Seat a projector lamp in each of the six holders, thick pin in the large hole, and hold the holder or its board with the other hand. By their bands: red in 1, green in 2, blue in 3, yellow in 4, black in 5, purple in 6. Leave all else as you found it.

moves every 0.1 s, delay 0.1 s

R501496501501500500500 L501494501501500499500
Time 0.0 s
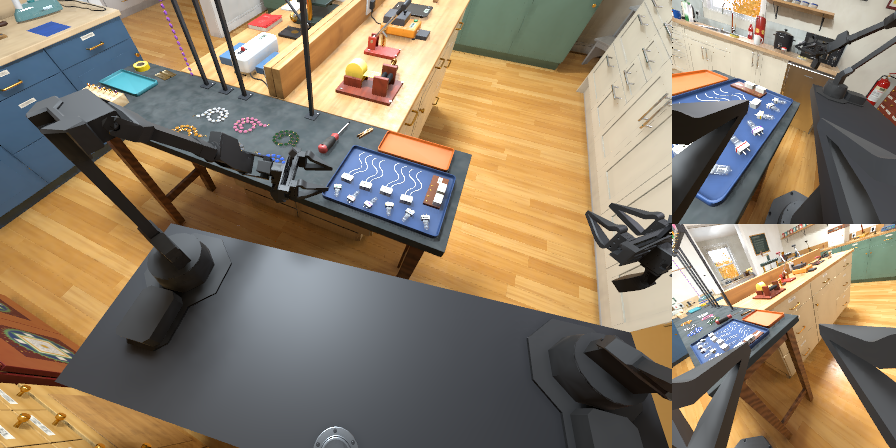C556 R638615341474518595597500526066 L489624374599514496497494400066

R497498505498496499500 L503493498500502500500
R490501512493490499500 L507490494498506503500
R478506523485481497500 L512489488494510509500
R464513534477471494500 L514489484491514517500
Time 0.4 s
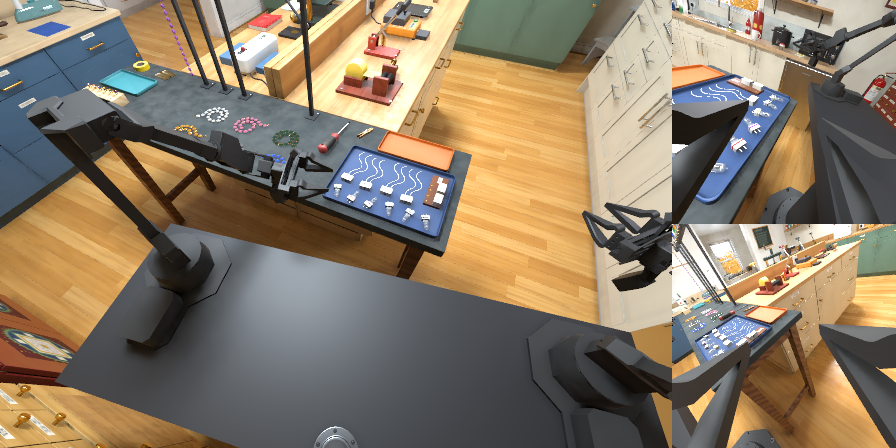C556 R635616343466525591594503534066 L491625372598518490492488401066

R452519541473466489500 L514495485490514525500
R444523545474464484500 L511504491491511530500
R441523546478467479500 L509511501495506533500
R440521546483470477500 L507515511499500534500
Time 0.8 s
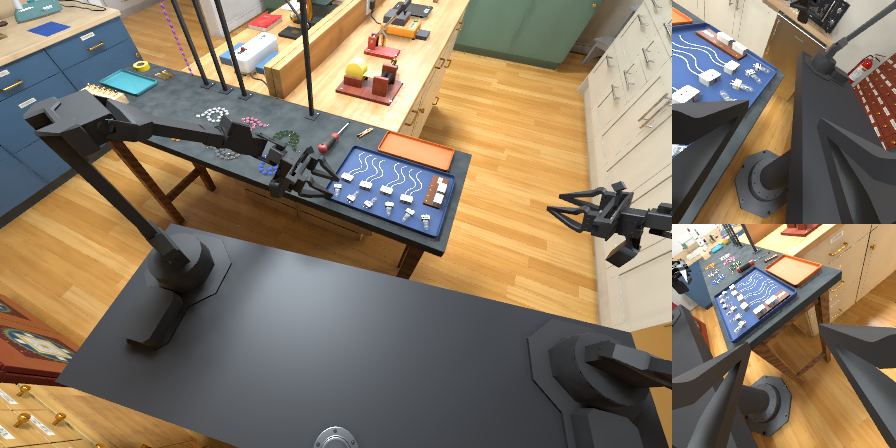C556 R618624356442555560576508565066 L494627368586544474488468406066

R438518544489473476500 L508518524504494534500
R436515542494476477500 L508517535509489532500
R433511539499478478500 L512514547514483527500
R430508536503480480500 L516510556518479522500
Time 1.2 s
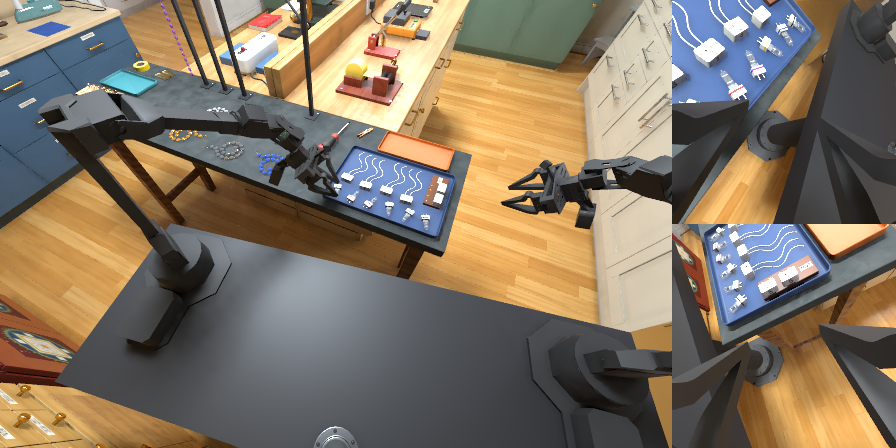C556 R597631368445575536556502583066 L496634376565574483511469406066

R428506532506482482500 L519504556520479514500
R425505528509483485500 L520498549518482508500
R423503524510484487500 L516493535515489503500
R420501519511485489500 L512492521
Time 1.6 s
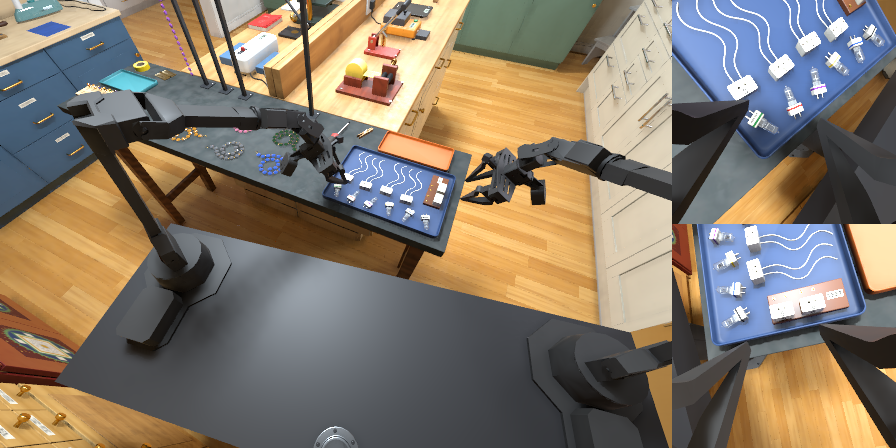C556 R574636376453583530538489592066 L500637391554584509536487408066

R419499514512486491500
R418497508513487493500
R427495504513488495500
R441494502511490497500
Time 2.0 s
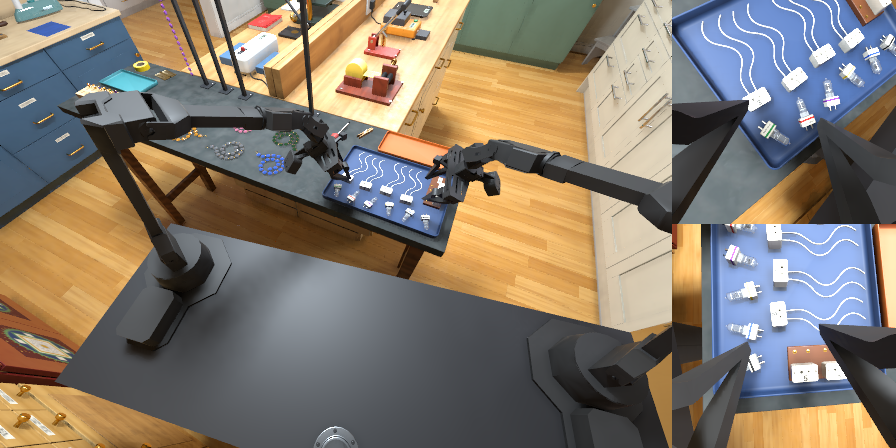C556 R549638377456584532523477594066 L501637393553584513537491407066

R460493502
R479492504506497500500
hold
R496490506
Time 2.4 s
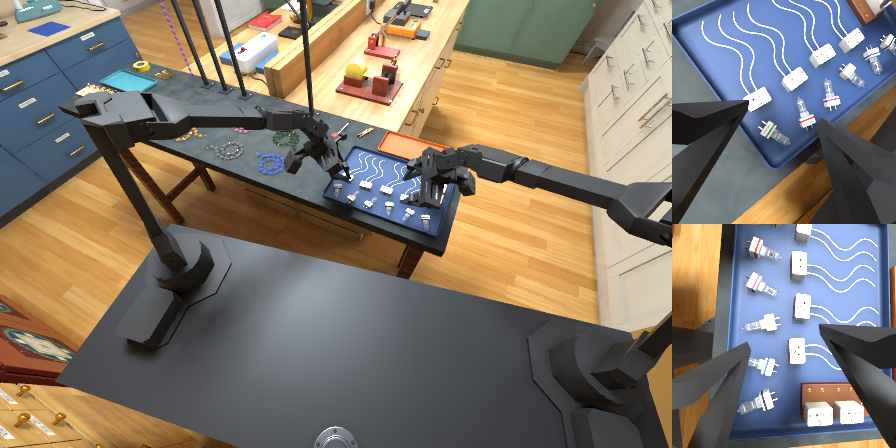C556 R540639377456583533517471594066 L501637393553584513537491407066

hold
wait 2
R495476502507492499500 L505492500505507500500
R493462500512483495500 L506493496510518503500
R490448494520468489500 L509495492517534508500
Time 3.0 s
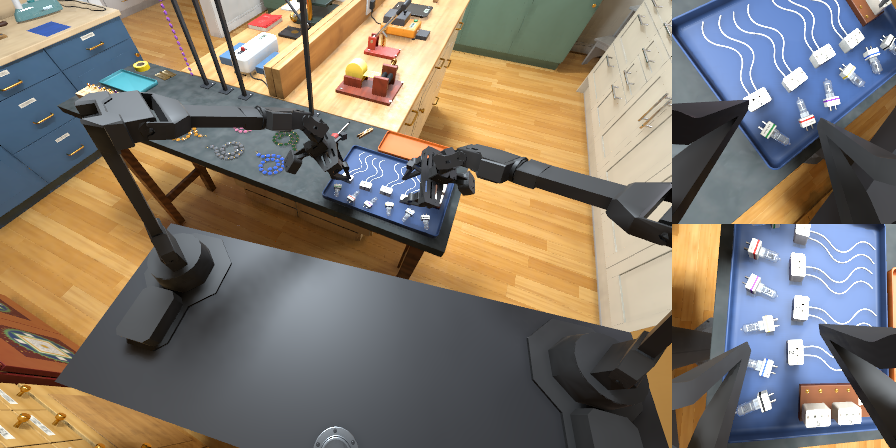C556 R540638377456583534513469594066 L501637393553584513534493406066

R487438488526457484470 L512497489522546511470
R485438484530449481500 L513498487525554513500
R484446482531447480500 L513497487526558514500
R484458481532446479500 L512497488526560514500
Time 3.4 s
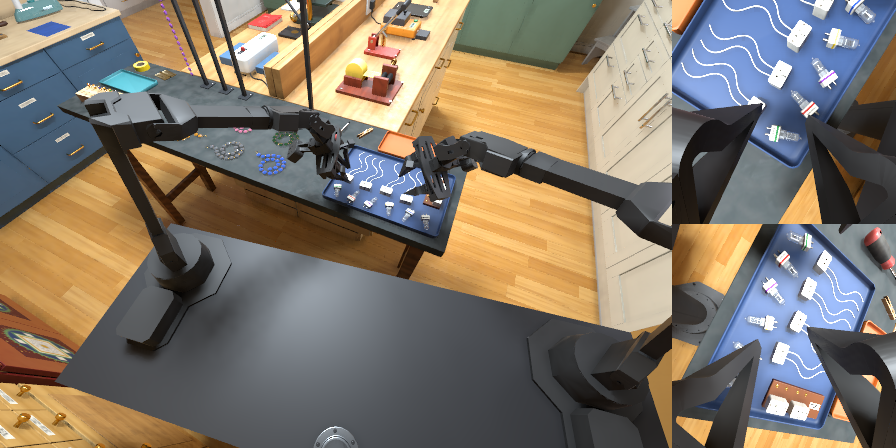C556 R537627373457584533461450577036 L503638389546588507482518403036

R485467482532445479500 L511497489525561513500
R485482482530445478500 L509498490523562513500
R486497482529445478500 L508497490522562513500
R487512482528446477500 L507497491521562513500
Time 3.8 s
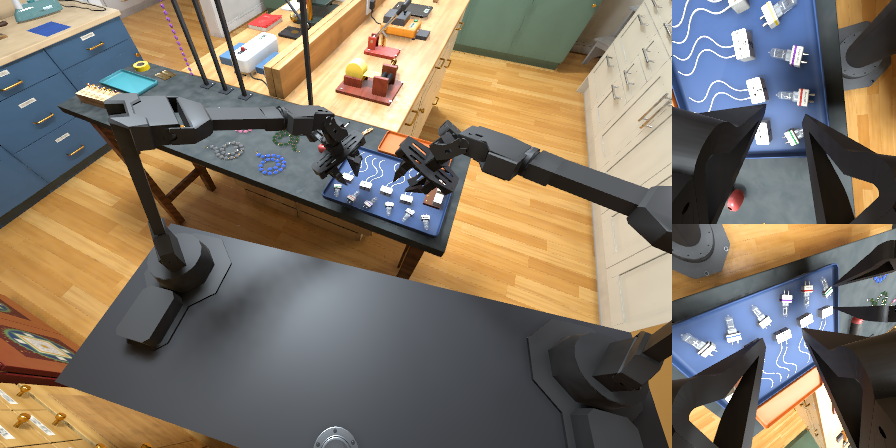C556 R532624367459585533415451519036 L506640385534594503421531446036

R488524483526447478500 L507496491519562513500
R489524486522456482500 L507496492517562513500
R492521490516466486500 L506496494516559513500
R495512494510480492500 L506501496513549510500
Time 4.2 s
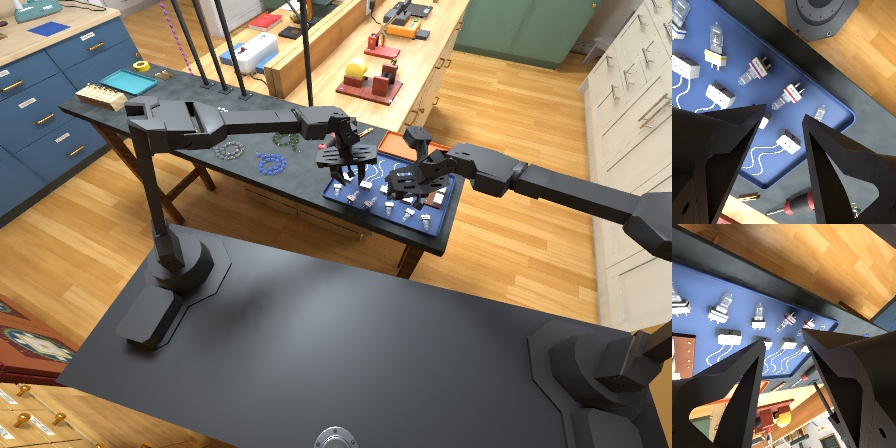C556 R529632362461586533413477456036 L507641382521598503404520518036

L506507499510536507500
L504512500505521504500
L501514502503510503500
L501509502
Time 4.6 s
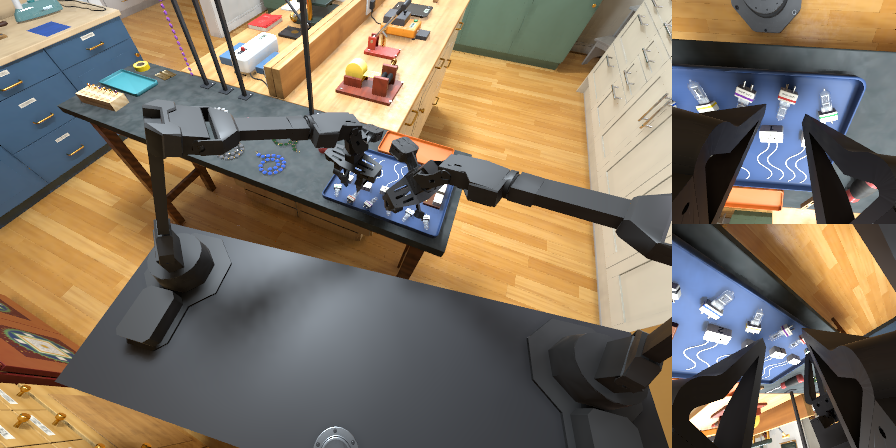C556 R528634361461586533418484445036 L507645381512599505418508556036

L500505501501501500500
hold
L501498500
hold
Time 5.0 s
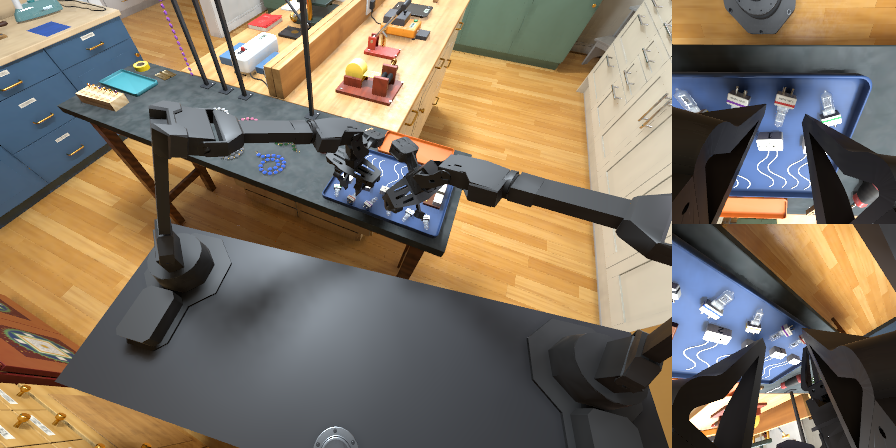C556 R528634361461586533418484445036 L507648381511599505418506557036

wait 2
L502502502501500499500
L501507504
L502512505501499499500
L501514505
L501513505
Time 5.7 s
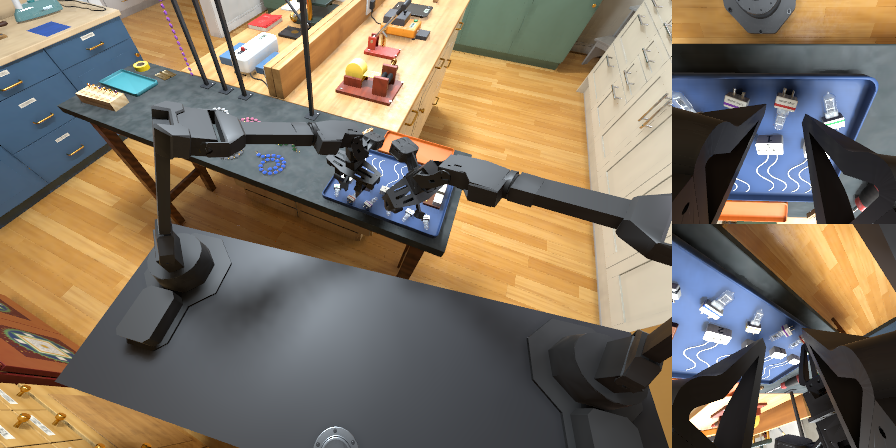C556 R528634361461586533418484445036 L507651382511599505418506557036

L501511504
L502508503502500499500
L502505503
hold
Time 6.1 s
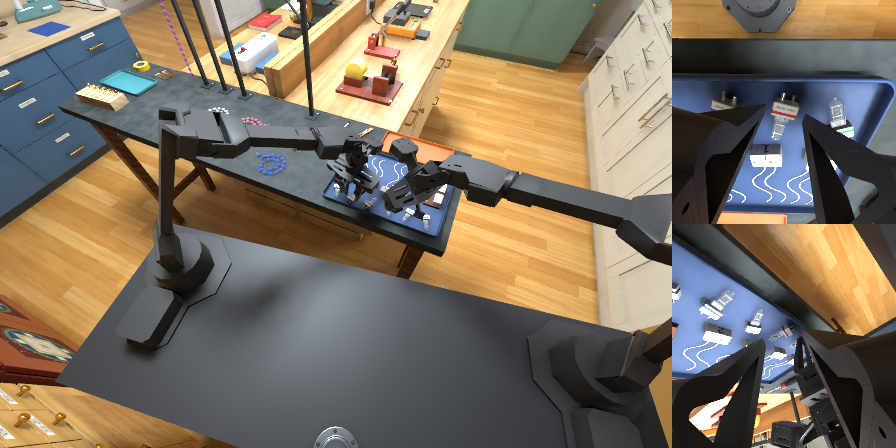C556 R528634361461586533418484445036 L507655382511599506418506557036

hold
hold
hold
L501497500500500499464
hold
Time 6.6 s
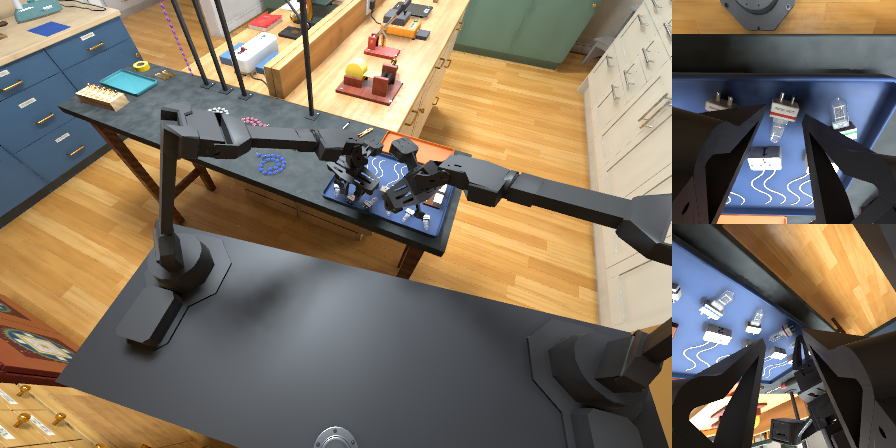C556 R528634361461586533418484445036 L507656383511599507418506557036

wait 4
L503489501501500498500
L505475501501501496500
L506464501502509496500
L507457502503521496500
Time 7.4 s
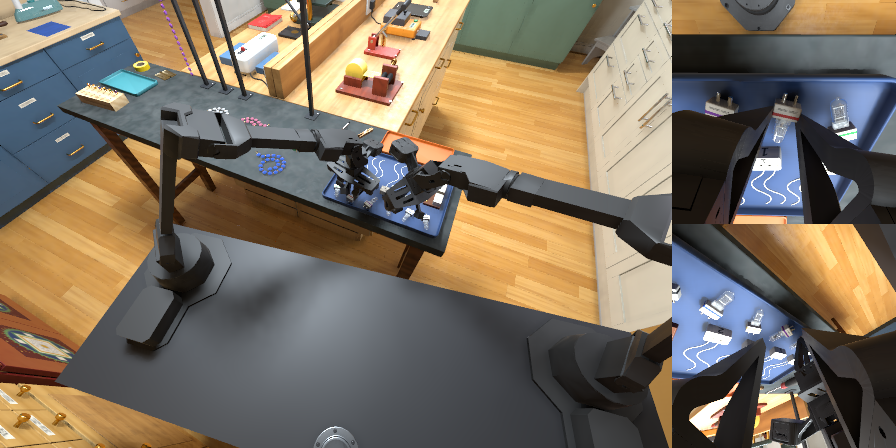C556 R528635361461586533418484445036 L507656382511599506418506557022

L507460503504537497500
L505474504504552498500
L503485505504562499500
L504489505504566499500
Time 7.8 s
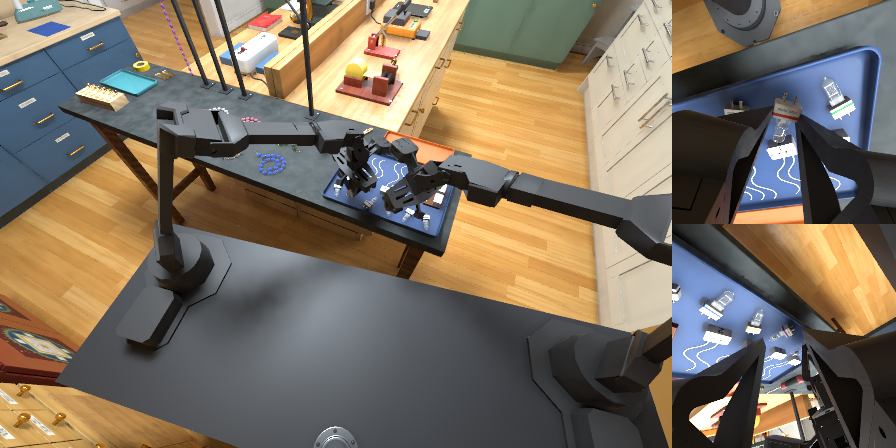C556 R528635361461586533418484445036 L508650382512599503452503588022

L504491505504567498500
L504493504504567497500
L505494504504566496500
L505496505504562495500
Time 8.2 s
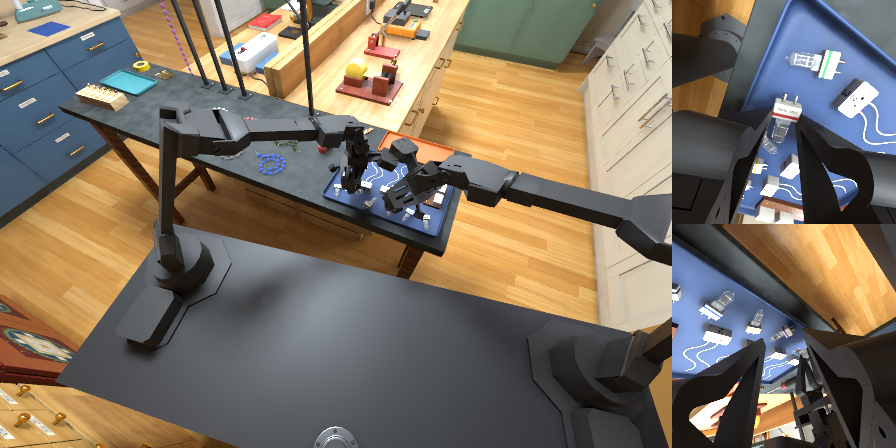C556 R528635361461586533418484445036 L508649383512599497529499596022

L504503504503550496500
L502512503501533497500
L501515502500518498500
L502513501
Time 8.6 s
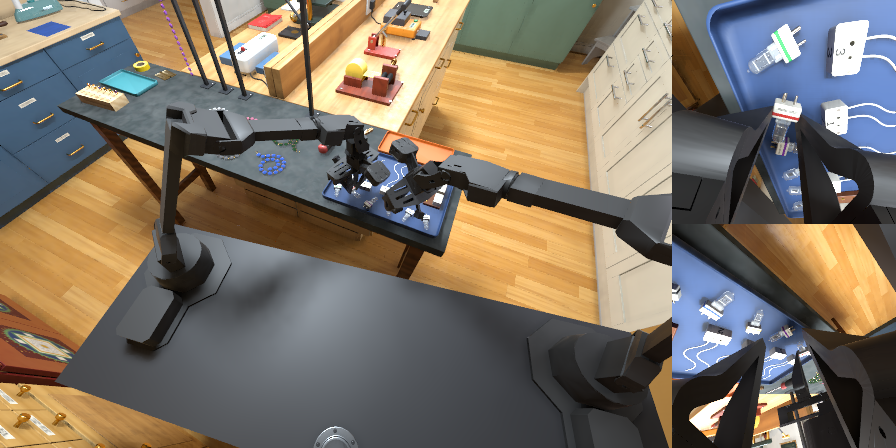C556 R528635361461586533418484445036 L508652384512599492575496566022

L501509501
hold
hold
L501499501
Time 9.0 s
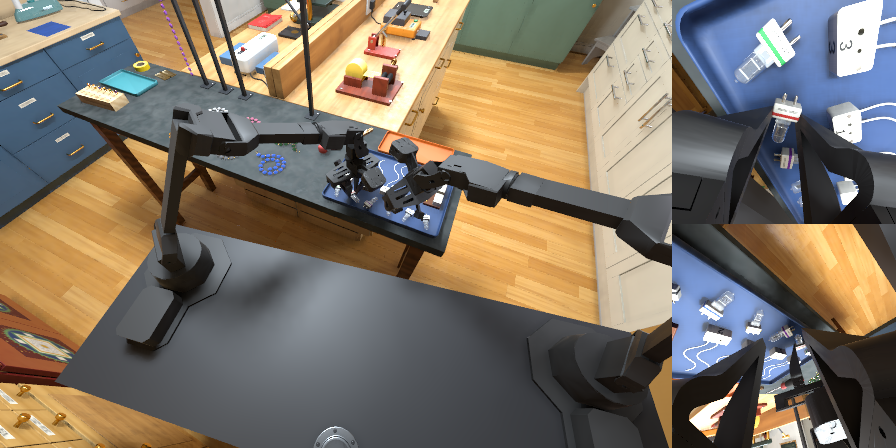C556 R528635361461586533418484445036 L508656384512599492578496562022

hold
L501499501501499499510
L501499501501499499509
hold
hold
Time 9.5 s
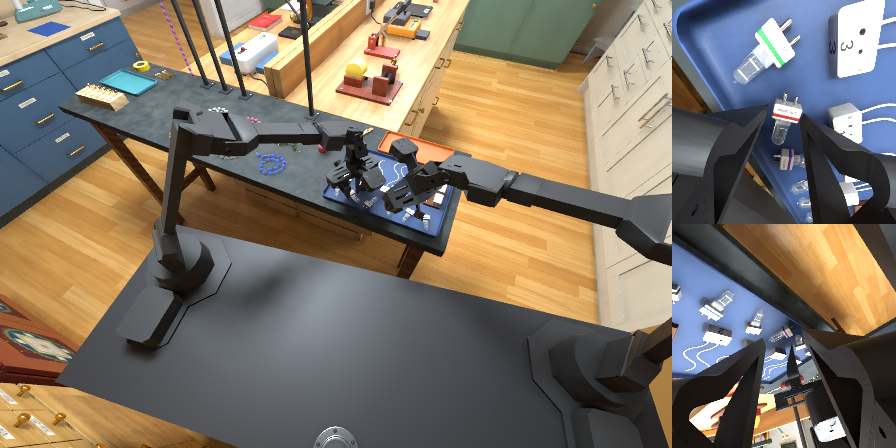C556 R528635361461586533418484445036 L508656384512599492578496563031

L502488501501500498500
L503474503502500496500
L503456505503500496500
L501437507503499495500
L496429510505491495516
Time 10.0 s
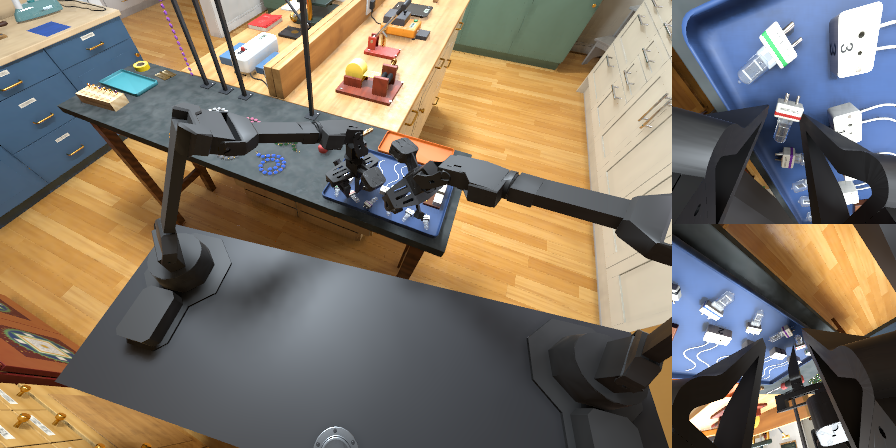C556 R528635361461586533418484445036 L508651384511599492578496563031

L488436512507478496500
L480450514509463496500
L474463516510451495500
R494494506 L469472517511444492500
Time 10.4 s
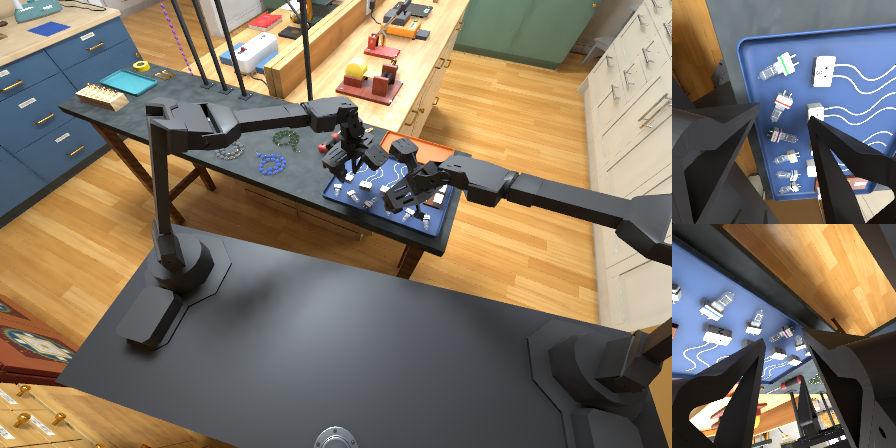C556 R528635361461586533418484445036 L502638387513599502551491585047

R488491514502500502500 L467477518512440489500
R477490527 L467477517512440485500
R466490540 L467478514512441481500
R460495549 L467479512511443477500
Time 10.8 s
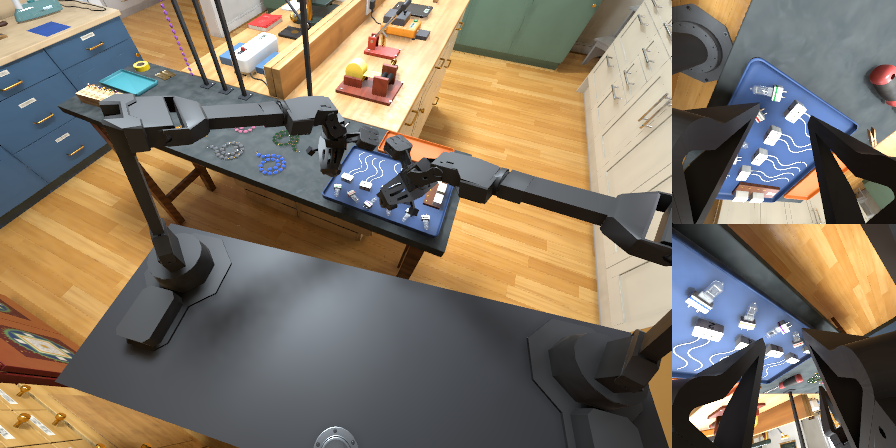C556 R523635366461586533418484445036 L492635392514596523482480596047

R459500552502500502500 L466479509510444473500
R463506548 L467480506508446470500
R469511540 L467481503506449467500
R477512530 L471484501505456468500
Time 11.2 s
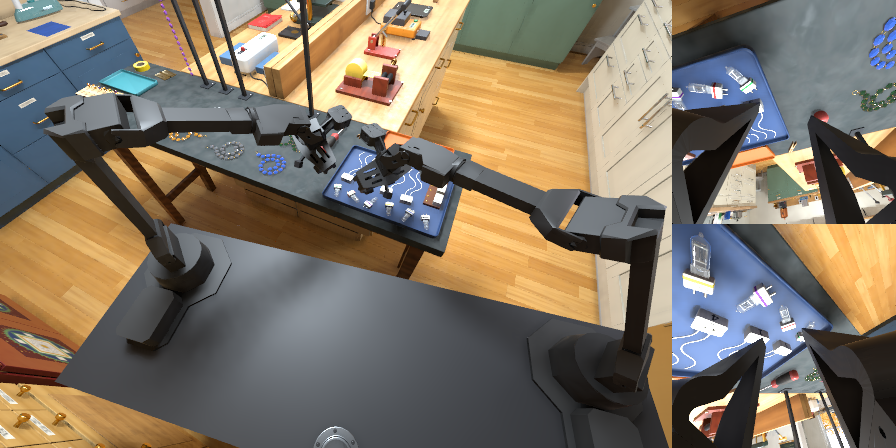C556 R511639381461586533418484445036 L481632394520589542422488562047

R483509520 L477486499503466472500
R489503512502500503500 L484488499503478480500
L491490500502489488500
hold
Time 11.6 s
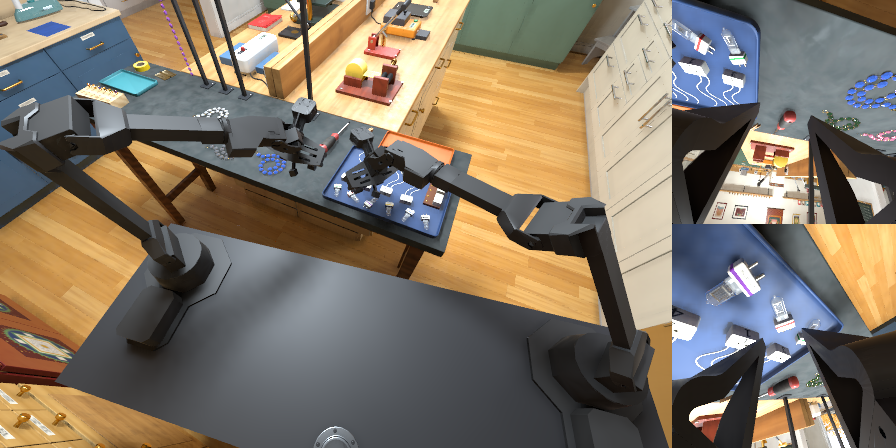C556 R507645384461586533418484445036 L475631393525582551406509533047

L499491501
hold
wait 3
R495493506503500502500
R493498507
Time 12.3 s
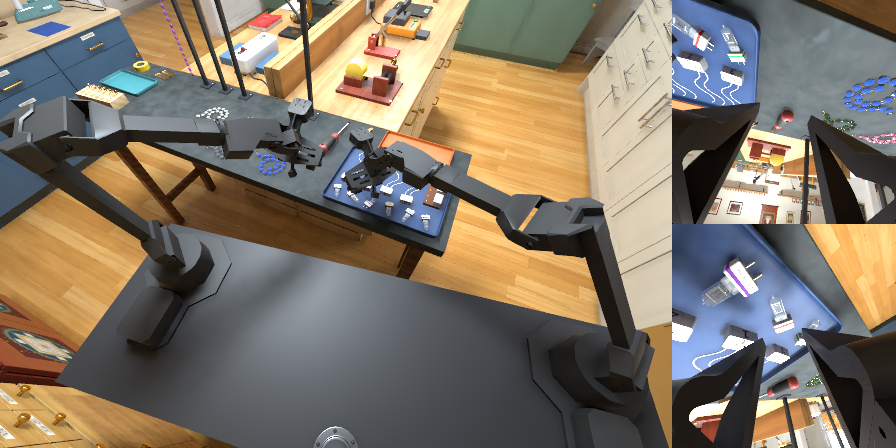C556 R507645385460586533418484445036 L474631393526582551406509532047

R491503508
R490504507
R490503507503500503500
R491500506
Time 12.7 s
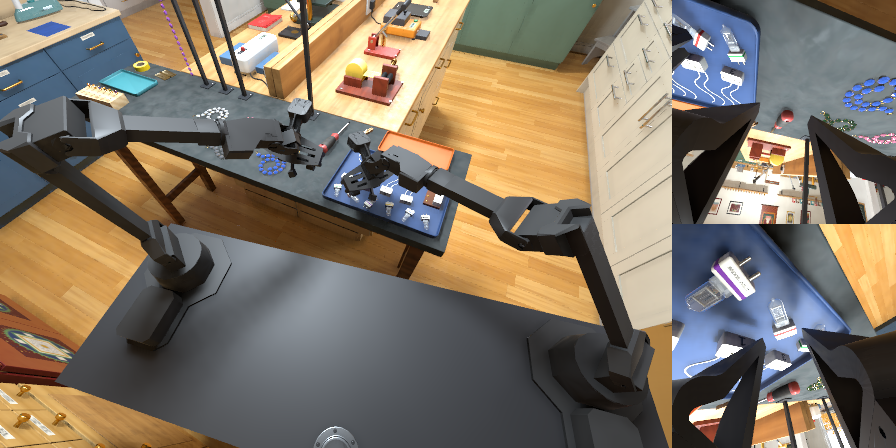C556 R505650386461586534418484445036 L474631393526582551406509532047

R491497505
R492494504
hold
R494489503
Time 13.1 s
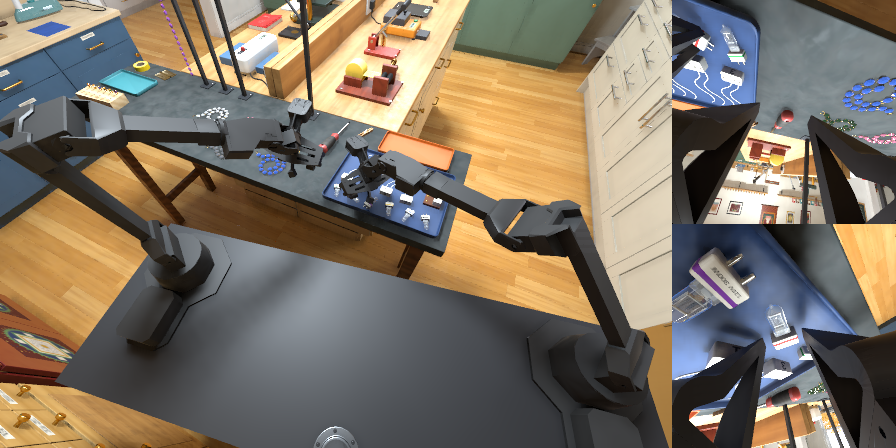C556 R504653387460585534418484445036 L474631393526582551406509532047

hold
hold
R496488503503500502464
hold
R496488502
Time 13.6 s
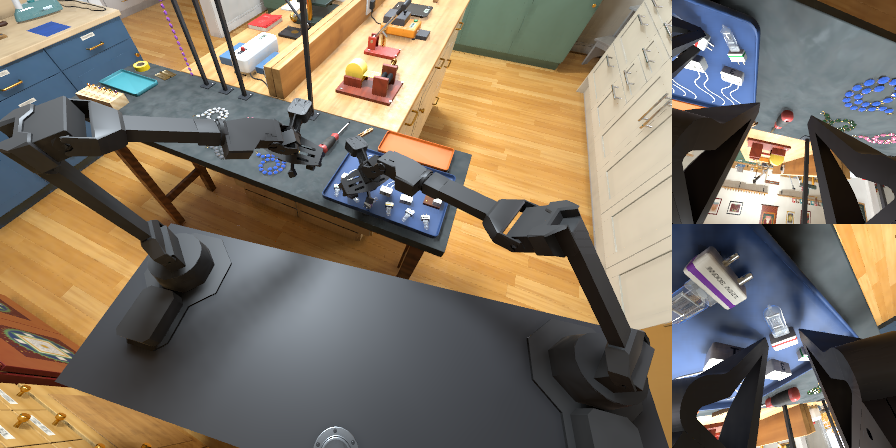C556 R504653387460585534418484445023 L474631393526582551406509532047

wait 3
R496486501
R496472500503499503500
R497456500503500504500
R501440498502501505500
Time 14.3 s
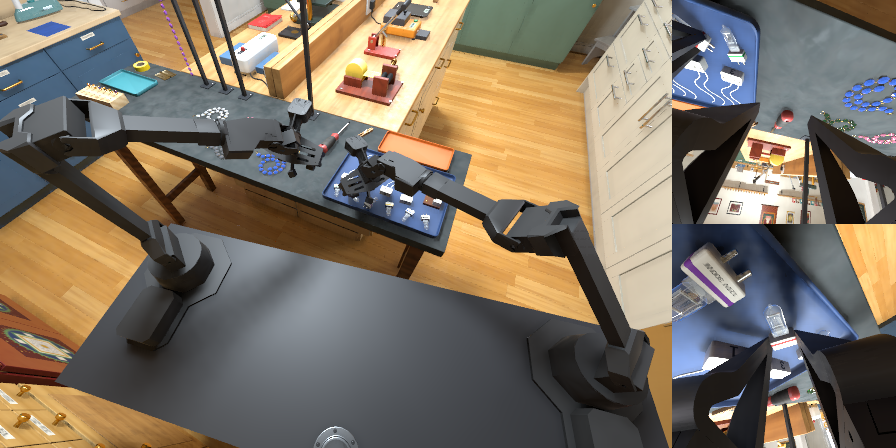C556 R504653387460585535418484444022 L474631393526582551406509532047

R506427497499504507500
R516429497491513511500
R527442497480522515500
R536456498470531518500
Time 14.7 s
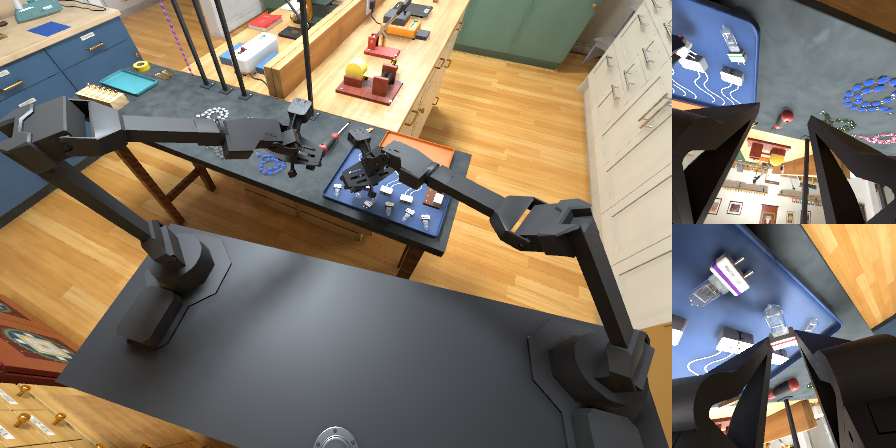C556 R507643385459586530415477452022 L474631393526582551406509532047

R542464498463535520500 L503490501
R541464496460537521500 L512492502
R538460494459536521500 L525494502502500498500
R534454491458535521500 L544499501
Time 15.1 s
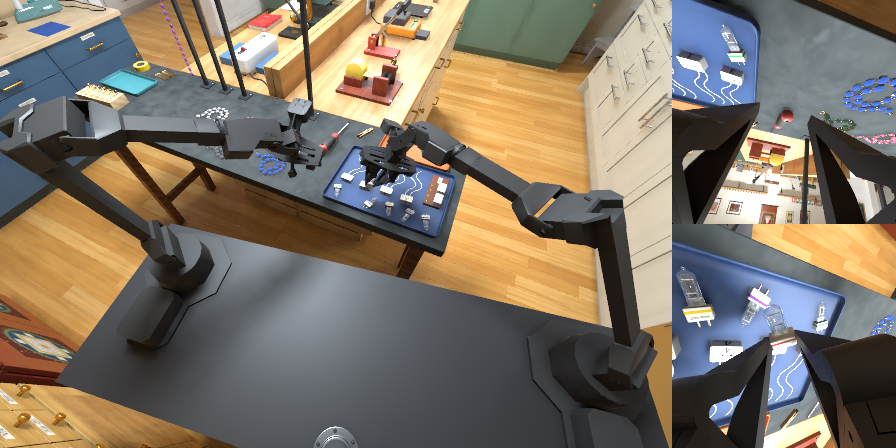C556 R519638384452587510413451504022 L475631393526582551406510532047

R531449489458533522500 L559504498500501499500
R530443489457532522500 L567508494
R530438491457531522500 L570512491
R532433492456529522500 L569516487501500499500
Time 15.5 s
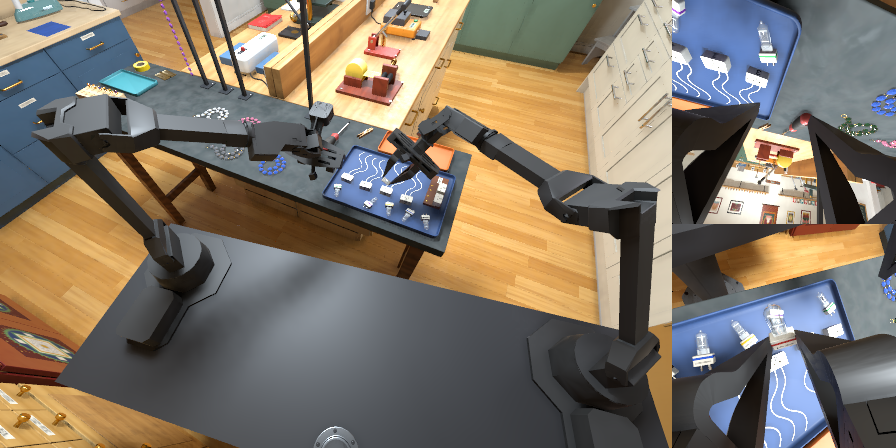C556 R530630381435575490436454561022 L492635392526582551406510532047

R532431493458526522500 L566519485
R529435493465520520500 L556520488
R523443494475514517500 L544520495
R513456494486508512500 L529516503
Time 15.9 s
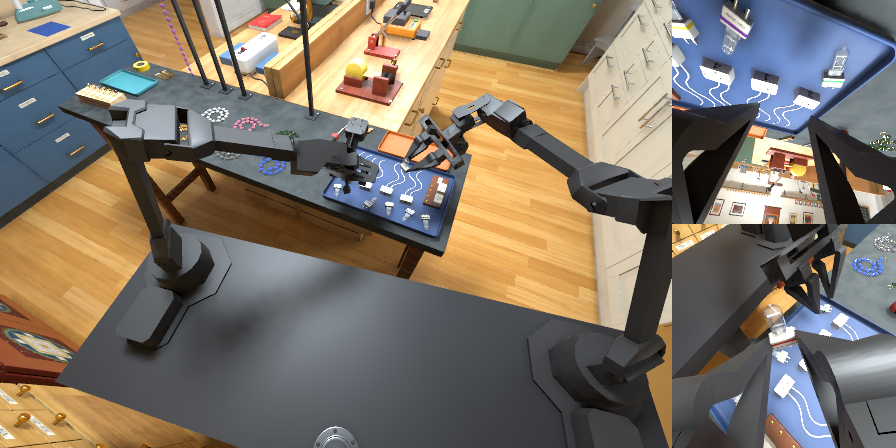C556 R540616380418553480466483593022 L511643387525583550406510532047

R505467494 L517511509
L510503509
hold
L506493506501499497500
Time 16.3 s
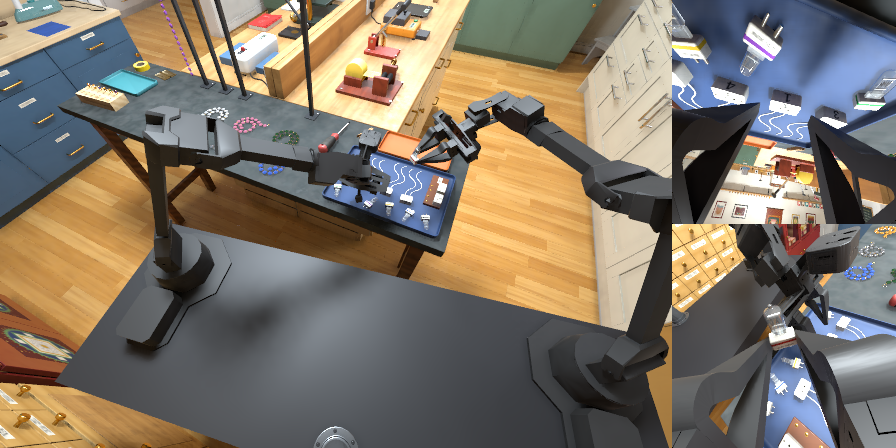C556 R542611380414546479472491596022 L515649388525583550406509532047

hold
hold
hold
hold
L506496506
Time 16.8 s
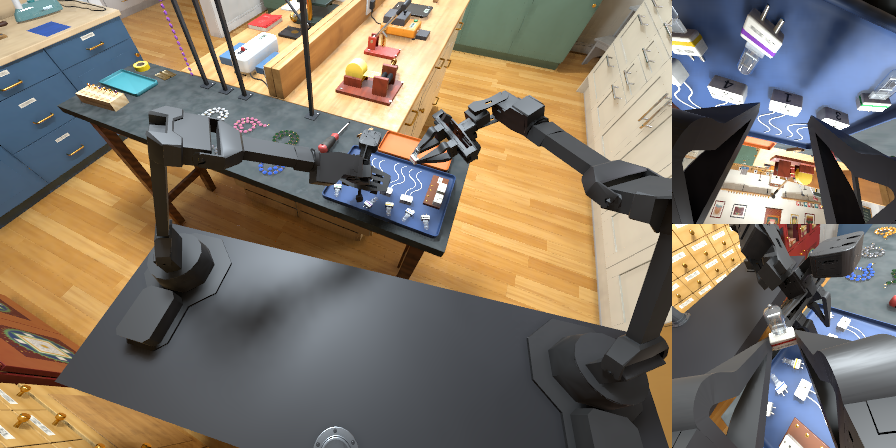C556 R542611380414546479472491596022 L516649389525583551405509531047

L507500509
L508504512502499498500
L508505514
L508504513
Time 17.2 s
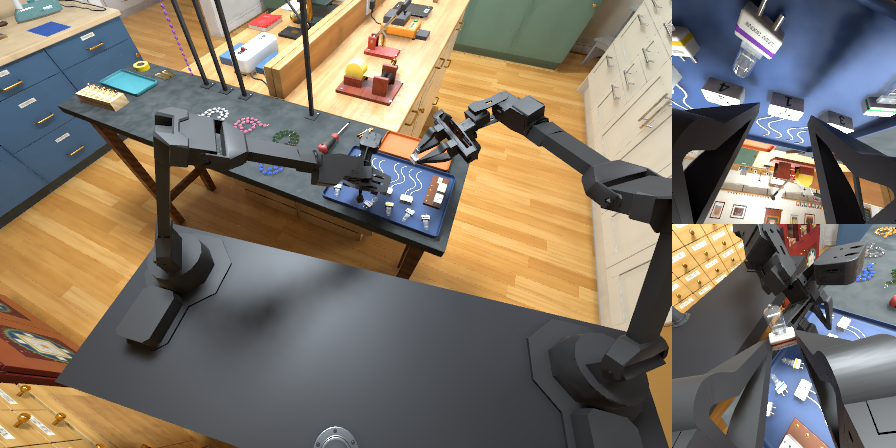C556 R542611380414546479472491596022 L516653391524583551405509530047

L508502511
L508499509
L507497508501499497500
hold
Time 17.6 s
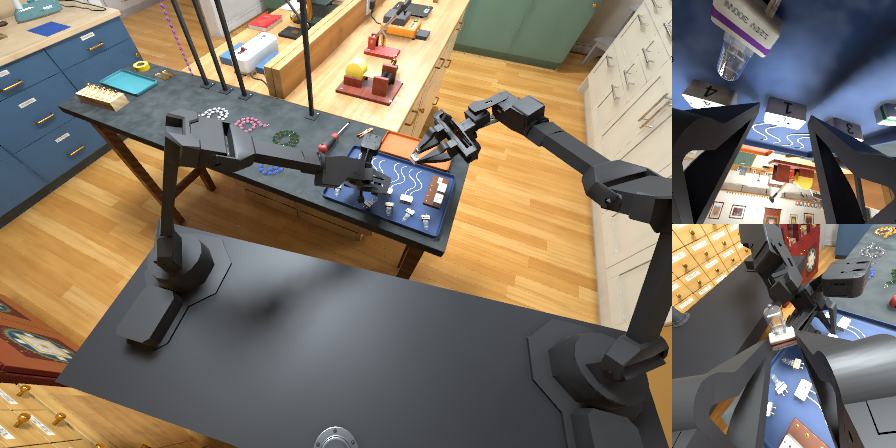C556 R542611380414546479472491596022 L517656393524583551405508530047

hold
hold
hold
L505491503502500497460
L505491503502500497460
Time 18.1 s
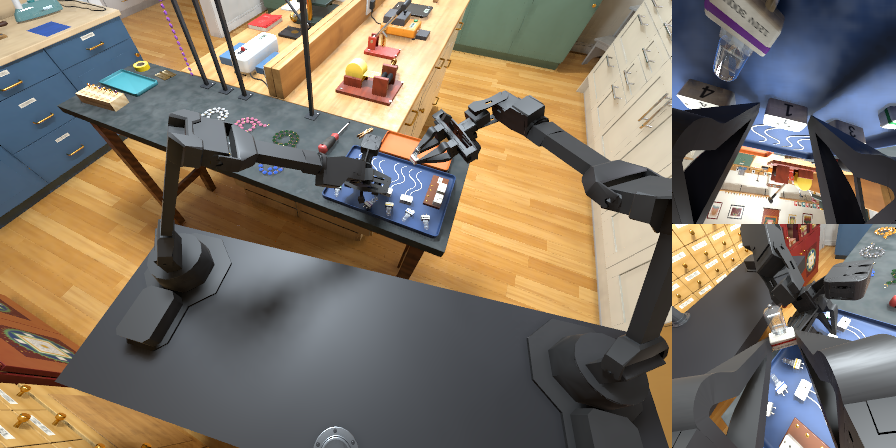C556 R542611380414546479472491596022 L517656394524582552405509529035

L505491503501500498465
hold
hold
L504492502501500498500
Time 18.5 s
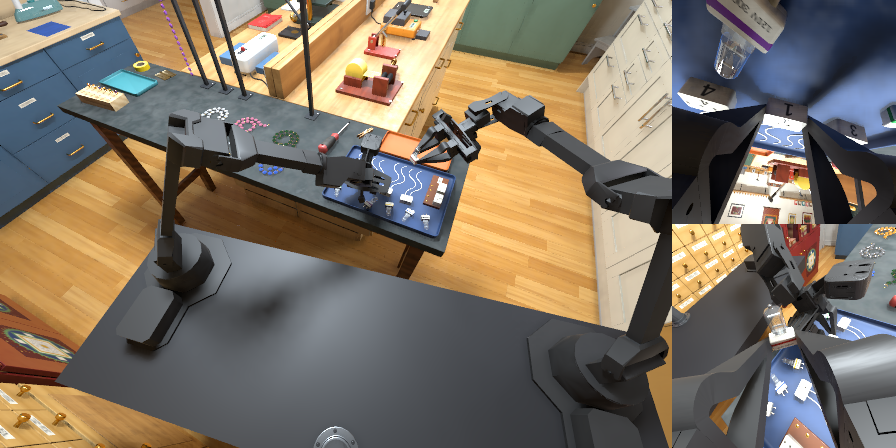C556 R542611380414546479472491596022 L517656394524582552405509530034

L504485502
L505472502502500496500
L504456501
L503436499502501495500
L503421496502504494500
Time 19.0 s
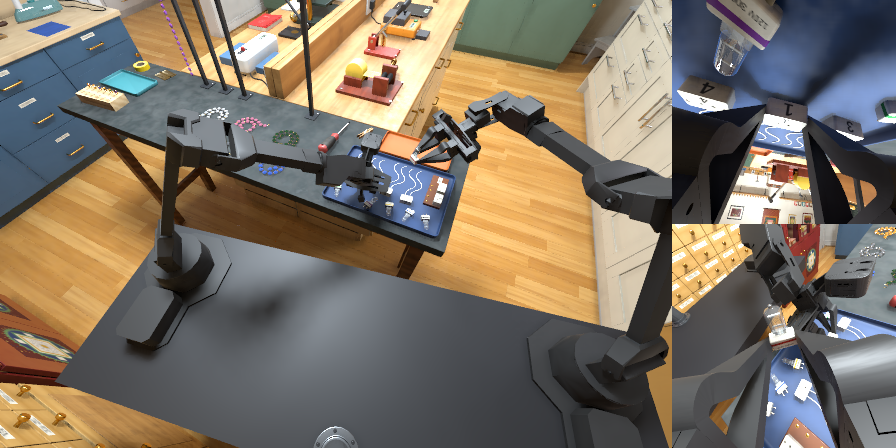C556 R542611380414546479472491596022 L517651394523583551405507530034

L502418493501508495500
R495484499 L504429487500518497500
R485491505502500502500 L508448479499532499500
R470498509 L513460474500543498500
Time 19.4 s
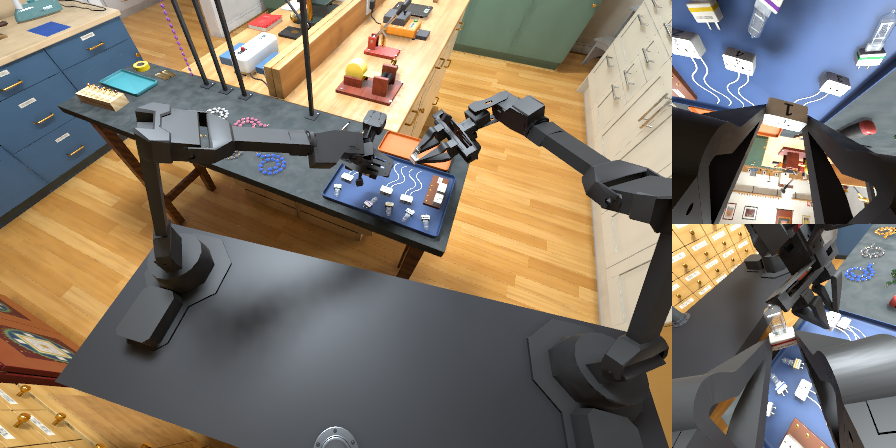C556 R542611380413545479472491596022 L517635390530584546412506548034

R456506510 L518465472503550495500
R451511504501499502500 L517466475506547491500
R454511497501499501500 L515465481508537489500
R465509495 L511468488506524489500
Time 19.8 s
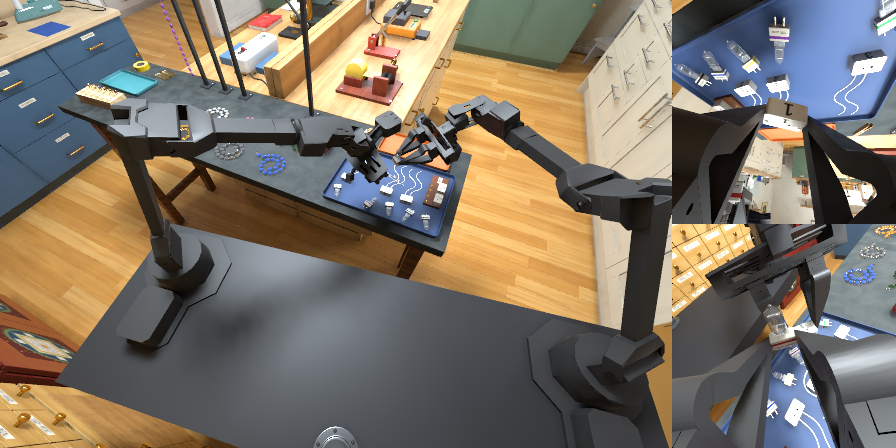C556 R528617382414545478471492595022 L522630381551582526451503587034

R478504497 L506473494
R489499500
hold
hold
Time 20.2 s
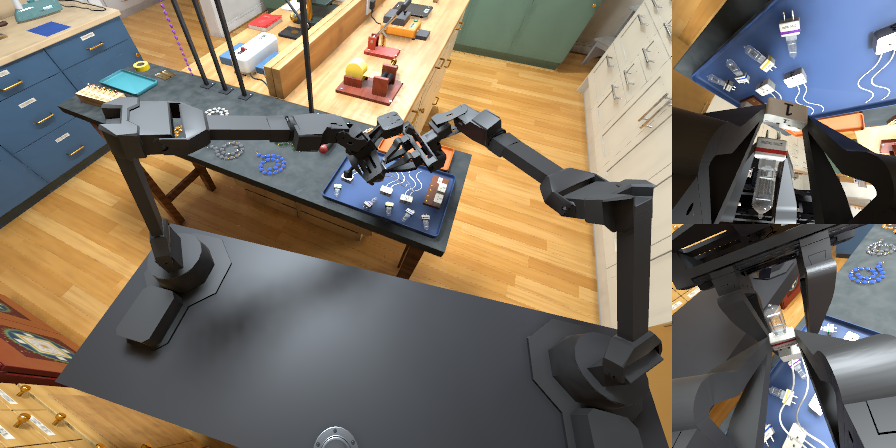C556 R524620381414546478472492596022 L524628380556580522459503591034

hold
hold
hold
hold
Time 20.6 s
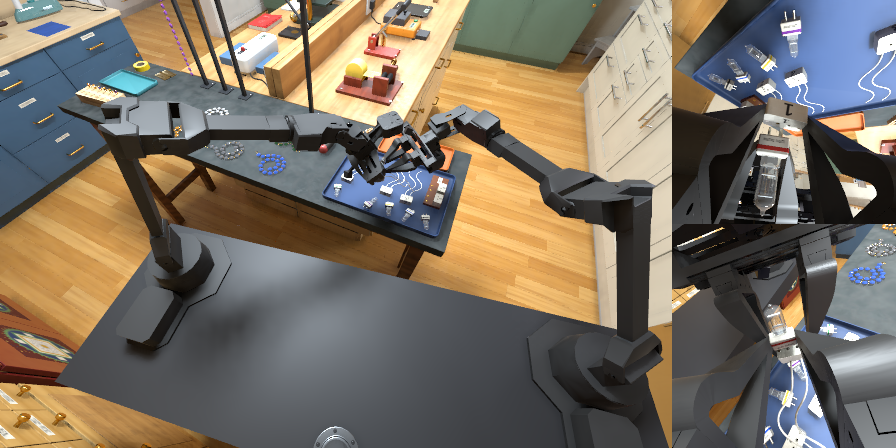C556 R523620381414546478472492596022 L524628380556579522459503591034

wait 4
R499489500500501501500 L503483497499499495500
R500487500 L504485495496497495500
R500486500499502500500 L505486495495496494500
L505486495495496495500
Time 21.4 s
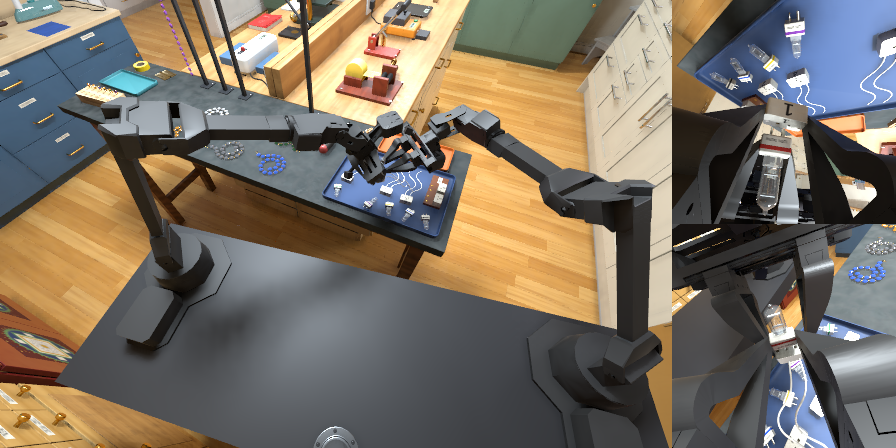C556 R523620381414546478473494596022 L524628379557579521457507590034

hold
L504486498499499496500
hold
hold
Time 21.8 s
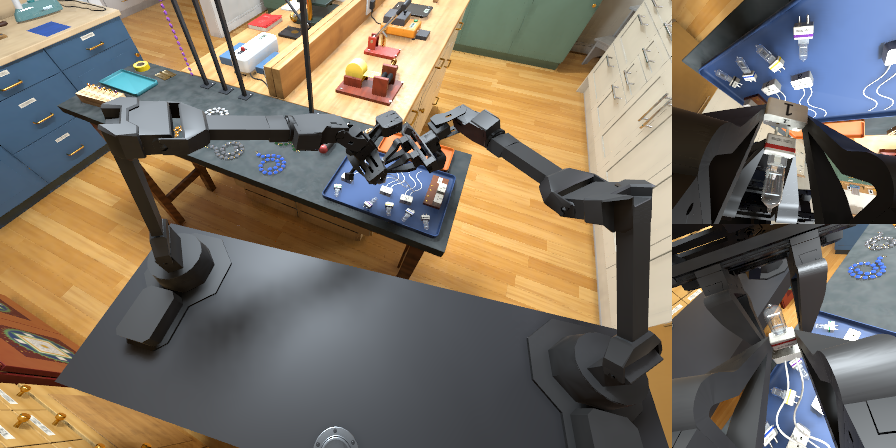C556 R524620381414546478473496596022 L524628378558579519455511589034

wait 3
L503485501
R500486499 L504485502502499496500
R499491500501500501500
R499497500
R499501501500500500500
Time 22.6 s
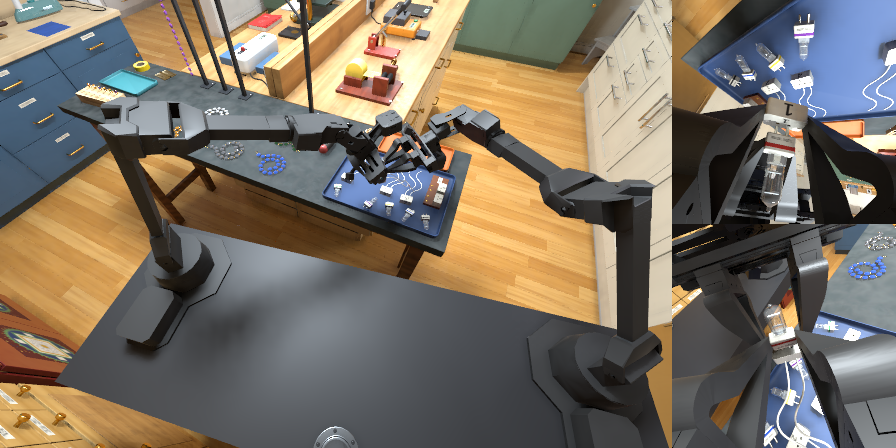C556 R524620381414546478473496596022 L524628379558579520455511588034

R499503501
hold
R499500501500500500500
hold
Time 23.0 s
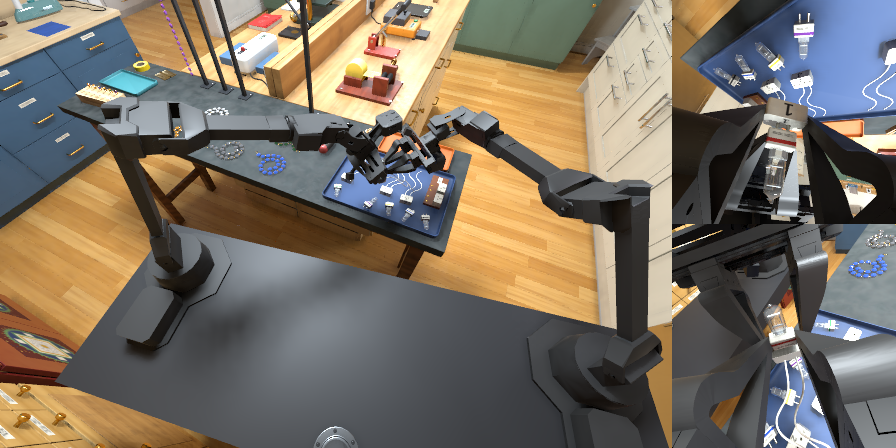C556 R523621381414546478473496596022 L524628379558579520455511589034

hold
R499499500
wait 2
R501507499500500499500 L505475502502500494500
R502514499499500497500 L506465504503500491500
R503521499499499496500 L507457505504499490500
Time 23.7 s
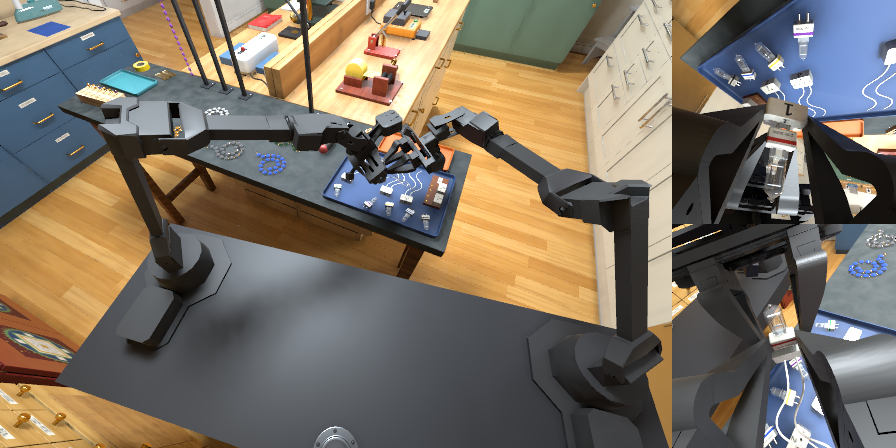C556 R523622381414546478473497596022 L524628379558579520455511589034

R504526499498499494500 L508451506505499488500
R505531498498499493500 L509446507506499487500
R506535498497499492500 L509442508506499486500
R506534497 L510440508506499485500
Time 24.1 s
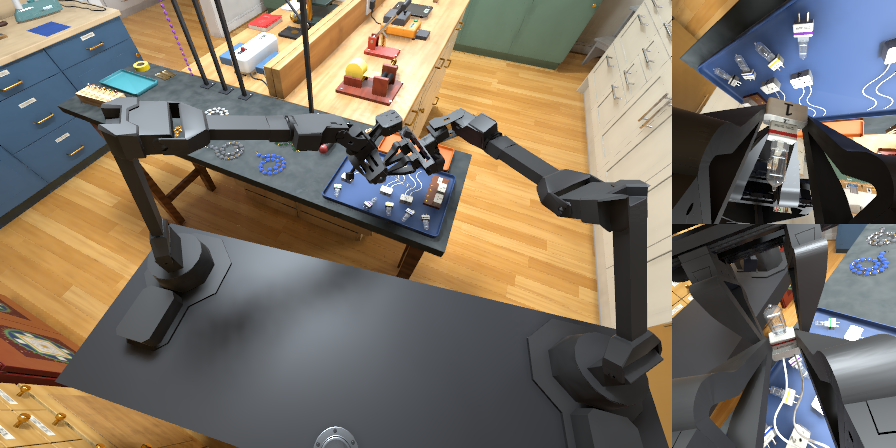C556 R524623381414546478473496596022 L524628379558579520455510589034

R506536497 L510438508
hold
R506532497 L509442507
R504511498500500496500 L507461504504499490500
R501488499503500499500 L504483501502499495500
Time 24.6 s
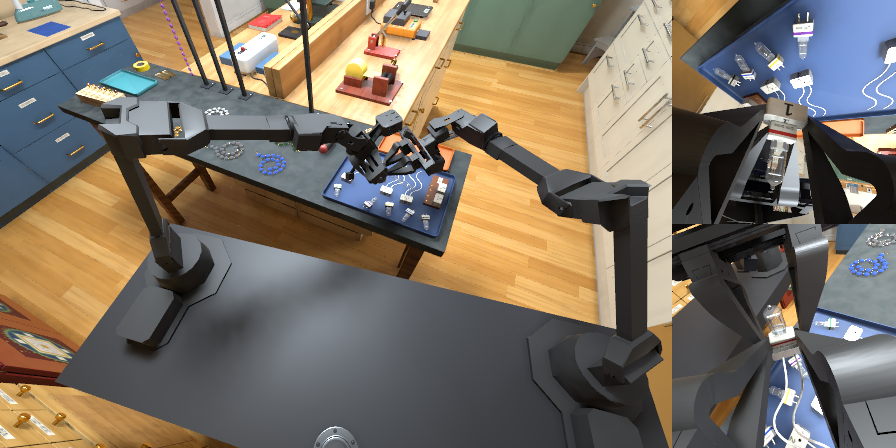C556 R524623381414546478473496596022 L524627379558579520455510589034

R499476499505500502500 L501494498500500499500
R498469500505501504500 L499502497499500501500
R498467500 L498503497
R498469500 L499501498
R499481500503501502500 L501490499500500498500
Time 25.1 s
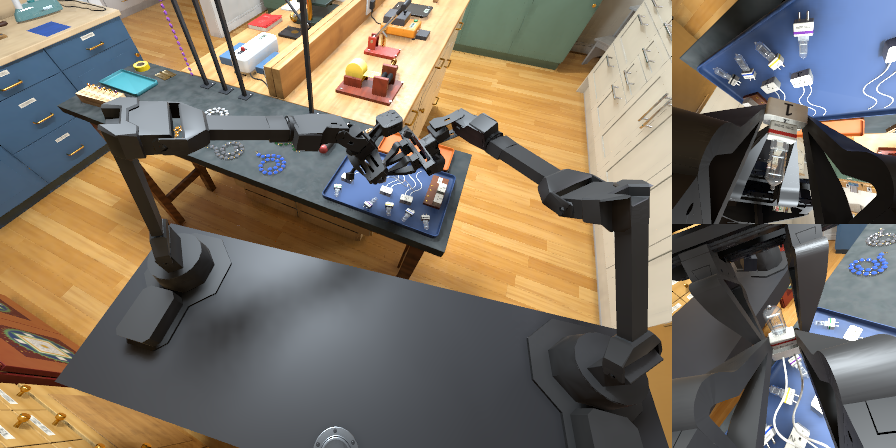C556 R524623381414546478473496596022 L524628379558579520455510589034

R500493500500500501500 L503479501501499495500
R500496500500500500500 L504476501502499494500
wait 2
L504476501
R500496501500500500510
R500496501500500500507
hold
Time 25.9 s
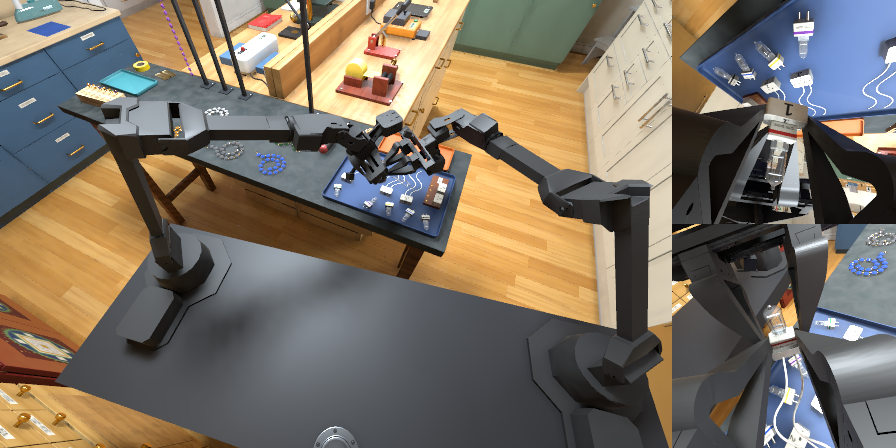C556 R524623381414546478474497596031 L525627379558579521455510589034

hold
R500492501
R505480502503500502500
R512469503506500502500 L503478502502499495500
R523469501507500498500 L501490505499492499500
R533476497509499493518 L497504510496483503500
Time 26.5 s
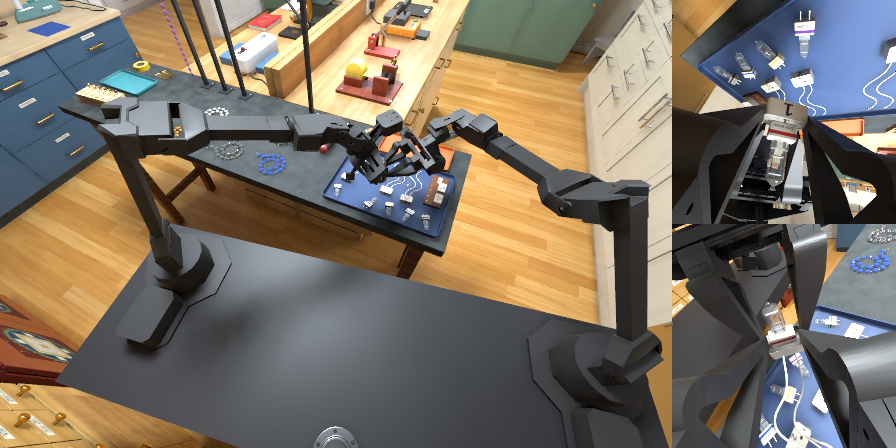C556 R525623381415547477473497596029 L525627379558579521454510588034

R537494486512497483500 L491516519495467506500
R537515474515495474500 L487524528496455508500
R538529466519493467500 L486522535501450504500
R539532462522490463500 L488521536506454501500
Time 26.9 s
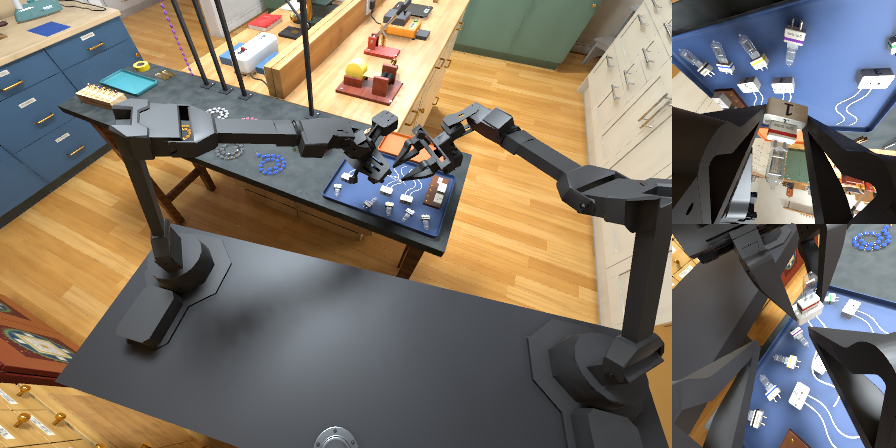C556 R537627378427565481470494595047 L521635384541585534422513562034

R541530466525486461500 L493529529508468500500
R542526472528484461500 L498539518507482500500
R542519482531481462500 L501540509
R539510490533478464500 L502536503
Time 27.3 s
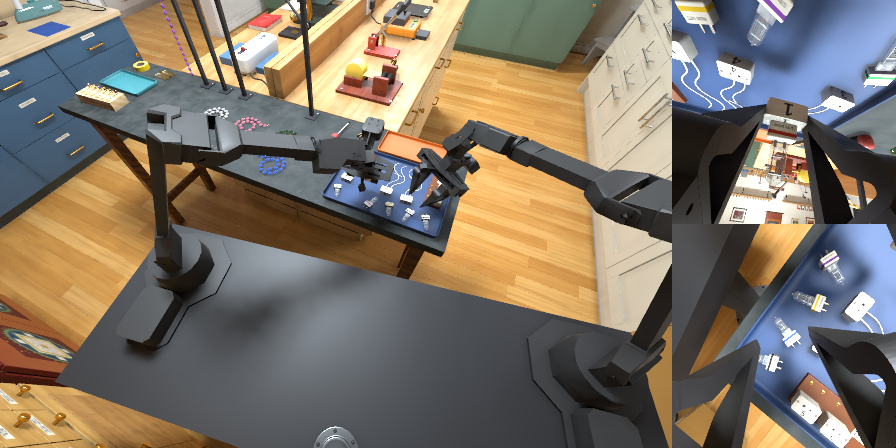C556 R550642367464593492452489587047 L517647393523583551405509529034

R531500499535474465500 L502525501501501499500
R522493507536471467500 L502514500
R507490514535467469500 L502505501
R494488517533466471500
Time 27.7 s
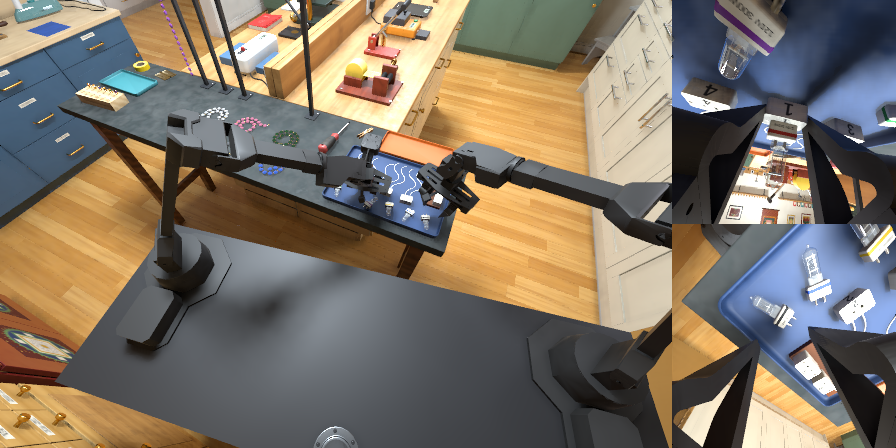C556 R560647366502598521425487565047 L517656393523583551405509529034

R486485516528470476500
R483484513522476483500
R488488509514484490500
hold
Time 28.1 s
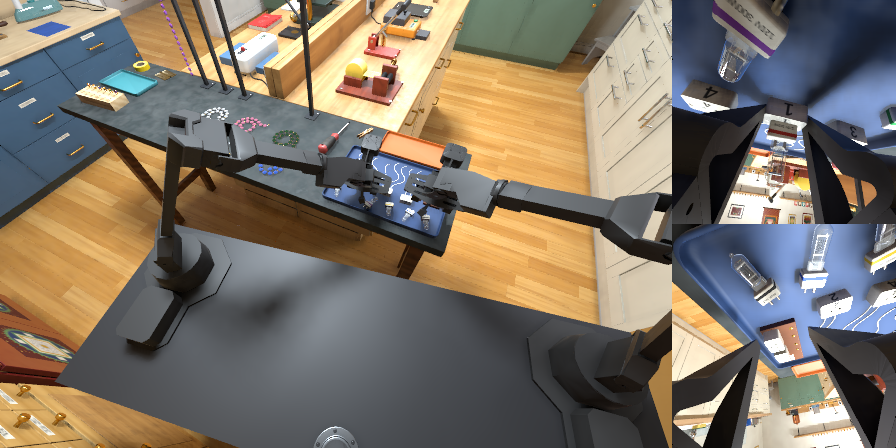C556 R556644370514586550406495535047 L517656393524582551405509530034

hold
hold
L500499500500500500513
hold
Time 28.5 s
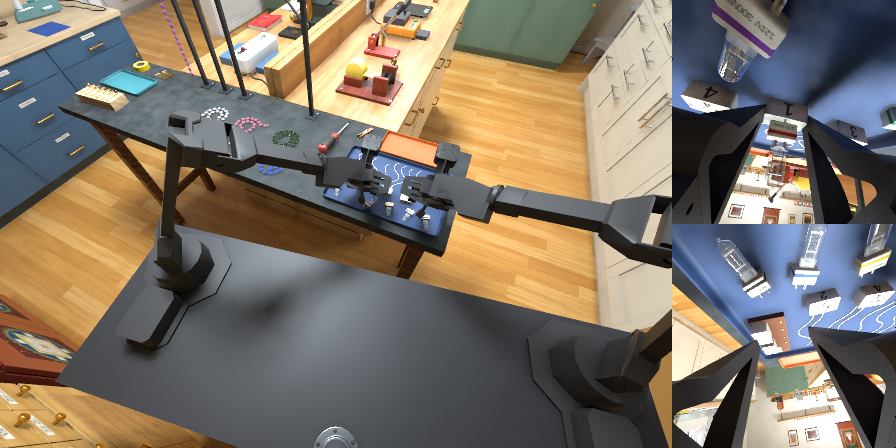C556 R555644371514583554405496531047 L518656393524582551405509530034

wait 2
L501496500
L500486498501500498500
L499475493501499497500
L495461485
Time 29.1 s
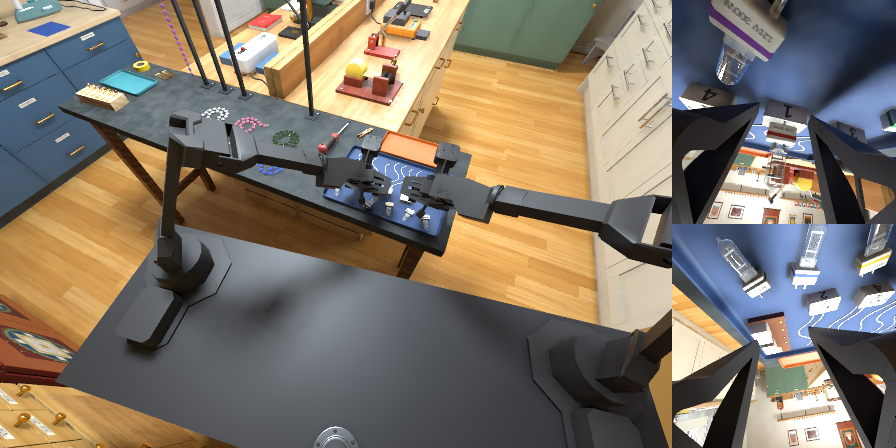C556 R555644371514583554405496531047 L517656393523583551405508529047

R498496502 L492448476501500497484
R492496505502500501500 L485445474501497498500
R485497508 L475452476500493501500
R478498511 L460469485501485505500
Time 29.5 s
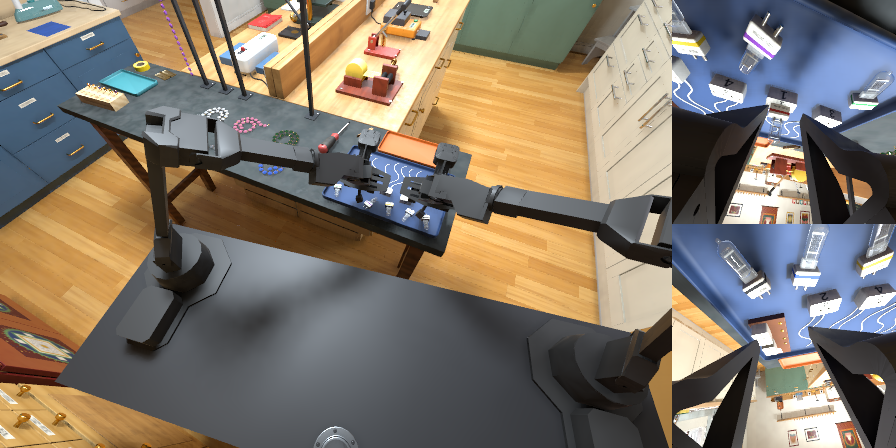C556 R555645371514583553405496531047 L513645385520583552404507527031

R476498511 L451484495502480508500
R482498508 L453501504502481510500
L462512510502486509500
R494493504 L477514512502492505500
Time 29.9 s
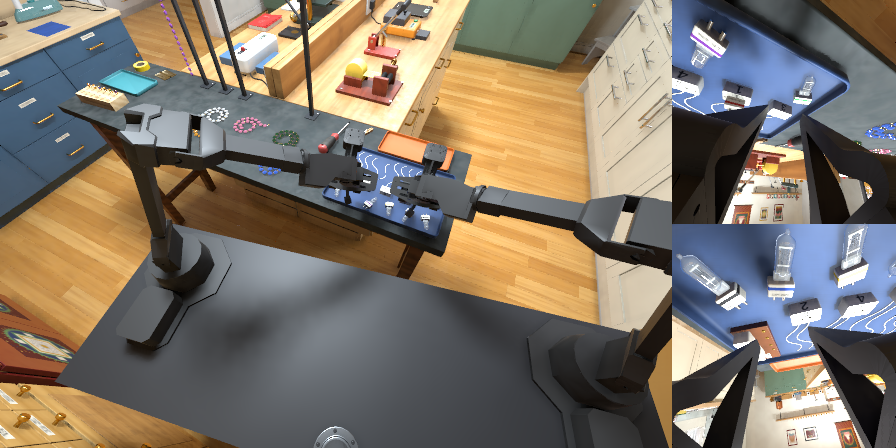C556 R549647373514583554405496530047 L498646384501584554400496507031

L489513512
L496509508
R496492503
hold
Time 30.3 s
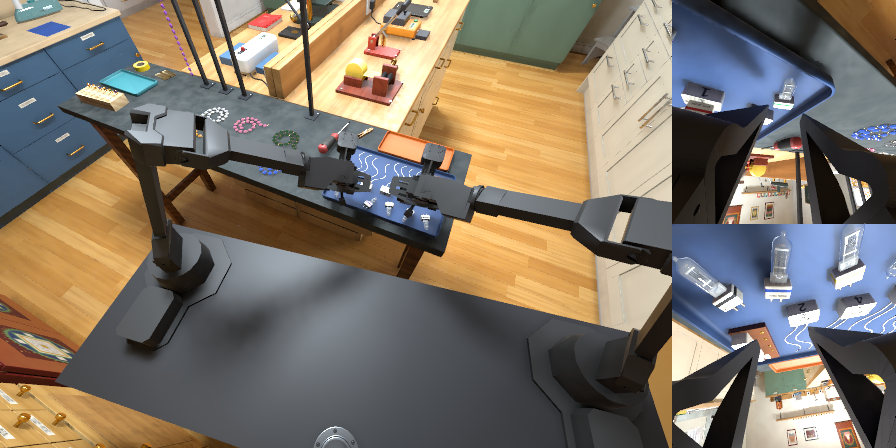C556 R549646373514583554405496531047 L495650387496584555400494503031

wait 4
L500502505
L500506508
L499510512
L499512513502499499500
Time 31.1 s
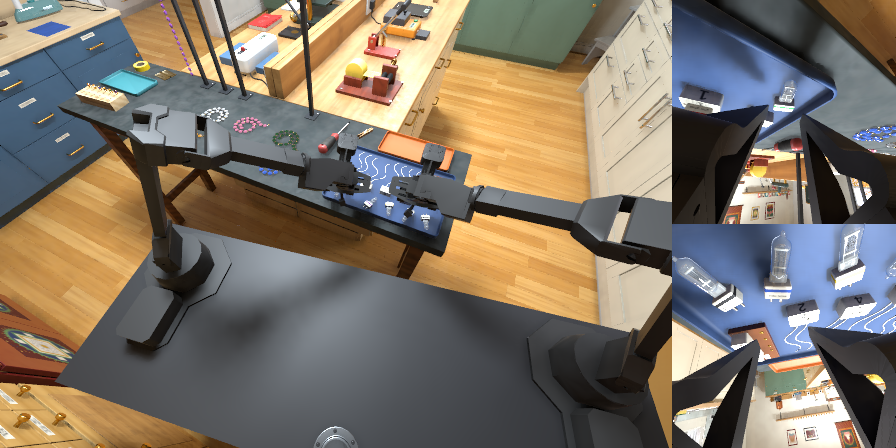C556 R549647373514583554405496531047 L495652388497584555400494504031

L499511512
L500509510
L501505508
L501503507
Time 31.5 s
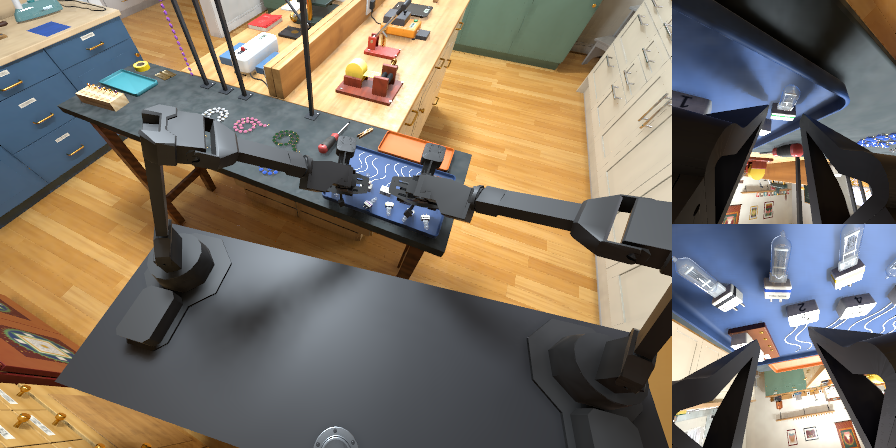C556 R549647373514583554405496531047 L495656391496583555400494503031

hold
hold
hold
L501499503500500499469
hold
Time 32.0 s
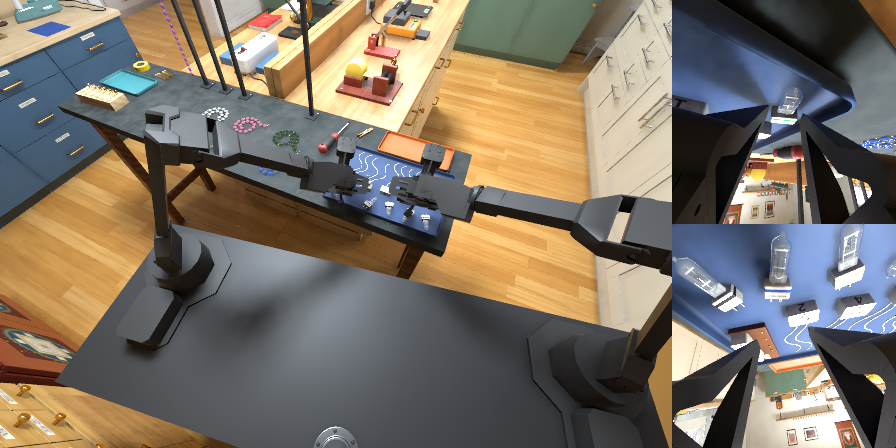C556 R549647373514583554405496531047 L495657391496583556400494503031

hold
hold
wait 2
R495492503 L501497503500499499500
R489490503 L503485503501499497500
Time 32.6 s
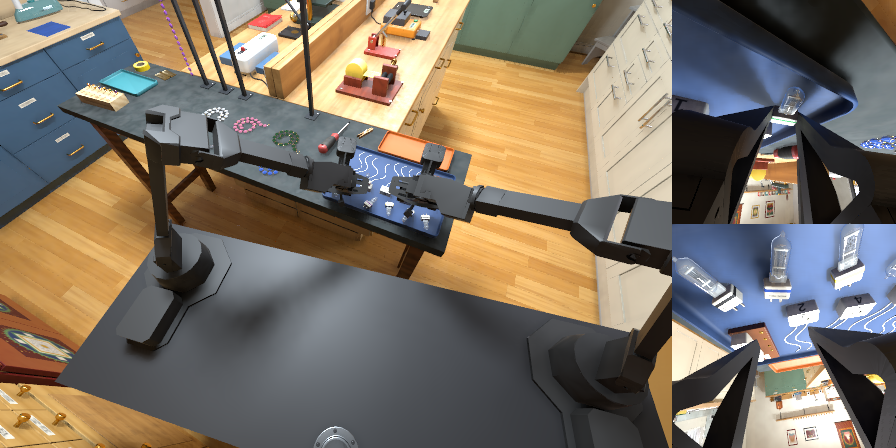C556 R549647373514583554405496531047 L495657391497583556400494503022

R483488504 L504470503501499495500
R478492506 L502455502500497494500
R478497508 L499443500497495493500
R486504509 L497453497489487492500
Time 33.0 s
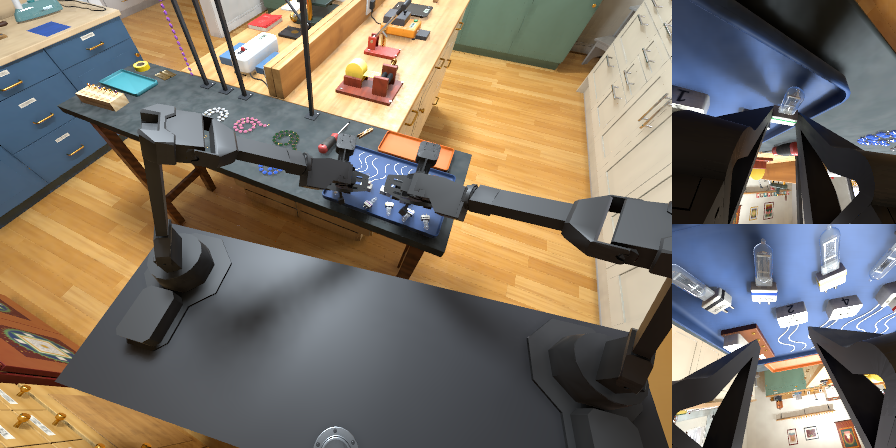C556 R545646374514583554405496531047 L494651391496584554400495501022

R495507509501500501500 L495472493479479491500
R499505508 L499485488470472488500
L506487485464469485500
R500496506502500501500 L516484482461469482500
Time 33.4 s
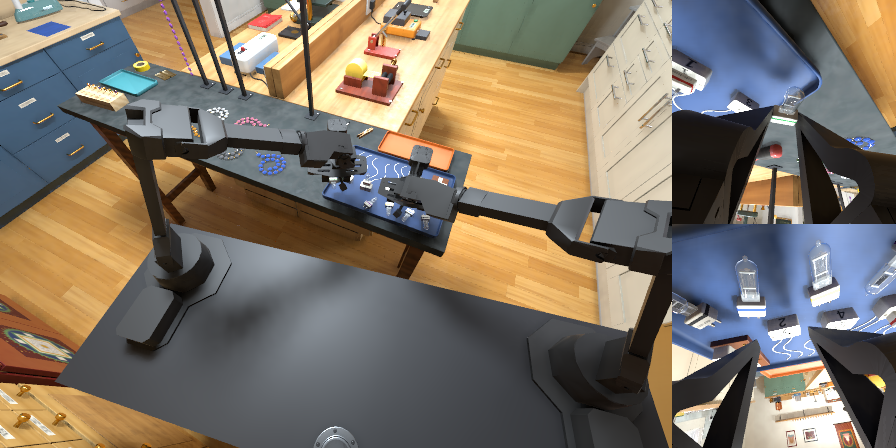C556 R544650376514583553405497531047 L493645388494596528403501476022

L524479481459472480500
R498493504 L531468482459475478500
L535457485459478476500
L538445489460482474500
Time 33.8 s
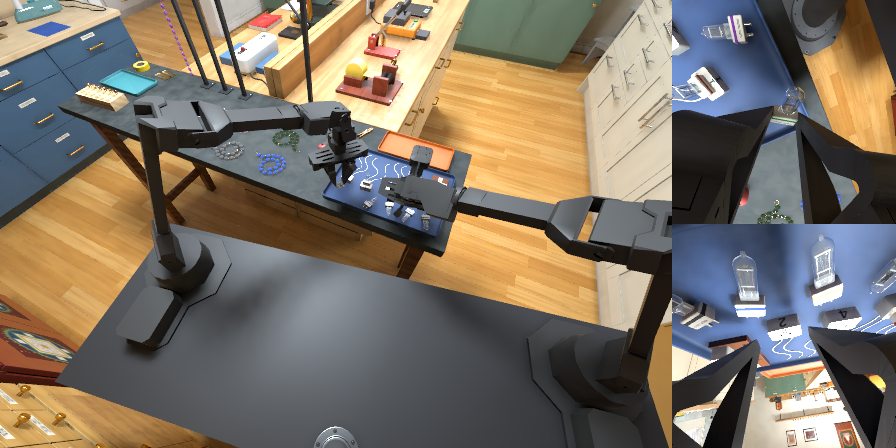C556 R544650376515583554405497531047 L500639382513598484415503447022

L538435493461485471500
L534426499464488470500
L529423504468491469500
L521430507475494473500
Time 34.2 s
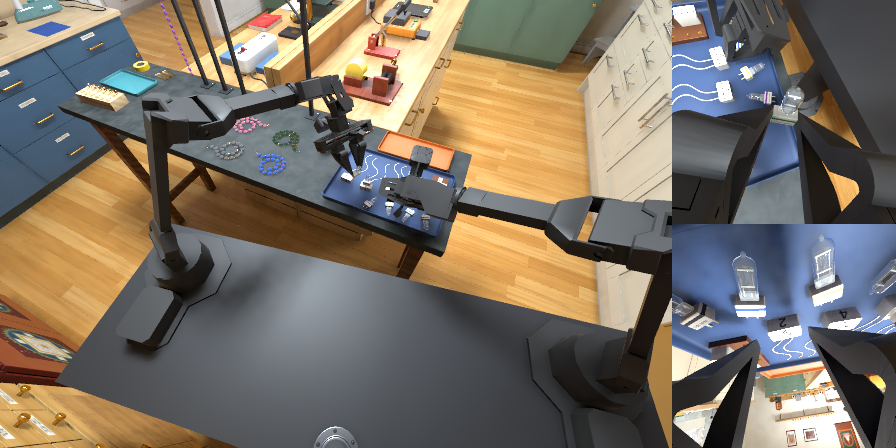C556 R544650376515583554405497531047 L510621380545575452425502433022

L514443507482496479500
L509461504489498486500
L505475502
hold
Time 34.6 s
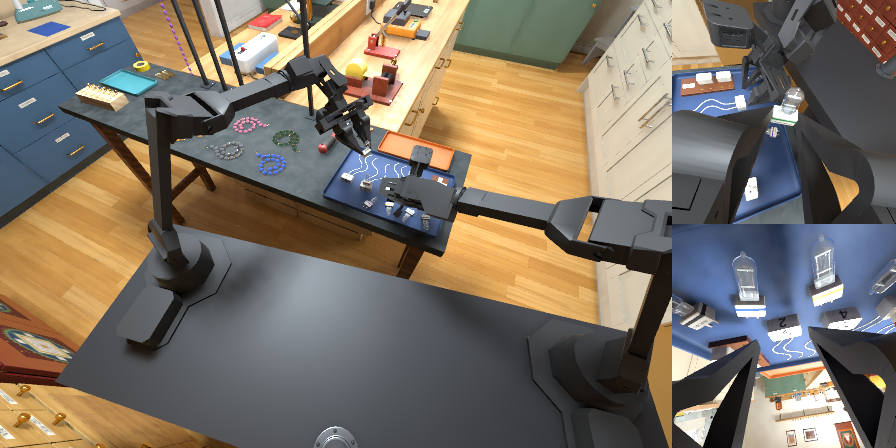C556 R544650376515583554405497531047 L513608382558558443429503430022

L502489500
R498493504
R499496507
R500499511
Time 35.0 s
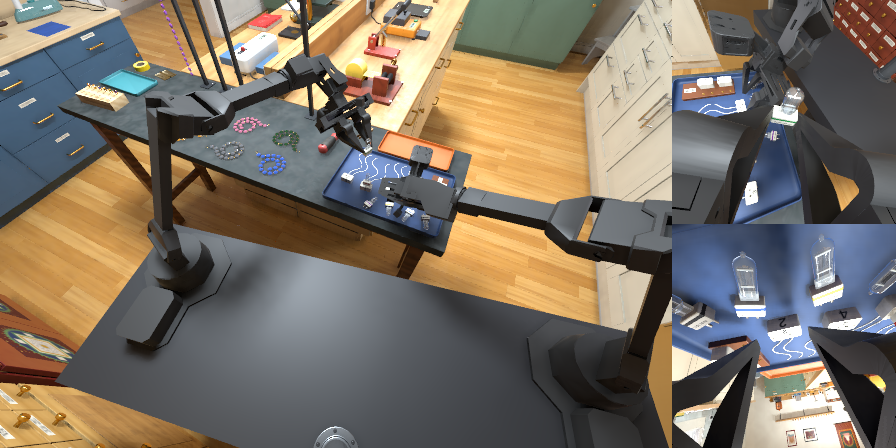C556 R544651376515583554405497531047 L514608382559557442428503430022

R500502514502501502500
R501503516
R500502515503502502500
R499501513
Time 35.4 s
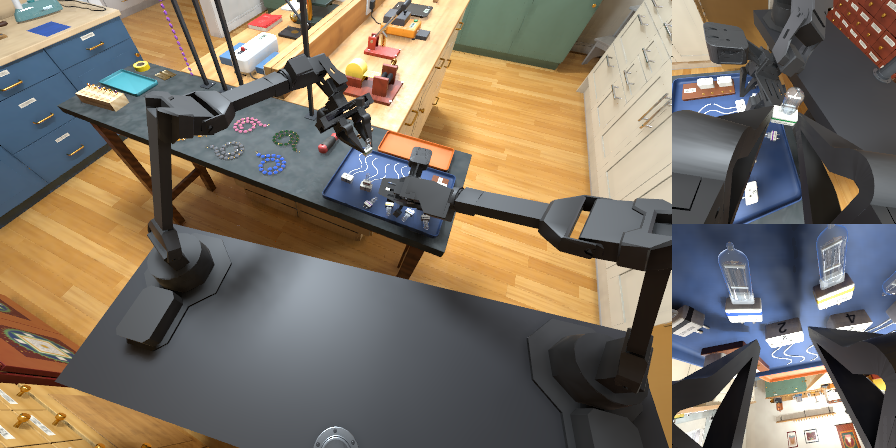C556 R545654379515583553405497532047 L514608382559557442428503430022

R498498511
R497496509
R497494507502500502500
hold
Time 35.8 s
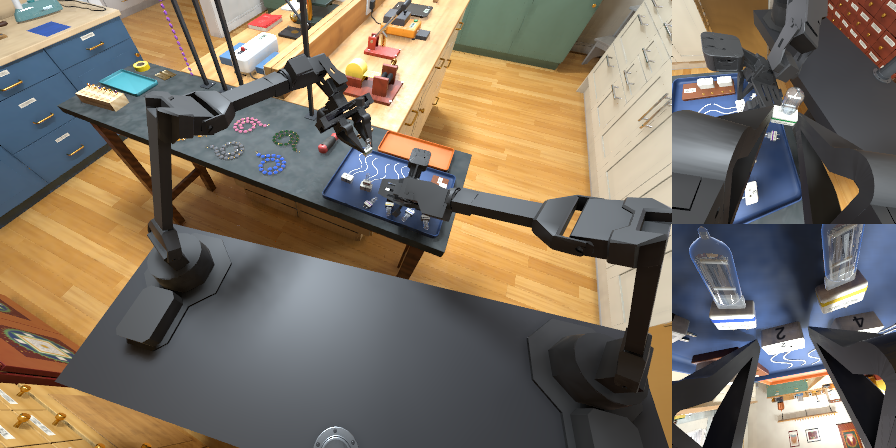C556 R545656380516583554405497533047 L514608382559557442428503430022

hold
hold
R497491505502500502460
R497491505502500502460
R497491505502500502460
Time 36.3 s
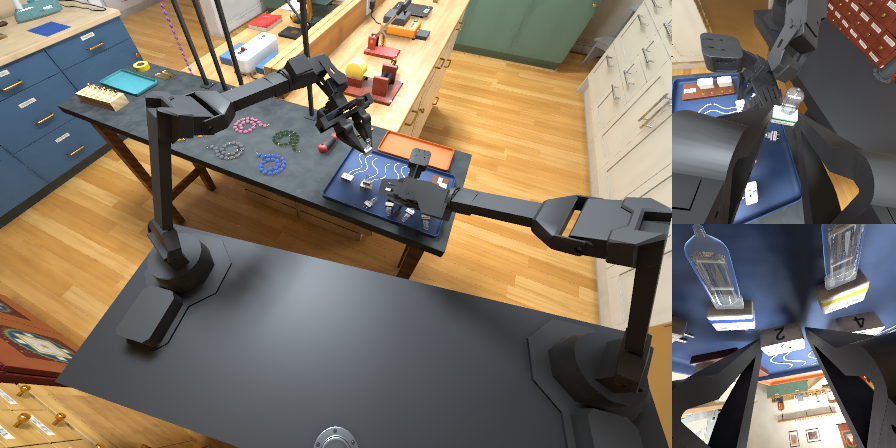C556 R545656380516583554406497533034 L514608382559557442428503430022

R497491505502500502490
R497492505502500502490
R497492505502500502490
R497484505
R497470504503500503500
R498452502
R499431500504500504500
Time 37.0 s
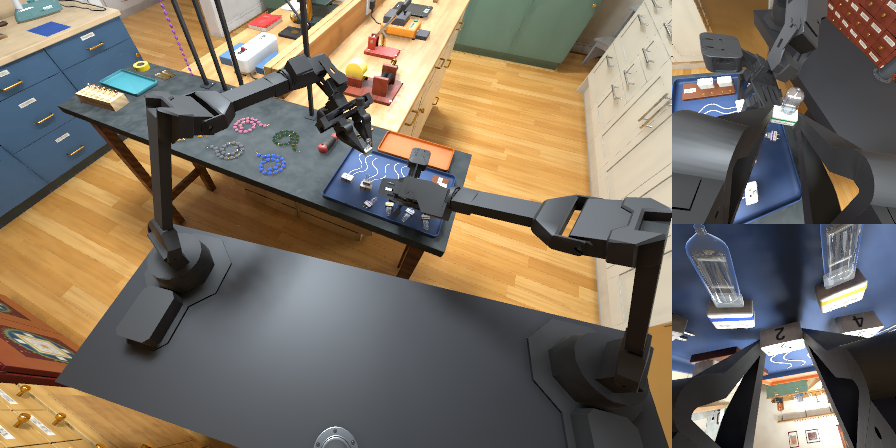C556 R545655380516583553405498532034 L514608382559557442428503430022

R497417499504495505500
R493418496502486505500
R487433493500472504500 L507494500
R480452489499457504500 L518497498
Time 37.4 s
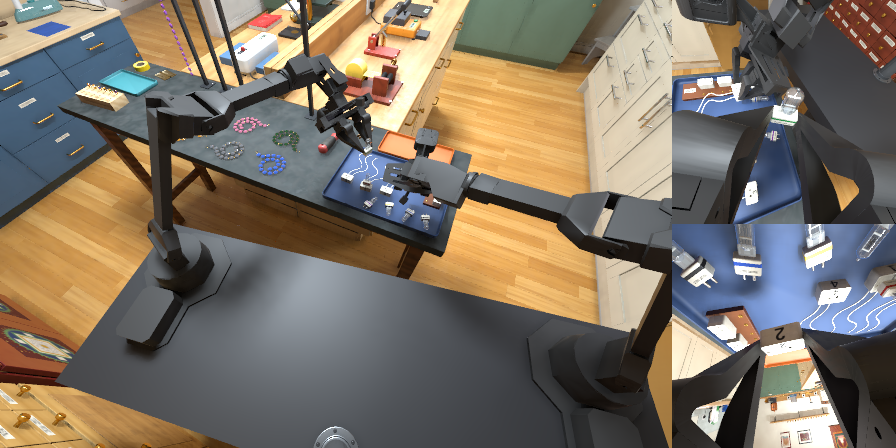C556 R544637378509584553402498518034 L514608382559557442428503430022

R475464488502446504500 L533503493
R472468487508441505500 L548508486
R474466489514447506500 L552512479500501498500
R479463493516459507500 L546515475499501498500
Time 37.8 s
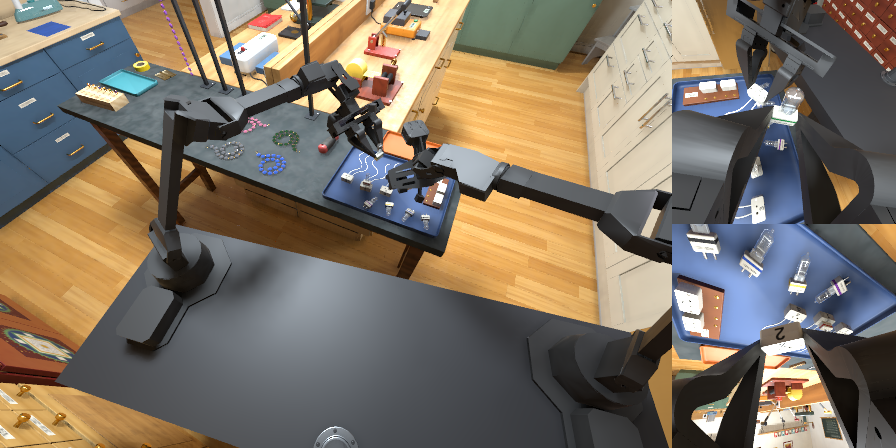C556 R536631374475583549411500455034 L525613380558557442429502430022

R487466496514474507500 L533512477499500498500
R494472499510487506500 L520507484
L511500492
L505498497
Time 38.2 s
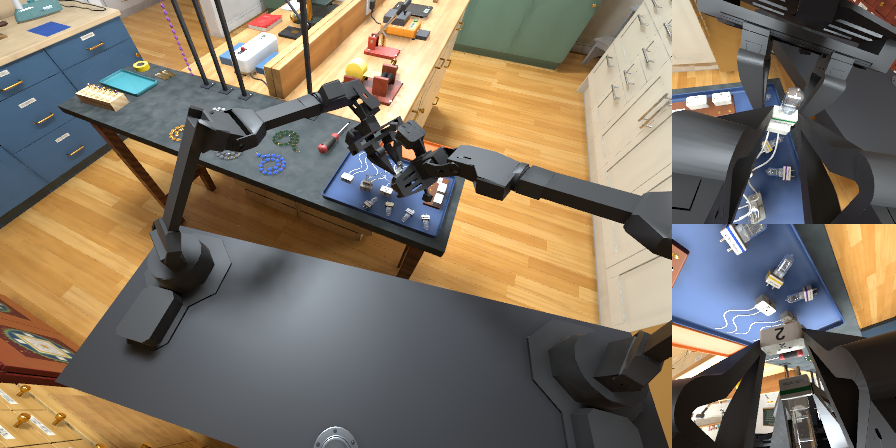C556 R533627373460577549424502436034 L533618374558556441428502430022

hold
hold
hold
hold
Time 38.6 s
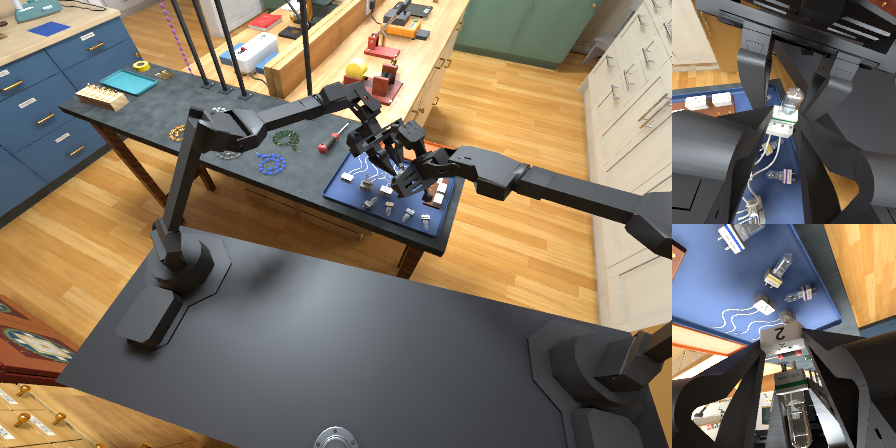C556 R533628373460577549424502435034 L534618374558556442429502430022

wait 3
R499476501505498503500
R498473502507497503500
R498471502507496503500
R498472502507497503500
hold
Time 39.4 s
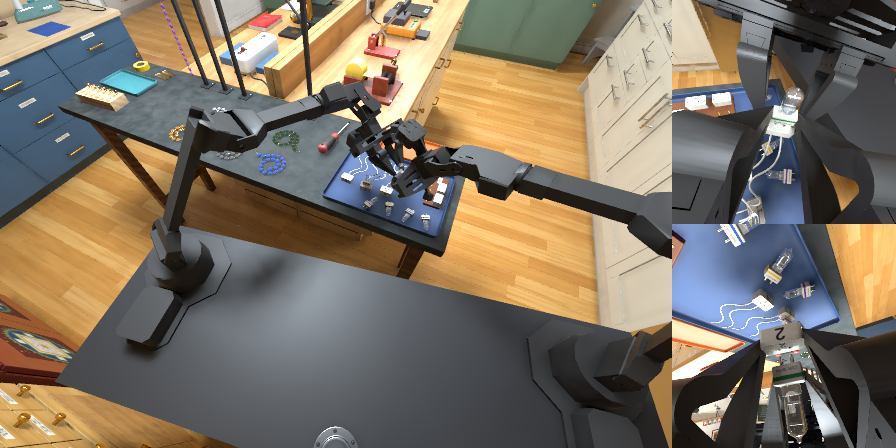C556 R532626373459576550426504433034 L534618374558556442429502430022

hold
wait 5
L501490499502501497500
L501487500
L501492500
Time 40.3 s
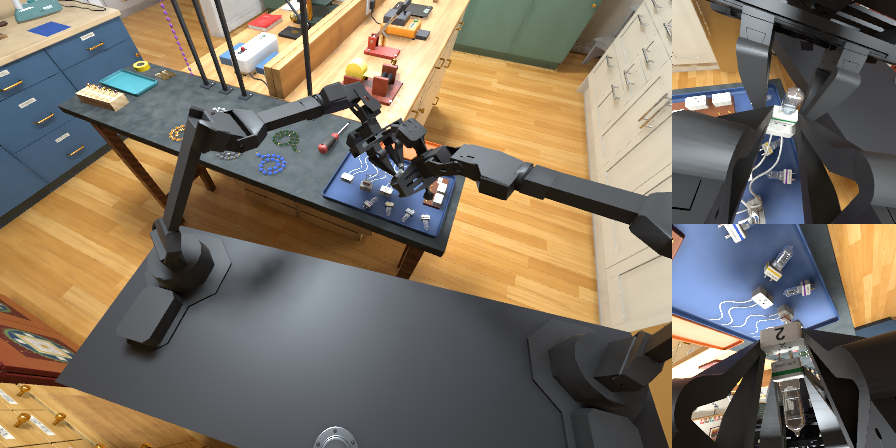C556 R532625373459576551426505433034 L534618374558556442428502430022

L502498500501500499500
L502502500500500500500
L502505501
hold
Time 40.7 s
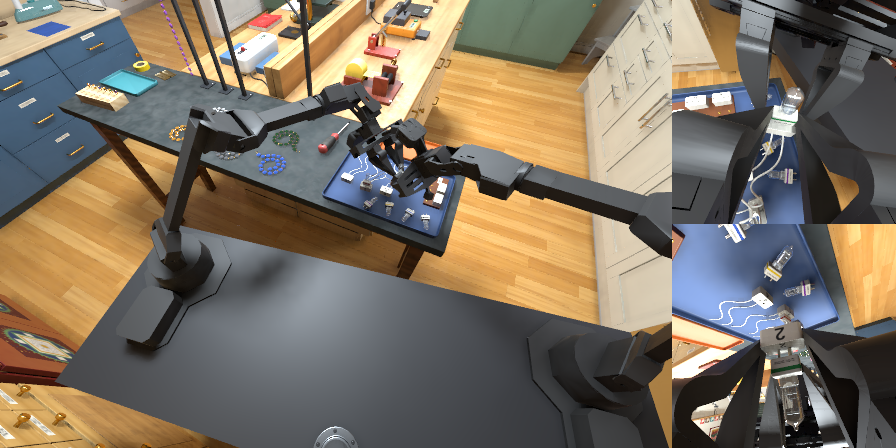C556 R532625373459576551426505433034 L534619374558557442428502430022

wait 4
L502500500
L502499500500500499500
L502501500
L502502500500500500500
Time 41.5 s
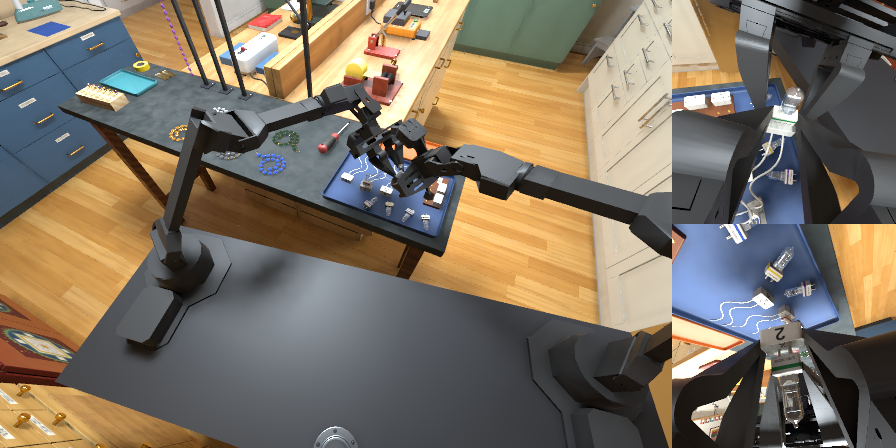C556 R532626373459576551426505433034 L534620374558556441428502430022

hold
hold
L502502500
hold
hold
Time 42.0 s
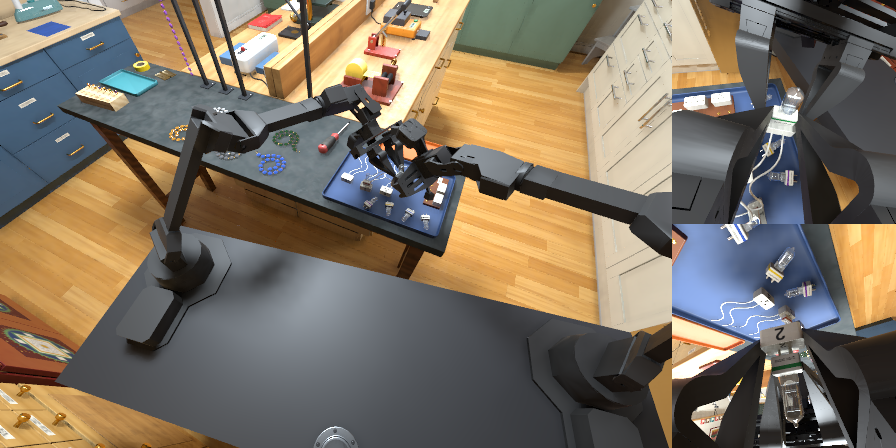C556 R533626373459576551426505433034 L534620374559556441428502430022

R494469501505499505500 L500508502500500502500
R492462501507499506500 L498515504501499503500
R490455502508499508500 L497521505501499504500
R488448502509499509500 L495525506501499505500
R487443502510499510500 L494528507501499506500
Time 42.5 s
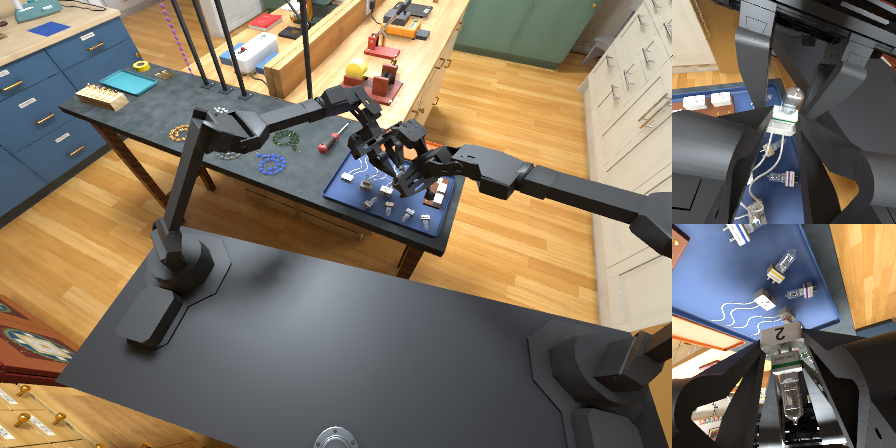C556 R533626373459576550426506432034 L535621374559555441428502430022

R486440502511498511500 L493530507501499507500
R486438502512498511500 L493531508
R485436503 L492532508501499508500
hold
R486439503 L493529507501499507500
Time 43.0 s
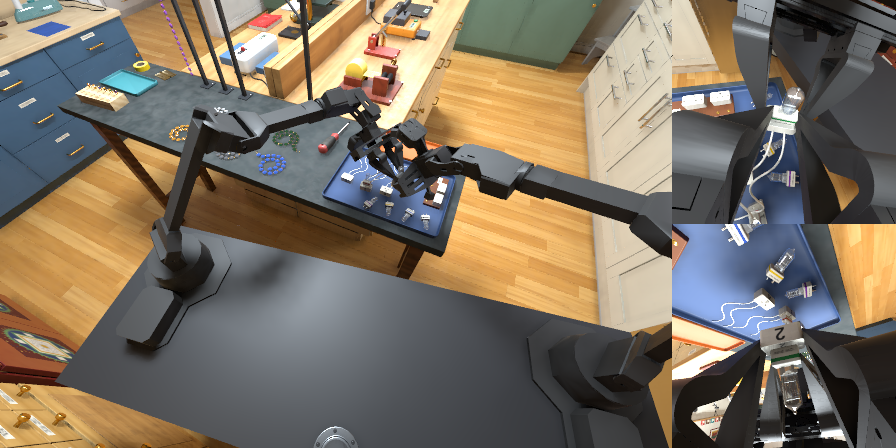C556 R533626373459576550426505433034 L534621374559555441428502430022

R491460502508498507500 L495509504502500503500
R496481501504499503500 L498488500503500498500
R499493501502499501500 L500477498503500496500
R502501500500500500500 L501470497503500494500
R502502500500500499500 L502468497
R502500500 L502470497502500494500
R500488501502500502500 L501482498501500496500
R497477502504500504500 L501493499500500499500
R497474503 L500496500
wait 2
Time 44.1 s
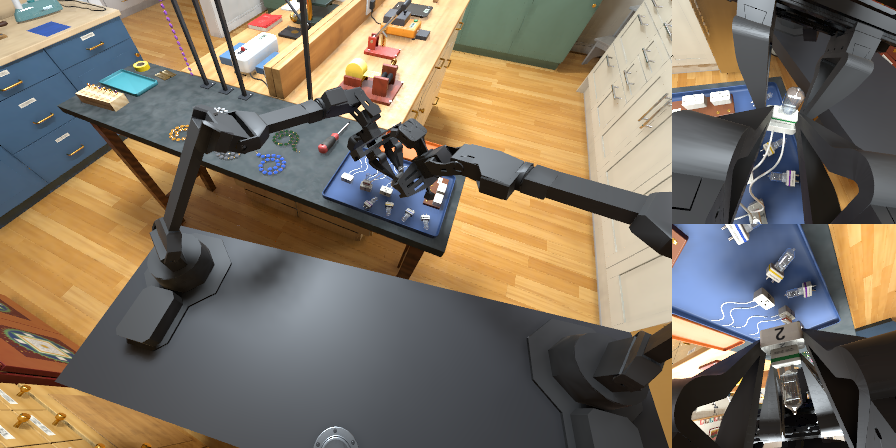C556 R533626373459576550426505432034 L534621374559555441428502431022

L500496500500500500510
L500497500500500500507
hold
hold
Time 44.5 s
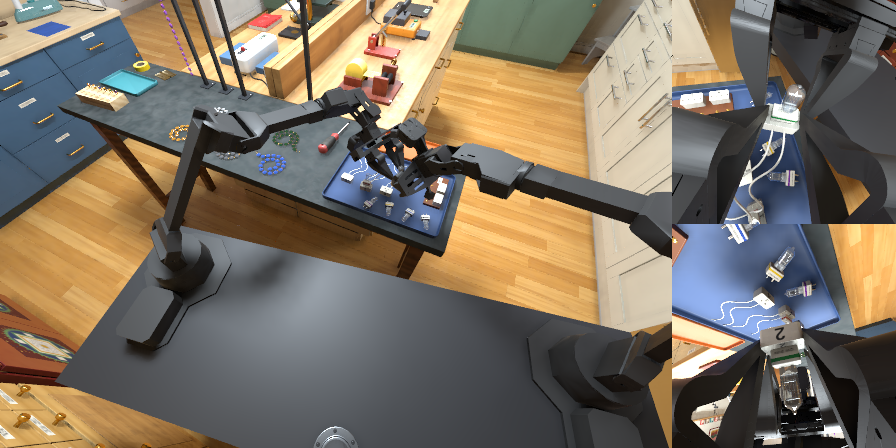C556 R533625373459576550426505433034 L534622374558556441428501430029

R497476502 L500492500
L497479504502500497500
L493466509504500495500
L486461516508500495500
L479462522514502496513
L474474521526505498500
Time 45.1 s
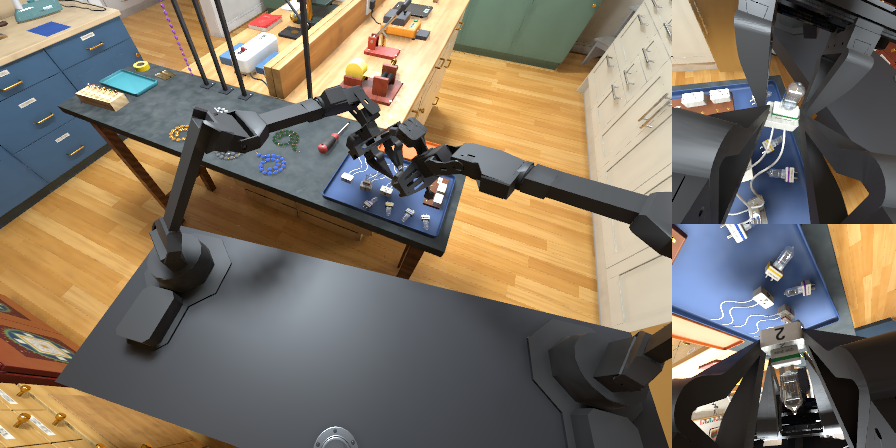C556 R532625373459576550426505432034 L532620376558557442428502431029

R498479503504501504500 L472492517537510502500
R500491503499507502500 L470506516546514504500
R503504505494516501500 L468515517550518506500
R509516507488531500500 L465515520551523507500
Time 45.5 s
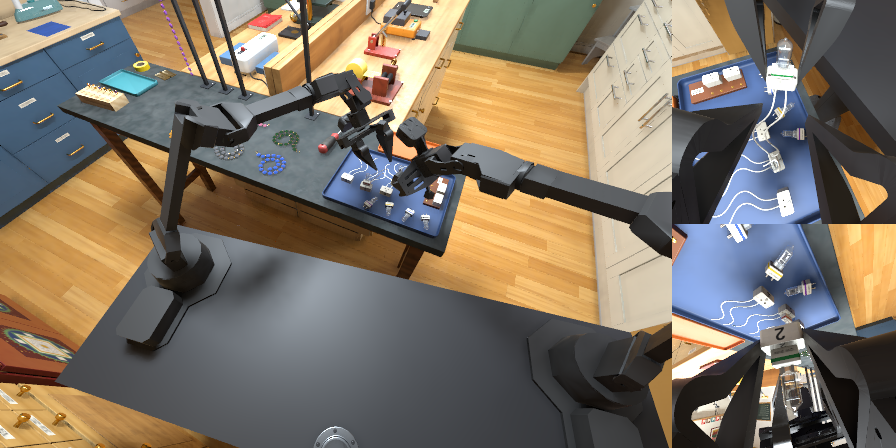C556 R533625374460576551423503436034 L523623383549578461420522444042

R515524510486543500500 L463513524551526508500
R522519513490553500500 L463512527550529508500
R525514516496556500500 L465511528549532509500
R523512517502551500500 L470511526547534509500
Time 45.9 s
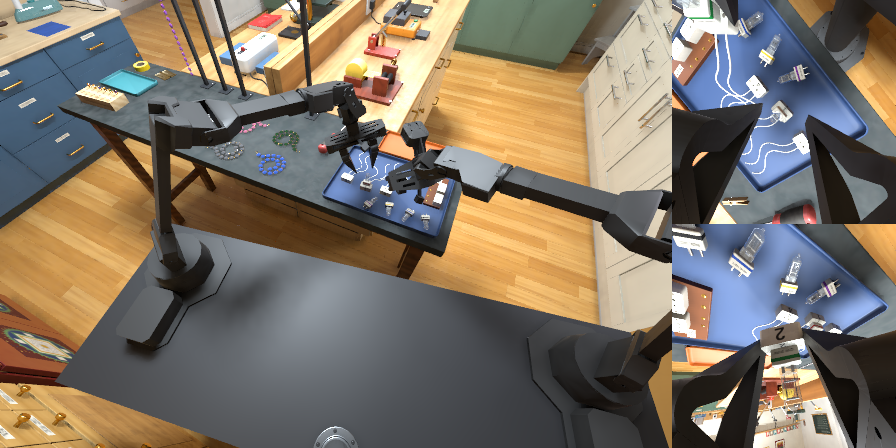C556 R539635376486585551402495481034 L511633390532595496406531487042

R519516516506542500500 L475512524544535510500
R511526512506527499500 L483518519534531509500
R505536508504514499500 L491523515524524507500
R500537505 L496519512
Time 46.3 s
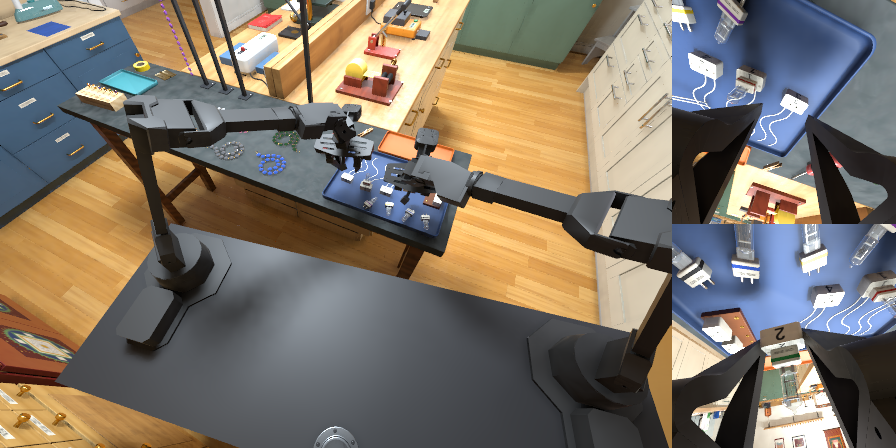C556 R545644380511584553404495528034 L503643397523594526406513532042

R498533503 L499514511507506501500
R498523502 L500509507
R498513502
R499504501
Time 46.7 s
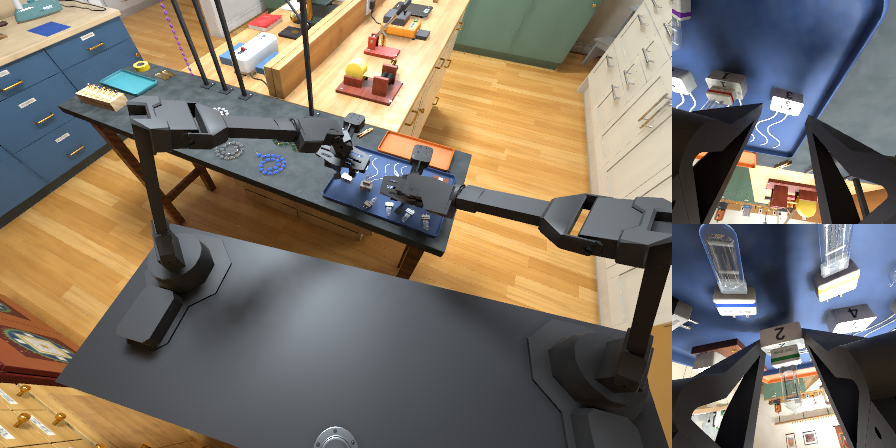C556 R545655380513583553405496530034 L503648399523592532409508540042

hold
R499498501
hold
R499498501501501501513
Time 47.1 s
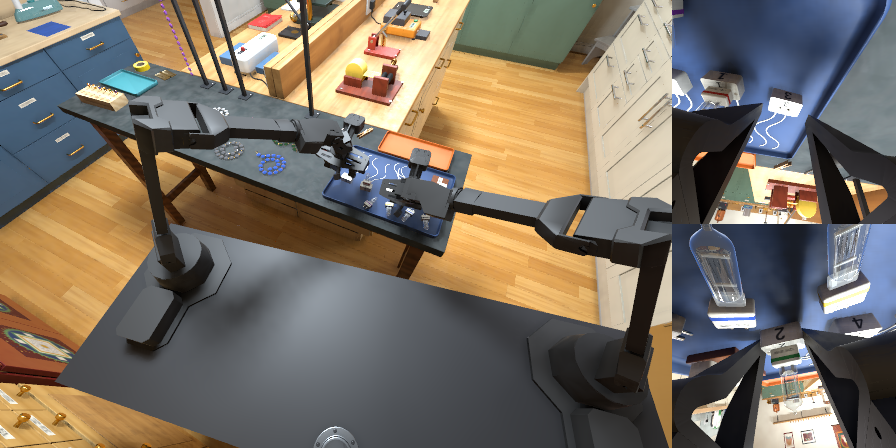C556 R545656380513583554404496529034 L503648399522592532409508541042

L501497502
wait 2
R499495500
R497484497501500502500
R495471493502500503500
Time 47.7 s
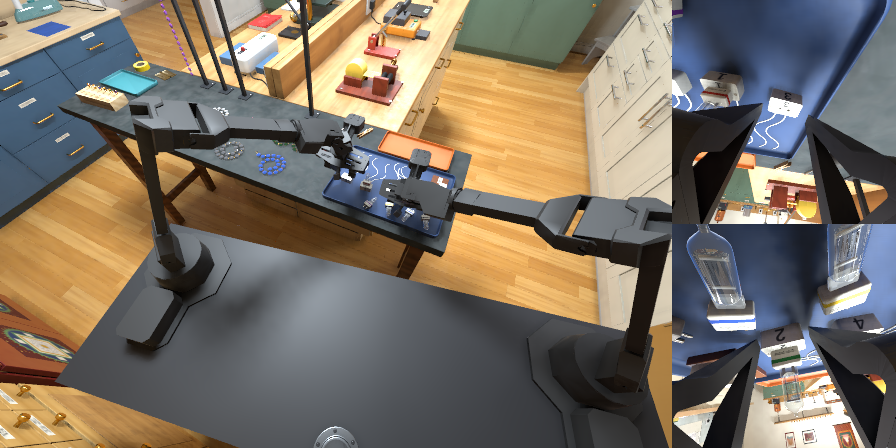C556 R545656380513583554405496530047 L503648399522592532409508541042

R492457483
R489443474502500504500
R490440472498504509500
R495446473493510515500
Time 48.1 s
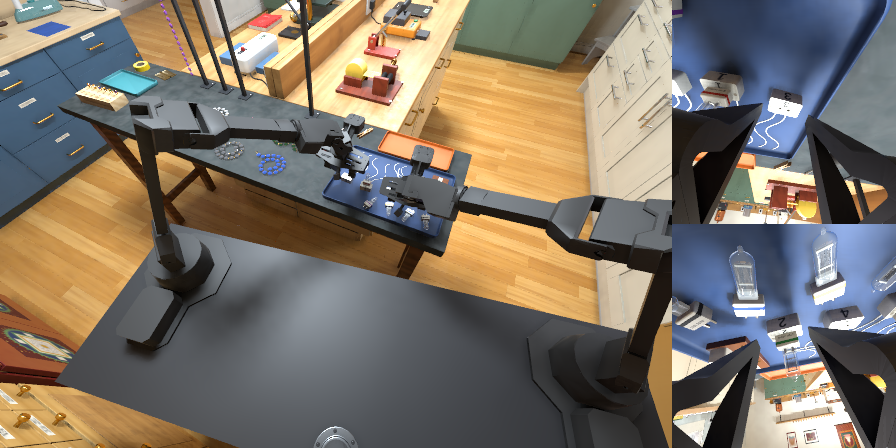C556 R543647374512584553405495531047 L502648399522592532409508541042

R503459480486518522500
R507471487481524527500
R508490494482523525500
R507506498485518519500
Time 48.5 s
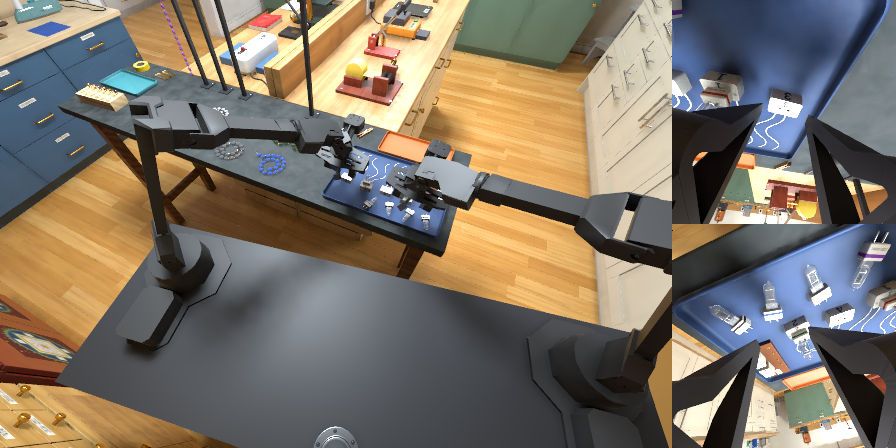C556 R545643367503595532417484553047 L502648399522592532409508541042

R503511500492511512500
R500511500
R499508501
hold
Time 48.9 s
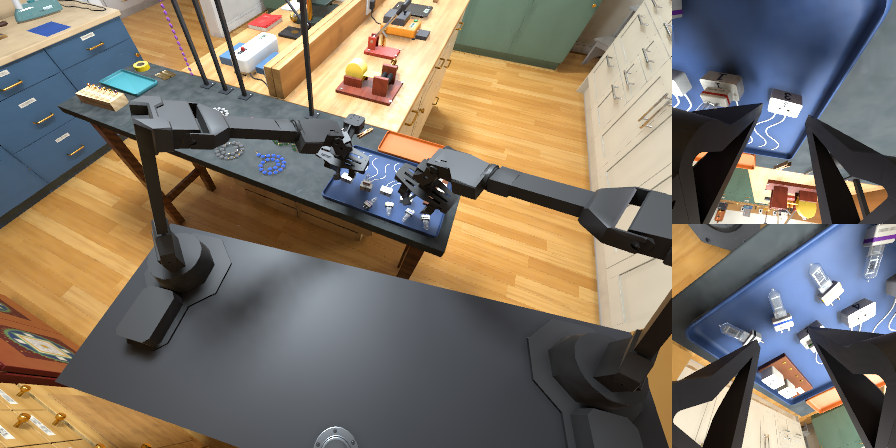C556 R546647367496597525423481561047 L502648399522592532409508541042

hold
hold
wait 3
R500502503 L502501504
R500507504 L503506506
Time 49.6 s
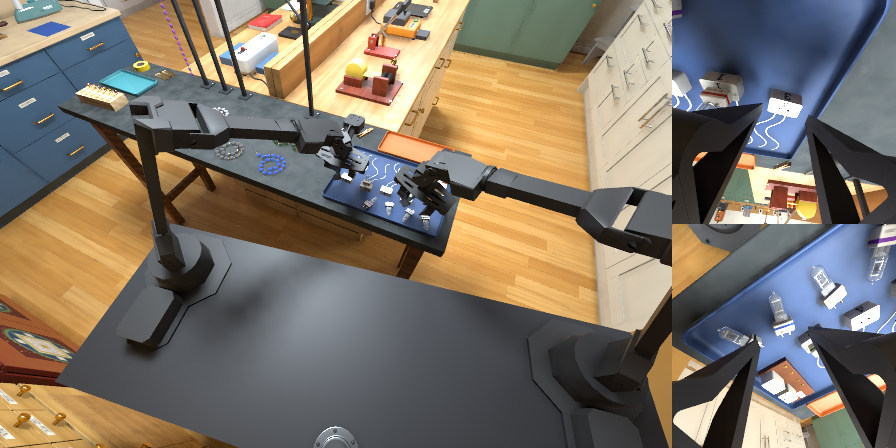C556 R546648367496597525423481561047 L503648399522592532409508541042

R500511505 L503510507502500499500
R500513505 L503511508
R500512505500501501500 L503509508
R500510505 L503508507
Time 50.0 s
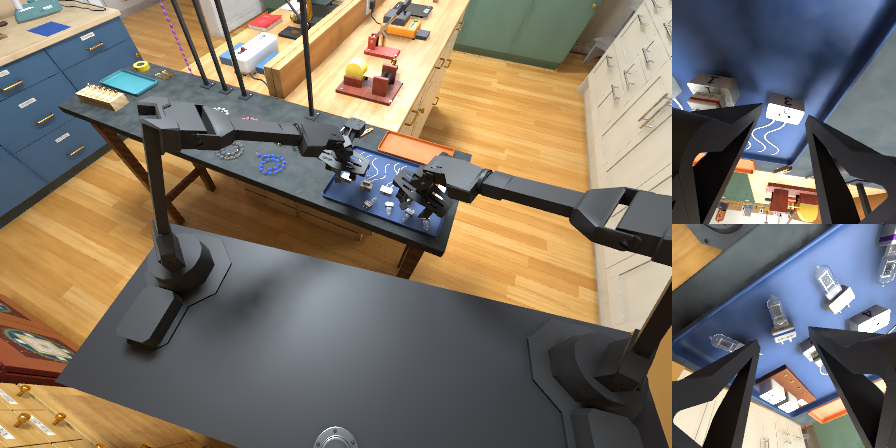C556 R546653368496597525424481562047 L503653401522592533409508541042

R500507504 L502505506
R500504504501501502500 L502502505
hold
hold
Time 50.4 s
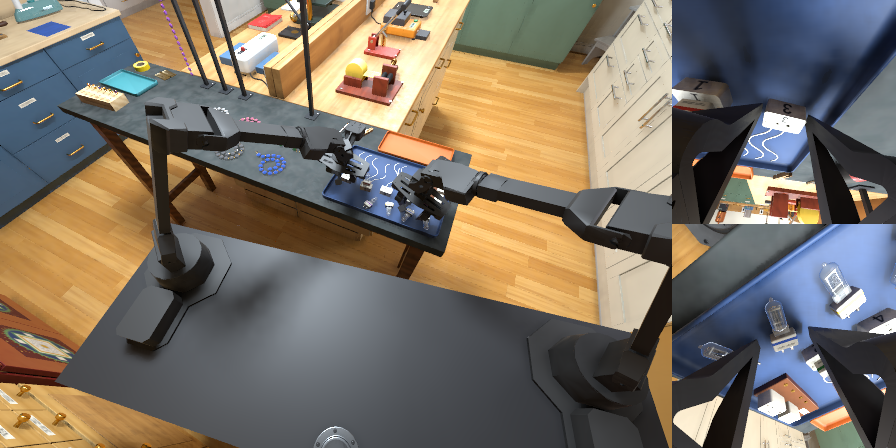C556 R546655369496597525424481562047 L503655402522592532409507541042

hold
R500498502501501501460 L502496503501500499460
R500498502501501501460 L502496503501500499460
R500498502501501501467 L502496503501500499466
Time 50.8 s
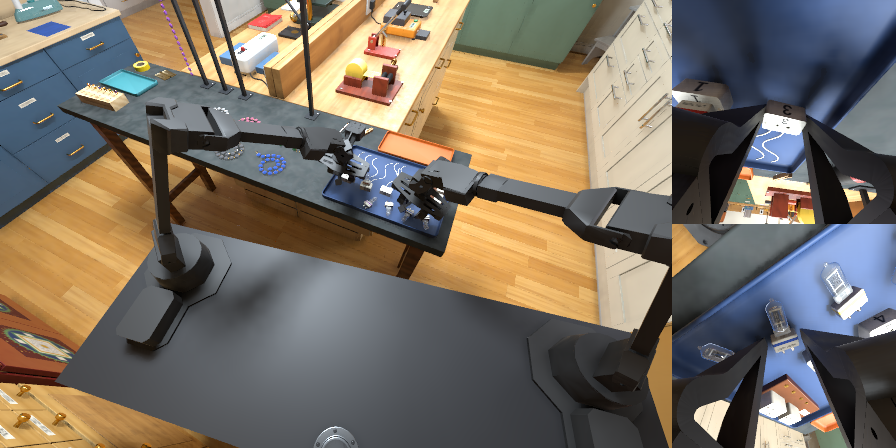C556 R546655369495597525424480562023 L503656402522592532409507541034

hold
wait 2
R500495501 L502493503501500498500
R499482503502500502500 L504479504502500497500
R498466503503500503500 L505461504503501495500
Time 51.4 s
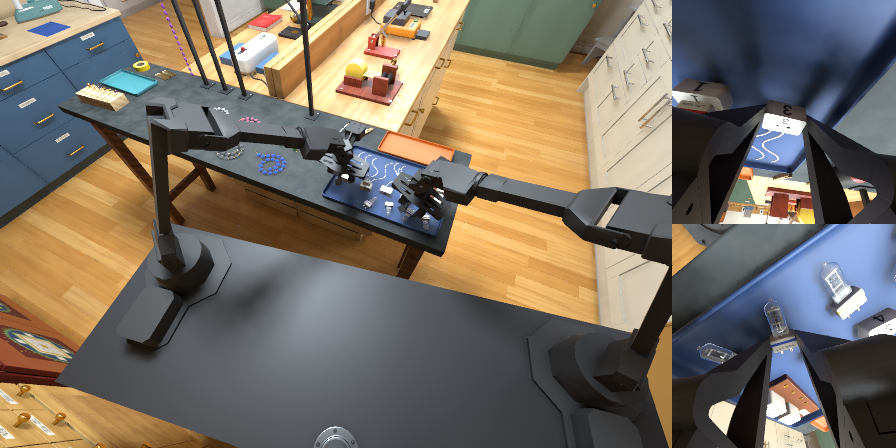C556 R546655369495597525424480562022 L503656402522592532409507541034

R497450501502501505500 L504440502
R493437500501503509500 L503420500504502494500
R482445500495508518500 L501415497503510495500
R471462502487512526500 L502420492502520497500
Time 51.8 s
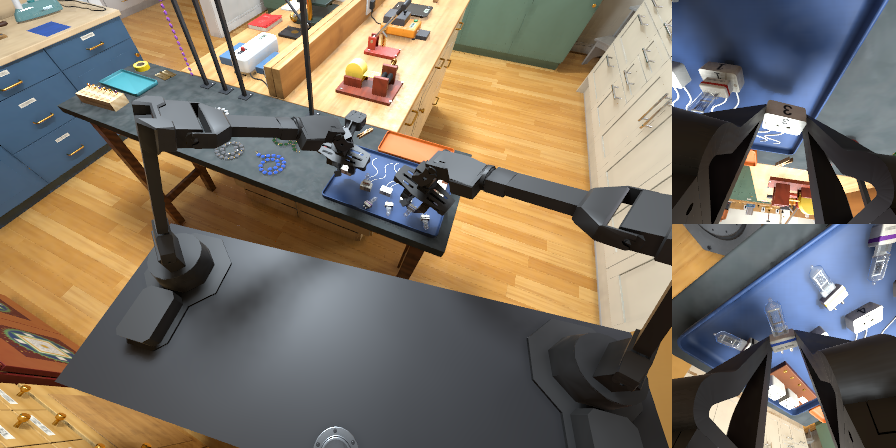C556 R544646368491597522427479565022 L503641401524592532411507544034

R460470507482517534500 L505433488502537497500
R453470514479520540500 L509444485503550496500
R451466520478522543500 L513450484506559492500
R452458526479522545500 L516451483509559489500
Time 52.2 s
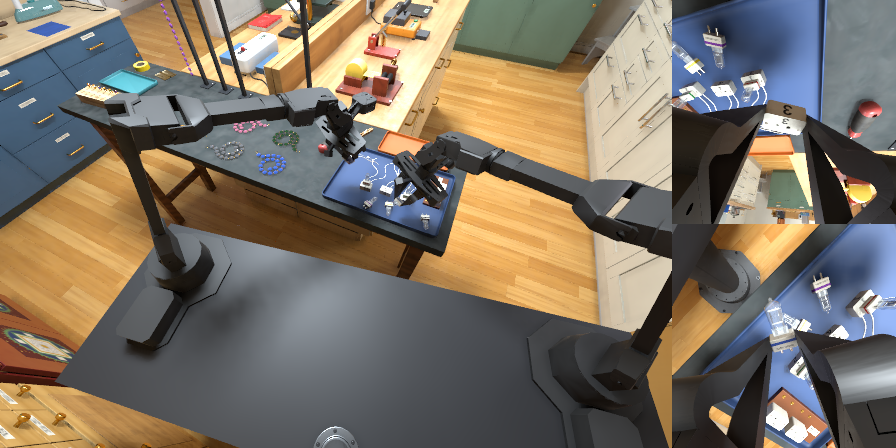C556 R532639369458590505451473583022 L505629396535592517445505584034

R457448534480522546500 L515453486509549486500
R463440540481522546500 L513457489509537486500
R472432547482522546500 L509464493506521489500
R481429550483521545500 L505470497504510492500
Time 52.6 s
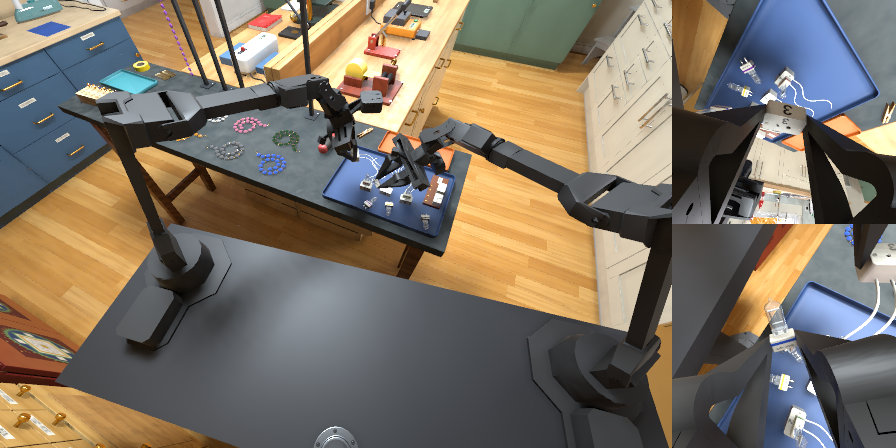C556 R519625379421561501485480597022 L508622392549587503492501600034

R486434549486518541500
R488444543489514534500
R482462530494509524500
R476478516497505515500
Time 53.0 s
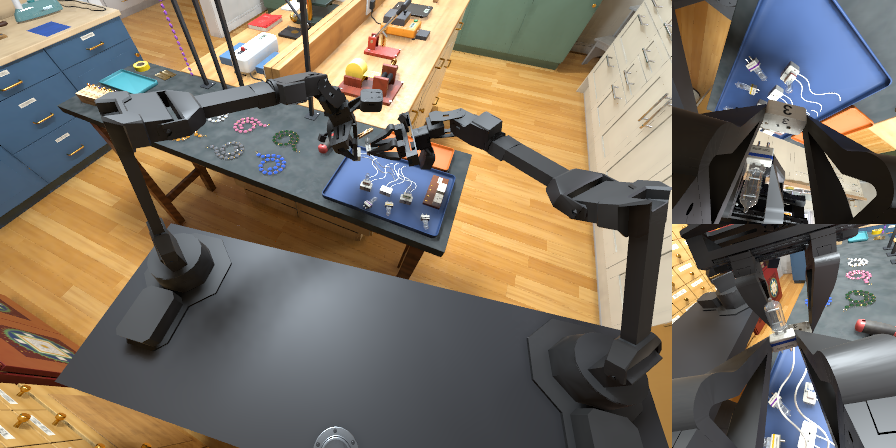C556 R515611393405529509507494600022 L509621392550587501495502600034

R477489506
R481492500
R489491499
hold
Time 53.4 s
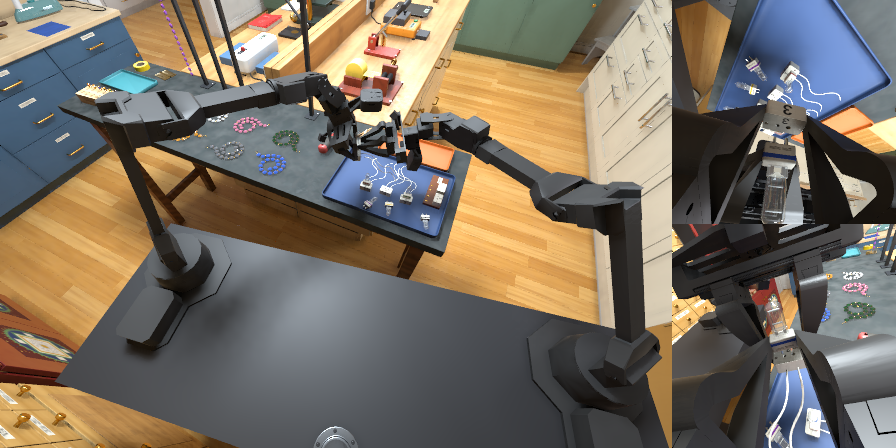C556 R509612394404525509509496600022 L509621392550587501495502600034

hold
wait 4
R501486502503501501500 L502482501501498496500
R501485502 L502486500500497497500
R502485502502502500500 L502486500499496497500
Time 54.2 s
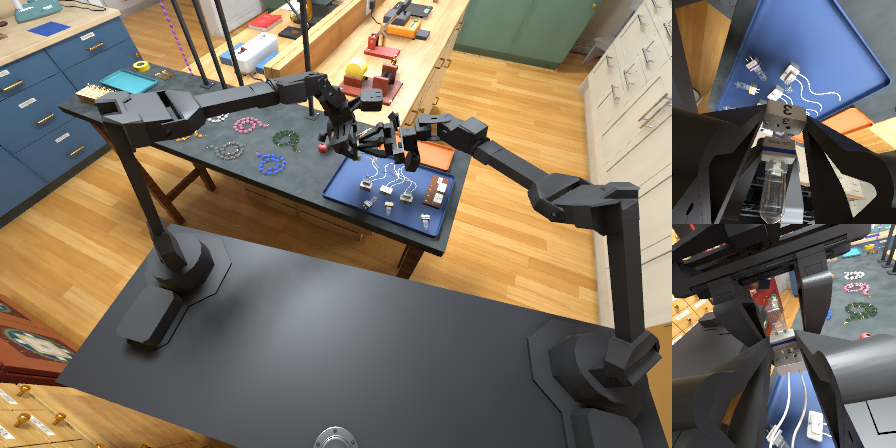C556 R509612394404525510509496600022 L509621392550587501493502600034

L502487501500497497500
hold
L502487501501499497500
hold
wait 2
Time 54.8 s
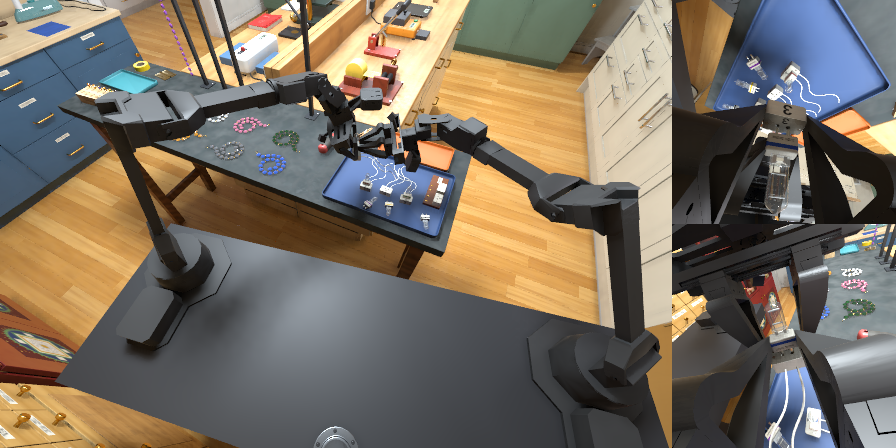C556 R509613395404526511510497599022 L509621392550587501491504600034

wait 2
L502487501501498497500
R501483500
R500489501502500501500 L502487500501498497500
R500495501501500501500
R499499501500500501500
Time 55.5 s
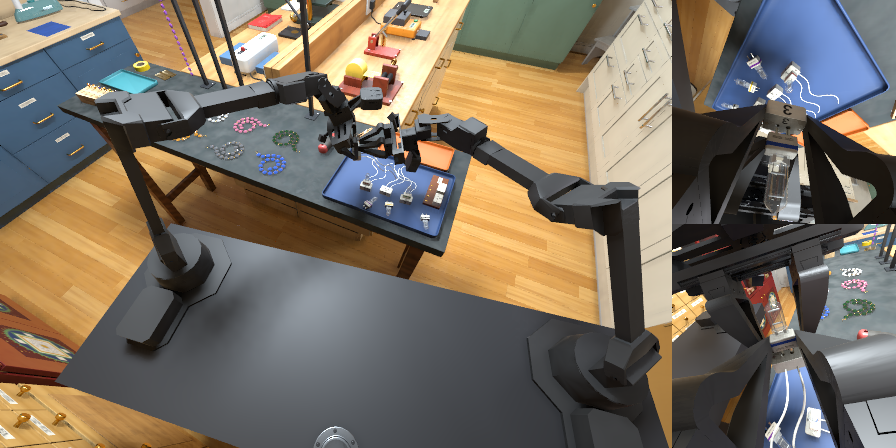C556 R509613395404527511510497599022 L509621392550587501489505599034

R499501502
R499499501500500501500 L502487500
hold
hold
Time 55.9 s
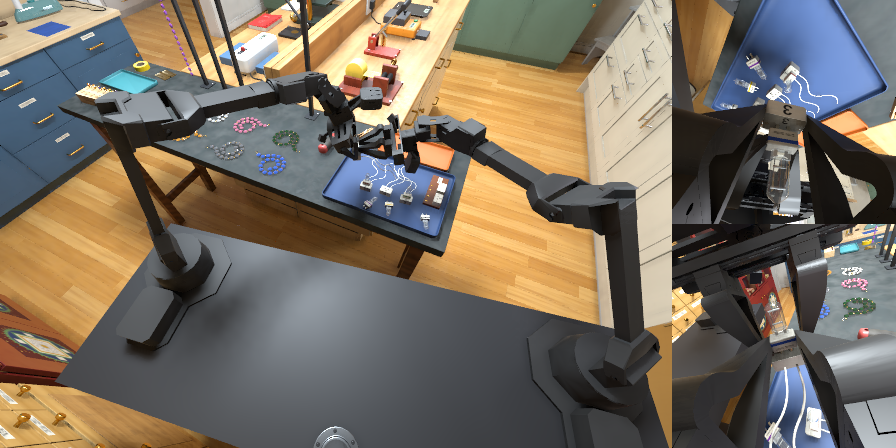C556 R509614395404526510510498599022 L509621392550587502489504599034

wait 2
R502507501500500498500 L503477501503499494500
R504517502499500497500 L504468503504499492500
R506526503498500495500 L505461504505499491500
R507533503498500494500 L505456505505499490500
R508539502497500493500 L505452505506499489500
R509543502496500493500 L505449506507498488500
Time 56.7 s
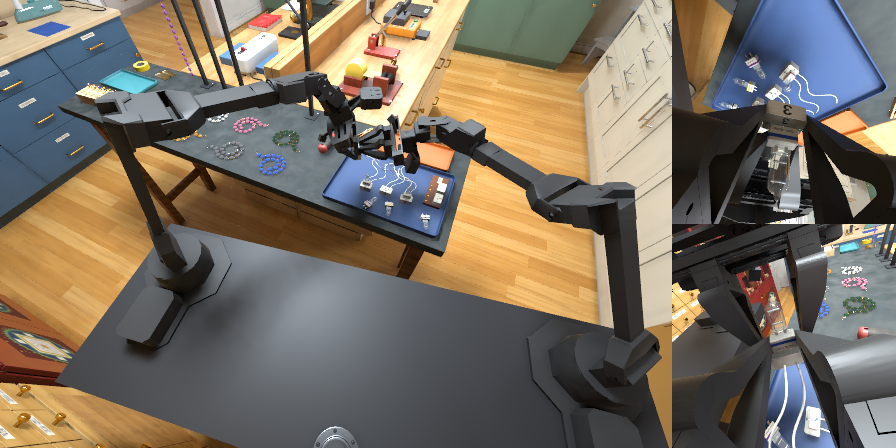C556 R510615395404527511510497599022 L509620393550586502489504599034

R509544502 L505448506
R509546502495501492500 L505447506507498487500
R509547502
R508542501496500492500 L505450505506498488500
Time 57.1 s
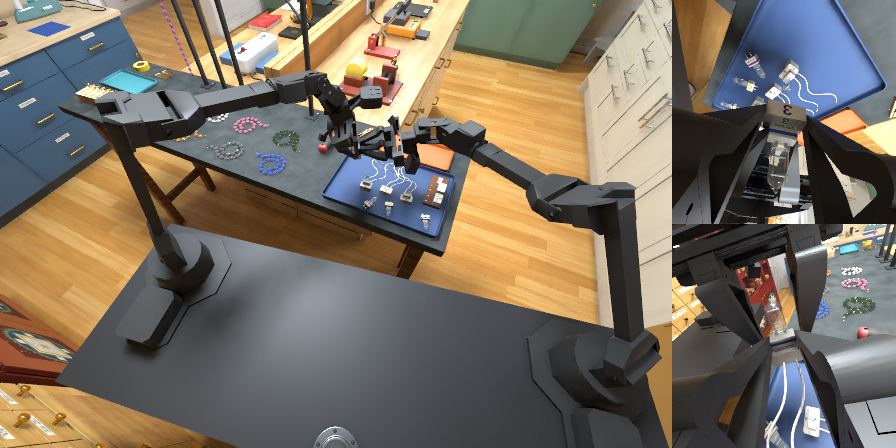C556 R510615395404526511511497599022 L509620393551586502489503599034

R505515499499500495500 L504467502504499492500
R501487497502500500500 L502485499501500497500
R499472496504500502500 L501495497500500499500
R498462496505500504500 L499501497499500501500
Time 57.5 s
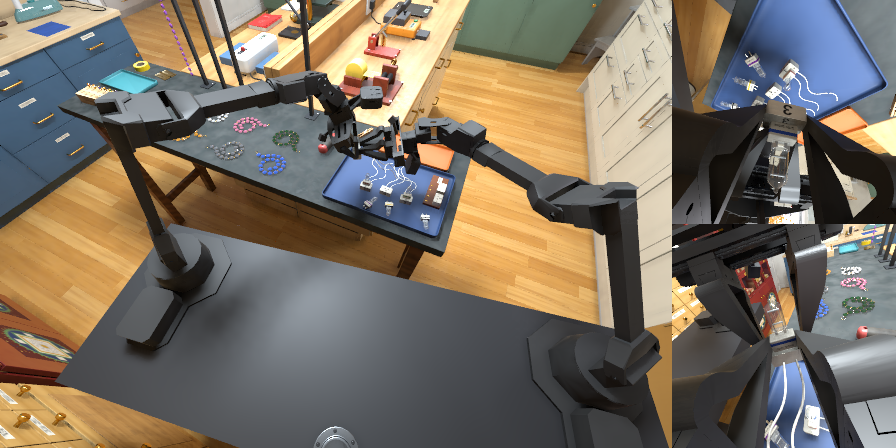C556 R510615395404526511511497599022 L509620392550586502490504599034

R498460496505500505500 L499502497
R498462496 L500500497
R499477498503500503500 L501490499501500498500
R500492500501500501500 L502480500502500496500
R500496500 L502478500503500495500
L502477501
R500496500
R500496500500500500500
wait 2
R500496500501500500510
R500496500501500500507
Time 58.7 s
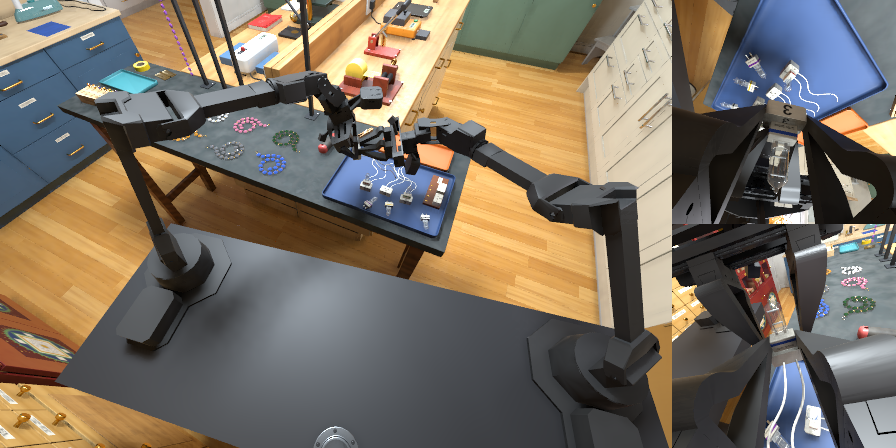C556 R510615395404526511511498599027 L509620392550586502490504599034

hold
hold
R501492500
R508481498502500502500
R516470496504500502500 L502480501502498496500
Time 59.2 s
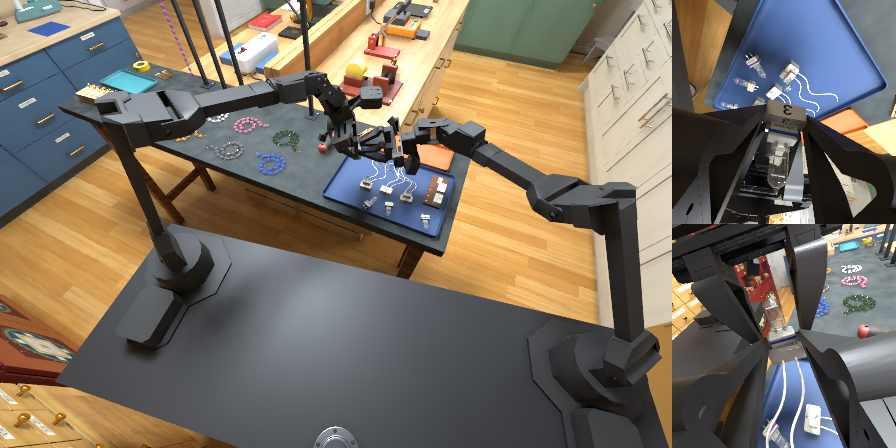C556 R510616395404526511510498599029 L509620392550586502490504599034

R524472490507497498500 L500494502500491500500
R528478485511495492507 L496510506497482504500
R521495472519488482500 L491522512495467508500
R509513459526482472500 L487532515494455510500
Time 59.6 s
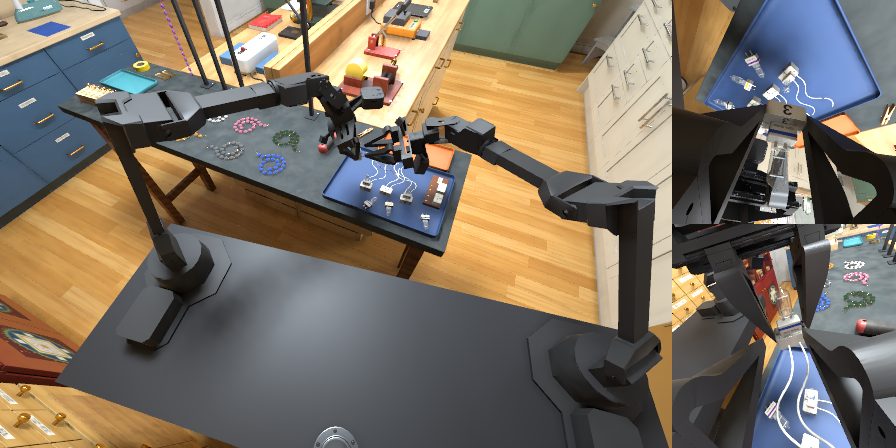C556 R517617392407535508505490599036 L508623393546589507472507596034

R501526451532476465500 L487533516496446508500
R500531449536472461500 L489531517500445505500
R507527455538469459500 L493531516504452501500
R516522466539468459500 L496534515505462499500
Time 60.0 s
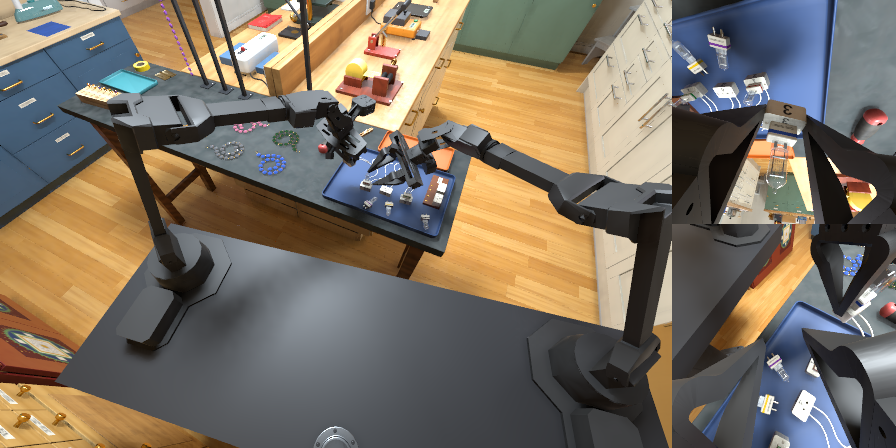C556 R518633377428569501467464587036 L504635398528592525420508559034

R524513478540468460500 L500539511505477499500
R528505486540467461500 L502543508504488499500
R529495493540466462500 L503539505
R527488500539467464500 L503532503
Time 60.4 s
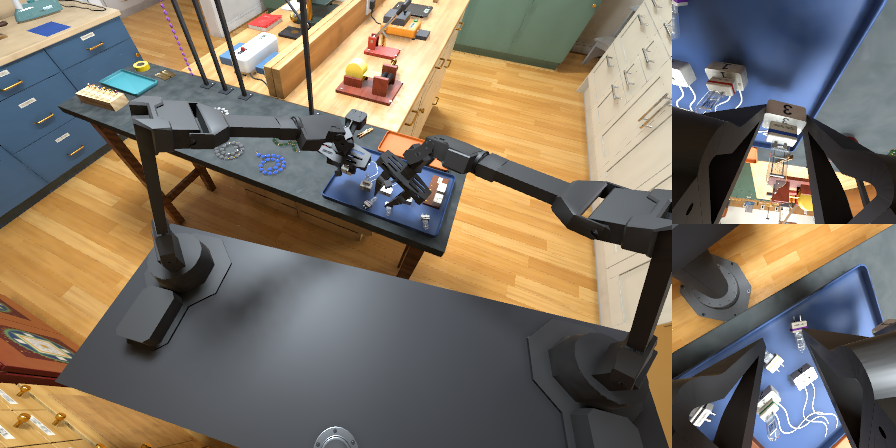C556 R526642370463592513422461549036 L503649401522591534409507541034

R521493505532471469500 L502520502
R514502509524478476500 L502512501
R509506510515487486500
R505508510
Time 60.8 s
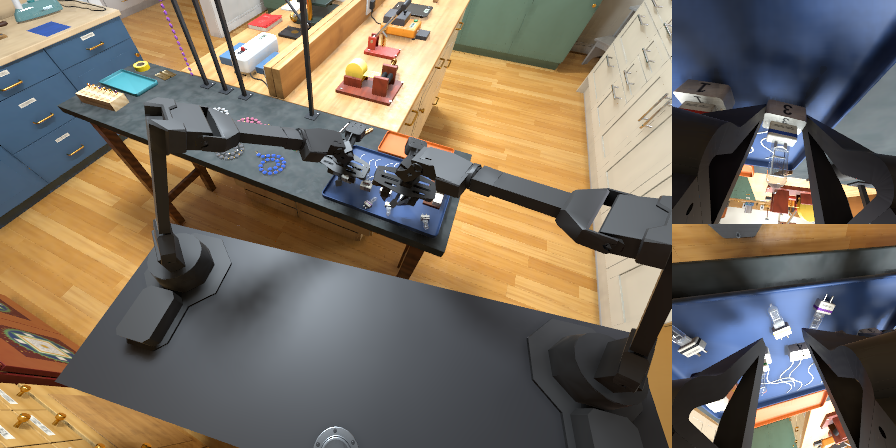C556 R531644371485593533404479516036 L504655401522591535409506541034

R503507508504498498500
hold
hold
R501497503
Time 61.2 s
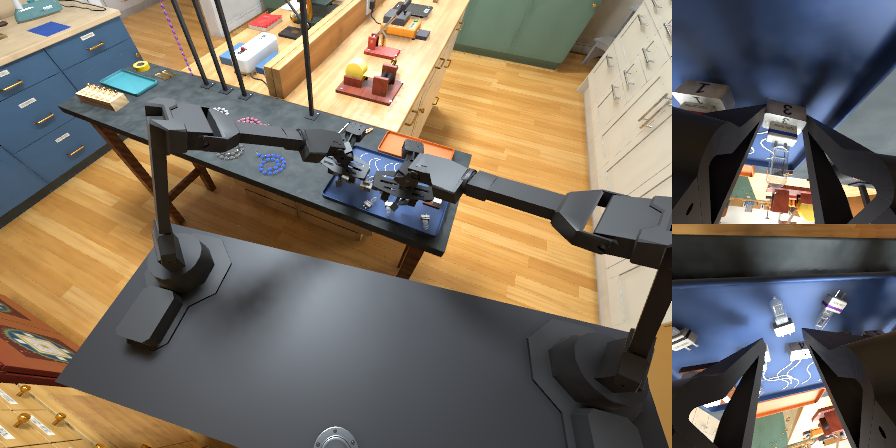C556 R532647373487593535403481514036 L504655401522591535409507541034

L501498500500500499510
L501498500500500499508
hold
hold
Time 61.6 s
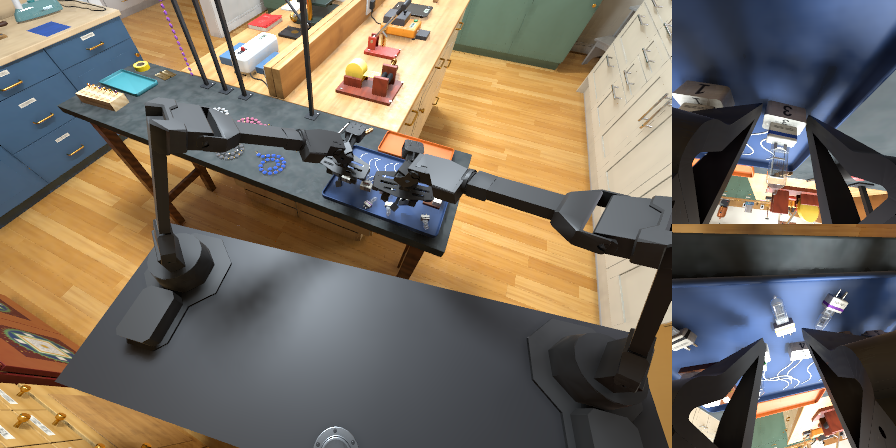C556 R532647373487593535403481514036 L504656401522591535409507541042

L501496500
L500485498
L499471495501500498500
L496453488502500497500
L494436481504500495505
L489431473508499493500
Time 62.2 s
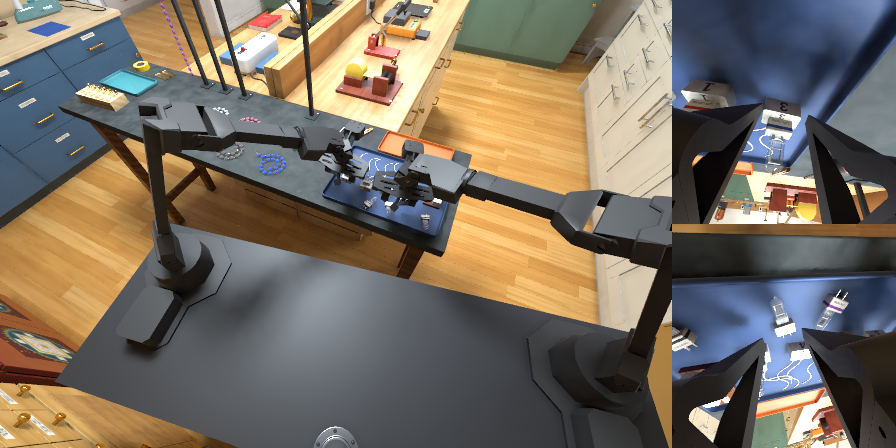C556 R532647373487593535403481514036 L502649399522591535409506540042

L485437469513498491500
L485450471515498489500
L488463475514500489500
L493475485510501491500
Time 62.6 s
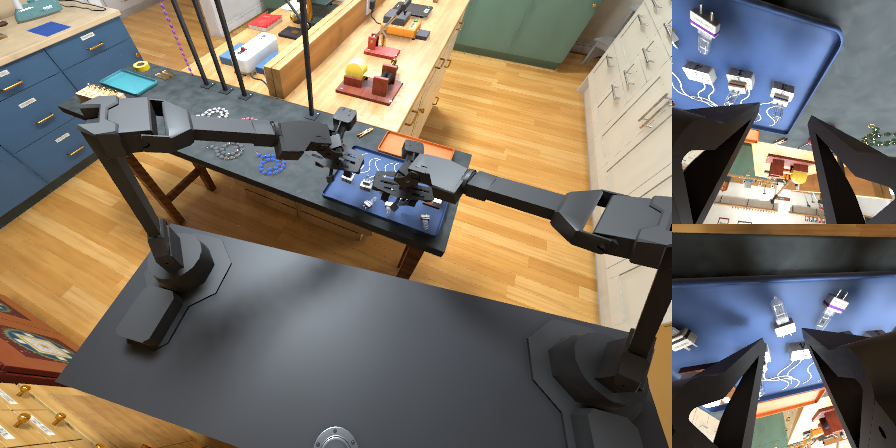C556 R532647373487593535403481514036 L497635389527584546408509538047

hold
hold
hold
R498497506502500501500 L501487500
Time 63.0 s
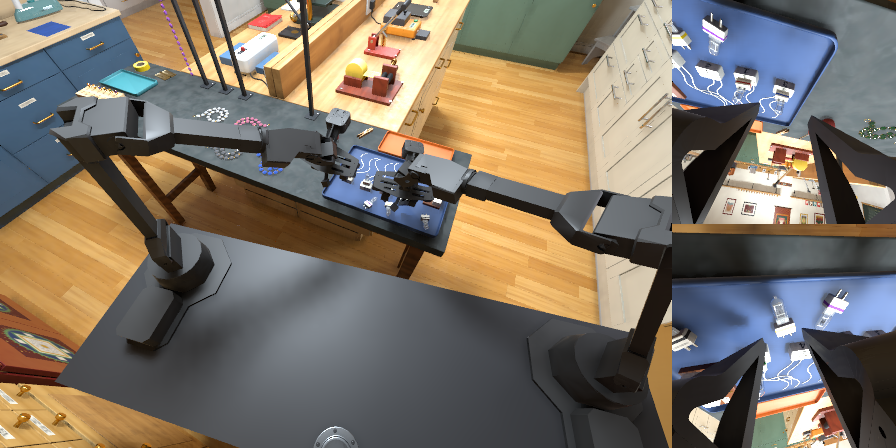C556 R532647373487593535403481514036 L496634387530582549408510539047

R497500510503500502500
R496503512
R496504513
R496504512
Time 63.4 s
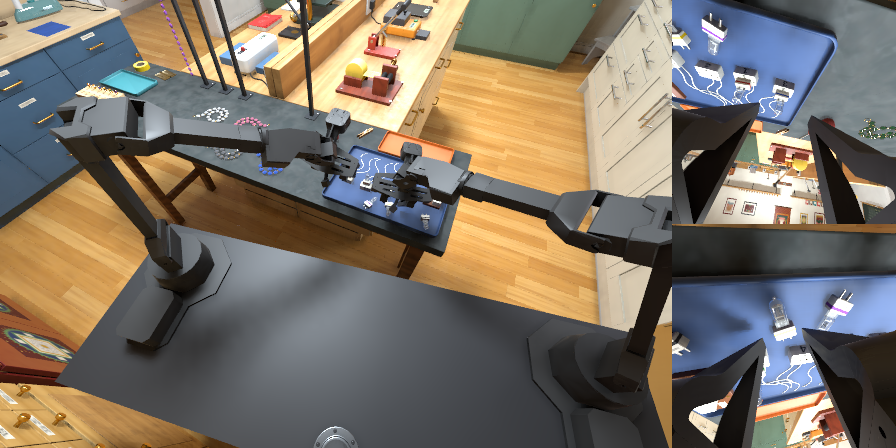C556 R532651374487593535403481514036 L496634387530582549408510539047

R495503511
R495500509
R496496508
R497494507
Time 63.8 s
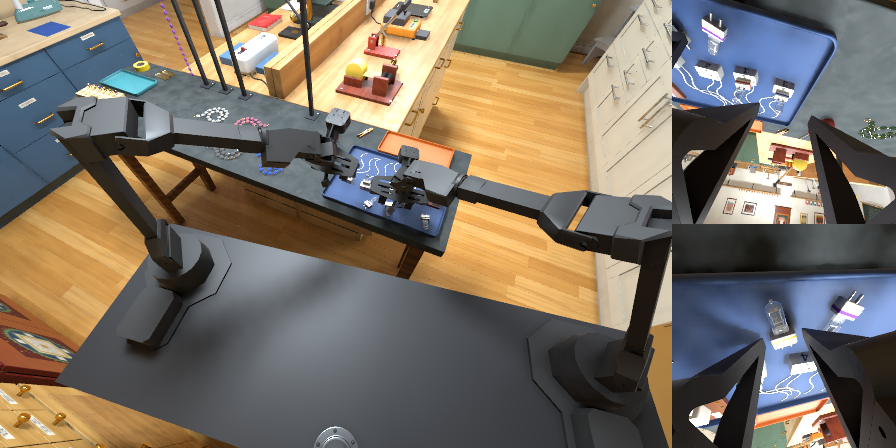C556 R532654376487593535403481514036 L496634387530582549408510539047

R497492507
hold
hold
R497490506503500502464
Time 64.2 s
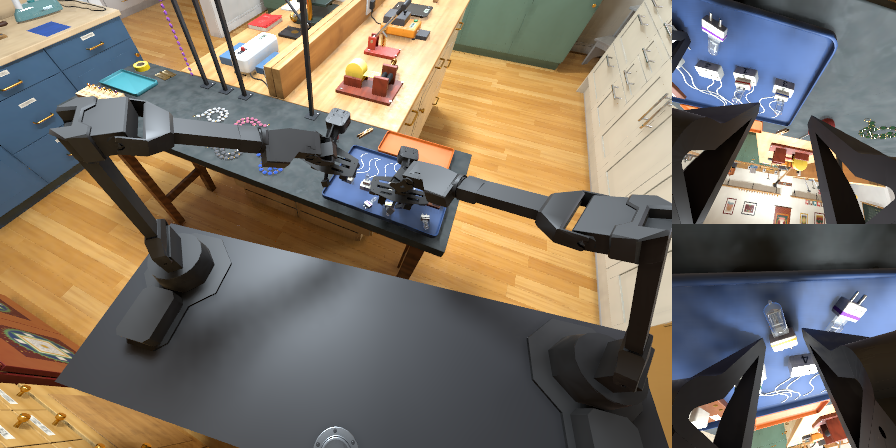C556 R531655376487593535403481514036 L496634387530582549408510539047

hold
hold
hold
hold
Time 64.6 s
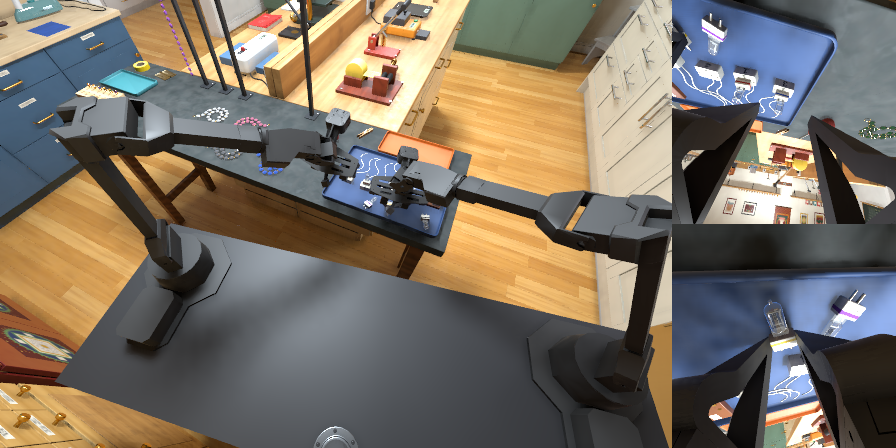C556 R531655376486592536403480514022 L496634387530582549408510539047

hold
R498488505
R498476504503500503500
R498461503503501504500
R502444501502502505500
R505428501499505507500
R512424500491512512500
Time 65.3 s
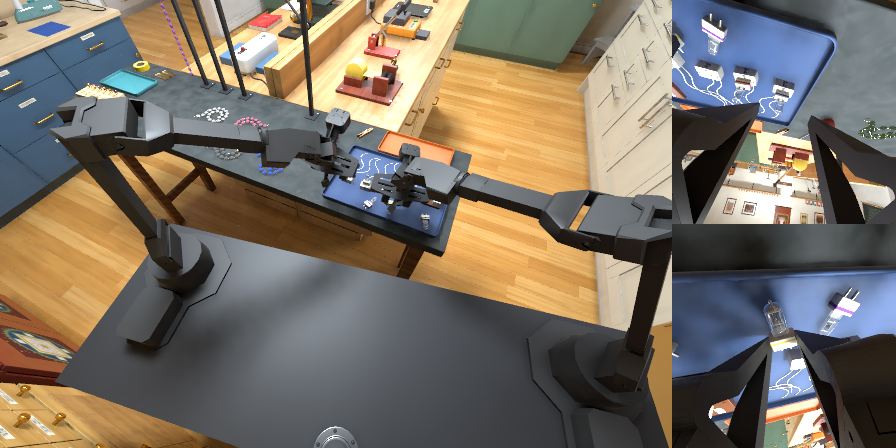C556 R532648375486593534403480516022 L496634387530582549408510539047

R517432499481521517500
R519450499470527521500
R516466500463530525500 L503487500
R511469501460529528500 L511485500502500498500
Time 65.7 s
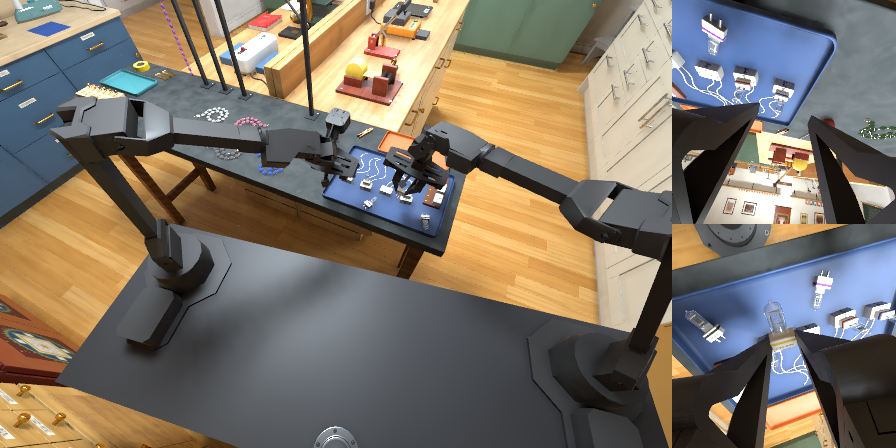C556 R538634374475596511416473547022 L496634387530582549408510539047

R508470503459527530500 L522482500
R507458506460523533500 L540480498501501499500
R509448510462519536500 L553483496
R515443514465516539500 L563491491
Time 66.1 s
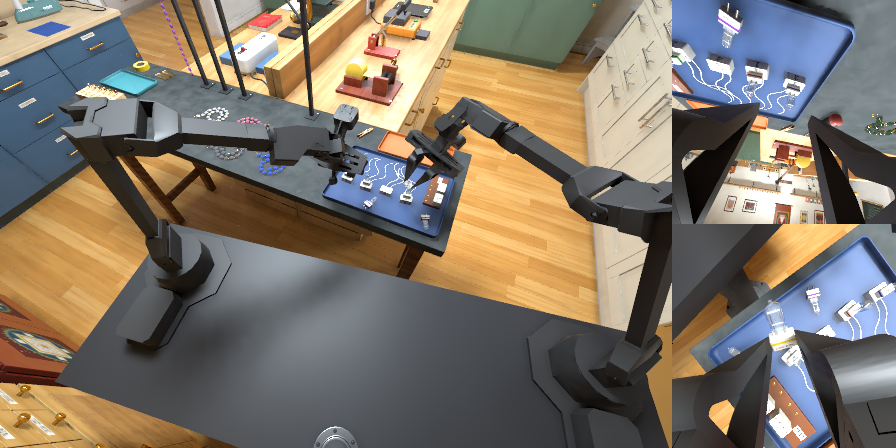C556 R541626375445581479442481579022 L505631387529582550408509539047

R521443518469513540500 L566501488
R523448519476510535500 L563516486
R521456517483507528500 L555526488501500497500
R512468510491504519500 L542532496
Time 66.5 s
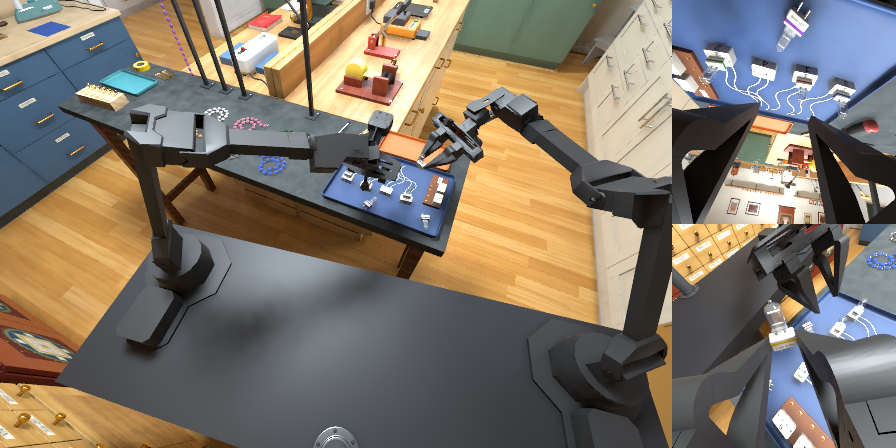C556 R549613381417546468460490591022 L524636383529582549409509540047

R504478504 L530532503501500497500
L519524509
L513514510
hold
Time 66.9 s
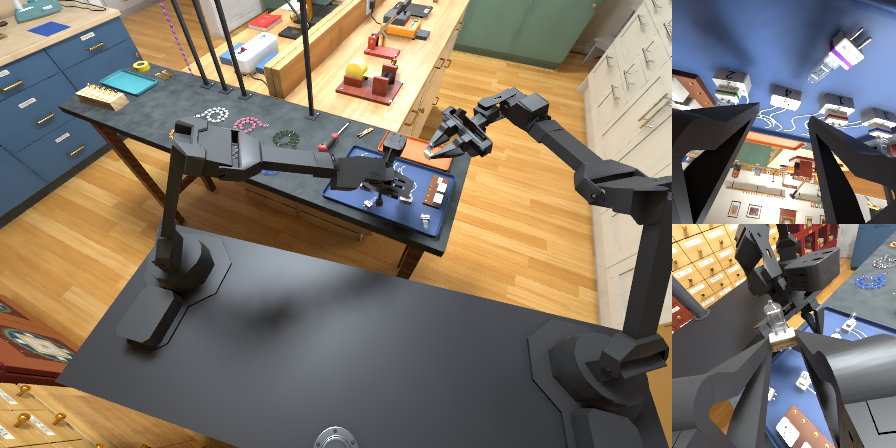C556 R550610382413538468462491592022 L530648383529582549409509540047

hold
hold
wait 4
L507495505
L509498508
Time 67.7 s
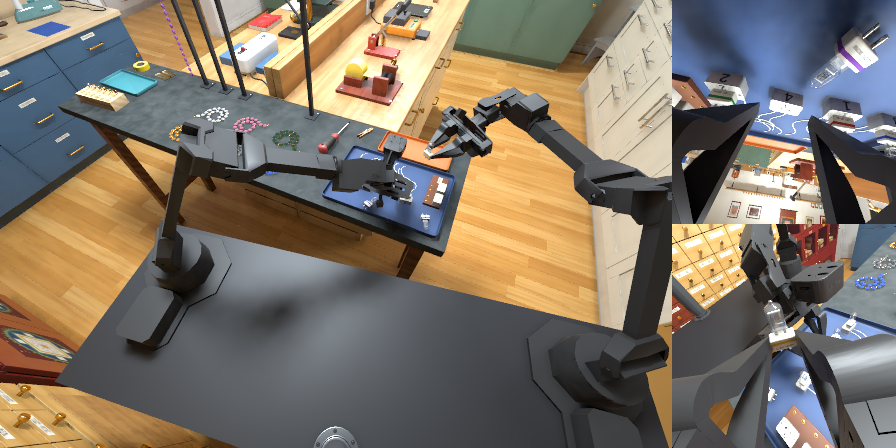C556 R550610382413538468462491592022 L531649384529582549409509540047

L509502511
L509504513502500498500
L508503513
L508502511
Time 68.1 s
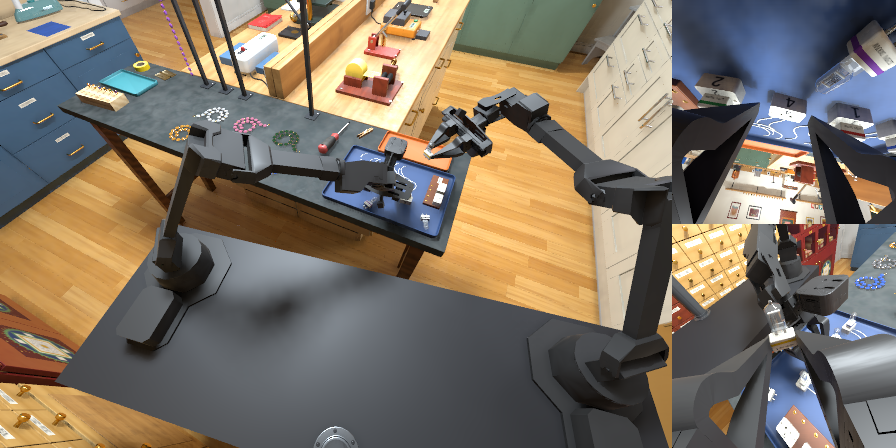C556 R550610382413538468462491592022 L532653387529582549409509540047

L507499508
L507496507
hold
hold
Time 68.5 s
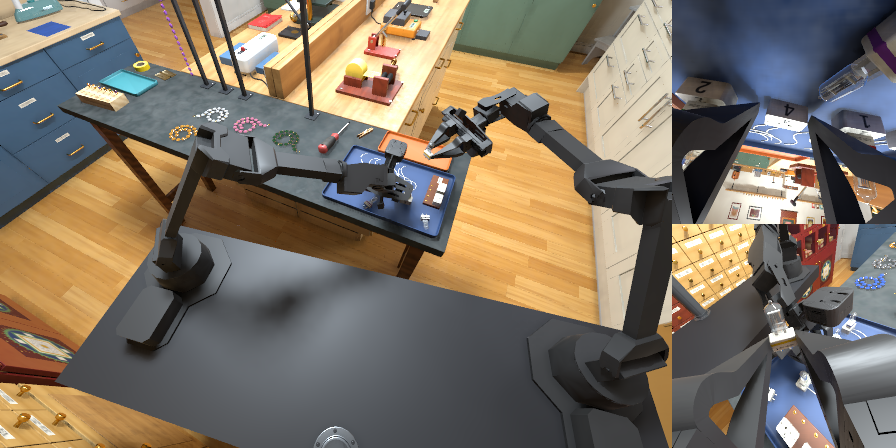C556 R550610382413538468462491592022 L533656389529582549409508540047

hold
hold
L505490503501501497460
L505490503501501497460
L505491503501500498460
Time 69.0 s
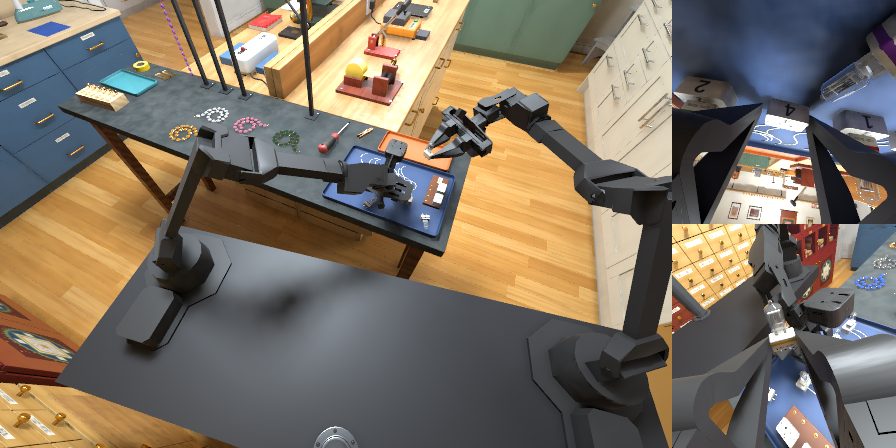C556 R550610382413538468462491592022 L533656389530582549409509540034

L504491503501500498490
L504491502501500498490
L504491502501500498490
L504488502
L504475502501500496500
L503459501501500495500
L501438500
L500417498502502494500
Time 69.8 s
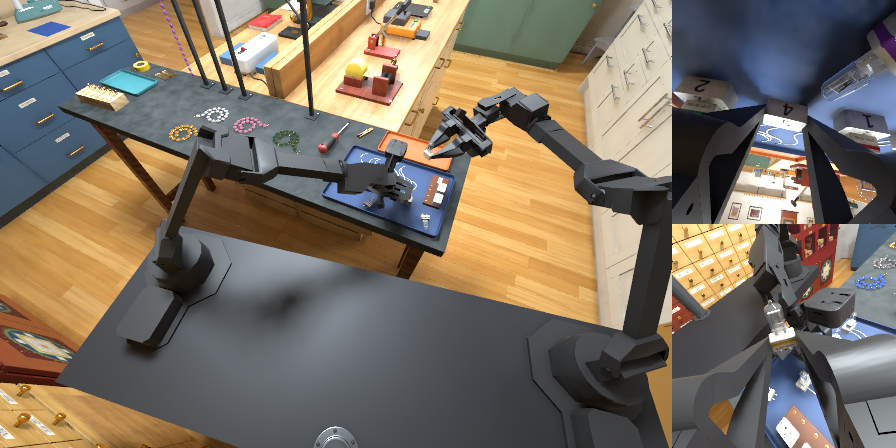C556 R550610382413538468462491592022 L532655388529582549409508540034

L501412494502509494500
R498492500 L503419489502518494500
R490495501 L508432482504532493500
R481498503 L512442478507543490500
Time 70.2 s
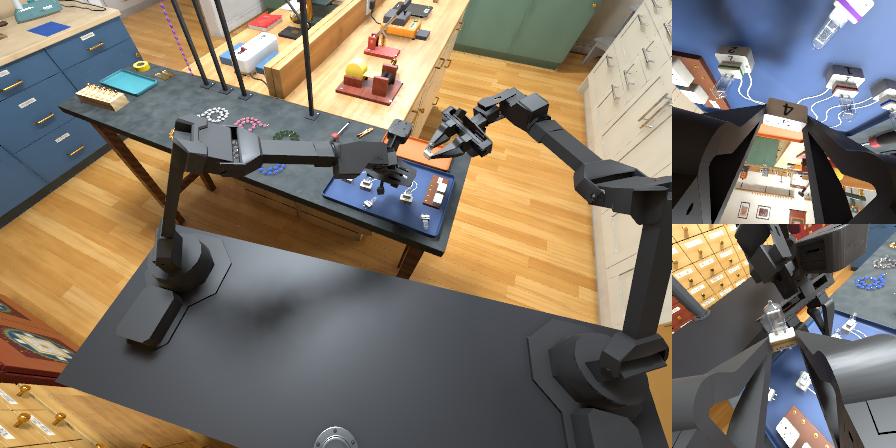C556 R550610382413538468462491592022 L532636386535582545415508552034

R469501502 L512452479509542489500
R460502500 L510459484509533488500
R462499494503500502500 L506466491506518489500
R468495491504500502500
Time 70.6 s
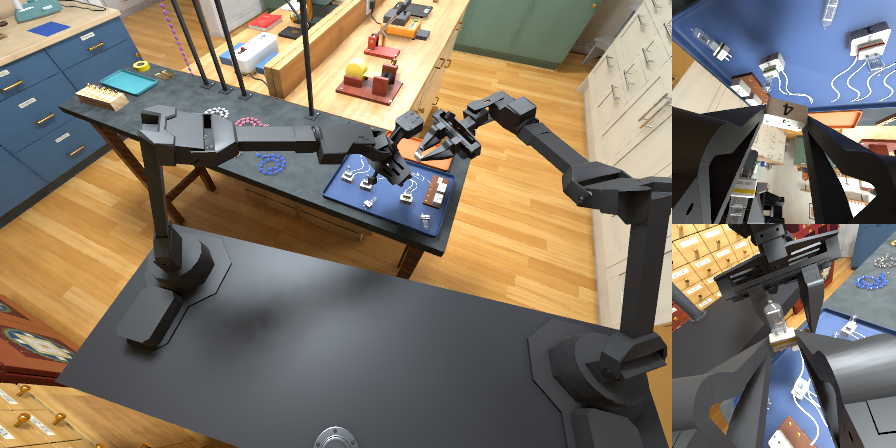C556 R542613382413538467462491592022 L536627380557576531447505585034

R479500492502500502500
R489506496500501501500
R495504499
hold
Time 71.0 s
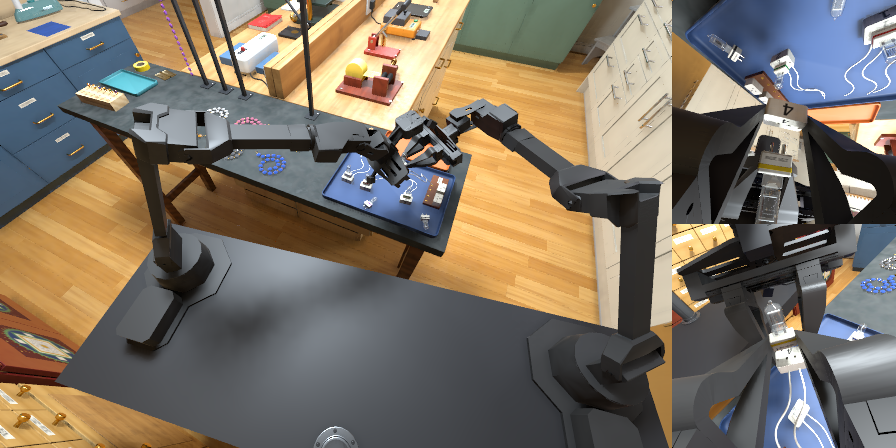C556 R535616380413538467461491592022 L536626379560574529450506586034

hold
hold
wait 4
R500492500502500501500 L501481500500499495500
R502490500503500500500 L502484499499498495500
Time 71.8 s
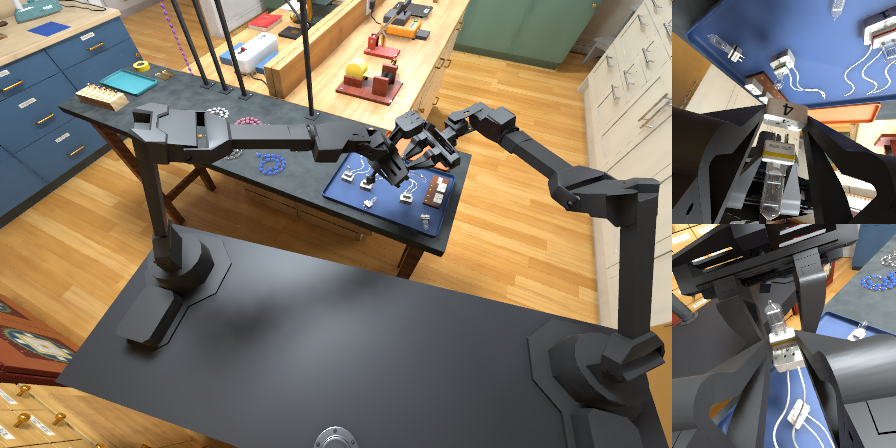C556 R535617380413538468462491592022 L536626379560574529450507586034

R502490500504500499500 L502485499498498495500
L502485499
R502488500
hold
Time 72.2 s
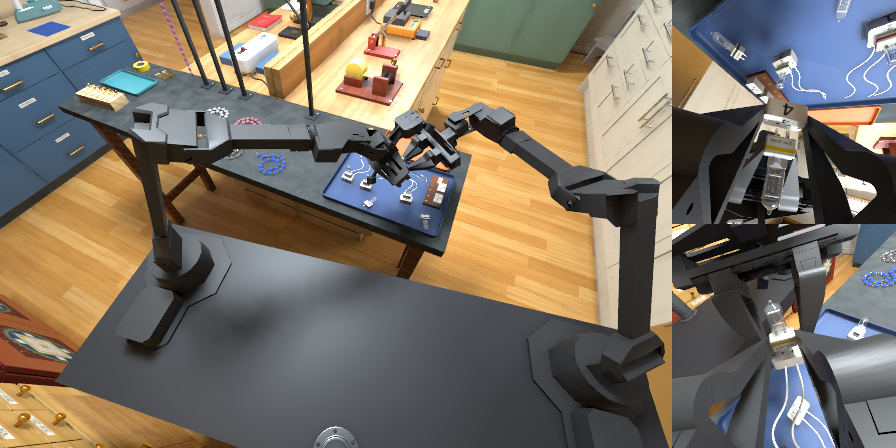C556 R535619380414540468462491592022 L537626378561574528449509585034

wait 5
L502484501501499496500
R500487500
R500492501502500501500 L502483502
R500497502500500501500
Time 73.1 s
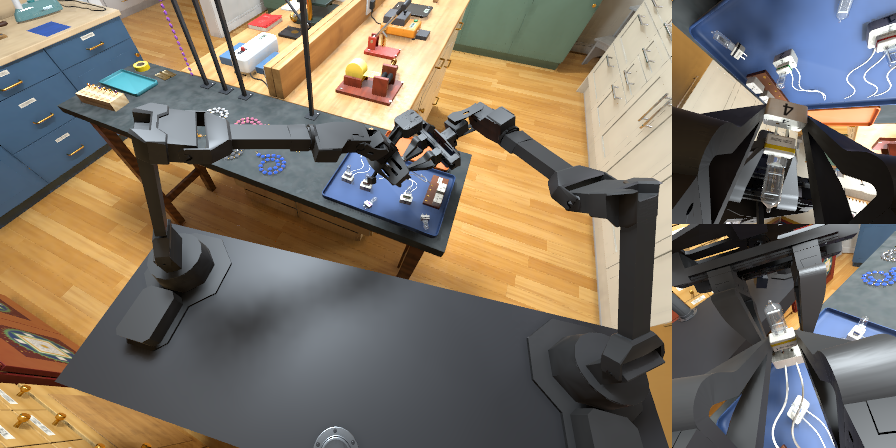C556 R535619380414540468461491592022 L537626379561574529448510585034

R499500502
R499502502499500500500
R499500502
hold
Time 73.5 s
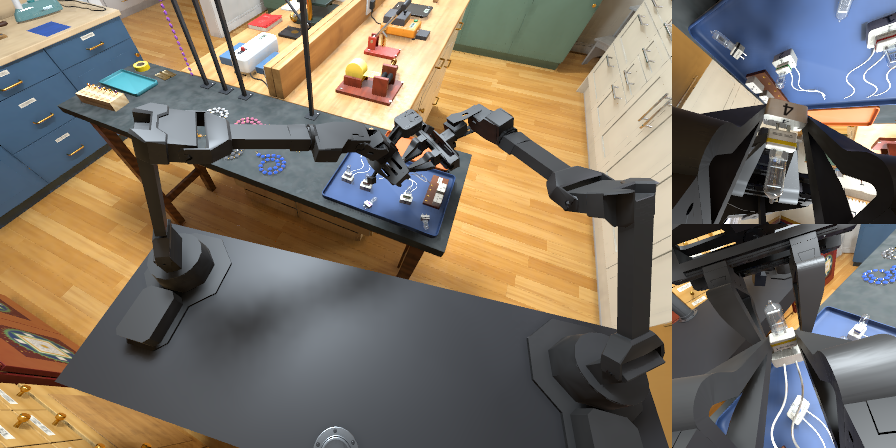C556 R535620381414539468462493592022 L537626379561574529448510585034

R500499501
R500499500501500500500
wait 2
R502506501500500499500 L504471500502500493500
R504513502499501497500 L506459501503501491500
R506519503499501496500 L507451501504501489500
R508525503498501495500 L508444501505501487500
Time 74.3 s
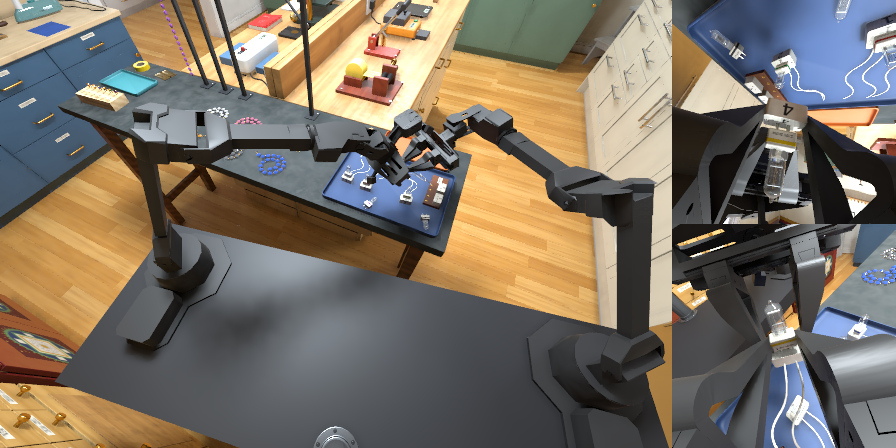C556 R535620381414539467462493592022 L536626379561574529448510585034

R509529504498501494500 L509439501506501486500
R510532504498501493500 L509434502506501485500
R510531503498500493500 L509432501506501485500
R510533503 L510431501506501484500
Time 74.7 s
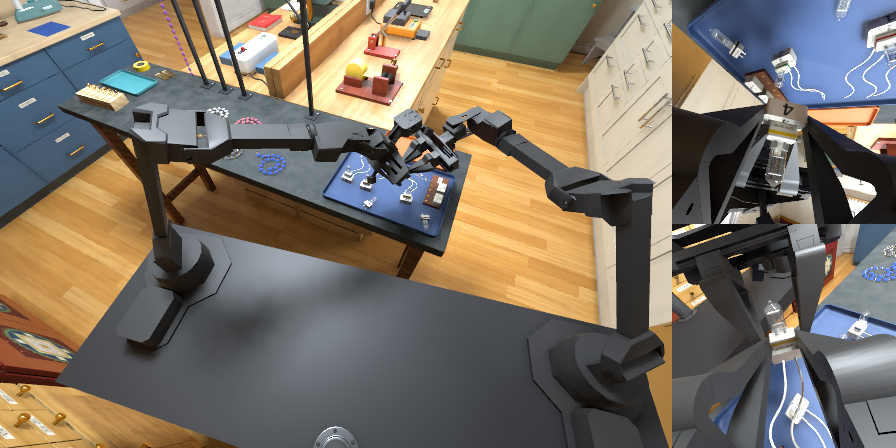C556 R535622381414539468462493592022 L537626379561574529448510585034

hold
R510529503 L509435501506501485500
R506510501500500496500 L507456501504501490500
R501489499503499500500 L504480501502500495500
R499478497505499502500 L501492500501500498500
R497471497506499503500 L499500500500500500500
R496470497506499504500 L499502500500500501500
R496472497505499504500 L499499500
R498483498503500502500 L501487501501500498500
R499494499501500501500 L503474501502500495500
R500497500 L503471502502500494500
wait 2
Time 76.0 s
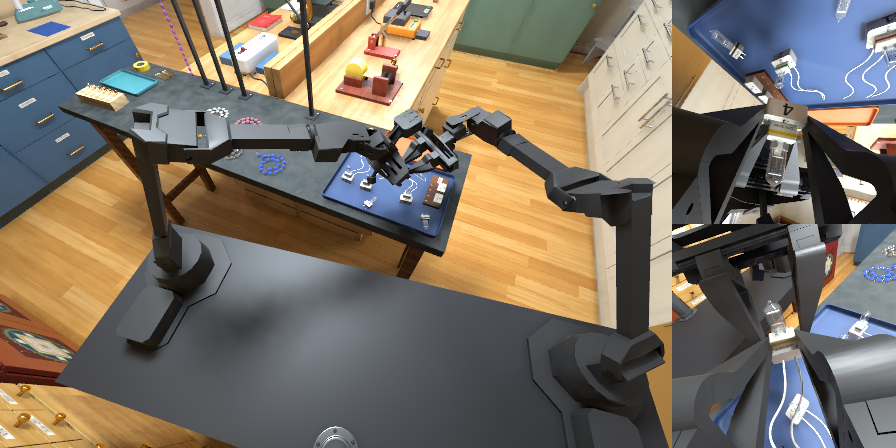C556 R535622381414539467462493592022 L536626379560574529448510585034

R500497500501500500510 L504471502
R500497500501500500507
hold
hold
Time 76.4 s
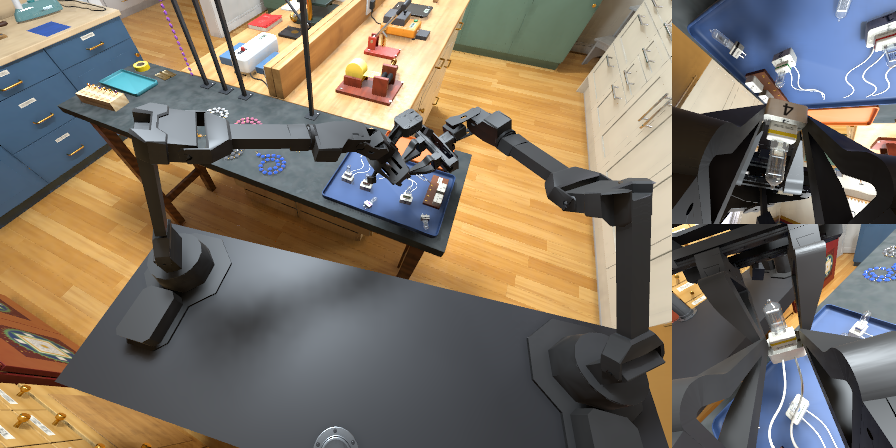C556 R535622381414539467462493592029 L536626379561574529448510585034

R501496501
R506491503
R512485506503500500500 L504474502502499494500
R521479505506500498500 L503488504499493498500
R529476501511500495497 L500505507496485502500
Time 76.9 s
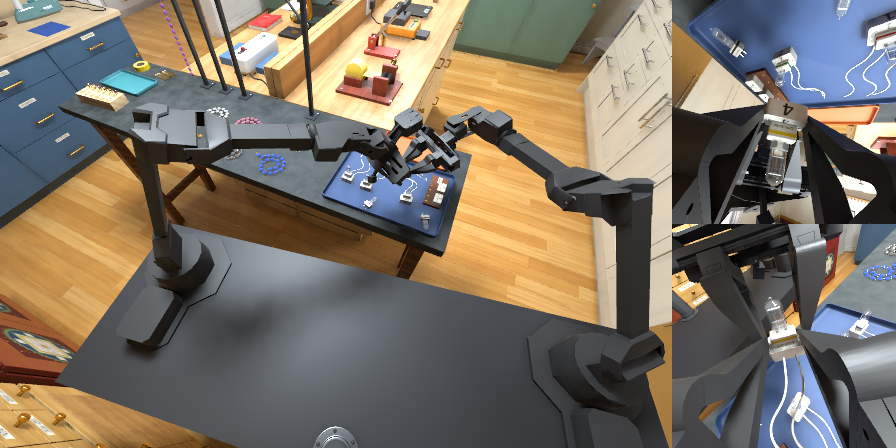C556 R537621381415540467461493592029 L537625379561574530446510584034

R532486489518499487500 L496519516494472505500
R533496474525497480500 L490529527494461507500
R529510460531493474500 L491531530497461505500
R524521451534487470500 L495530524501468502500
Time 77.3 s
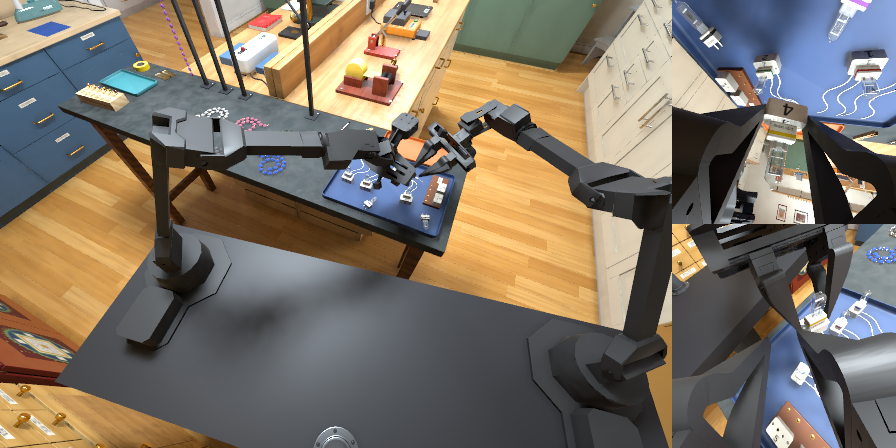C556 R547624376425561475456483588026 L534636385541581542418512557034

R523525450538482469500 L499536516503481501500
R525523456540477469500 L501539509502491500500
R525518465543473470500 L502536505
R522513474543470472500 L502530502
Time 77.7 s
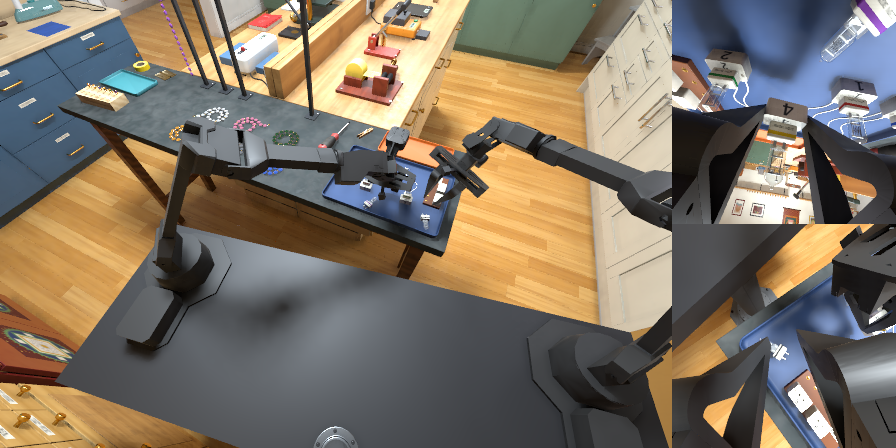C556 R555635361456589491429472565026 L533650388532581549410510542034

R513508482543466474500 L501519502
R504505489540464477500 L501510502501500499500
R497509495532468482500
R494515500523476487500
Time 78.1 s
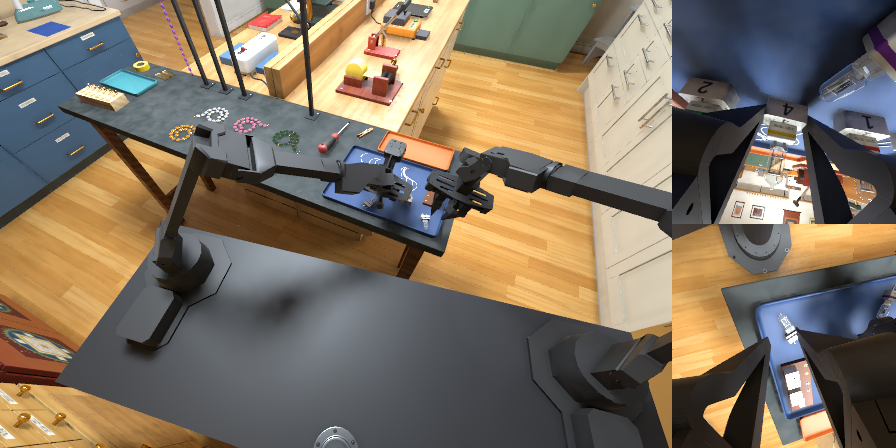C556 R557642356480596518405476521026 L533656388532581549410510542034

R496516504514486493500
R499513506
R500510505
hold
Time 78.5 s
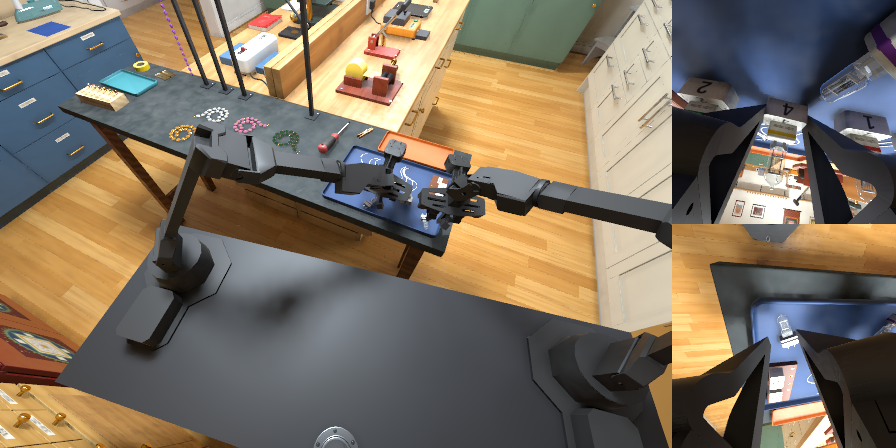C556 R556647357483595527402481507026 L533656389532581549410510542034

hold
hold
L501498501501500499513
hold
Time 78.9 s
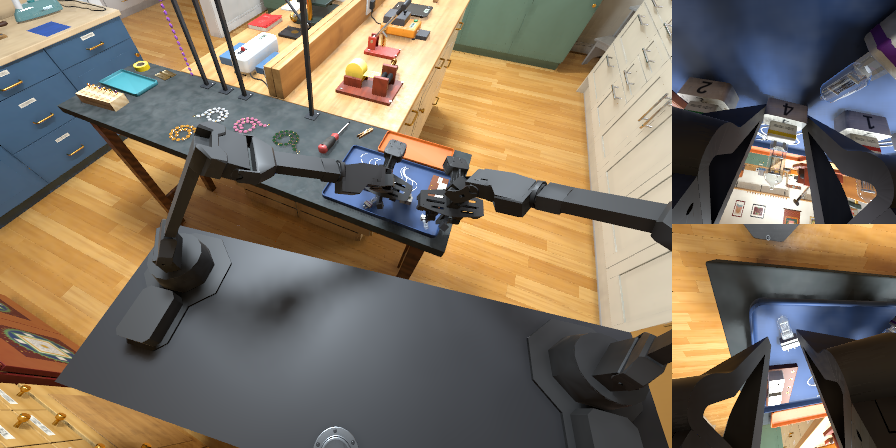C556 R556648357483595527402481507026 L533656389532581549410510542043

hold
hold
L501494501500500499500
L500482497500500498500
L498468492500500497500
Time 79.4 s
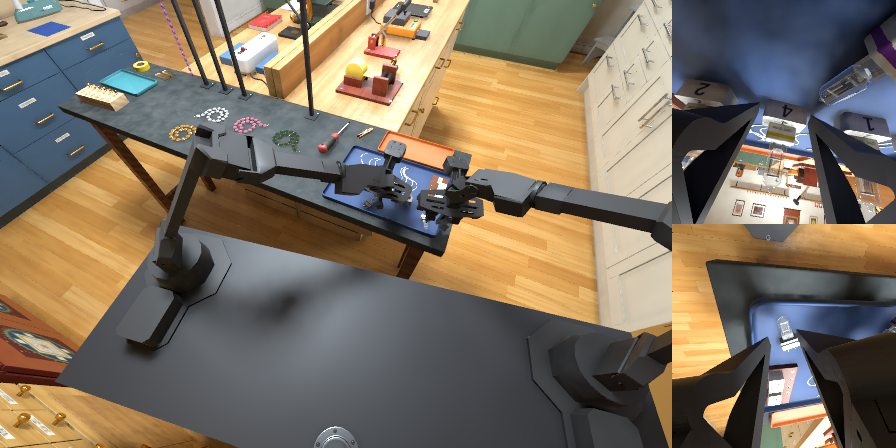C556 R556648357483595527402481507026 L533656389531581549410509542047

L492453481499499496500
L486439472498499495500
L475442466492497494500
L465456466483494494500
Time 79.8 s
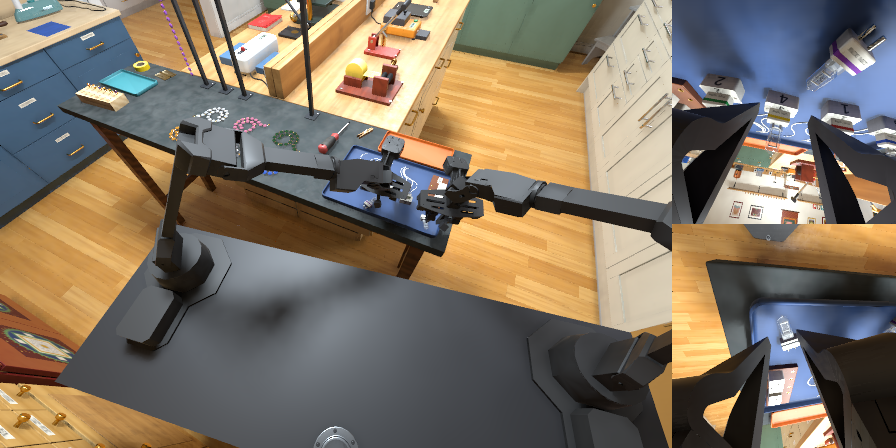C556 R556648357483595527402481507026 L528646381531583547409512540047

L456474468472489492500
L453485470465485489500
L455488470461481486500
L463486468460479484500
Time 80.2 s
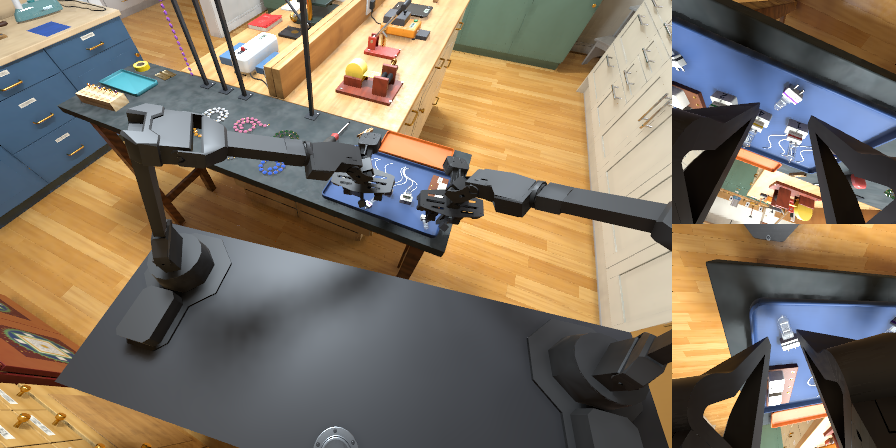C556 R556648357483595527402481507026 L514644371533592521406528521047

L478481467459477483500
L493478467458476482500
L508476472458475483500
L518474478457475483500
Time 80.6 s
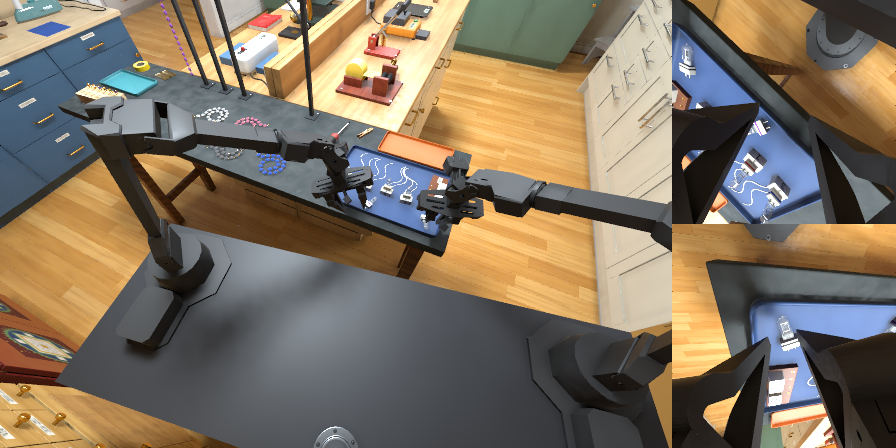C556 R556648357483595527402481507026 L509642361546588489412543479047

L525466486458476481500
L530459494459476479500
L538453505461475478500
L547448514463474477500
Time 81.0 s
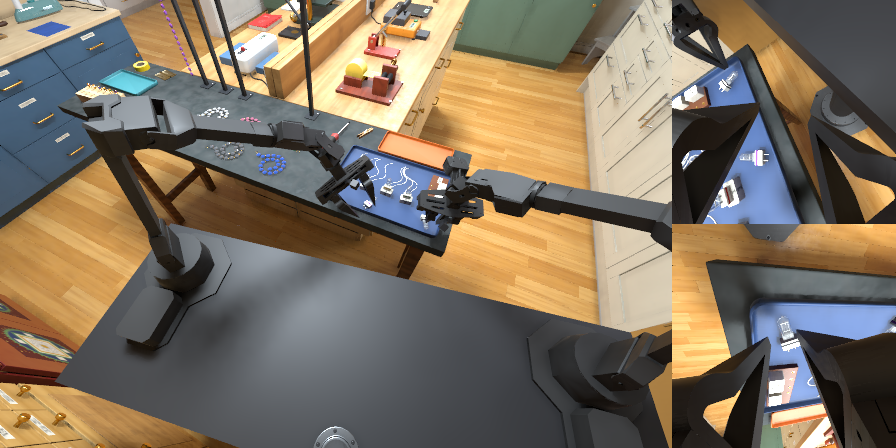C556 R556648357483595527402481507026 L517632358568566469432541439047

L557446521465475477500
L564447526466475477500
L566452533465475478500
L563456538466475479500
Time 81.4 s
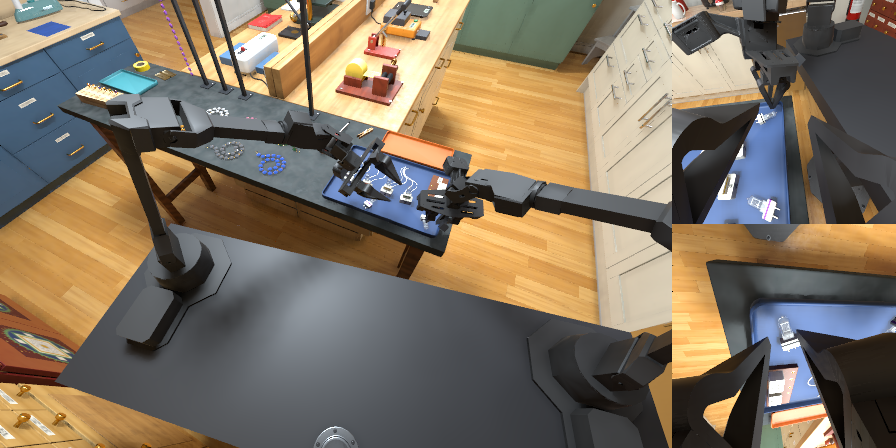C556 R556648357483595527402481507026 L535619365589536471461524411047

L553463536470479482500
L539470531477483485500
L524477520485490490500
hold
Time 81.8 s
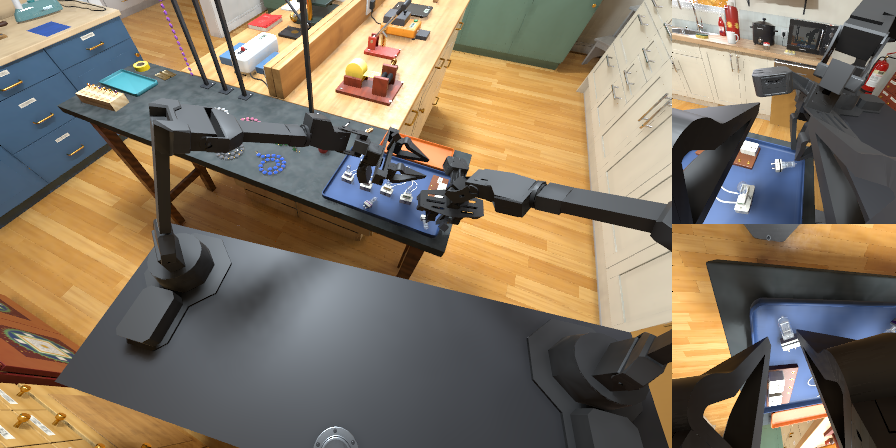C556 R557648357483595527402481507026 L548612375597515483482501402047

L507486504497498496500
hold
hold
R500502504
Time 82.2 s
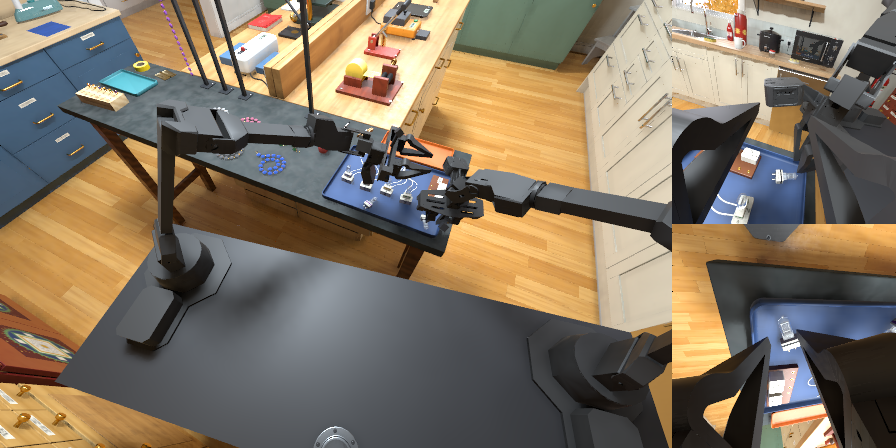C556 R557648357483595527402481507026 L549611376598513484484498401047

R499507506
R499512507501501501500
R498514507
R498512506
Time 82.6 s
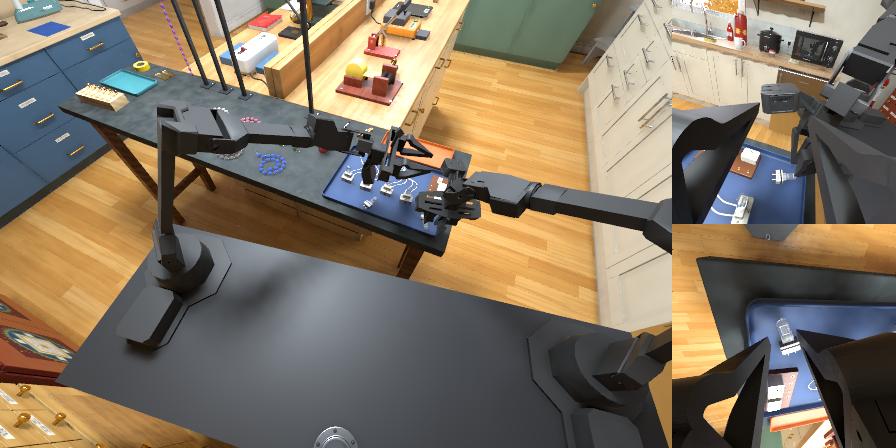C556 R556651358483595527402481507026 L549611376598513484484498401047

R498510506
R499507505
R499504504
hold
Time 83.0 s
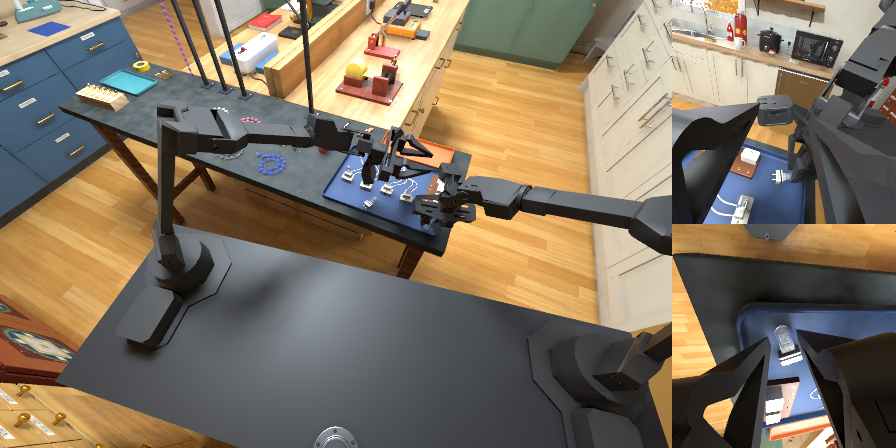C556 R555655359483595527402480507026 L549611376598513484484498401047

hold
R500499502
hold
R500499502501501500483
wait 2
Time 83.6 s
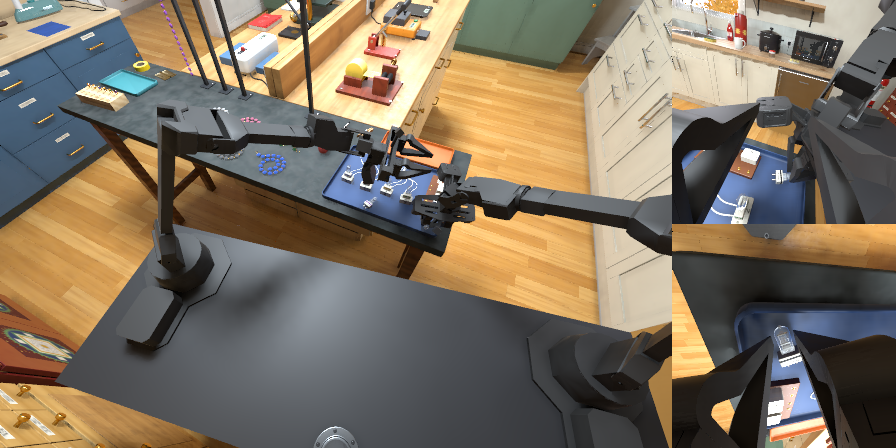C556 R555655359483595528402481508012 L549611376598513484484498401047

R500498502501500501495
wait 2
R500498501501500500504
hold
R500496502 L502488500501500498489
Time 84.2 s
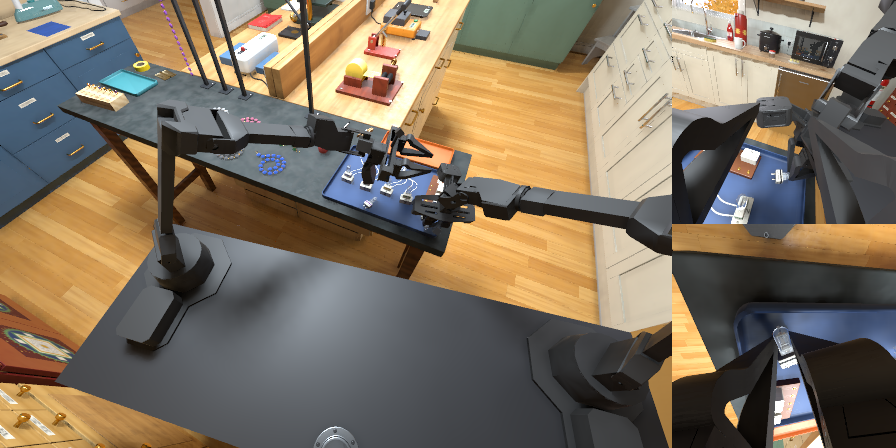C556 R555655359483595528402480508012 L549611376598513484484498401047

R498485503502500502500
R497470503502500503500
R499454500502501505500
R503439496500504508500
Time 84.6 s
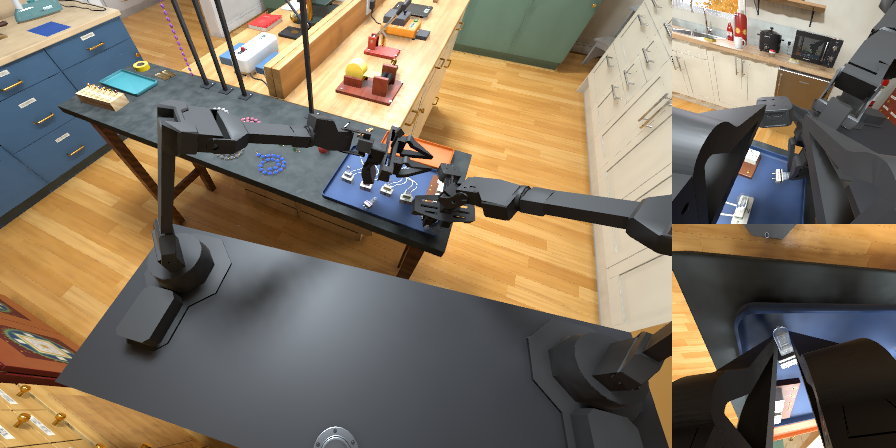C556 R556654358484595527402481508012 L549611376598514484484498401036

R510442489494512514500
R517452481487521521500
R518462478481530529500
R516467478477535534500
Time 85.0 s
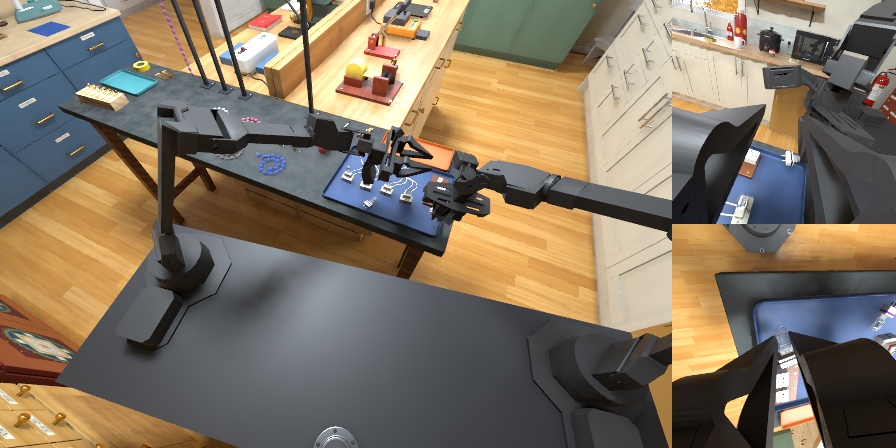C556 R559640354474594520408469524012 L549611376598514484484498401036

R507466485476538538500
R500462494476539540500
R495456505476539541500
R494452514477539542500
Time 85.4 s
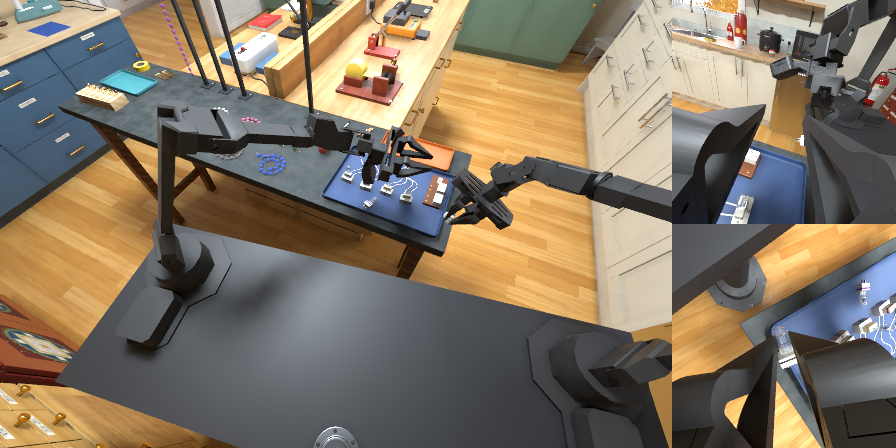C556 R562633350445583512443453568012 L549611376598514484484498401036

R494450525477539542500
R495451535478539543500
R495448544480538543500
R497448551483536542500
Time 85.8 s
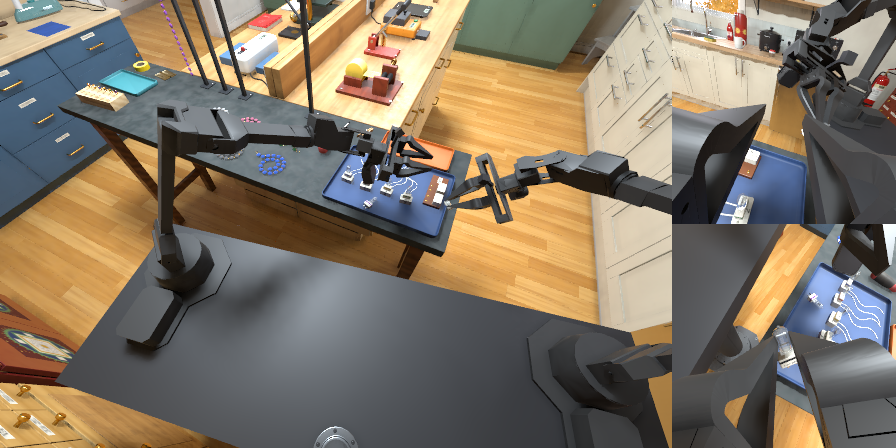C556 R560620358421557522499463593012 L549611376598514484484498401036

R500456547485531535500
R503465539489524527500
R504474527494515518500
hold
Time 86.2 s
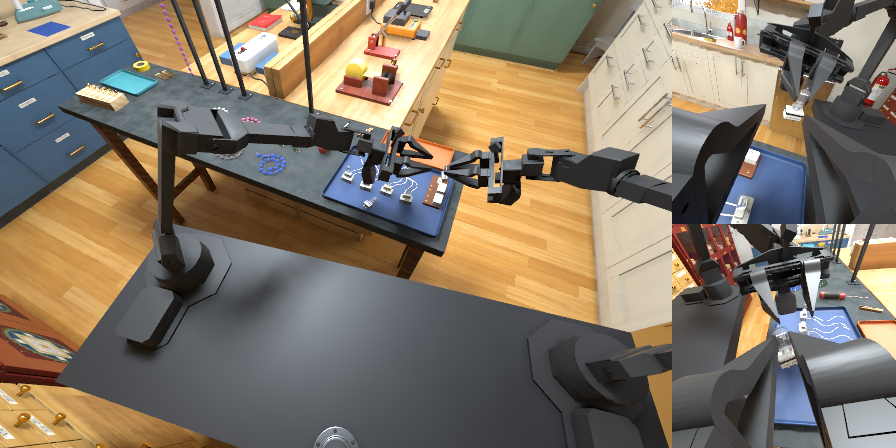C556 R560609370415533541539487591012 L549611376598514484484498401036

hold
hold
hold
hold
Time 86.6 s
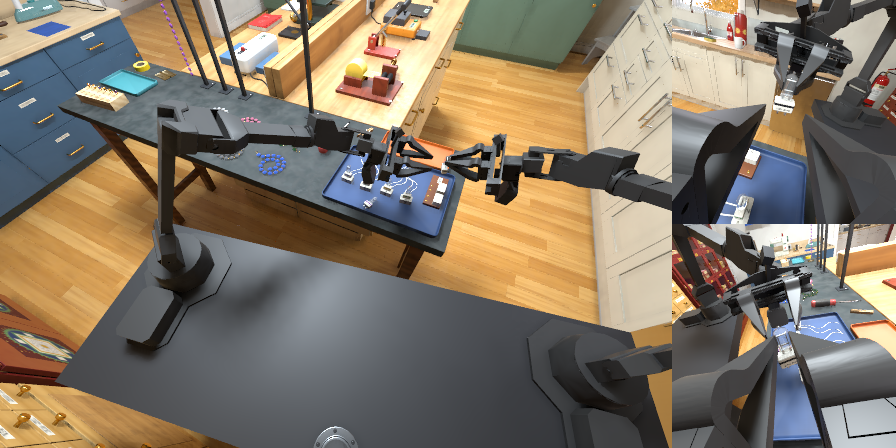C556 R560607372415529544543491590012 L549611376598514484484498401036

hold
R500491504 L507489499501499497500
L513490498500498496500
L518492496500497496500
L520492495500497496500
L518492495500497496500
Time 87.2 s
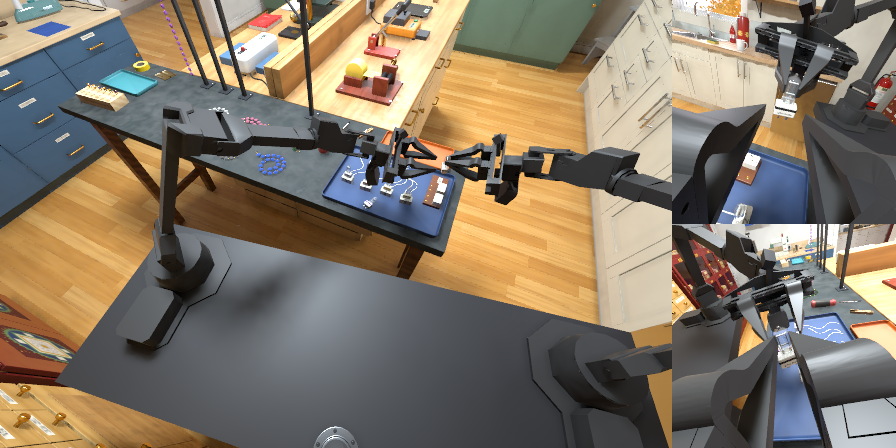C556 R560607372415529544543490590012 L553612375598512486486498401036

L515491497500497496500
L512491499
L509490500
hold
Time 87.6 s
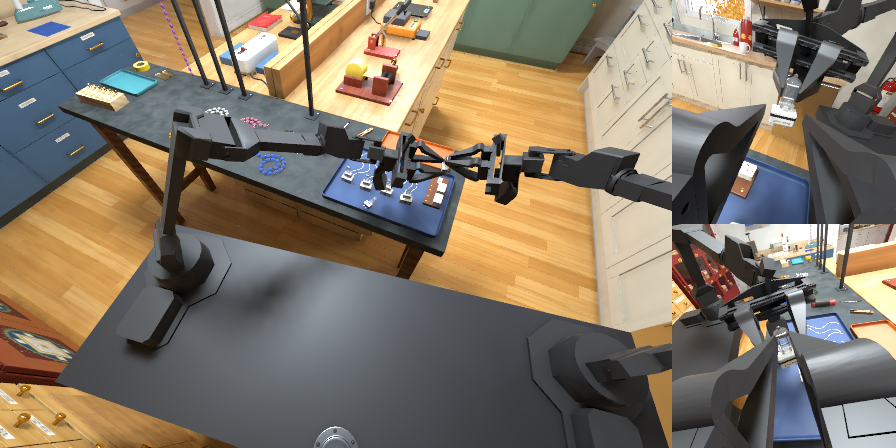C556 R560607372415529544543490590012 L557613374599511488488498401036

hold
hold
L502488500501500497464
hold
hold
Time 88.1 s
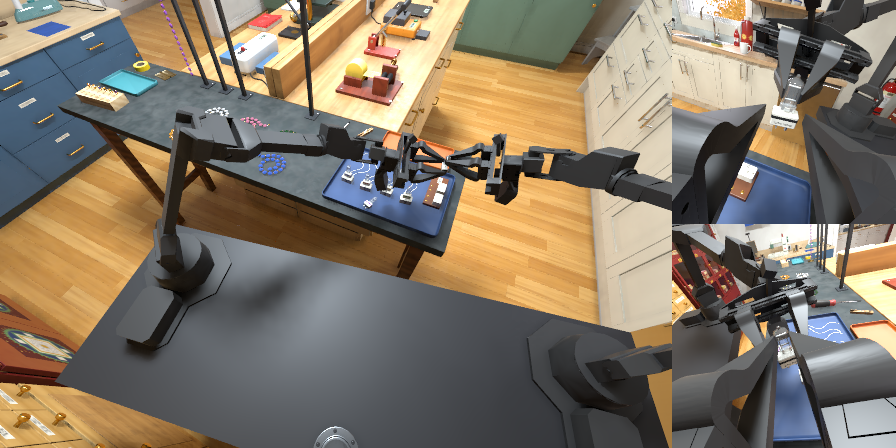C556 R560607372415529544543490590012 L557613374599511488489498401022

hold
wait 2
R500491504502501501516
hold
hold
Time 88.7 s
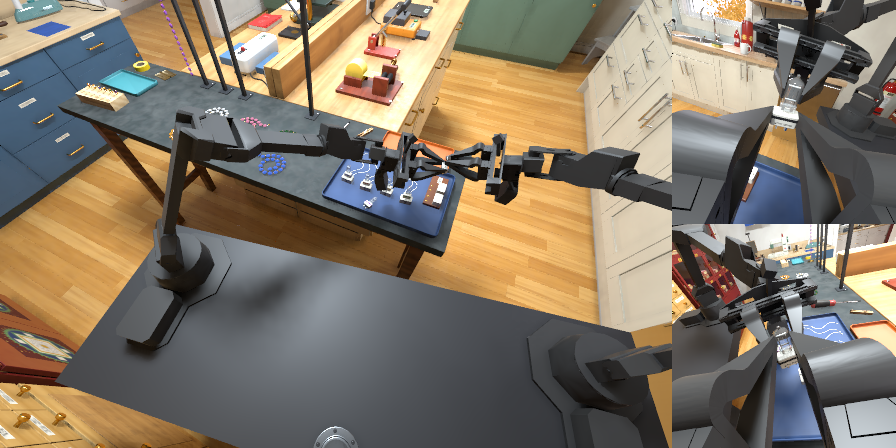C556 R560607373415529544543490590028 L557613374599511488489498401022

hold
R503489500
R508486495502500501500
R515484490504499500500 L499480500
R523482485507497497500 L494466503501503497500
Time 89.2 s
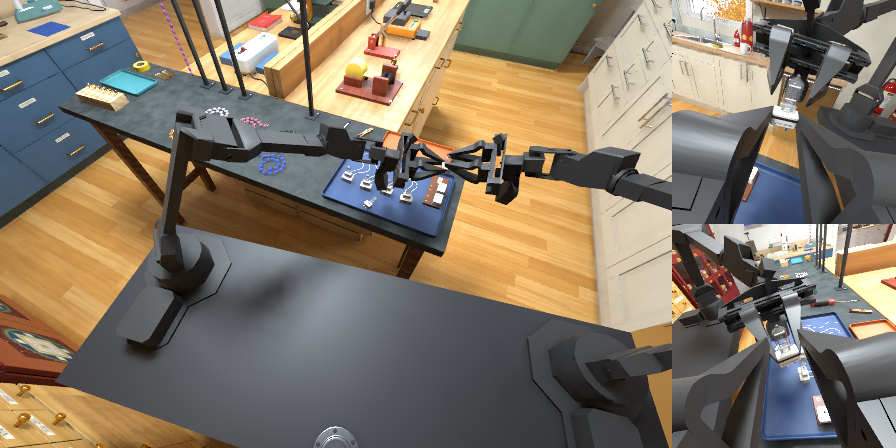C556 R562607372415529544543490590028 L557613374599511488489498401022

R523488488515494491514 L487455508501505499500
R518499495525489481500 L479445516502506503500
R511510501535483472500 L474443522503505505500
R504517503542478466500 L474450523505503506500
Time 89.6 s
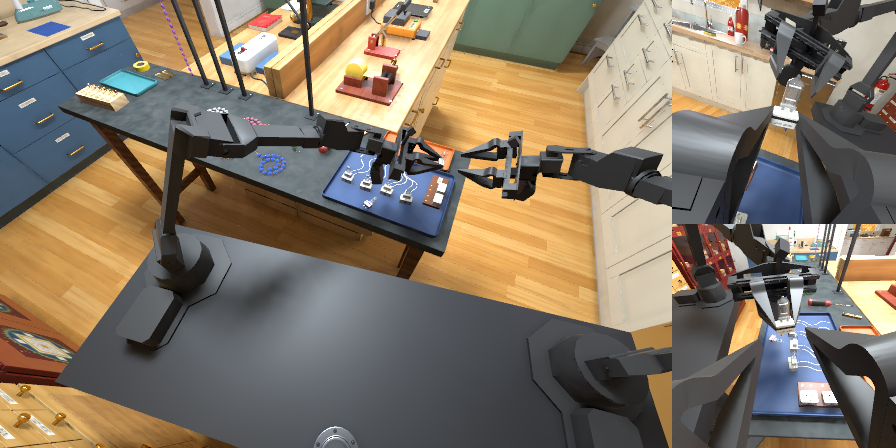C556 R568608370416535542529464589042 L553608378597518483484492402022

R502520506545474464500 L480460517506502504500
R501522508545472463500 L487467508505501501500
R501521508545470464500
R502521509544468464500
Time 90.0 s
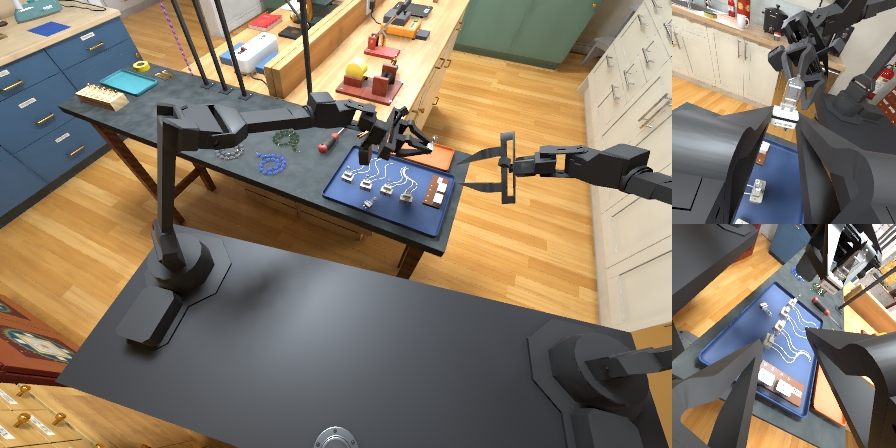C556 R569617371421549537480422560042 L548605383595526482483493402022

R503520510544466465500
R504520510543465465500
R504519511543463466500 L498469497
R505518511541462467500
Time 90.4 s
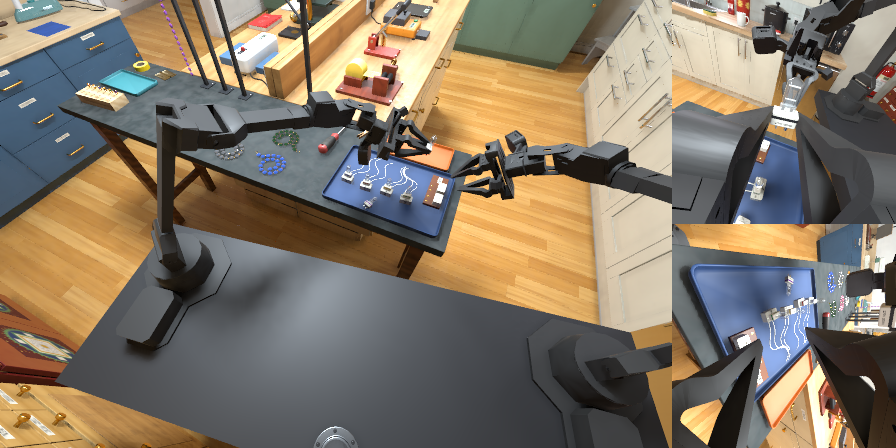C556 R571626373429562534435424503042 L548605383595526482483493402022

R505517512540460467500
R506517512539459468500
R506516513538458468500
R507515514537457469500
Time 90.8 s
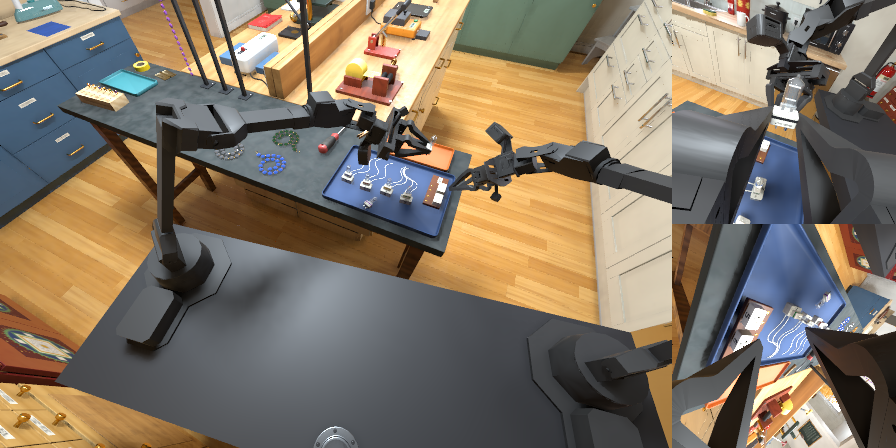C556 R573634375438572531428463442042 L548605383595526482483493402022

R505515514532461472500
R501517514525469478500
R496517512517480486500
R493514510
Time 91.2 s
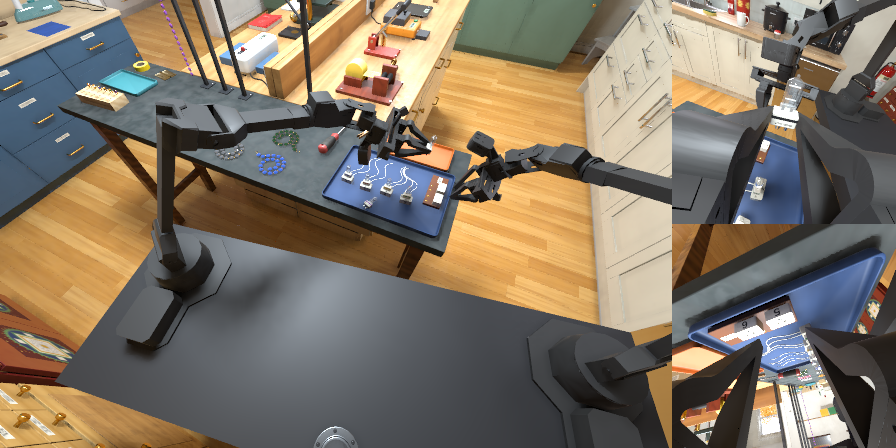C556 R574641378446579531452501412042 L548605383595526482483493402022

R493508508
R495502506
hold
hold
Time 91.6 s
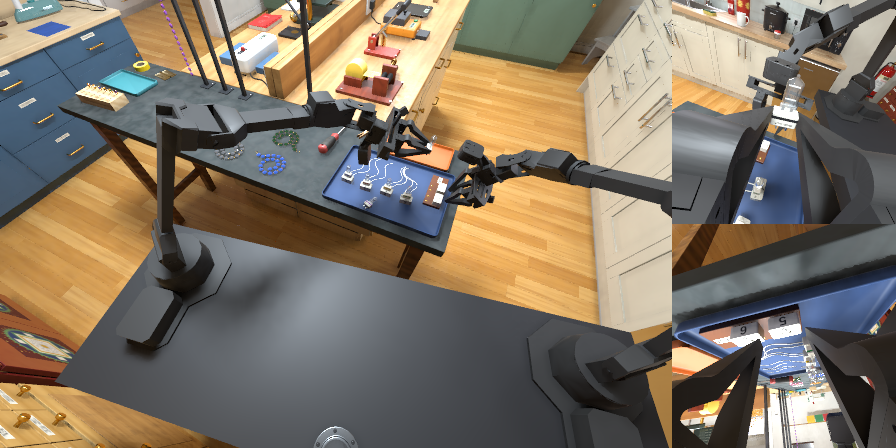C556 R573645379447579532455505411042 L548605383595526482483493402022

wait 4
R495498506
R492501508
R489504510
R487505510502500501500
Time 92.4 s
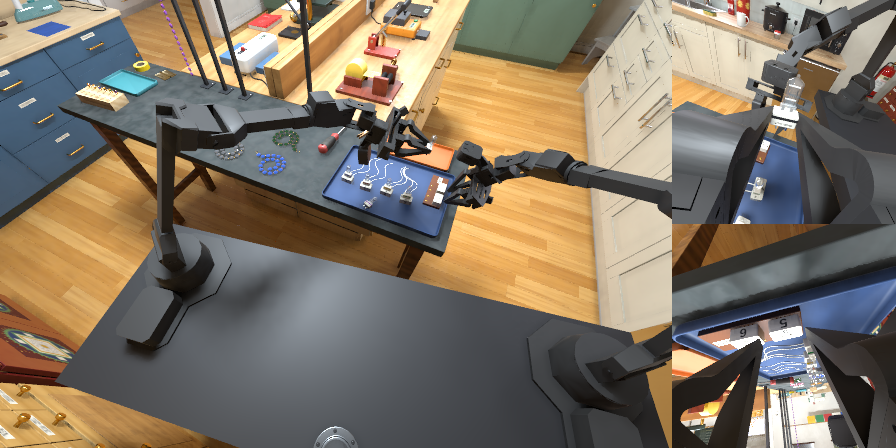C556 R572646380447579531455505411042 L548605383595526482483493402022

R487505509
R489503508501501502500
R491500508
R493498507
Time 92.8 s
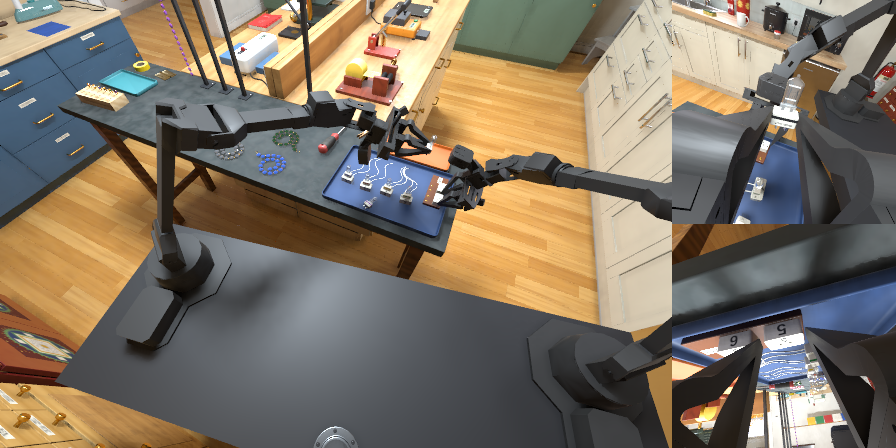C556 R569650381447579531454504411042 L548605383595526482483493402022

hold
hold
hold
hold
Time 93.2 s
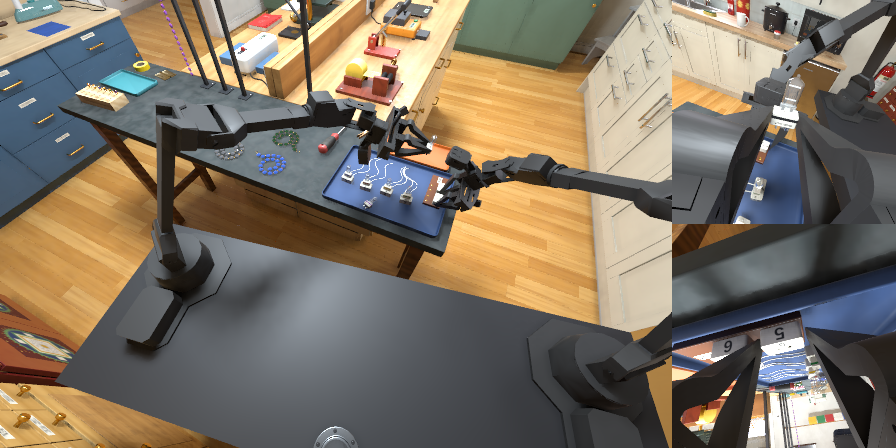C556 R568651381447579530454503411042 L548605383595526482483493402022

R497493505503500501460
R497493505503500501460
R497493505502500500460
hold
hold
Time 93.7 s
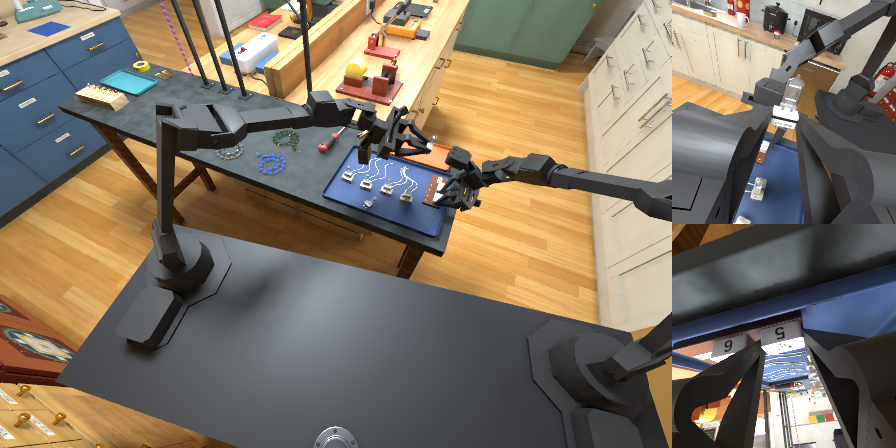C556 R568651381447579531453503412034 L548605383595526482483493402022

hold
R498487504503499501500
R497475504504499502500
R498458502
R499438501505499503500
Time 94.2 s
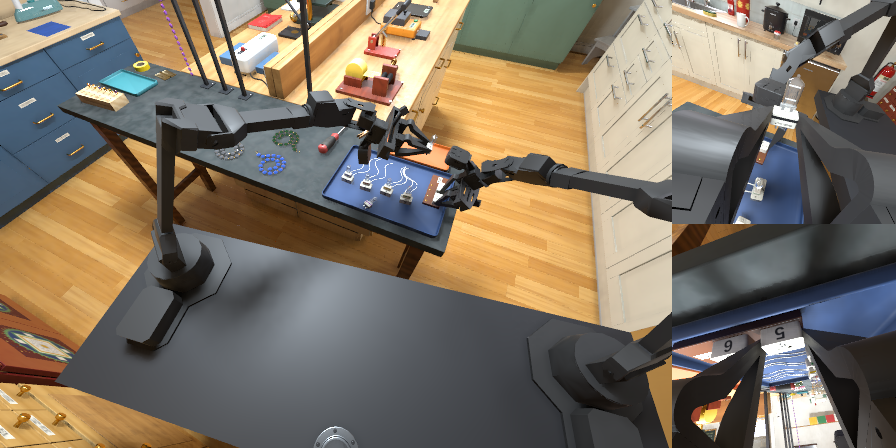C556 R568651381447579530454503411034 L548605383595526482483493402022

R497419500507496504500 L504478497502501496500
R495410498509491506500 L513489496501501497500
R493414496510486507500 L526499495501501498500
R491425496511484508500 L537510492
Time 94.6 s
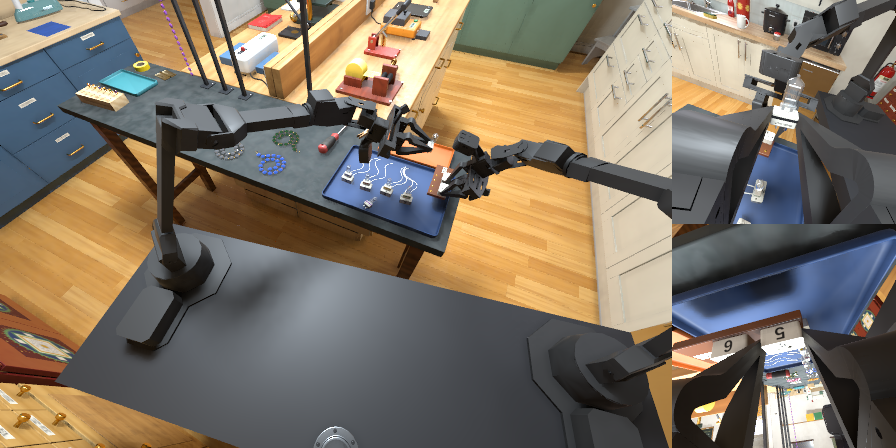C556 R567633379443577528459503409034 L550604382595525482483494402022

R491441497510486508500 L540510491500500499500
R494457499 L535505490
L527501492
L517497496
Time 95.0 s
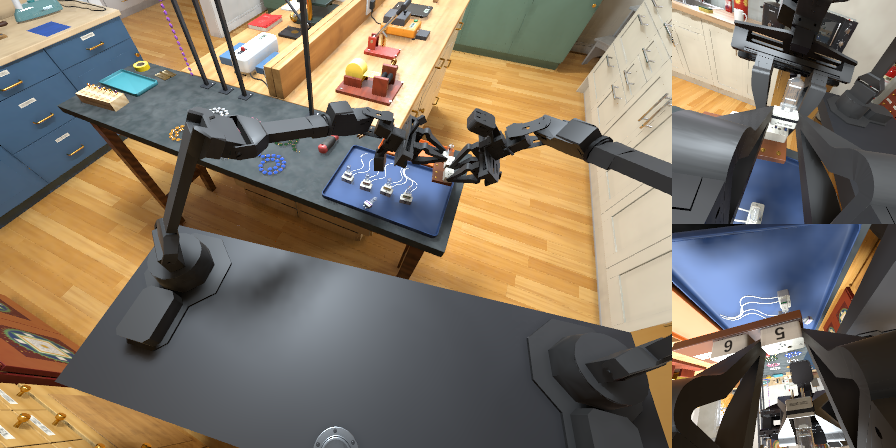C556 R565622378435572523472505404034 L561611379595526481482492402022

L510494500
hold
hold
hold
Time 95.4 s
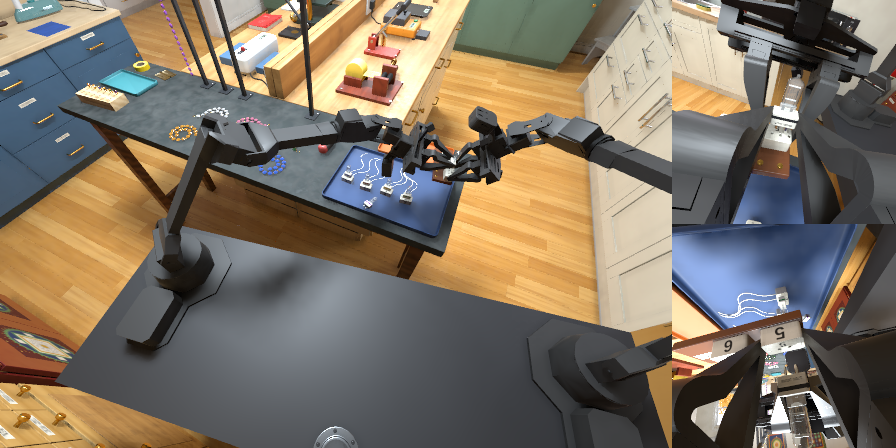C556 R565621378435572523472505404034 L564613379595526481482492402022

L502487500
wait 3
R497481502504500503500 L500485500500500498500
R495483502502501504500 L498483500500499499500
R495483502502501505500
R495483502502501505500 L498483499500499499500
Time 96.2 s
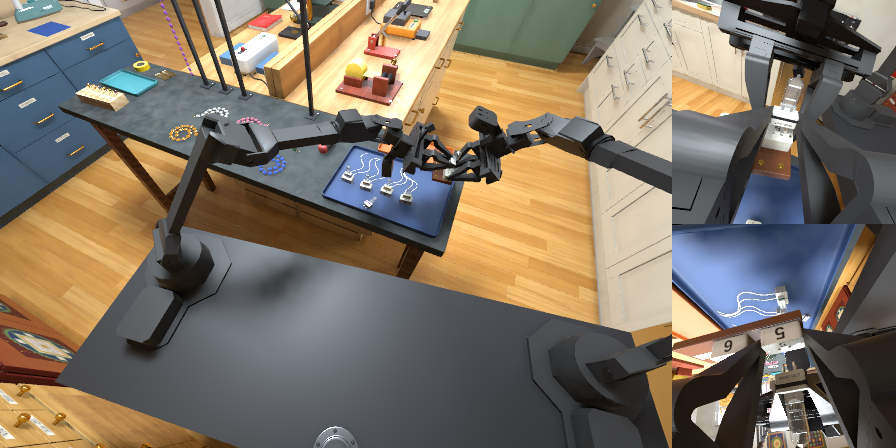C556 R565621378434572523471504404034 L564613379594527481483491402022

R496484502502501504500
L498481499
hold
hold
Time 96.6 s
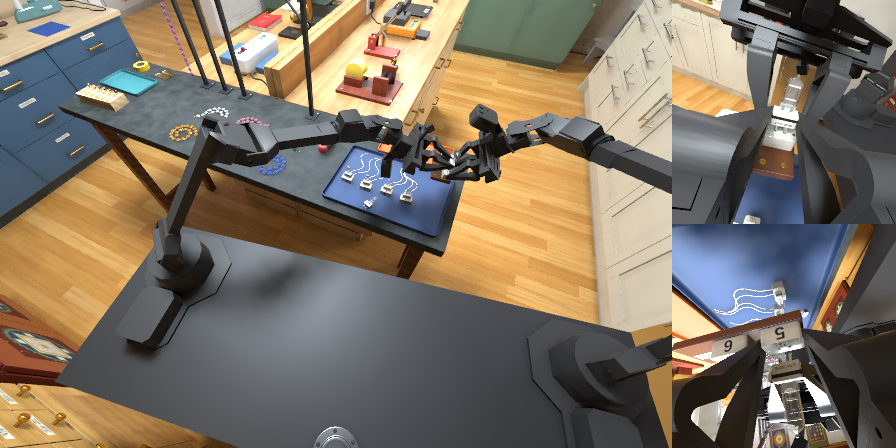C556 R564620378433570523470502405034 L564614379594529481484490402022

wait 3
R499487503505499501500 L499479499503501496500
R500487504506498500500 L499480499504501496500
L500487500504501497500
R500488504506499500500 L501495500502500498500
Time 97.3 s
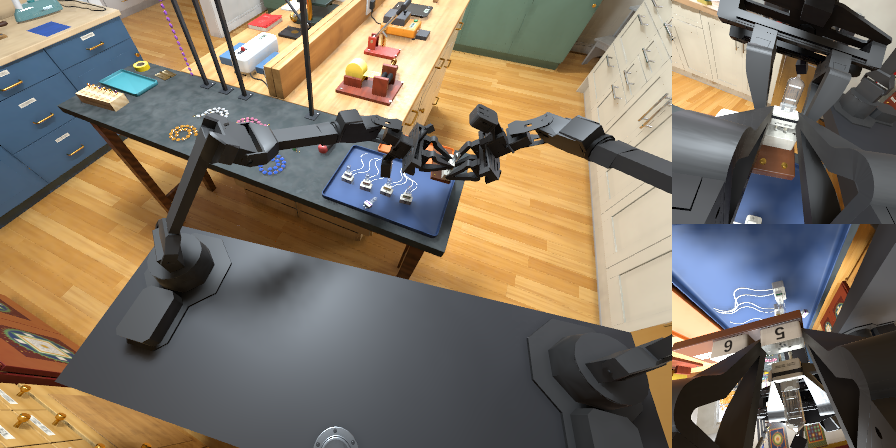C556 R564620378433570523472504404034 L564614379594529481483492402022

L501499500501500499500
L502502501
hold
L501498501
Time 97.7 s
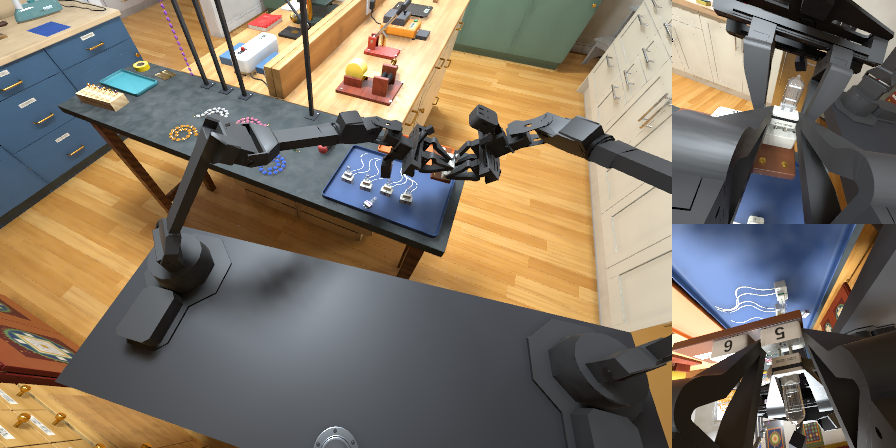C556 R564620378433570524472506404034 L564616379594529481482493402022

R499487503
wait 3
L501497501500500499500
L501498501
L501500501
hold
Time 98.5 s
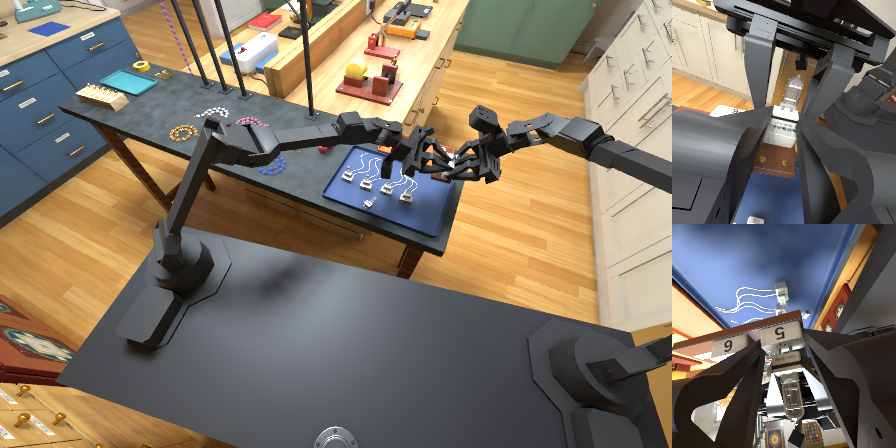C556 R564621378433571524472506404034 L564616379594528481483492402022

hold
L501499500500500500500
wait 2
R498478504505501503500 L499508502500500501500
R499469505507502504500 L498516505500499503500
R499464507508502505500 L496525507500499504500
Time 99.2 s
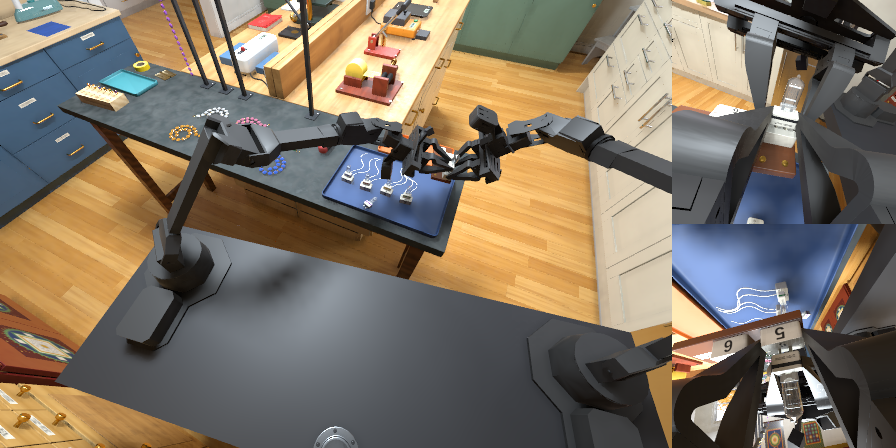C556 R564621378433571524472506404034 L564616379594528481483492402022

R499459508509502506500 L495533508500499506500
R499455508510503506500 L493538509500499507500
R500451509 L492542510500499508500
R500450509511503507500 L492542510
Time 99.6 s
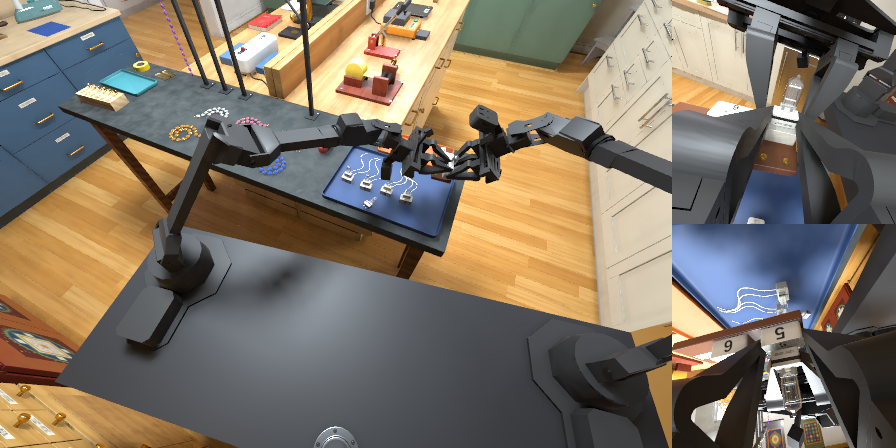C556 R565620378433571524472506404034 L564618380594528481483492402022

R500449509 L491544510
L491544510499498509500
R500452509511502506500 L492539509499498508500
R499468505507501504500 L495513505500499504500
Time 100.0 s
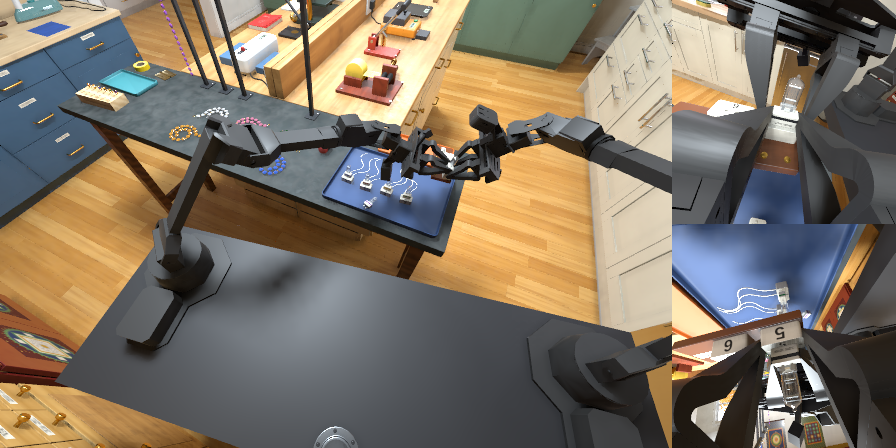C556 R565620378433571524472506404035 L564618380594527481483493402022

R498486501503500502500 L498485501501500499500
R498495499501499501500 L499470498502500496500
R499501497500499500500 L500460496502500493500
R499502497500499499500 L500458496
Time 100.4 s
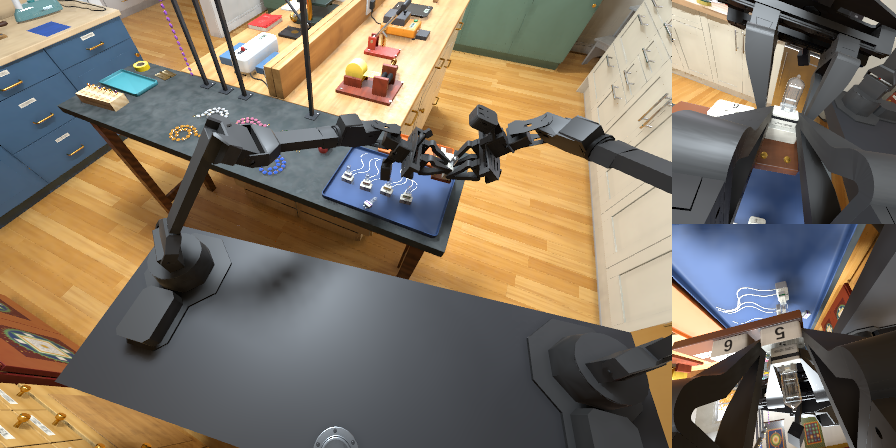C556 R564621378433571524472506404035 L564618379594528481483493402022

R499501498 L500461497
R499492499502500500500 L500476499501500496500
R499482501504500501500 L499491502500500498500
R499480502505500502500 L499494502500500499500
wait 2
L499494502500499499510
L499494502500499499507
hold
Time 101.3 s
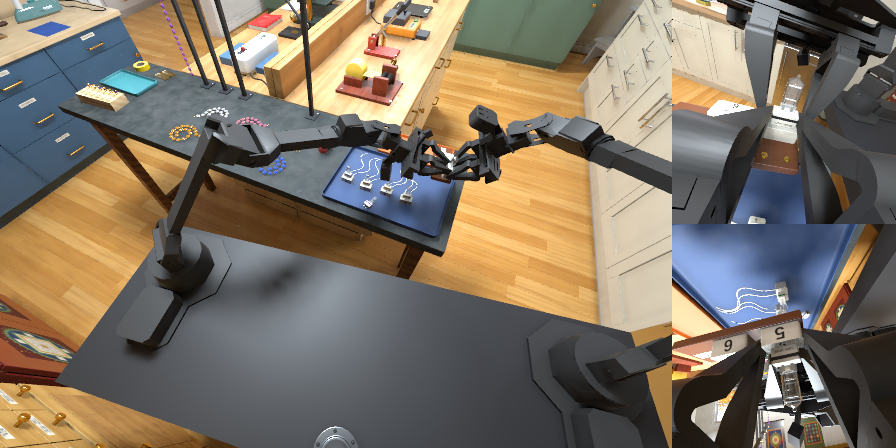C556 R564620378433571524472506404035 L564618379594528481483493402030

hold
L498492502
L491481503500500497500
R500483502504501501500 L482469505501500496500
R503499503502505499500 L466461510502500496500
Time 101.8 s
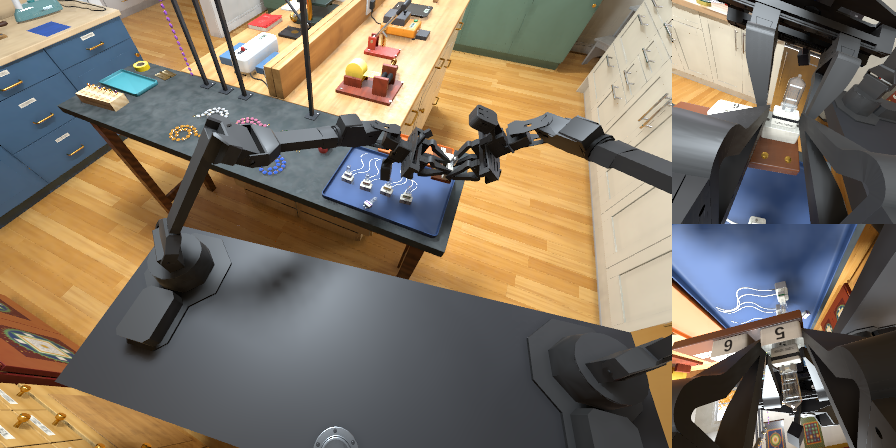C556 R564620378433571524472506404035 L564618379594528481482493402029

R510518506498510496500 L451455518503500495507
R513538507497514494500 L439448524505501493500
R513552506496515494500 L433447524505502492500
R509558506498512495500 L429448520506503491500
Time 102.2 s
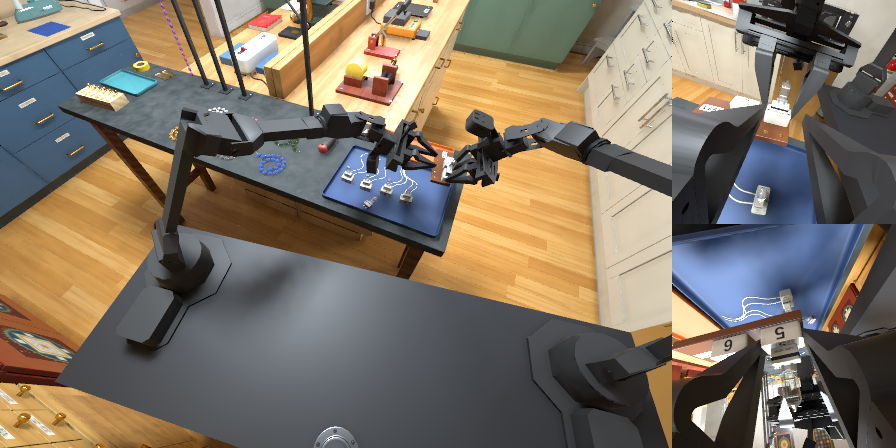C556 R566628379439574528463504407035 L550612384594527480481496402036

R505555505 L427450515506504491500
R502545505501504498500 L426452508507504490500
R501534504 L427455503507504490500
R499522503 L437460498507504491500
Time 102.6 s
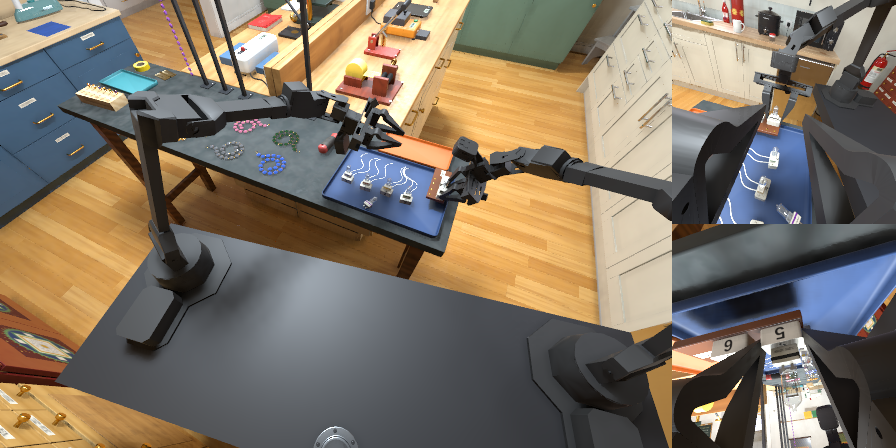C556 R569647380445578531456504411035 L527602390595523478477503403036

R499512502 L451466495506503492500
R498504502 L470474494
hold
hold
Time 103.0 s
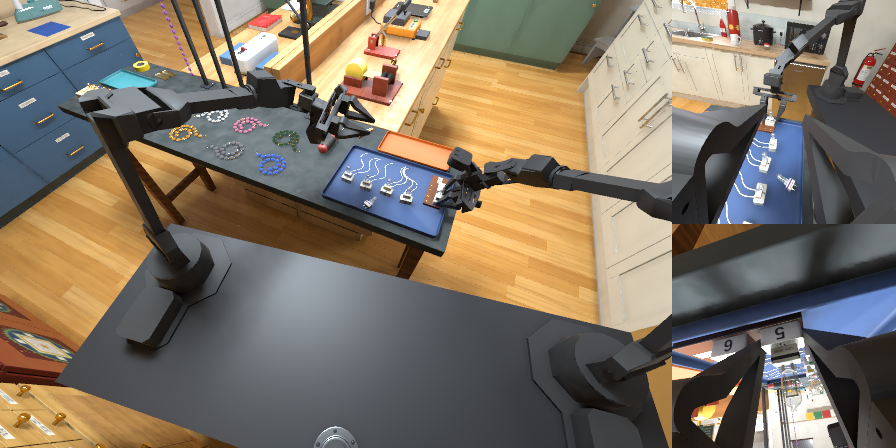C556 R569651381445577532454504411035 L513596390595519476475508404036

L496484495
R499500500500500500510
R499500500500500500507
hold
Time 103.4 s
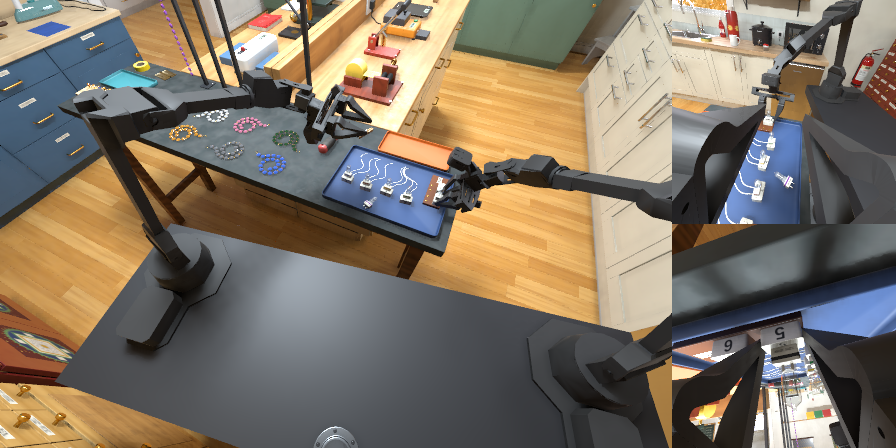C556 R569652381445577532454504411044 L512596390595519476474508404036

R499497501501500500500
R500495500
R503486499502500501500
R508474497503500501500
R516457493503499501500
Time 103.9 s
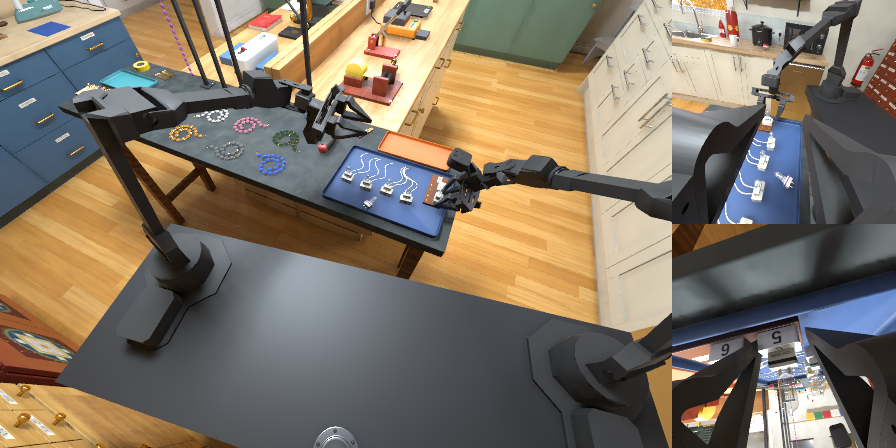C556 R569652380446578531455504411042 L512596390595519476474508404036

R520441491504497501484
R508437496505490499500
R488441503506481495500
R462448510508471490500
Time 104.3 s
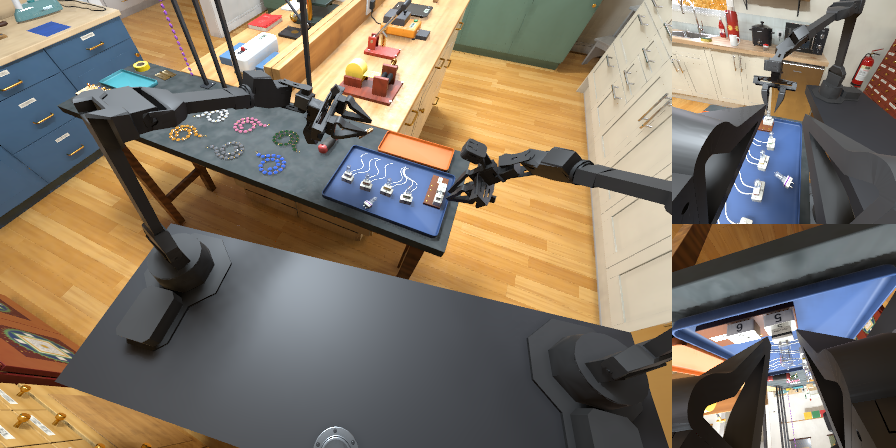C556 R574640378445578529460505409026 L512596390595519476474508404036

R442457512510463486500
R428475511510458482500
R422487509512455479500
R422497505513456477500
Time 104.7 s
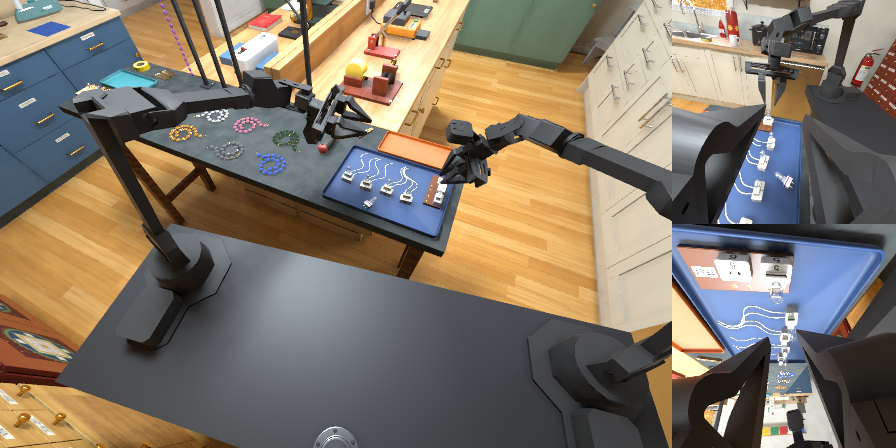C556 R557629381449585514499516401026 L512596390595519476474508404036

R424504501514458475500
R428512496515462475500
R434520492515467476500
R445525493514474480500
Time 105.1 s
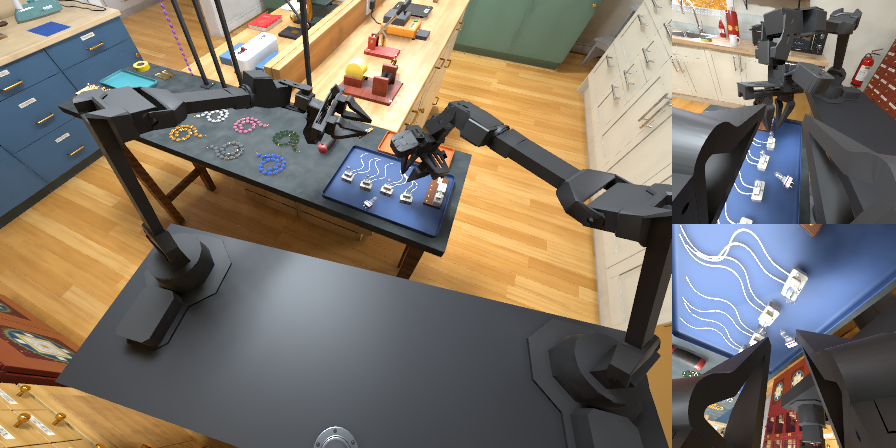C556 R533634381469595507548522415026 L512596390595519476474508404036

R458527495512482485500
R475524500508490491500
R490518503
R498509505502499499500
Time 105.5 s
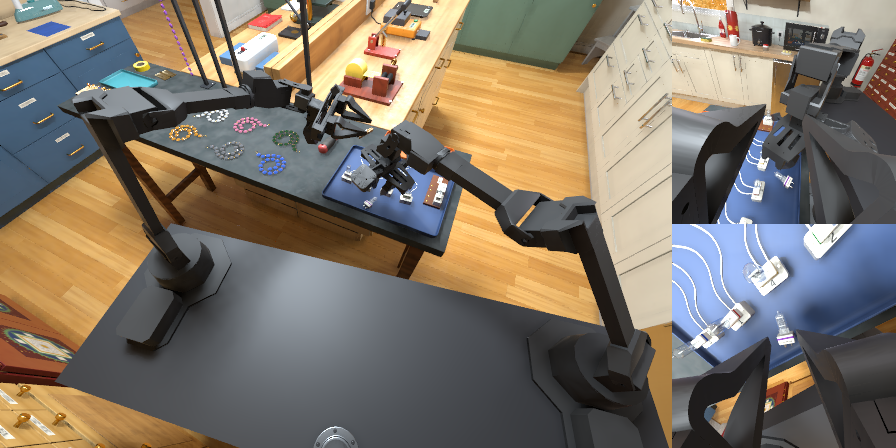C556 R520645377484598512568519430026 L512596390595519476474508404036

hold
hold
hold
hold
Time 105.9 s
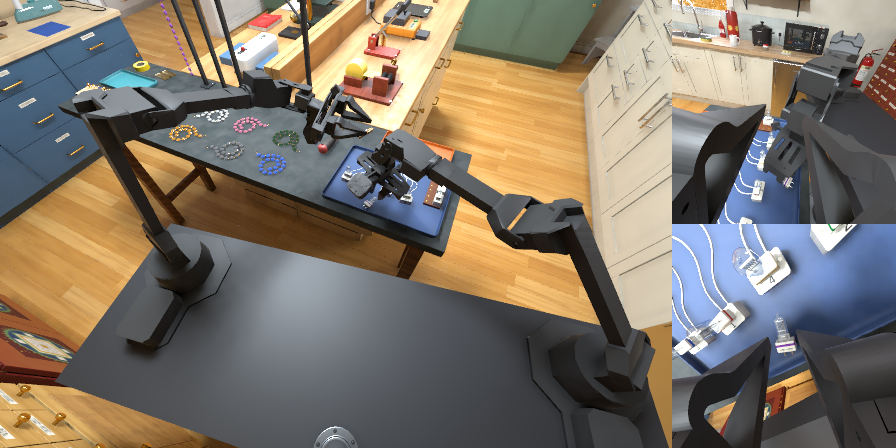C556 R520648378485598512569519430026 L512596390595519476474508404036

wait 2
R499498503
R499504504501501502500
R498509505
R499511505500502502500
R499510505
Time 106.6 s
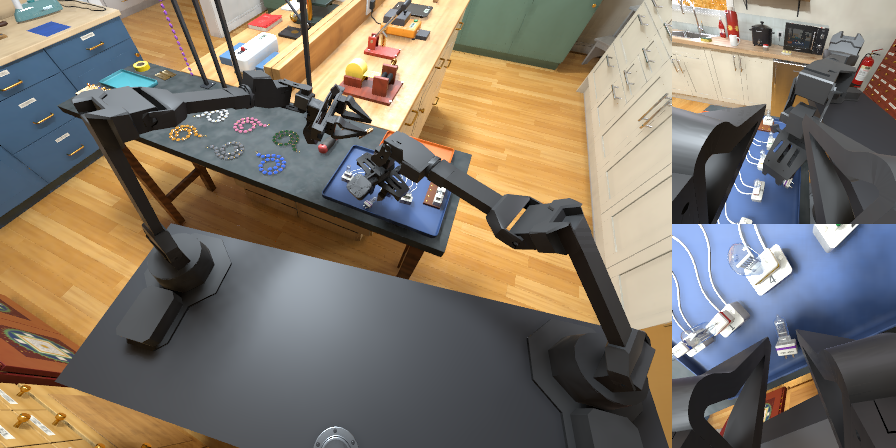C556 R520651379484598512569520430026 L512596390595519476474508404036

R499508505501502503500
R499505504
R499501503
R499496503
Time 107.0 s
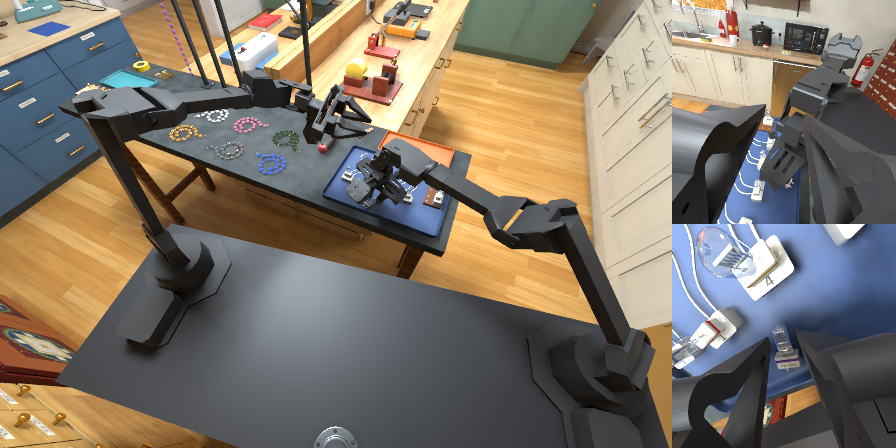C556 R519655379483598512567520429026 L512596390595519476474508404036

hold
hold
R499495502501501501483
hold
hold
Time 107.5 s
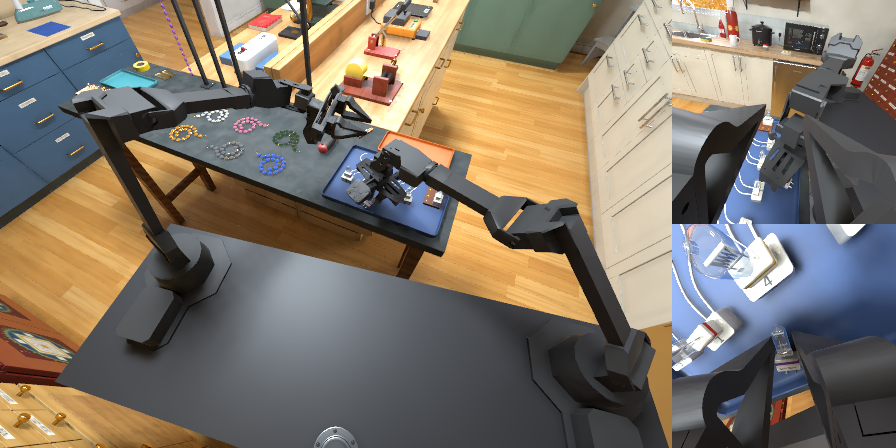C556 R519655380483598512567520429012 L512596390595519476474508404036

R499495502501500501495
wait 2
R499495502501500501504
hold
R499485503502500502500
R498468503503500503500
R499450502503501505500
R500433499503502506500
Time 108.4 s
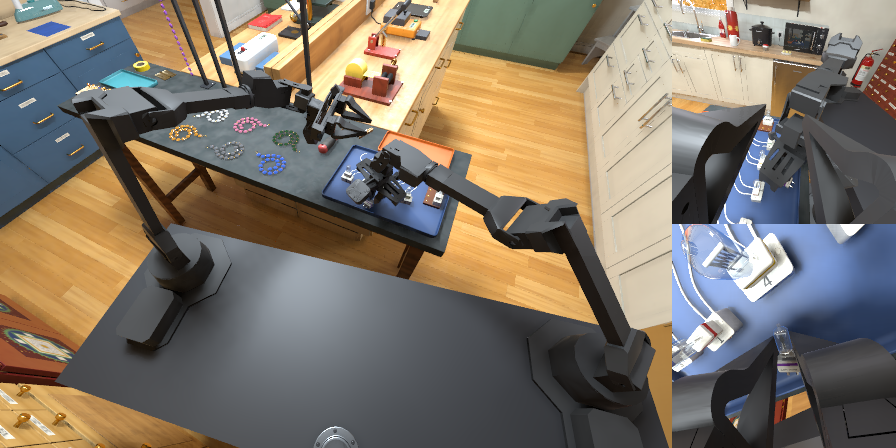C556 R520655379484598512567520428012 L512596390595519476474508404036

R503427494498509510500
R506432488491520515500
R509445482483531520500
R513458477476540522500
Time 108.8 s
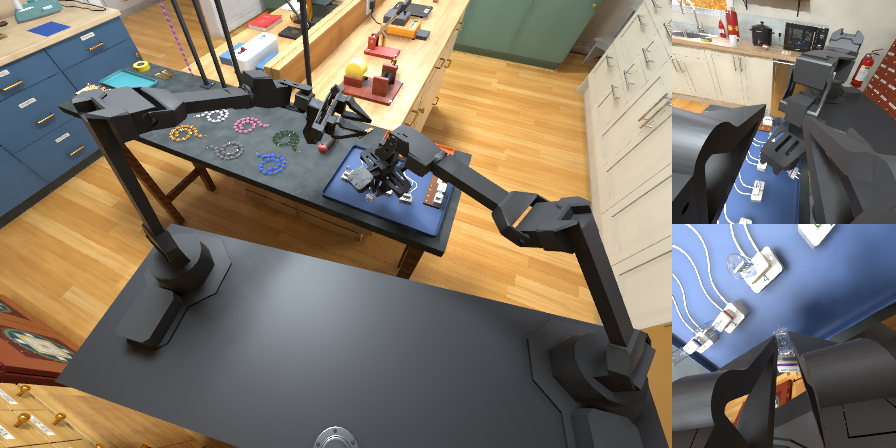C556 R520642376477597506556518419012 L512596390595519476474508404036

R514464476471545523500
R513465475469548523500
R510464477467548522500
R507462481466548520500
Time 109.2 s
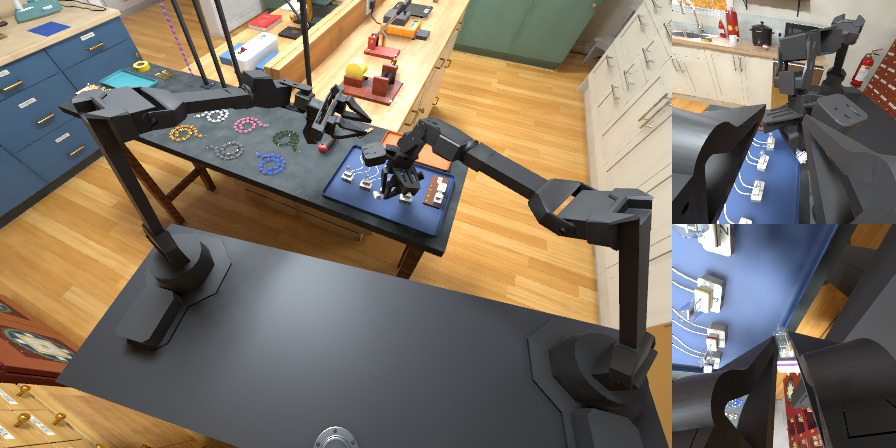C556 R525637368457590490506492400012 L512596390595519476474508404036

R504461485464547519500
R503460490463546518500
R502459495461544518500
R503457500460543518500
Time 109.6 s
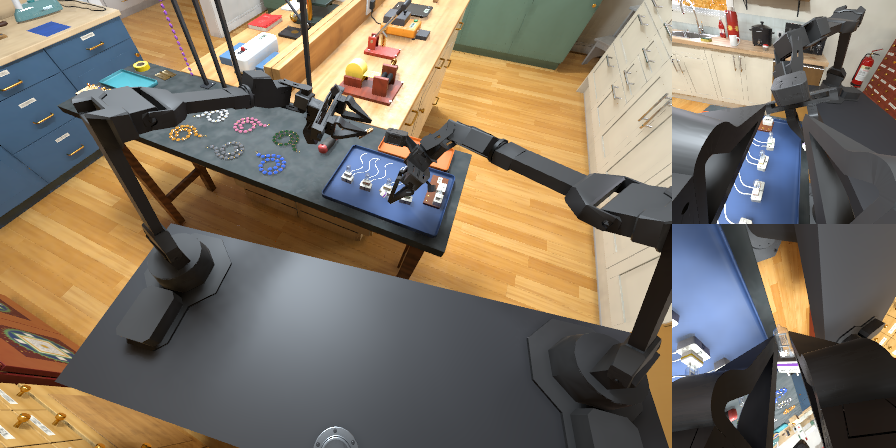C556 R527631363436575483461449423012 L512596390595519476474508404036

R504456503459542518500
R507455506458541517500
R508455509456540518500
R509456512455538518500
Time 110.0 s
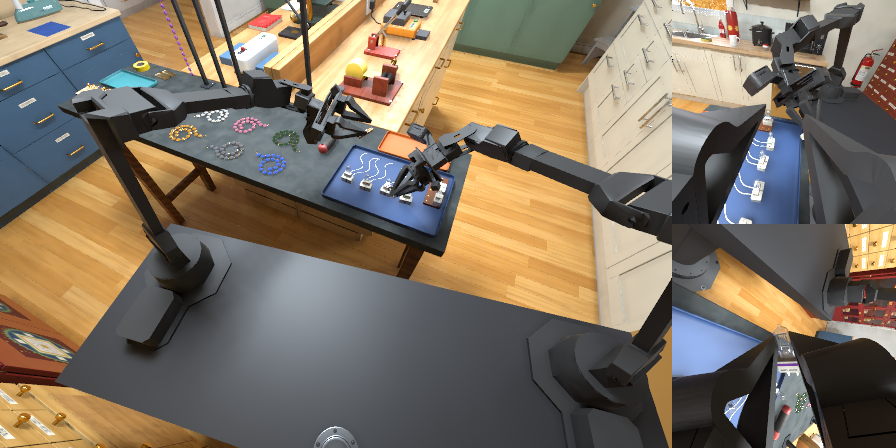C556 R528623364418556486447417482012 L512596390595519476474508404036

R509458516455537519500 L502489498
R508460519455536520500 L511498499502500497500
R508463522454535521500 L521511498501500498500
R510465525454534521500 L532526496
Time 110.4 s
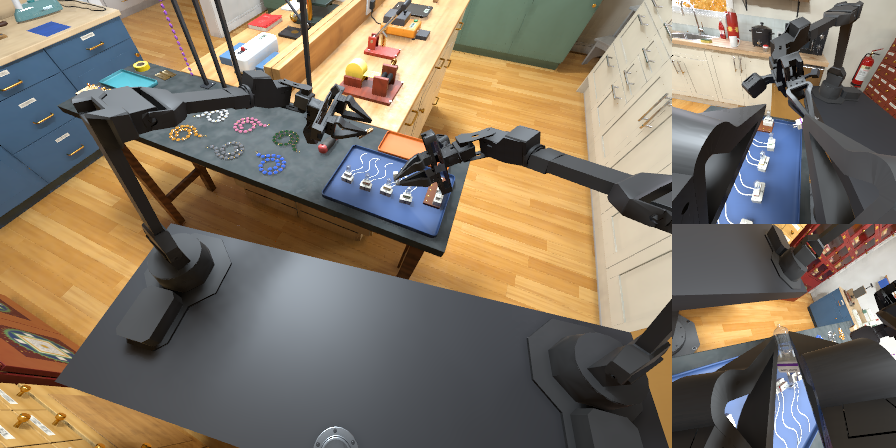C556 R531615369407536498468419548012 L513597389595518476474509404036

R513468528453533522500 L538531493
R516469529454531523500 L539529491501499499500
R518471527459528522500 L535521492500499499500
R517474522467522519500 L527510494
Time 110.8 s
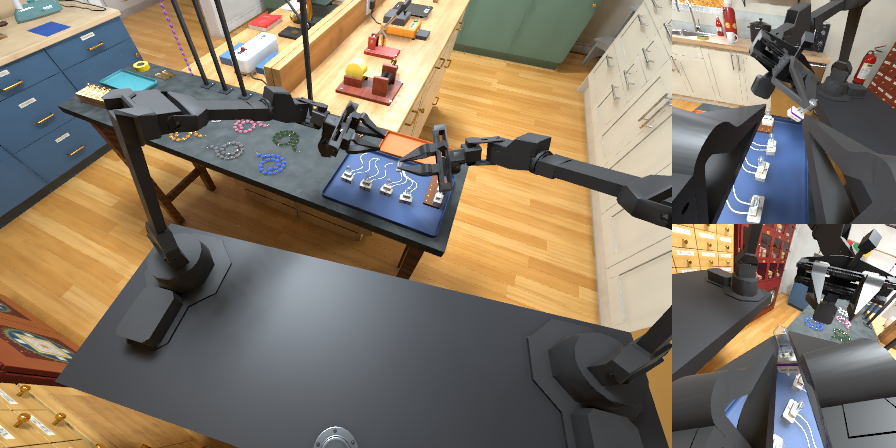C556 R534611378404520517508458590012 L524609387595519476474508404036

R513477515479515515500 L519500498
hold
R504480502498504505500 L506491502
hold
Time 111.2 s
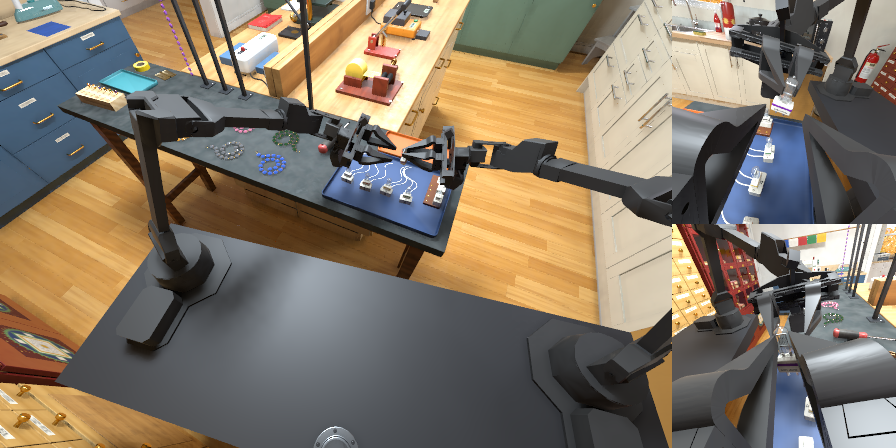C556 R537610383405513528526485595012 L529613385595520476474507404036

hold
hold
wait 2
L507490500502502497500
L512491498503505495500
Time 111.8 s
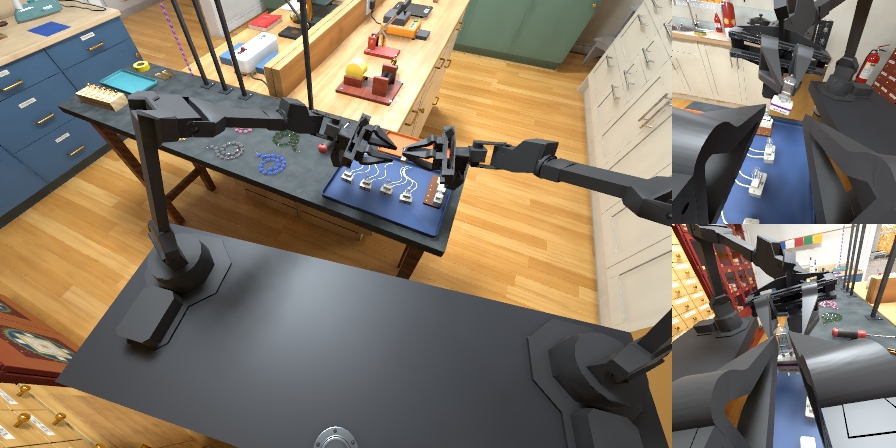C556 R537610383405514529527486595012 L529613386595520476474507404036

L515492496503508494500
L516493495504509494500
L515493495503508495500
L514493496503507495500
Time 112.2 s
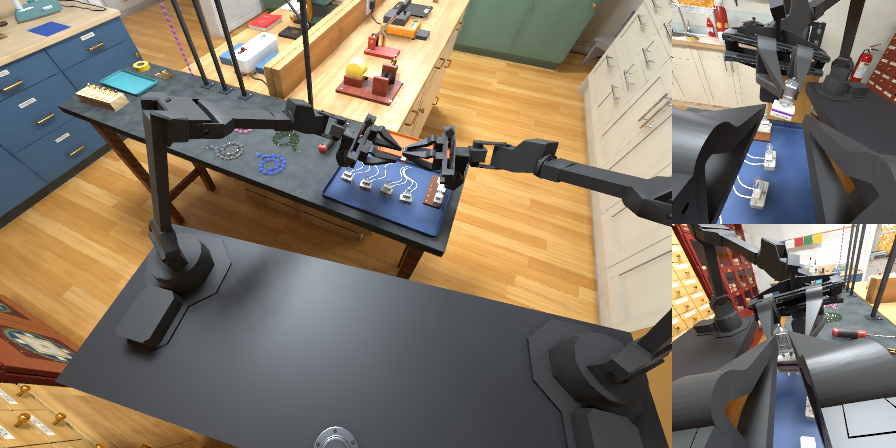C556 R537610383405514529527486595012 L533614385594517470468510406036

L511492497503506496500
L508492497
L505491498502503497500
hold
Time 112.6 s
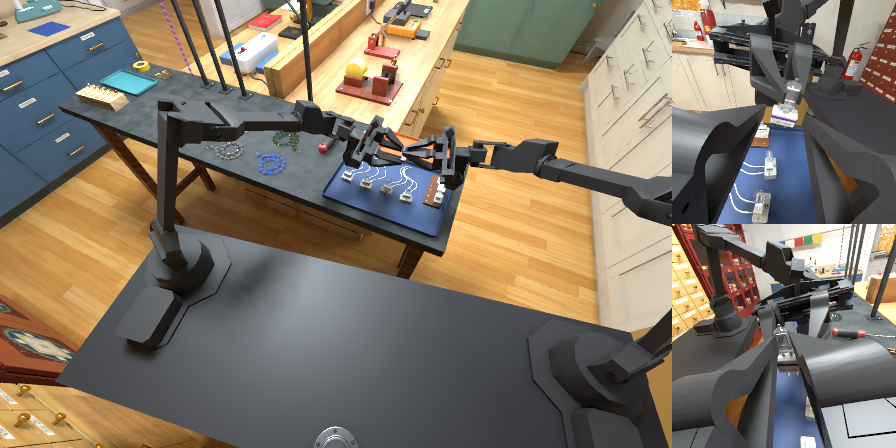C556 R537610383405514529527486595012 L536614384592516465463512408036

hold
hold
L502490500501500497464
hold
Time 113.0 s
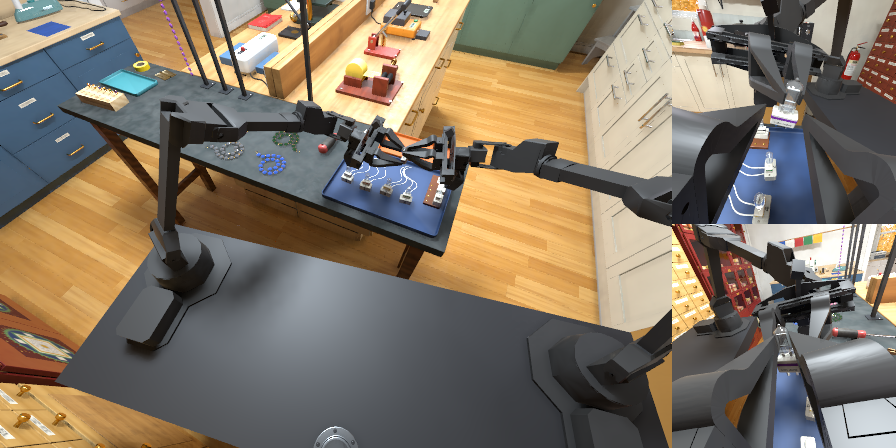C556 R537610383405514529527486595012 L536614384592515464463512408034

hold
hold
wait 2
R502482498503501502516
hold
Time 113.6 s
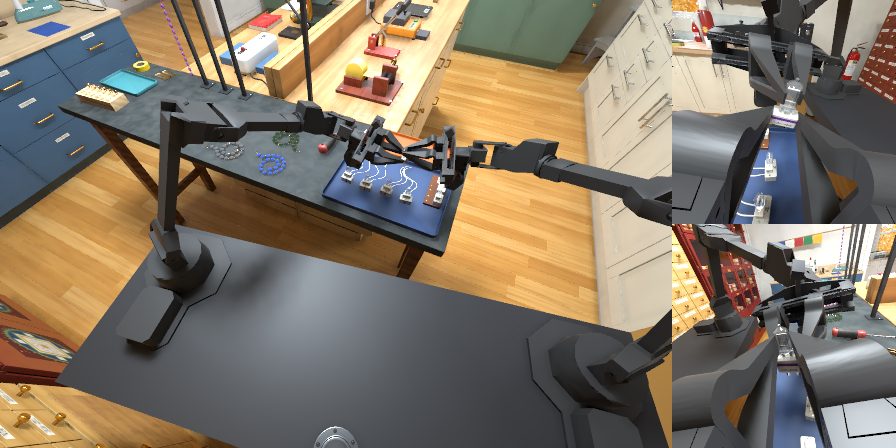C556 R537610383405514529527486595014 L536614384592515464463512408022

hold
R501481498 L502491499501501498500
R504481497504500502500
R509480494
R518480492506499501500
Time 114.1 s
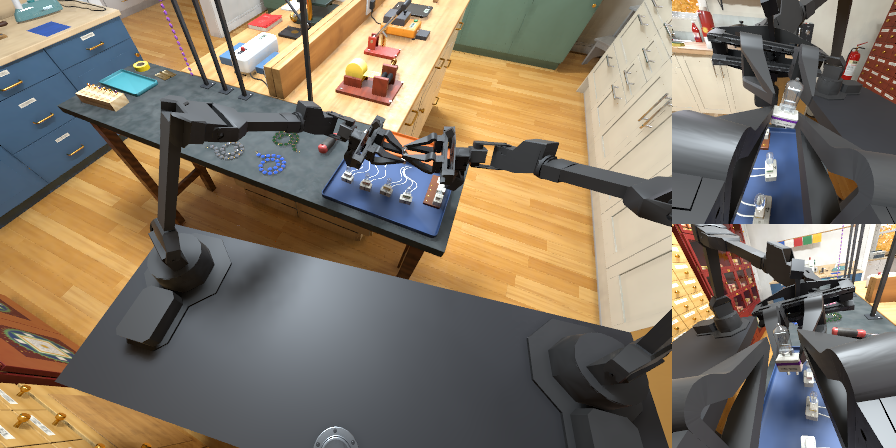C556 R538610383405514529528487595028 L536614384592515464462512408022

R529479490508498499500
R537482489517497493514 L501490500501500498500
R540486488529494486500
R540491487540491478500 L507491501500499501500
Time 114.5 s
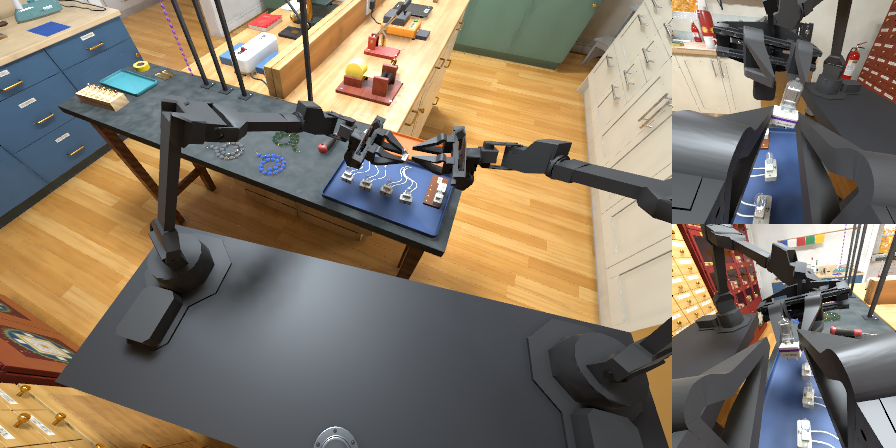C556 R546609381405516528524477594042 L536614384592515464462512408022

R538495486548487472500 L516493503498496506500
R537500487551484469500 L531492507496490511500
R535504490552482467500 L547490510494484515500
R532509496551480467500 L553484511494480514500
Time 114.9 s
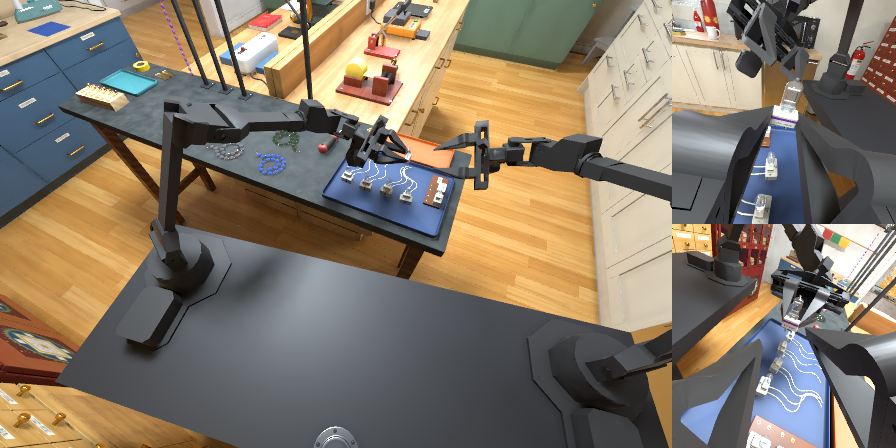C556 R558612378409531526497430571042 L541615386593522469468504405022

R529515502550478467500 L548479511496481509500
R527517506549476467500 L534478509499486504500
R527515509549474467500 L519481508
R527514511548472467500
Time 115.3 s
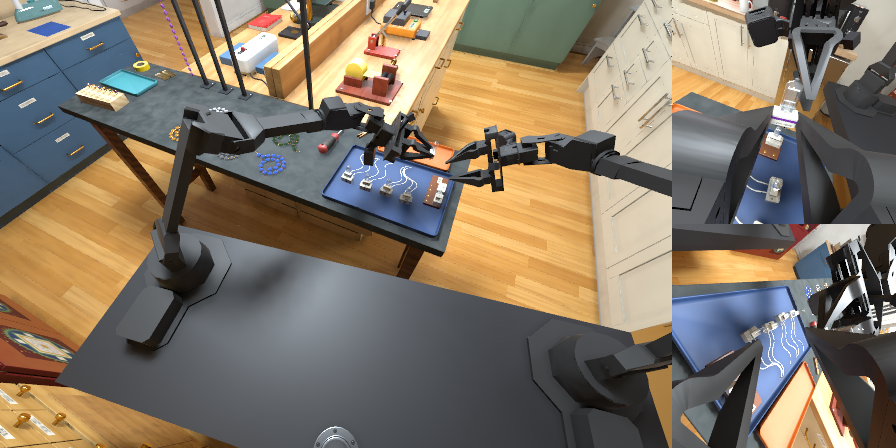C556 R567620378417549525454413518042 L555613388593533485486493401022

R527515513546470467500 L503487505502498498500
R524517516544468467500
R519521519543466467500
R514523521541465467500
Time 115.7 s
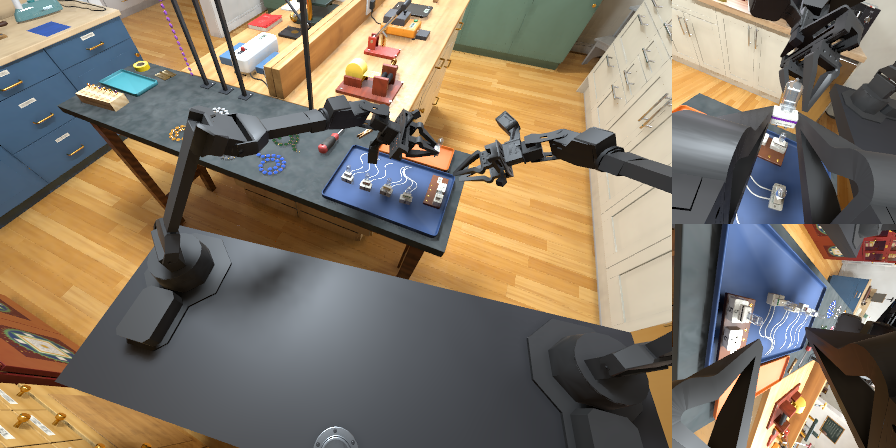C556 R575627380429565527431441457042 L556612389593533487488494401022

R511524523539464467500
R506523523534467470500
R501522522527473476500
R497519518518483485500
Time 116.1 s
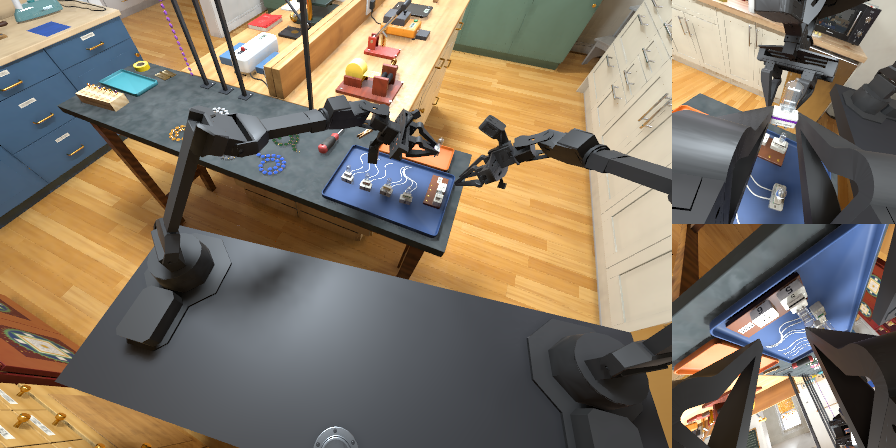C556 R579637386442576530445491417042 L556612389593533487488494401022

R494515514
R493508510
hold
hold
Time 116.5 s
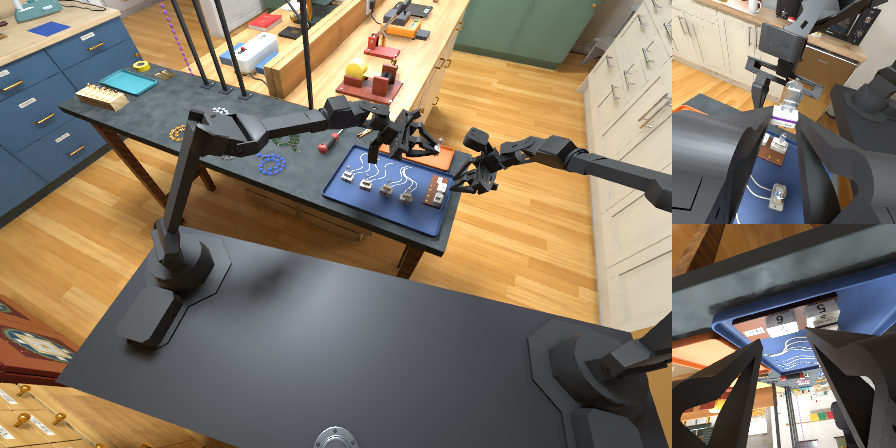C556 R578644389447579531454504411042 L556612389593533487488494401022

hold
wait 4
R495496507
R493500508502499501500
R490503509
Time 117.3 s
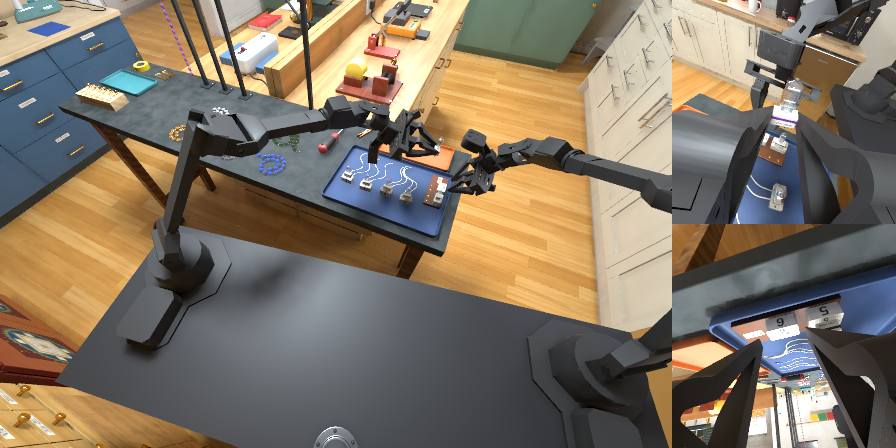C556 R577645389447579531454504411042 L556612389593533487488494401022

R489504510502499502500
R490504510503499502500
R491502509503499502500
R493500508
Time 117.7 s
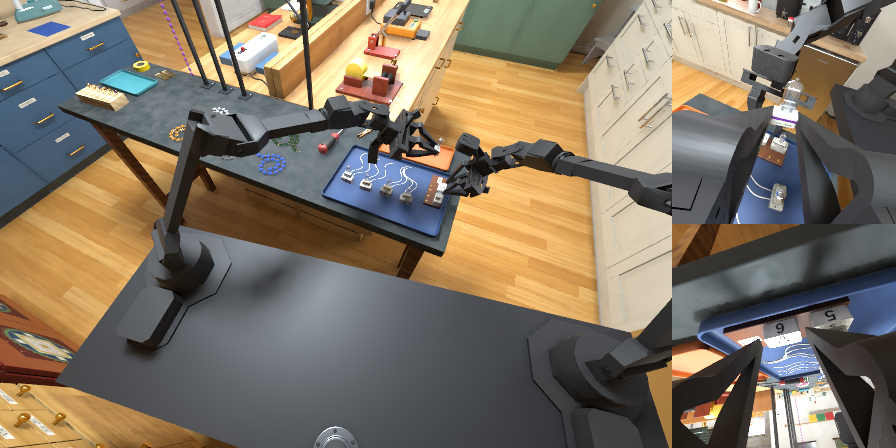C556 R575650391445578530456504410042 L556612389593533487488494401022

R494497508
R495495507
hold
hold
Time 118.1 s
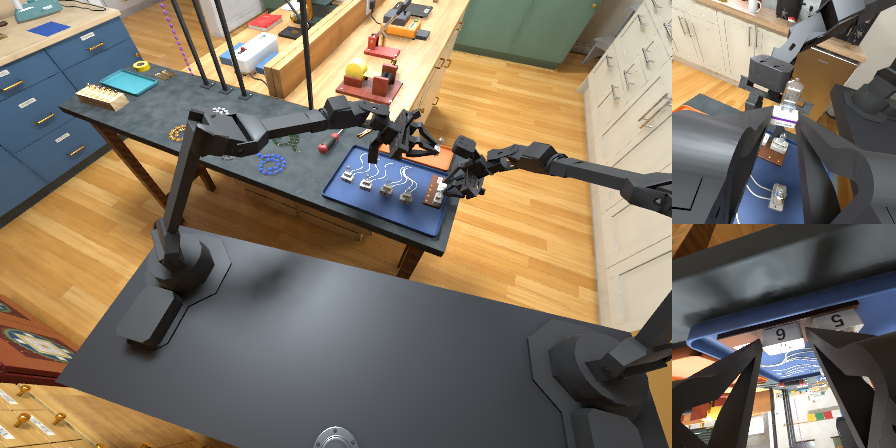C556 R574651391445578530456503410042 L556612389593533487488494401022

hold
R497492505502500501460
R497492505502500501460
R497491505502500501460
hold
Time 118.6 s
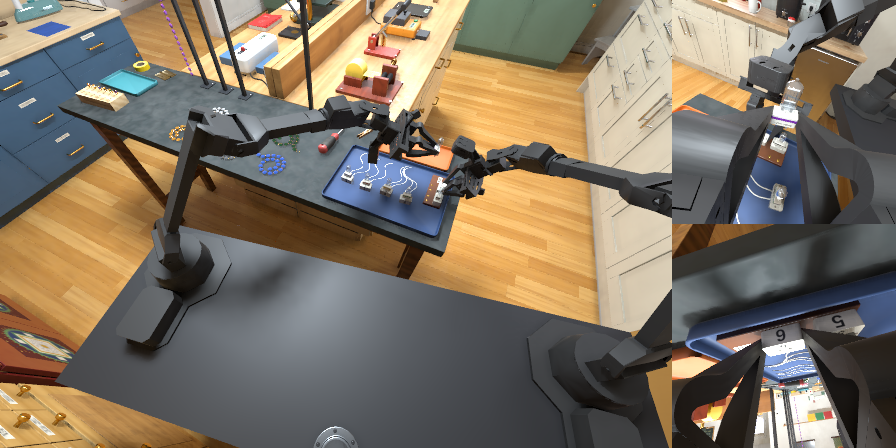C556 R574651392445578530456503410035 L556612390593533487488494401022

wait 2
R497489504
R497478504503499501500
R497464504505499502500
R498445502
R498426500506498503500 L502488500
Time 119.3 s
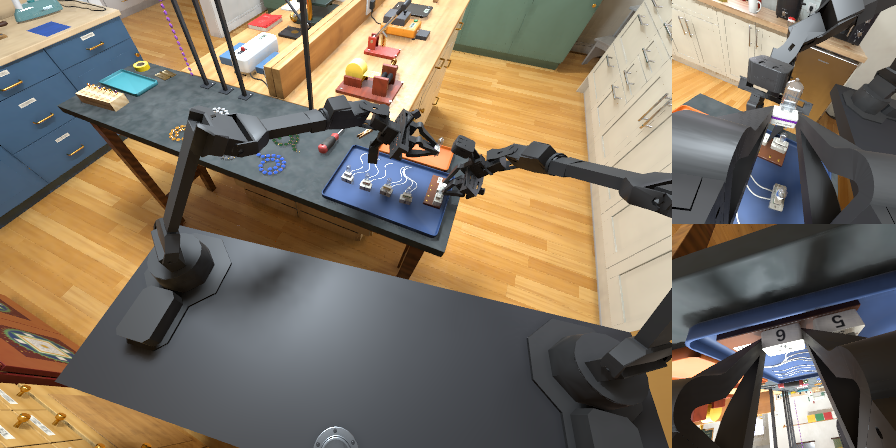C556 R574650391445578529456502410035 L556612390593533487488494401022

R491415496507493503500 L508489499
R484416493508486503500 L515490498
R478433491507481503500 L523494495
R476451492506480503500 L527497493501500497500
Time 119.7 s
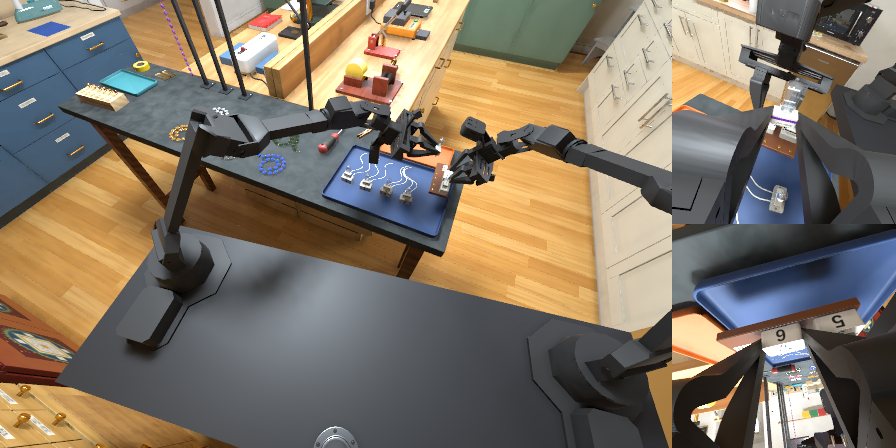C556 R572632389441577526464503407035 L558613390593533487489493401022

R481467494505485503500 L524497493
L517495495
R494486501 L510491498501500497500
L505489501
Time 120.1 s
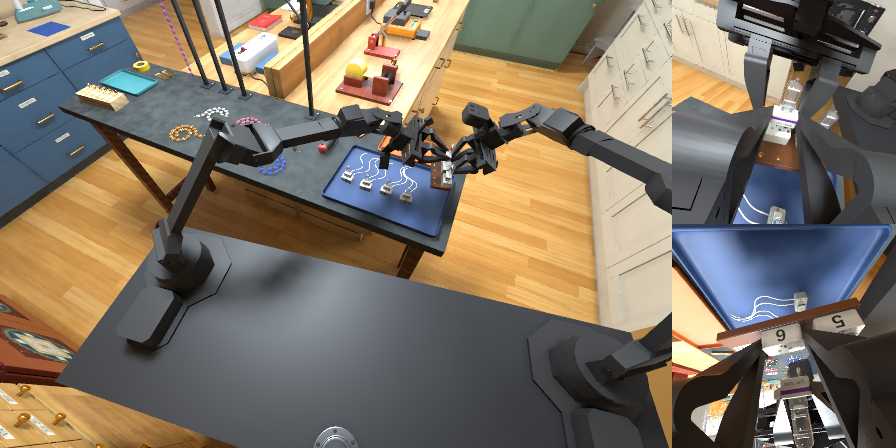C556 R567625386436575518479505402035 L565616387593533487488493401022

hold
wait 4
R497487502 L500485501
R497485502503501503500 L498483501502499498500
R496484502 L498484501502499499500
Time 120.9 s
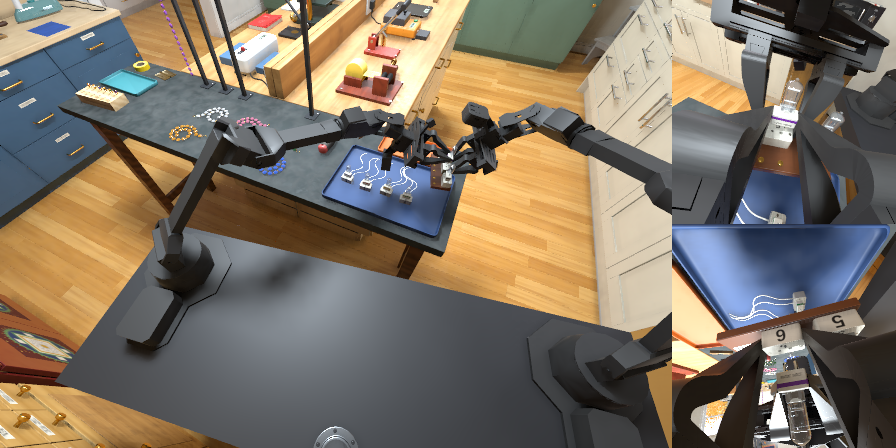C556 R567625386436575518479505402035 L566616387593533487488493401022

L497484501
R497485502503501503500
hold
hold
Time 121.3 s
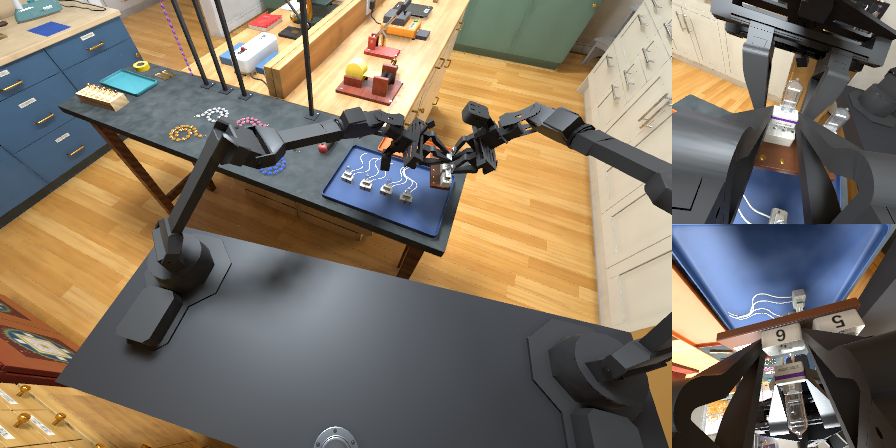C556 R566624387435574518478505402035 L565617388593535487489494401022

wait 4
L499479500503500497500
L499481501
L499488501503500498500
L500495502502500499500
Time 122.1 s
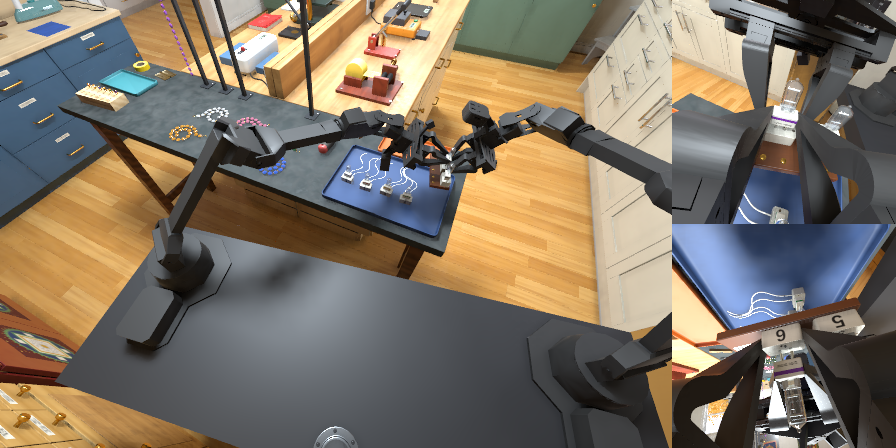C556 R566624387435574518478505402035 L565618388593535487488494401022

L501499502
L501501502500500500500
L501500502
hold
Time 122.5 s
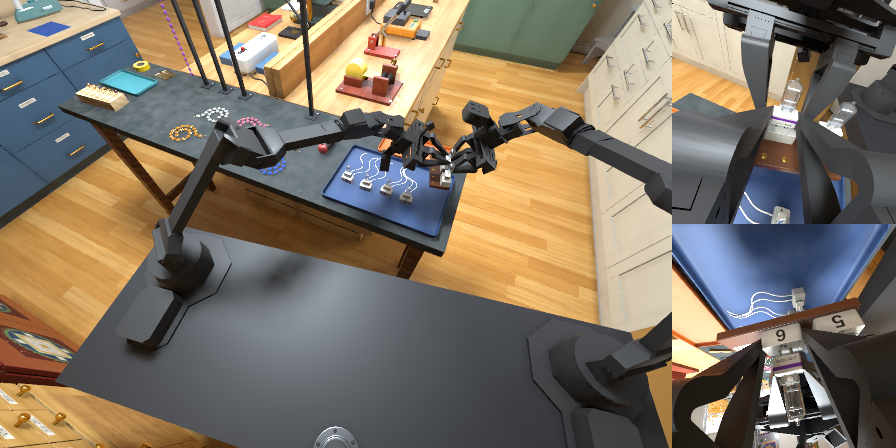C556 R566624387435574518478505403035 L565619388593536487488495401022

hold
R498486501
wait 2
R498476503505501503500 L499506503500500501500
R498467505507501504500 L498515503500500503500
R498461506508502505500 L497524503500500504500
R498456507510502505500 L495532503500500506500
R497452507510502506500 L494538503500500507500
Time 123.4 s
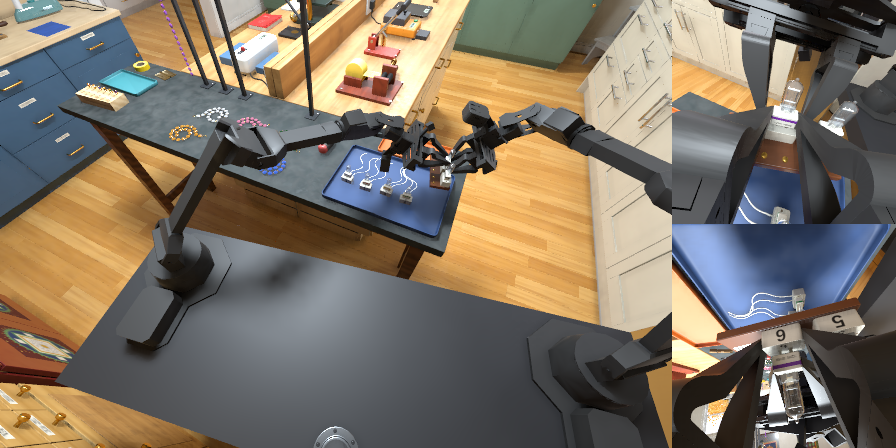C556 R566624387435574518478505403035 L565620388593536487488494401022

R497448508511502507500 L494543503500500508500
R497446509 L494543503
R497445509512502507500 L493545502499501508500
L493546502499501509500
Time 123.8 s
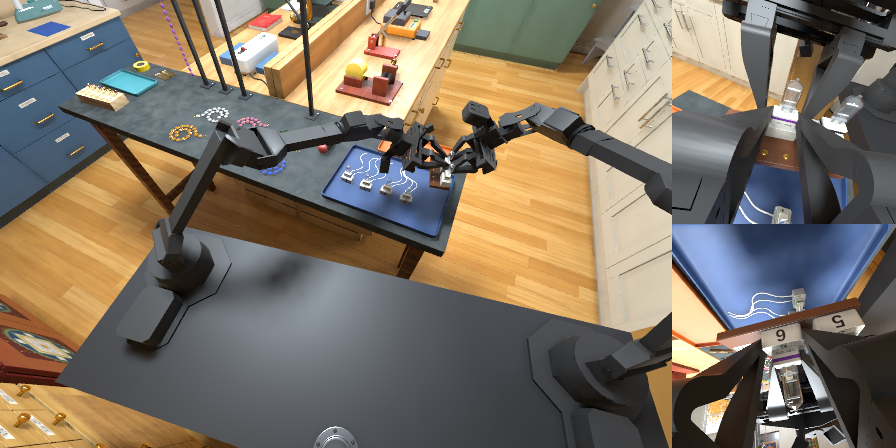C556 R566624387435574518478505403035 L565621388593535488489495401022

R496449508511502507500 L493541501500501508500
R497466505507501505500 L496514500501501504500
R497485501503500502500 L498484498502500498500
R498494499501500501500 L499469498503500495500
R499500498500499500500 L500459498503500493500
R499502498499499499500 L500456498
R499500498500499500500 L500459498
R499490499502500501500 L500475499502500496500
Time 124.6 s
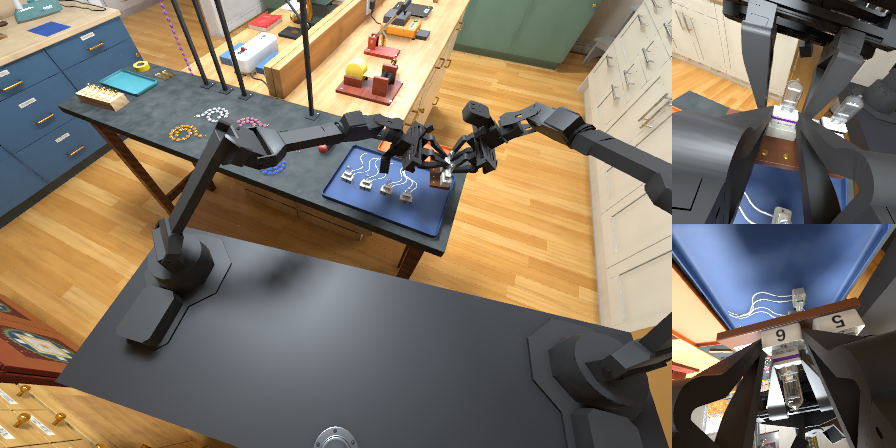C556 R566624386435574518479505402035 L565621388593535488489495401022

R499480501505500502500 L500490500501500498500
R499477502 L500494500501500499500
hold
hold
L500494500501500499510
L500494500501500499507
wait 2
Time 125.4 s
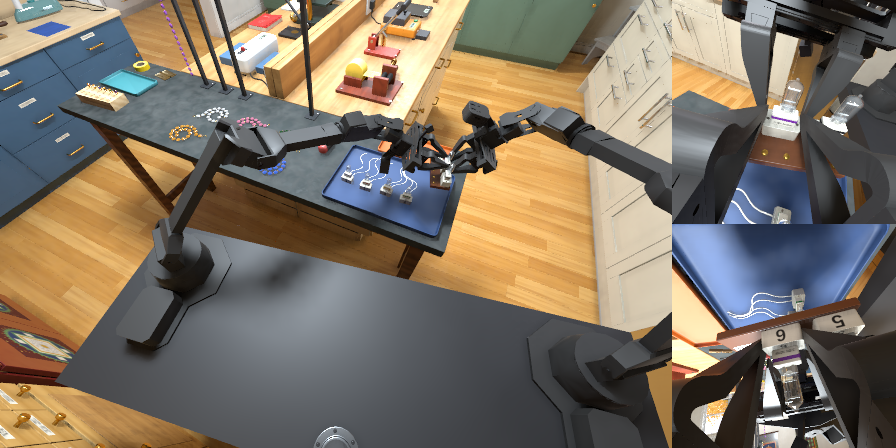C556 R566624386435574518479505402035 L565621388593536488489495401029

L499491500
L492479502501500497500
R500479502505502502500 L483467503502500496500
R506487505504507502500 L468461502506501498500
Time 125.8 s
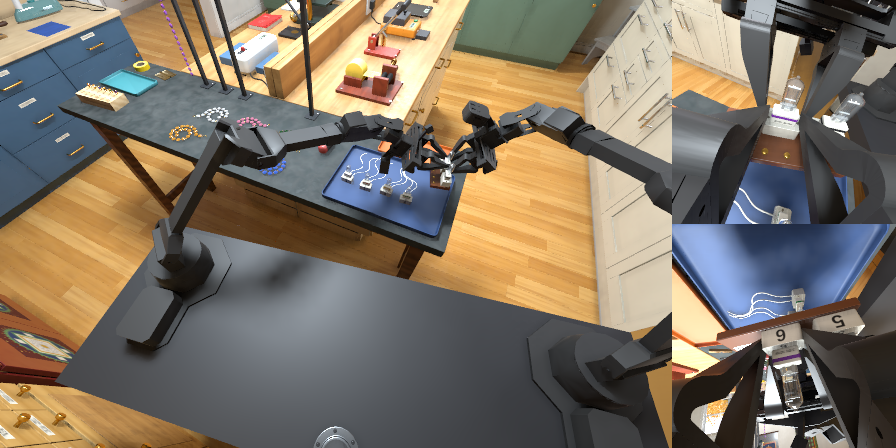C556 R566624386435574518479505402035 L565621388592536487489494401029

R513499509502513502500 L454461500511503502511
R522521512500518501500 L443466490519506509500
R526539514499520500500 L435477480526509516500
R520548512499516500500 L429487476531511521500
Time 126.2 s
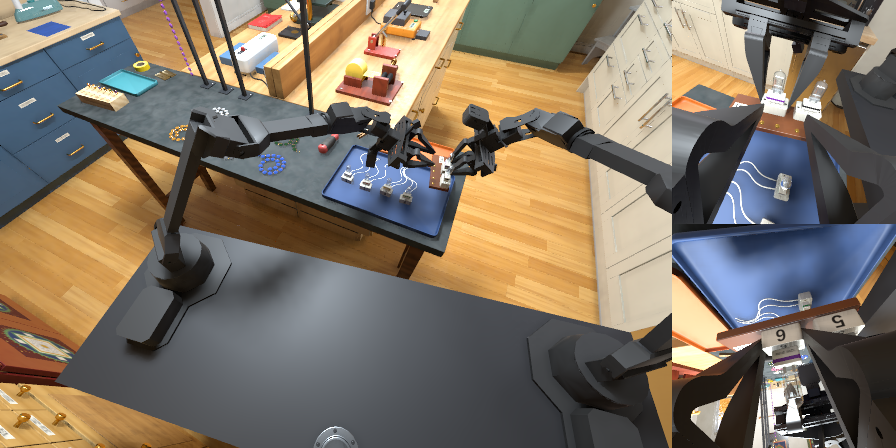C556 R570630389438575525467504406035 L551618387589545489485504401040

R512552509500510500500 L424492477534512523500
R504545505500505500500 L420494484535512523500
R500533504501503500500 L418495491535511523500
R499520503 L417494498534509522500
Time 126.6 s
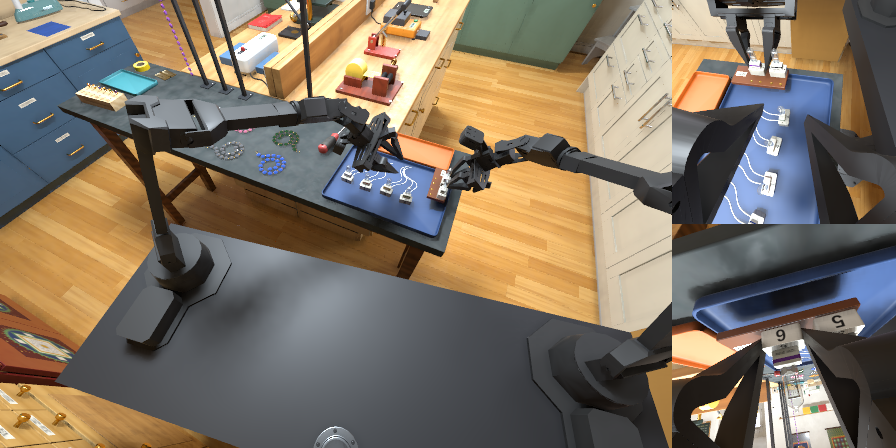C556 R574647391442576530458503410035 L528620381571570498468530410040

R498511503 L420494502533508520500
R498503502 L432492503528507516500
L448491504522506512500
L468490502514504507500
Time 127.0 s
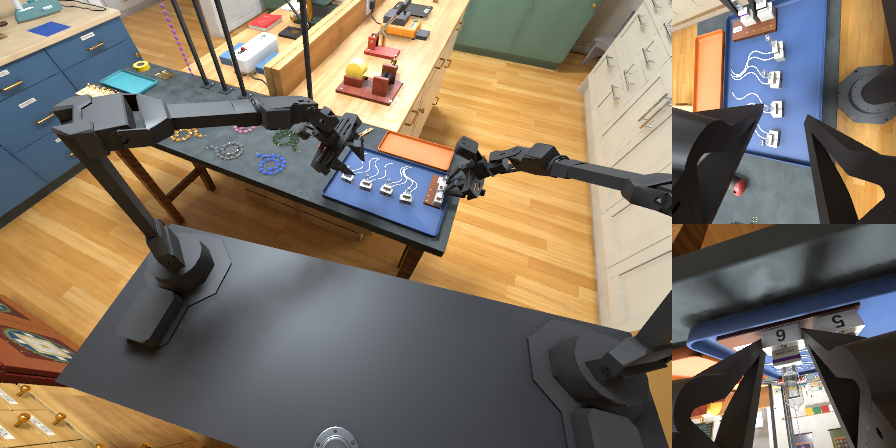C556 R574651392442576531456503410035 L504622381553583517451547427040

L484490501
R498499500500500500500
hold
L499489499502500498500
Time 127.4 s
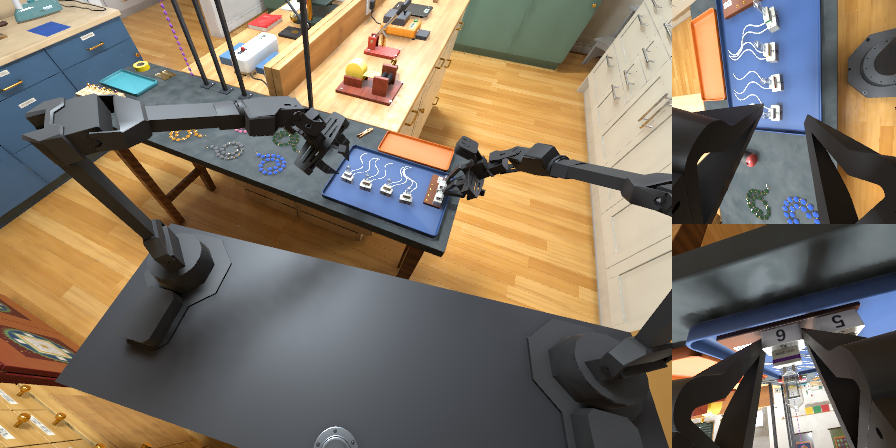C556 R574651392442575531456503410035 L498622382549584522446549432040

hold
hold
R498499500500500500510
R498499500500500500507
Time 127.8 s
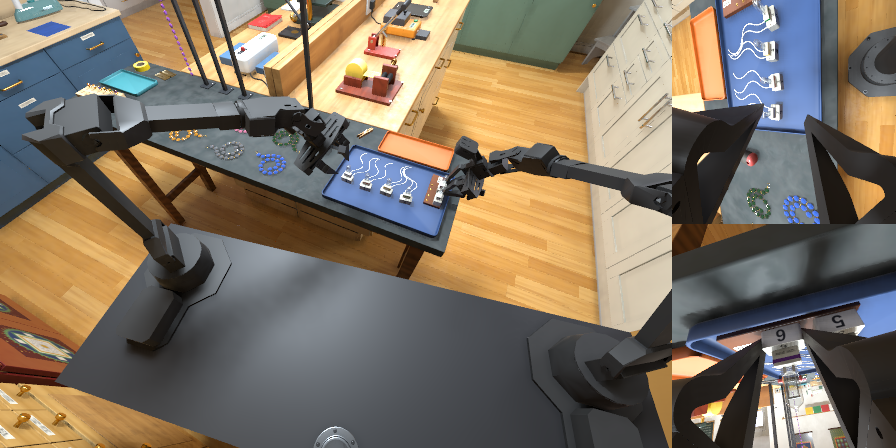C556 R574652392442576531456503410042 L498622382549584523446549432040

hold
R498497501
R499495501
R502486500502500500500
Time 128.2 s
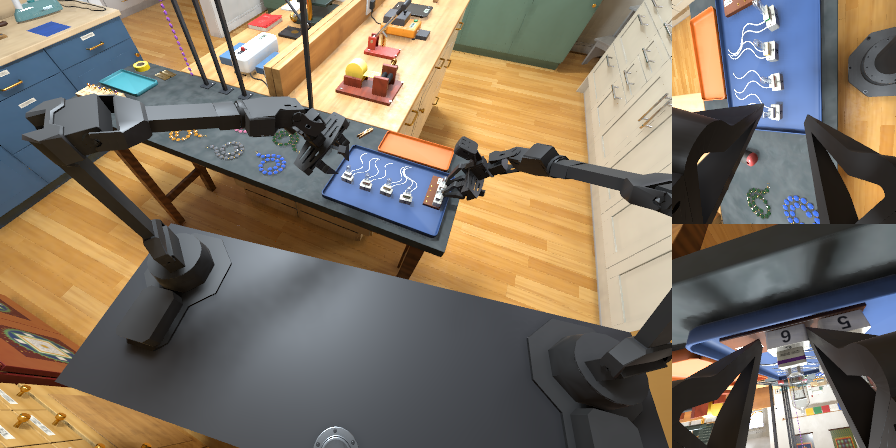C556 R574652392443576531456503410043 L498622382549584523446549432040

R507474498503499501500
R515460493
R523446488505499500500
R522440479508495495500
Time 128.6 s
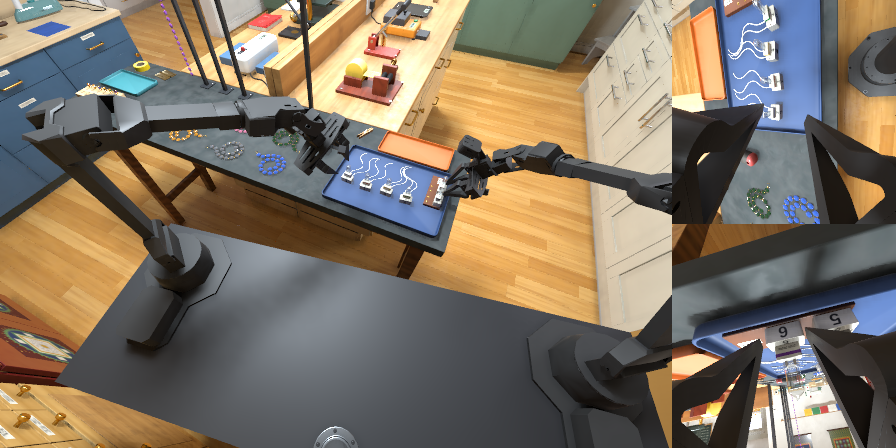C556 R578646389442576530457503410042 L498622382548584523446549432040

R514442469511489489500
R501448458517481481500
R492453449523474474500
R488456444528469469500
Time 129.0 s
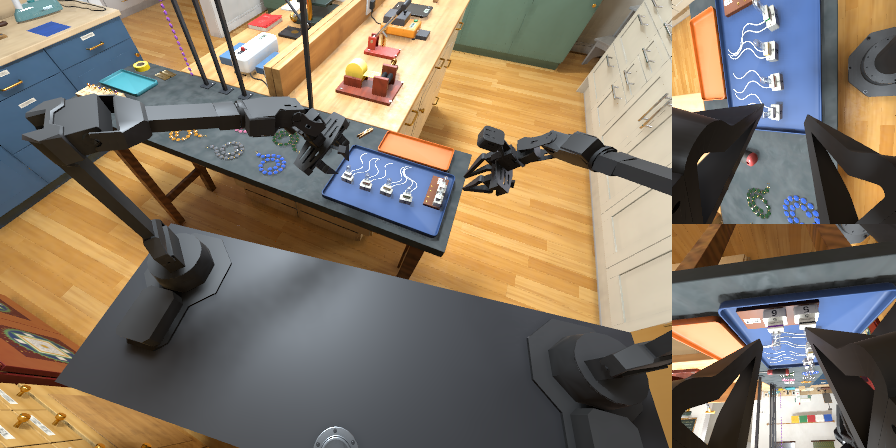C556 R581632378451581532474521406042 L498622382548584523446549432040

R490457445531468468500
R495461455529473473500
R500468467524479480500
R502477481516488488500
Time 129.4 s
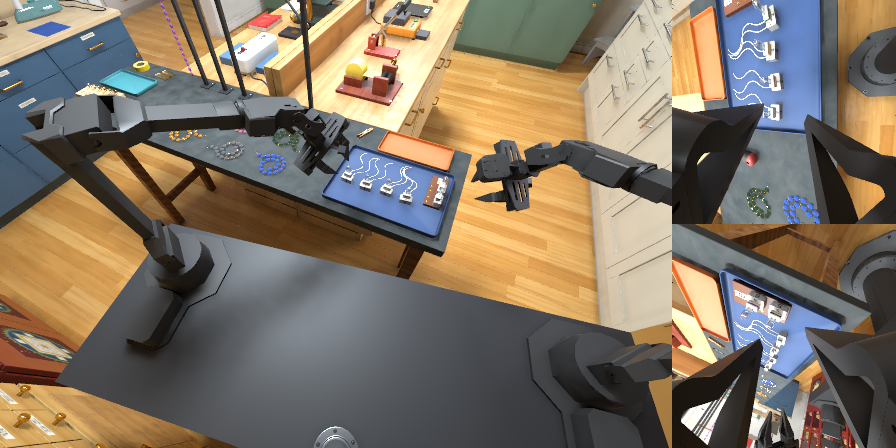C556 R578622362465583542515550415042 L498622382548584523446549432040

R502485491509494494500
hold
hold
hold
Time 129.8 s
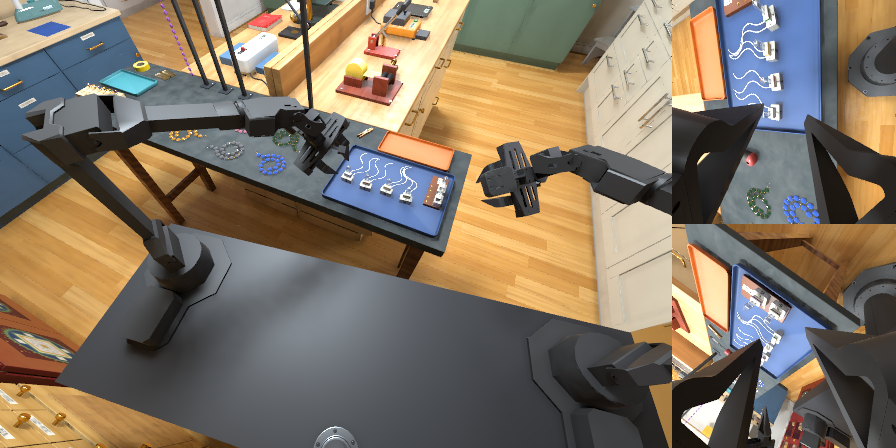C556 R579621360467583545523553419042 L498622382548584523446549432040

hold
hold
hold
hold
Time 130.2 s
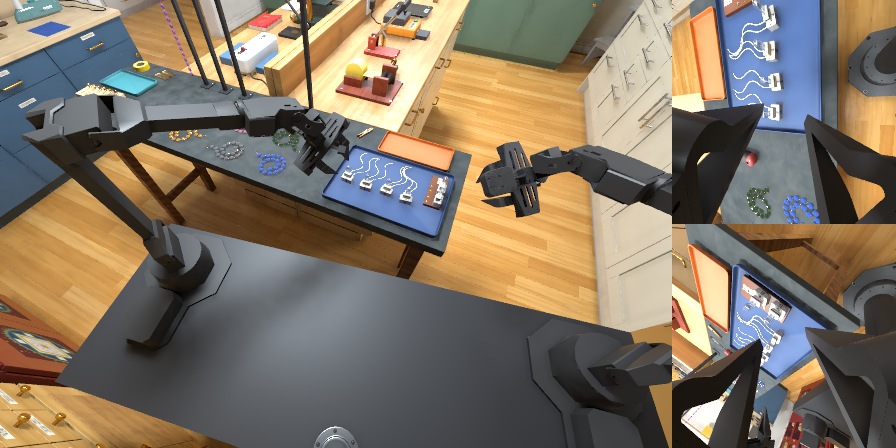C556 R579621360467583545523553419042 L498622381548584523446549432040

hold
hold
hold
hold
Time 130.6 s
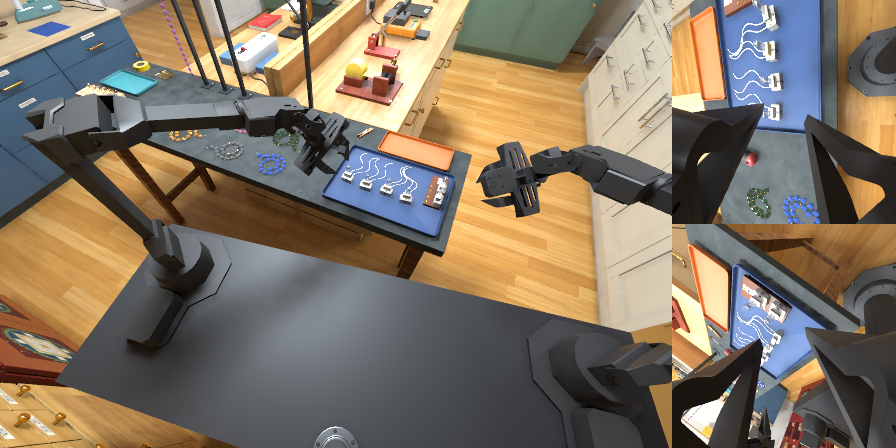C556 R579621360467583545523553419042 L498622381548584523446549432040

done
